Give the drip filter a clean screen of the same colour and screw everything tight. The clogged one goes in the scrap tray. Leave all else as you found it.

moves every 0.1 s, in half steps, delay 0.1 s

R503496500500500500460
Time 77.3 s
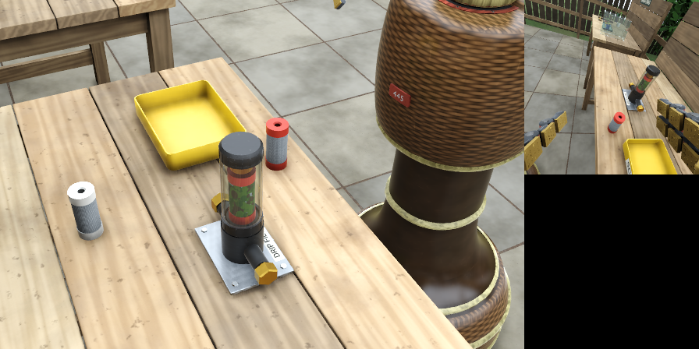C541 R525607489512548413412466468132e570484544

R500496492504498493460
R494496477513494482460
R486494460527490467500
R481490445539488457500
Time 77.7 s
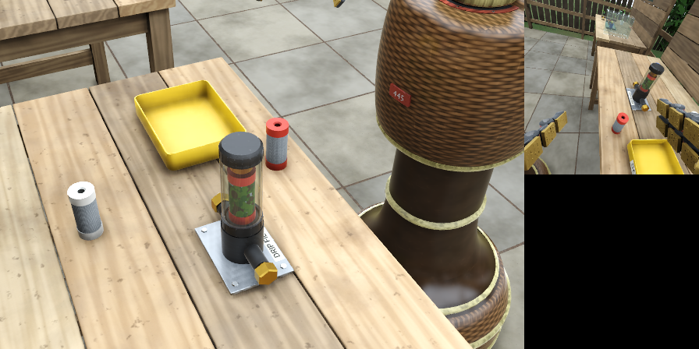C541 R523607485522553418409481462127e568484541

R473482431551492455460
R469476424561496459460
R464472417566504470465
R461472408568512480500
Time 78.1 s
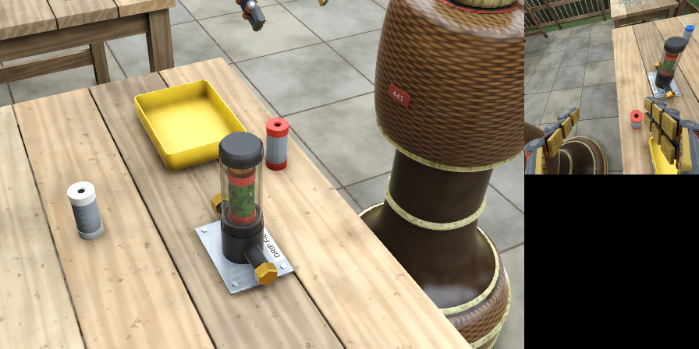C541 R516603470544572447412524460093e563483527

R459472397568520491500
R456476388565526503500
R459482380558530512500
R463490376551534520500
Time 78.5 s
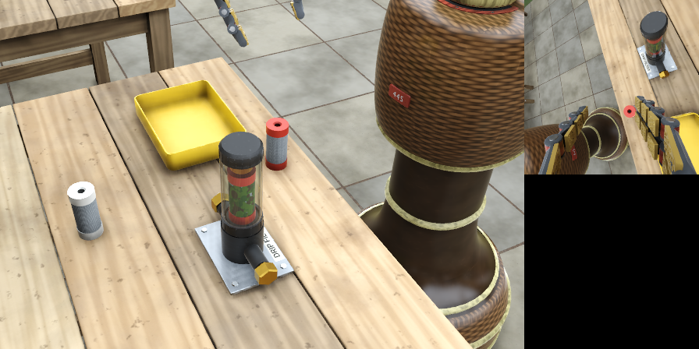C541 R506599448539590479408537490077e561487509

R471494373541536527500
R478496371533538530500
R487498377523538531500
R491498384516538532500
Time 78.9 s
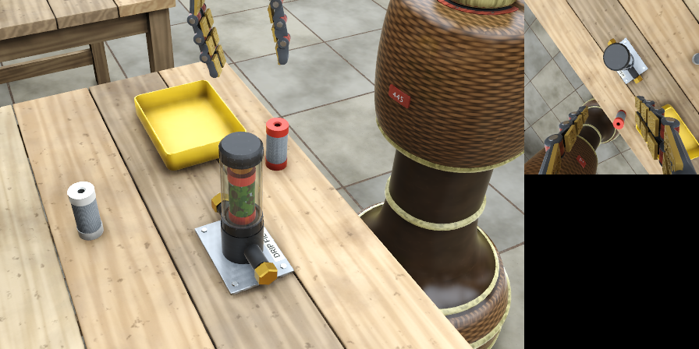C541 R501599421517598497404517521077e562493491

R498498402509532528500
R503498424503524523500
R501498456500516514500
R500498486
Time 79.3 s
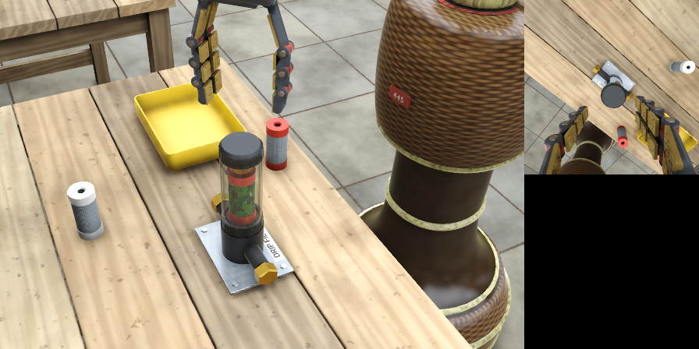C541 R501599403500600502408500539076e565497481

hold
R500498506497500500500
hold
hold
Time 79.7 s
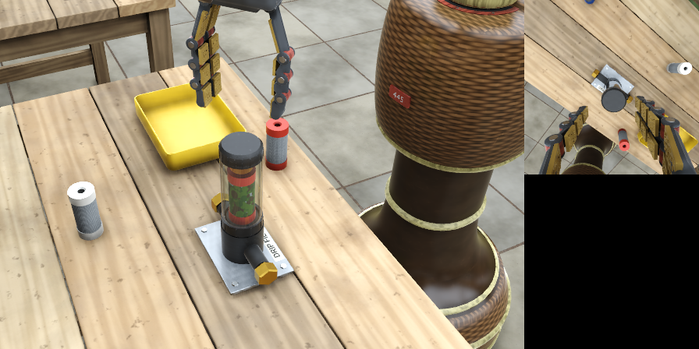C541 R500599403500600500408500539077e565497481

R501510504
R499532510
R496558513499502499500
R496574510
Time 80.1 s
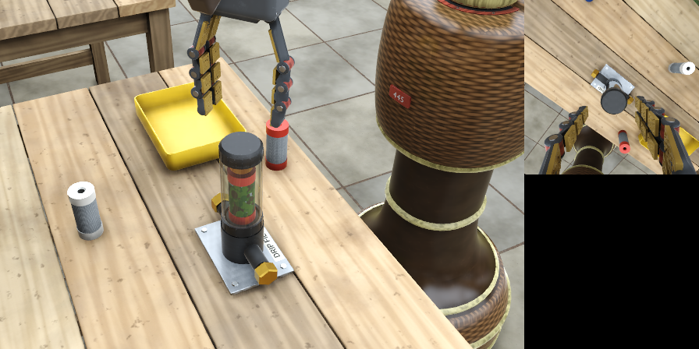C541 R500605404500600500408500540076e564499480

R499576507
R501566504
R501548504
R501536504
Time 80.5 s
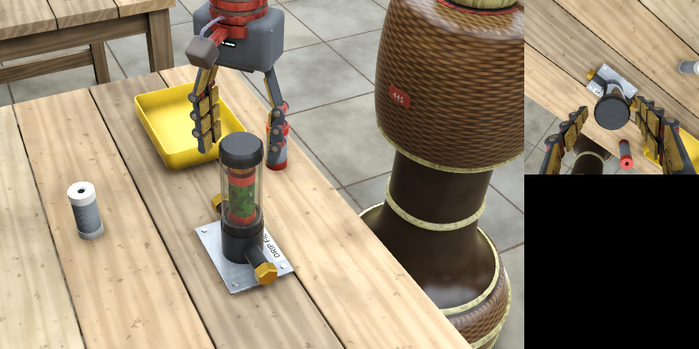C541 R500620404501600500408501540077e561503478

R501524504
hold
R500498503
hold
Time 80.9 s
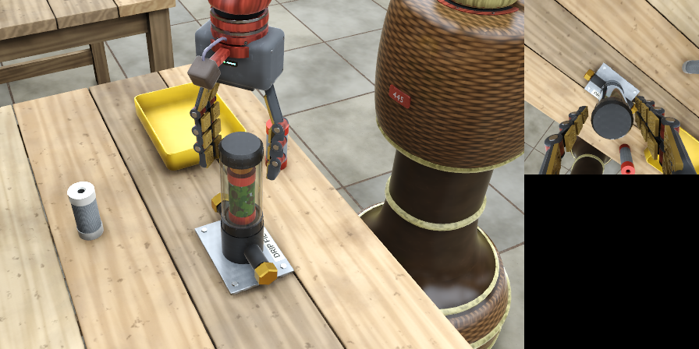C541 R500623405500600500408500540076e561505477

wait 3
R501494504
R501492504
hold
hold
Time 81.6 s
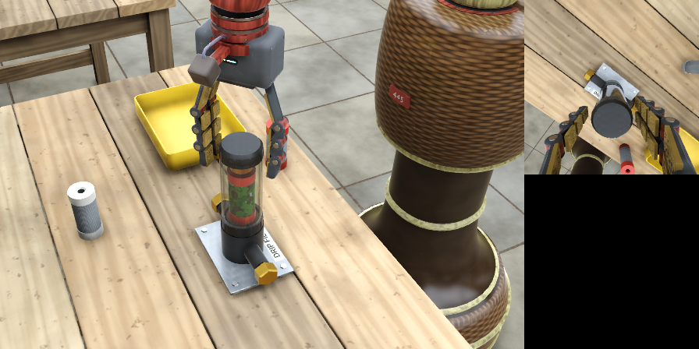C541 R500623405500600500408500540076e561504477

hold
R501496504499500501460
R501496504499500501460
R501496504500500500460
hold
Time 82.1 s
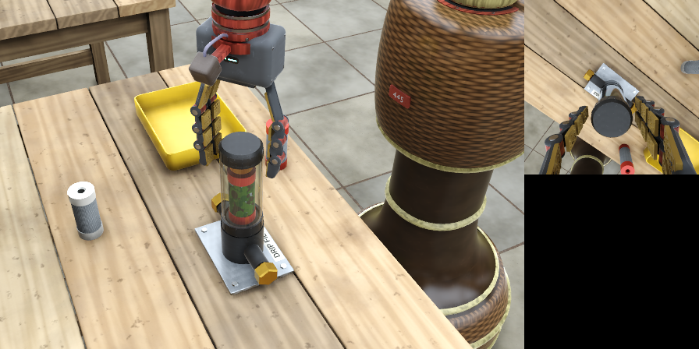C541 R500623405500600499408500540071e561504477

R500496503500500500460
R500496503500500500460
R500496503500500500460
R500496503500500500490
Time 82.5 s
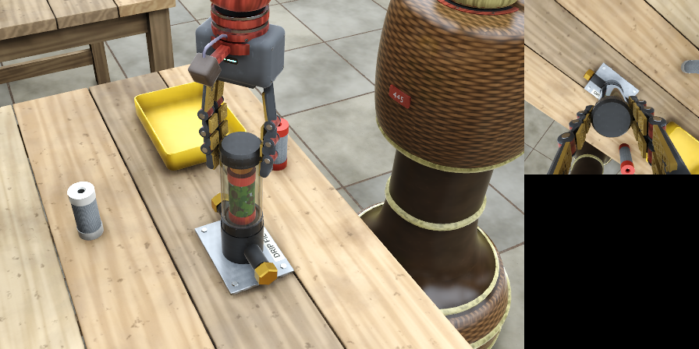C541 R500623405500600500408500540055e561504477

R500496503500500500490
R501496501500500500490
R501496501500490500500
R500496503500470500500
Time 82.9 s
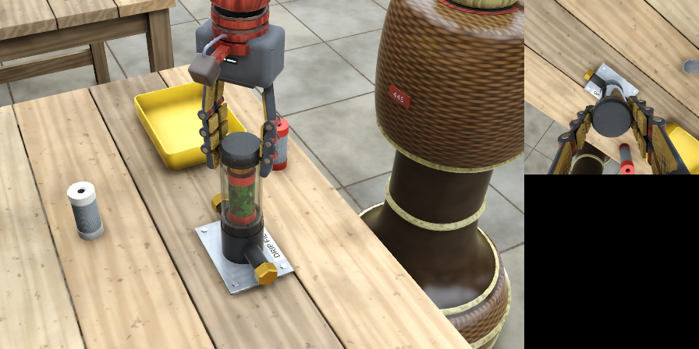C541 R500623405500600500408500539055e561504477

R500494503499438501500
R500494503499408501500
R501492501500388503500
R501492501500380503500
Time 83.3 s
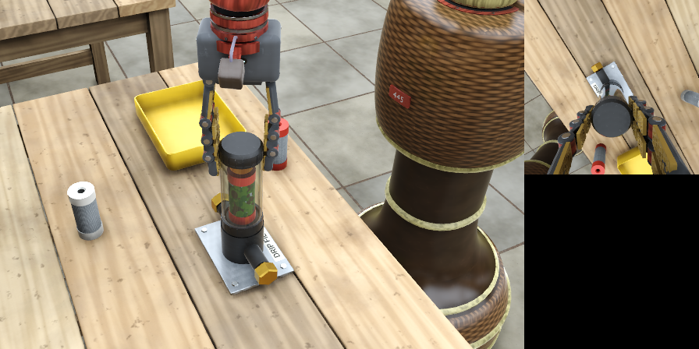C541 R500623405501600500402501482055e561504477

R501490501500380503500
R503490503500380503500
R503490503499380501500
R503490503499382501500
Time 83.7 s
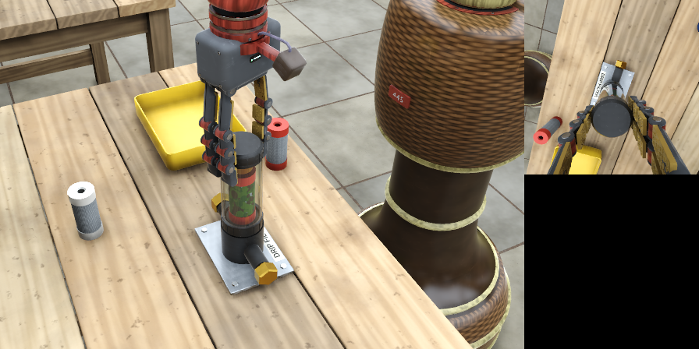C541 R500623405501600501449501414055e561505477

R503490503499382501500
R503490503499380501500
R503490503499380501500
R503490503499380501500
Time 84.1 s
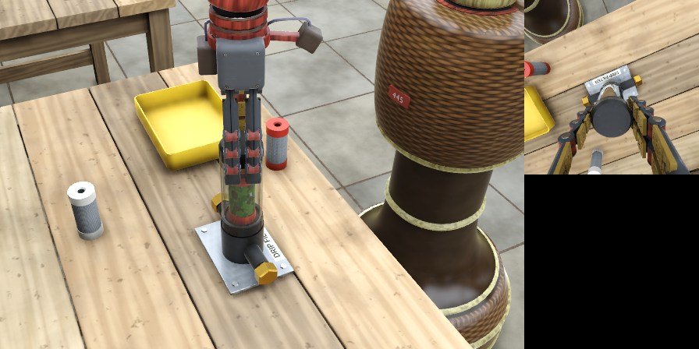C541 R500623405501600501530501405055e561505477

R503490503499382501500
R503490503500382500500
R503490503500380500500
R503490503501380501500
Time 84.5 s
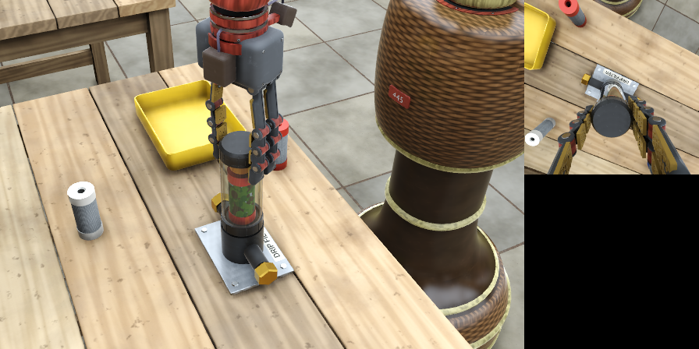C541 R500622405500600500591500459055e561505477

R503490503501382501500
R501490504500382503500
R501490504500380503500
R501490504500380503500
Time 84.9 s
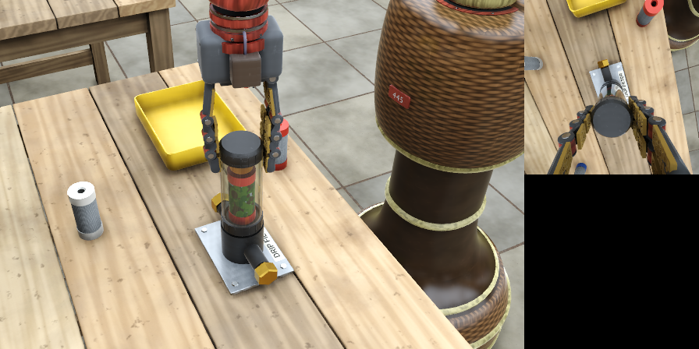C541 R500622405501600501591499541055e561505477

R501490504500380503500
R501490504500382503500
R501490504499382504500
R501490504499380504500
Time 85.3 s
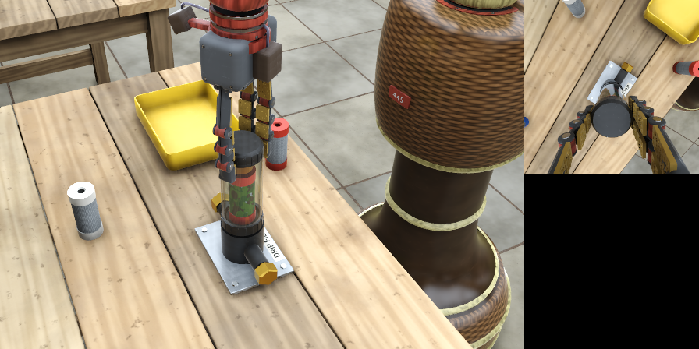C541 R500622405500600501530499595055e561505477

R501490504499380501500
R501490504499380501500
R501490504499402501500
R501490504499446501500
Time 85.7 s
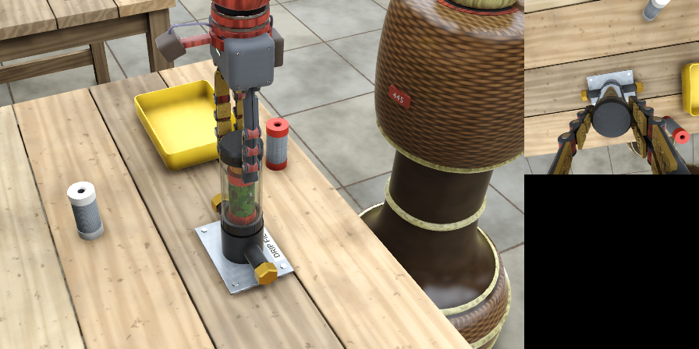C541 R500622405500600500452500588055e561504477

hold
hold
R501490504499500501513
hold
hold
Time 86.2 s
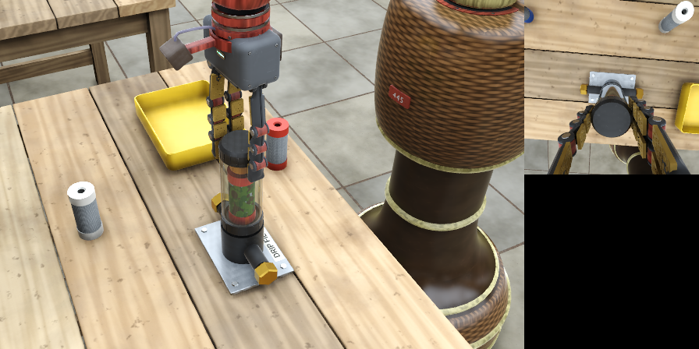C541 R500622405500600500445500584055e562504478

hold
hold
hold
R500502500500506500500
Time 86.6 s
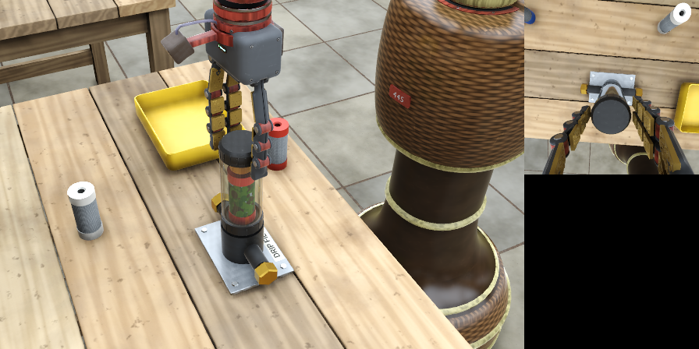C541 R500621405499600500446500584068e562504478

R501500501499544499500
R501496504499590499500
R501496504499618499500
R500496503499624499500
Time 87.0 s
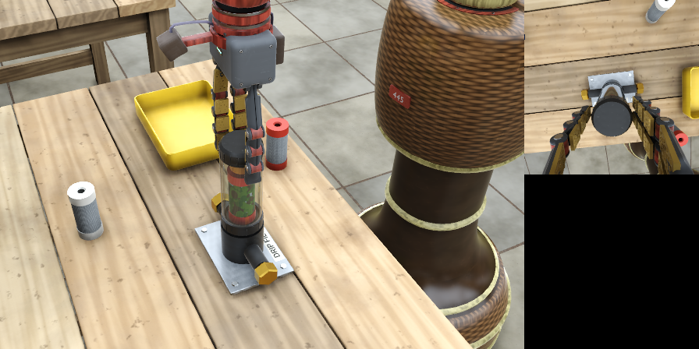C541 R500621405499600500484500599068e562504478

R500498503499624499500
R500496503500622500500
R501496504501622499500
R503496503499624499500
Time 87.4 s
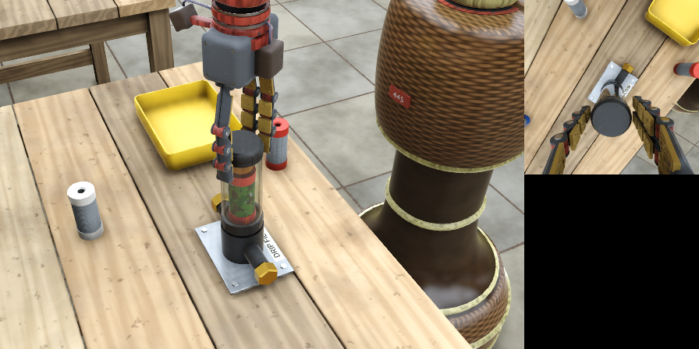C541 R500622405499600500565500576068e562504477

R500498503499624499500
R500496503499624499500
R500496503499624499500
R501496504500624500500
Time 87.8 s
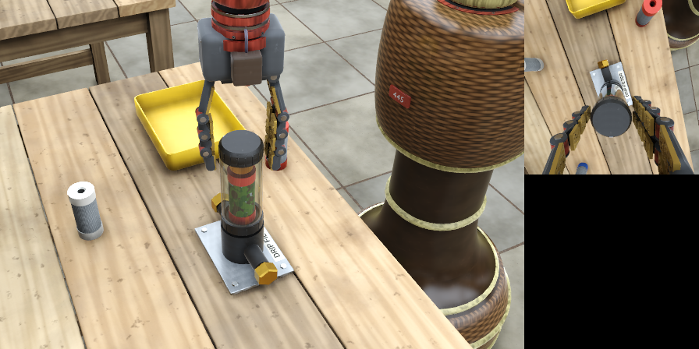C541 R500622405500600500600500497068e561505477

R501498504500622500500
R503496503499622499500
R503496503499624499500
R500496503499624499500
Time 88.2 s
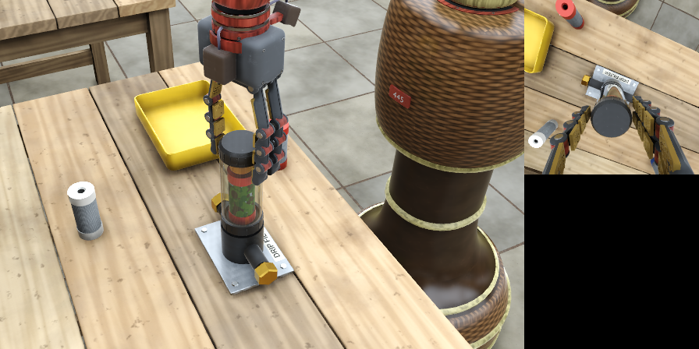C541 R500622405500600500562500422068e561505477

R500498503499624499500
R500498503499622499500
R501496504499622499500
R501496504499624499500
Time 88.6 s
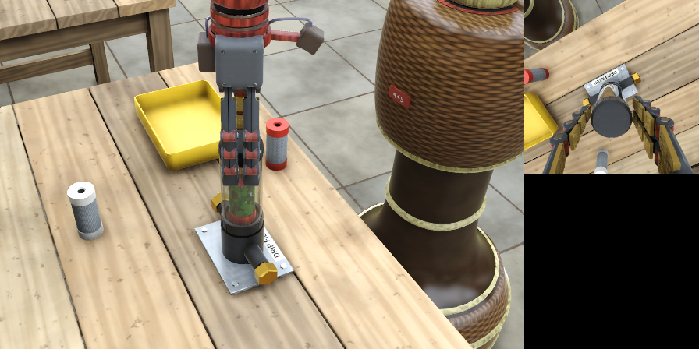C541 R500622405500600500480500402068e561505477

R501496504499624499500
R501496504499624499500
R500496503500622500500
R500498503500622500500
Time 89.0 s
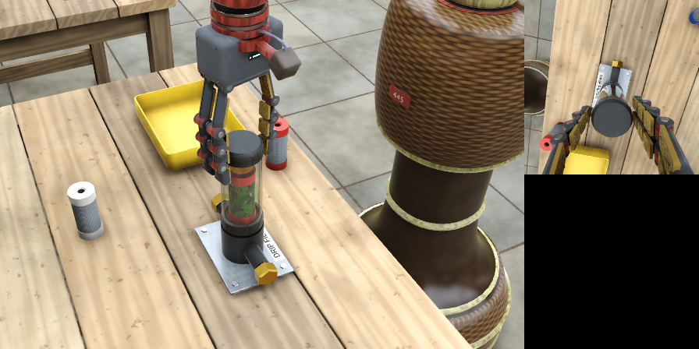C541 R500622405500600499412500453068e561505478

R501498501499624499500
R503496503499618499500
R501496504499580499500
R501496504500534500500
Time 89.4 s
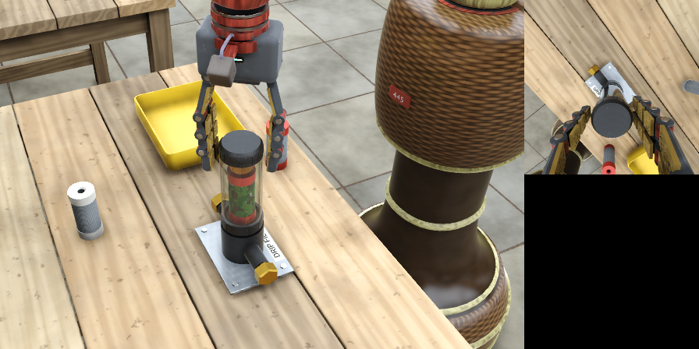C541 R500622405500600500406500534068e561505478

hold
hold
R501496501500498500460
R501496501500498500460
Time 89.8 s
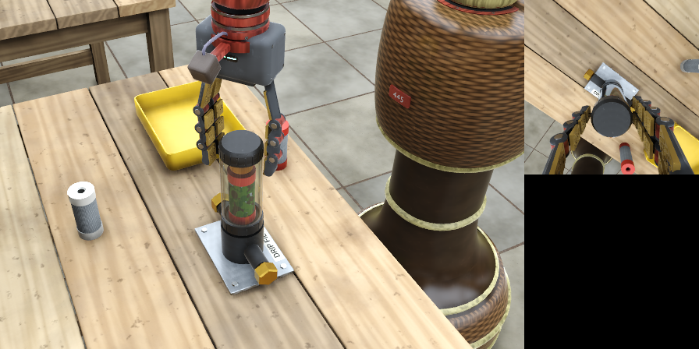C541 R500622405500600500409500541068e561505478

R501496504500500500460
R501496504
R501496504499500501460
R500496503499500501460
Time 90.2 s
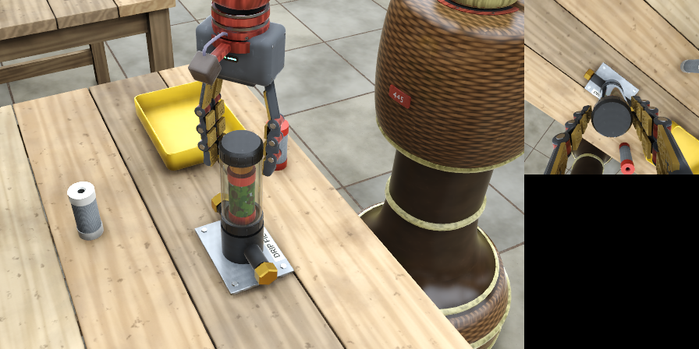C541 R500622405500600500409500541057e562505478

R500496503500500500490
R501496501500500500490
R501496501500494500490
R500496503500456500500
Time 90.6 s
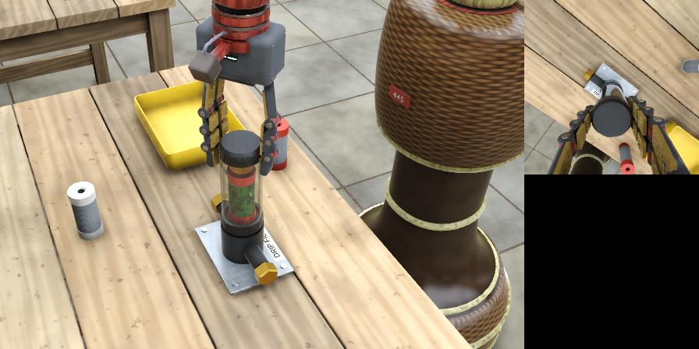C541 R500622405500600500408500540055e561505478

R500494503500410500500
R501494501500384500500
R503492503500378500500
R503492503501376501500
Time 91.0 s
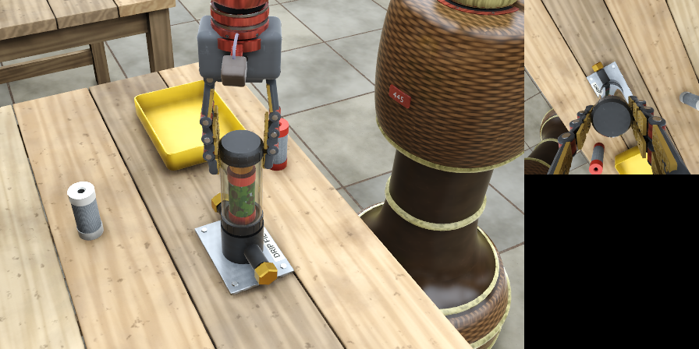C541 R500622405500600500402500479055e561505478

R503490503500376503500
R503490503500376503500
R503490503499376501500
R503490503499376501500
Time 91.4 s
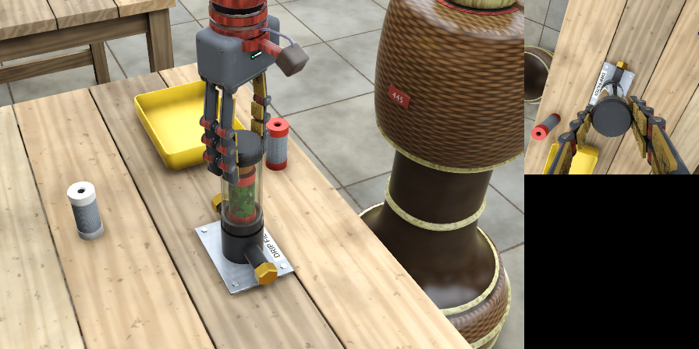C541 R500622405501600500454501411055e561505478

R503490503499376501500
R503490503499376501500
R503490503499376501500
R503490503499376501500
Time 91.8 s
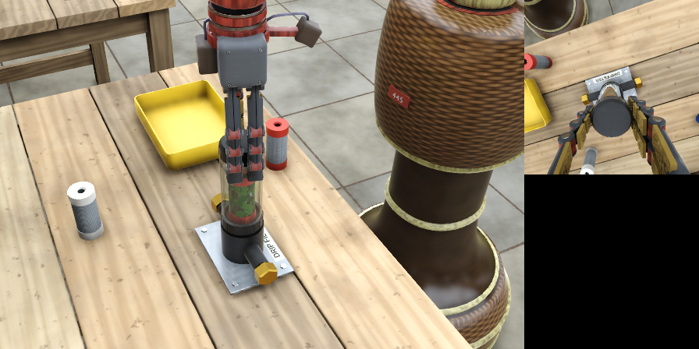C541 R500622405501600501539500408055e561505478

R503490503499376501500
R504490504499376501500
R504490504500376503500
R504490504500376503500
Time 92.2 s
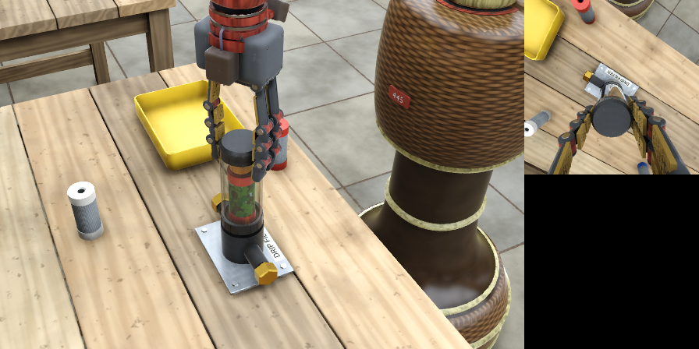C541 R500622405500600500596500471055e562505478

R504490504500378503500
R501490504500378503500
R501490504500376503500
R501490504500376503500
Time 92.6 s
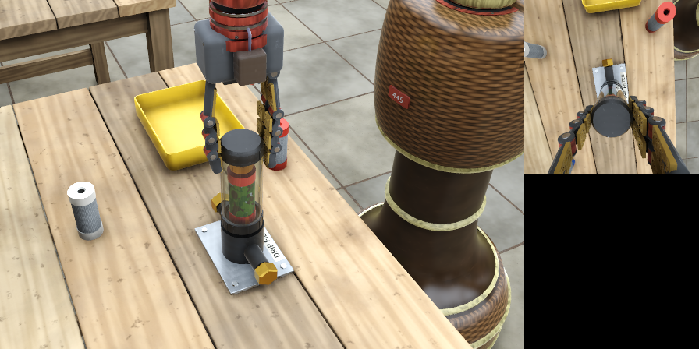C541 R500622405501600500584499555055e561505478

R501490504500376503500
R501490504499376504500
R501490504499376504500
R501490504497376503500
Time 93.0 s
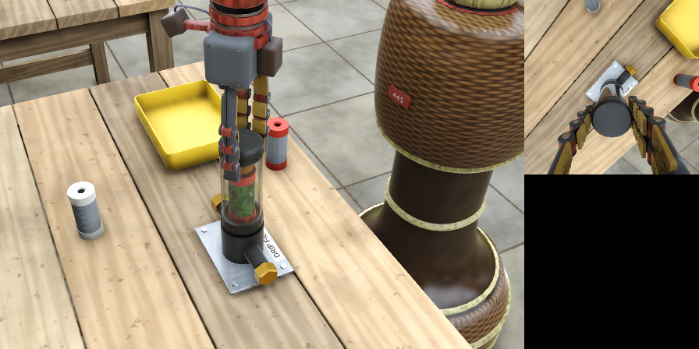C541 R500622405500600501511499599055e562505478

R501490504499382501500
R501490504499420501500
R501490504499466501500
hold
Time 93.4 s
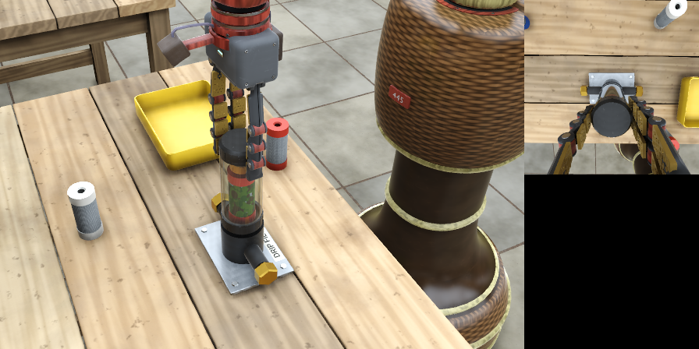C541 R500621405500600501446499584055e562505478

hold
R501492504497500500513
Re487500487
Re487502487
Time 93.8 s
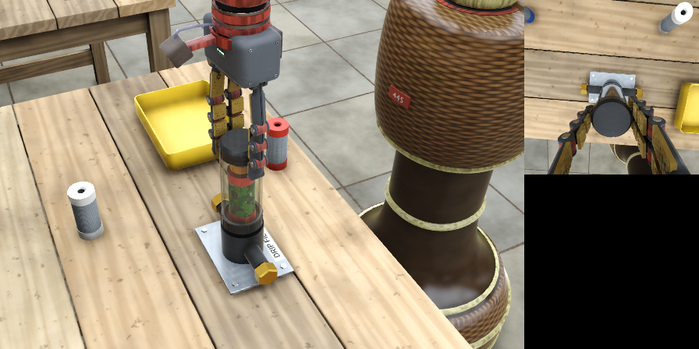C541 R500621405500600500445500584056e562504478

R500492503
R500496503500502500500
hold
R501498501500506500500
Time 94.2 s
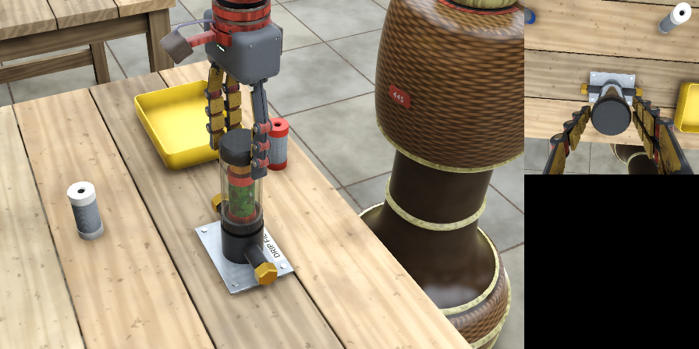C541 R500621405500600500446500584068e562504478

R501498501499542499500
R501496504499584499500
R501496504500610500500
R500496503500616500500
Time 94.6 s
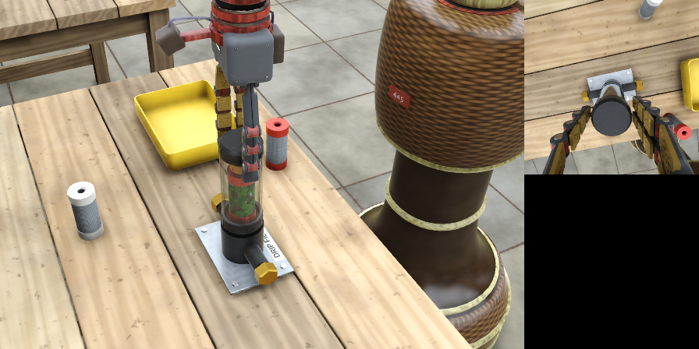C541 R500621405500600500492500600068e562504478

R501496501499618499500
R500498503499616499500
R501498504500616500500
R501496504500616500500
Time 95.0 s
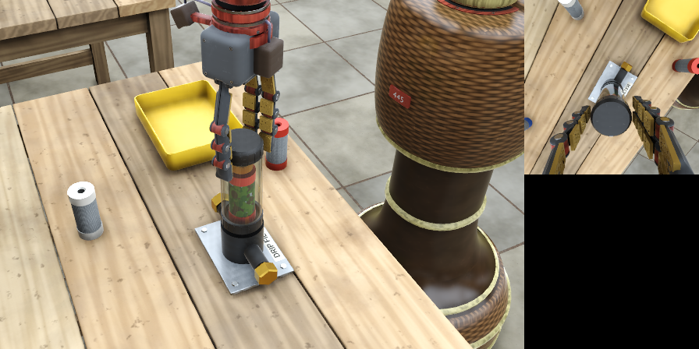C541 R500621405500600500568500573068e562504478

R500496503499616499500
R500496503499616499500
R500498503499618499500
R501496504500618500500
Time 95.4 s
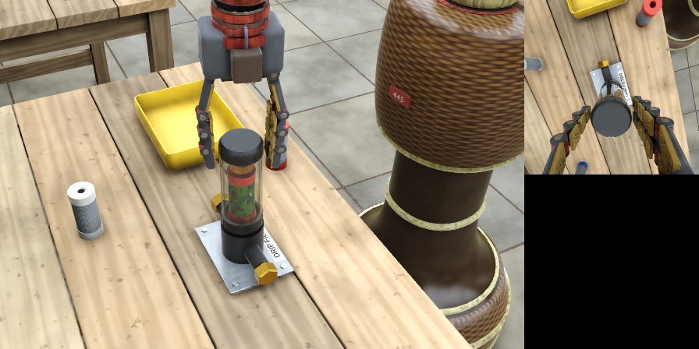C541 R500621405500600500600500499068e562505478

R501496504500616500500
R503496503499616499500
R501498501499616499500
R500498503499616499500
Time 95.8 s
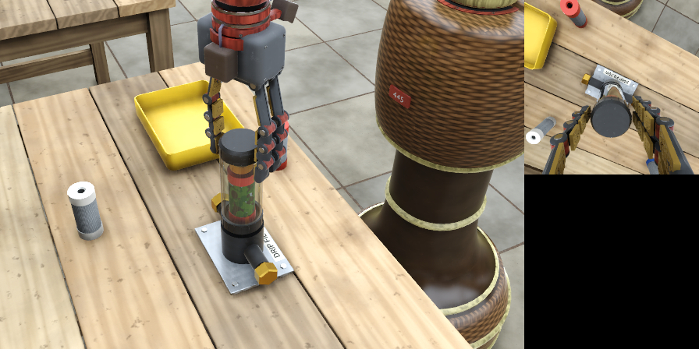C541 R500621405500600500567500426068e562505478

R500498503499616499500
R501496504499616499500
R501496504499616499500
R501496504499616499500
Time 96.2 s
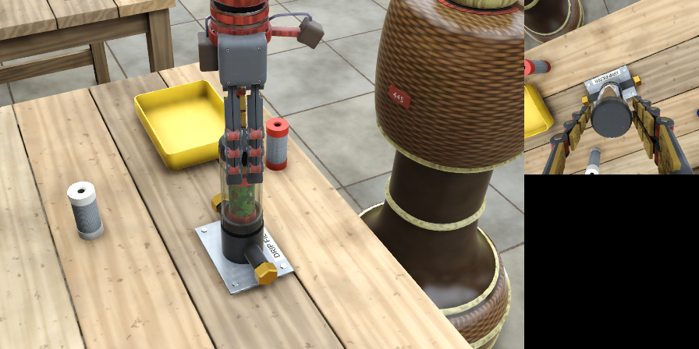C541 R500621405500600500491500400068e561505478

R501496504499618499500
R500496503500612500500
R500496503500574500500
R503498503500532500500
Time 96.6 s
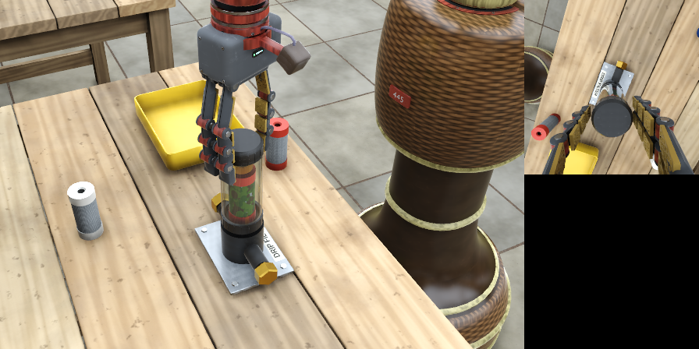C541 R500621405500600500427500432068e561505478

hold
hold
R500494503499498499460
R500496503499498499460
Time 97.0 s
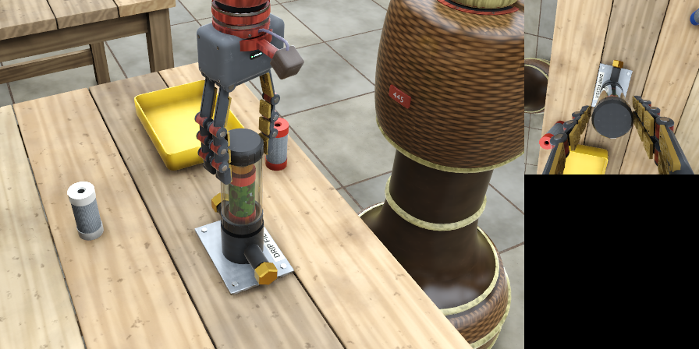C541 R500622405500600500425500434068e561505478

R500496503500500500460
hold
hold
R501496504500500500460
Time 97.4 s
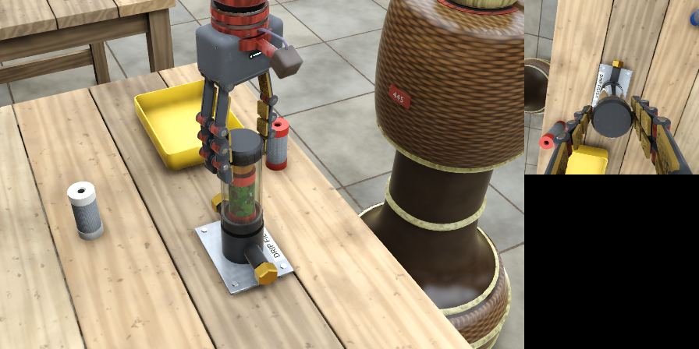C541 R500622405500600500425500434056e561505478

R501496504500500500460
R501496504500500500490
R501496504500500500490
R501496504500500500490
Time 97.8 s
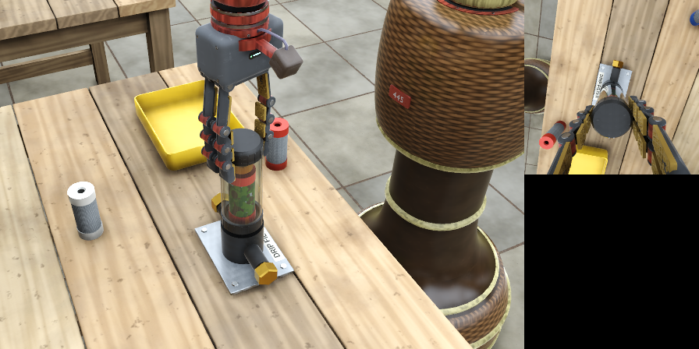C541 R500622405500600500425500434055e561505478

R501496504500494500500
R501496504500458500500
R501494504500414500500
R501494504500390500500
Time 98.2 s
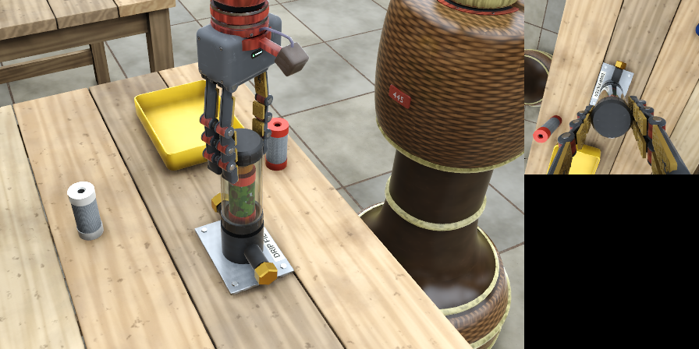C541 R500621405501600500447500415055e561505478

R501492504501384501500
R501492504501384501500
R501490504500384503500
R501490504500384503500
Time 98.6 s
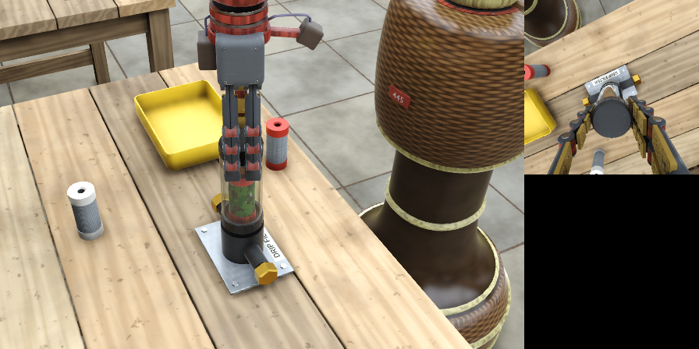C541 R500621405501600500526500403055e561505478

R501490504500382503500
R500490503501382501500
R501490501501382501500
R503490503500384503500
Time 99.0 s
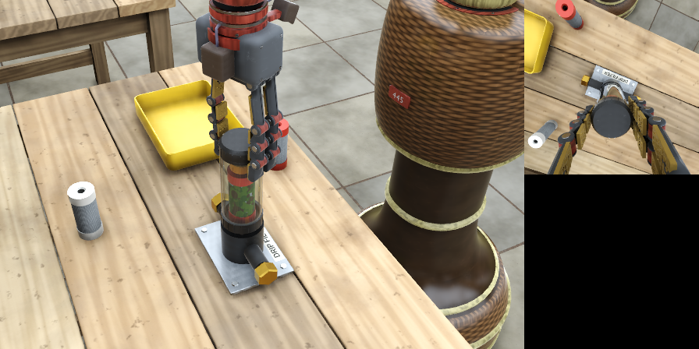C541 R500621405501600500589499455055e561505478

R503490503500384503500
R503490503500384503500
R503490503501382504500
R503490503499382504500
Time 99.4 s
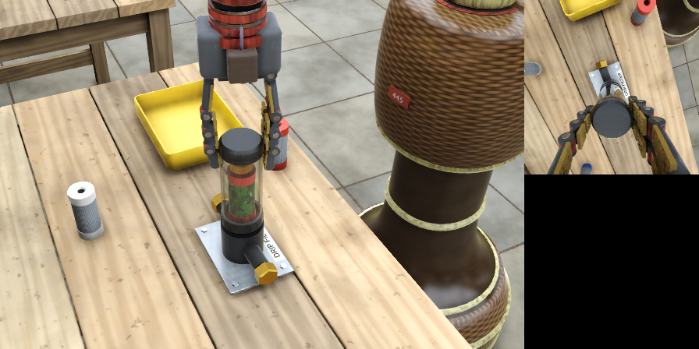C541 R500621405501600501594499535055e561505478

R503490503499382504500
R503490503499384504500
R503490503499384504500
R503490503497384503500
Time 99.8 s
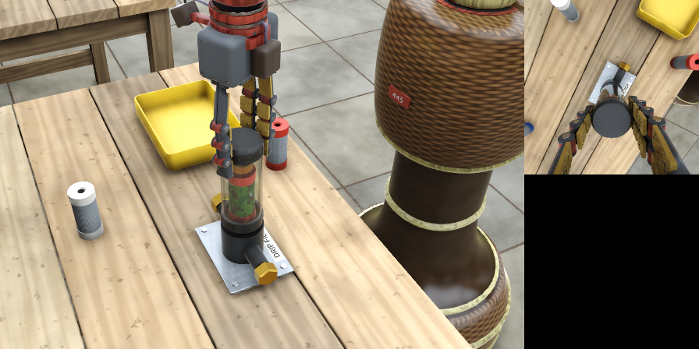C541 R500621405500600501538499593055e562505478

R503490503499382501500
R503490503499382501500
R503490503499388501500
R504490504499426501500
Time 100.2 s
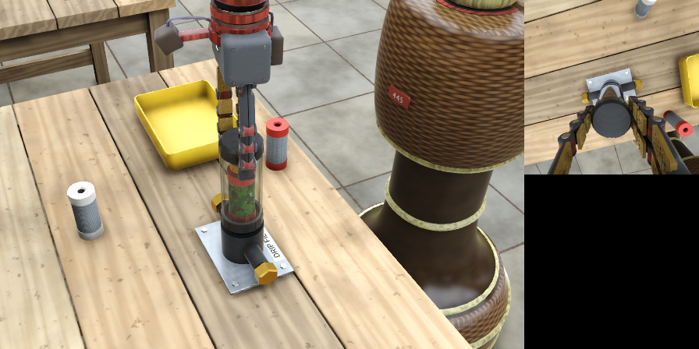C541 R500621405500600501458499591055e562504478

R503492503497468500500
hold
hold
Re486504486
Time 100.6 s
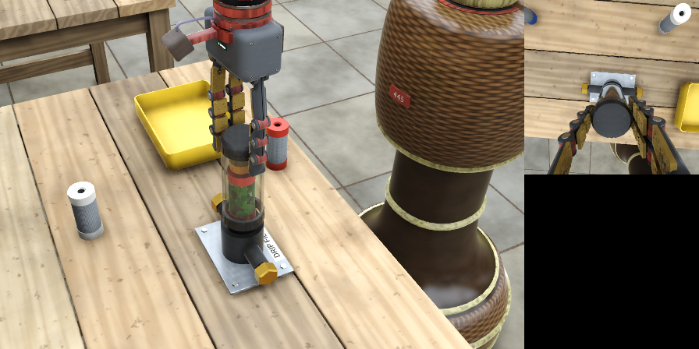C541 R500620405500600500446500584055e562504478

hold
R501486504500504500500
R501466504500514500500
R501440504499534499500
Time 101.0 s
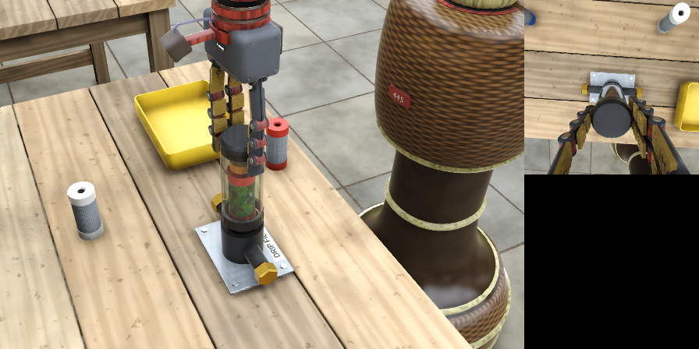C541 R500618405500600500449500586055e562503479

R500416503499566499500
R500400503500592500500
R501390504500608500500
R506394506500608500500
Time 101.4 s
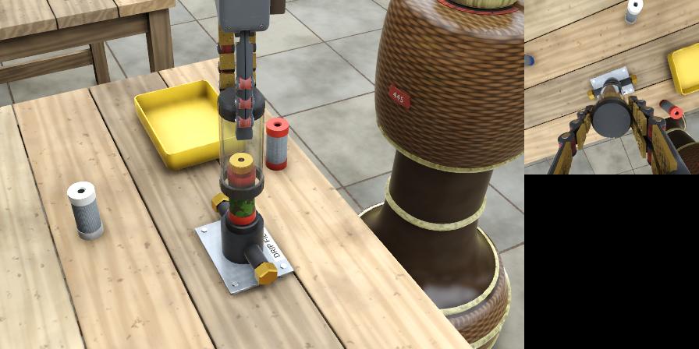C541 R500600405499600500505500600055e566497482

R514406508499598499500
R531438520500588497500
R554478531500588497500
R572520541500596497500
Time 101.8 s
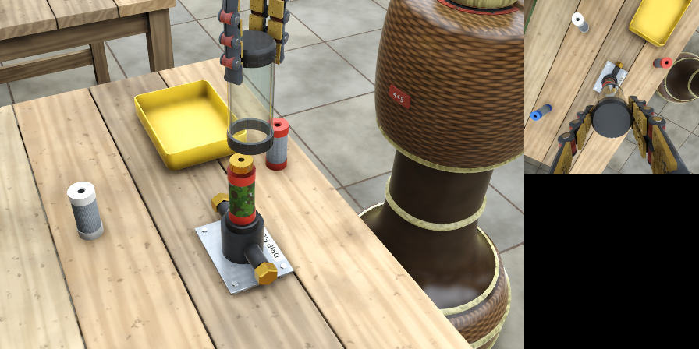C541 R506587408500600500566500575055e571490488

R581552544500608500500
R577572542501616499500
R569588538500618497500
R557596534499618496500
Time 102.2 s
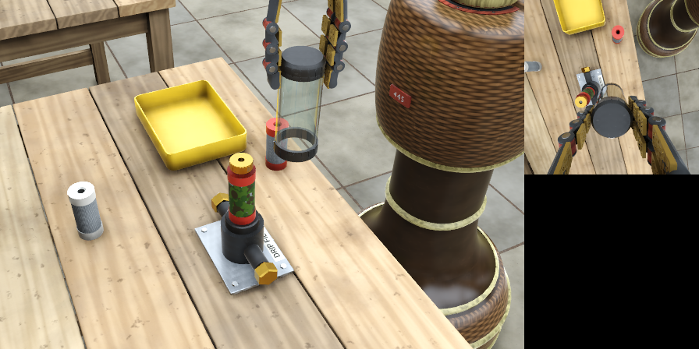C541 R522601416499600501600501505055e579486492

R548600528500618497500
R540602522500618497500
R528602517499614499500
R518592513499602499500
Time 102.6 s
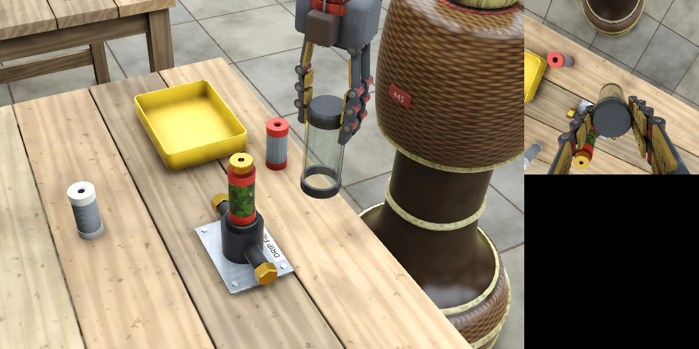C541 R530623420500600501571500430055e578490489

R511572508499582499500
R504552504499556501500
R501536504499528501500
R501524504500510500500
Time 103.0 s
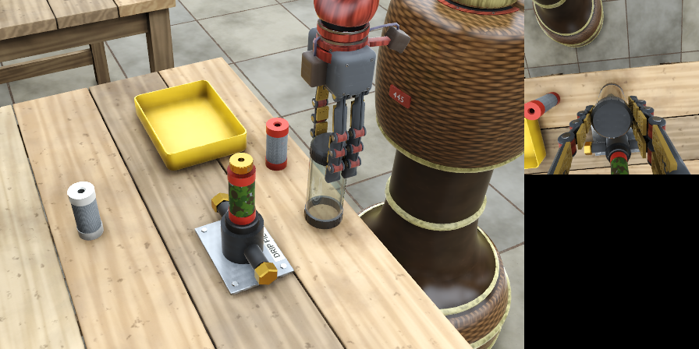C541 R531636421500600500536500407055e575495484

hold
hold
hold
R500498503500500500513
Re490496487
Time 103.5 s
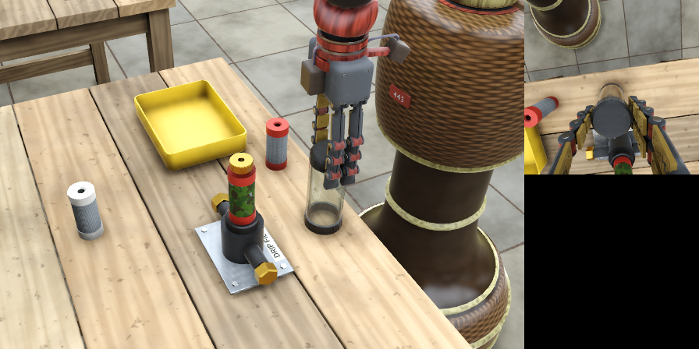C541 R531638421501600501535500406055e575496484

hold
hold
hold
hold
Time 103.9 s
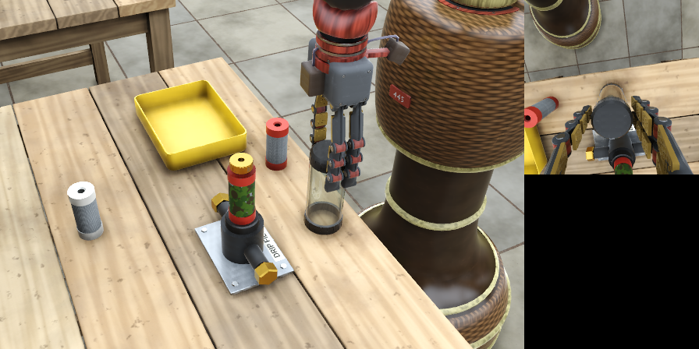C541 R531638421501600501534500406068e574495483

R503486503499506501500
R501464501499518501500
R499440501500542500500
R497422503499572499500
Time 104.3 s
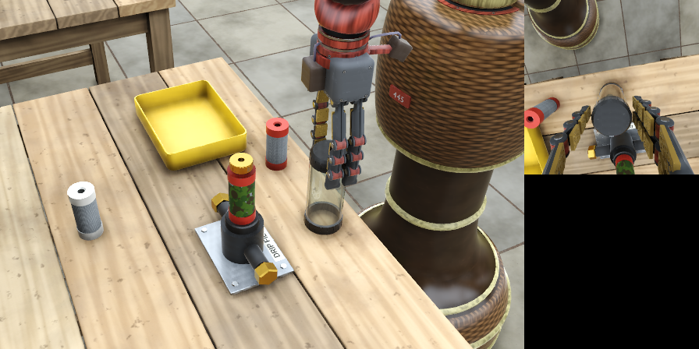C541 R531634421500600500526500403068e576492486

R487420496499598499500
R465426485500610497500
R443440472500616497500
R429456466500618497500
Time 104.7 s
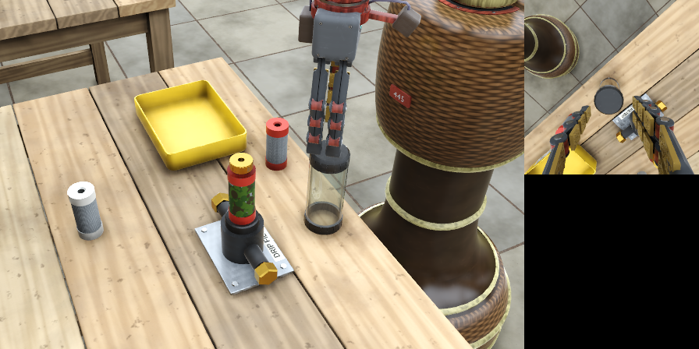C541 R526619419501600500459500409068e576489488

R426470464500618500500
R423478464500616500500
R425488465500614500500
R428502465499610501500
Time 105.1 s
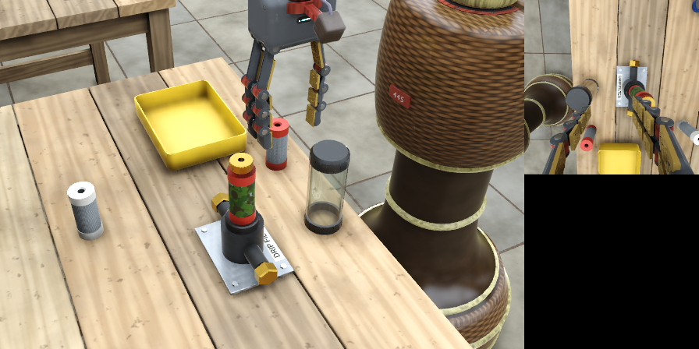C541 R511614410501600500405501470068e568496483

R440516472499598501500
R465530485499578501500
R487534496499554501500
R500534503499528501500
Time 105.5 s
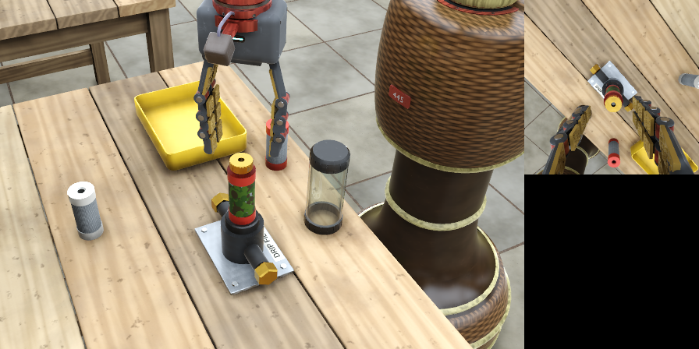C541 R500618405501600500405500533068e562503478

R503524503499512501500
hold
hold
R500496503
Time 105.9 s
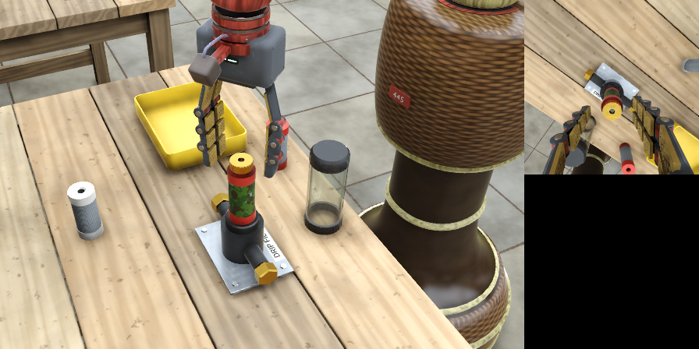C541 R500623405500600500409500541068e561505477

hold
R500496503500498500460
R500496503500500500460
R500496503499500501460
hold
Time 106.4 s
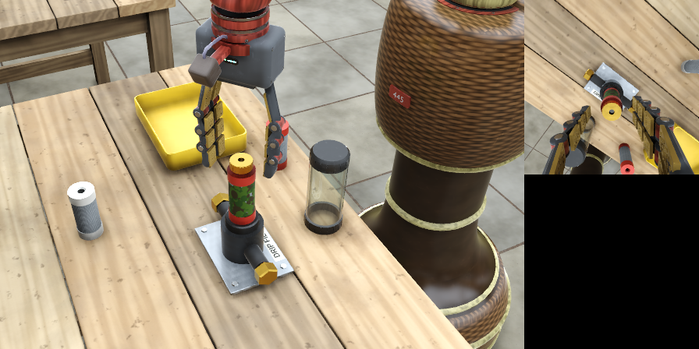C541 R500623405500600500409500541068e561505477

R503496503499500499460
R503496503499500499460
R500498503500500500460
R500496503500500500460
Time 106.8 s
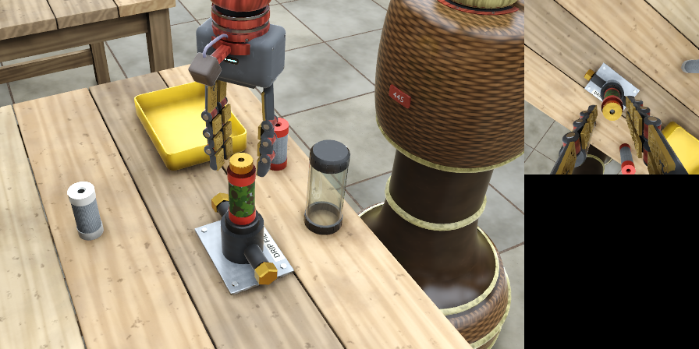C541 R500623405500600499409500540038e561505477

R501496504500500500466
hold
hold
hold
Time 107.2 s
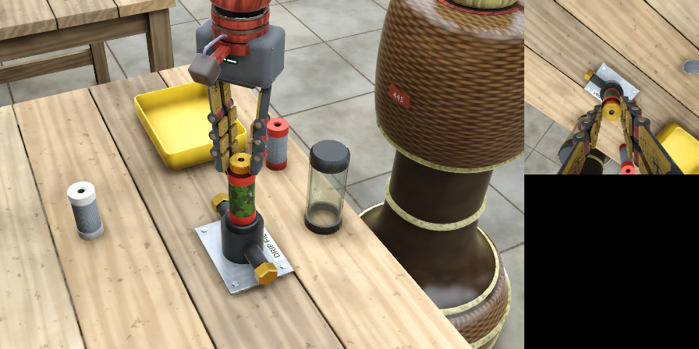C541 R500623405500600499409500541028e561505477

R501496504500490500500
R501494504500468500500
R501494504500440500500
R501494504501410501500
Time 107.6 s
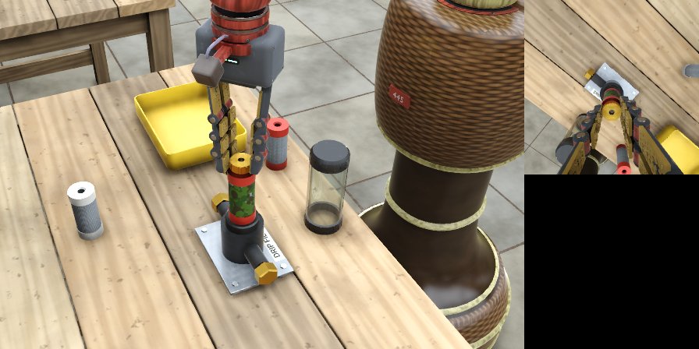C541 R500623405500600499404500527028e561505478

R501492504501390501500
R503492503501382501500
R503490503500380503500
R503490503499380501500
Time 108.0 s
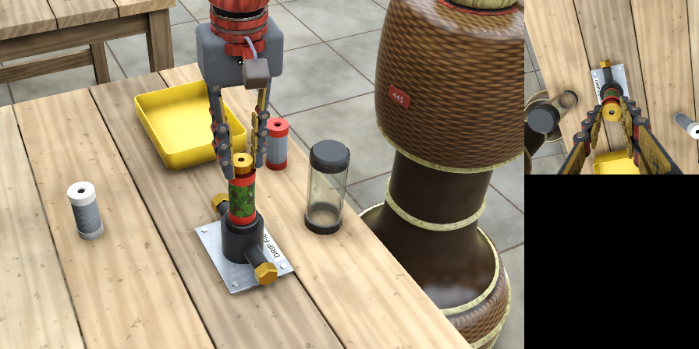C541 R500623405501600500412501452028e561505477

R501490504499380501500
R501490504499380501500
R503490503499382501500
R503490503499382501500
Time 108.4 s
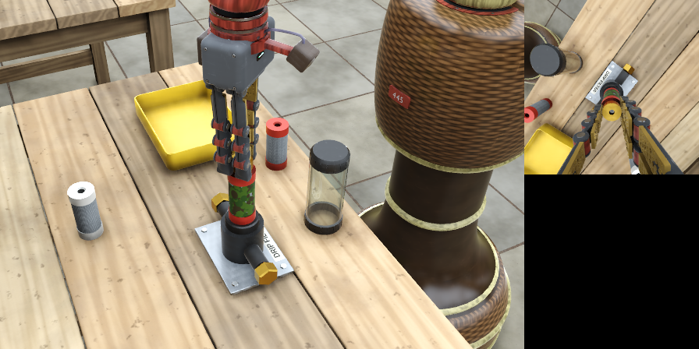C541 R500623405501600500478500403028e561505477

R503490503500380500500
R503490503500380500500
R503490503500380500500
R503490503501380501500
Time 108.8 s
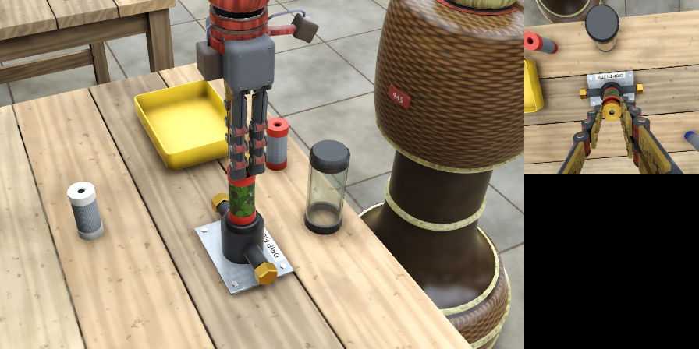C541 R500623405501600500558500418028e561505477

R503490503501380501500
R503490503501380501500
R503490503501380501500
R503490503500380503500
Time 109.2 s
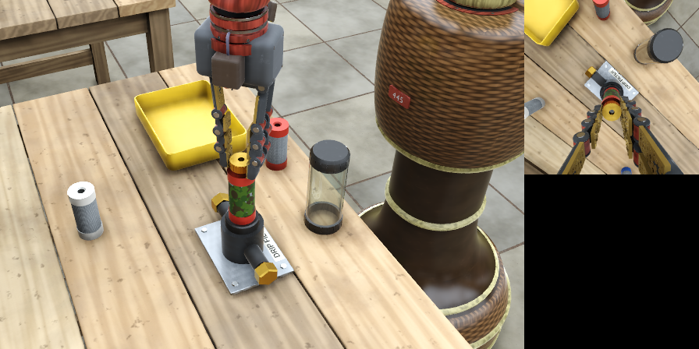C541 R500623405500600501599500490028e561505477

R503490503500382503500
R503490503501382501500
R503490503501380501500
R503490503501380501500
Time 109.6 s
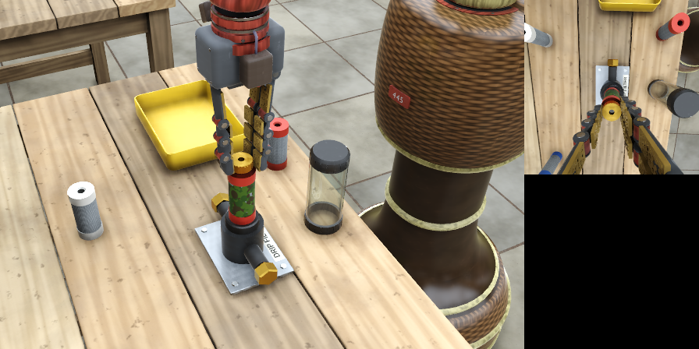C541 R500623405500600501574500567028e562505477

R501490504500380500500
R501490504499380501500
R501490504499380501500
R501490504500380503500
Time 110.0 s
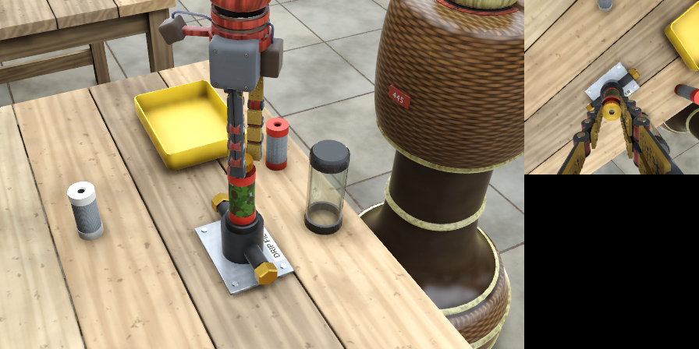C541 R500623405500600500498500600028e562505478

R503490503501402501500
R503490503500446500500
hold
hold
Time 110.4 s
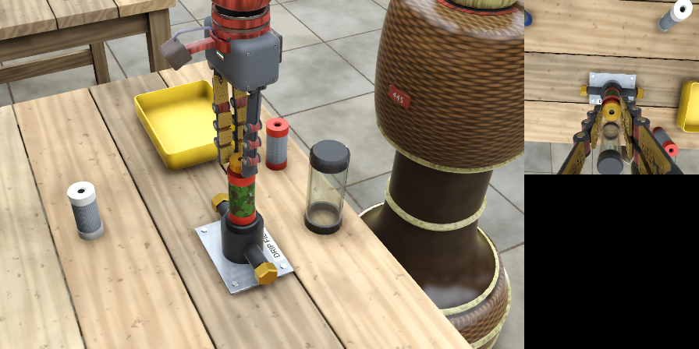C541 R500623405500600500446500584028e562505478

hold
R501490504500500500512
hold
hold
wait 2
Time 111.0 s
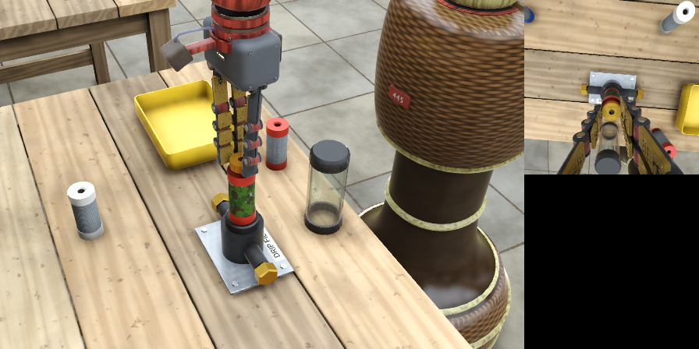C541 R500622405500600500445500584032e562504478

hold
hold
hold
R501498501500524500500
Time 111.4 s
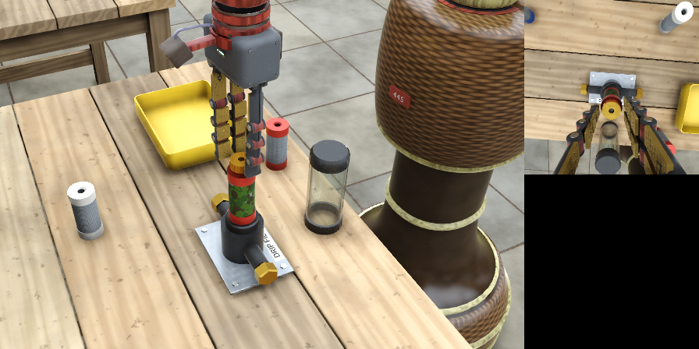C541 R500622405500600500446500584040e561505478

R503496503500568500500
R501496504499606499500
R501496504499622499500
R500498503499624499500
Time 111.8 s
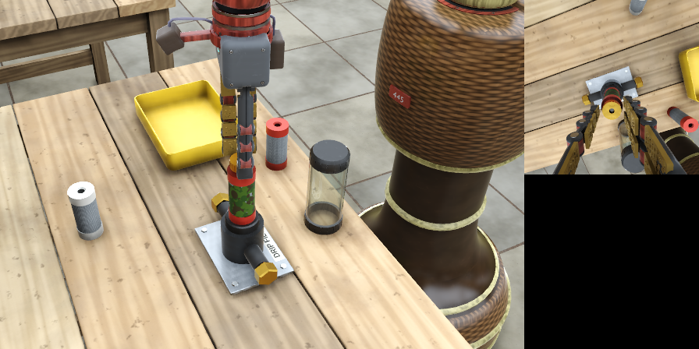C541 R500622405500600500506500600040e561505478

R500498503500624500500
R501496504500624500500
R503496503500624500500
R503496503499624499500
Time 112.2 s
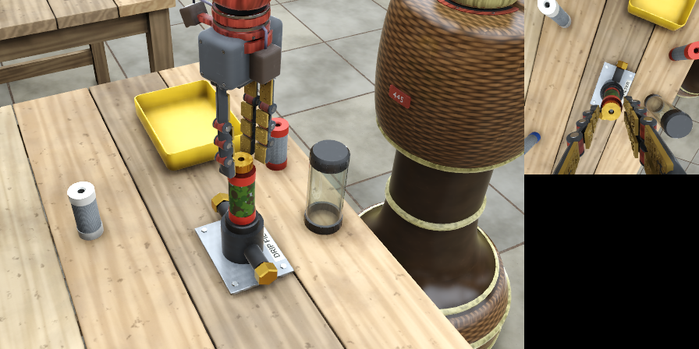C541 R500622405499600501581500559040e562505477

R500498503499624499500
R499496504499624499500
R500496503499622499500
R501496504499622499500
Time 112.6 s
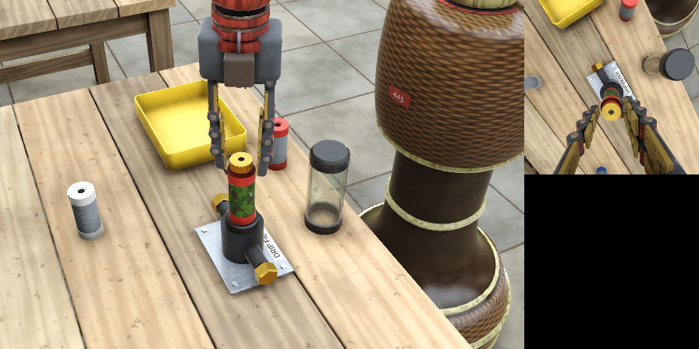C541 R500622405500600500597500476040e561505477

R501496504500624500500
R500496503500624500500
R501496501499624499500
R501496501499624499500
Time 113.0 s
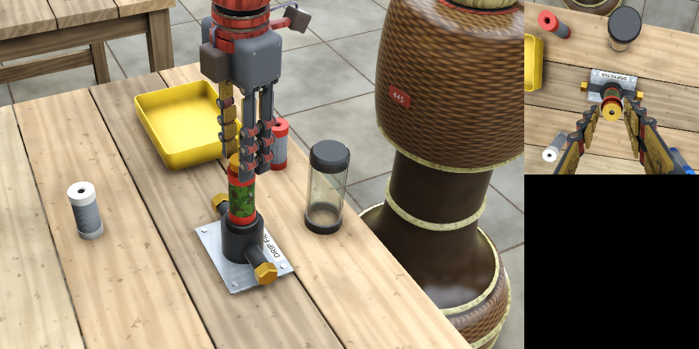C541 R500622405500600501544500410040e561505477

R500496503499624499500
R500496503499624499500
R501498504499624499500
R501496504499624499500
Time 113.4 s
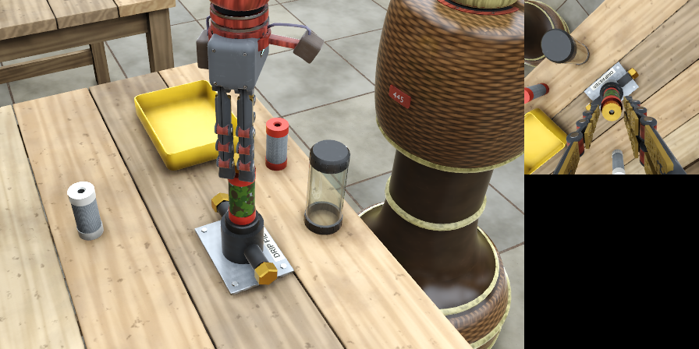C541 R500623405501600500459500409040e561505478

R501496504500622500500
R500496503500622500500
R501498501499624499500
R501496501499624499500
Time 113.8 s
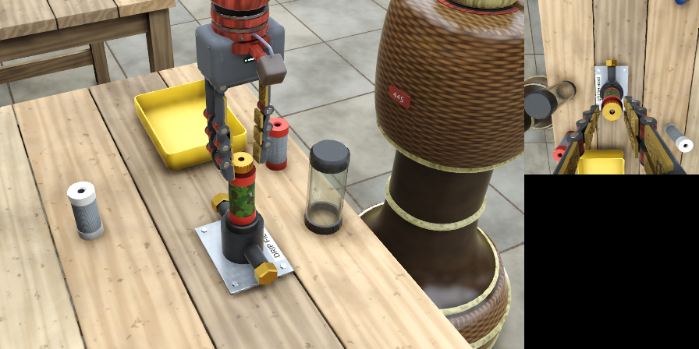C541 R500623405500600500404500473040e561505478

R501496504499624499500
R501496504500602500500
R501496504500556500500
hold
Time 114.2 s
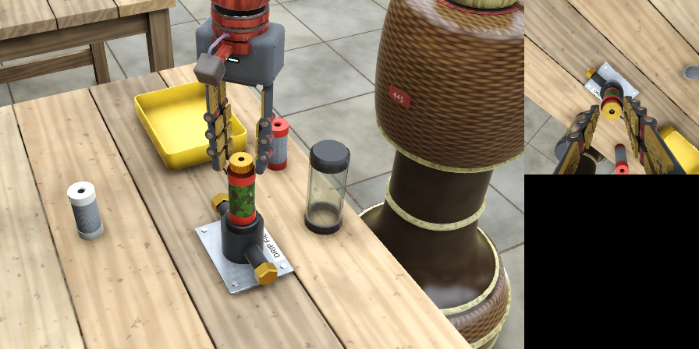C541 R500623405500600500408500540040e561505478

hold
R500496503500500500460
Re490500490
hold
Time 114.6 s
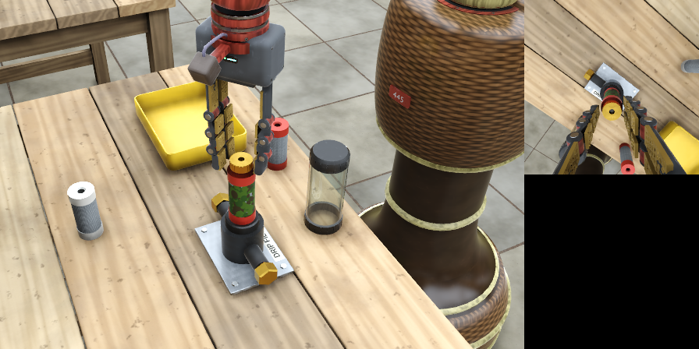C541 R500622405500600500409500541040e561505477

hold
hold
hold
hold
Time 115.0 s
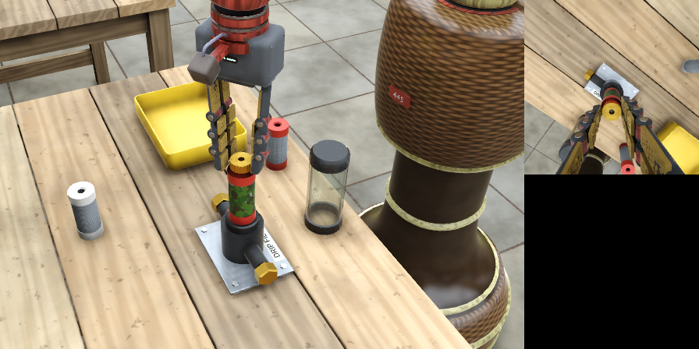C541 R500623405500600500409500541029e561505477

hold
hold
hold
R503498503500494500500
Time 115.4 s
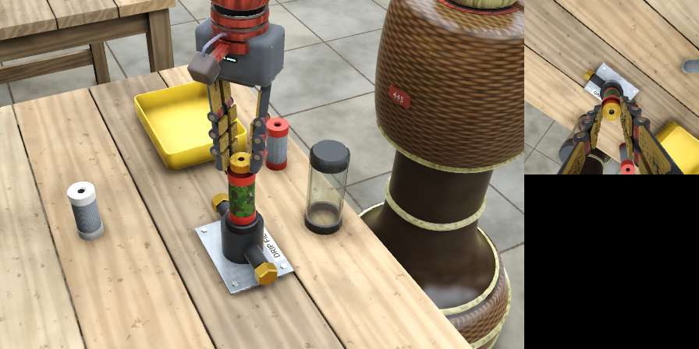C541 R500623405500600500409500541028e561505477

R503496503499456501500
R503496503499410501500
R503494503501382501500
R503494503501376501500
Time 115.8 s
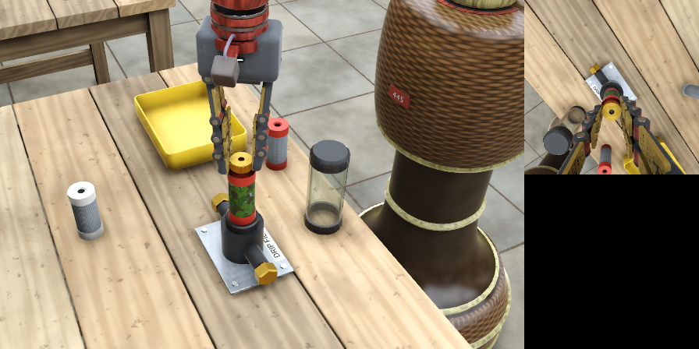C541 R500622405500600500400500490028e561505477

R503492503500376503500
R503492503499374501500
R503492503499374501500
R503492503500374500500
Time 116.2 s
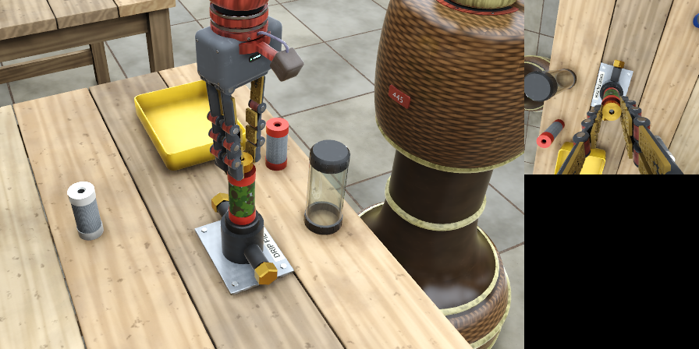C541 R500622405501600500444500417028e561505477

R503492503500376500500
R503492503499376501500
R503492503499374501500
R503492503501374501500
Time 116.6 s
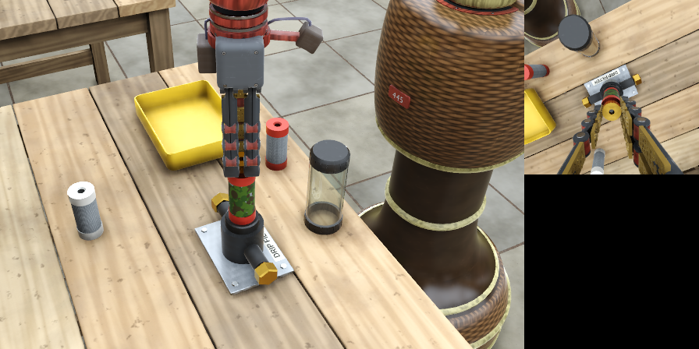C541 R500622405500600500528500404028e561505478

R503492503501374501500
R503492503501376501500
R503492503501376501500
R503492503501374501500
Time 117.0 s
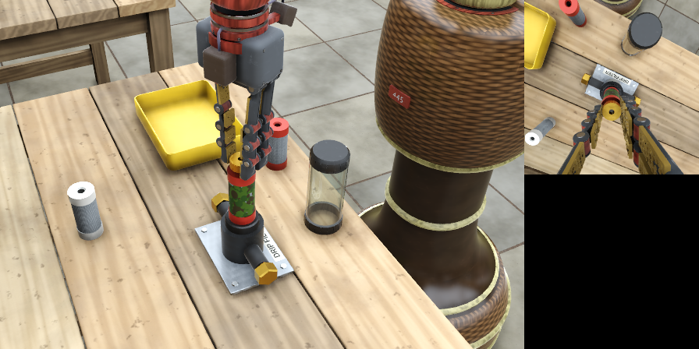C541 R500622405500600500591500459028e561505477

R503492503501374501500
R503492503501374501500
R501492504500376503500
R501492504500376503500
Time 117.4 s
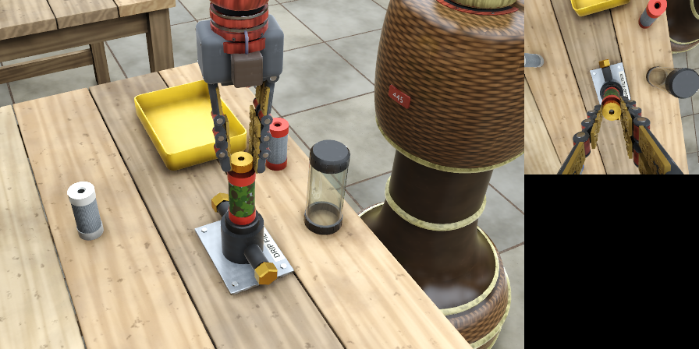C541 R500622405500600500589500545028e561505477

R501492504500374503500
R501492504500374503500
R501492504500374503500
R501492504500376503500
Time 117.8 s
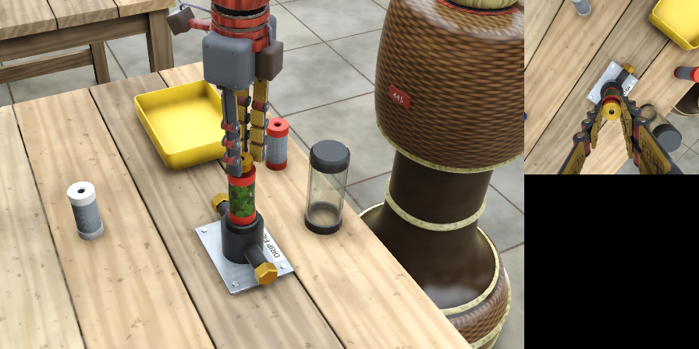C541 R500622405500600500523500597028e562505478

R501492504499376501500
R501492504500380500500
R501492504500418500500
R501492504500464500500
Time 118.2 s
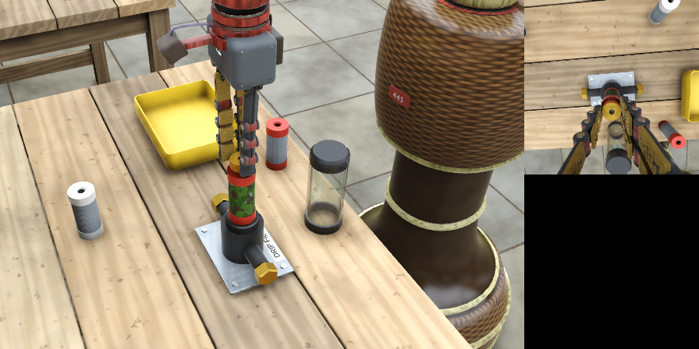C541 R500622405500600500449500586028e562505478

hold
hold
R503492503500500500512
hold
hold
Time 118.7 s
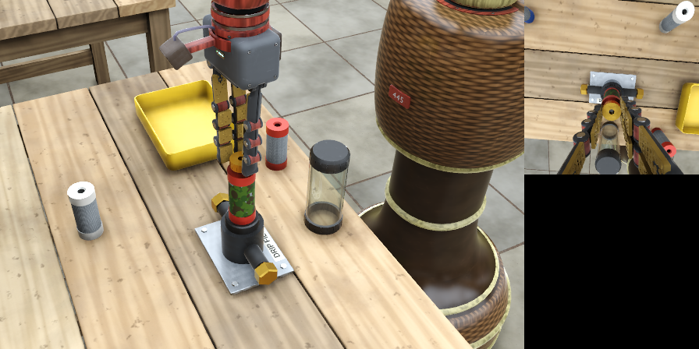C541 R500622405500600500445500584028e562505478

hold
R500496503
hold
R500498503500506500500
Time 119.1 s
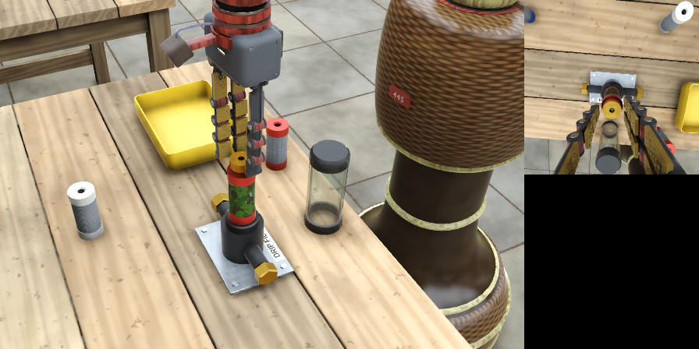C541 R500622405500600500446500584040e562505478

R501498504500544500500
R501496504500590500500
R501496504500618500500
R500496503499624499500
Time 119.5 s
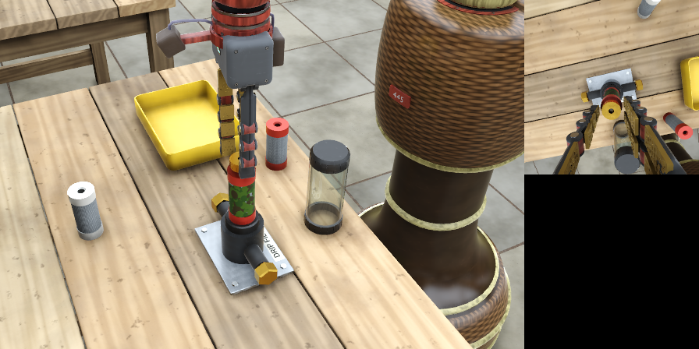C541 R500622405500600500495500600040e562505478

R500498503499624499500
R500496503500624500500
R503496503500624500500
R501496501500624500500
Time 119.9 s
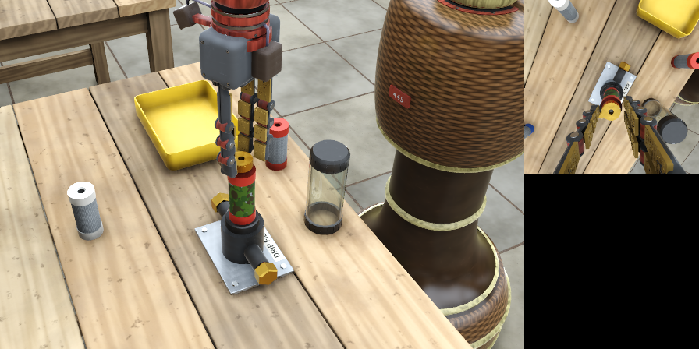C541 R500622405500600501574500568040e562505477

R500498503499624499500
R500498503499624499500
R501496504499624499500
R501494504500622500500
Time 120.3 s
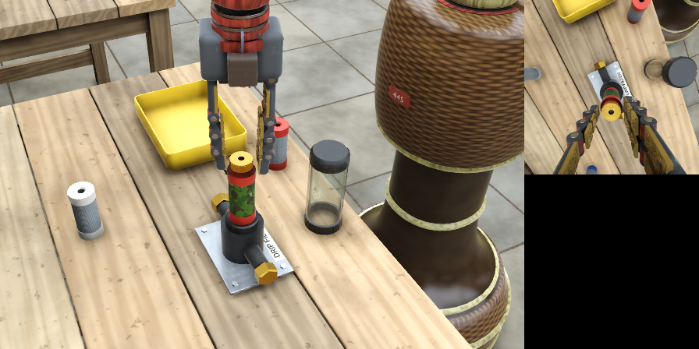C541 R500622405500600501599500487040e561505477

R500496503500622500500
R501496501499624499500
R500498503499624499500
R500496503499624499500
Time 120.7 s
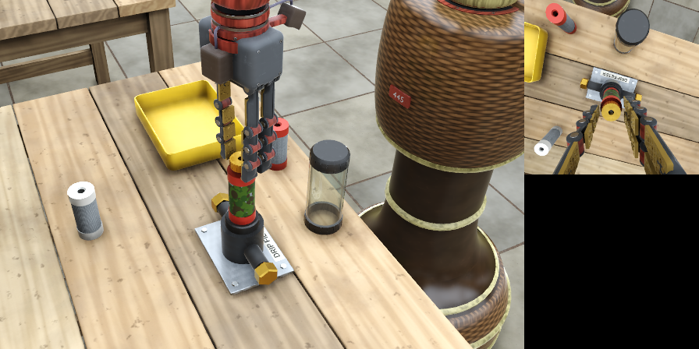C541 R500622405501600500553500415040e561505477

R501496504500624500500
R501496504500624500500
R503496503499624499500
R501496501499624499500
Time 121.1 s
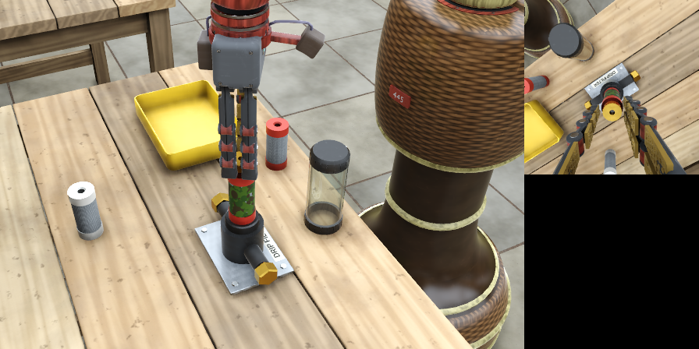C541 R500622405501600500469500405040e561505478

R500496503499624499500
R500498503500622500500
R501498504500622500500
R501496504499624499500
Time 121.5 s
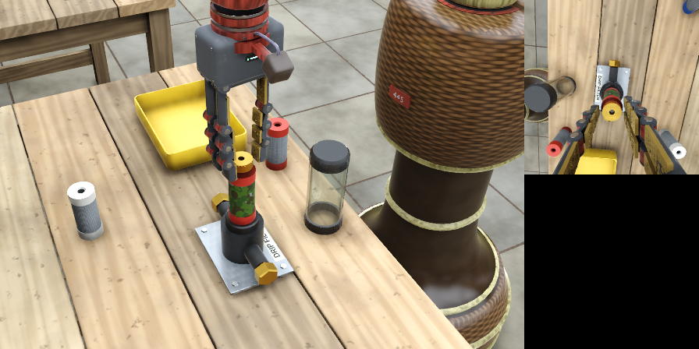C541 R500622405500600500407500463040e561505478

R501496504499624499500
R500496503500618500500
R500498503500580500500
R501496501499534501500
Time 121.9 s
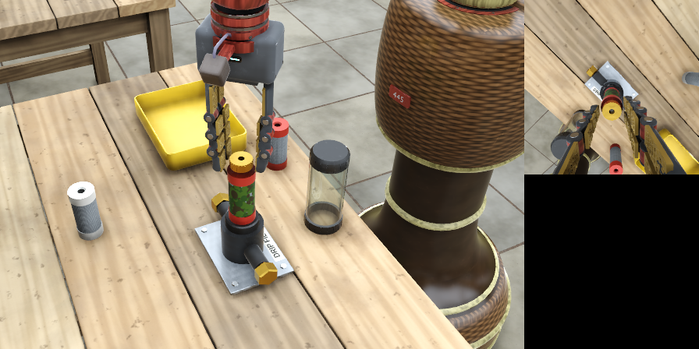C541 R500622405500600500407500538040e561505478

Re489498489
R501496504500500500500
R501498504
R500498503500500500460
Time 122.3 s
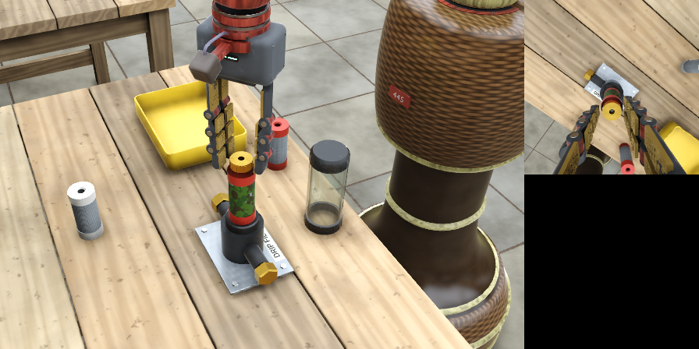C541 R500622405500600500409500541040e561505478

hold
hold
hold
hold
hold
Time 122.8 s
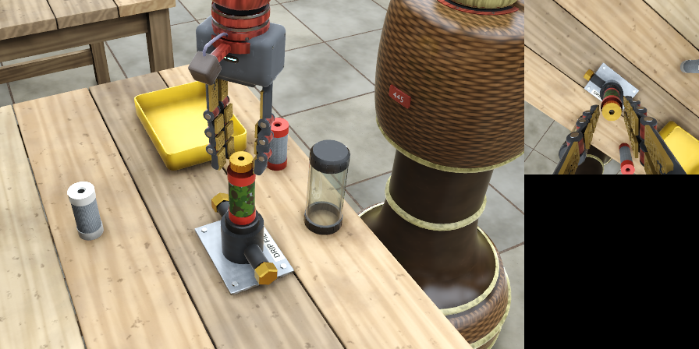C541 R500622405500600500409500541037e561505478

hold
hold
hold
hold
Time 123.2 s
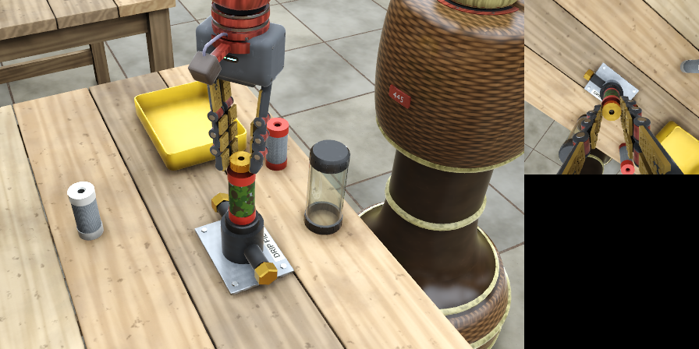C541 R500622405500600500409500541028e561505478

R503496503500494500500
R503494503500456500500
R503494503500410500500
R501492504500382500500
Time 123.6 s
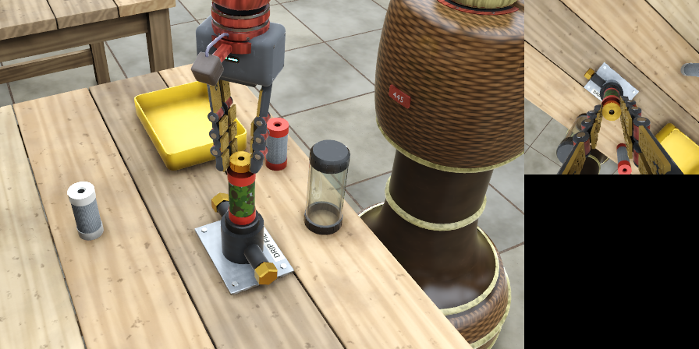C541 R500622405500600500402500522028e561505478

R503492503500376500500
R503490503501376501500
R503490503500376503500
R503490503499376501500
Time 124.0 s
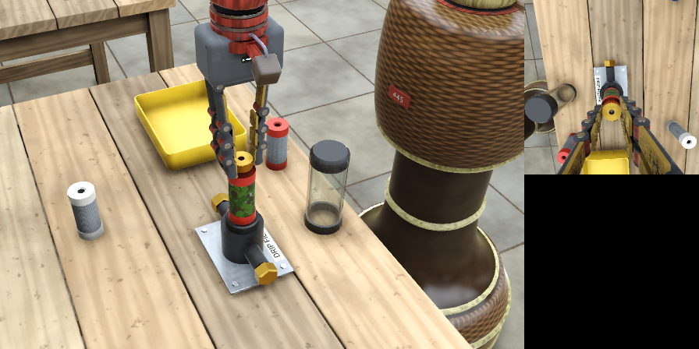C541 R500622405500600500421500439028e561505478

R503490503500376500500
R503490503500376500500
R503490503500376500500
R503490503500376500500
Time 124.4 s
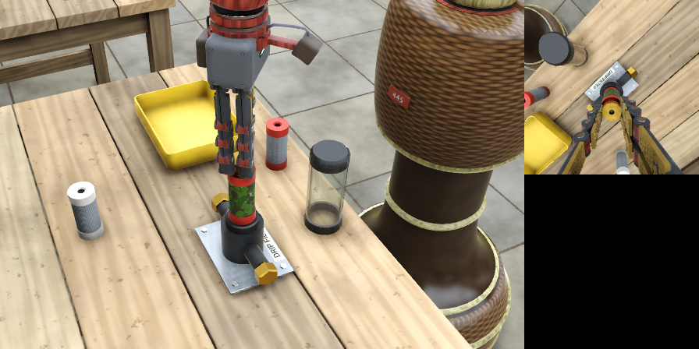C541 R500622405501600500496500400028e561505478

R503490503500376500500
R503490503500376503500
R503490503500376503500
R503490503501376501500
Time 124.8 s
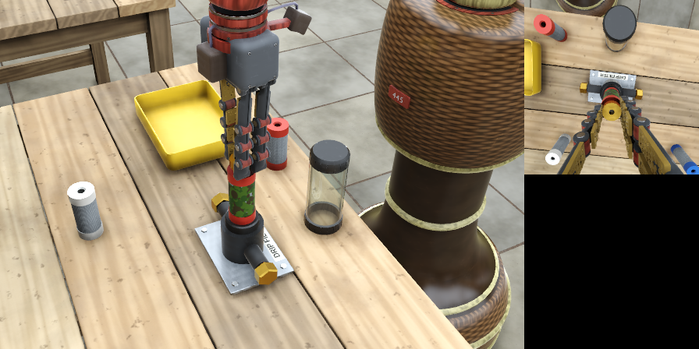C541 R500622405500600500574500433028e562505478

R503490503501376501500
R503490503501376501500
R503490503501376501500
R503490503501376501500
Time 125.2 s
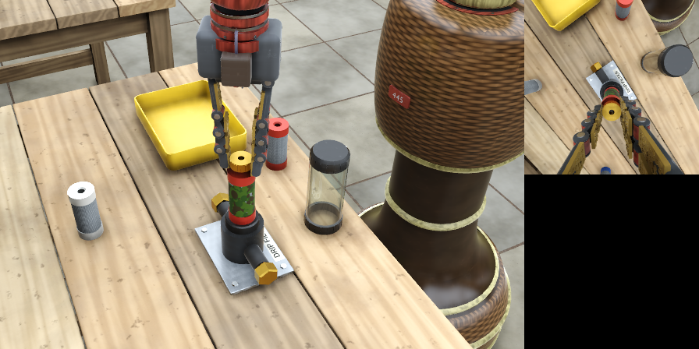C541 R500622405500600500599500514028e562505478

R501490504500376503500
R501490504500376503500
R501490504500376503500
R501490504500376503500
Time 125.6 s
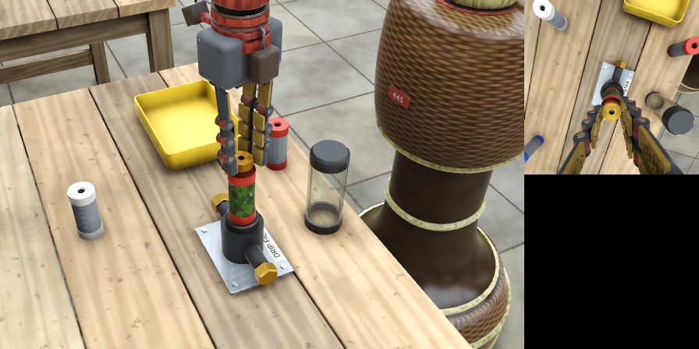C541 R500622405500600500552500585028e562505478

R501490504500376500500
R501490504500376500500
R501490504500382503500
R503490503500420503500
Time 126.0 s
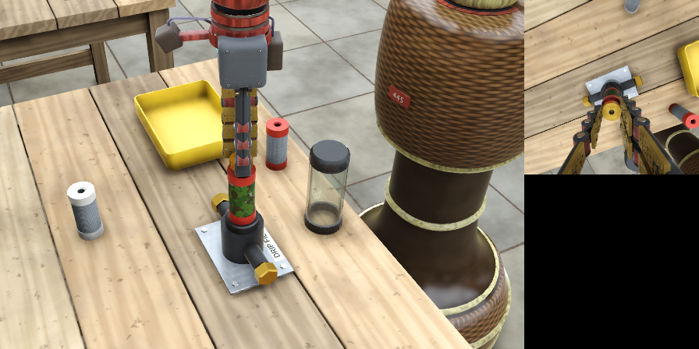C541 R500622405500600500468500595028e562505478

R503490503500466500500
hold
hold
R501490504500500500512
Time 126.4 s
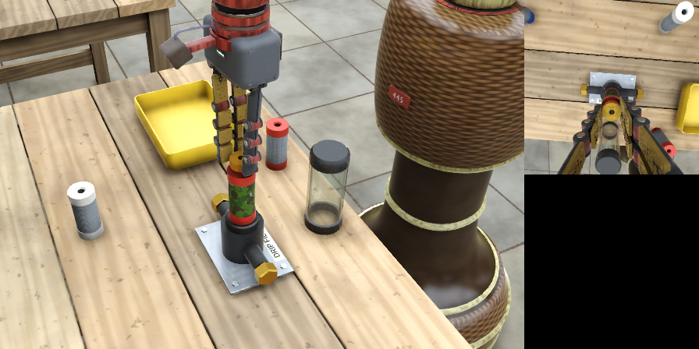C541 R500622405500600500445500584028e562505478

hold
hold
hold
hold
hold
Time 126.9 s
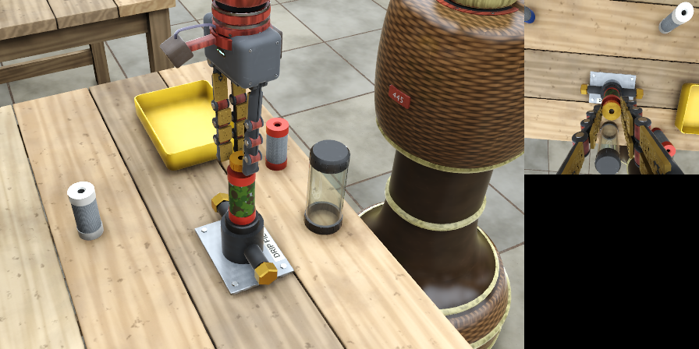C541 R500621405500600499445500584036e562504478

hold
hold
R499498501500506500500
R500496503500544500500
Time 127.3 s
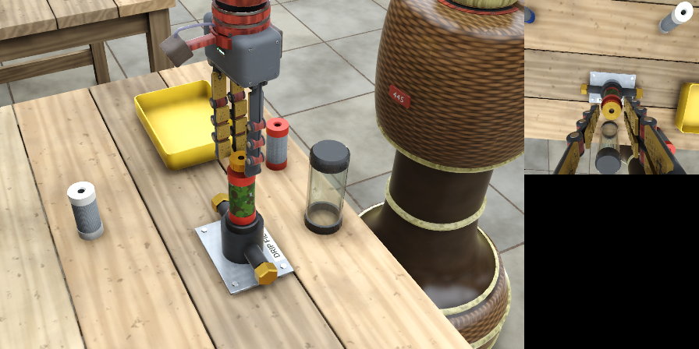C541 R500622405500600500447500585040e562505478

R503496503500590500500
R503496503499618499500
R501496504499624499500
R500496503499624499500
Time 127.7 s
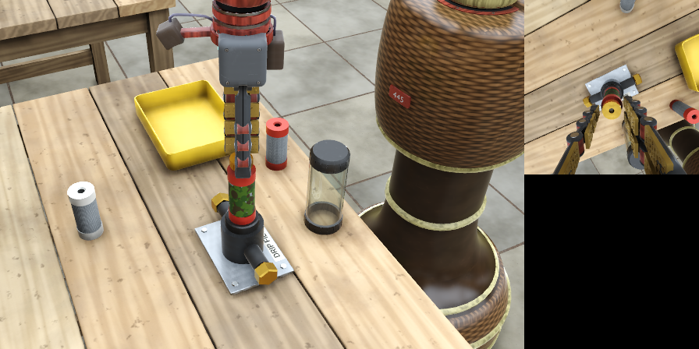C541 R500622405500600500517500599040e562505478

R500496503500624500500
R500498503500624500500
R501498504500624500500
R501496504499624499500
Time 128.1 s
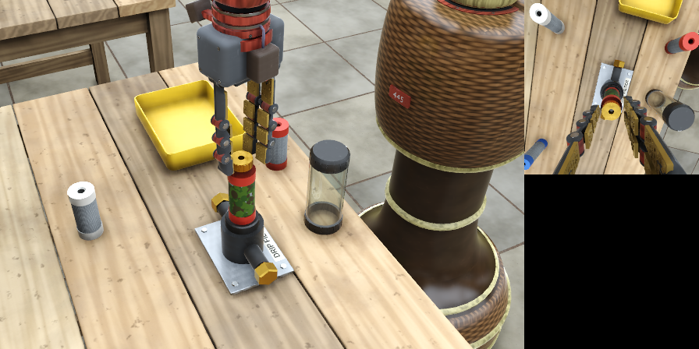C541 R500622405500600501587500550040e562505478

R500496503499624499500
R500496503499624499500
R503498503500624500500
R503496503500622500500
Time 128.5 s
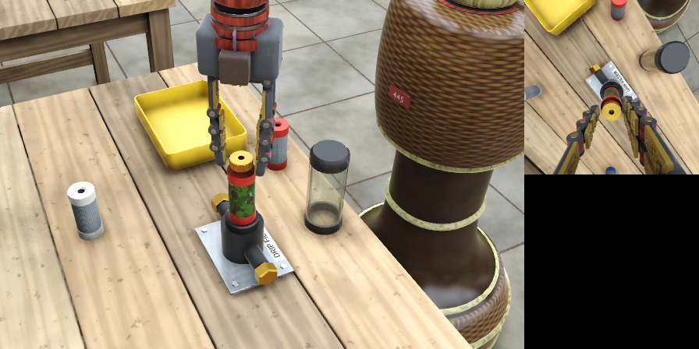C541 R500622405500600501594500465040e562505478

R503496503499622499500
R500496503499624499500
R499498504499624499500
R500498503499624499500
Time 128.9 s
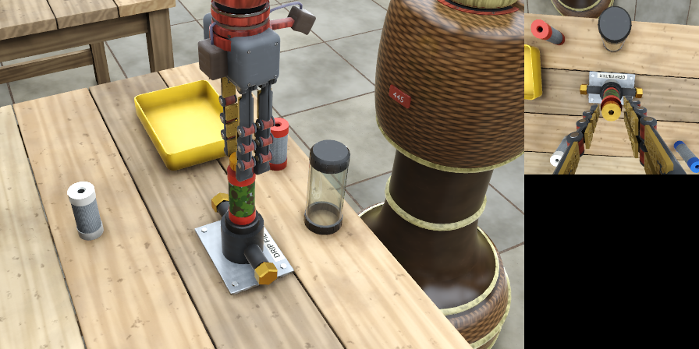C541 R500622405500600500534500406040e561506478

R501496504499624499500
R501496504499624499500
R501496504500624500500
R500498503500624500500
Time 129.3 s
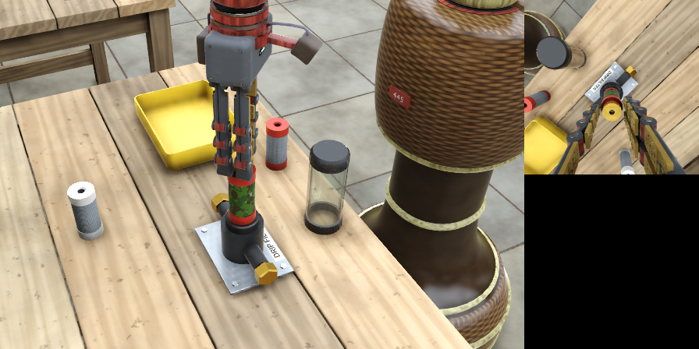C541 R500622405500600500449500414040e561505478

R501496501499622499500
R501498501499622499500
R501496504499624499500
R501496504500624500500
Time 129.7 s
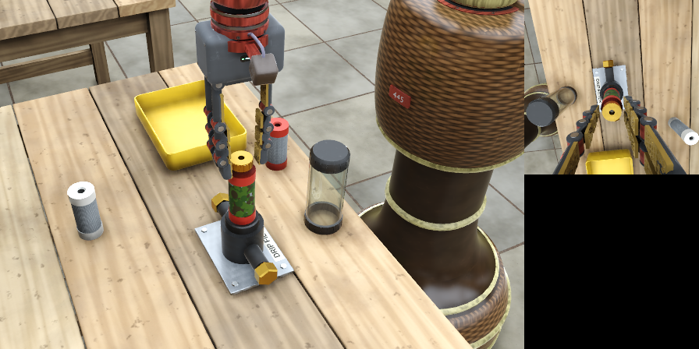C541 R500622405500600500401500484040e561505478

R501496504500618500500
R501496501500580500500
R501498501499534499500
R500496503
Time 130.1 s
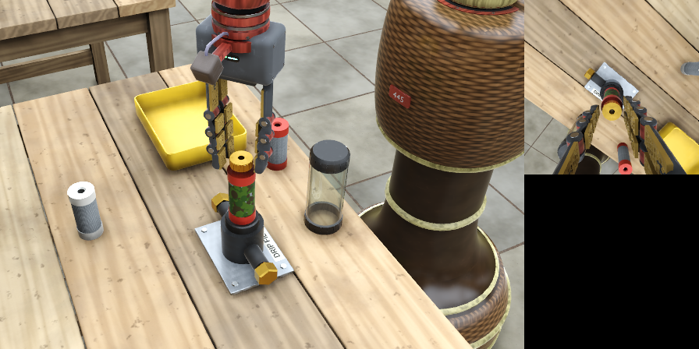C541 R500622405500600500409500540040e562506478

R501496504500500500500
hold
Re491496489
Re490496490
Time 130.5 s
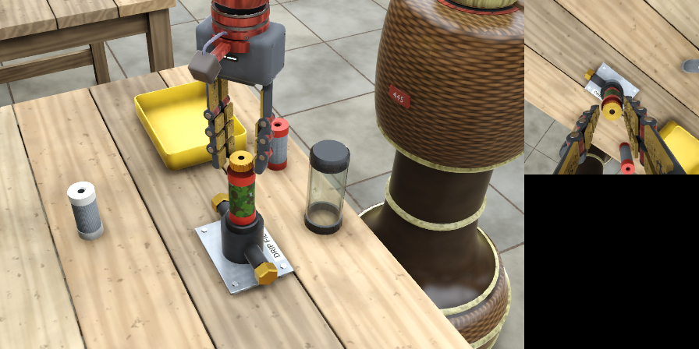C541 R500622405500600500409500541040e562505478

Re490498490
Re491500492
Re491500492
R501496504500500500460
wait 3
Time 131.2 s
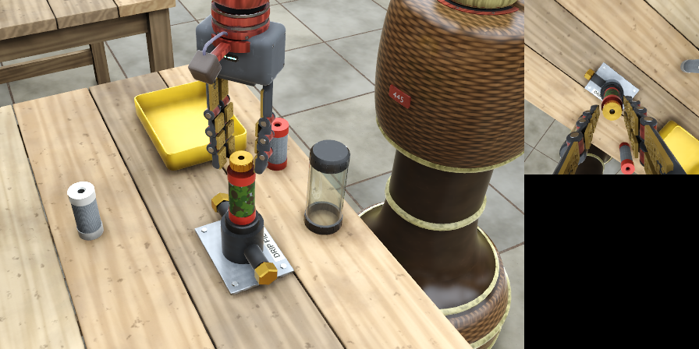C541 R500622405500600500409500540040e561505478

hold
hold
hold
hold
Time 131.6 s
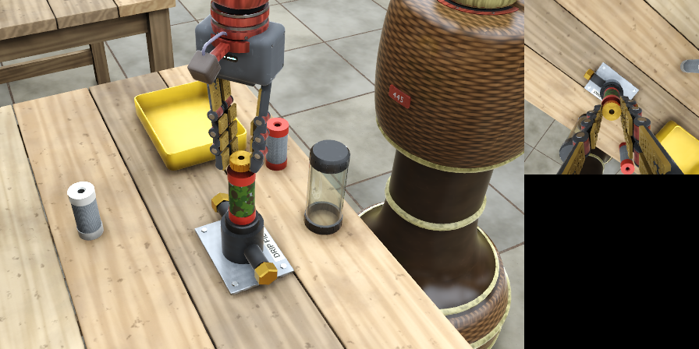C541 R500622405500600500409500541028e561505478

R501496501500494500500
R501496501499456501500
R501494501499410501500
R501494501499382501500
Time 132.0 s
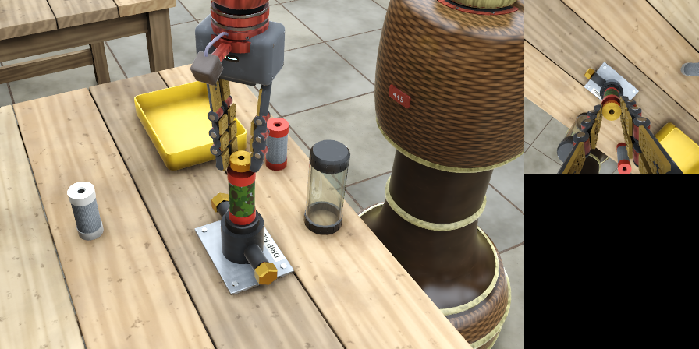C541 R500622405500600500402500522028e561505478

R501492501500376500500
R503492503499376501500
R503490503499376501500
R503490503499374501500
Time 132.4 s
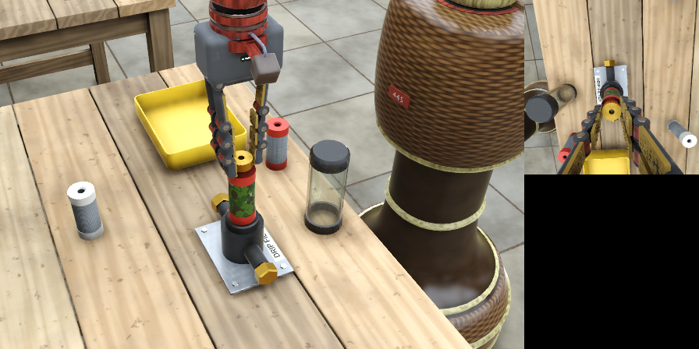C541 R500622405501600500420500440028e561505478

R503490503500374503500
R503490503500374503500
R503490503500374500500
R503490503500374500500
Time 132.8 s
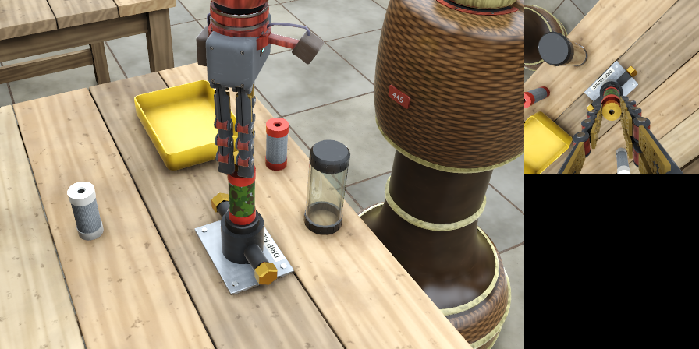C541 R500622405500600500495500400028e562505478

R503490503500376500500
R503490503501376501500
R504490504501374501500
R504490504501374501500
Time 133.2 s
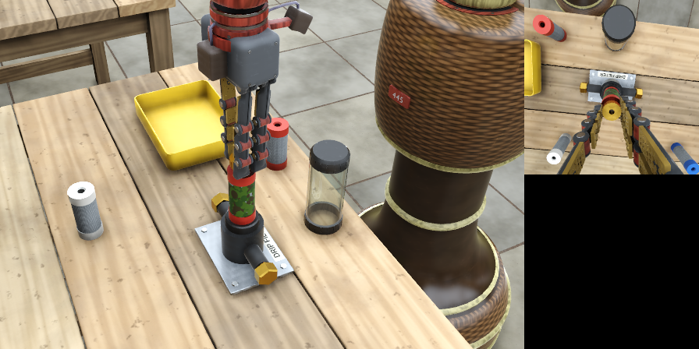C541 R500622405500600500574500432028e562505478

R504490504501374501500
R504490504501376501500
R501490504501376501500
R501490504501374501500
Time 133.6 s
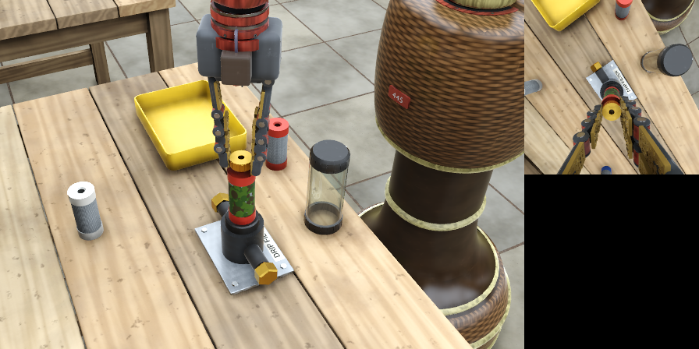C541 R500622405500600500599500513028e562505478

R501490504501374501500
R501490504500374503500
R501490504500376503500
R501490504500376503500
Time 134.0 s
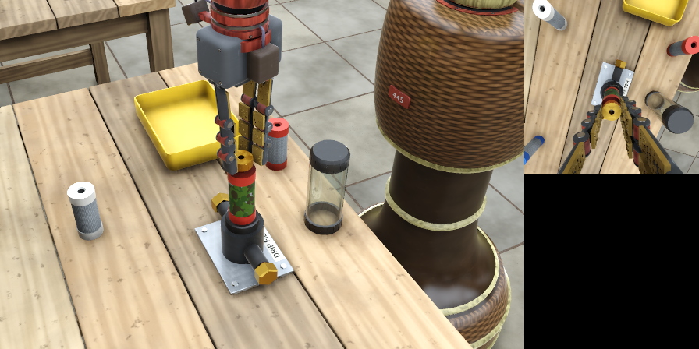C541 R500622405500600500553500585028e562505478

R501492504500374503500
R501492504501374501500
R501492504501380501500
R501492504500418500500
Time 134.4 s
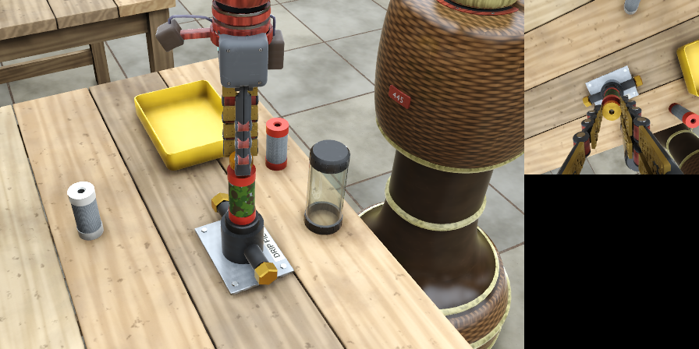C541 R500622405500600500469500595028e562505478

hold
hold
hold
R501492504500500500512
hold
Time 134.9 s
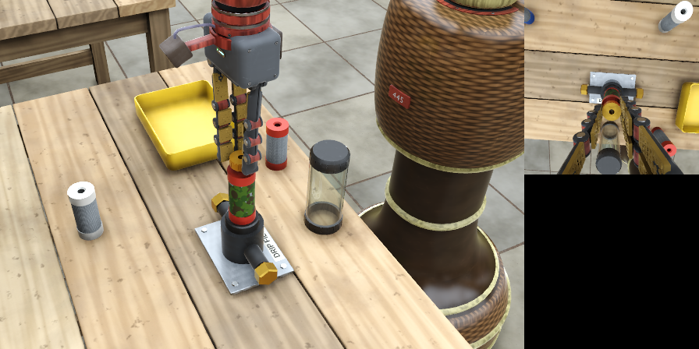C541 R500622405500600500446500584028e562505478

hold
hold
hold
hold
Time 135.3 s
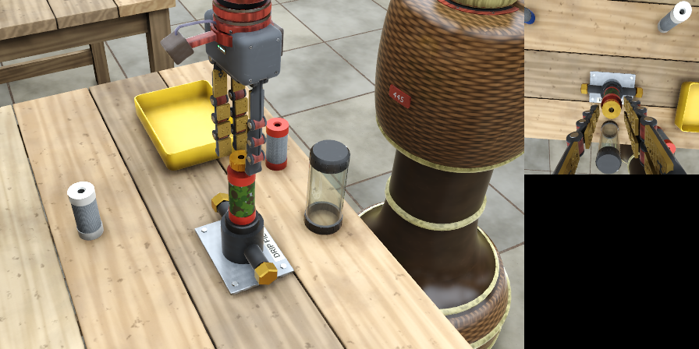C541 R500621405500600500446500584040e562505478

R499498501500520500500
R500496503500566500500
R503496503500604500500
R503496503499620499500
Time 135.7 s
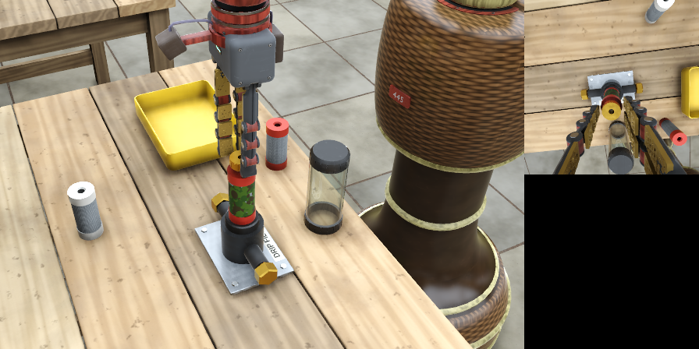C541 R500621405500600500483500599040e562505478

R500498503499622499500
R500498503499622499500
R500498503500620500500
R501496504500620500500
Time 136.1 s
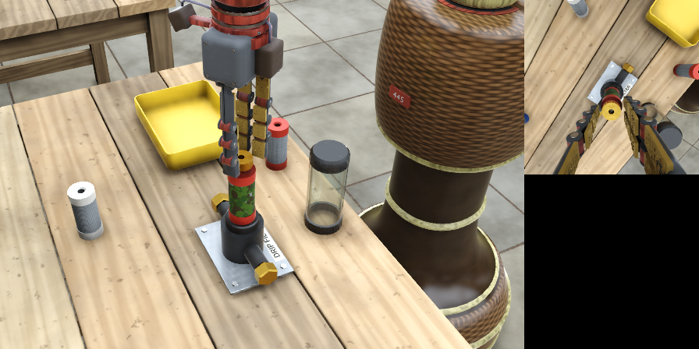C541 R500622405500600500564500577040e562505478

R501496504500622500500
R501498504499622499500
R500498503499622499500
R500498503499622499500
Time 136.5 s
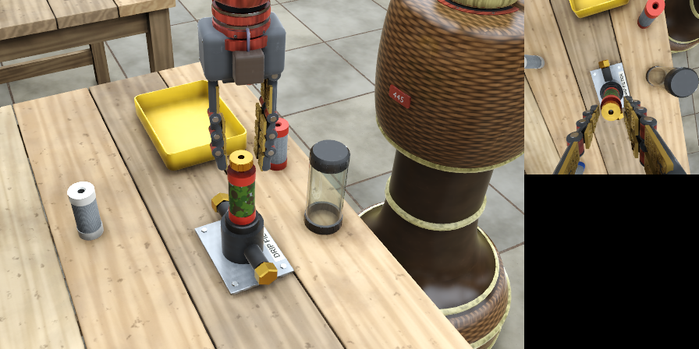C541 R500622405500600500600500502040e562505478

R501496501500600500500
R503496503500554500500
hold
hold
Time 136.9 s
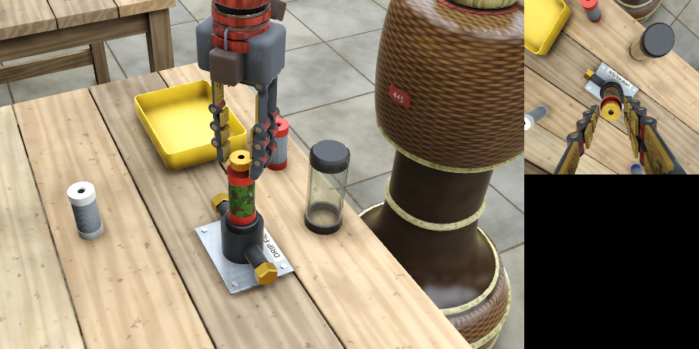C541 R500622405500600501590500457040e562506478

hold
R500496503500500500460
hold
hold
hold
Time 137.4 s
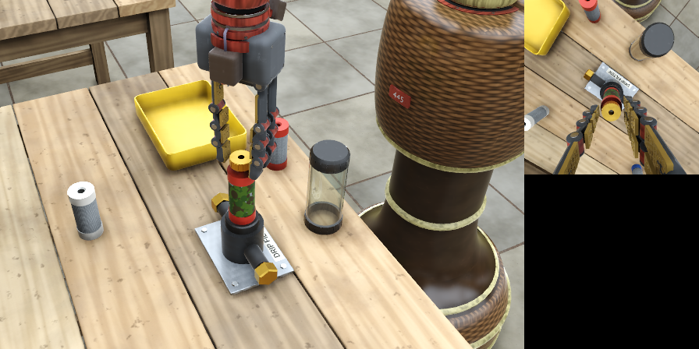C541 R500622405500600501590500457040e562506477

hold
hold
hold
hold
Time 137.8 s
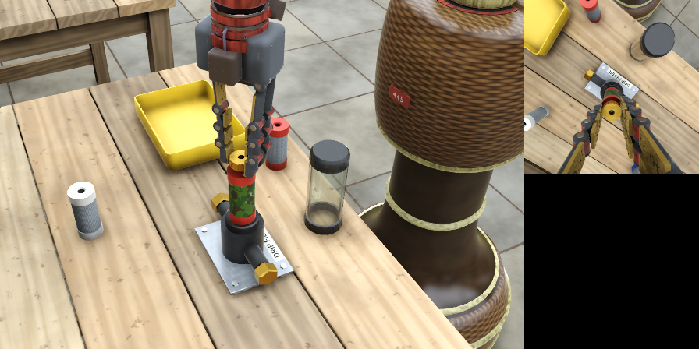C541 R500622405500600501590500457028e562506477

hold
hold
R503496503500478500500
R503496503500434500500
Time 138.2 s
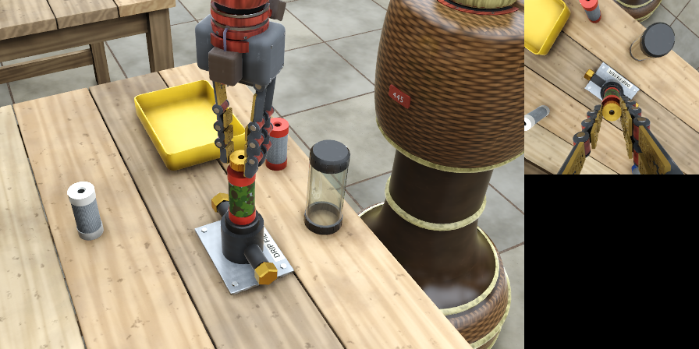C541 R500622405500600501592501462028e562506477

R503494503500396500500
R503494503500380500500
R503492503500378500500
R503492503500376500500
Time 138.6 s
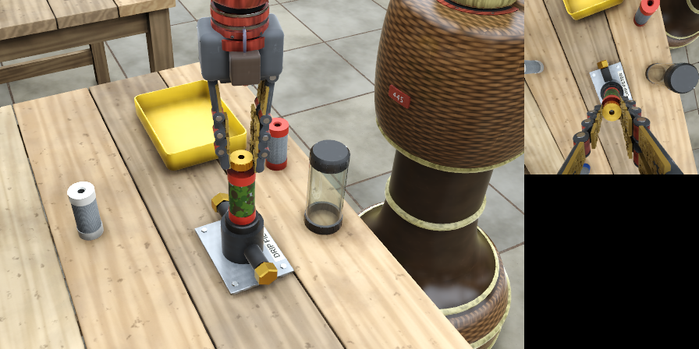C541 R500622405500600501593500537028e562505478

R503490503501376501500
R503490503500378503500
R503490503499378501500
R503490503500376500500
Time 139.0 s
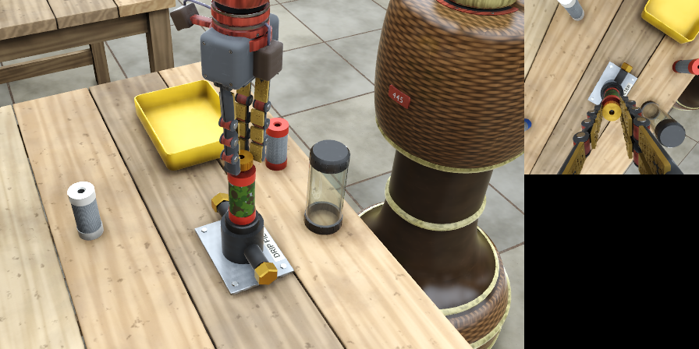C541 R500622405500600500532500595028e562505478

R503490503500376500500
R503490503500376500500
R504490504500398500500
R501494504500444500500
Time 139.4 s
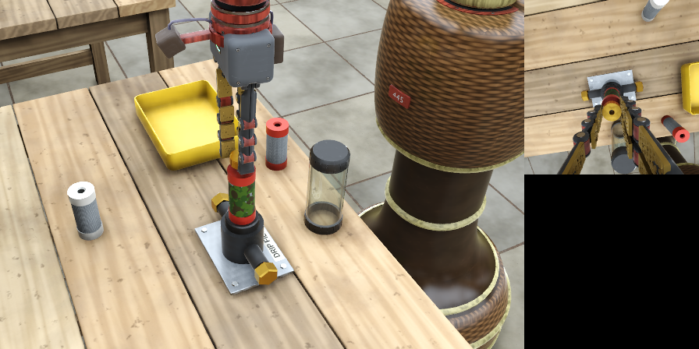C541 R500621405500600500452500588028e562505478

R501498504
hold
hold
R503476503500510500500
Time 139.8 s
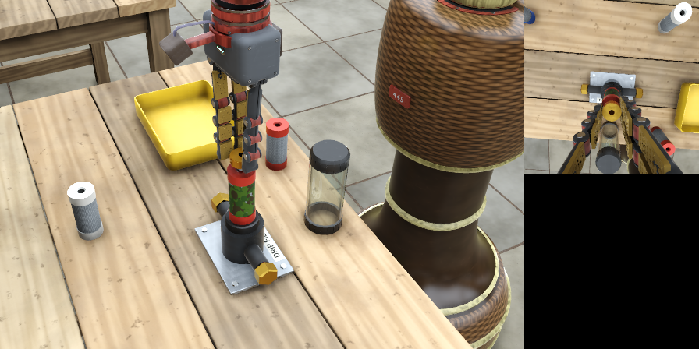C541 R500621405500600500446500584028e562505478

R507458501500524500500
R524454496500544500500
R542474489500562500500
R564508479500582500500
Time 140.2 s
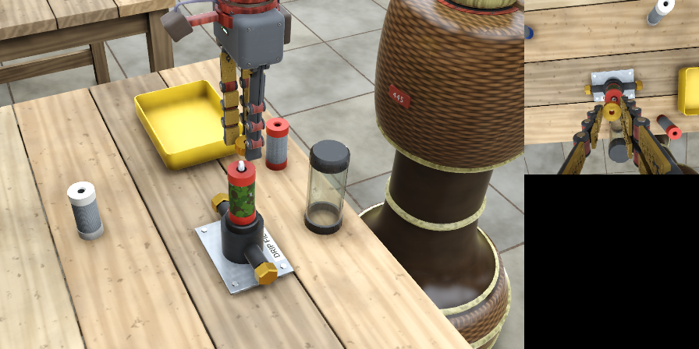C541 R504614404499600500472500596028e566502479

R576538471499600499500
R580560470499612499500
R576568471499616499500
R573574474499618499500
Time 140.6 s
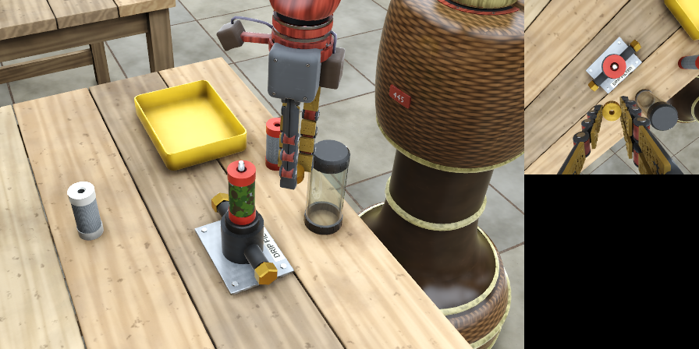C541 R520626397499600501545500589028e571504474

R569578476499620499500
R565582480499620499500
R559584480499618499500
R551584483497616500500
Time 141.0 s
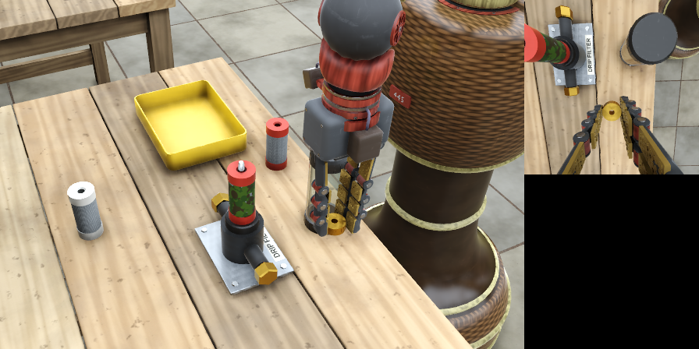C541 R533643392500600501597500526028e574511466

R542582486497610500500
R527570493499590499500
R513554499499568499500
R503538500497540500500
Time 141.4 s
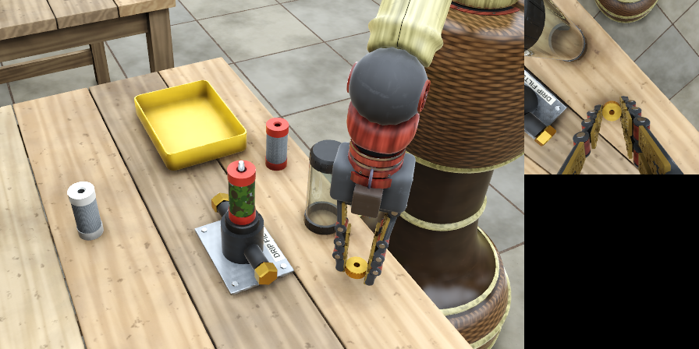C541 R539659389500600501593500462028e575519460

R501528504
R501514504500504500500
hold
hold
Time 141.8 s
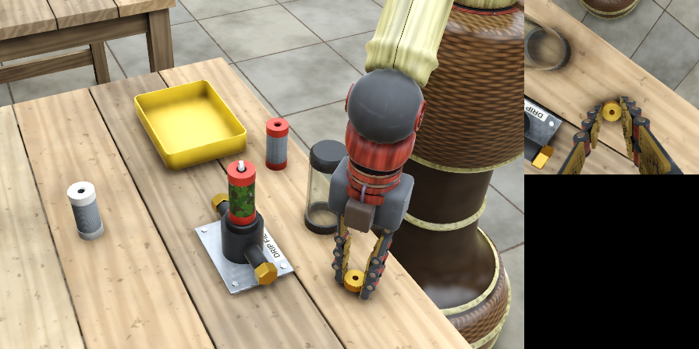C541 R539663389500600501589500455028e574521459

R501500504500500500537
hold
hold
hold
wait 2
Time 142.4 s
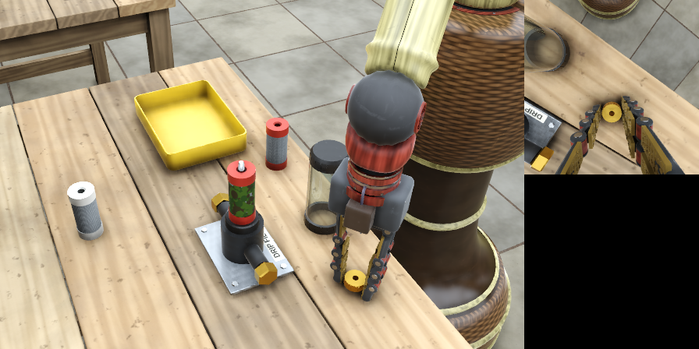C541 R540663389500600501589500455041e574522459

hold
hold
hold
hold
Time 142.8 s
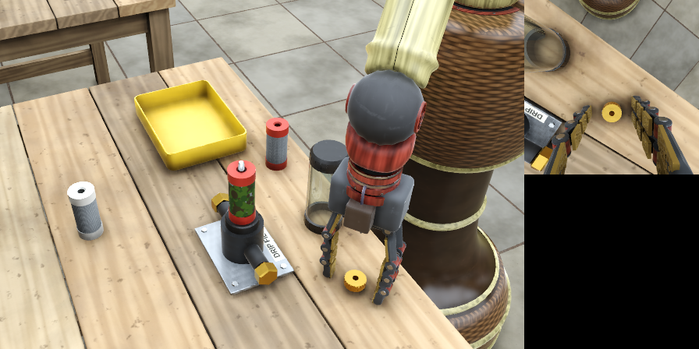C541 R540663390500600501589500455065e574522459

R500492503
R500468503497500500500
R497440506494500500500
R485410521486504506500
R469394540479508510500
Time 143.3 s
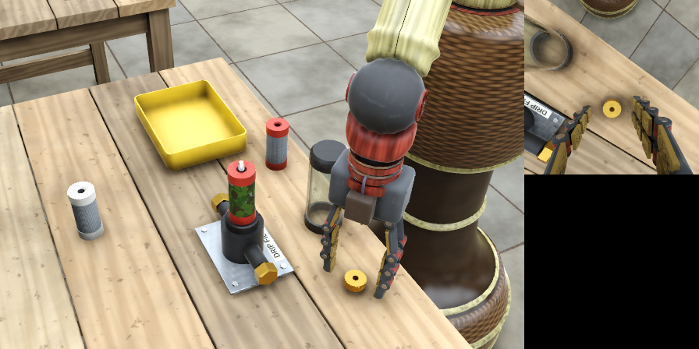C541 R539656390500600498589500455065e576513465

R452386554470512516500
R441390562466514520500
R431398567465516524500
R424404565465518524500
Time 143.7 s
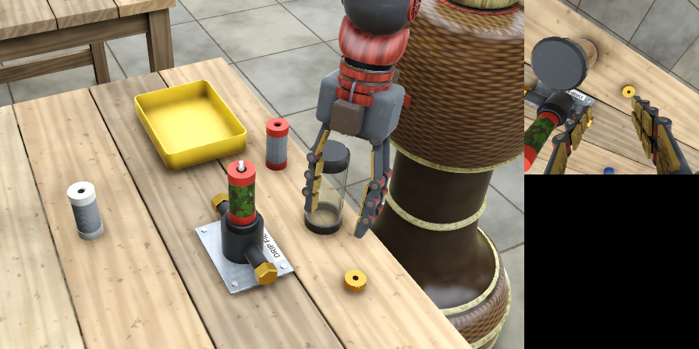C541 R529634401486596477585499447065e580494487

R417422558469518523500
R414448550475518520500
R418490523480514517500
R431526499486508514500
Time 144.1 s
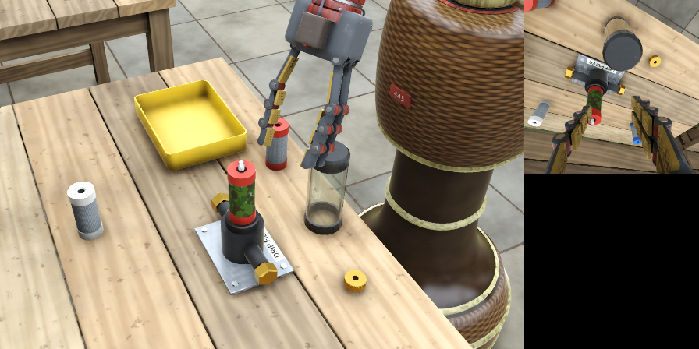C541 R512620412468586460578499437065e581489499

R448550479492504509500
R463558475
R474550477
R483536483
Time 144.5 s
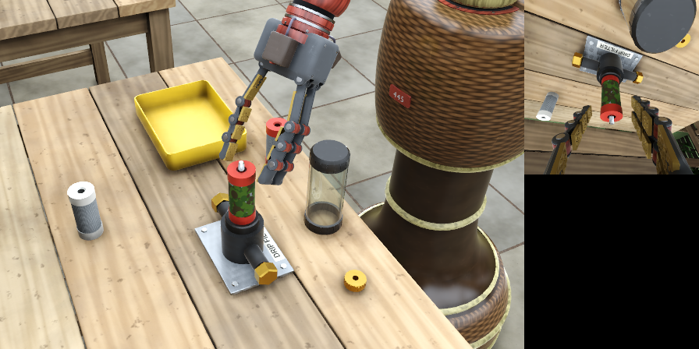C541 R502631407463582457576500435065e573497491

R491518492
hold
hold
hold
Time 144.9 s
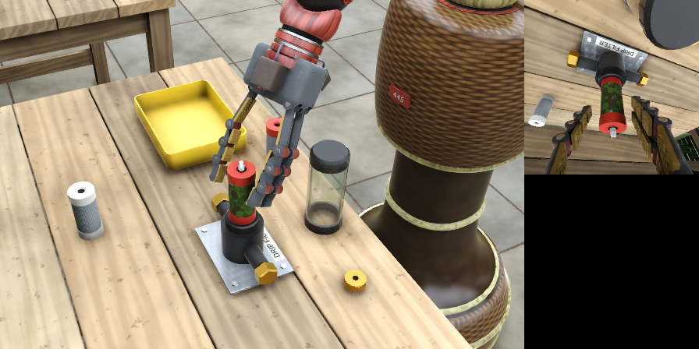C541 R500634405463582457576500435065e572499490

R501498501500500500469
hold
hold
hold
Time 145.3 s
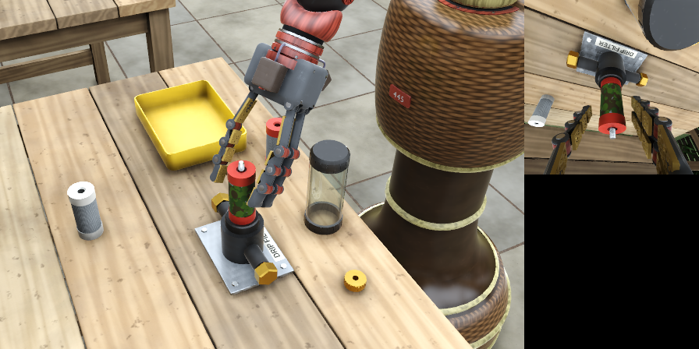C541 R500635405463582457576500435065e571499489

hold
hold
hold
hold
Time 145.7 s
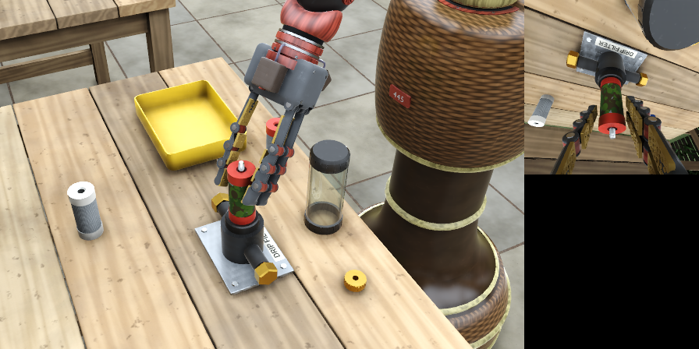C541 R500635405463582457576500435039e572499489

hold
R500496503500500500497
R500492503
R500474503
R500450503
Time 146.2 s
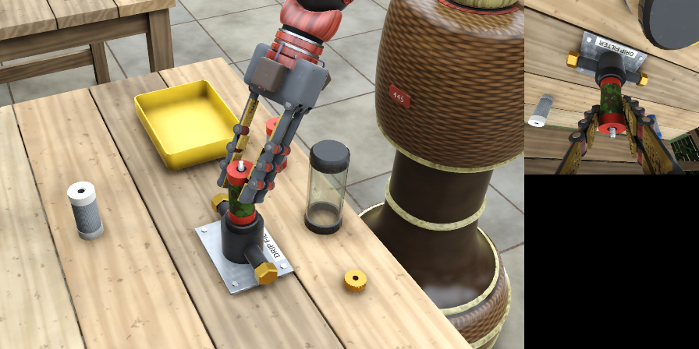C541 R500633405463582457576500435036e572498490

R501420504
R501400504
R501390504
R499394507
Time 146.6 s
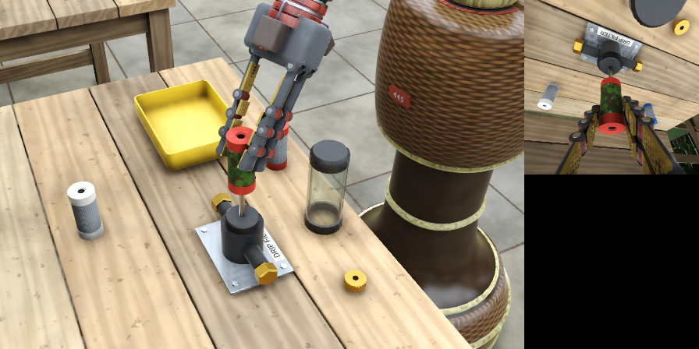C541 R500615405463582456576500435036e578490497

R492416523500502500500
R482442547500506500500
R471474581500512500500
R459492606500518500500
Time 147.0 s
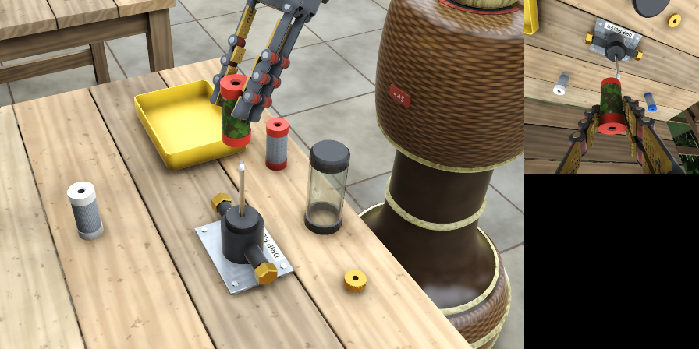C541 R497603414461582458573500432036e582484506

R455512622500520500500
R454524626500520500500
R455536625500522500500
R455542622500522500500
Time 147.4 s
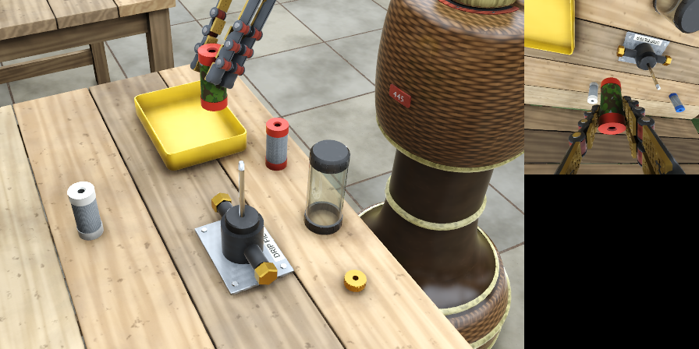C541 R488607438456582463563499422036e582483514

R455550622501522499500
R454552620500522500500
R455558619501522501500
R458566616501522501500
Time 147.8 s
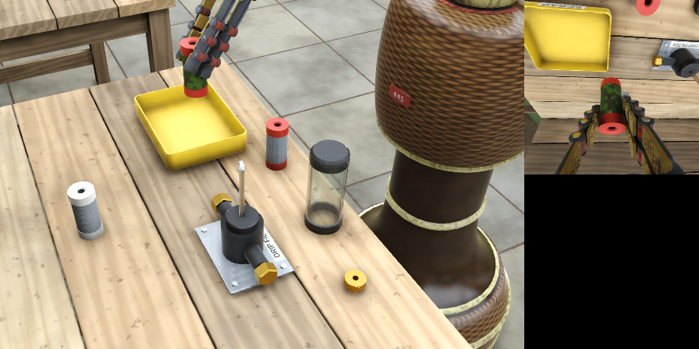C541 R479618461451582471550499414036e577486518

R461572605500520500500
R468574589500516500500
R479566564500510500500
R489552537499506501500
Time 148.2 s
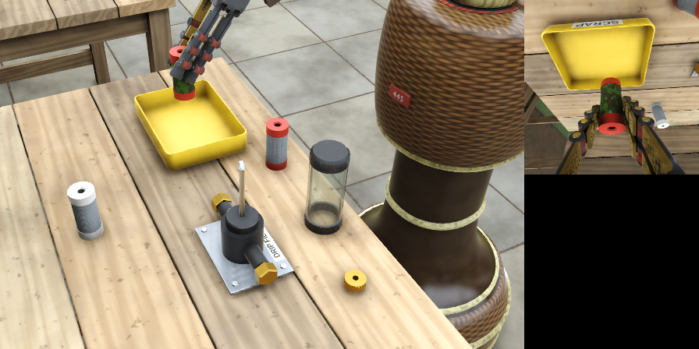C541 R473633477448582477540500408036e571495521

R496530518
R499510510
Re528538514
Re531540514
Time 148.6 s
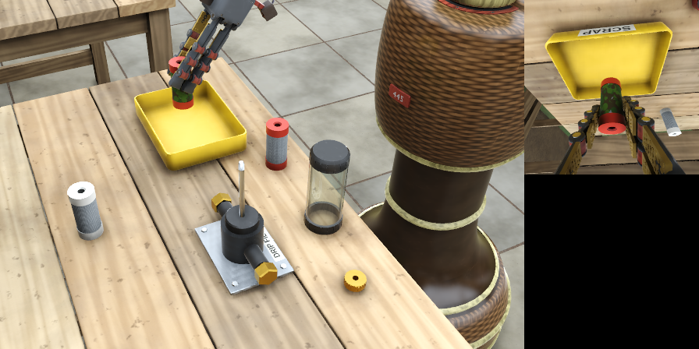C541 R473637479447582478539500408036e569498521

hold
hold
R500522503
R500546503
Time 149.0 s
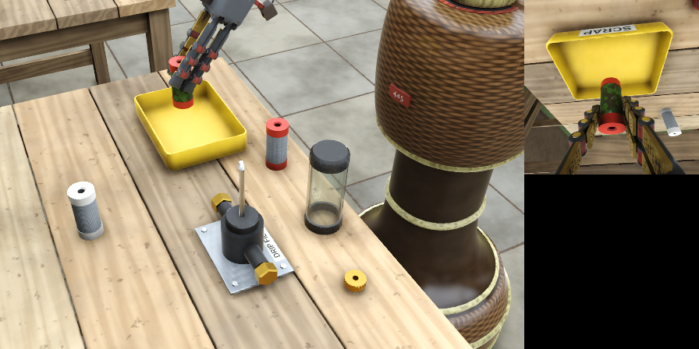C541 R472638480447582477539500408036e568498520

R501560501
R500552500
R503540503
R503528503
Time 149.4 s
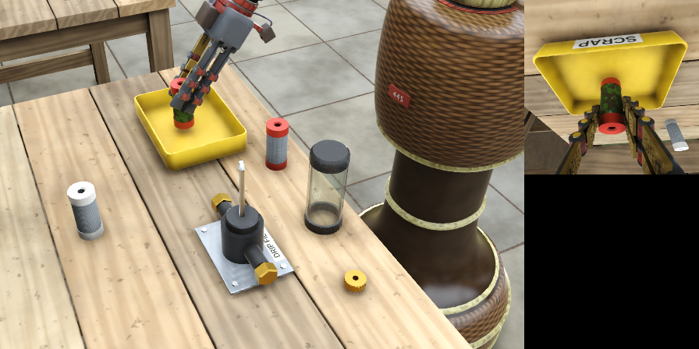C541 R472650480448582477539500408036e562505518

R503512503
R501502501
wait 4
R501500501
hold
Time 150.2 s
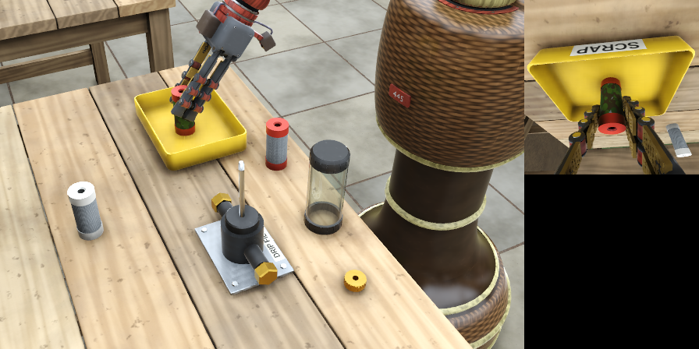C541 R472652480447582477539500408036e560506517

hold
R503500500500500500530
hold
hold
R501498501
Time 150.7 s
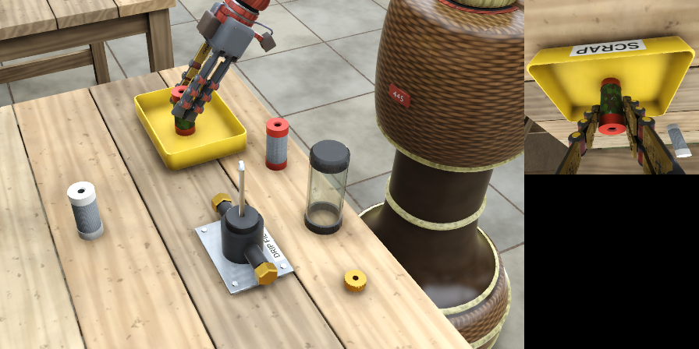C541 R472653479447582478539500408042e560507517

hold
hold
hold
hold
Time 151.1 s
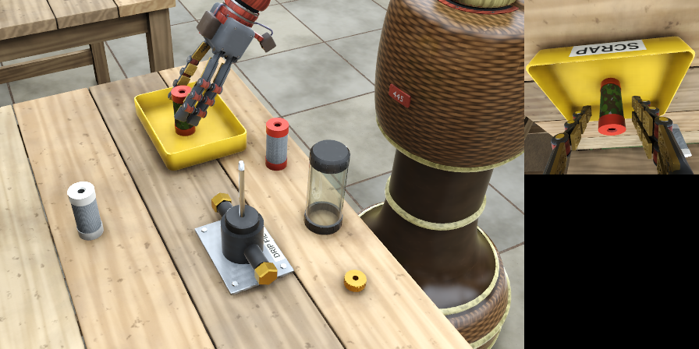C541 R472652479447582477539500408066e560506517

R501492501
R507474504
R516450507
R525430508501500501500
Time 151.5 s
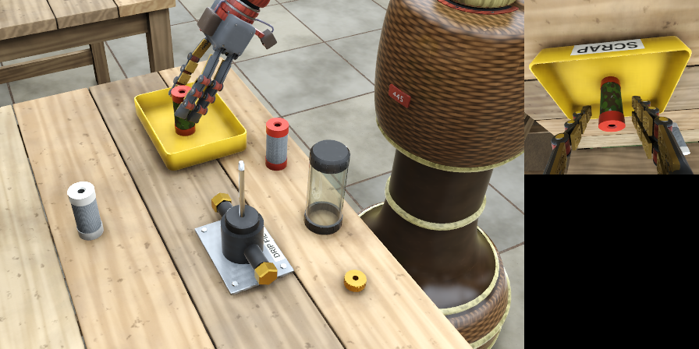C541 R474648480447582477539500408066e564503518

R537424506
R562432497501494499500
R588444486500490497500
R609460476500484497500
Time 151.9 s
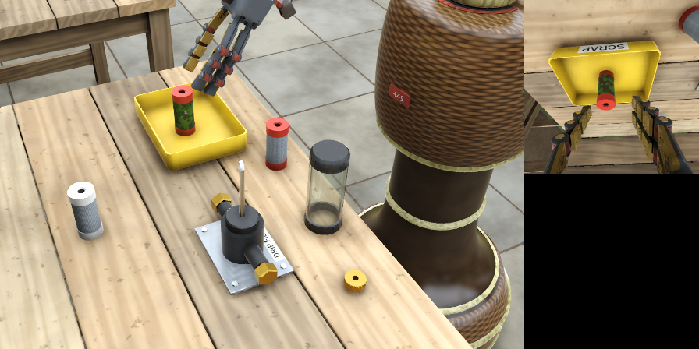C541 R485635479448582476542500409066e578493523

R620472467501482499500
R624486460501480499500
R621496454500478497500
R607510451500476497500
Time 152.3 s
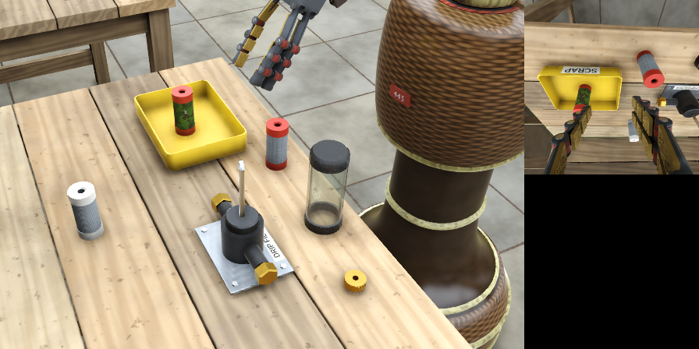C541 R510631472452582470554501416066e592488525

R589520453500478497500
R556530460500486497500
R524532470500492497500
R506522483
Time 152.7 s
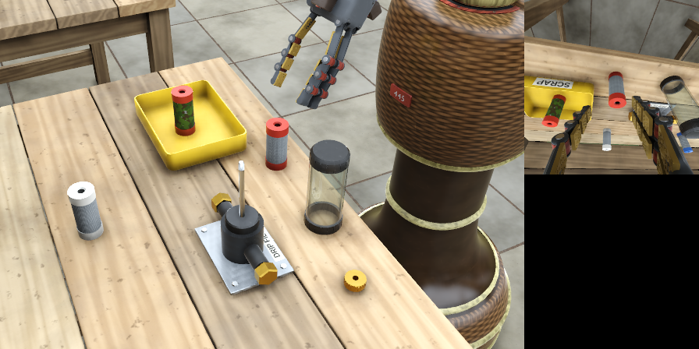C541 R521636464456583466562501422066e594489523

hold
hold
R503496503
R500500500
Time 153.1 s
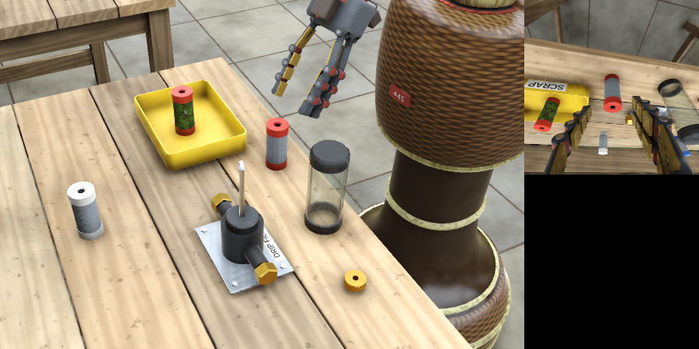C541 R522638463457583465563500422066e593490522

R490520493497498500500
R482540485
R473556479
R470558476
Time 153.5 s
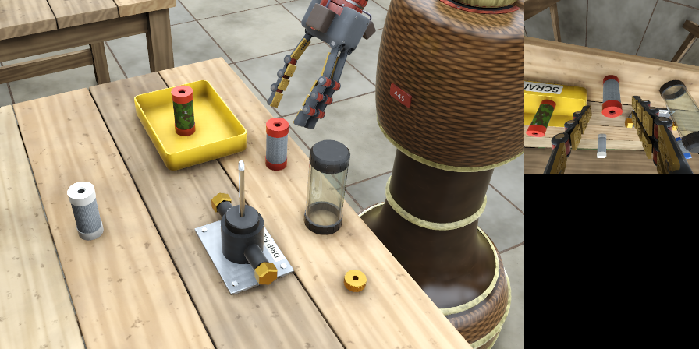C541 R518645460457583464564500423066e586495517

R476550482
R484534487
R491514494
hold
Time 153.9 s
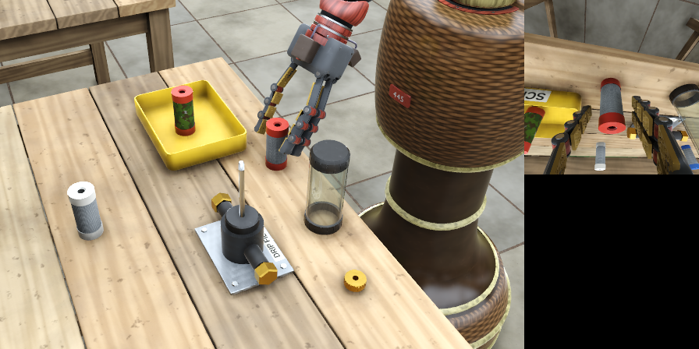C541 R514653457457583464564500423066e579501511

hold
hold
R500498503500500500468
hold
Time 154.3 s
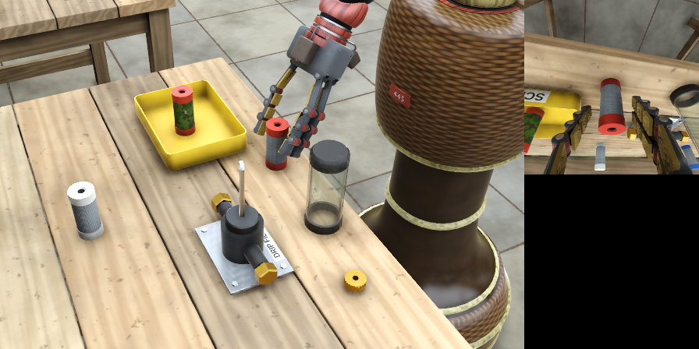C541 R514653457457583464564500423066e579502511

hold
hold
hold
hold
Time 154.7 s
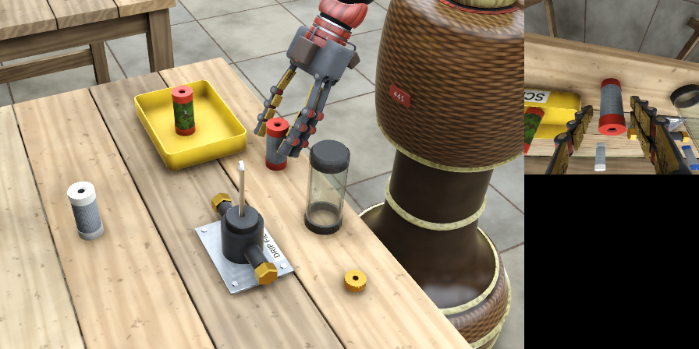C541 R514653457457583464564500423054e579502511

hold
hold
hold
R501498501500500500497
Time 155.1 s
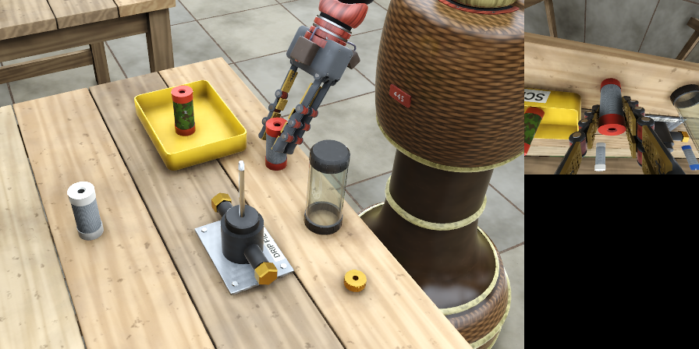C541 R514653457457583464564500423035e579502511

hold
hold
R500494503
R501474501
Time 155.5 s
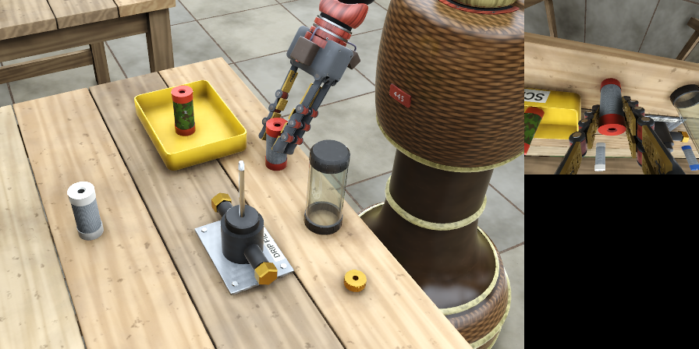C541 R514653457457583464564500423035e579502511

R500448497
R496420482500498500500
R491404466500496500500
R484398445500492500500
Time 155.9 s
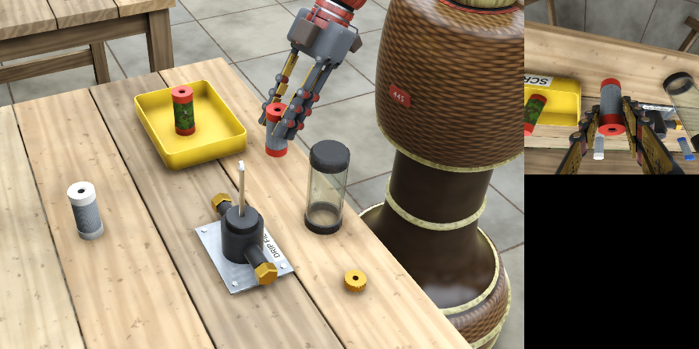C541 R513640453457583464565500424035e586494515

R481400428500490500500
R477402418500490500500
R478406414500492500500
R480412410500490500500
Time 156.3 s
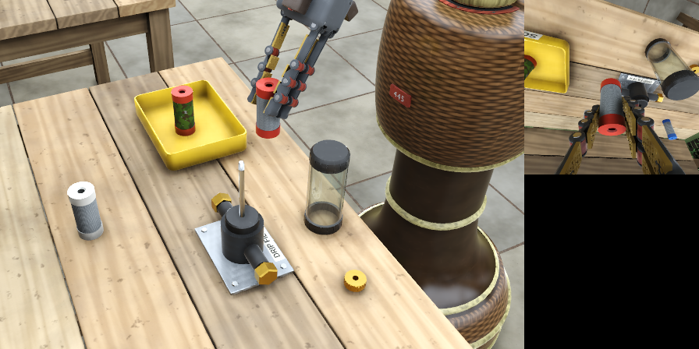C541 R508620437460583462569500428035e590488516

R480416407499490501500
R477424404497490500500
R476432403497492500500
R476454411499492499500
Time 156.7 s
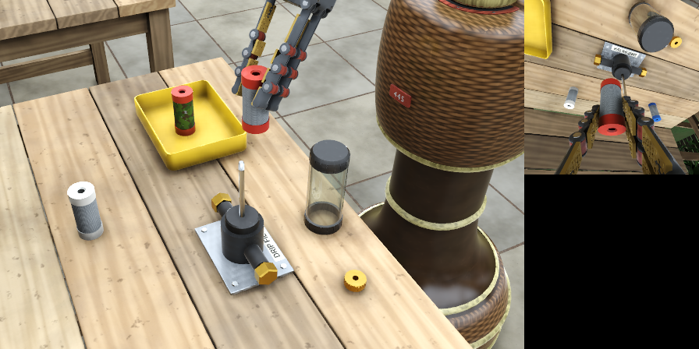C541 R503605417462583459574500433035e587487510

R480478427499494501500
R487506453499496501500
R494522477
R501518496
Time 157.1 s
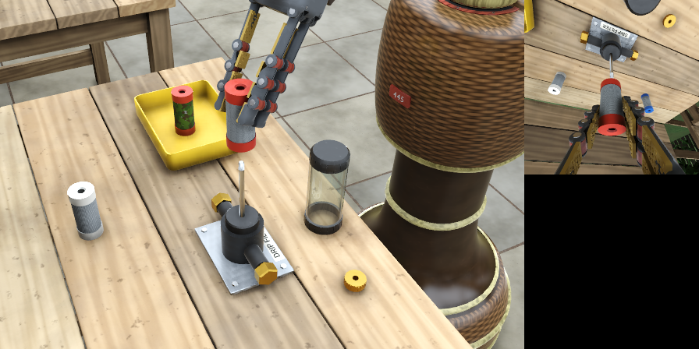C541 R500606405464583458576501435035e583491502

R501506501
hold
hold
R500496503
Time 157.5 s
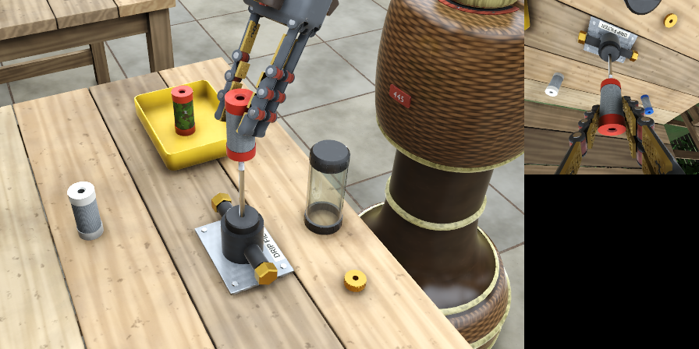C541 R500607405463583458576500435035e582491502

hold
hold
R500494506
hold
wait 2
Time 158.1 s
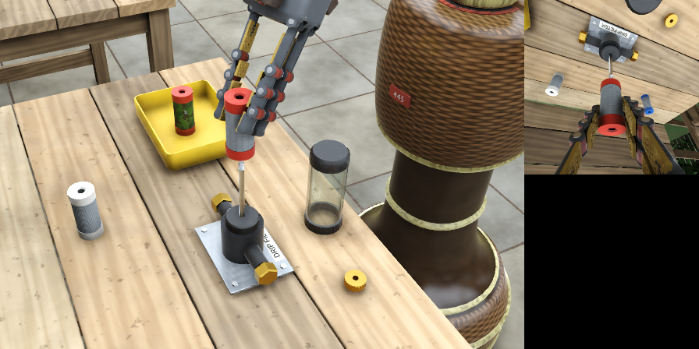C541 R500607405463583458576500435035e582491502

R501510501
R503526500
R501538501
R501544501
R501560504
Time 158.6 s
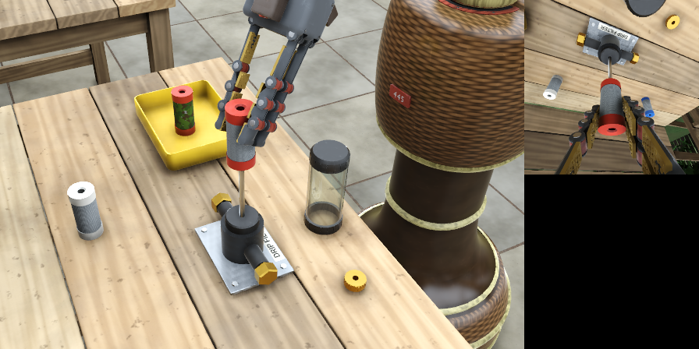C541 R500613405463583458576500435035e580494499

R501576504
R500580503
R500570503
R501552504
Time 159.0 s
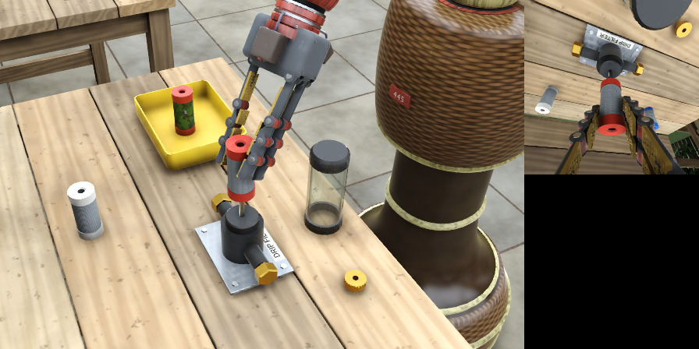C541 R500628405464583458576500435035e575501494

R501532504
R501514504
hold
hold
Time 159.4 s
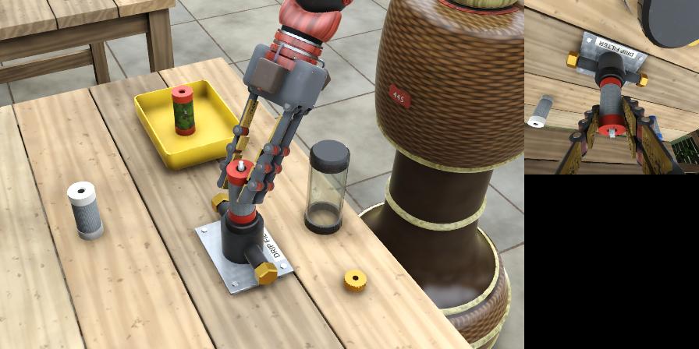C541 R500635405463583458576500435035e574503492

hold
R501496501500500500529
hold
hold
hold
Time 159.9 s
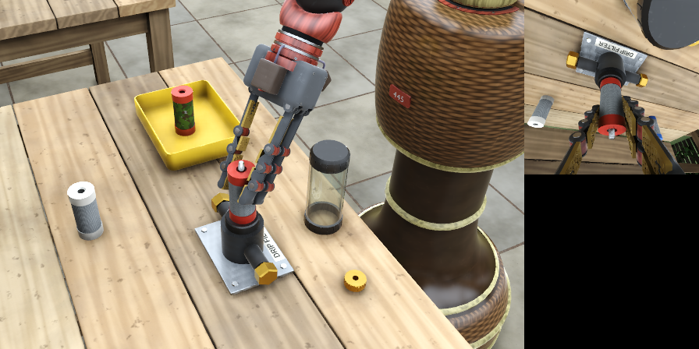C541 R500635405463583458576500435035e574503492

hold
hold
hold
hold
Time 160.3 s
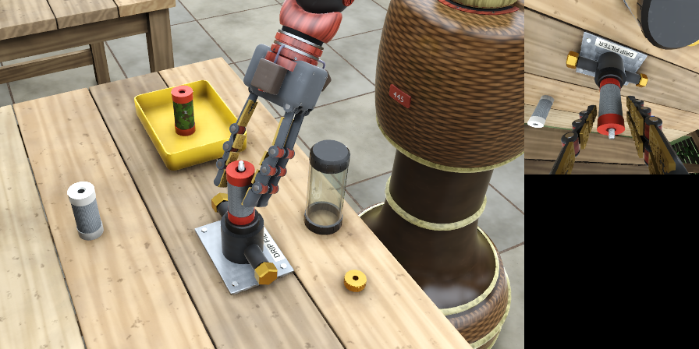C541 R500635405463583458576500435058e574503492

hold
hold
R501492504
R506474508
R510450513499498499500
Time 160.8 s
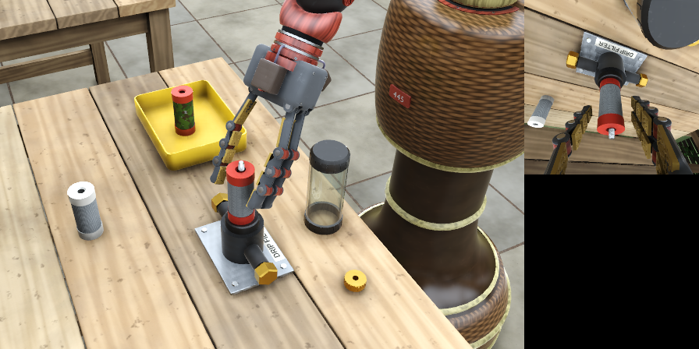C541 R500634405463583458576500435064e575502493

R516426518501498499500
R524418518503498497500
R541432507507496493500
R559460488513492490500
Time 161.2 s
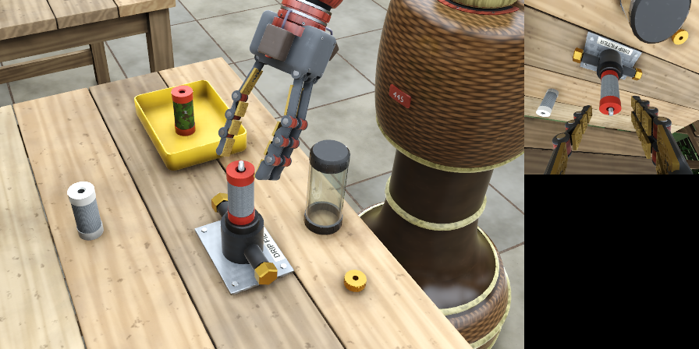C541 R504620408465584458577500436064e581494499

R579498469520486486500
R592528456527482482500
R595554450531482477500
R589570450534482477500
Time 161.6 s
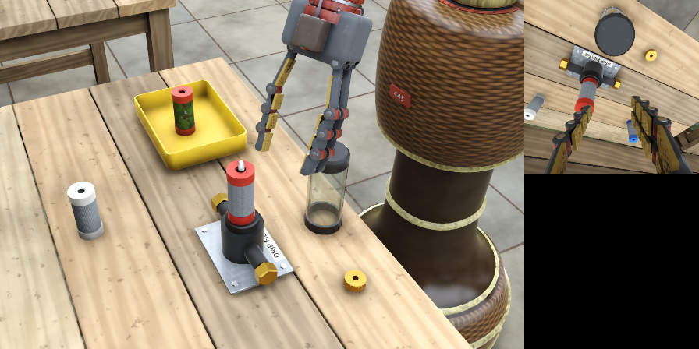C541 R520622401478592469583501444064e582495491

R579584457534484477500
R569592464532486479500
R552594473527490484500
R538590481521494487500
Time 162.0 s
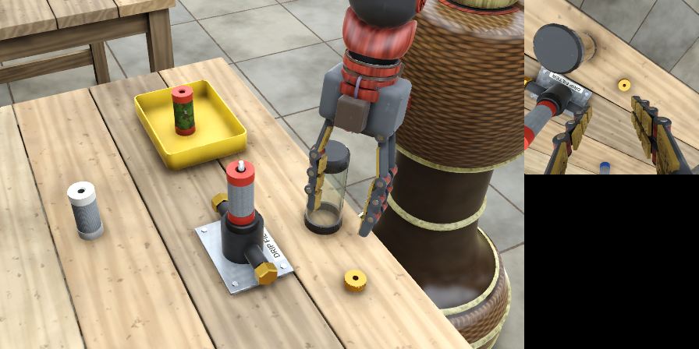C541 R536639392495599491588500453064e579509472

R521572493514496491500
R508550500
R503524503501500499500
hold
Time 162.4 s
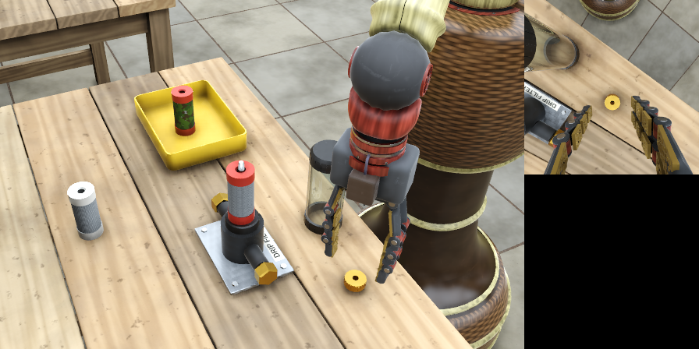C541 R539654390500600500589500455064e576519464

hold
hold
R499518501497500500482
R499536501
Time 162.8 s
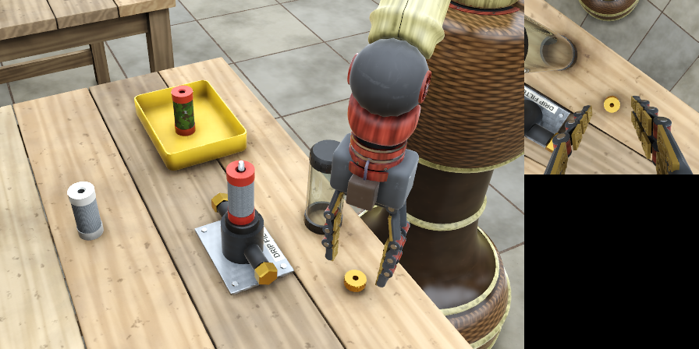C541 R539654389500600500589500455064e576519464

R501544504500500500500
R501532501
R503518503
hold
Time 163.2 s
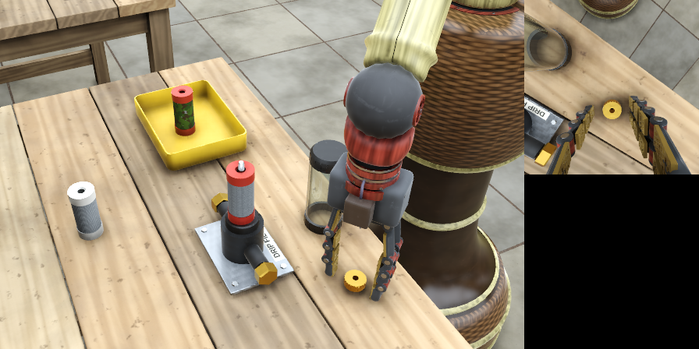C541 R539663389500600500589500455050e575524461

hold
R500494503
hold
hold
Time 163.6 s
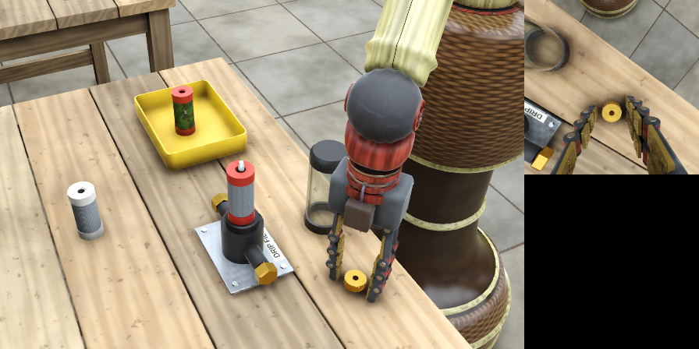C541 R539663389500600500589500455046e575524461

R501496501500500500460
R500496503500500500460
R500496503500500500460e504526507
Re503526508
R503496503500500500460
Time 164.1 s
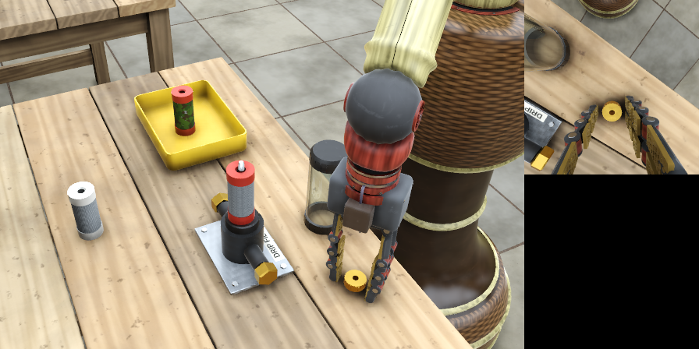C541 R539663389500600500589500455037e575525462

R503496503
hold
hold
R500496503
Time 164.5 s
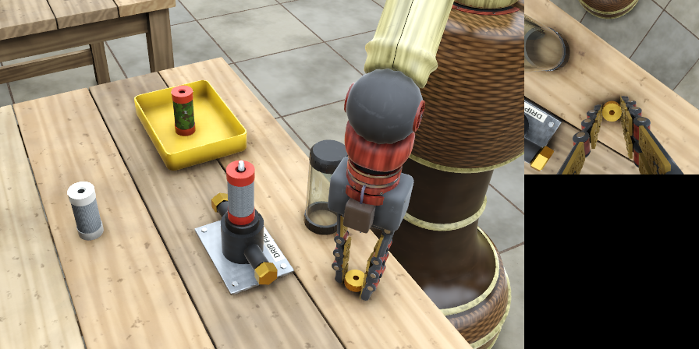C541 R540663389500600500589500455028e576526462

hold
R499484504499492501500
R499462504499478501500
R492434506500452500500
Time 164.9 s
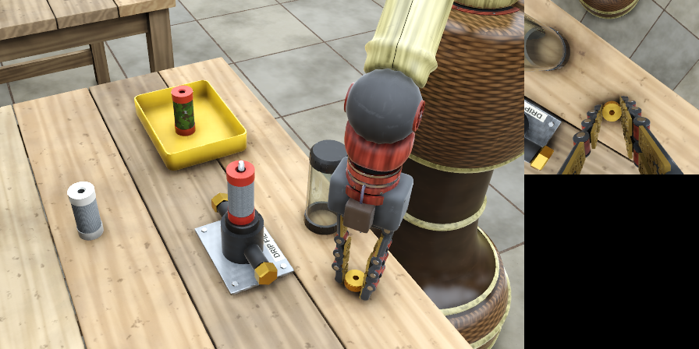C541 R539662389500600500591500458028e576524464

R480418511500422500500
R466408517500398500500
R455406520501386501500
R446408523501380501500
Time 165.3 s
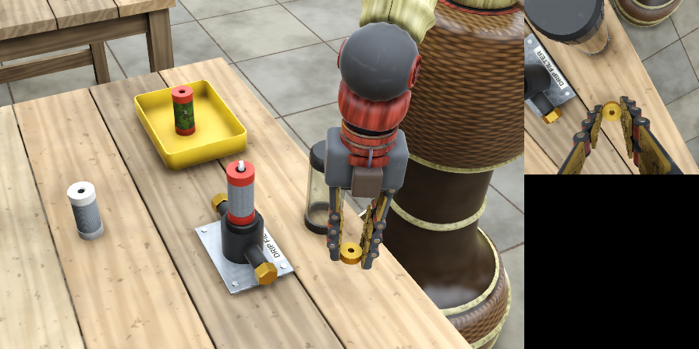C541 R534645391500600499599500515028e575515470

R441412526501378501500
R436414527501380501500
R435416529501380501500
R431420530500382503500
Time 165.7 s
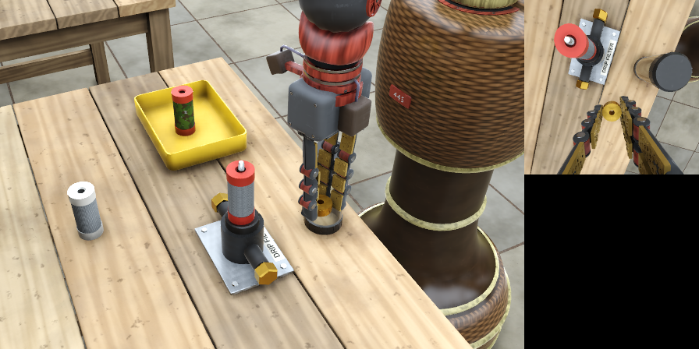C541 R522628396501600500554500584028e572508476

R427426531500382503500
R427438531501388501500
R429456531501400501500
R441482526501422501500
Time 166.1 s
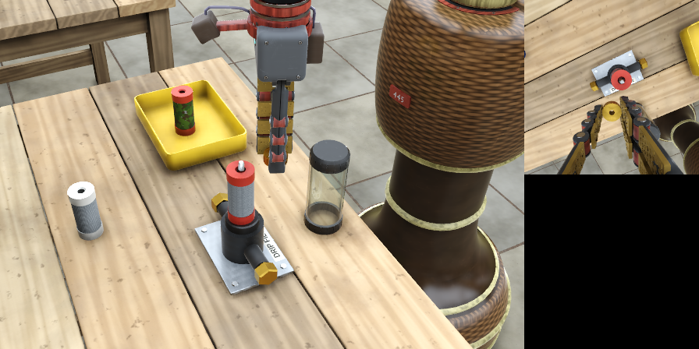C541 R507615402501600501476500597028e566506480

R462510519499448501500
R482524510499472501500
R494514506
hold
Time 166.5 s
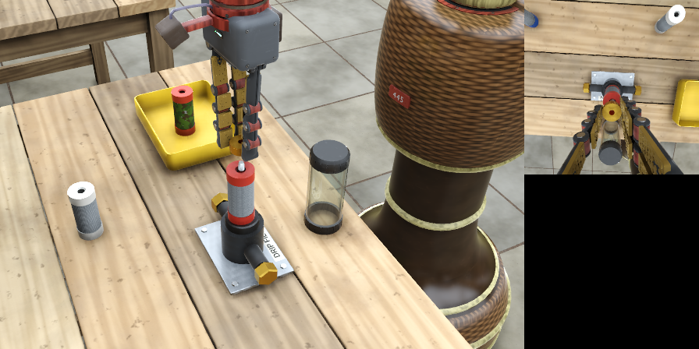C541 R500617405500600500446500584028e563508480

Re494520492
hold
hold
hold
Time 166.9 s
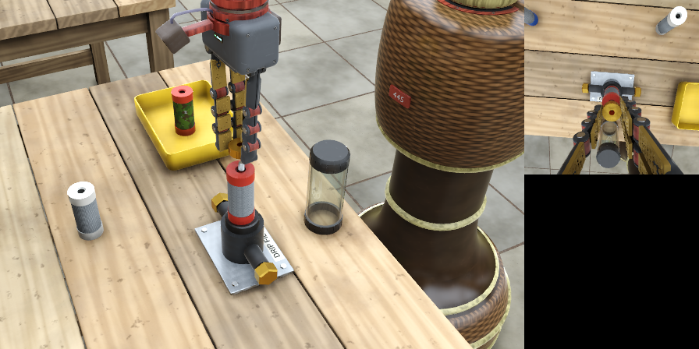C541 R500617405500600500446500584028e563508480

R503508503
R503518503
R503524503
R501520501500502500500
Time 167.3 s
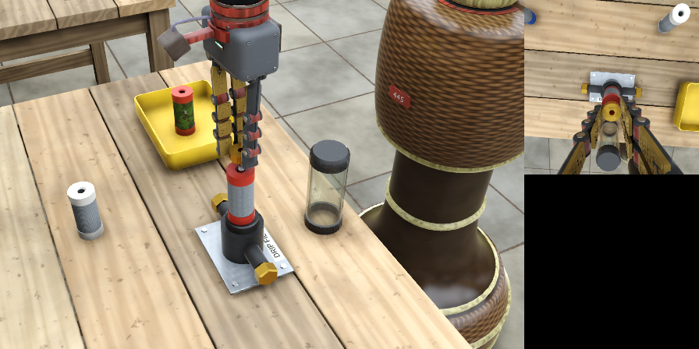C541 R500621405500600500446500584028e563510479

R503512503500516500500
R501502501500538500500
R501500501499572501500
R500500503499602499500
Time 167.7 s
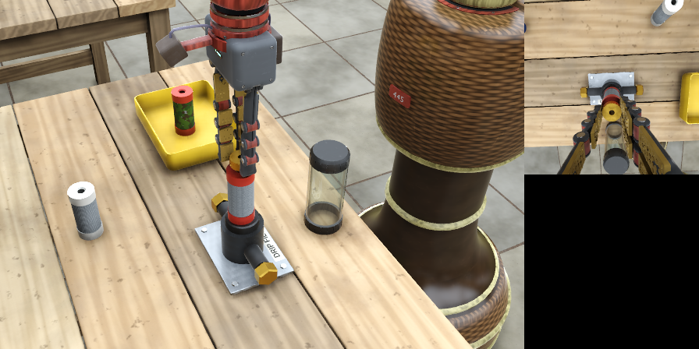C541 R500622405500600501470499595028e563511479

R500500503499618499500
R501500501499620499500
R501500501497622500500
R501500501499622499500
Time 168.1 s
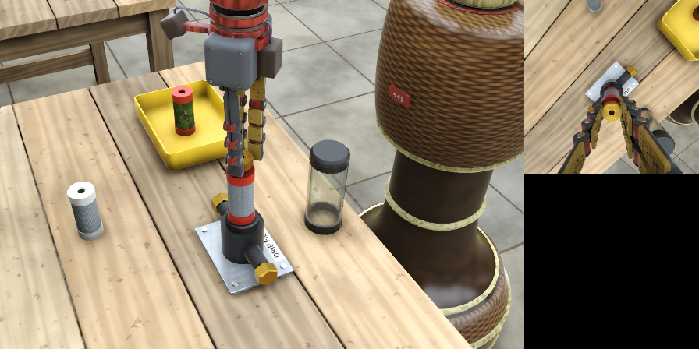C541 R500622405500600501550499586028e562511479

R501500501499622499500
R501500501497622500500
R501500501497622500500
R501500501497622500500
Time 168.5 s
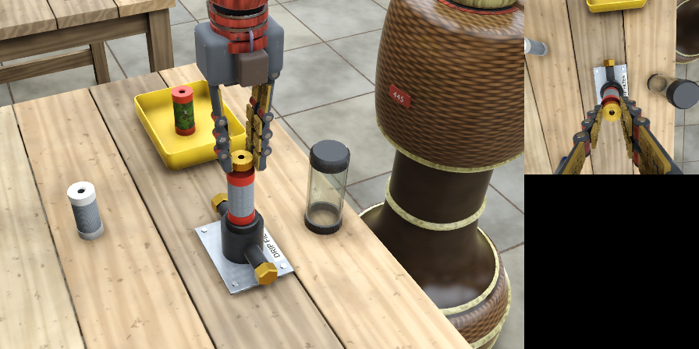C541 R500622405500600500598500519028e562510479

R501500501497622500500
R501500501497622500500
R501500501499620499500
R501500501499620499500
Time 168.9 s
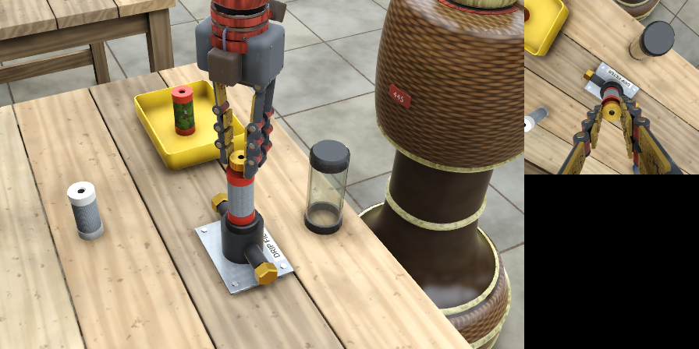C541 R500622405500600500579500438028e562510479

R501500501497622500500
R501500501497622500500
R501500501497622500500
R501500501497622500500
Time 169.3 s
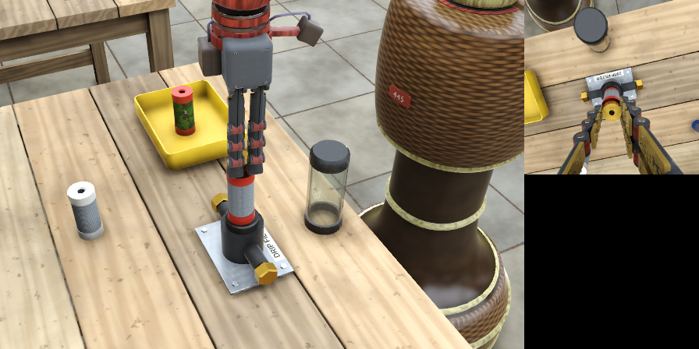C541 R500622405499600501505501400028e563510479

R501500501497622500500
R501500501497622500500
R501500501497622500500
R501500501497622500500
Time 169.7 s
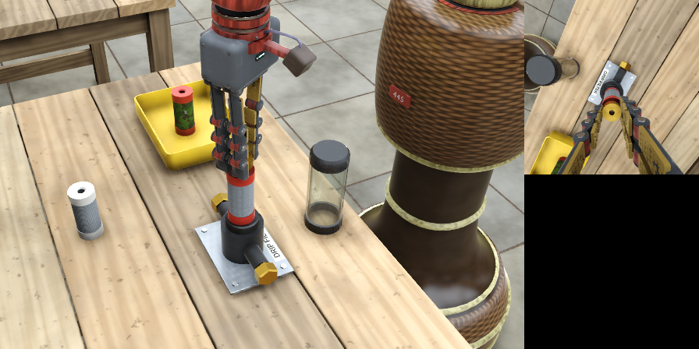C541 R500622405500600501428501431028e562510478

R501500501497622500500
R501500501497622500500
R501500501497622500500
R500500503497614500500
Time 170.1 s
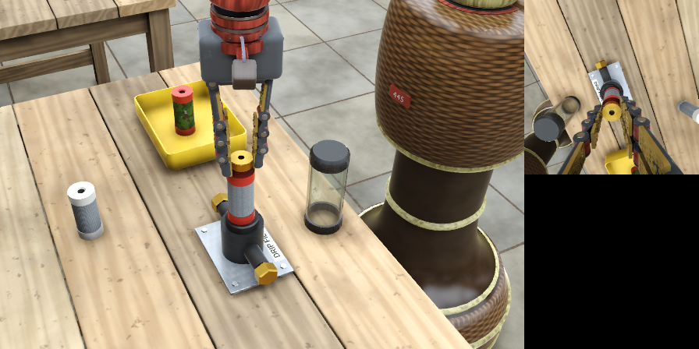C541 R500622405500600501400500509028e562510478

R500500503499574501500
R501500501499530501500
hold
hold
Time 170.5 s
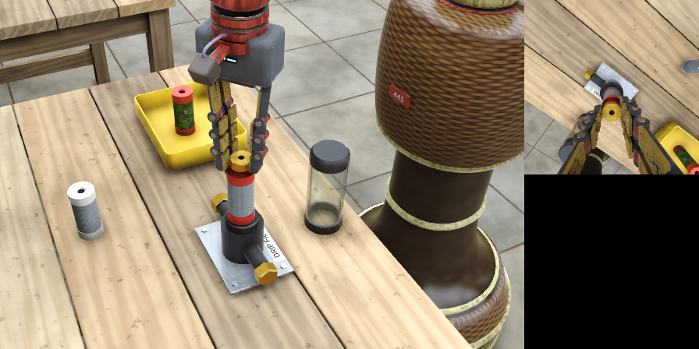C541 R500622405500600501408500540028e562510478

R500500503499500501512
hold
Re496522496
R500500503500500500500
hold
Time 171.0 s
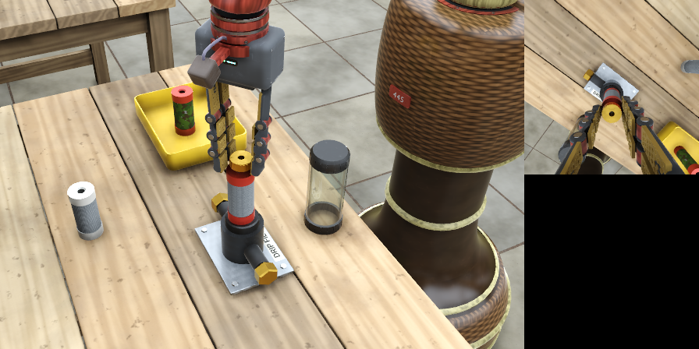C541 R500623405500600501409500540040e562511478

hold
R503494503499492501500
R503496503500452500500
R501496504500406500500
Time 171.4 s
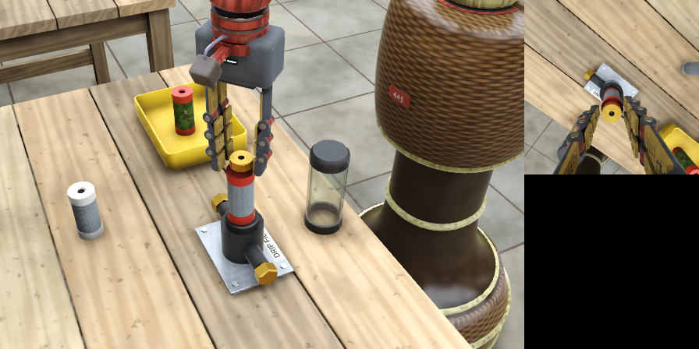C541 R500623405500600501404500529040e563510479

R500498503500382500500
R500496503499378501500
R500494503500376503500
R501494504501376501500
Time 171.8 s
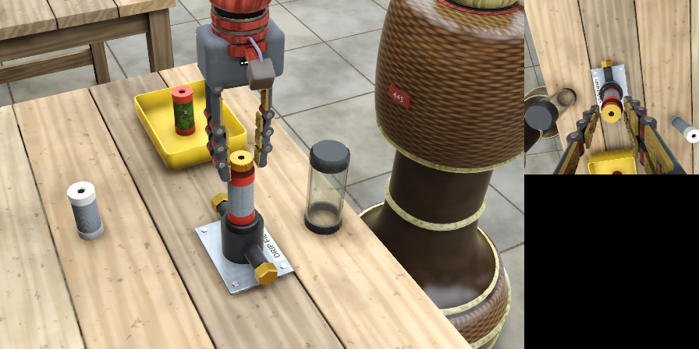C541 R500623405499600500415500447040e563510479

R501494504501376501500
R500498503500376500500
R500496503500376500500
R500496503500376500500
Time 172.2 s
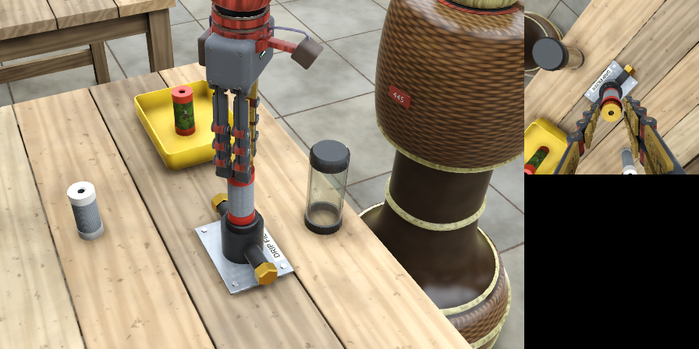C541 R500623405500600500487500401040e563510479

R500494503501376501500
R501496504500376503500
R503496503499376501500
R501496504500376500500
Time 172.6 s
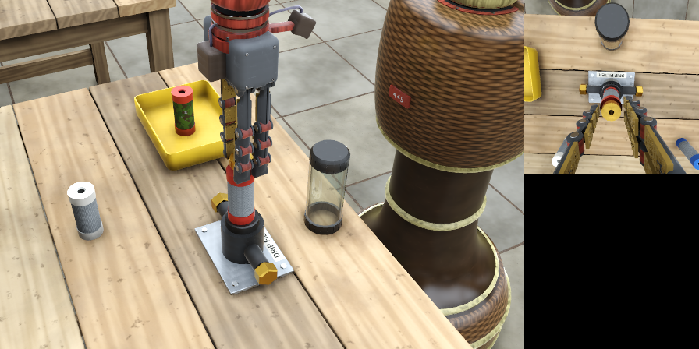C541 R500623405500600499568500427040e563509479

R500496503501376501500
R500498503501376501500
R500496503501378501500
R501494504500378500500
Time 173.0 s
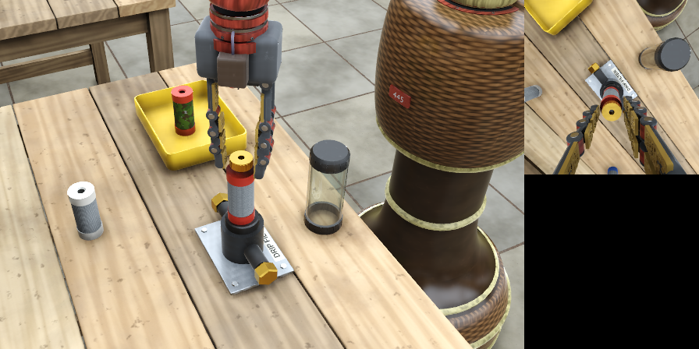C541 R500623405500600500600500505040e562510479

R501494504499376501500
R501496504499376501500
R500496503500376503500
R500496503501376501500
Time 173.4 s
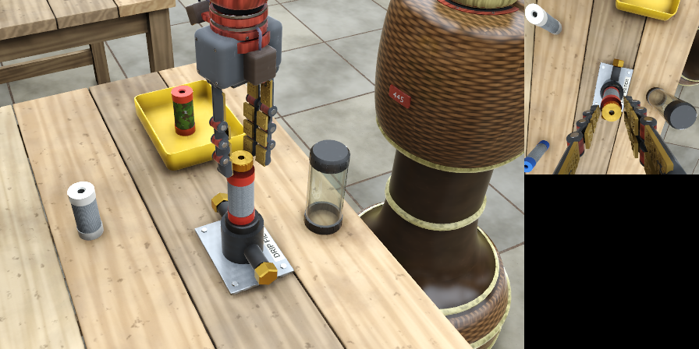C541 R500622405501600500560500580040e562509479

R501496501501376501500
R501496501500376500500
R501496504500376500500
R500496506499384501500
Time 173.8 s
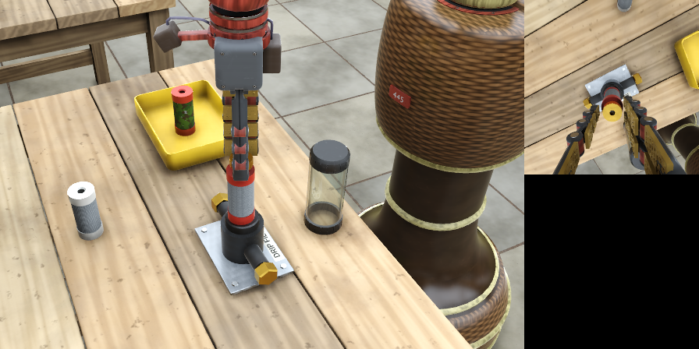C541 R500622405501600501476499597040e562510478

R501496504499426501500
R501494501500470500500
R501494501
R500496503
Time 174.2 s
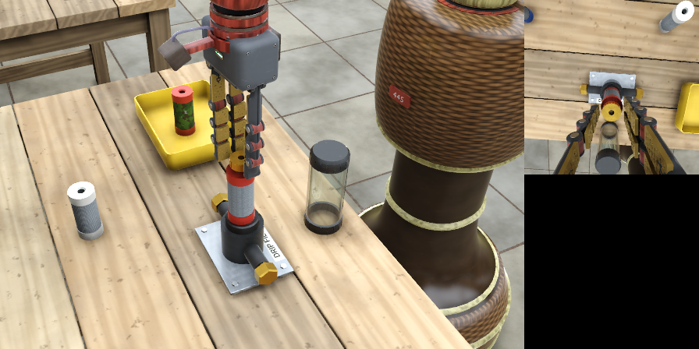C541 R500622405500600501445500584040e562509478

Re499522499
Re499522499
hold
hold
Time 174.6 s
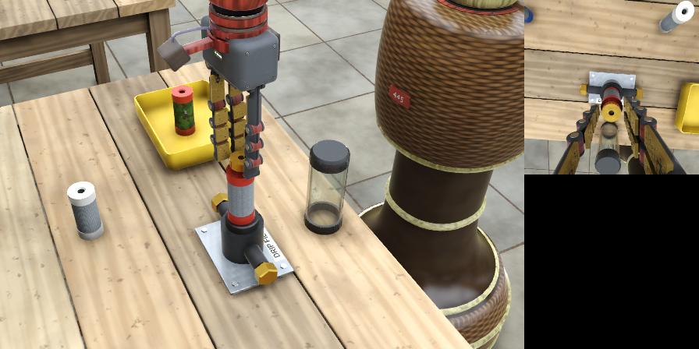C541 R500622405500600501446500584040e562510479

R503498503500500500460
hold
hold
R500496503
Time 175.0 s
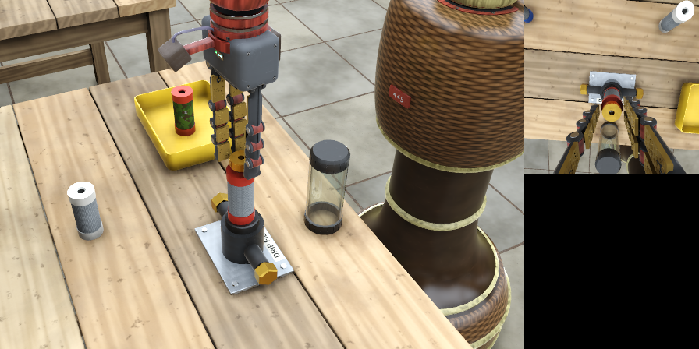C541 R500622405500600501446500584039e563510479

hold
hold
hold
hold
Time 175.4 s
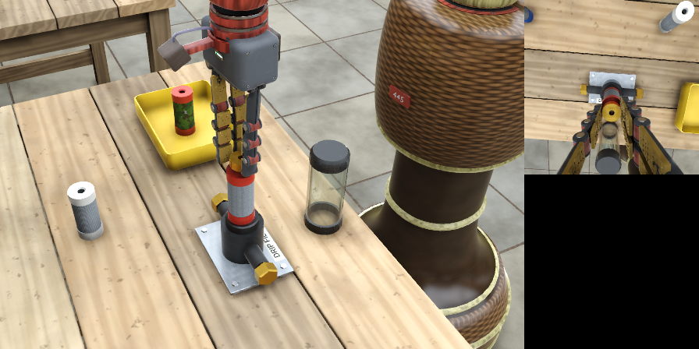C541 R500622405500600501446500584028e562511479

hold
hold
R501496504500526500500
R501496504500574500500
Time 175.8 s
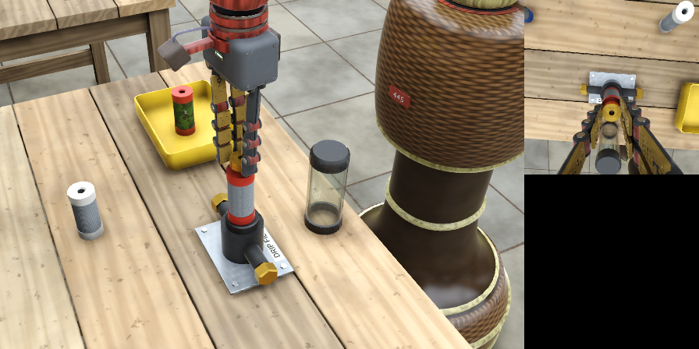C541 R500622405500600501451500587028e562511479

R501496504500610500500
R501496504499622499500
R501496504499622499500
R500496503499624499500
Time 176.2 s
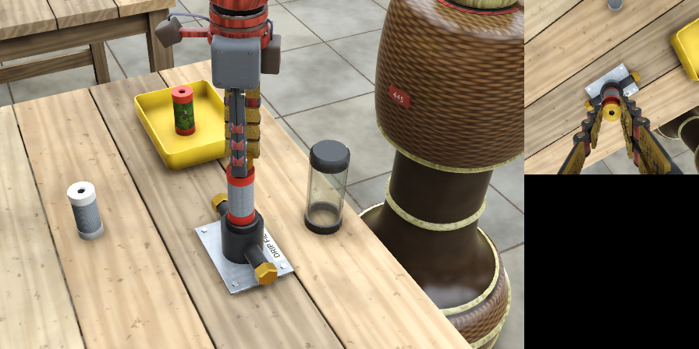C541 R500622405500600501529499596028e562510479

R501496501499624499500
R501496501499624499500
R501496501499624499500
R501496501499624499500
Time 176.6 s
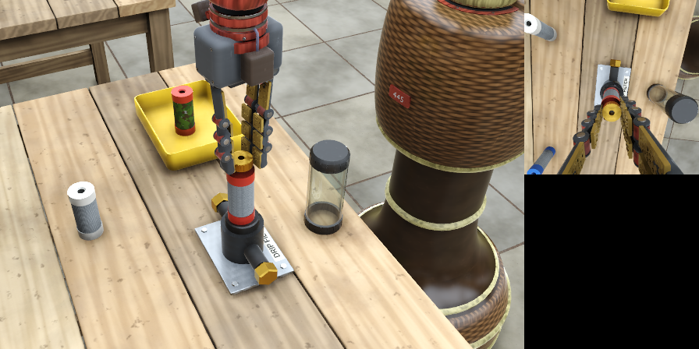C541 R500622405501600500592499539028e562510479

R501496501497624500500
R501496501497624500500
R500496500499624499500
R499496501499624499500
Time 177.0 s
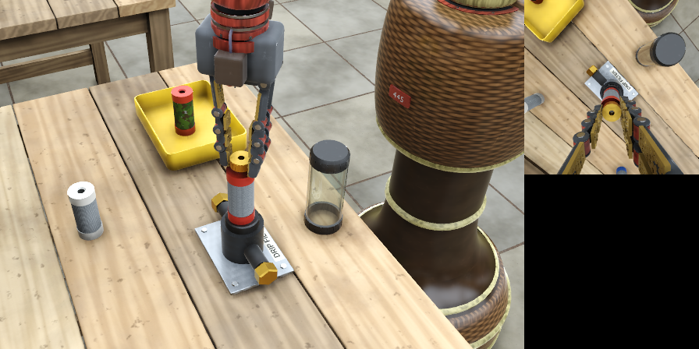C541 R500622405500600500589500454028e562510479

R499496501497624500500
R499496501497624500500
R499496501497624500500
R499496501497624500500
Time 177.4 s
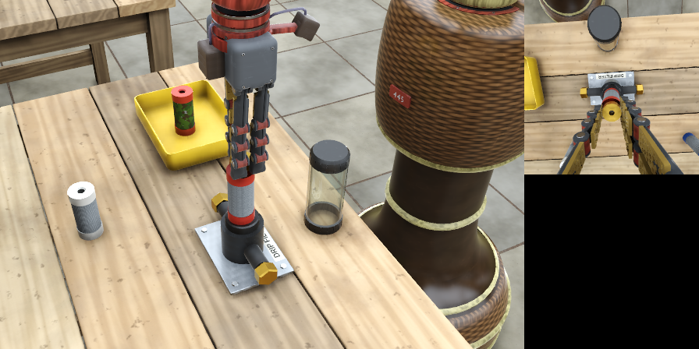C541 R500622405500600501521501402028e562510479

R499496501497624500500
R499496501497624500500
R497496503497624500500
R497496503497624500500
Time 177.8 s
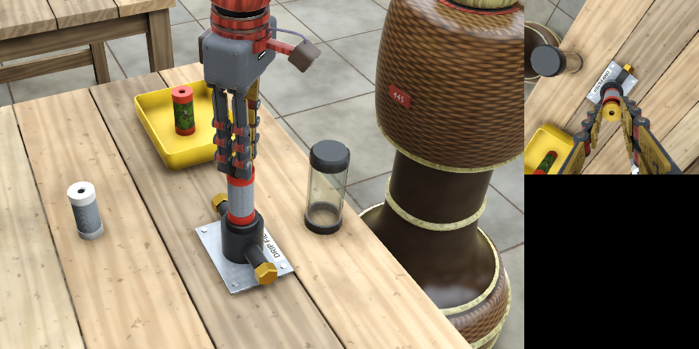C541 R500622405500600501438501421028e562510478

R499496504499624501500
R499496504499624501500
R499496504499624501500
R499496504499624501500
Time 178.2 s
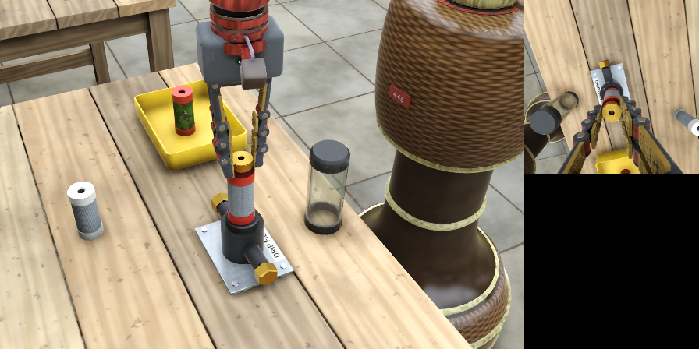C541 R500622405500600501400501497028e562510478

R499496504499598501500
R499496504499552501500
Re497524494
hold
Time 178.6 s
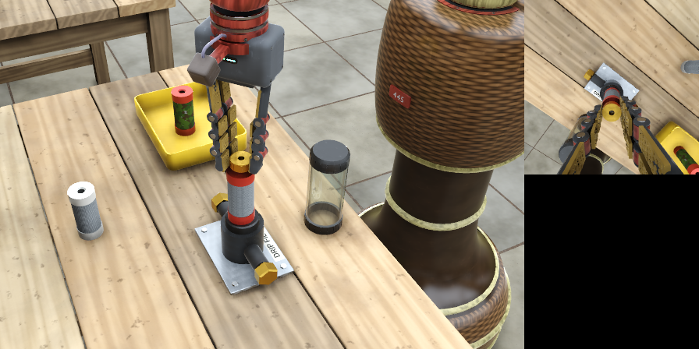C541 R500622405500600500409500541028e562510479

hold
hold
R500496503500498500512
hold
hold
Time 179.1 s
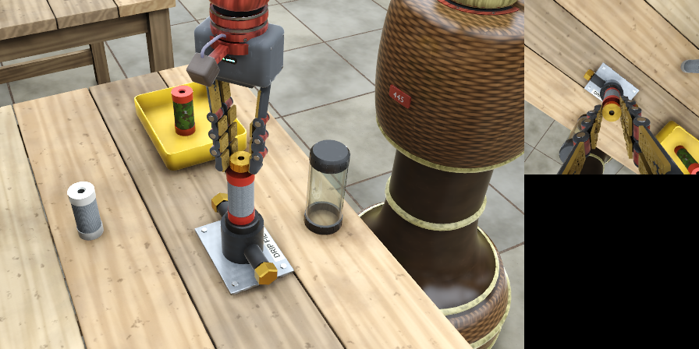C541 R500622405500600500409500541029e562510479

hold
hold
hold
R501496504500474500500
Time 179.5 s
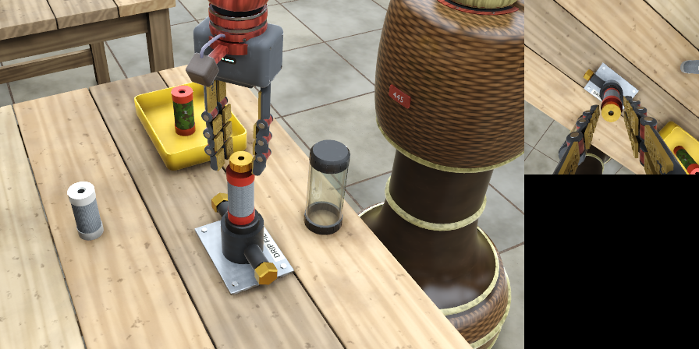C541 R500622405500600500408500540040e562510479

R501498504501428501500
R501498504500392503500
R501496504499378501500
R500494503500376500500
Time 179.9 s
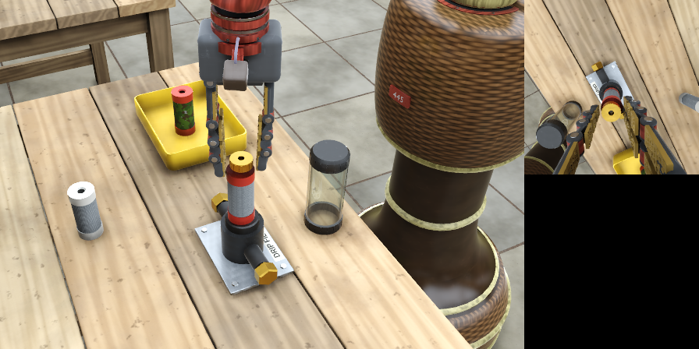C541 R500623405500600500403500477040e563510479

R500496503501376501500
R501498501501376501500
R501496501500376500500
R500494503500376500500
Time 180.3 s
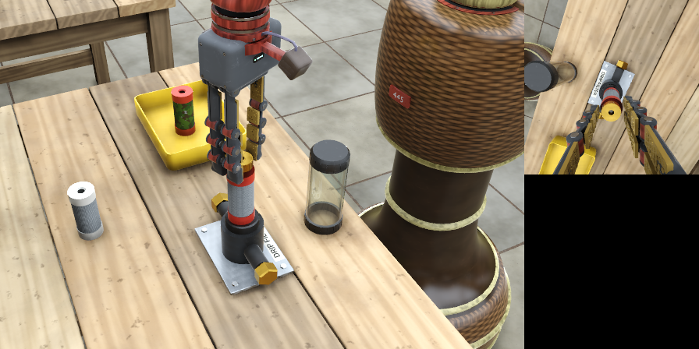C541 R500623405500600500456500410040e563510479

R500496506500376500500
R501496504499376501500
R500496503499376501500
R500496503501376501500
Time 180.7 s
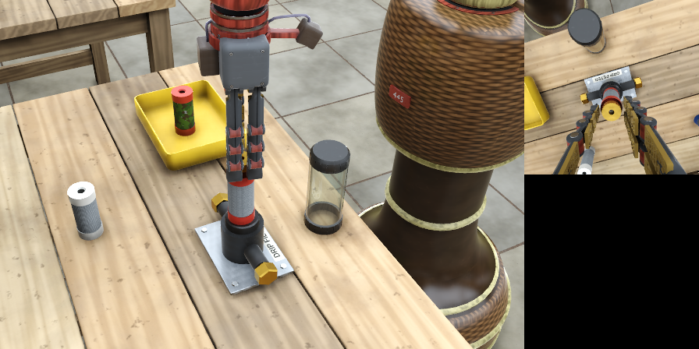C541 R500622405500600499541499409040e563509479

R501496504501378501500
R503496503501378501500
R500496503499376501500
R501496504500376500500
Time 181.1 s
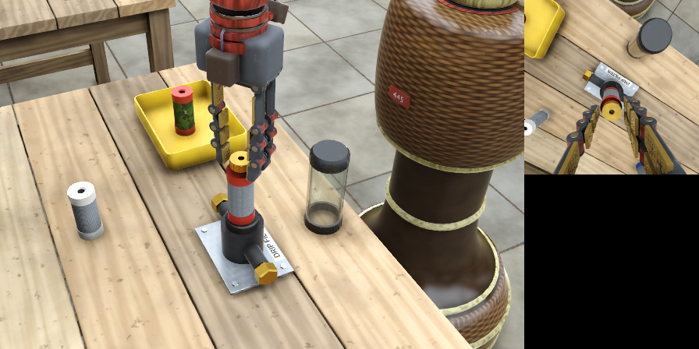C541 R500622405500600500596500473040e562509479

R501496504501376501500
R500496503500376503500
R501498501499376501500
R500496503500376500500
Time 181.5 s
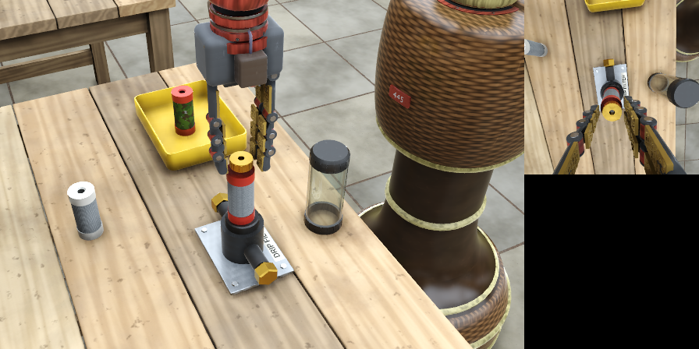C541 R500623405500600500582500557040e562509479

R501496504501376501500
R500496503500376503500
R503496503499376501500
R503496503500378500500
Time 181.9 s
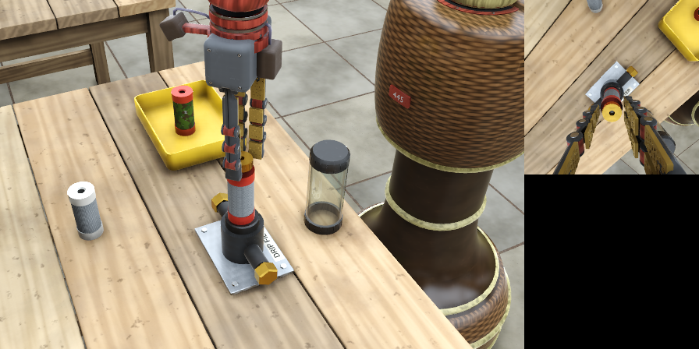C541 R500623405500600500509500600040e562509479

R500496503501378501500
R500496503501402501500
R500496503500448500500
hold
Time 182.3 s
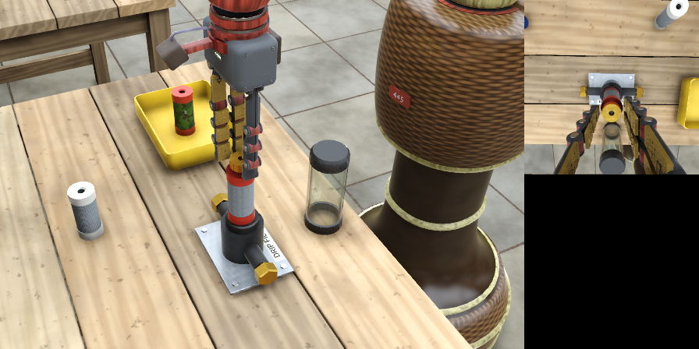C541 R500623405500600501446499584040e562510478

R501496504
hold
Re499522499
hold
hold
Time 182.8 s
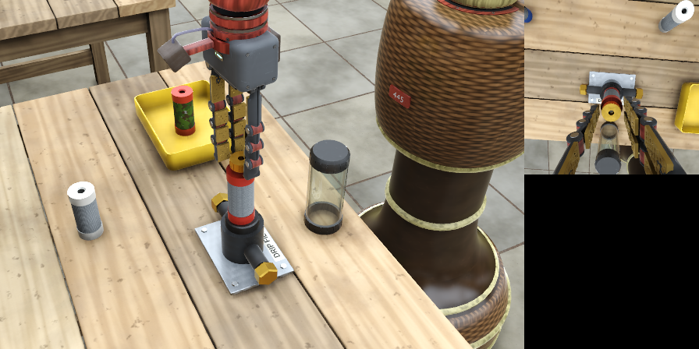C541 R500623405500600501446500584040e562510479

R500496503500500500460
hold
hold
hold
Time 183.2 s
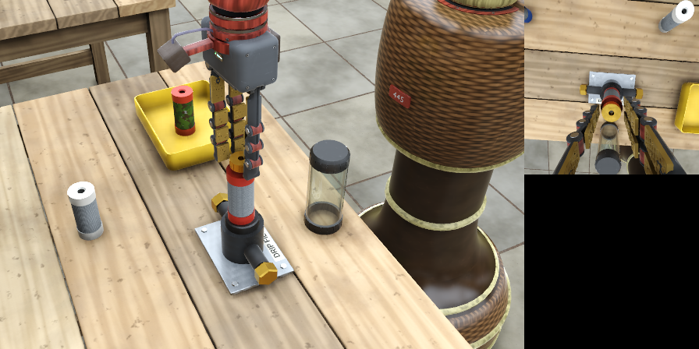C541 R500623405500600501446499584040e562510479

hold
hold
R501496504
hold
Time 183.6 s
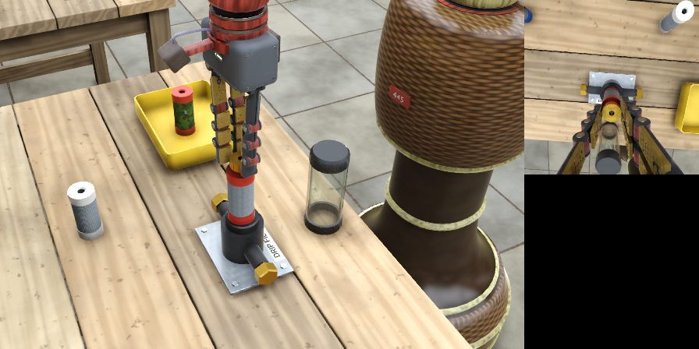C541 R500623405500600501446499584028e562510479

hold
hold
R501496504500508500500
R501496504500548500500
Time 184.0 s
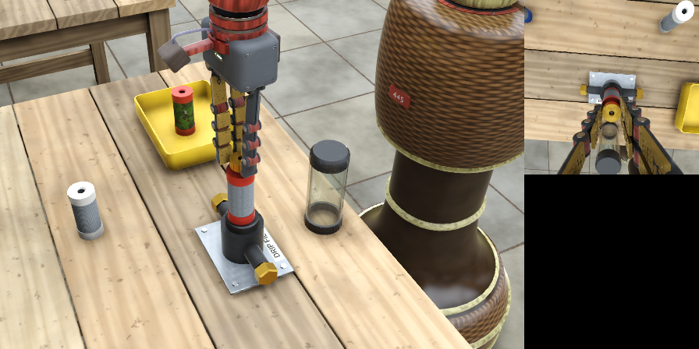C541 R500623405500600501446499584028e562510479

R501496504499594499500
R501496504499618499500
R501496504499622499500
R503496503499624499500
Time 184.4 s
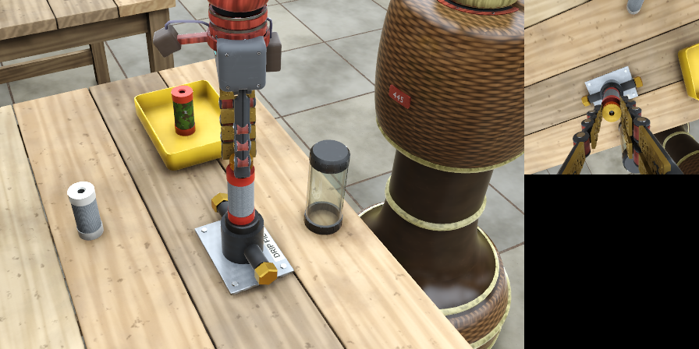C541 R500623405500600501508499600028e562510479

R501496501499624499500
R501496501499624499500
R501496501497624500500
R501496501497624500500
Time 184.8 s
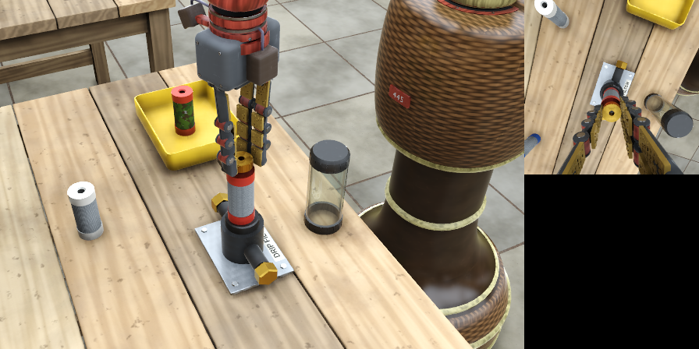C541 R500623405501600501582499558028e562510479

R501496501499624499500
R500496500499624499500
R500496500497624500500
R500496500497624500500
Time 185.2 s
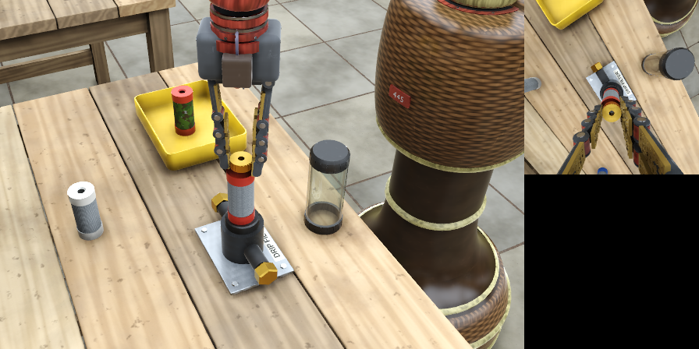C541 R500623405500600500597500474028e562510479

R499496501497624500500
R499496501497624500500
R499496501497624500500
R499496501497624500500
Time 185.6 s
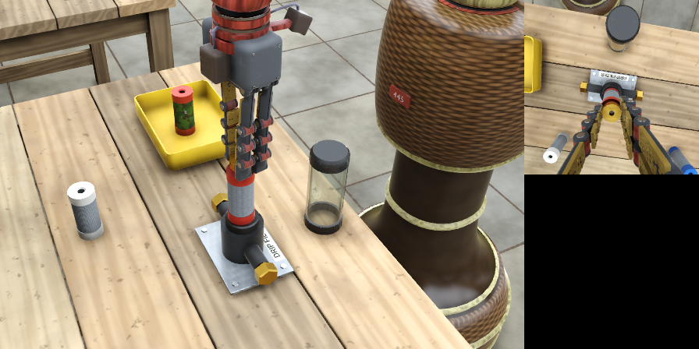C541 R500623405500600501542501409028e562510478

R499496501497624500500
R497496503497624500500
R497496503497624500500
R497496503497624500500
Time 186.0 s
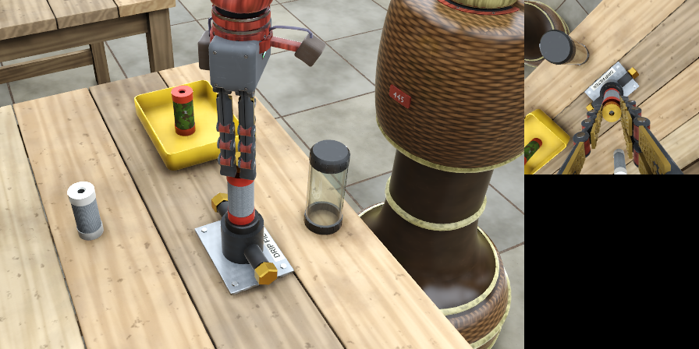C541 R500623405500600501457501410028e562510478

R497496503497624500500
R499496504499624501500
R499496504499624501500
R499496504499624501500
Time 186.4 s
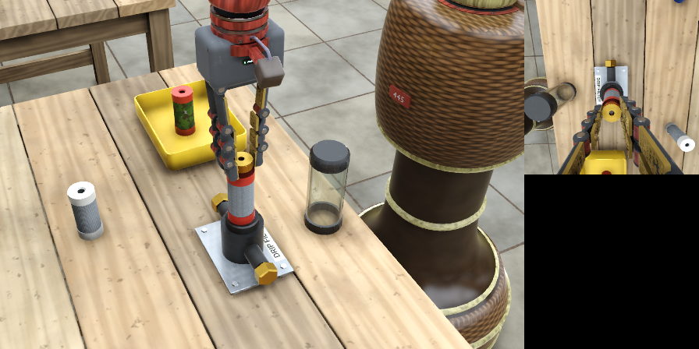C541 R500623405500600501403501475028e562509478

R499496504500616500500
R500496506500576500500
hold
hold
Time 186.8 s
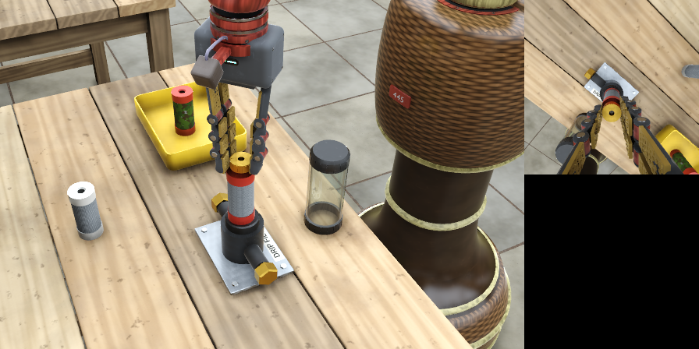C541 R500623405500600500408500540028e562509478

hold
R501496504500500500512
hold
hold
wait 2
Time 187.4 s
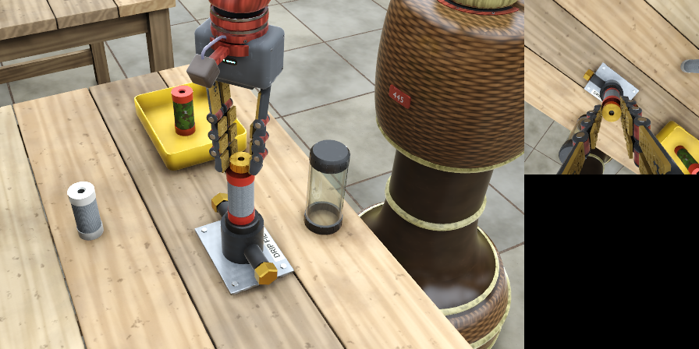C541 R500623405500600501409500541034e562509478

R500496503
hold
hold
R501496504500474500500
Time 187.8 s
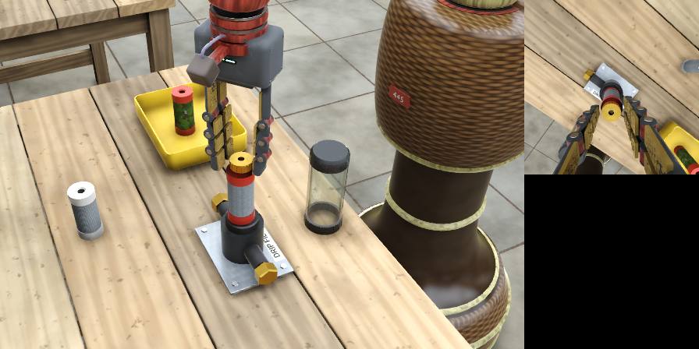C541 R500623405500600501409500541040e562509478

R501496504499426501500
R500496503500390503500
R500496503501378501500
R501496501501378501500
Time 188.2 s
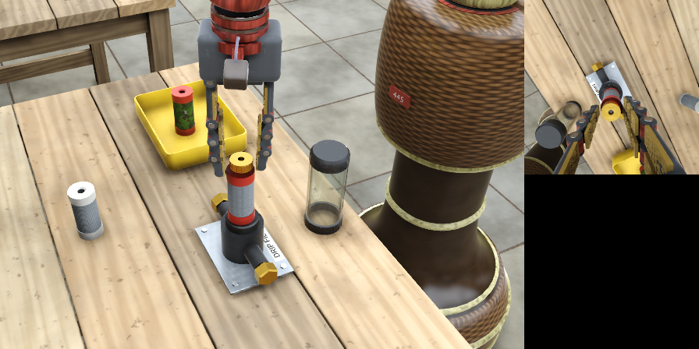C541 R500623405499600500403500477040e562509478

R501496504500376500500
R501496504500376500500
R501496504500376500500
R501496504501376501500
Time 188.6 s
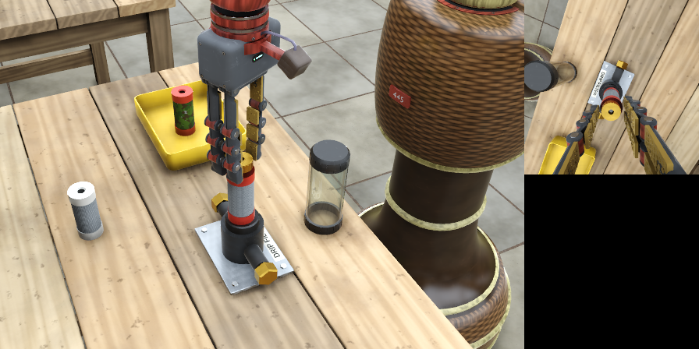C541 R500623405500600500456500410040e562509479

R501498504501376501500
R501496501500376500500
R501496501500376500500
R500496503499376501500
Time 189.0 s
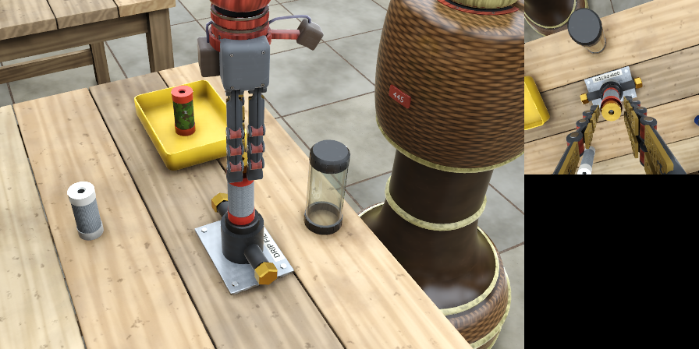C541 R500623405500600500541500409040e562509479

R501498504500378503500
R501496504501378501500
R500496503501376501500
R500496503500376500500
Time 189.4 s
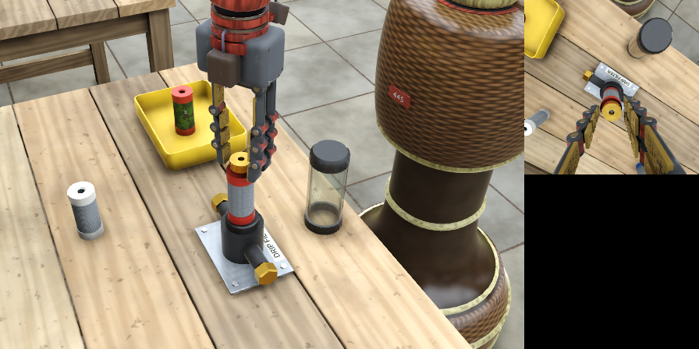C541 R500623405500600500596500473040e562509478

R501496504500376500500
R501496504501376501500
R500496503500376503500
R501496501499376501500
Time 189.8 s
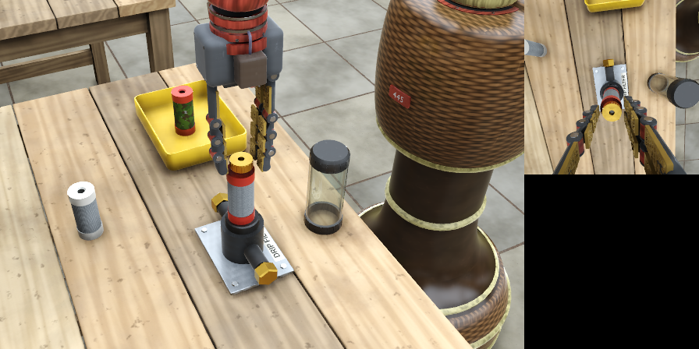C541 R500623405500600500582500557040e562509478

R500496503500376500500
R501496504501376501500
R500496503501378501500
R501496501499378501500
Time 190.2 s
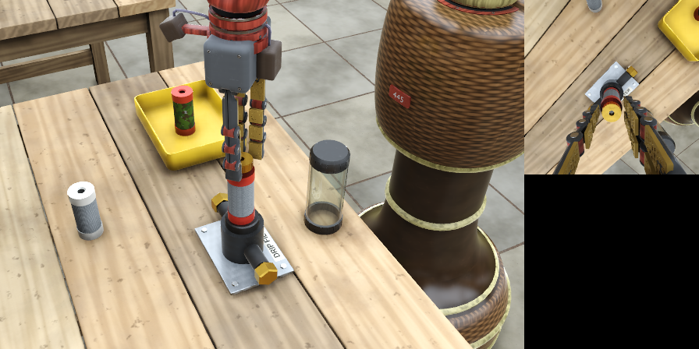C541 R500623405500600501509499600040e562509478

R503496503500376500500
R501496504500402500500
R500496503500448500500
Re499528501
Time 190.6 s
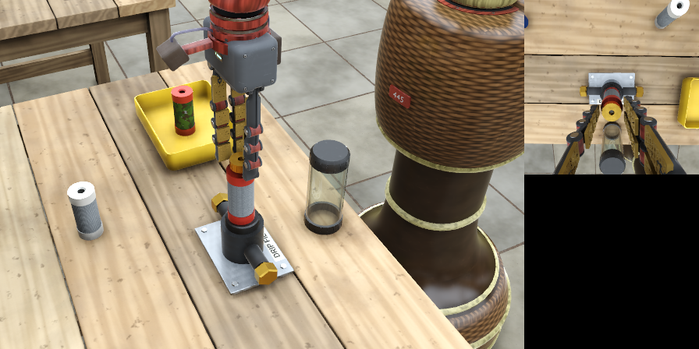C541 R500623405500600501446500584040e562509478

Re500528500
hold
hold
hold
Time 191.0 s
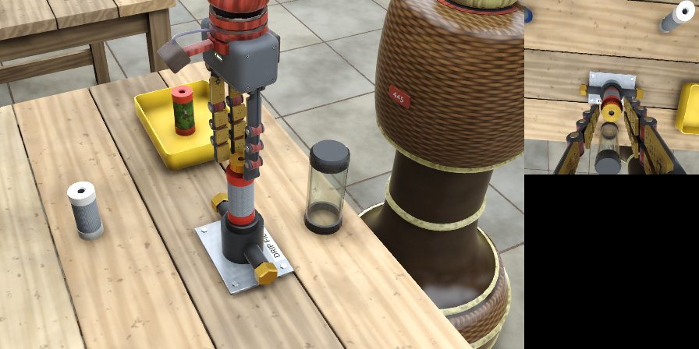C541 R500623405500600501446500584040e562511479

R501498504500500500460
R501496504
hold
hold
hold
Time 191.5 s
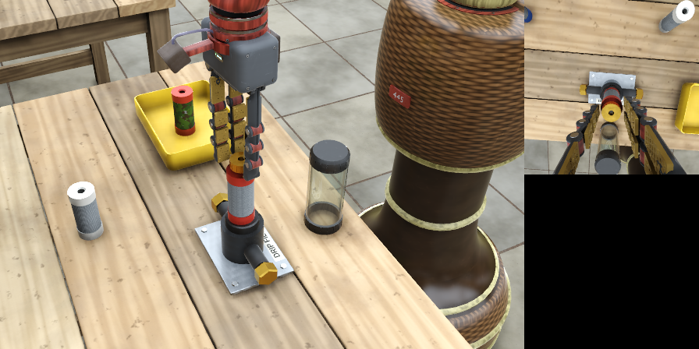C541 R500623405500600501446500584040e562510479

hold
hold
hold
hold
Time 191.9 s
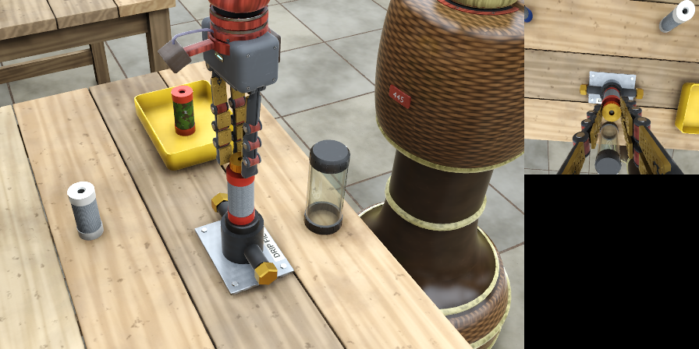C541 R500623405500600501446500584028e562510479

hold
R500496503500526500500
R501496504500574500500
R501496504500610500500
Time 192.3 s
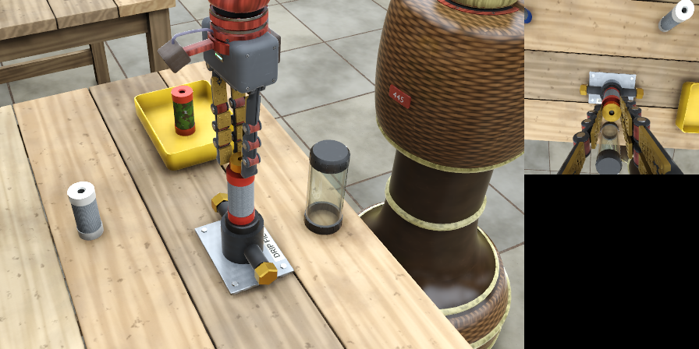C541 R500623405500600501457500590028e562510479

R500496503499622499500
R500496503499622499500
R500496503499624499500
R500496503499624499500
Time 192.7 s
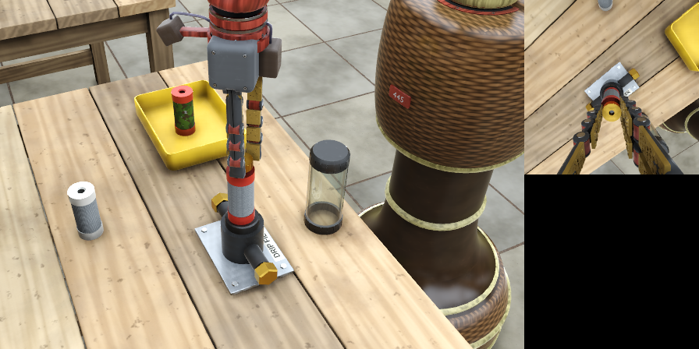C541 R500623405501600501539499592028e562510479

R501496501499624499500
R501496501499624499500
R501496501499624499500
R501496501499624499500
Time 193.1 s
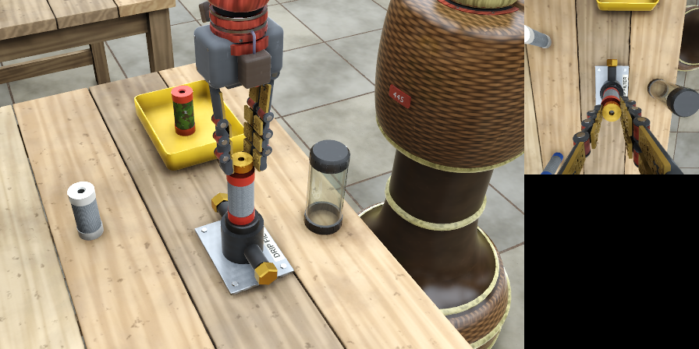C541 R500623405500600500596499528028e562510479

R500496500499624499500
R499496501499624499500
R499496501497624500500
R499496501497624500500
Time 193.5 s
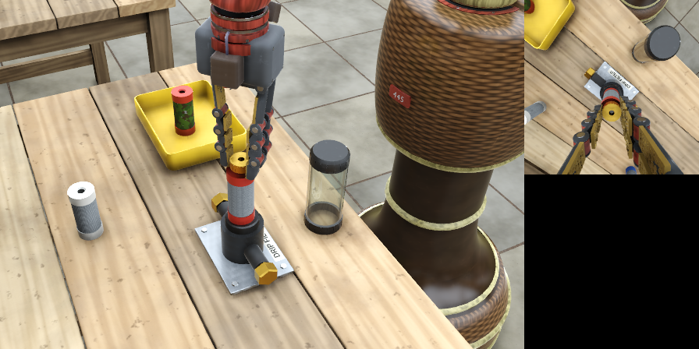C541 R500623405500600501583500444028e562510479

R499496501497624500500
R499496501497624500500
R499496501497624500500
R499496501497624500500
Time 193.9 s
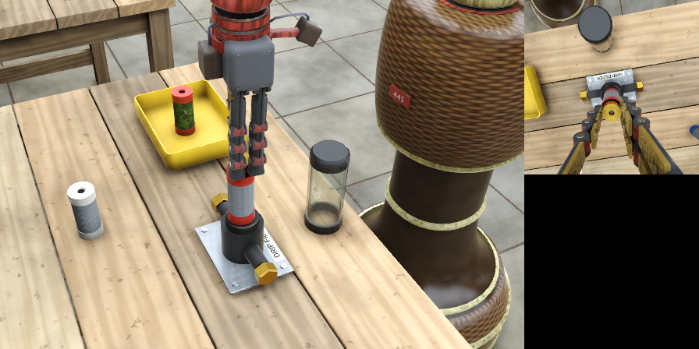C541 R500623405500600501510501401028e562510478

R499496501497624500500
R497496503497624500500
R497496503497624500500
R499496504499624501500
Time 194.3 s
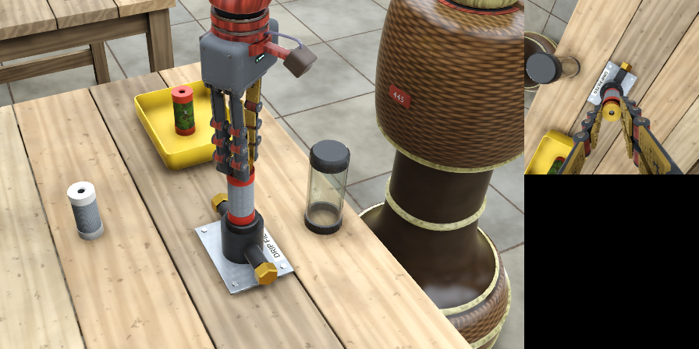C541 R500623405501600501430501428028e562510478

R499496504499624501500
R499496504499624501500
R499496504499624501500
R499496504499598501500
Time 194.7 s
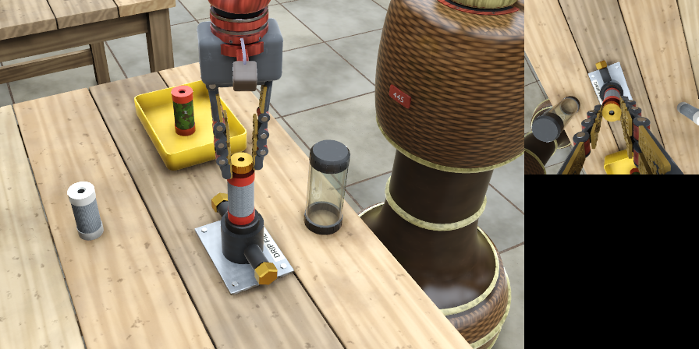C541 R500623405500600501400500508028e562510478

R500496503500552500500
hold
hold
Re499522499
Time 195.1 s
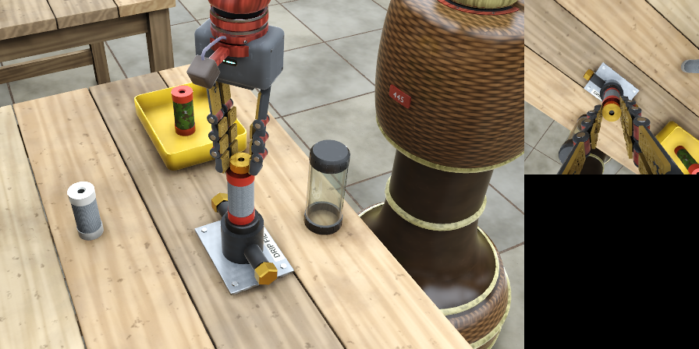C541 R500623405500600501409500541028e562510478

Re499522499
hold
hold
hold
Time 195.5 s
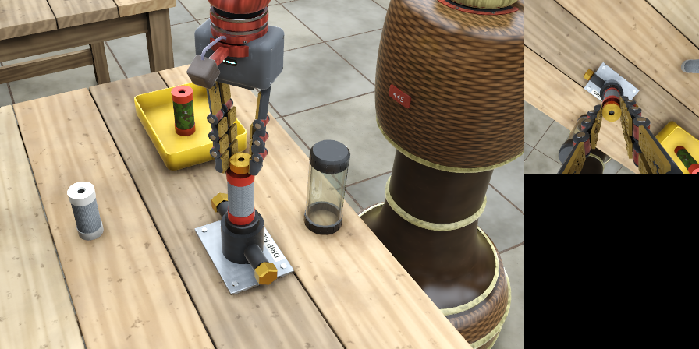C541 R500623405500600501409500541028e562511479

R500496503500500500512
hold
hold
hold
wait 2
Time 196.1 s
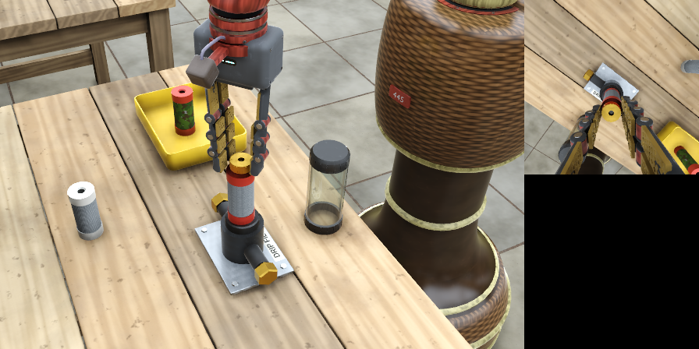C541 R499623405500600501409500541040e562511479

hold
R501496504
R501496504499474501500
R501496504499430501500
R501496504501396501500
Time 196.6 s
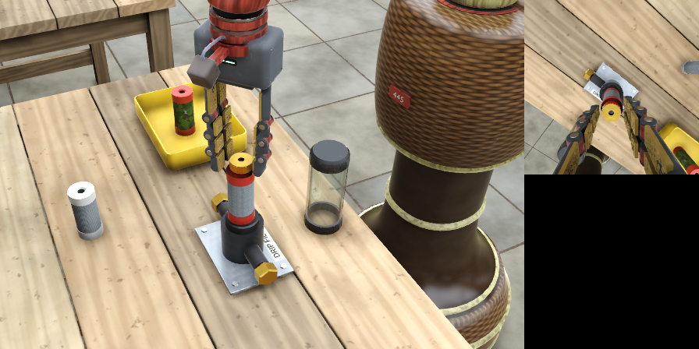C541 R500623405500600500404500529040e563510479

R500498503501384501500
R501498501500382500500
R501496504500382500500
R501496504500382500500
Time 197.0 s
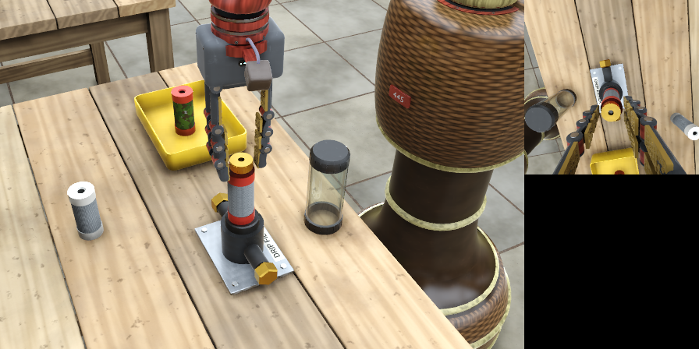C541 R500623405500600500413500450040e562510479

R501496504500382503500
R500496503500382503500
R500496503500382500500
R500496503500382500500
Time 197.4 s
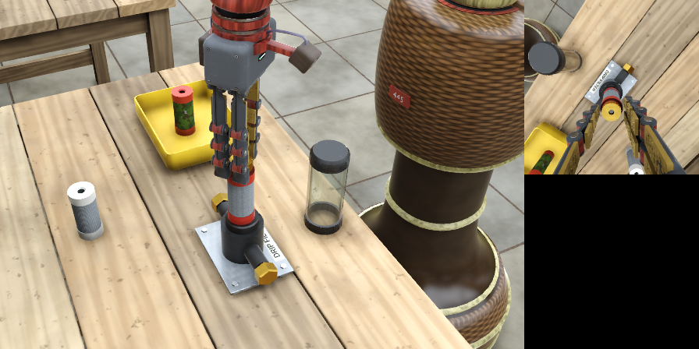C541 R500623405499600500479500402040e563510479

R500496503500382500500
R500494503501382501500
R501496504501382501500
R503496503499406501500
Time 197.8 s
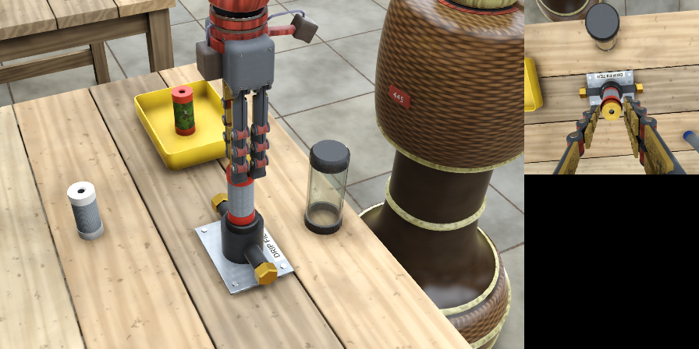C541 R500623405500600500558500419040e562510479

R501496501499452501500
R500496503500486500500
hold
hold
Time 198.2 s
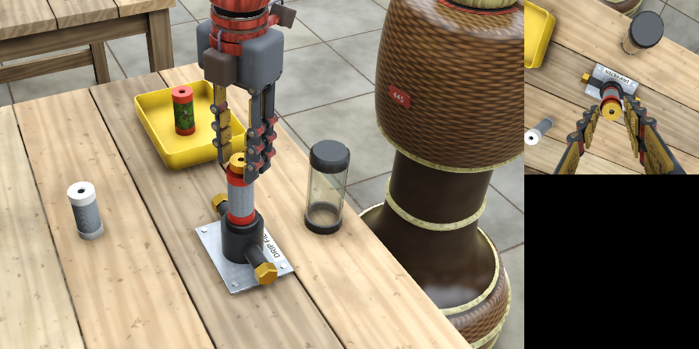C541 R500623405500600500581500442040e562510479

hold
R501494504499500501460
Re496520496
R501496504500500500500
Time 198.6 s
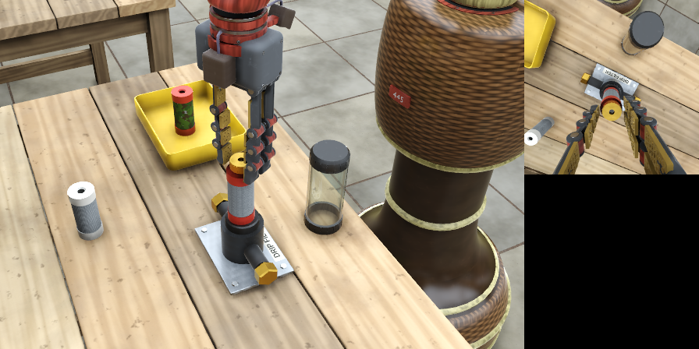C541 R500623405500600499581500442040e563510479

hold
hold
hold
hold
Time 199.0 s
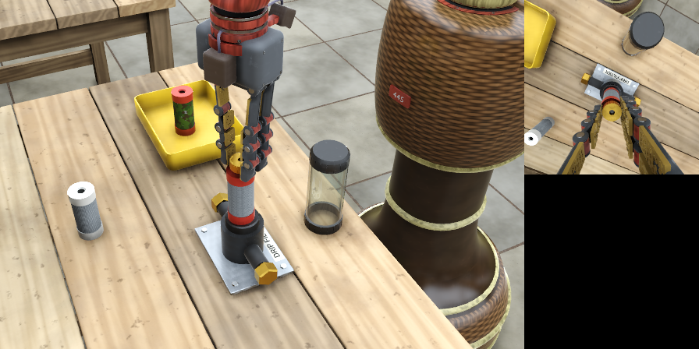C541 R500623405500600500581500442028e562511479

hold
R501496501500524500500
R501496501500564500500
R501496501499594499500
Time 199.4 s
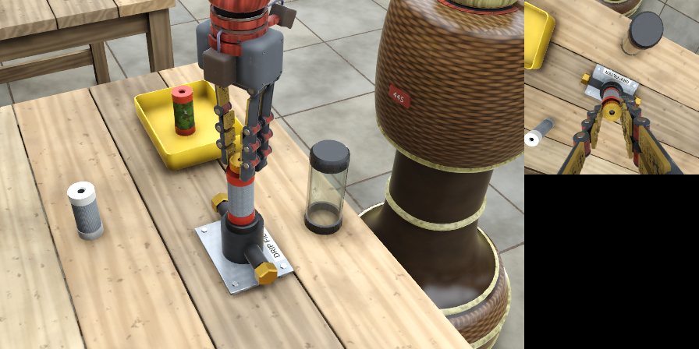C541 R500623405500600500574500433028e563511479

R500496503499606499500
R500496503499608499500
R500496503497608500500
R499496501497606500500
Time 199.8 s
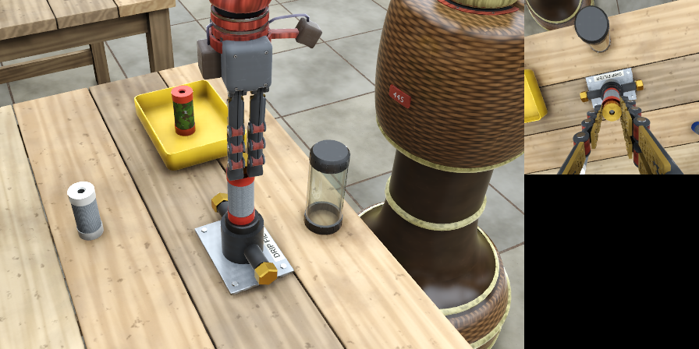C541 R500623405500600500509500400028e563510479

R499496501497606500500
R499496501497608500500
R499496501497608500500
R499496501497608500500
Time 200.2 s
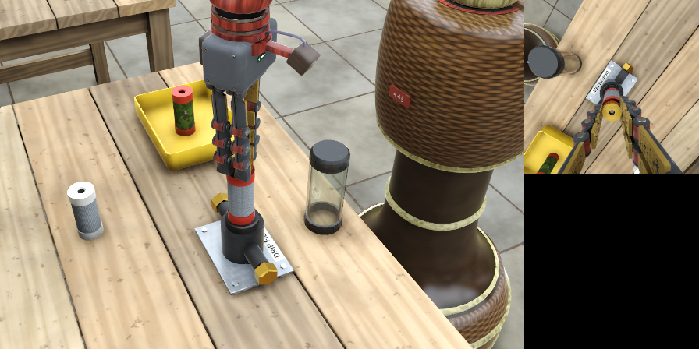C541 R500623405500600501438500421028e562511479

R499496501497608500500
R499496501499602501500
R499496501499594501500
R499496501499582501500
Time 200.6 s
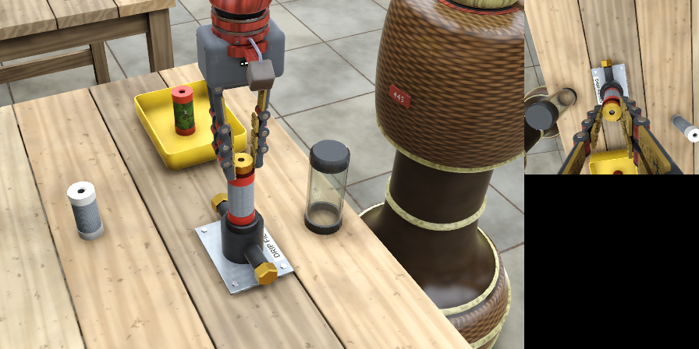C541 R500623405500600501402500483028e562511478

R499496504497570500500
R499496504499558499500
R500496503500552500500
R499496501500538500500
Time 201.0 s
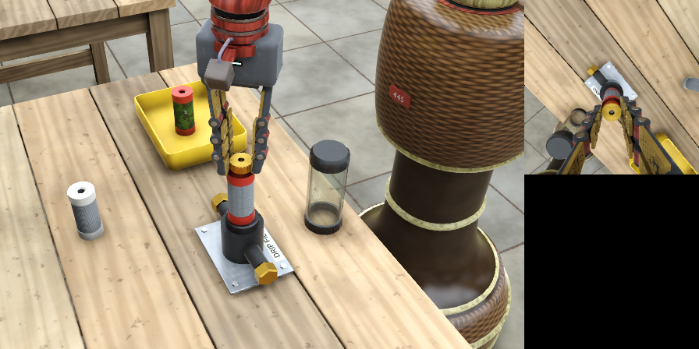C541 R500623405501600501404500529028e562511478

hold
R499496504499506501500
hold
hold
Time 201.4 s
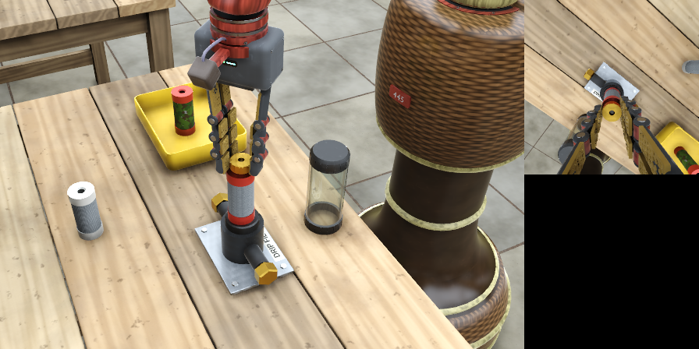C541 R500623405500600500408500540028e562510478

R499496504500502500540
R499496504500502500540e497516497
R499496504499500501540e497516494
R499496504500500503540e496514493
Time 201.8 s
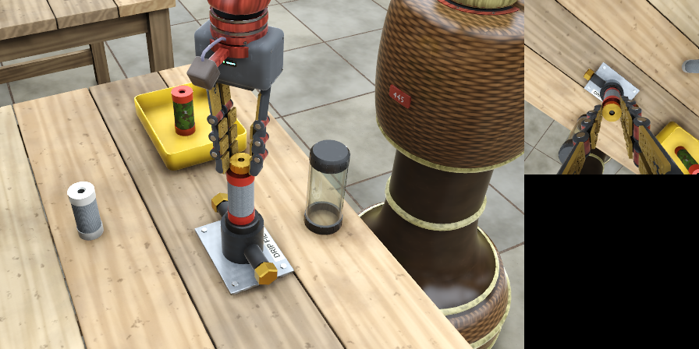C541 R499623405500600500408500540033e562511479

R501496504500500500540e494512492
R503494503500500500536e493510490
Re493510490
hold
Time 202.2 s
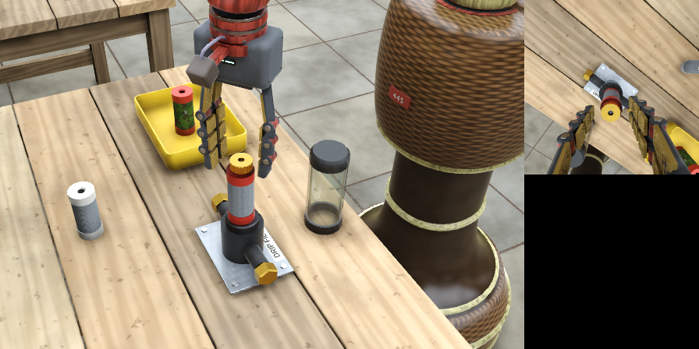C541 R500623405500600501409500540066e562511479

hold
hold
R503488503500494500500
R503468503500484500500
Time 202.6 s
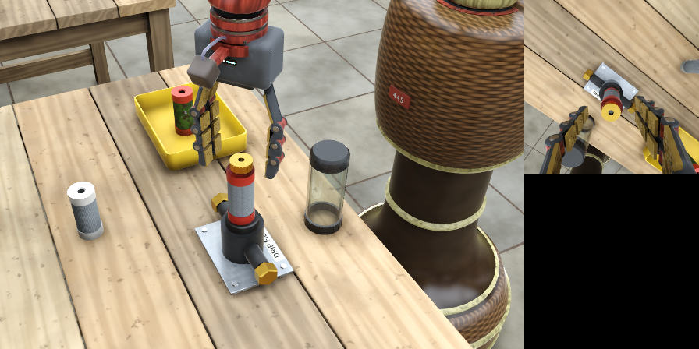C541 R500623405500600501408500539076e563511479

R509454506500462500500
R520452514500432500500
R535464521500410500500
R547476527500400500500
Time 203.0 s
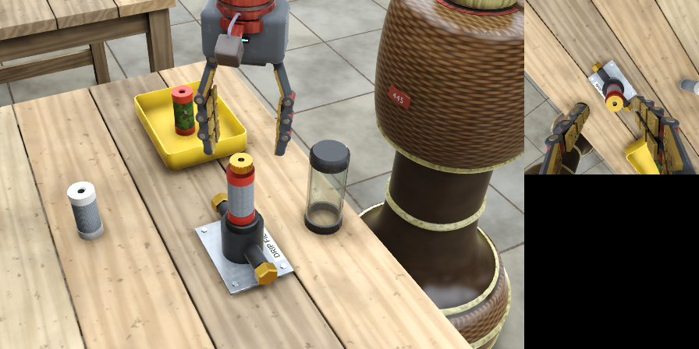C541 R503615407500600500400500497076e566505482

R554490531500394500500
R555496532500392500500
R555500532501394501500
R557506531501394501500
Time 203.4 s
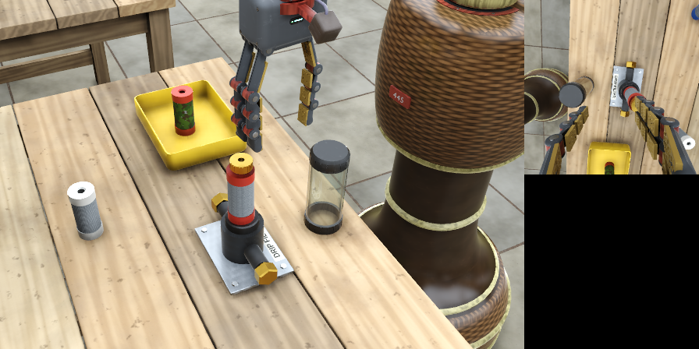C541 R514614413499600500429499430076e574498488

R555510529500392500500
R554514531501392499500
R550518529501398499500
R544522527501406501500
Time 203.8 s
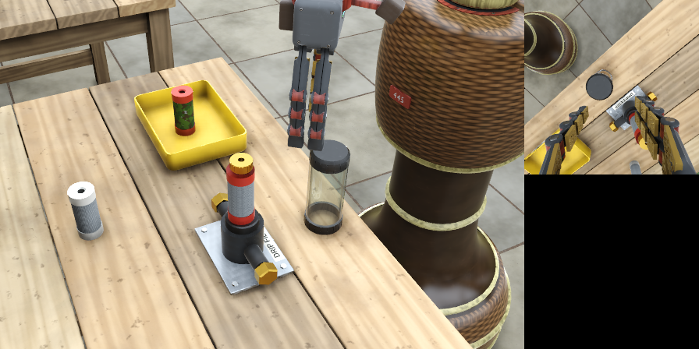C541 R525618418500600500497500400076e580495492

R534526520500426500500
R523530514500452500500
R511526508500476500500
hold
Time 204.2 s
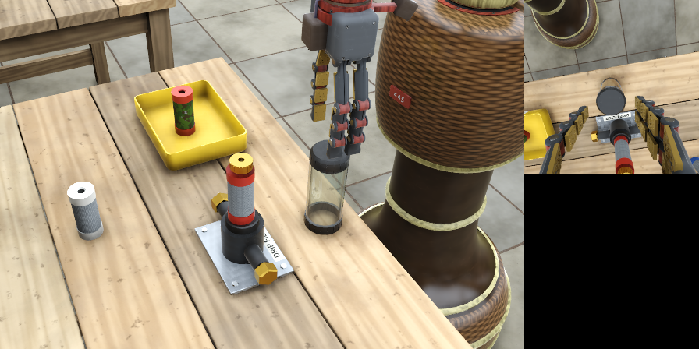C541 R531624421500600500535500406076e581495493

hold
Re497514494
hold
hold
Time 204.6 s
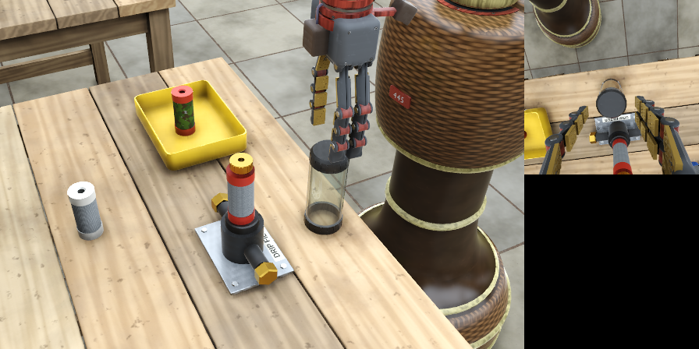C541 R531624421500600500535500406076e581496493

hold
R500516503
R500536503
R501552504
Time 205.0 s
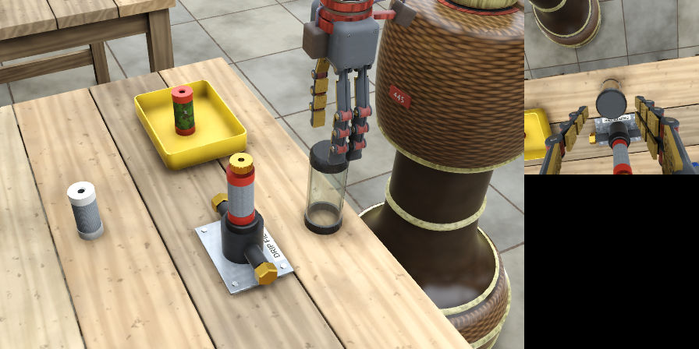C541 R531628421500600500535500406076e580497492

R503550503
R503542503
R503530503
R500514503
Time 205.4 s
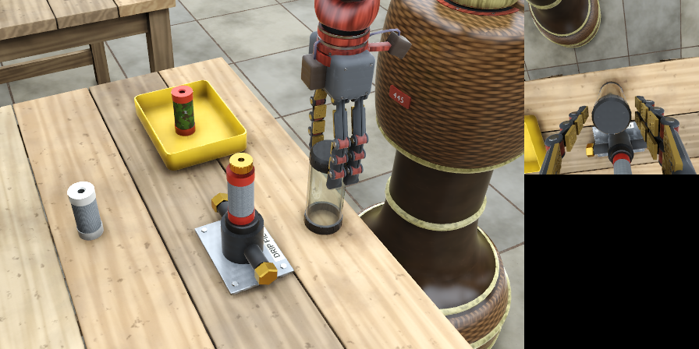C541 R531637421500600500535500406076e578501488

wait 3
R501496504500500500460
R501496504500500500460
R501496501500500500460
hold
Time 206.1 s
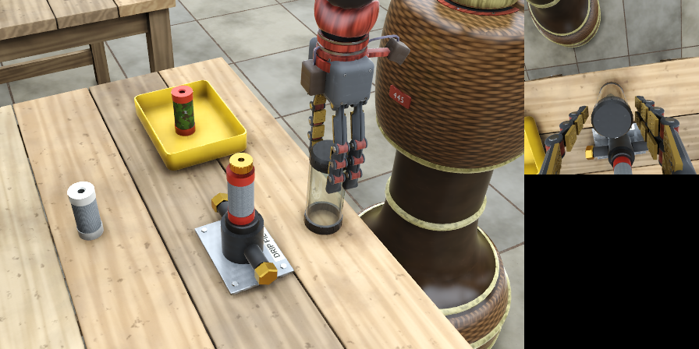C541 R531638421500600500535500406076e578501488

hold
R501498504500500500460
R501498504500500500460
R501496504500500500460
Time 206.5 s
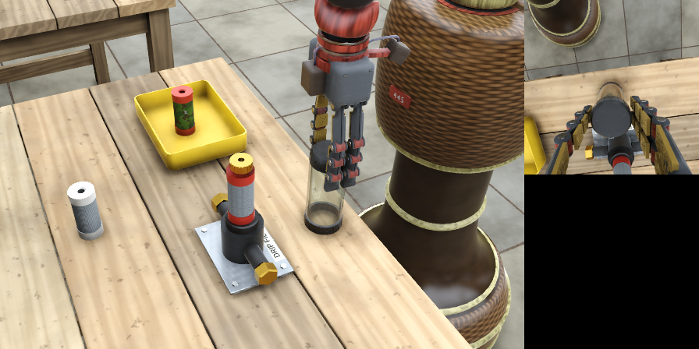C541 R531638421500600500535500406056e578501488

R500496503500500500490
R500496503500500500490
R500486503500494500490
R500466503500482500500
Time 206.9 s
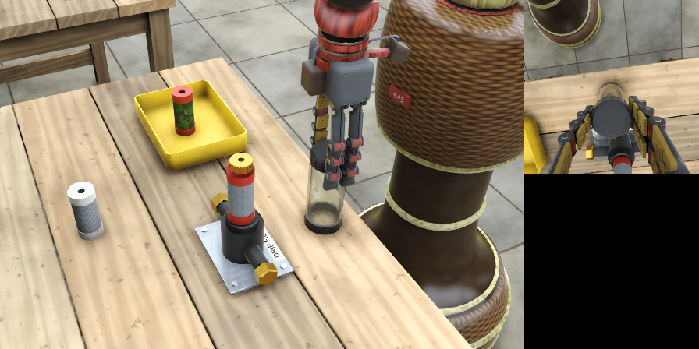C541 R531638421500600500535500406055e578501488

R500442503500456500500
R499426501500426500500
R494418500500402500500
R492416497500392500500
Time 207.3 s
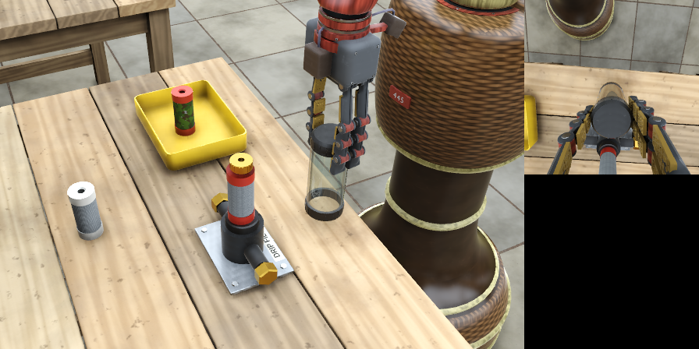C541 R531627421500600500568500427055e581496492

R486414494501388501500
R482416493501386501500
R477416492501384501500
R473418490500384500500
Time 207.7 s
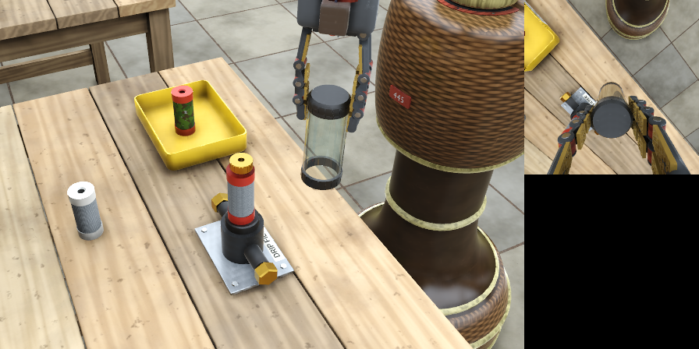C541 R528610419500600500600500498055e582491495

R469420486500384500500
R463422483499386501500
R456428479500386503500
R449432478500386503500
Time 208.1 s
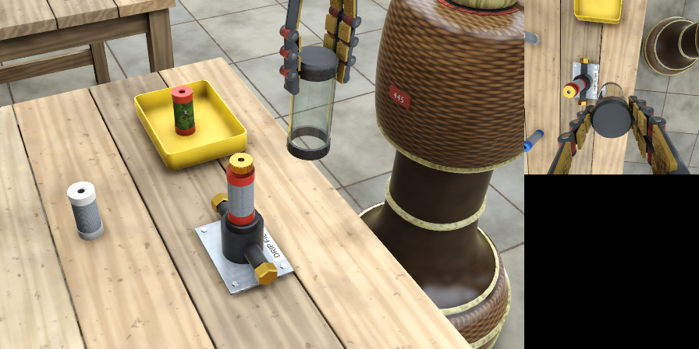C541 R520594416501600500570500571055e580490495

R442442473501384501500
R436452471500384500500
R436476468499388501500
R439502471499396501500
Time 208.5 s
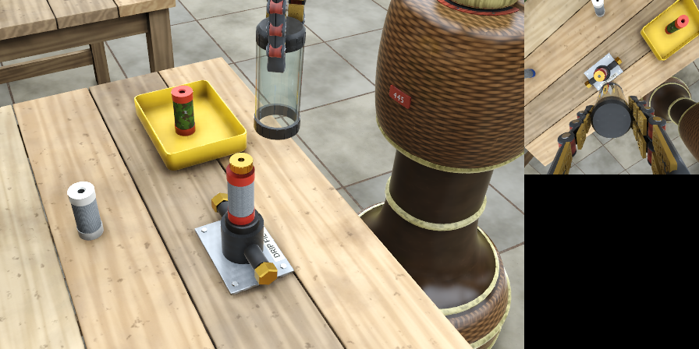C541 R508584409501600501496499600055e572495488

R455522480499416501500
R476534490499446501500
R493528499499474501500
R501512504
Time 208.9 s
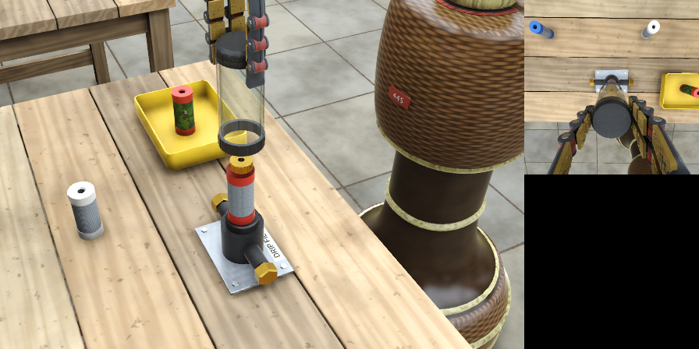C541 R500590405501600501447500585055e567500484

hold
hold
R500498503
hold
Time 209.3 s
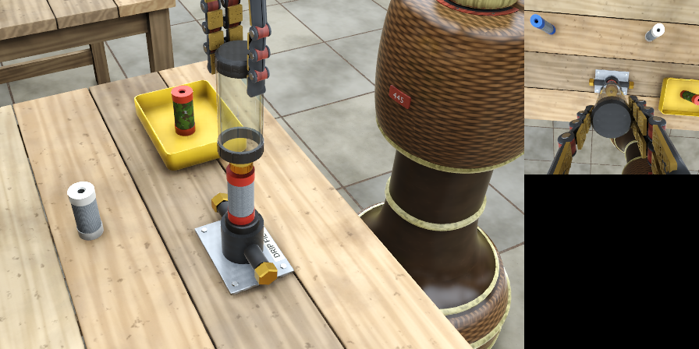C541 R500590405500600501446500584055e567500484

hold
R503496503
R503496503
hold
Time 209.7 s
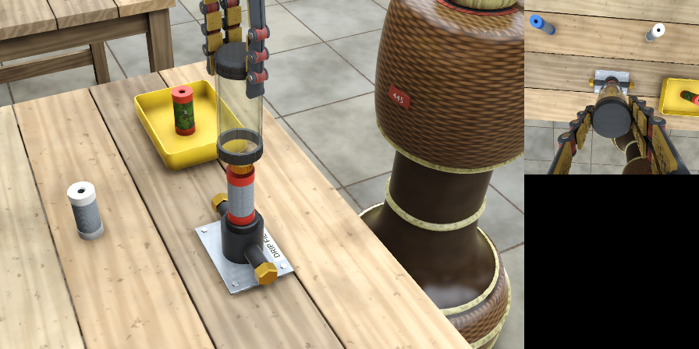C541 R500591405500600501446500584055e567500484

hold
R500518503
R499542504
R500568506
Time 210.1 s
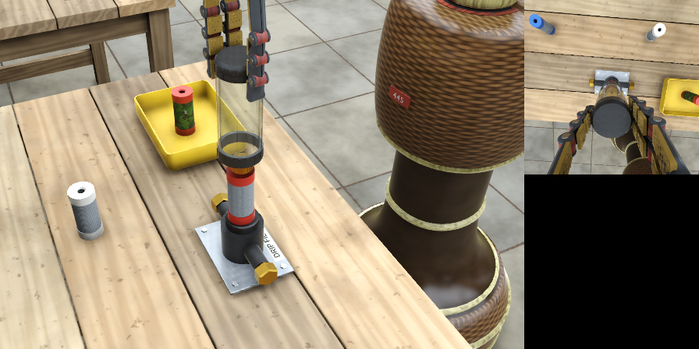C541 R500595405500600501446499584055e566501483

R500580503
R501588504
R503584503499500501500
R501564504
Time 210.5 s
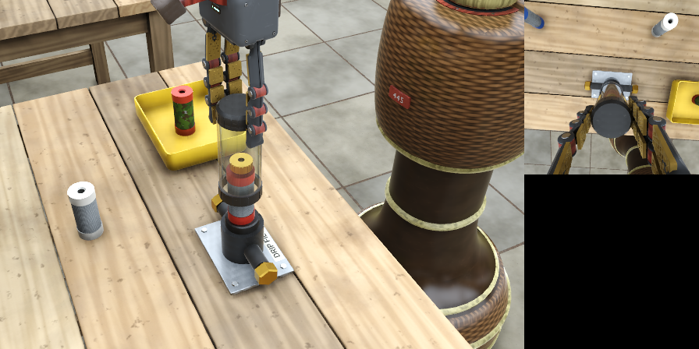C541 R500613405501600501446499584055e564507480

R501542504
R500528503
R500522503500502500500
R500512503500516500500
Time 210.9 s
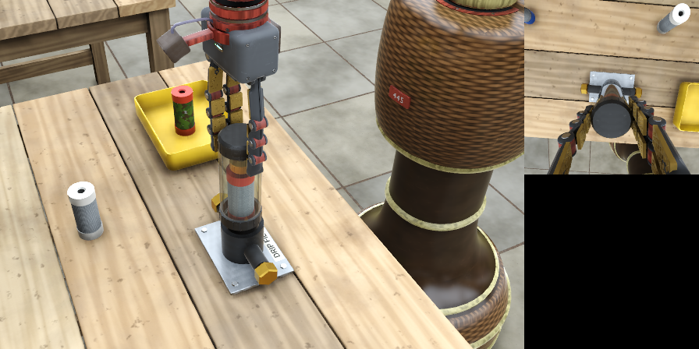C541 R500621405500600501446499584055e562510479

R500502503500536500500
R500500503499572501500
R500500503497602500500
R500500503499618499500
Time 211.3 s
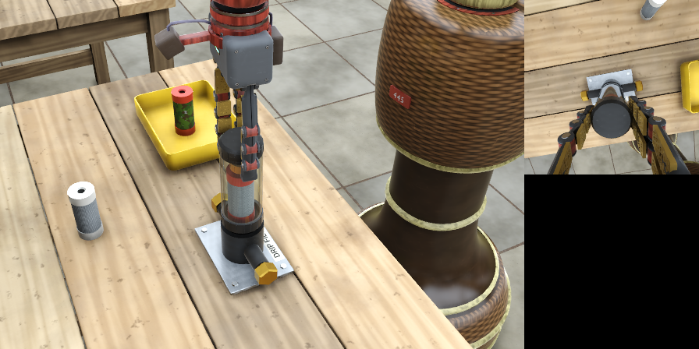C541 R500621405500600501489499599055e562510479

R500500503499620499500
R500500503499622499500
R500500503497622500500
R500500503497622500500
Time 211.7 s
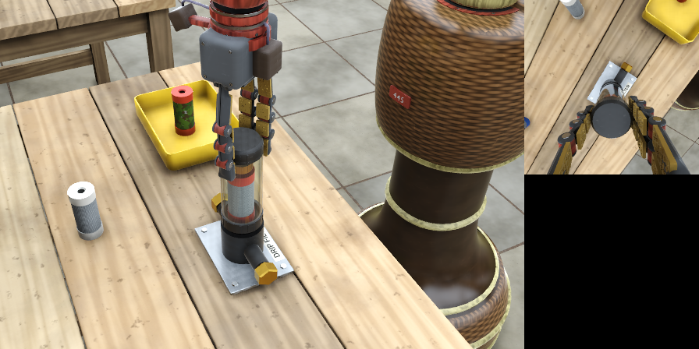C541 R500622405500600501567499574055e562510478

R500500503497622500500
R500500503497622500500
R500500503497622500500
R500500503497620500500
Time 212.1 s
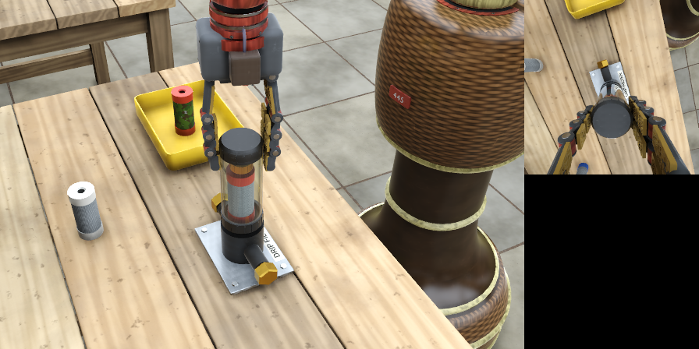C541 R500622405501600501600499497055e562510479

R500500503497620500500
R500500503497622500500
R500500503497622500500
R500500503497622500500
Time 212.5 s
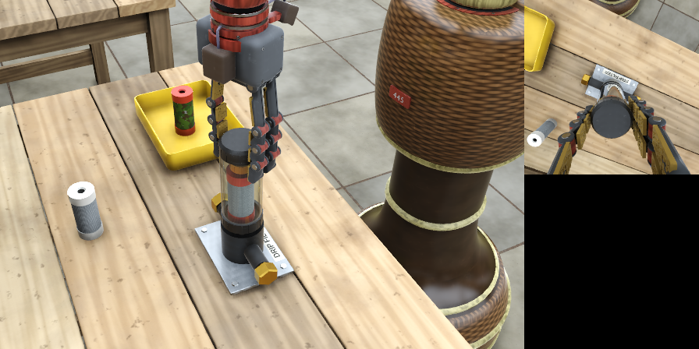C541 R500622405500600500564500423055e562509479

R500500503497622500500
R500500503497622500500
R500500503497622500500
R500500503497620500500
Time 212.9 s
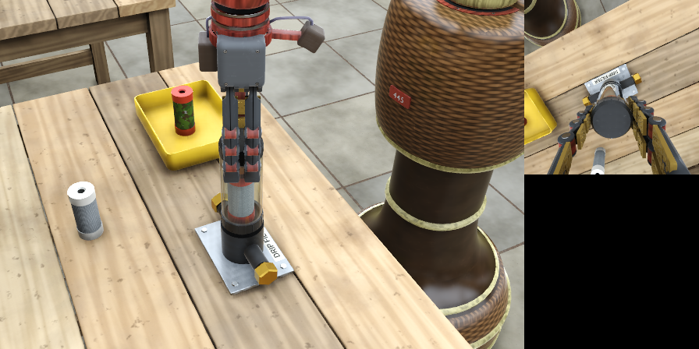C541 R500622405500600501484501401055e562509478

R500500503497620500500
R500500503497622500500
R500500503497622500500
R500500503497622500500
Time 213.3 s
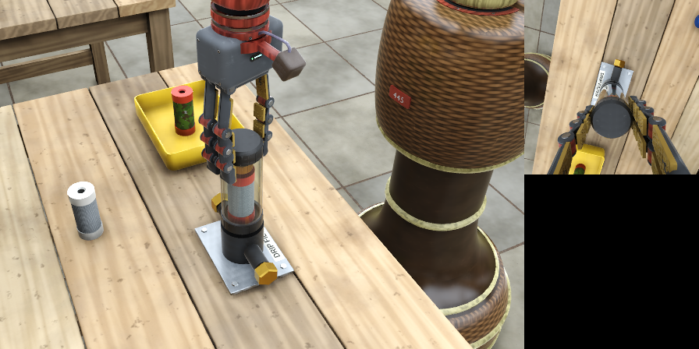C541 R500622405500600501415501447055e562509478

R500500503497622500500
R500500503497622500500
R500500503499614501500
R500500503499574501500
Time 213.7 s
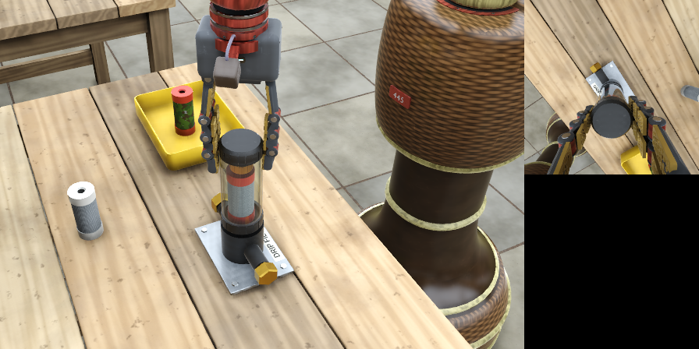C541 R500622405500600501404500528055e562509478

R500500503499530501500
Re497526497
Re497526497
hold
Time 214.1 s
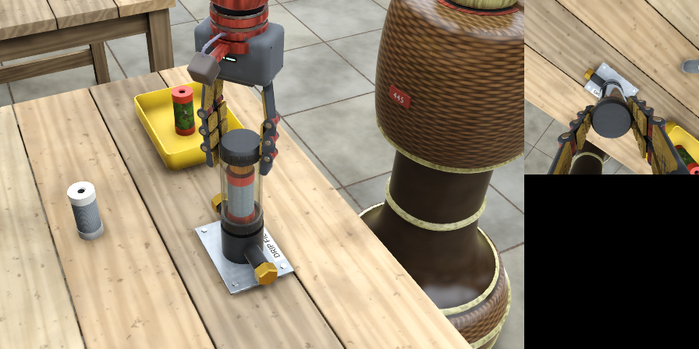C541 R500622405500600501408500540055e562510479

hold
R500500503499500501513
Re497518494
hold
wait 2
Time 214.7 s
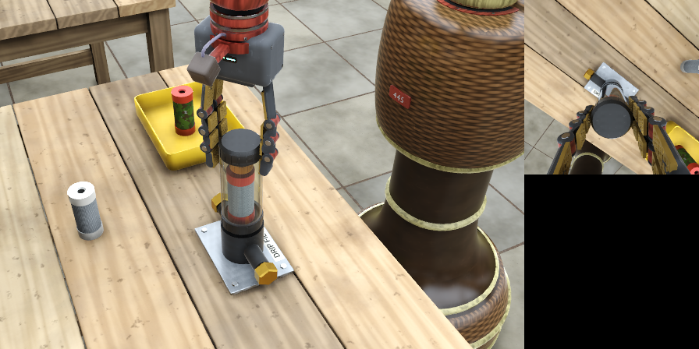C541 R500623405500600501408500540061e562511479

R501494504
R501494504500492500500
R501496504500452500500
R501496504500408500500
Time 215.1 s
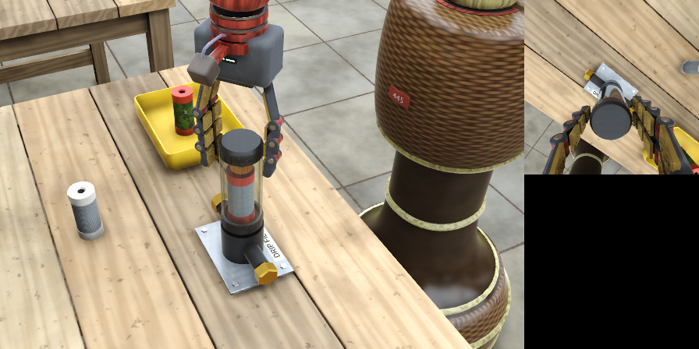C541 R500622405500600501406500535068e562511479

R501496504501382501500
R500496503500376503500
R501496501499376501500
R501496501500376500500
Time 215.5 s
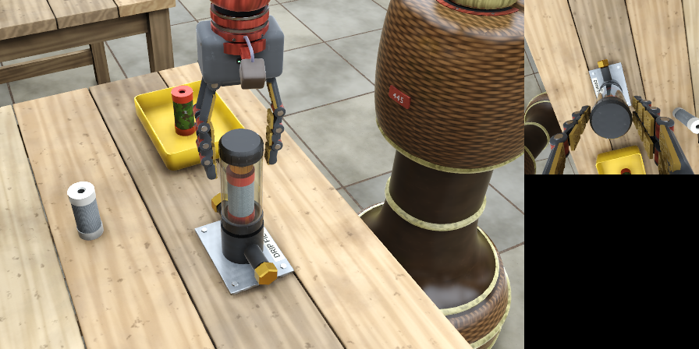C541 R500623405499600500410499456068e563510479

R500494503501376501500
R500496503501376501500
R500496503500378500500
R501496504500378500500
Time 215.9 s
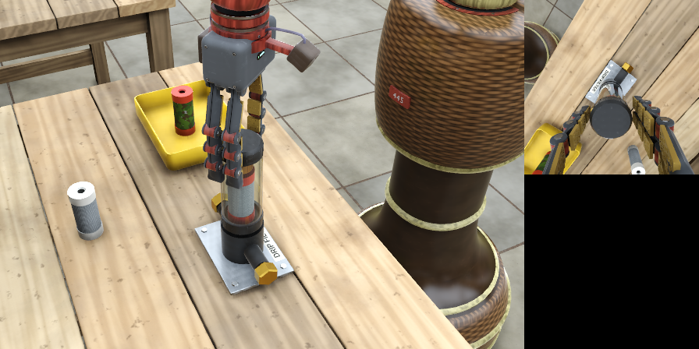C541 R500622405500600500477500403068e563510479

R501496504500376500500
R500494503500376503500
R500496503500376503500
R501496501501378501500
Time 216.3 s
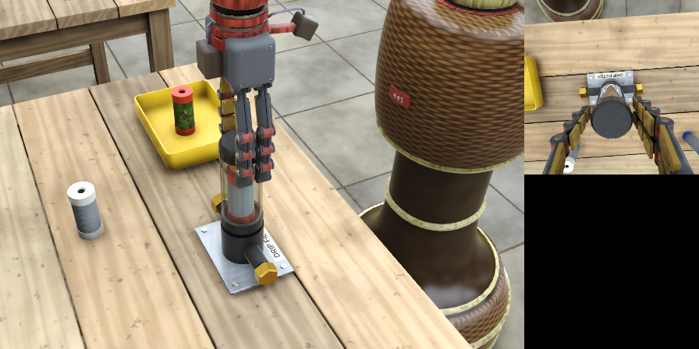C541 R499622405500600500560500420068e563510479

R503496503500378500500
R500496503500376500500
R501496504501376501500
R501496504501376501500
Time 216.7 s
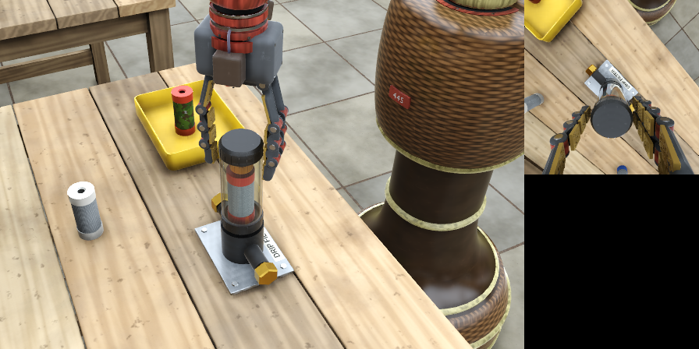C541 R500622405501600500600499495068e562510479

R503496503500376500500
R500496503499378501500
R500496503499378501500
R500496503500376503500
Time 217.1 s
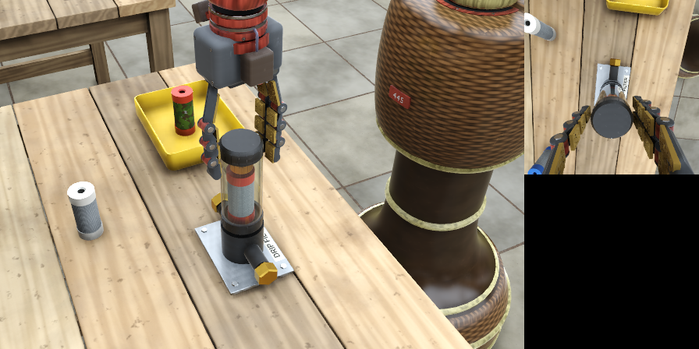C541 R500622405501600500568500573068e562510479

R501496504501376501500
R503496503501376501500
R501496501500378500500
R500496503500386500500
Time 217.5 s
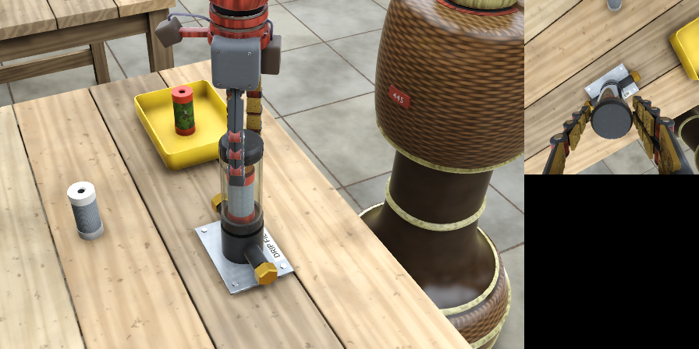C541 R500622405500600501487499599068e562510478

R501496504500426500500
R501496504500470500500
hold
Re497520497
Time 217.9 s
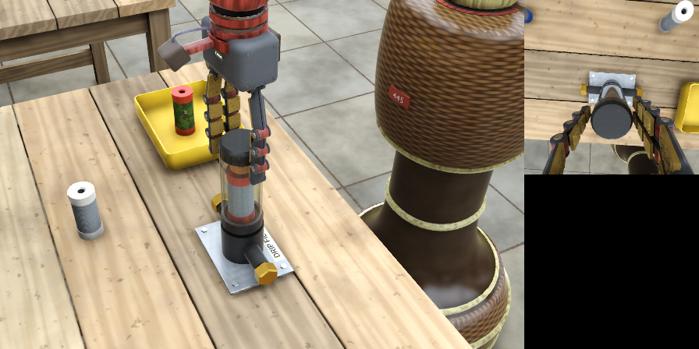C541 R500622405500600501446499584068e562510478

hold
hold
R500494503499500501460
R500496503500500500460
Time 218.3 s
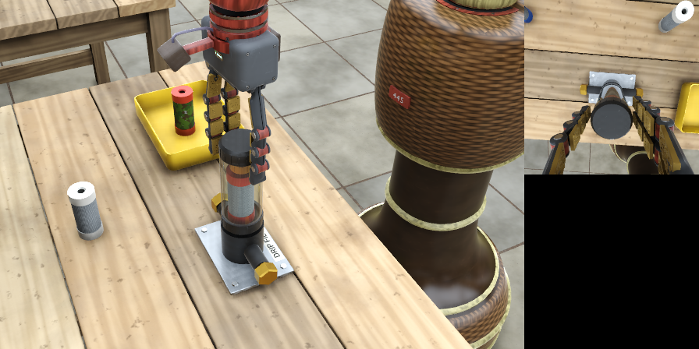C541 R500622405500600501446500584068e562510479

R503496503500500500460
hold
hold
R500496503500500500460
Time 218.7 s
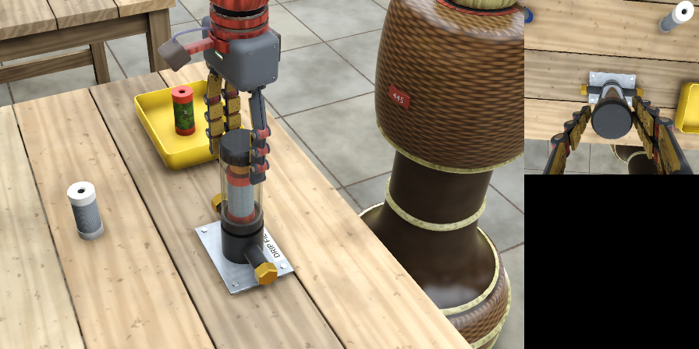C541 R500622405500600501446499584061e563510479

R500496503500500500460
R500496503500500500490
R500496503500500500490
R500496503500500500490
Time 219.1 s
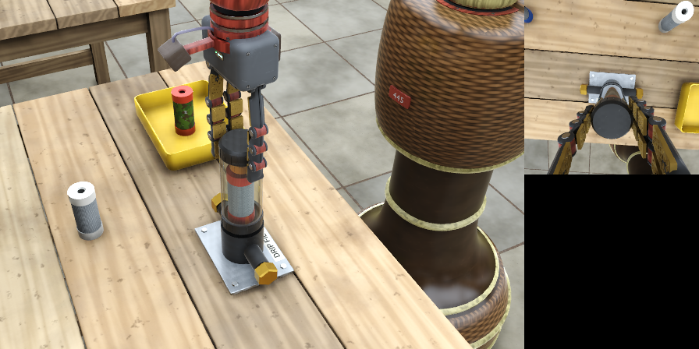C541 R500622405500600501446499584055e562510479

R500496503500508500500
R500496503500548500500
R500496503499594499500
R500496503499618499500
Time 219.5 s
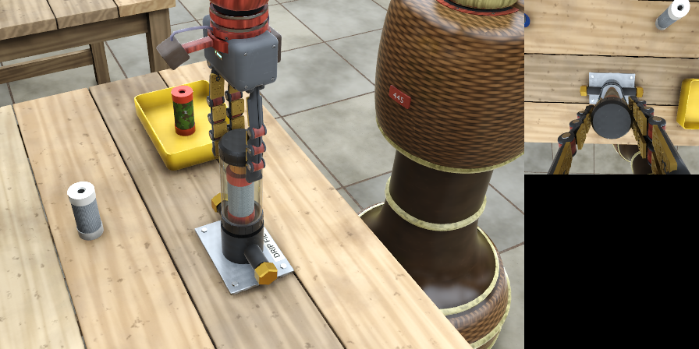C541 R500622405500600501465499594055e562510479

R500496503499622499500
R501496501497624500500
R501496501497624500500
R501496501497624500500
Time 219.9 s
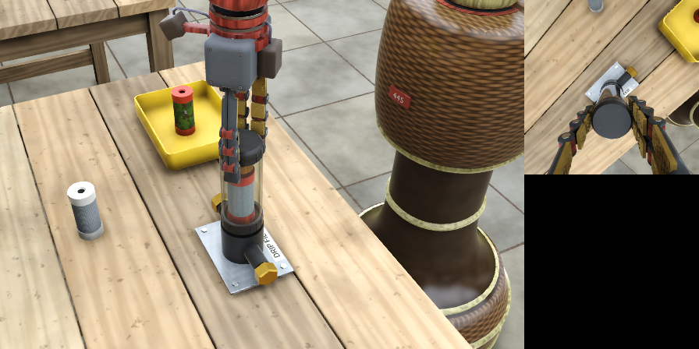C541 R500622405500600501550499587055e562510478

R501496501497624500500
R501496501497624500500
R501496501497624500500
R500496500497624500500
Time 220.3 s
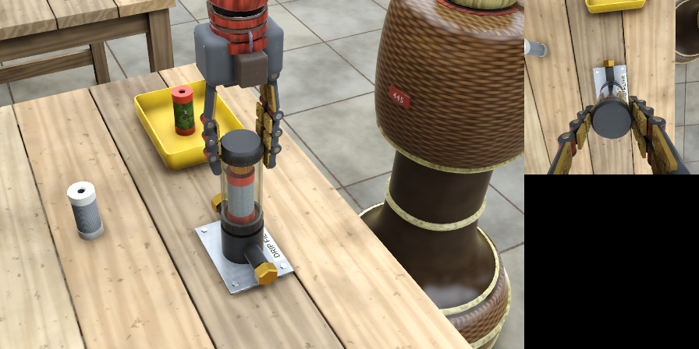C541 R500622405501600501598499517055e562510478

R500496500497622500500
R500496500496622501500
R500496500496624501500
R500496500497624500500
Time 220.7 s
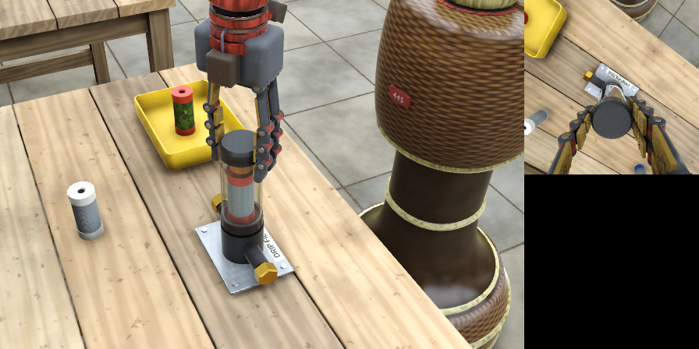C541 R500622405500600501577500436055e562510479

R500496500497624500500
R499496501497624500500
R499496501497624500500
R499496501497624500500
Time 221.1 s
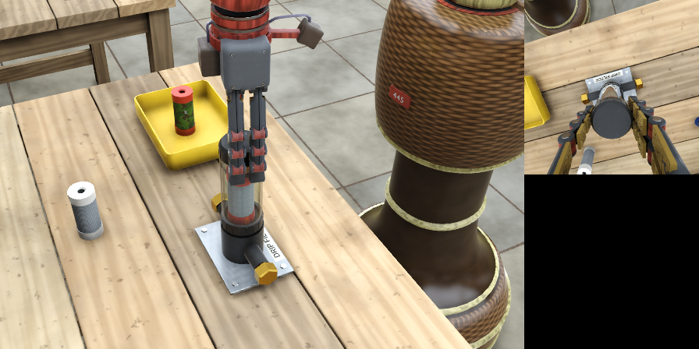C541 R500623405500600501499501400055e562510478

R499496501497624500500
R499496501497624500500
R499496501499624501500
R499496501499624501500
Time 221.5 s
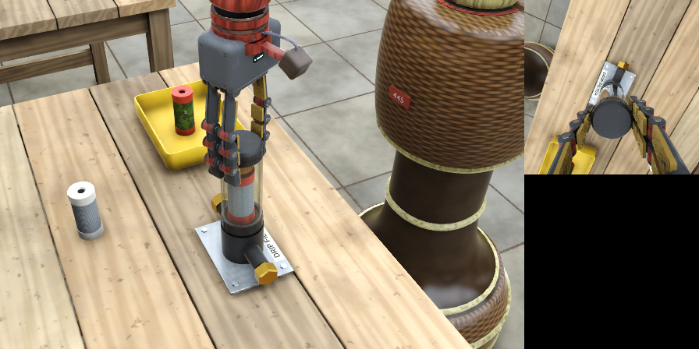C541 R500623405500600501423501437055e562510478

R499496501499622501500
R500496503499622501500
R500496503499616501500
R500496503499576501500
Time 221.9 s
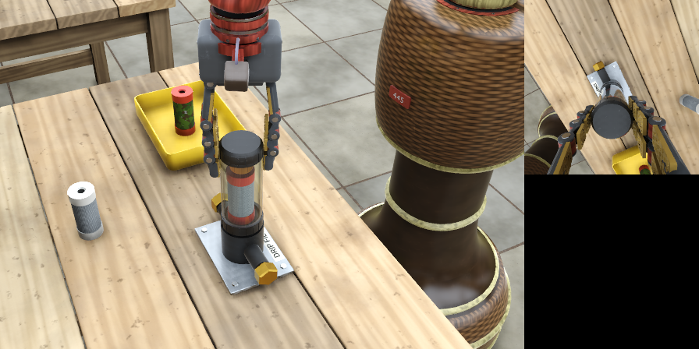C541 R500623405500600501402500518055e562510478

R500496503499530501500
hold
hold
R500496503499500501513
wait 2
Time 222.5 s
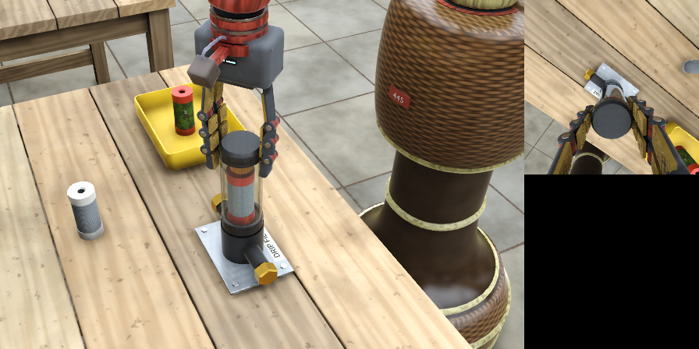C541 R500623405500600501408500540055e562510478

hold
hold
hold
R501496504500492500500
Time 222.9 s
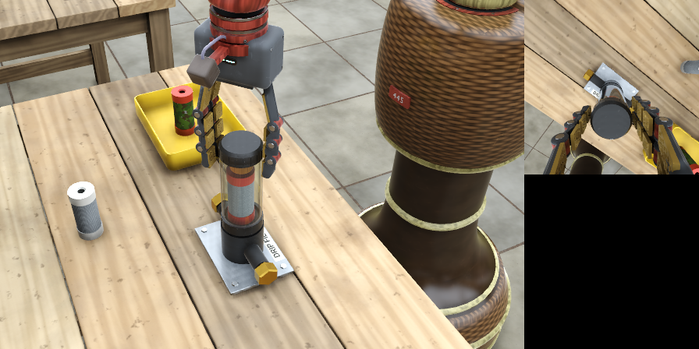C541 R500623405500600501408500540068e562509478

R501496504500456500500
R500496503500414500500
R500496503500390500500
R500496503500384503500
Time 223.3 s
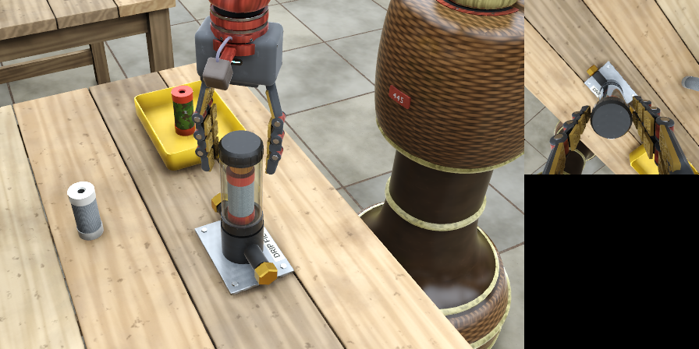C541 R500623405500600501400500501068e562510478

R501498504500384503500
R503496503500386500500
R503496503500386500500
R500496503500384500500
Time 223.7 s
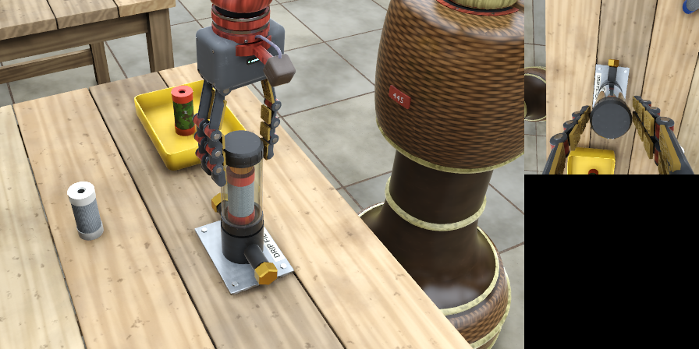C541 R500623405500600500431500428068e562509479

R501496504501384501500
R501496504501386501500
R501496504501386501500
R500496503500386500500
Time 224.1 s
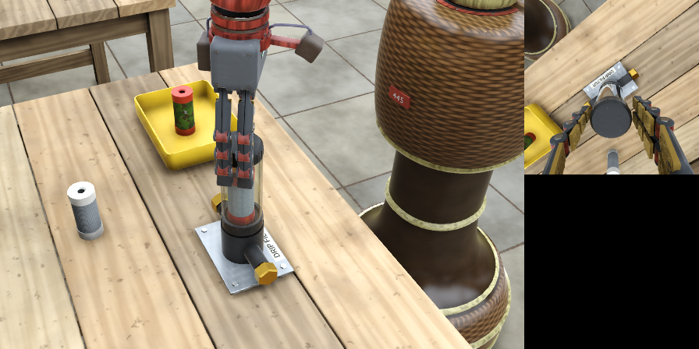C541 R500623405500600500505500400068e562509479

R500496503500384500500
R500496503500384500500
R501496504500384503500
R501496504500386503500
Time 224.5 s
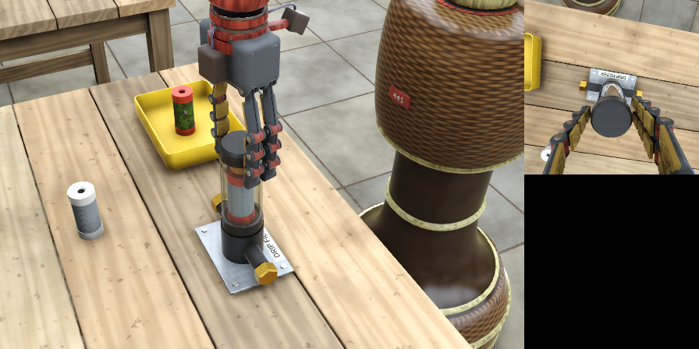C541 R500623405500600500577500436068e562509479

R503496503500386500500
R501496501500386500500
R499498501500384500500
R500496503501384501500
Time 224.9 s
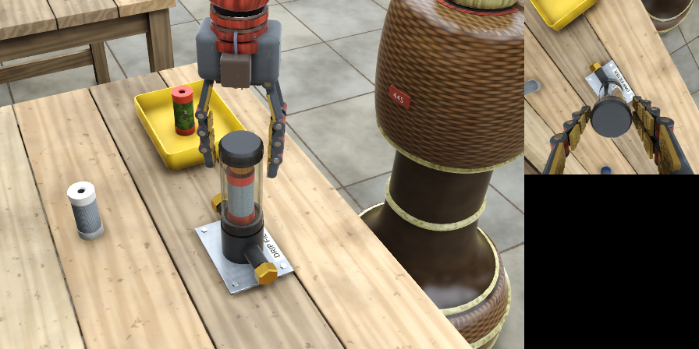C541 R500623405501600500599499512068e562509478

R501496504500386503500
R501496504499386501500
R501496504500386500500
R500496503501392501500
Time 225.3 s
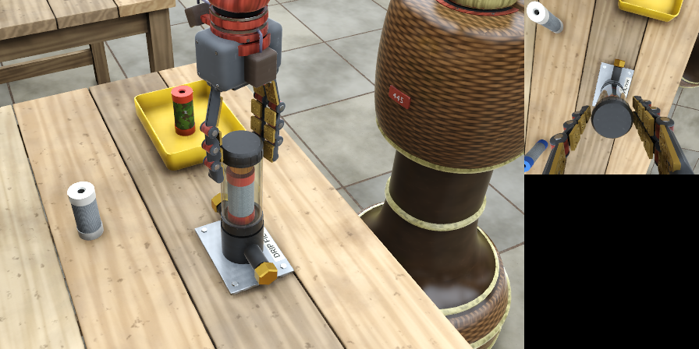C541 R500623405501600500559500581068e562509478

R501496501500430500500
R501496501500472500500
Re499526501
R501496504
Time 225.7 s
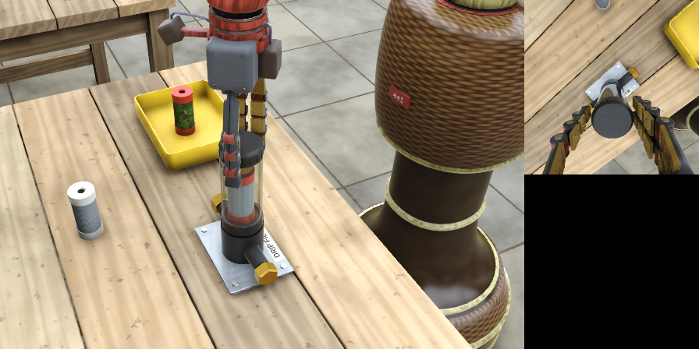C541 R500623405501600501521499598068e562510478

hold
Re497518497
hold
hold
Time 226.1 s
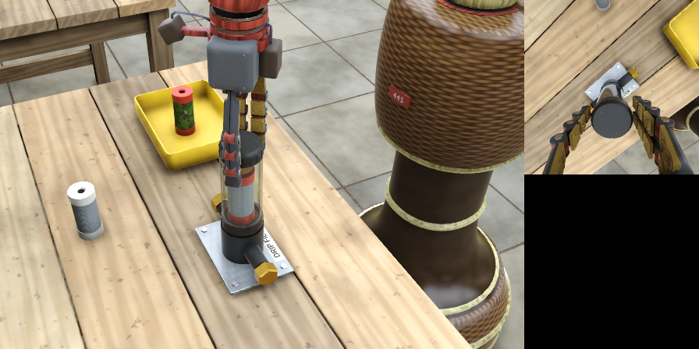C541 R500623405501600501522499598068e562511479

R500496503499500501460
R500496503500500500460
R501496504500500500460
hold
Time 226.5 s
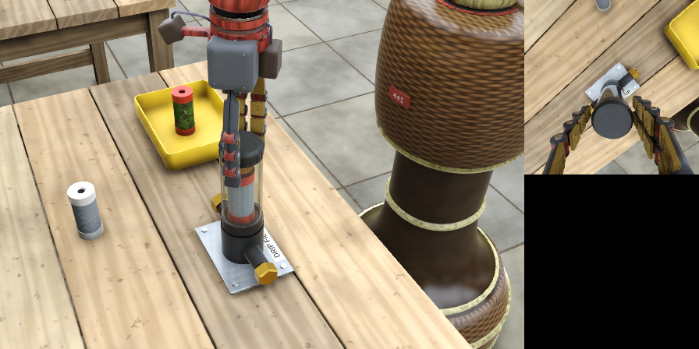C541 R500623405500600501522499598068e562511479

R501496504500500500460
R501496501500500500460
R501496501500500500490
R501496501500500500490
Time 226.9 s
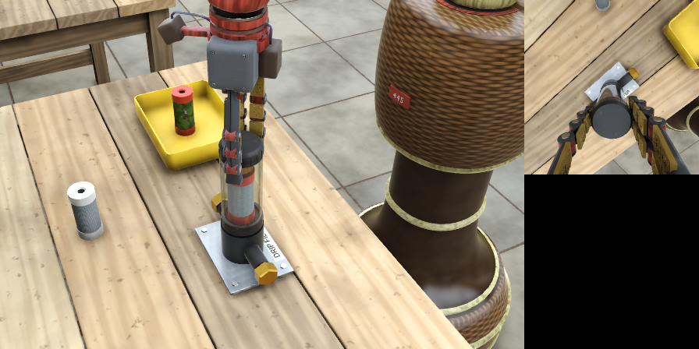C541 R500623405500600501522499598055e562511479

R501496501500508500490
R501496501499546499500
R501496501499590499500
R501496501499616499500
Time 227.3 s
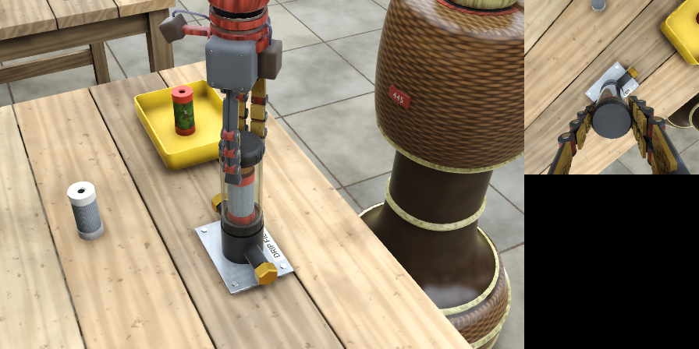C541 R500623405501600501541499591055e562511479

R501496501497620500500
R501496501497620500500
R500496500497622500500
R500496500497622500500
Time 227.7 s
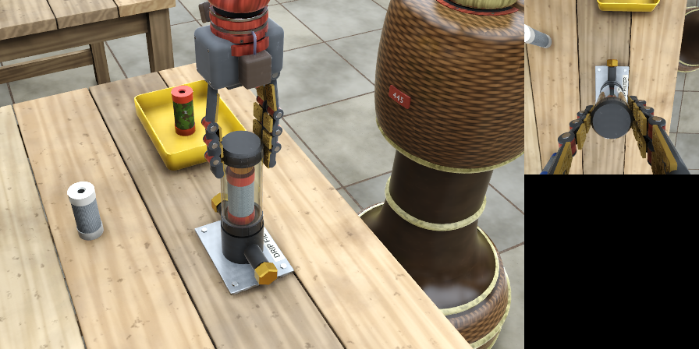C541 R500623405500600501596499530055e562510479

R500496500497620500500
R500496500497620500500
R500496500497622500500
R500496500497622500500
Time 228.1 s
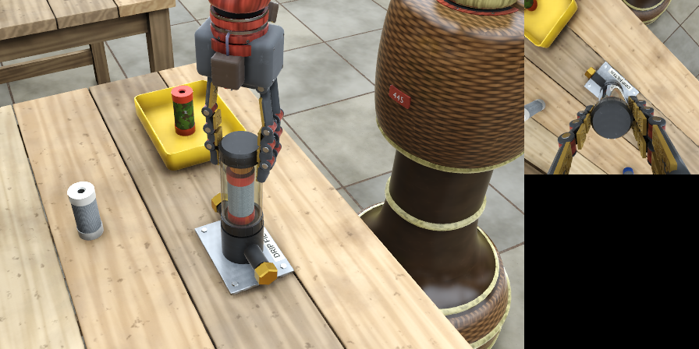C541 R500623405500600501585500447055e562510478

R500496500497620500500
R499496501497620500500
R499496501497620500500
R499496501496622501500
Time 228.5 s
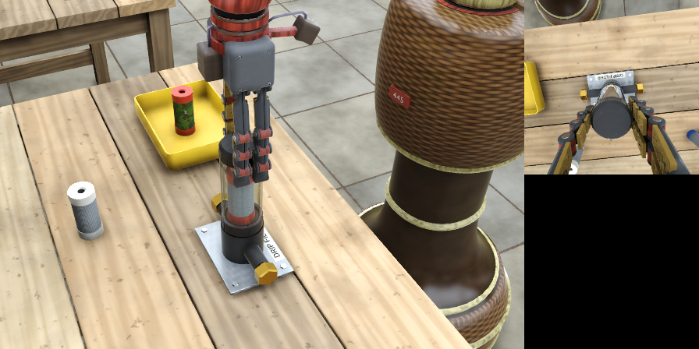C541 R500623405500600501517501401055e562510478

R499496501496622501500
R499496501497620500500
R499496501497620500500
R499496501499620501500
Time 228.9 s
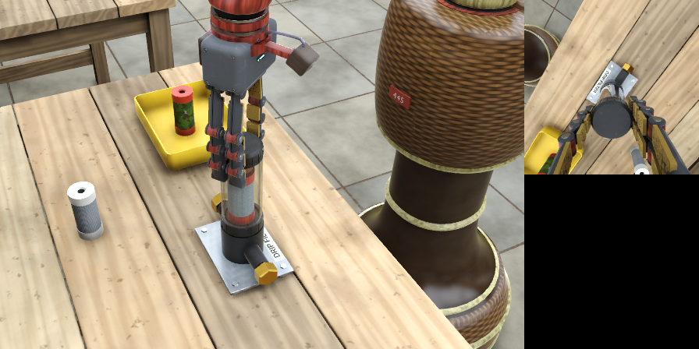C541 R500623405500600501437501423055e562510478

R499496501499618501500
R500496503499606501500
R500496503499592501500
R500496503499576501500
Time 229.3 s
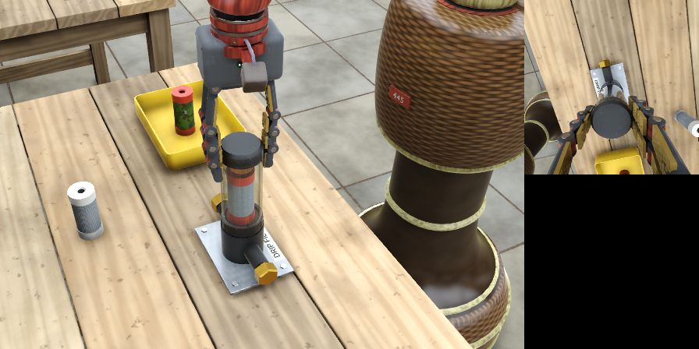C541 R500623405500600501401501489055e562510478

R500496503499568501500
R500496503499560501500
R500496503500548500500
R500496506500530500500
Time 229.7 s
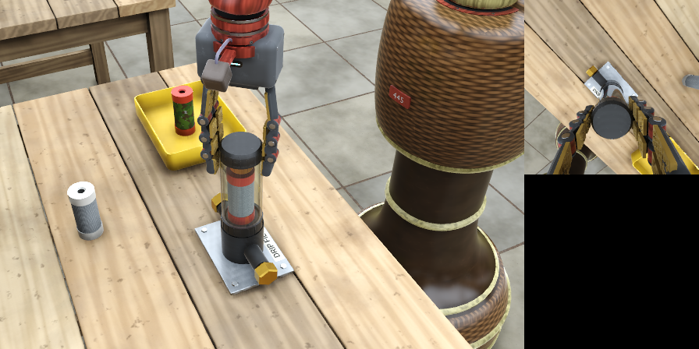C541 R500623405500600501405500531056e562510478

hold
hold
hold
R500496503500508500540
R500496503500508500540
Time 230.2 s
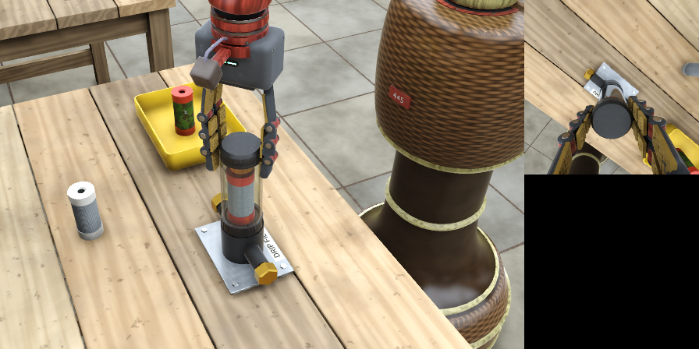C541 R500623405500600501407500537055e562510478

R500496503499506501540
R500496503499506501540
R500496503500504500540
R500496503500502500540
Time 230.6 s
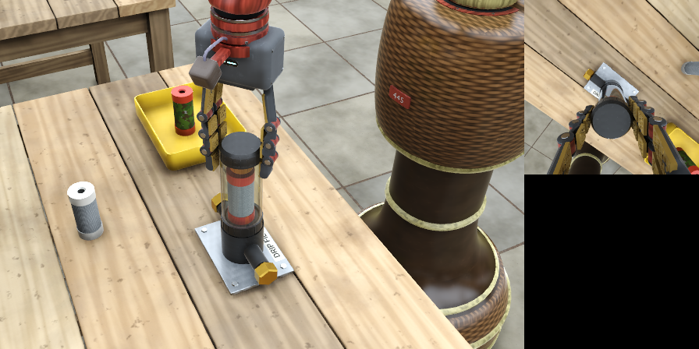C541 R500623405500600500408500540061e562510478

R503498503500502500535
hold
R503496503
hold
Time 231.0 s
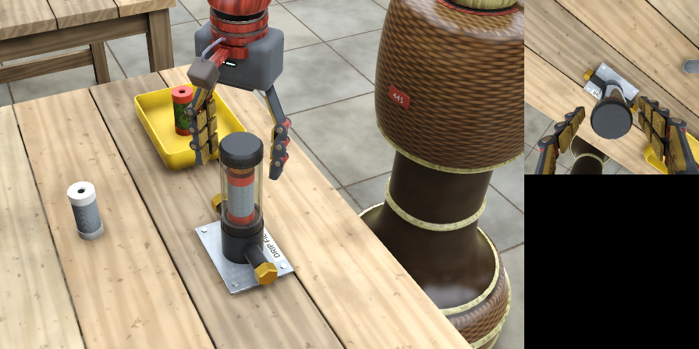C541 R500623405500600501409500541095e562510478

R500496503
hold
R500484503
R501462504
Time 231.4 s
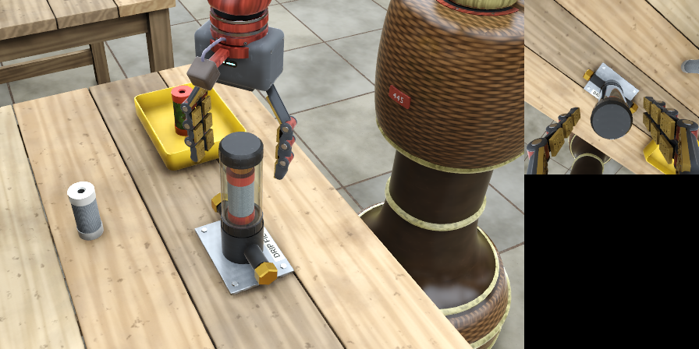C541 R500623405500600501409500541100e562510478

R501438504499500501500
R504426507496500504500
R511426514487500510500
R524436530476500521500
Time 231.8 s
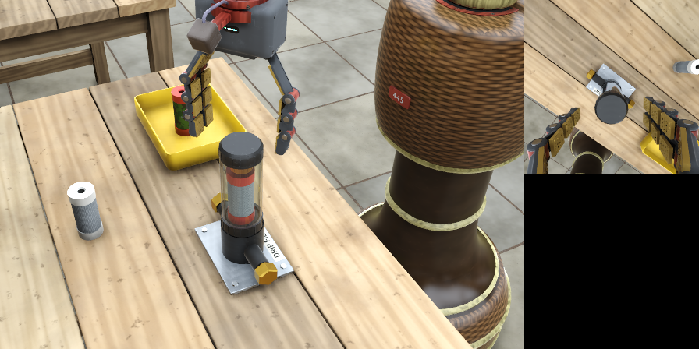C541 R500610405497600497409498541100e567502484

R536446547466500528500
R545452556461500534500
R548458559459500536500
R544470552466500528500
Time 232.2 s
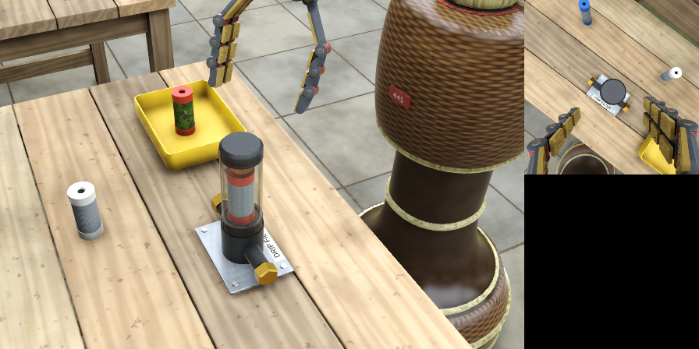C541 R509601416474592471410488542100e586486507

R533478541476500518500
R518488524487500510500
hold
R501496504
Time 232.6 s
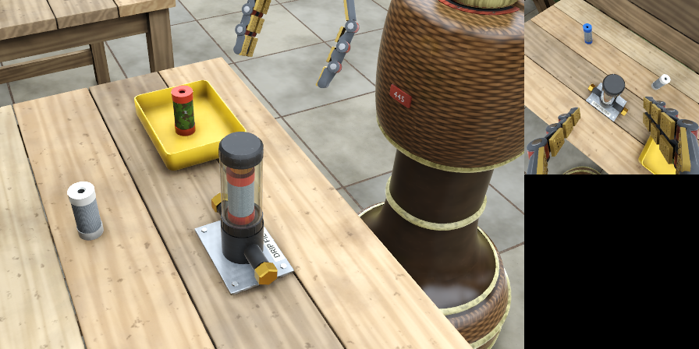C541 R514598421466585461411484544100e595483516

hold
R501494504
hold
hold
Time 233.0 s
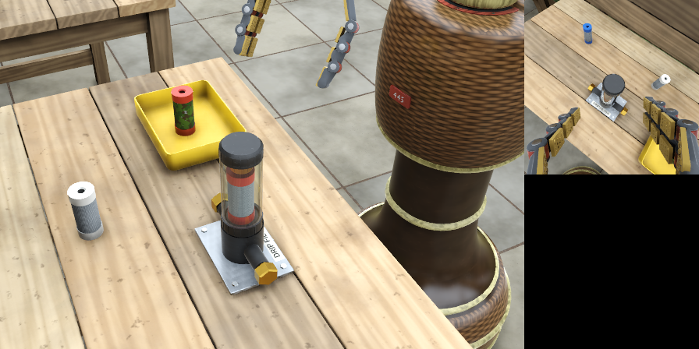C541 R514598421466585461411485544100e595483517

R501494504
hold
R501494504
hold
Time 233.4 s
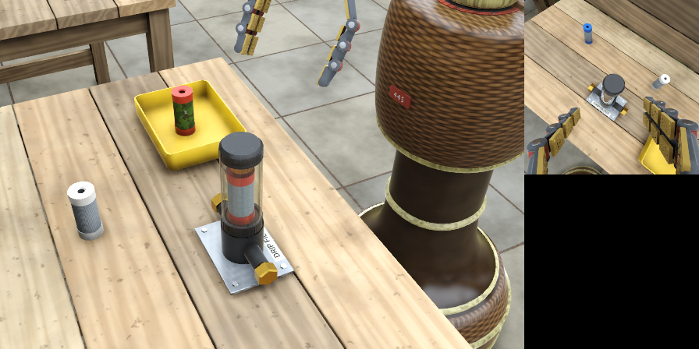C541 R514598421466586461411485544100e595483517

hold
hold
hold
hold
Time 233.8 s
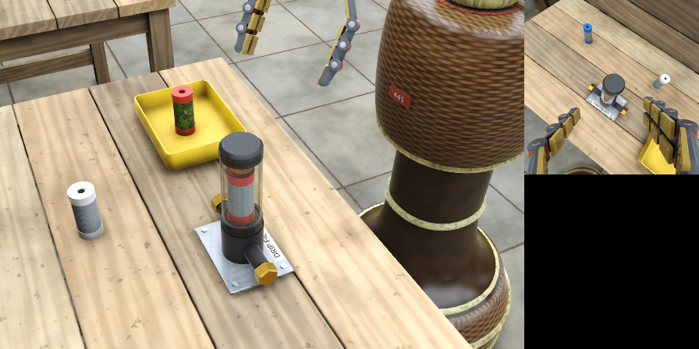C541 R514598421466586461411485544100e595483517

hold
hold
hold
hold
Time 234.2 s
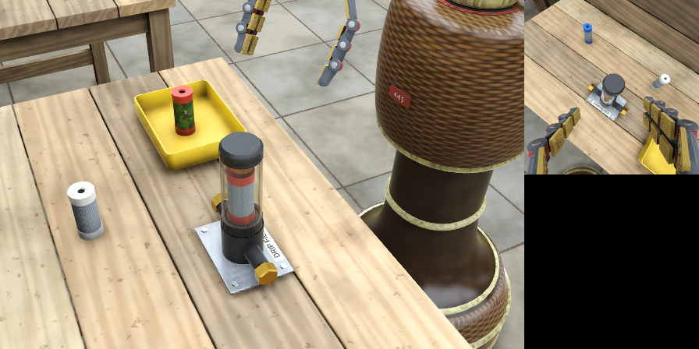C541 R514598421466586461411485544100e595483517

done
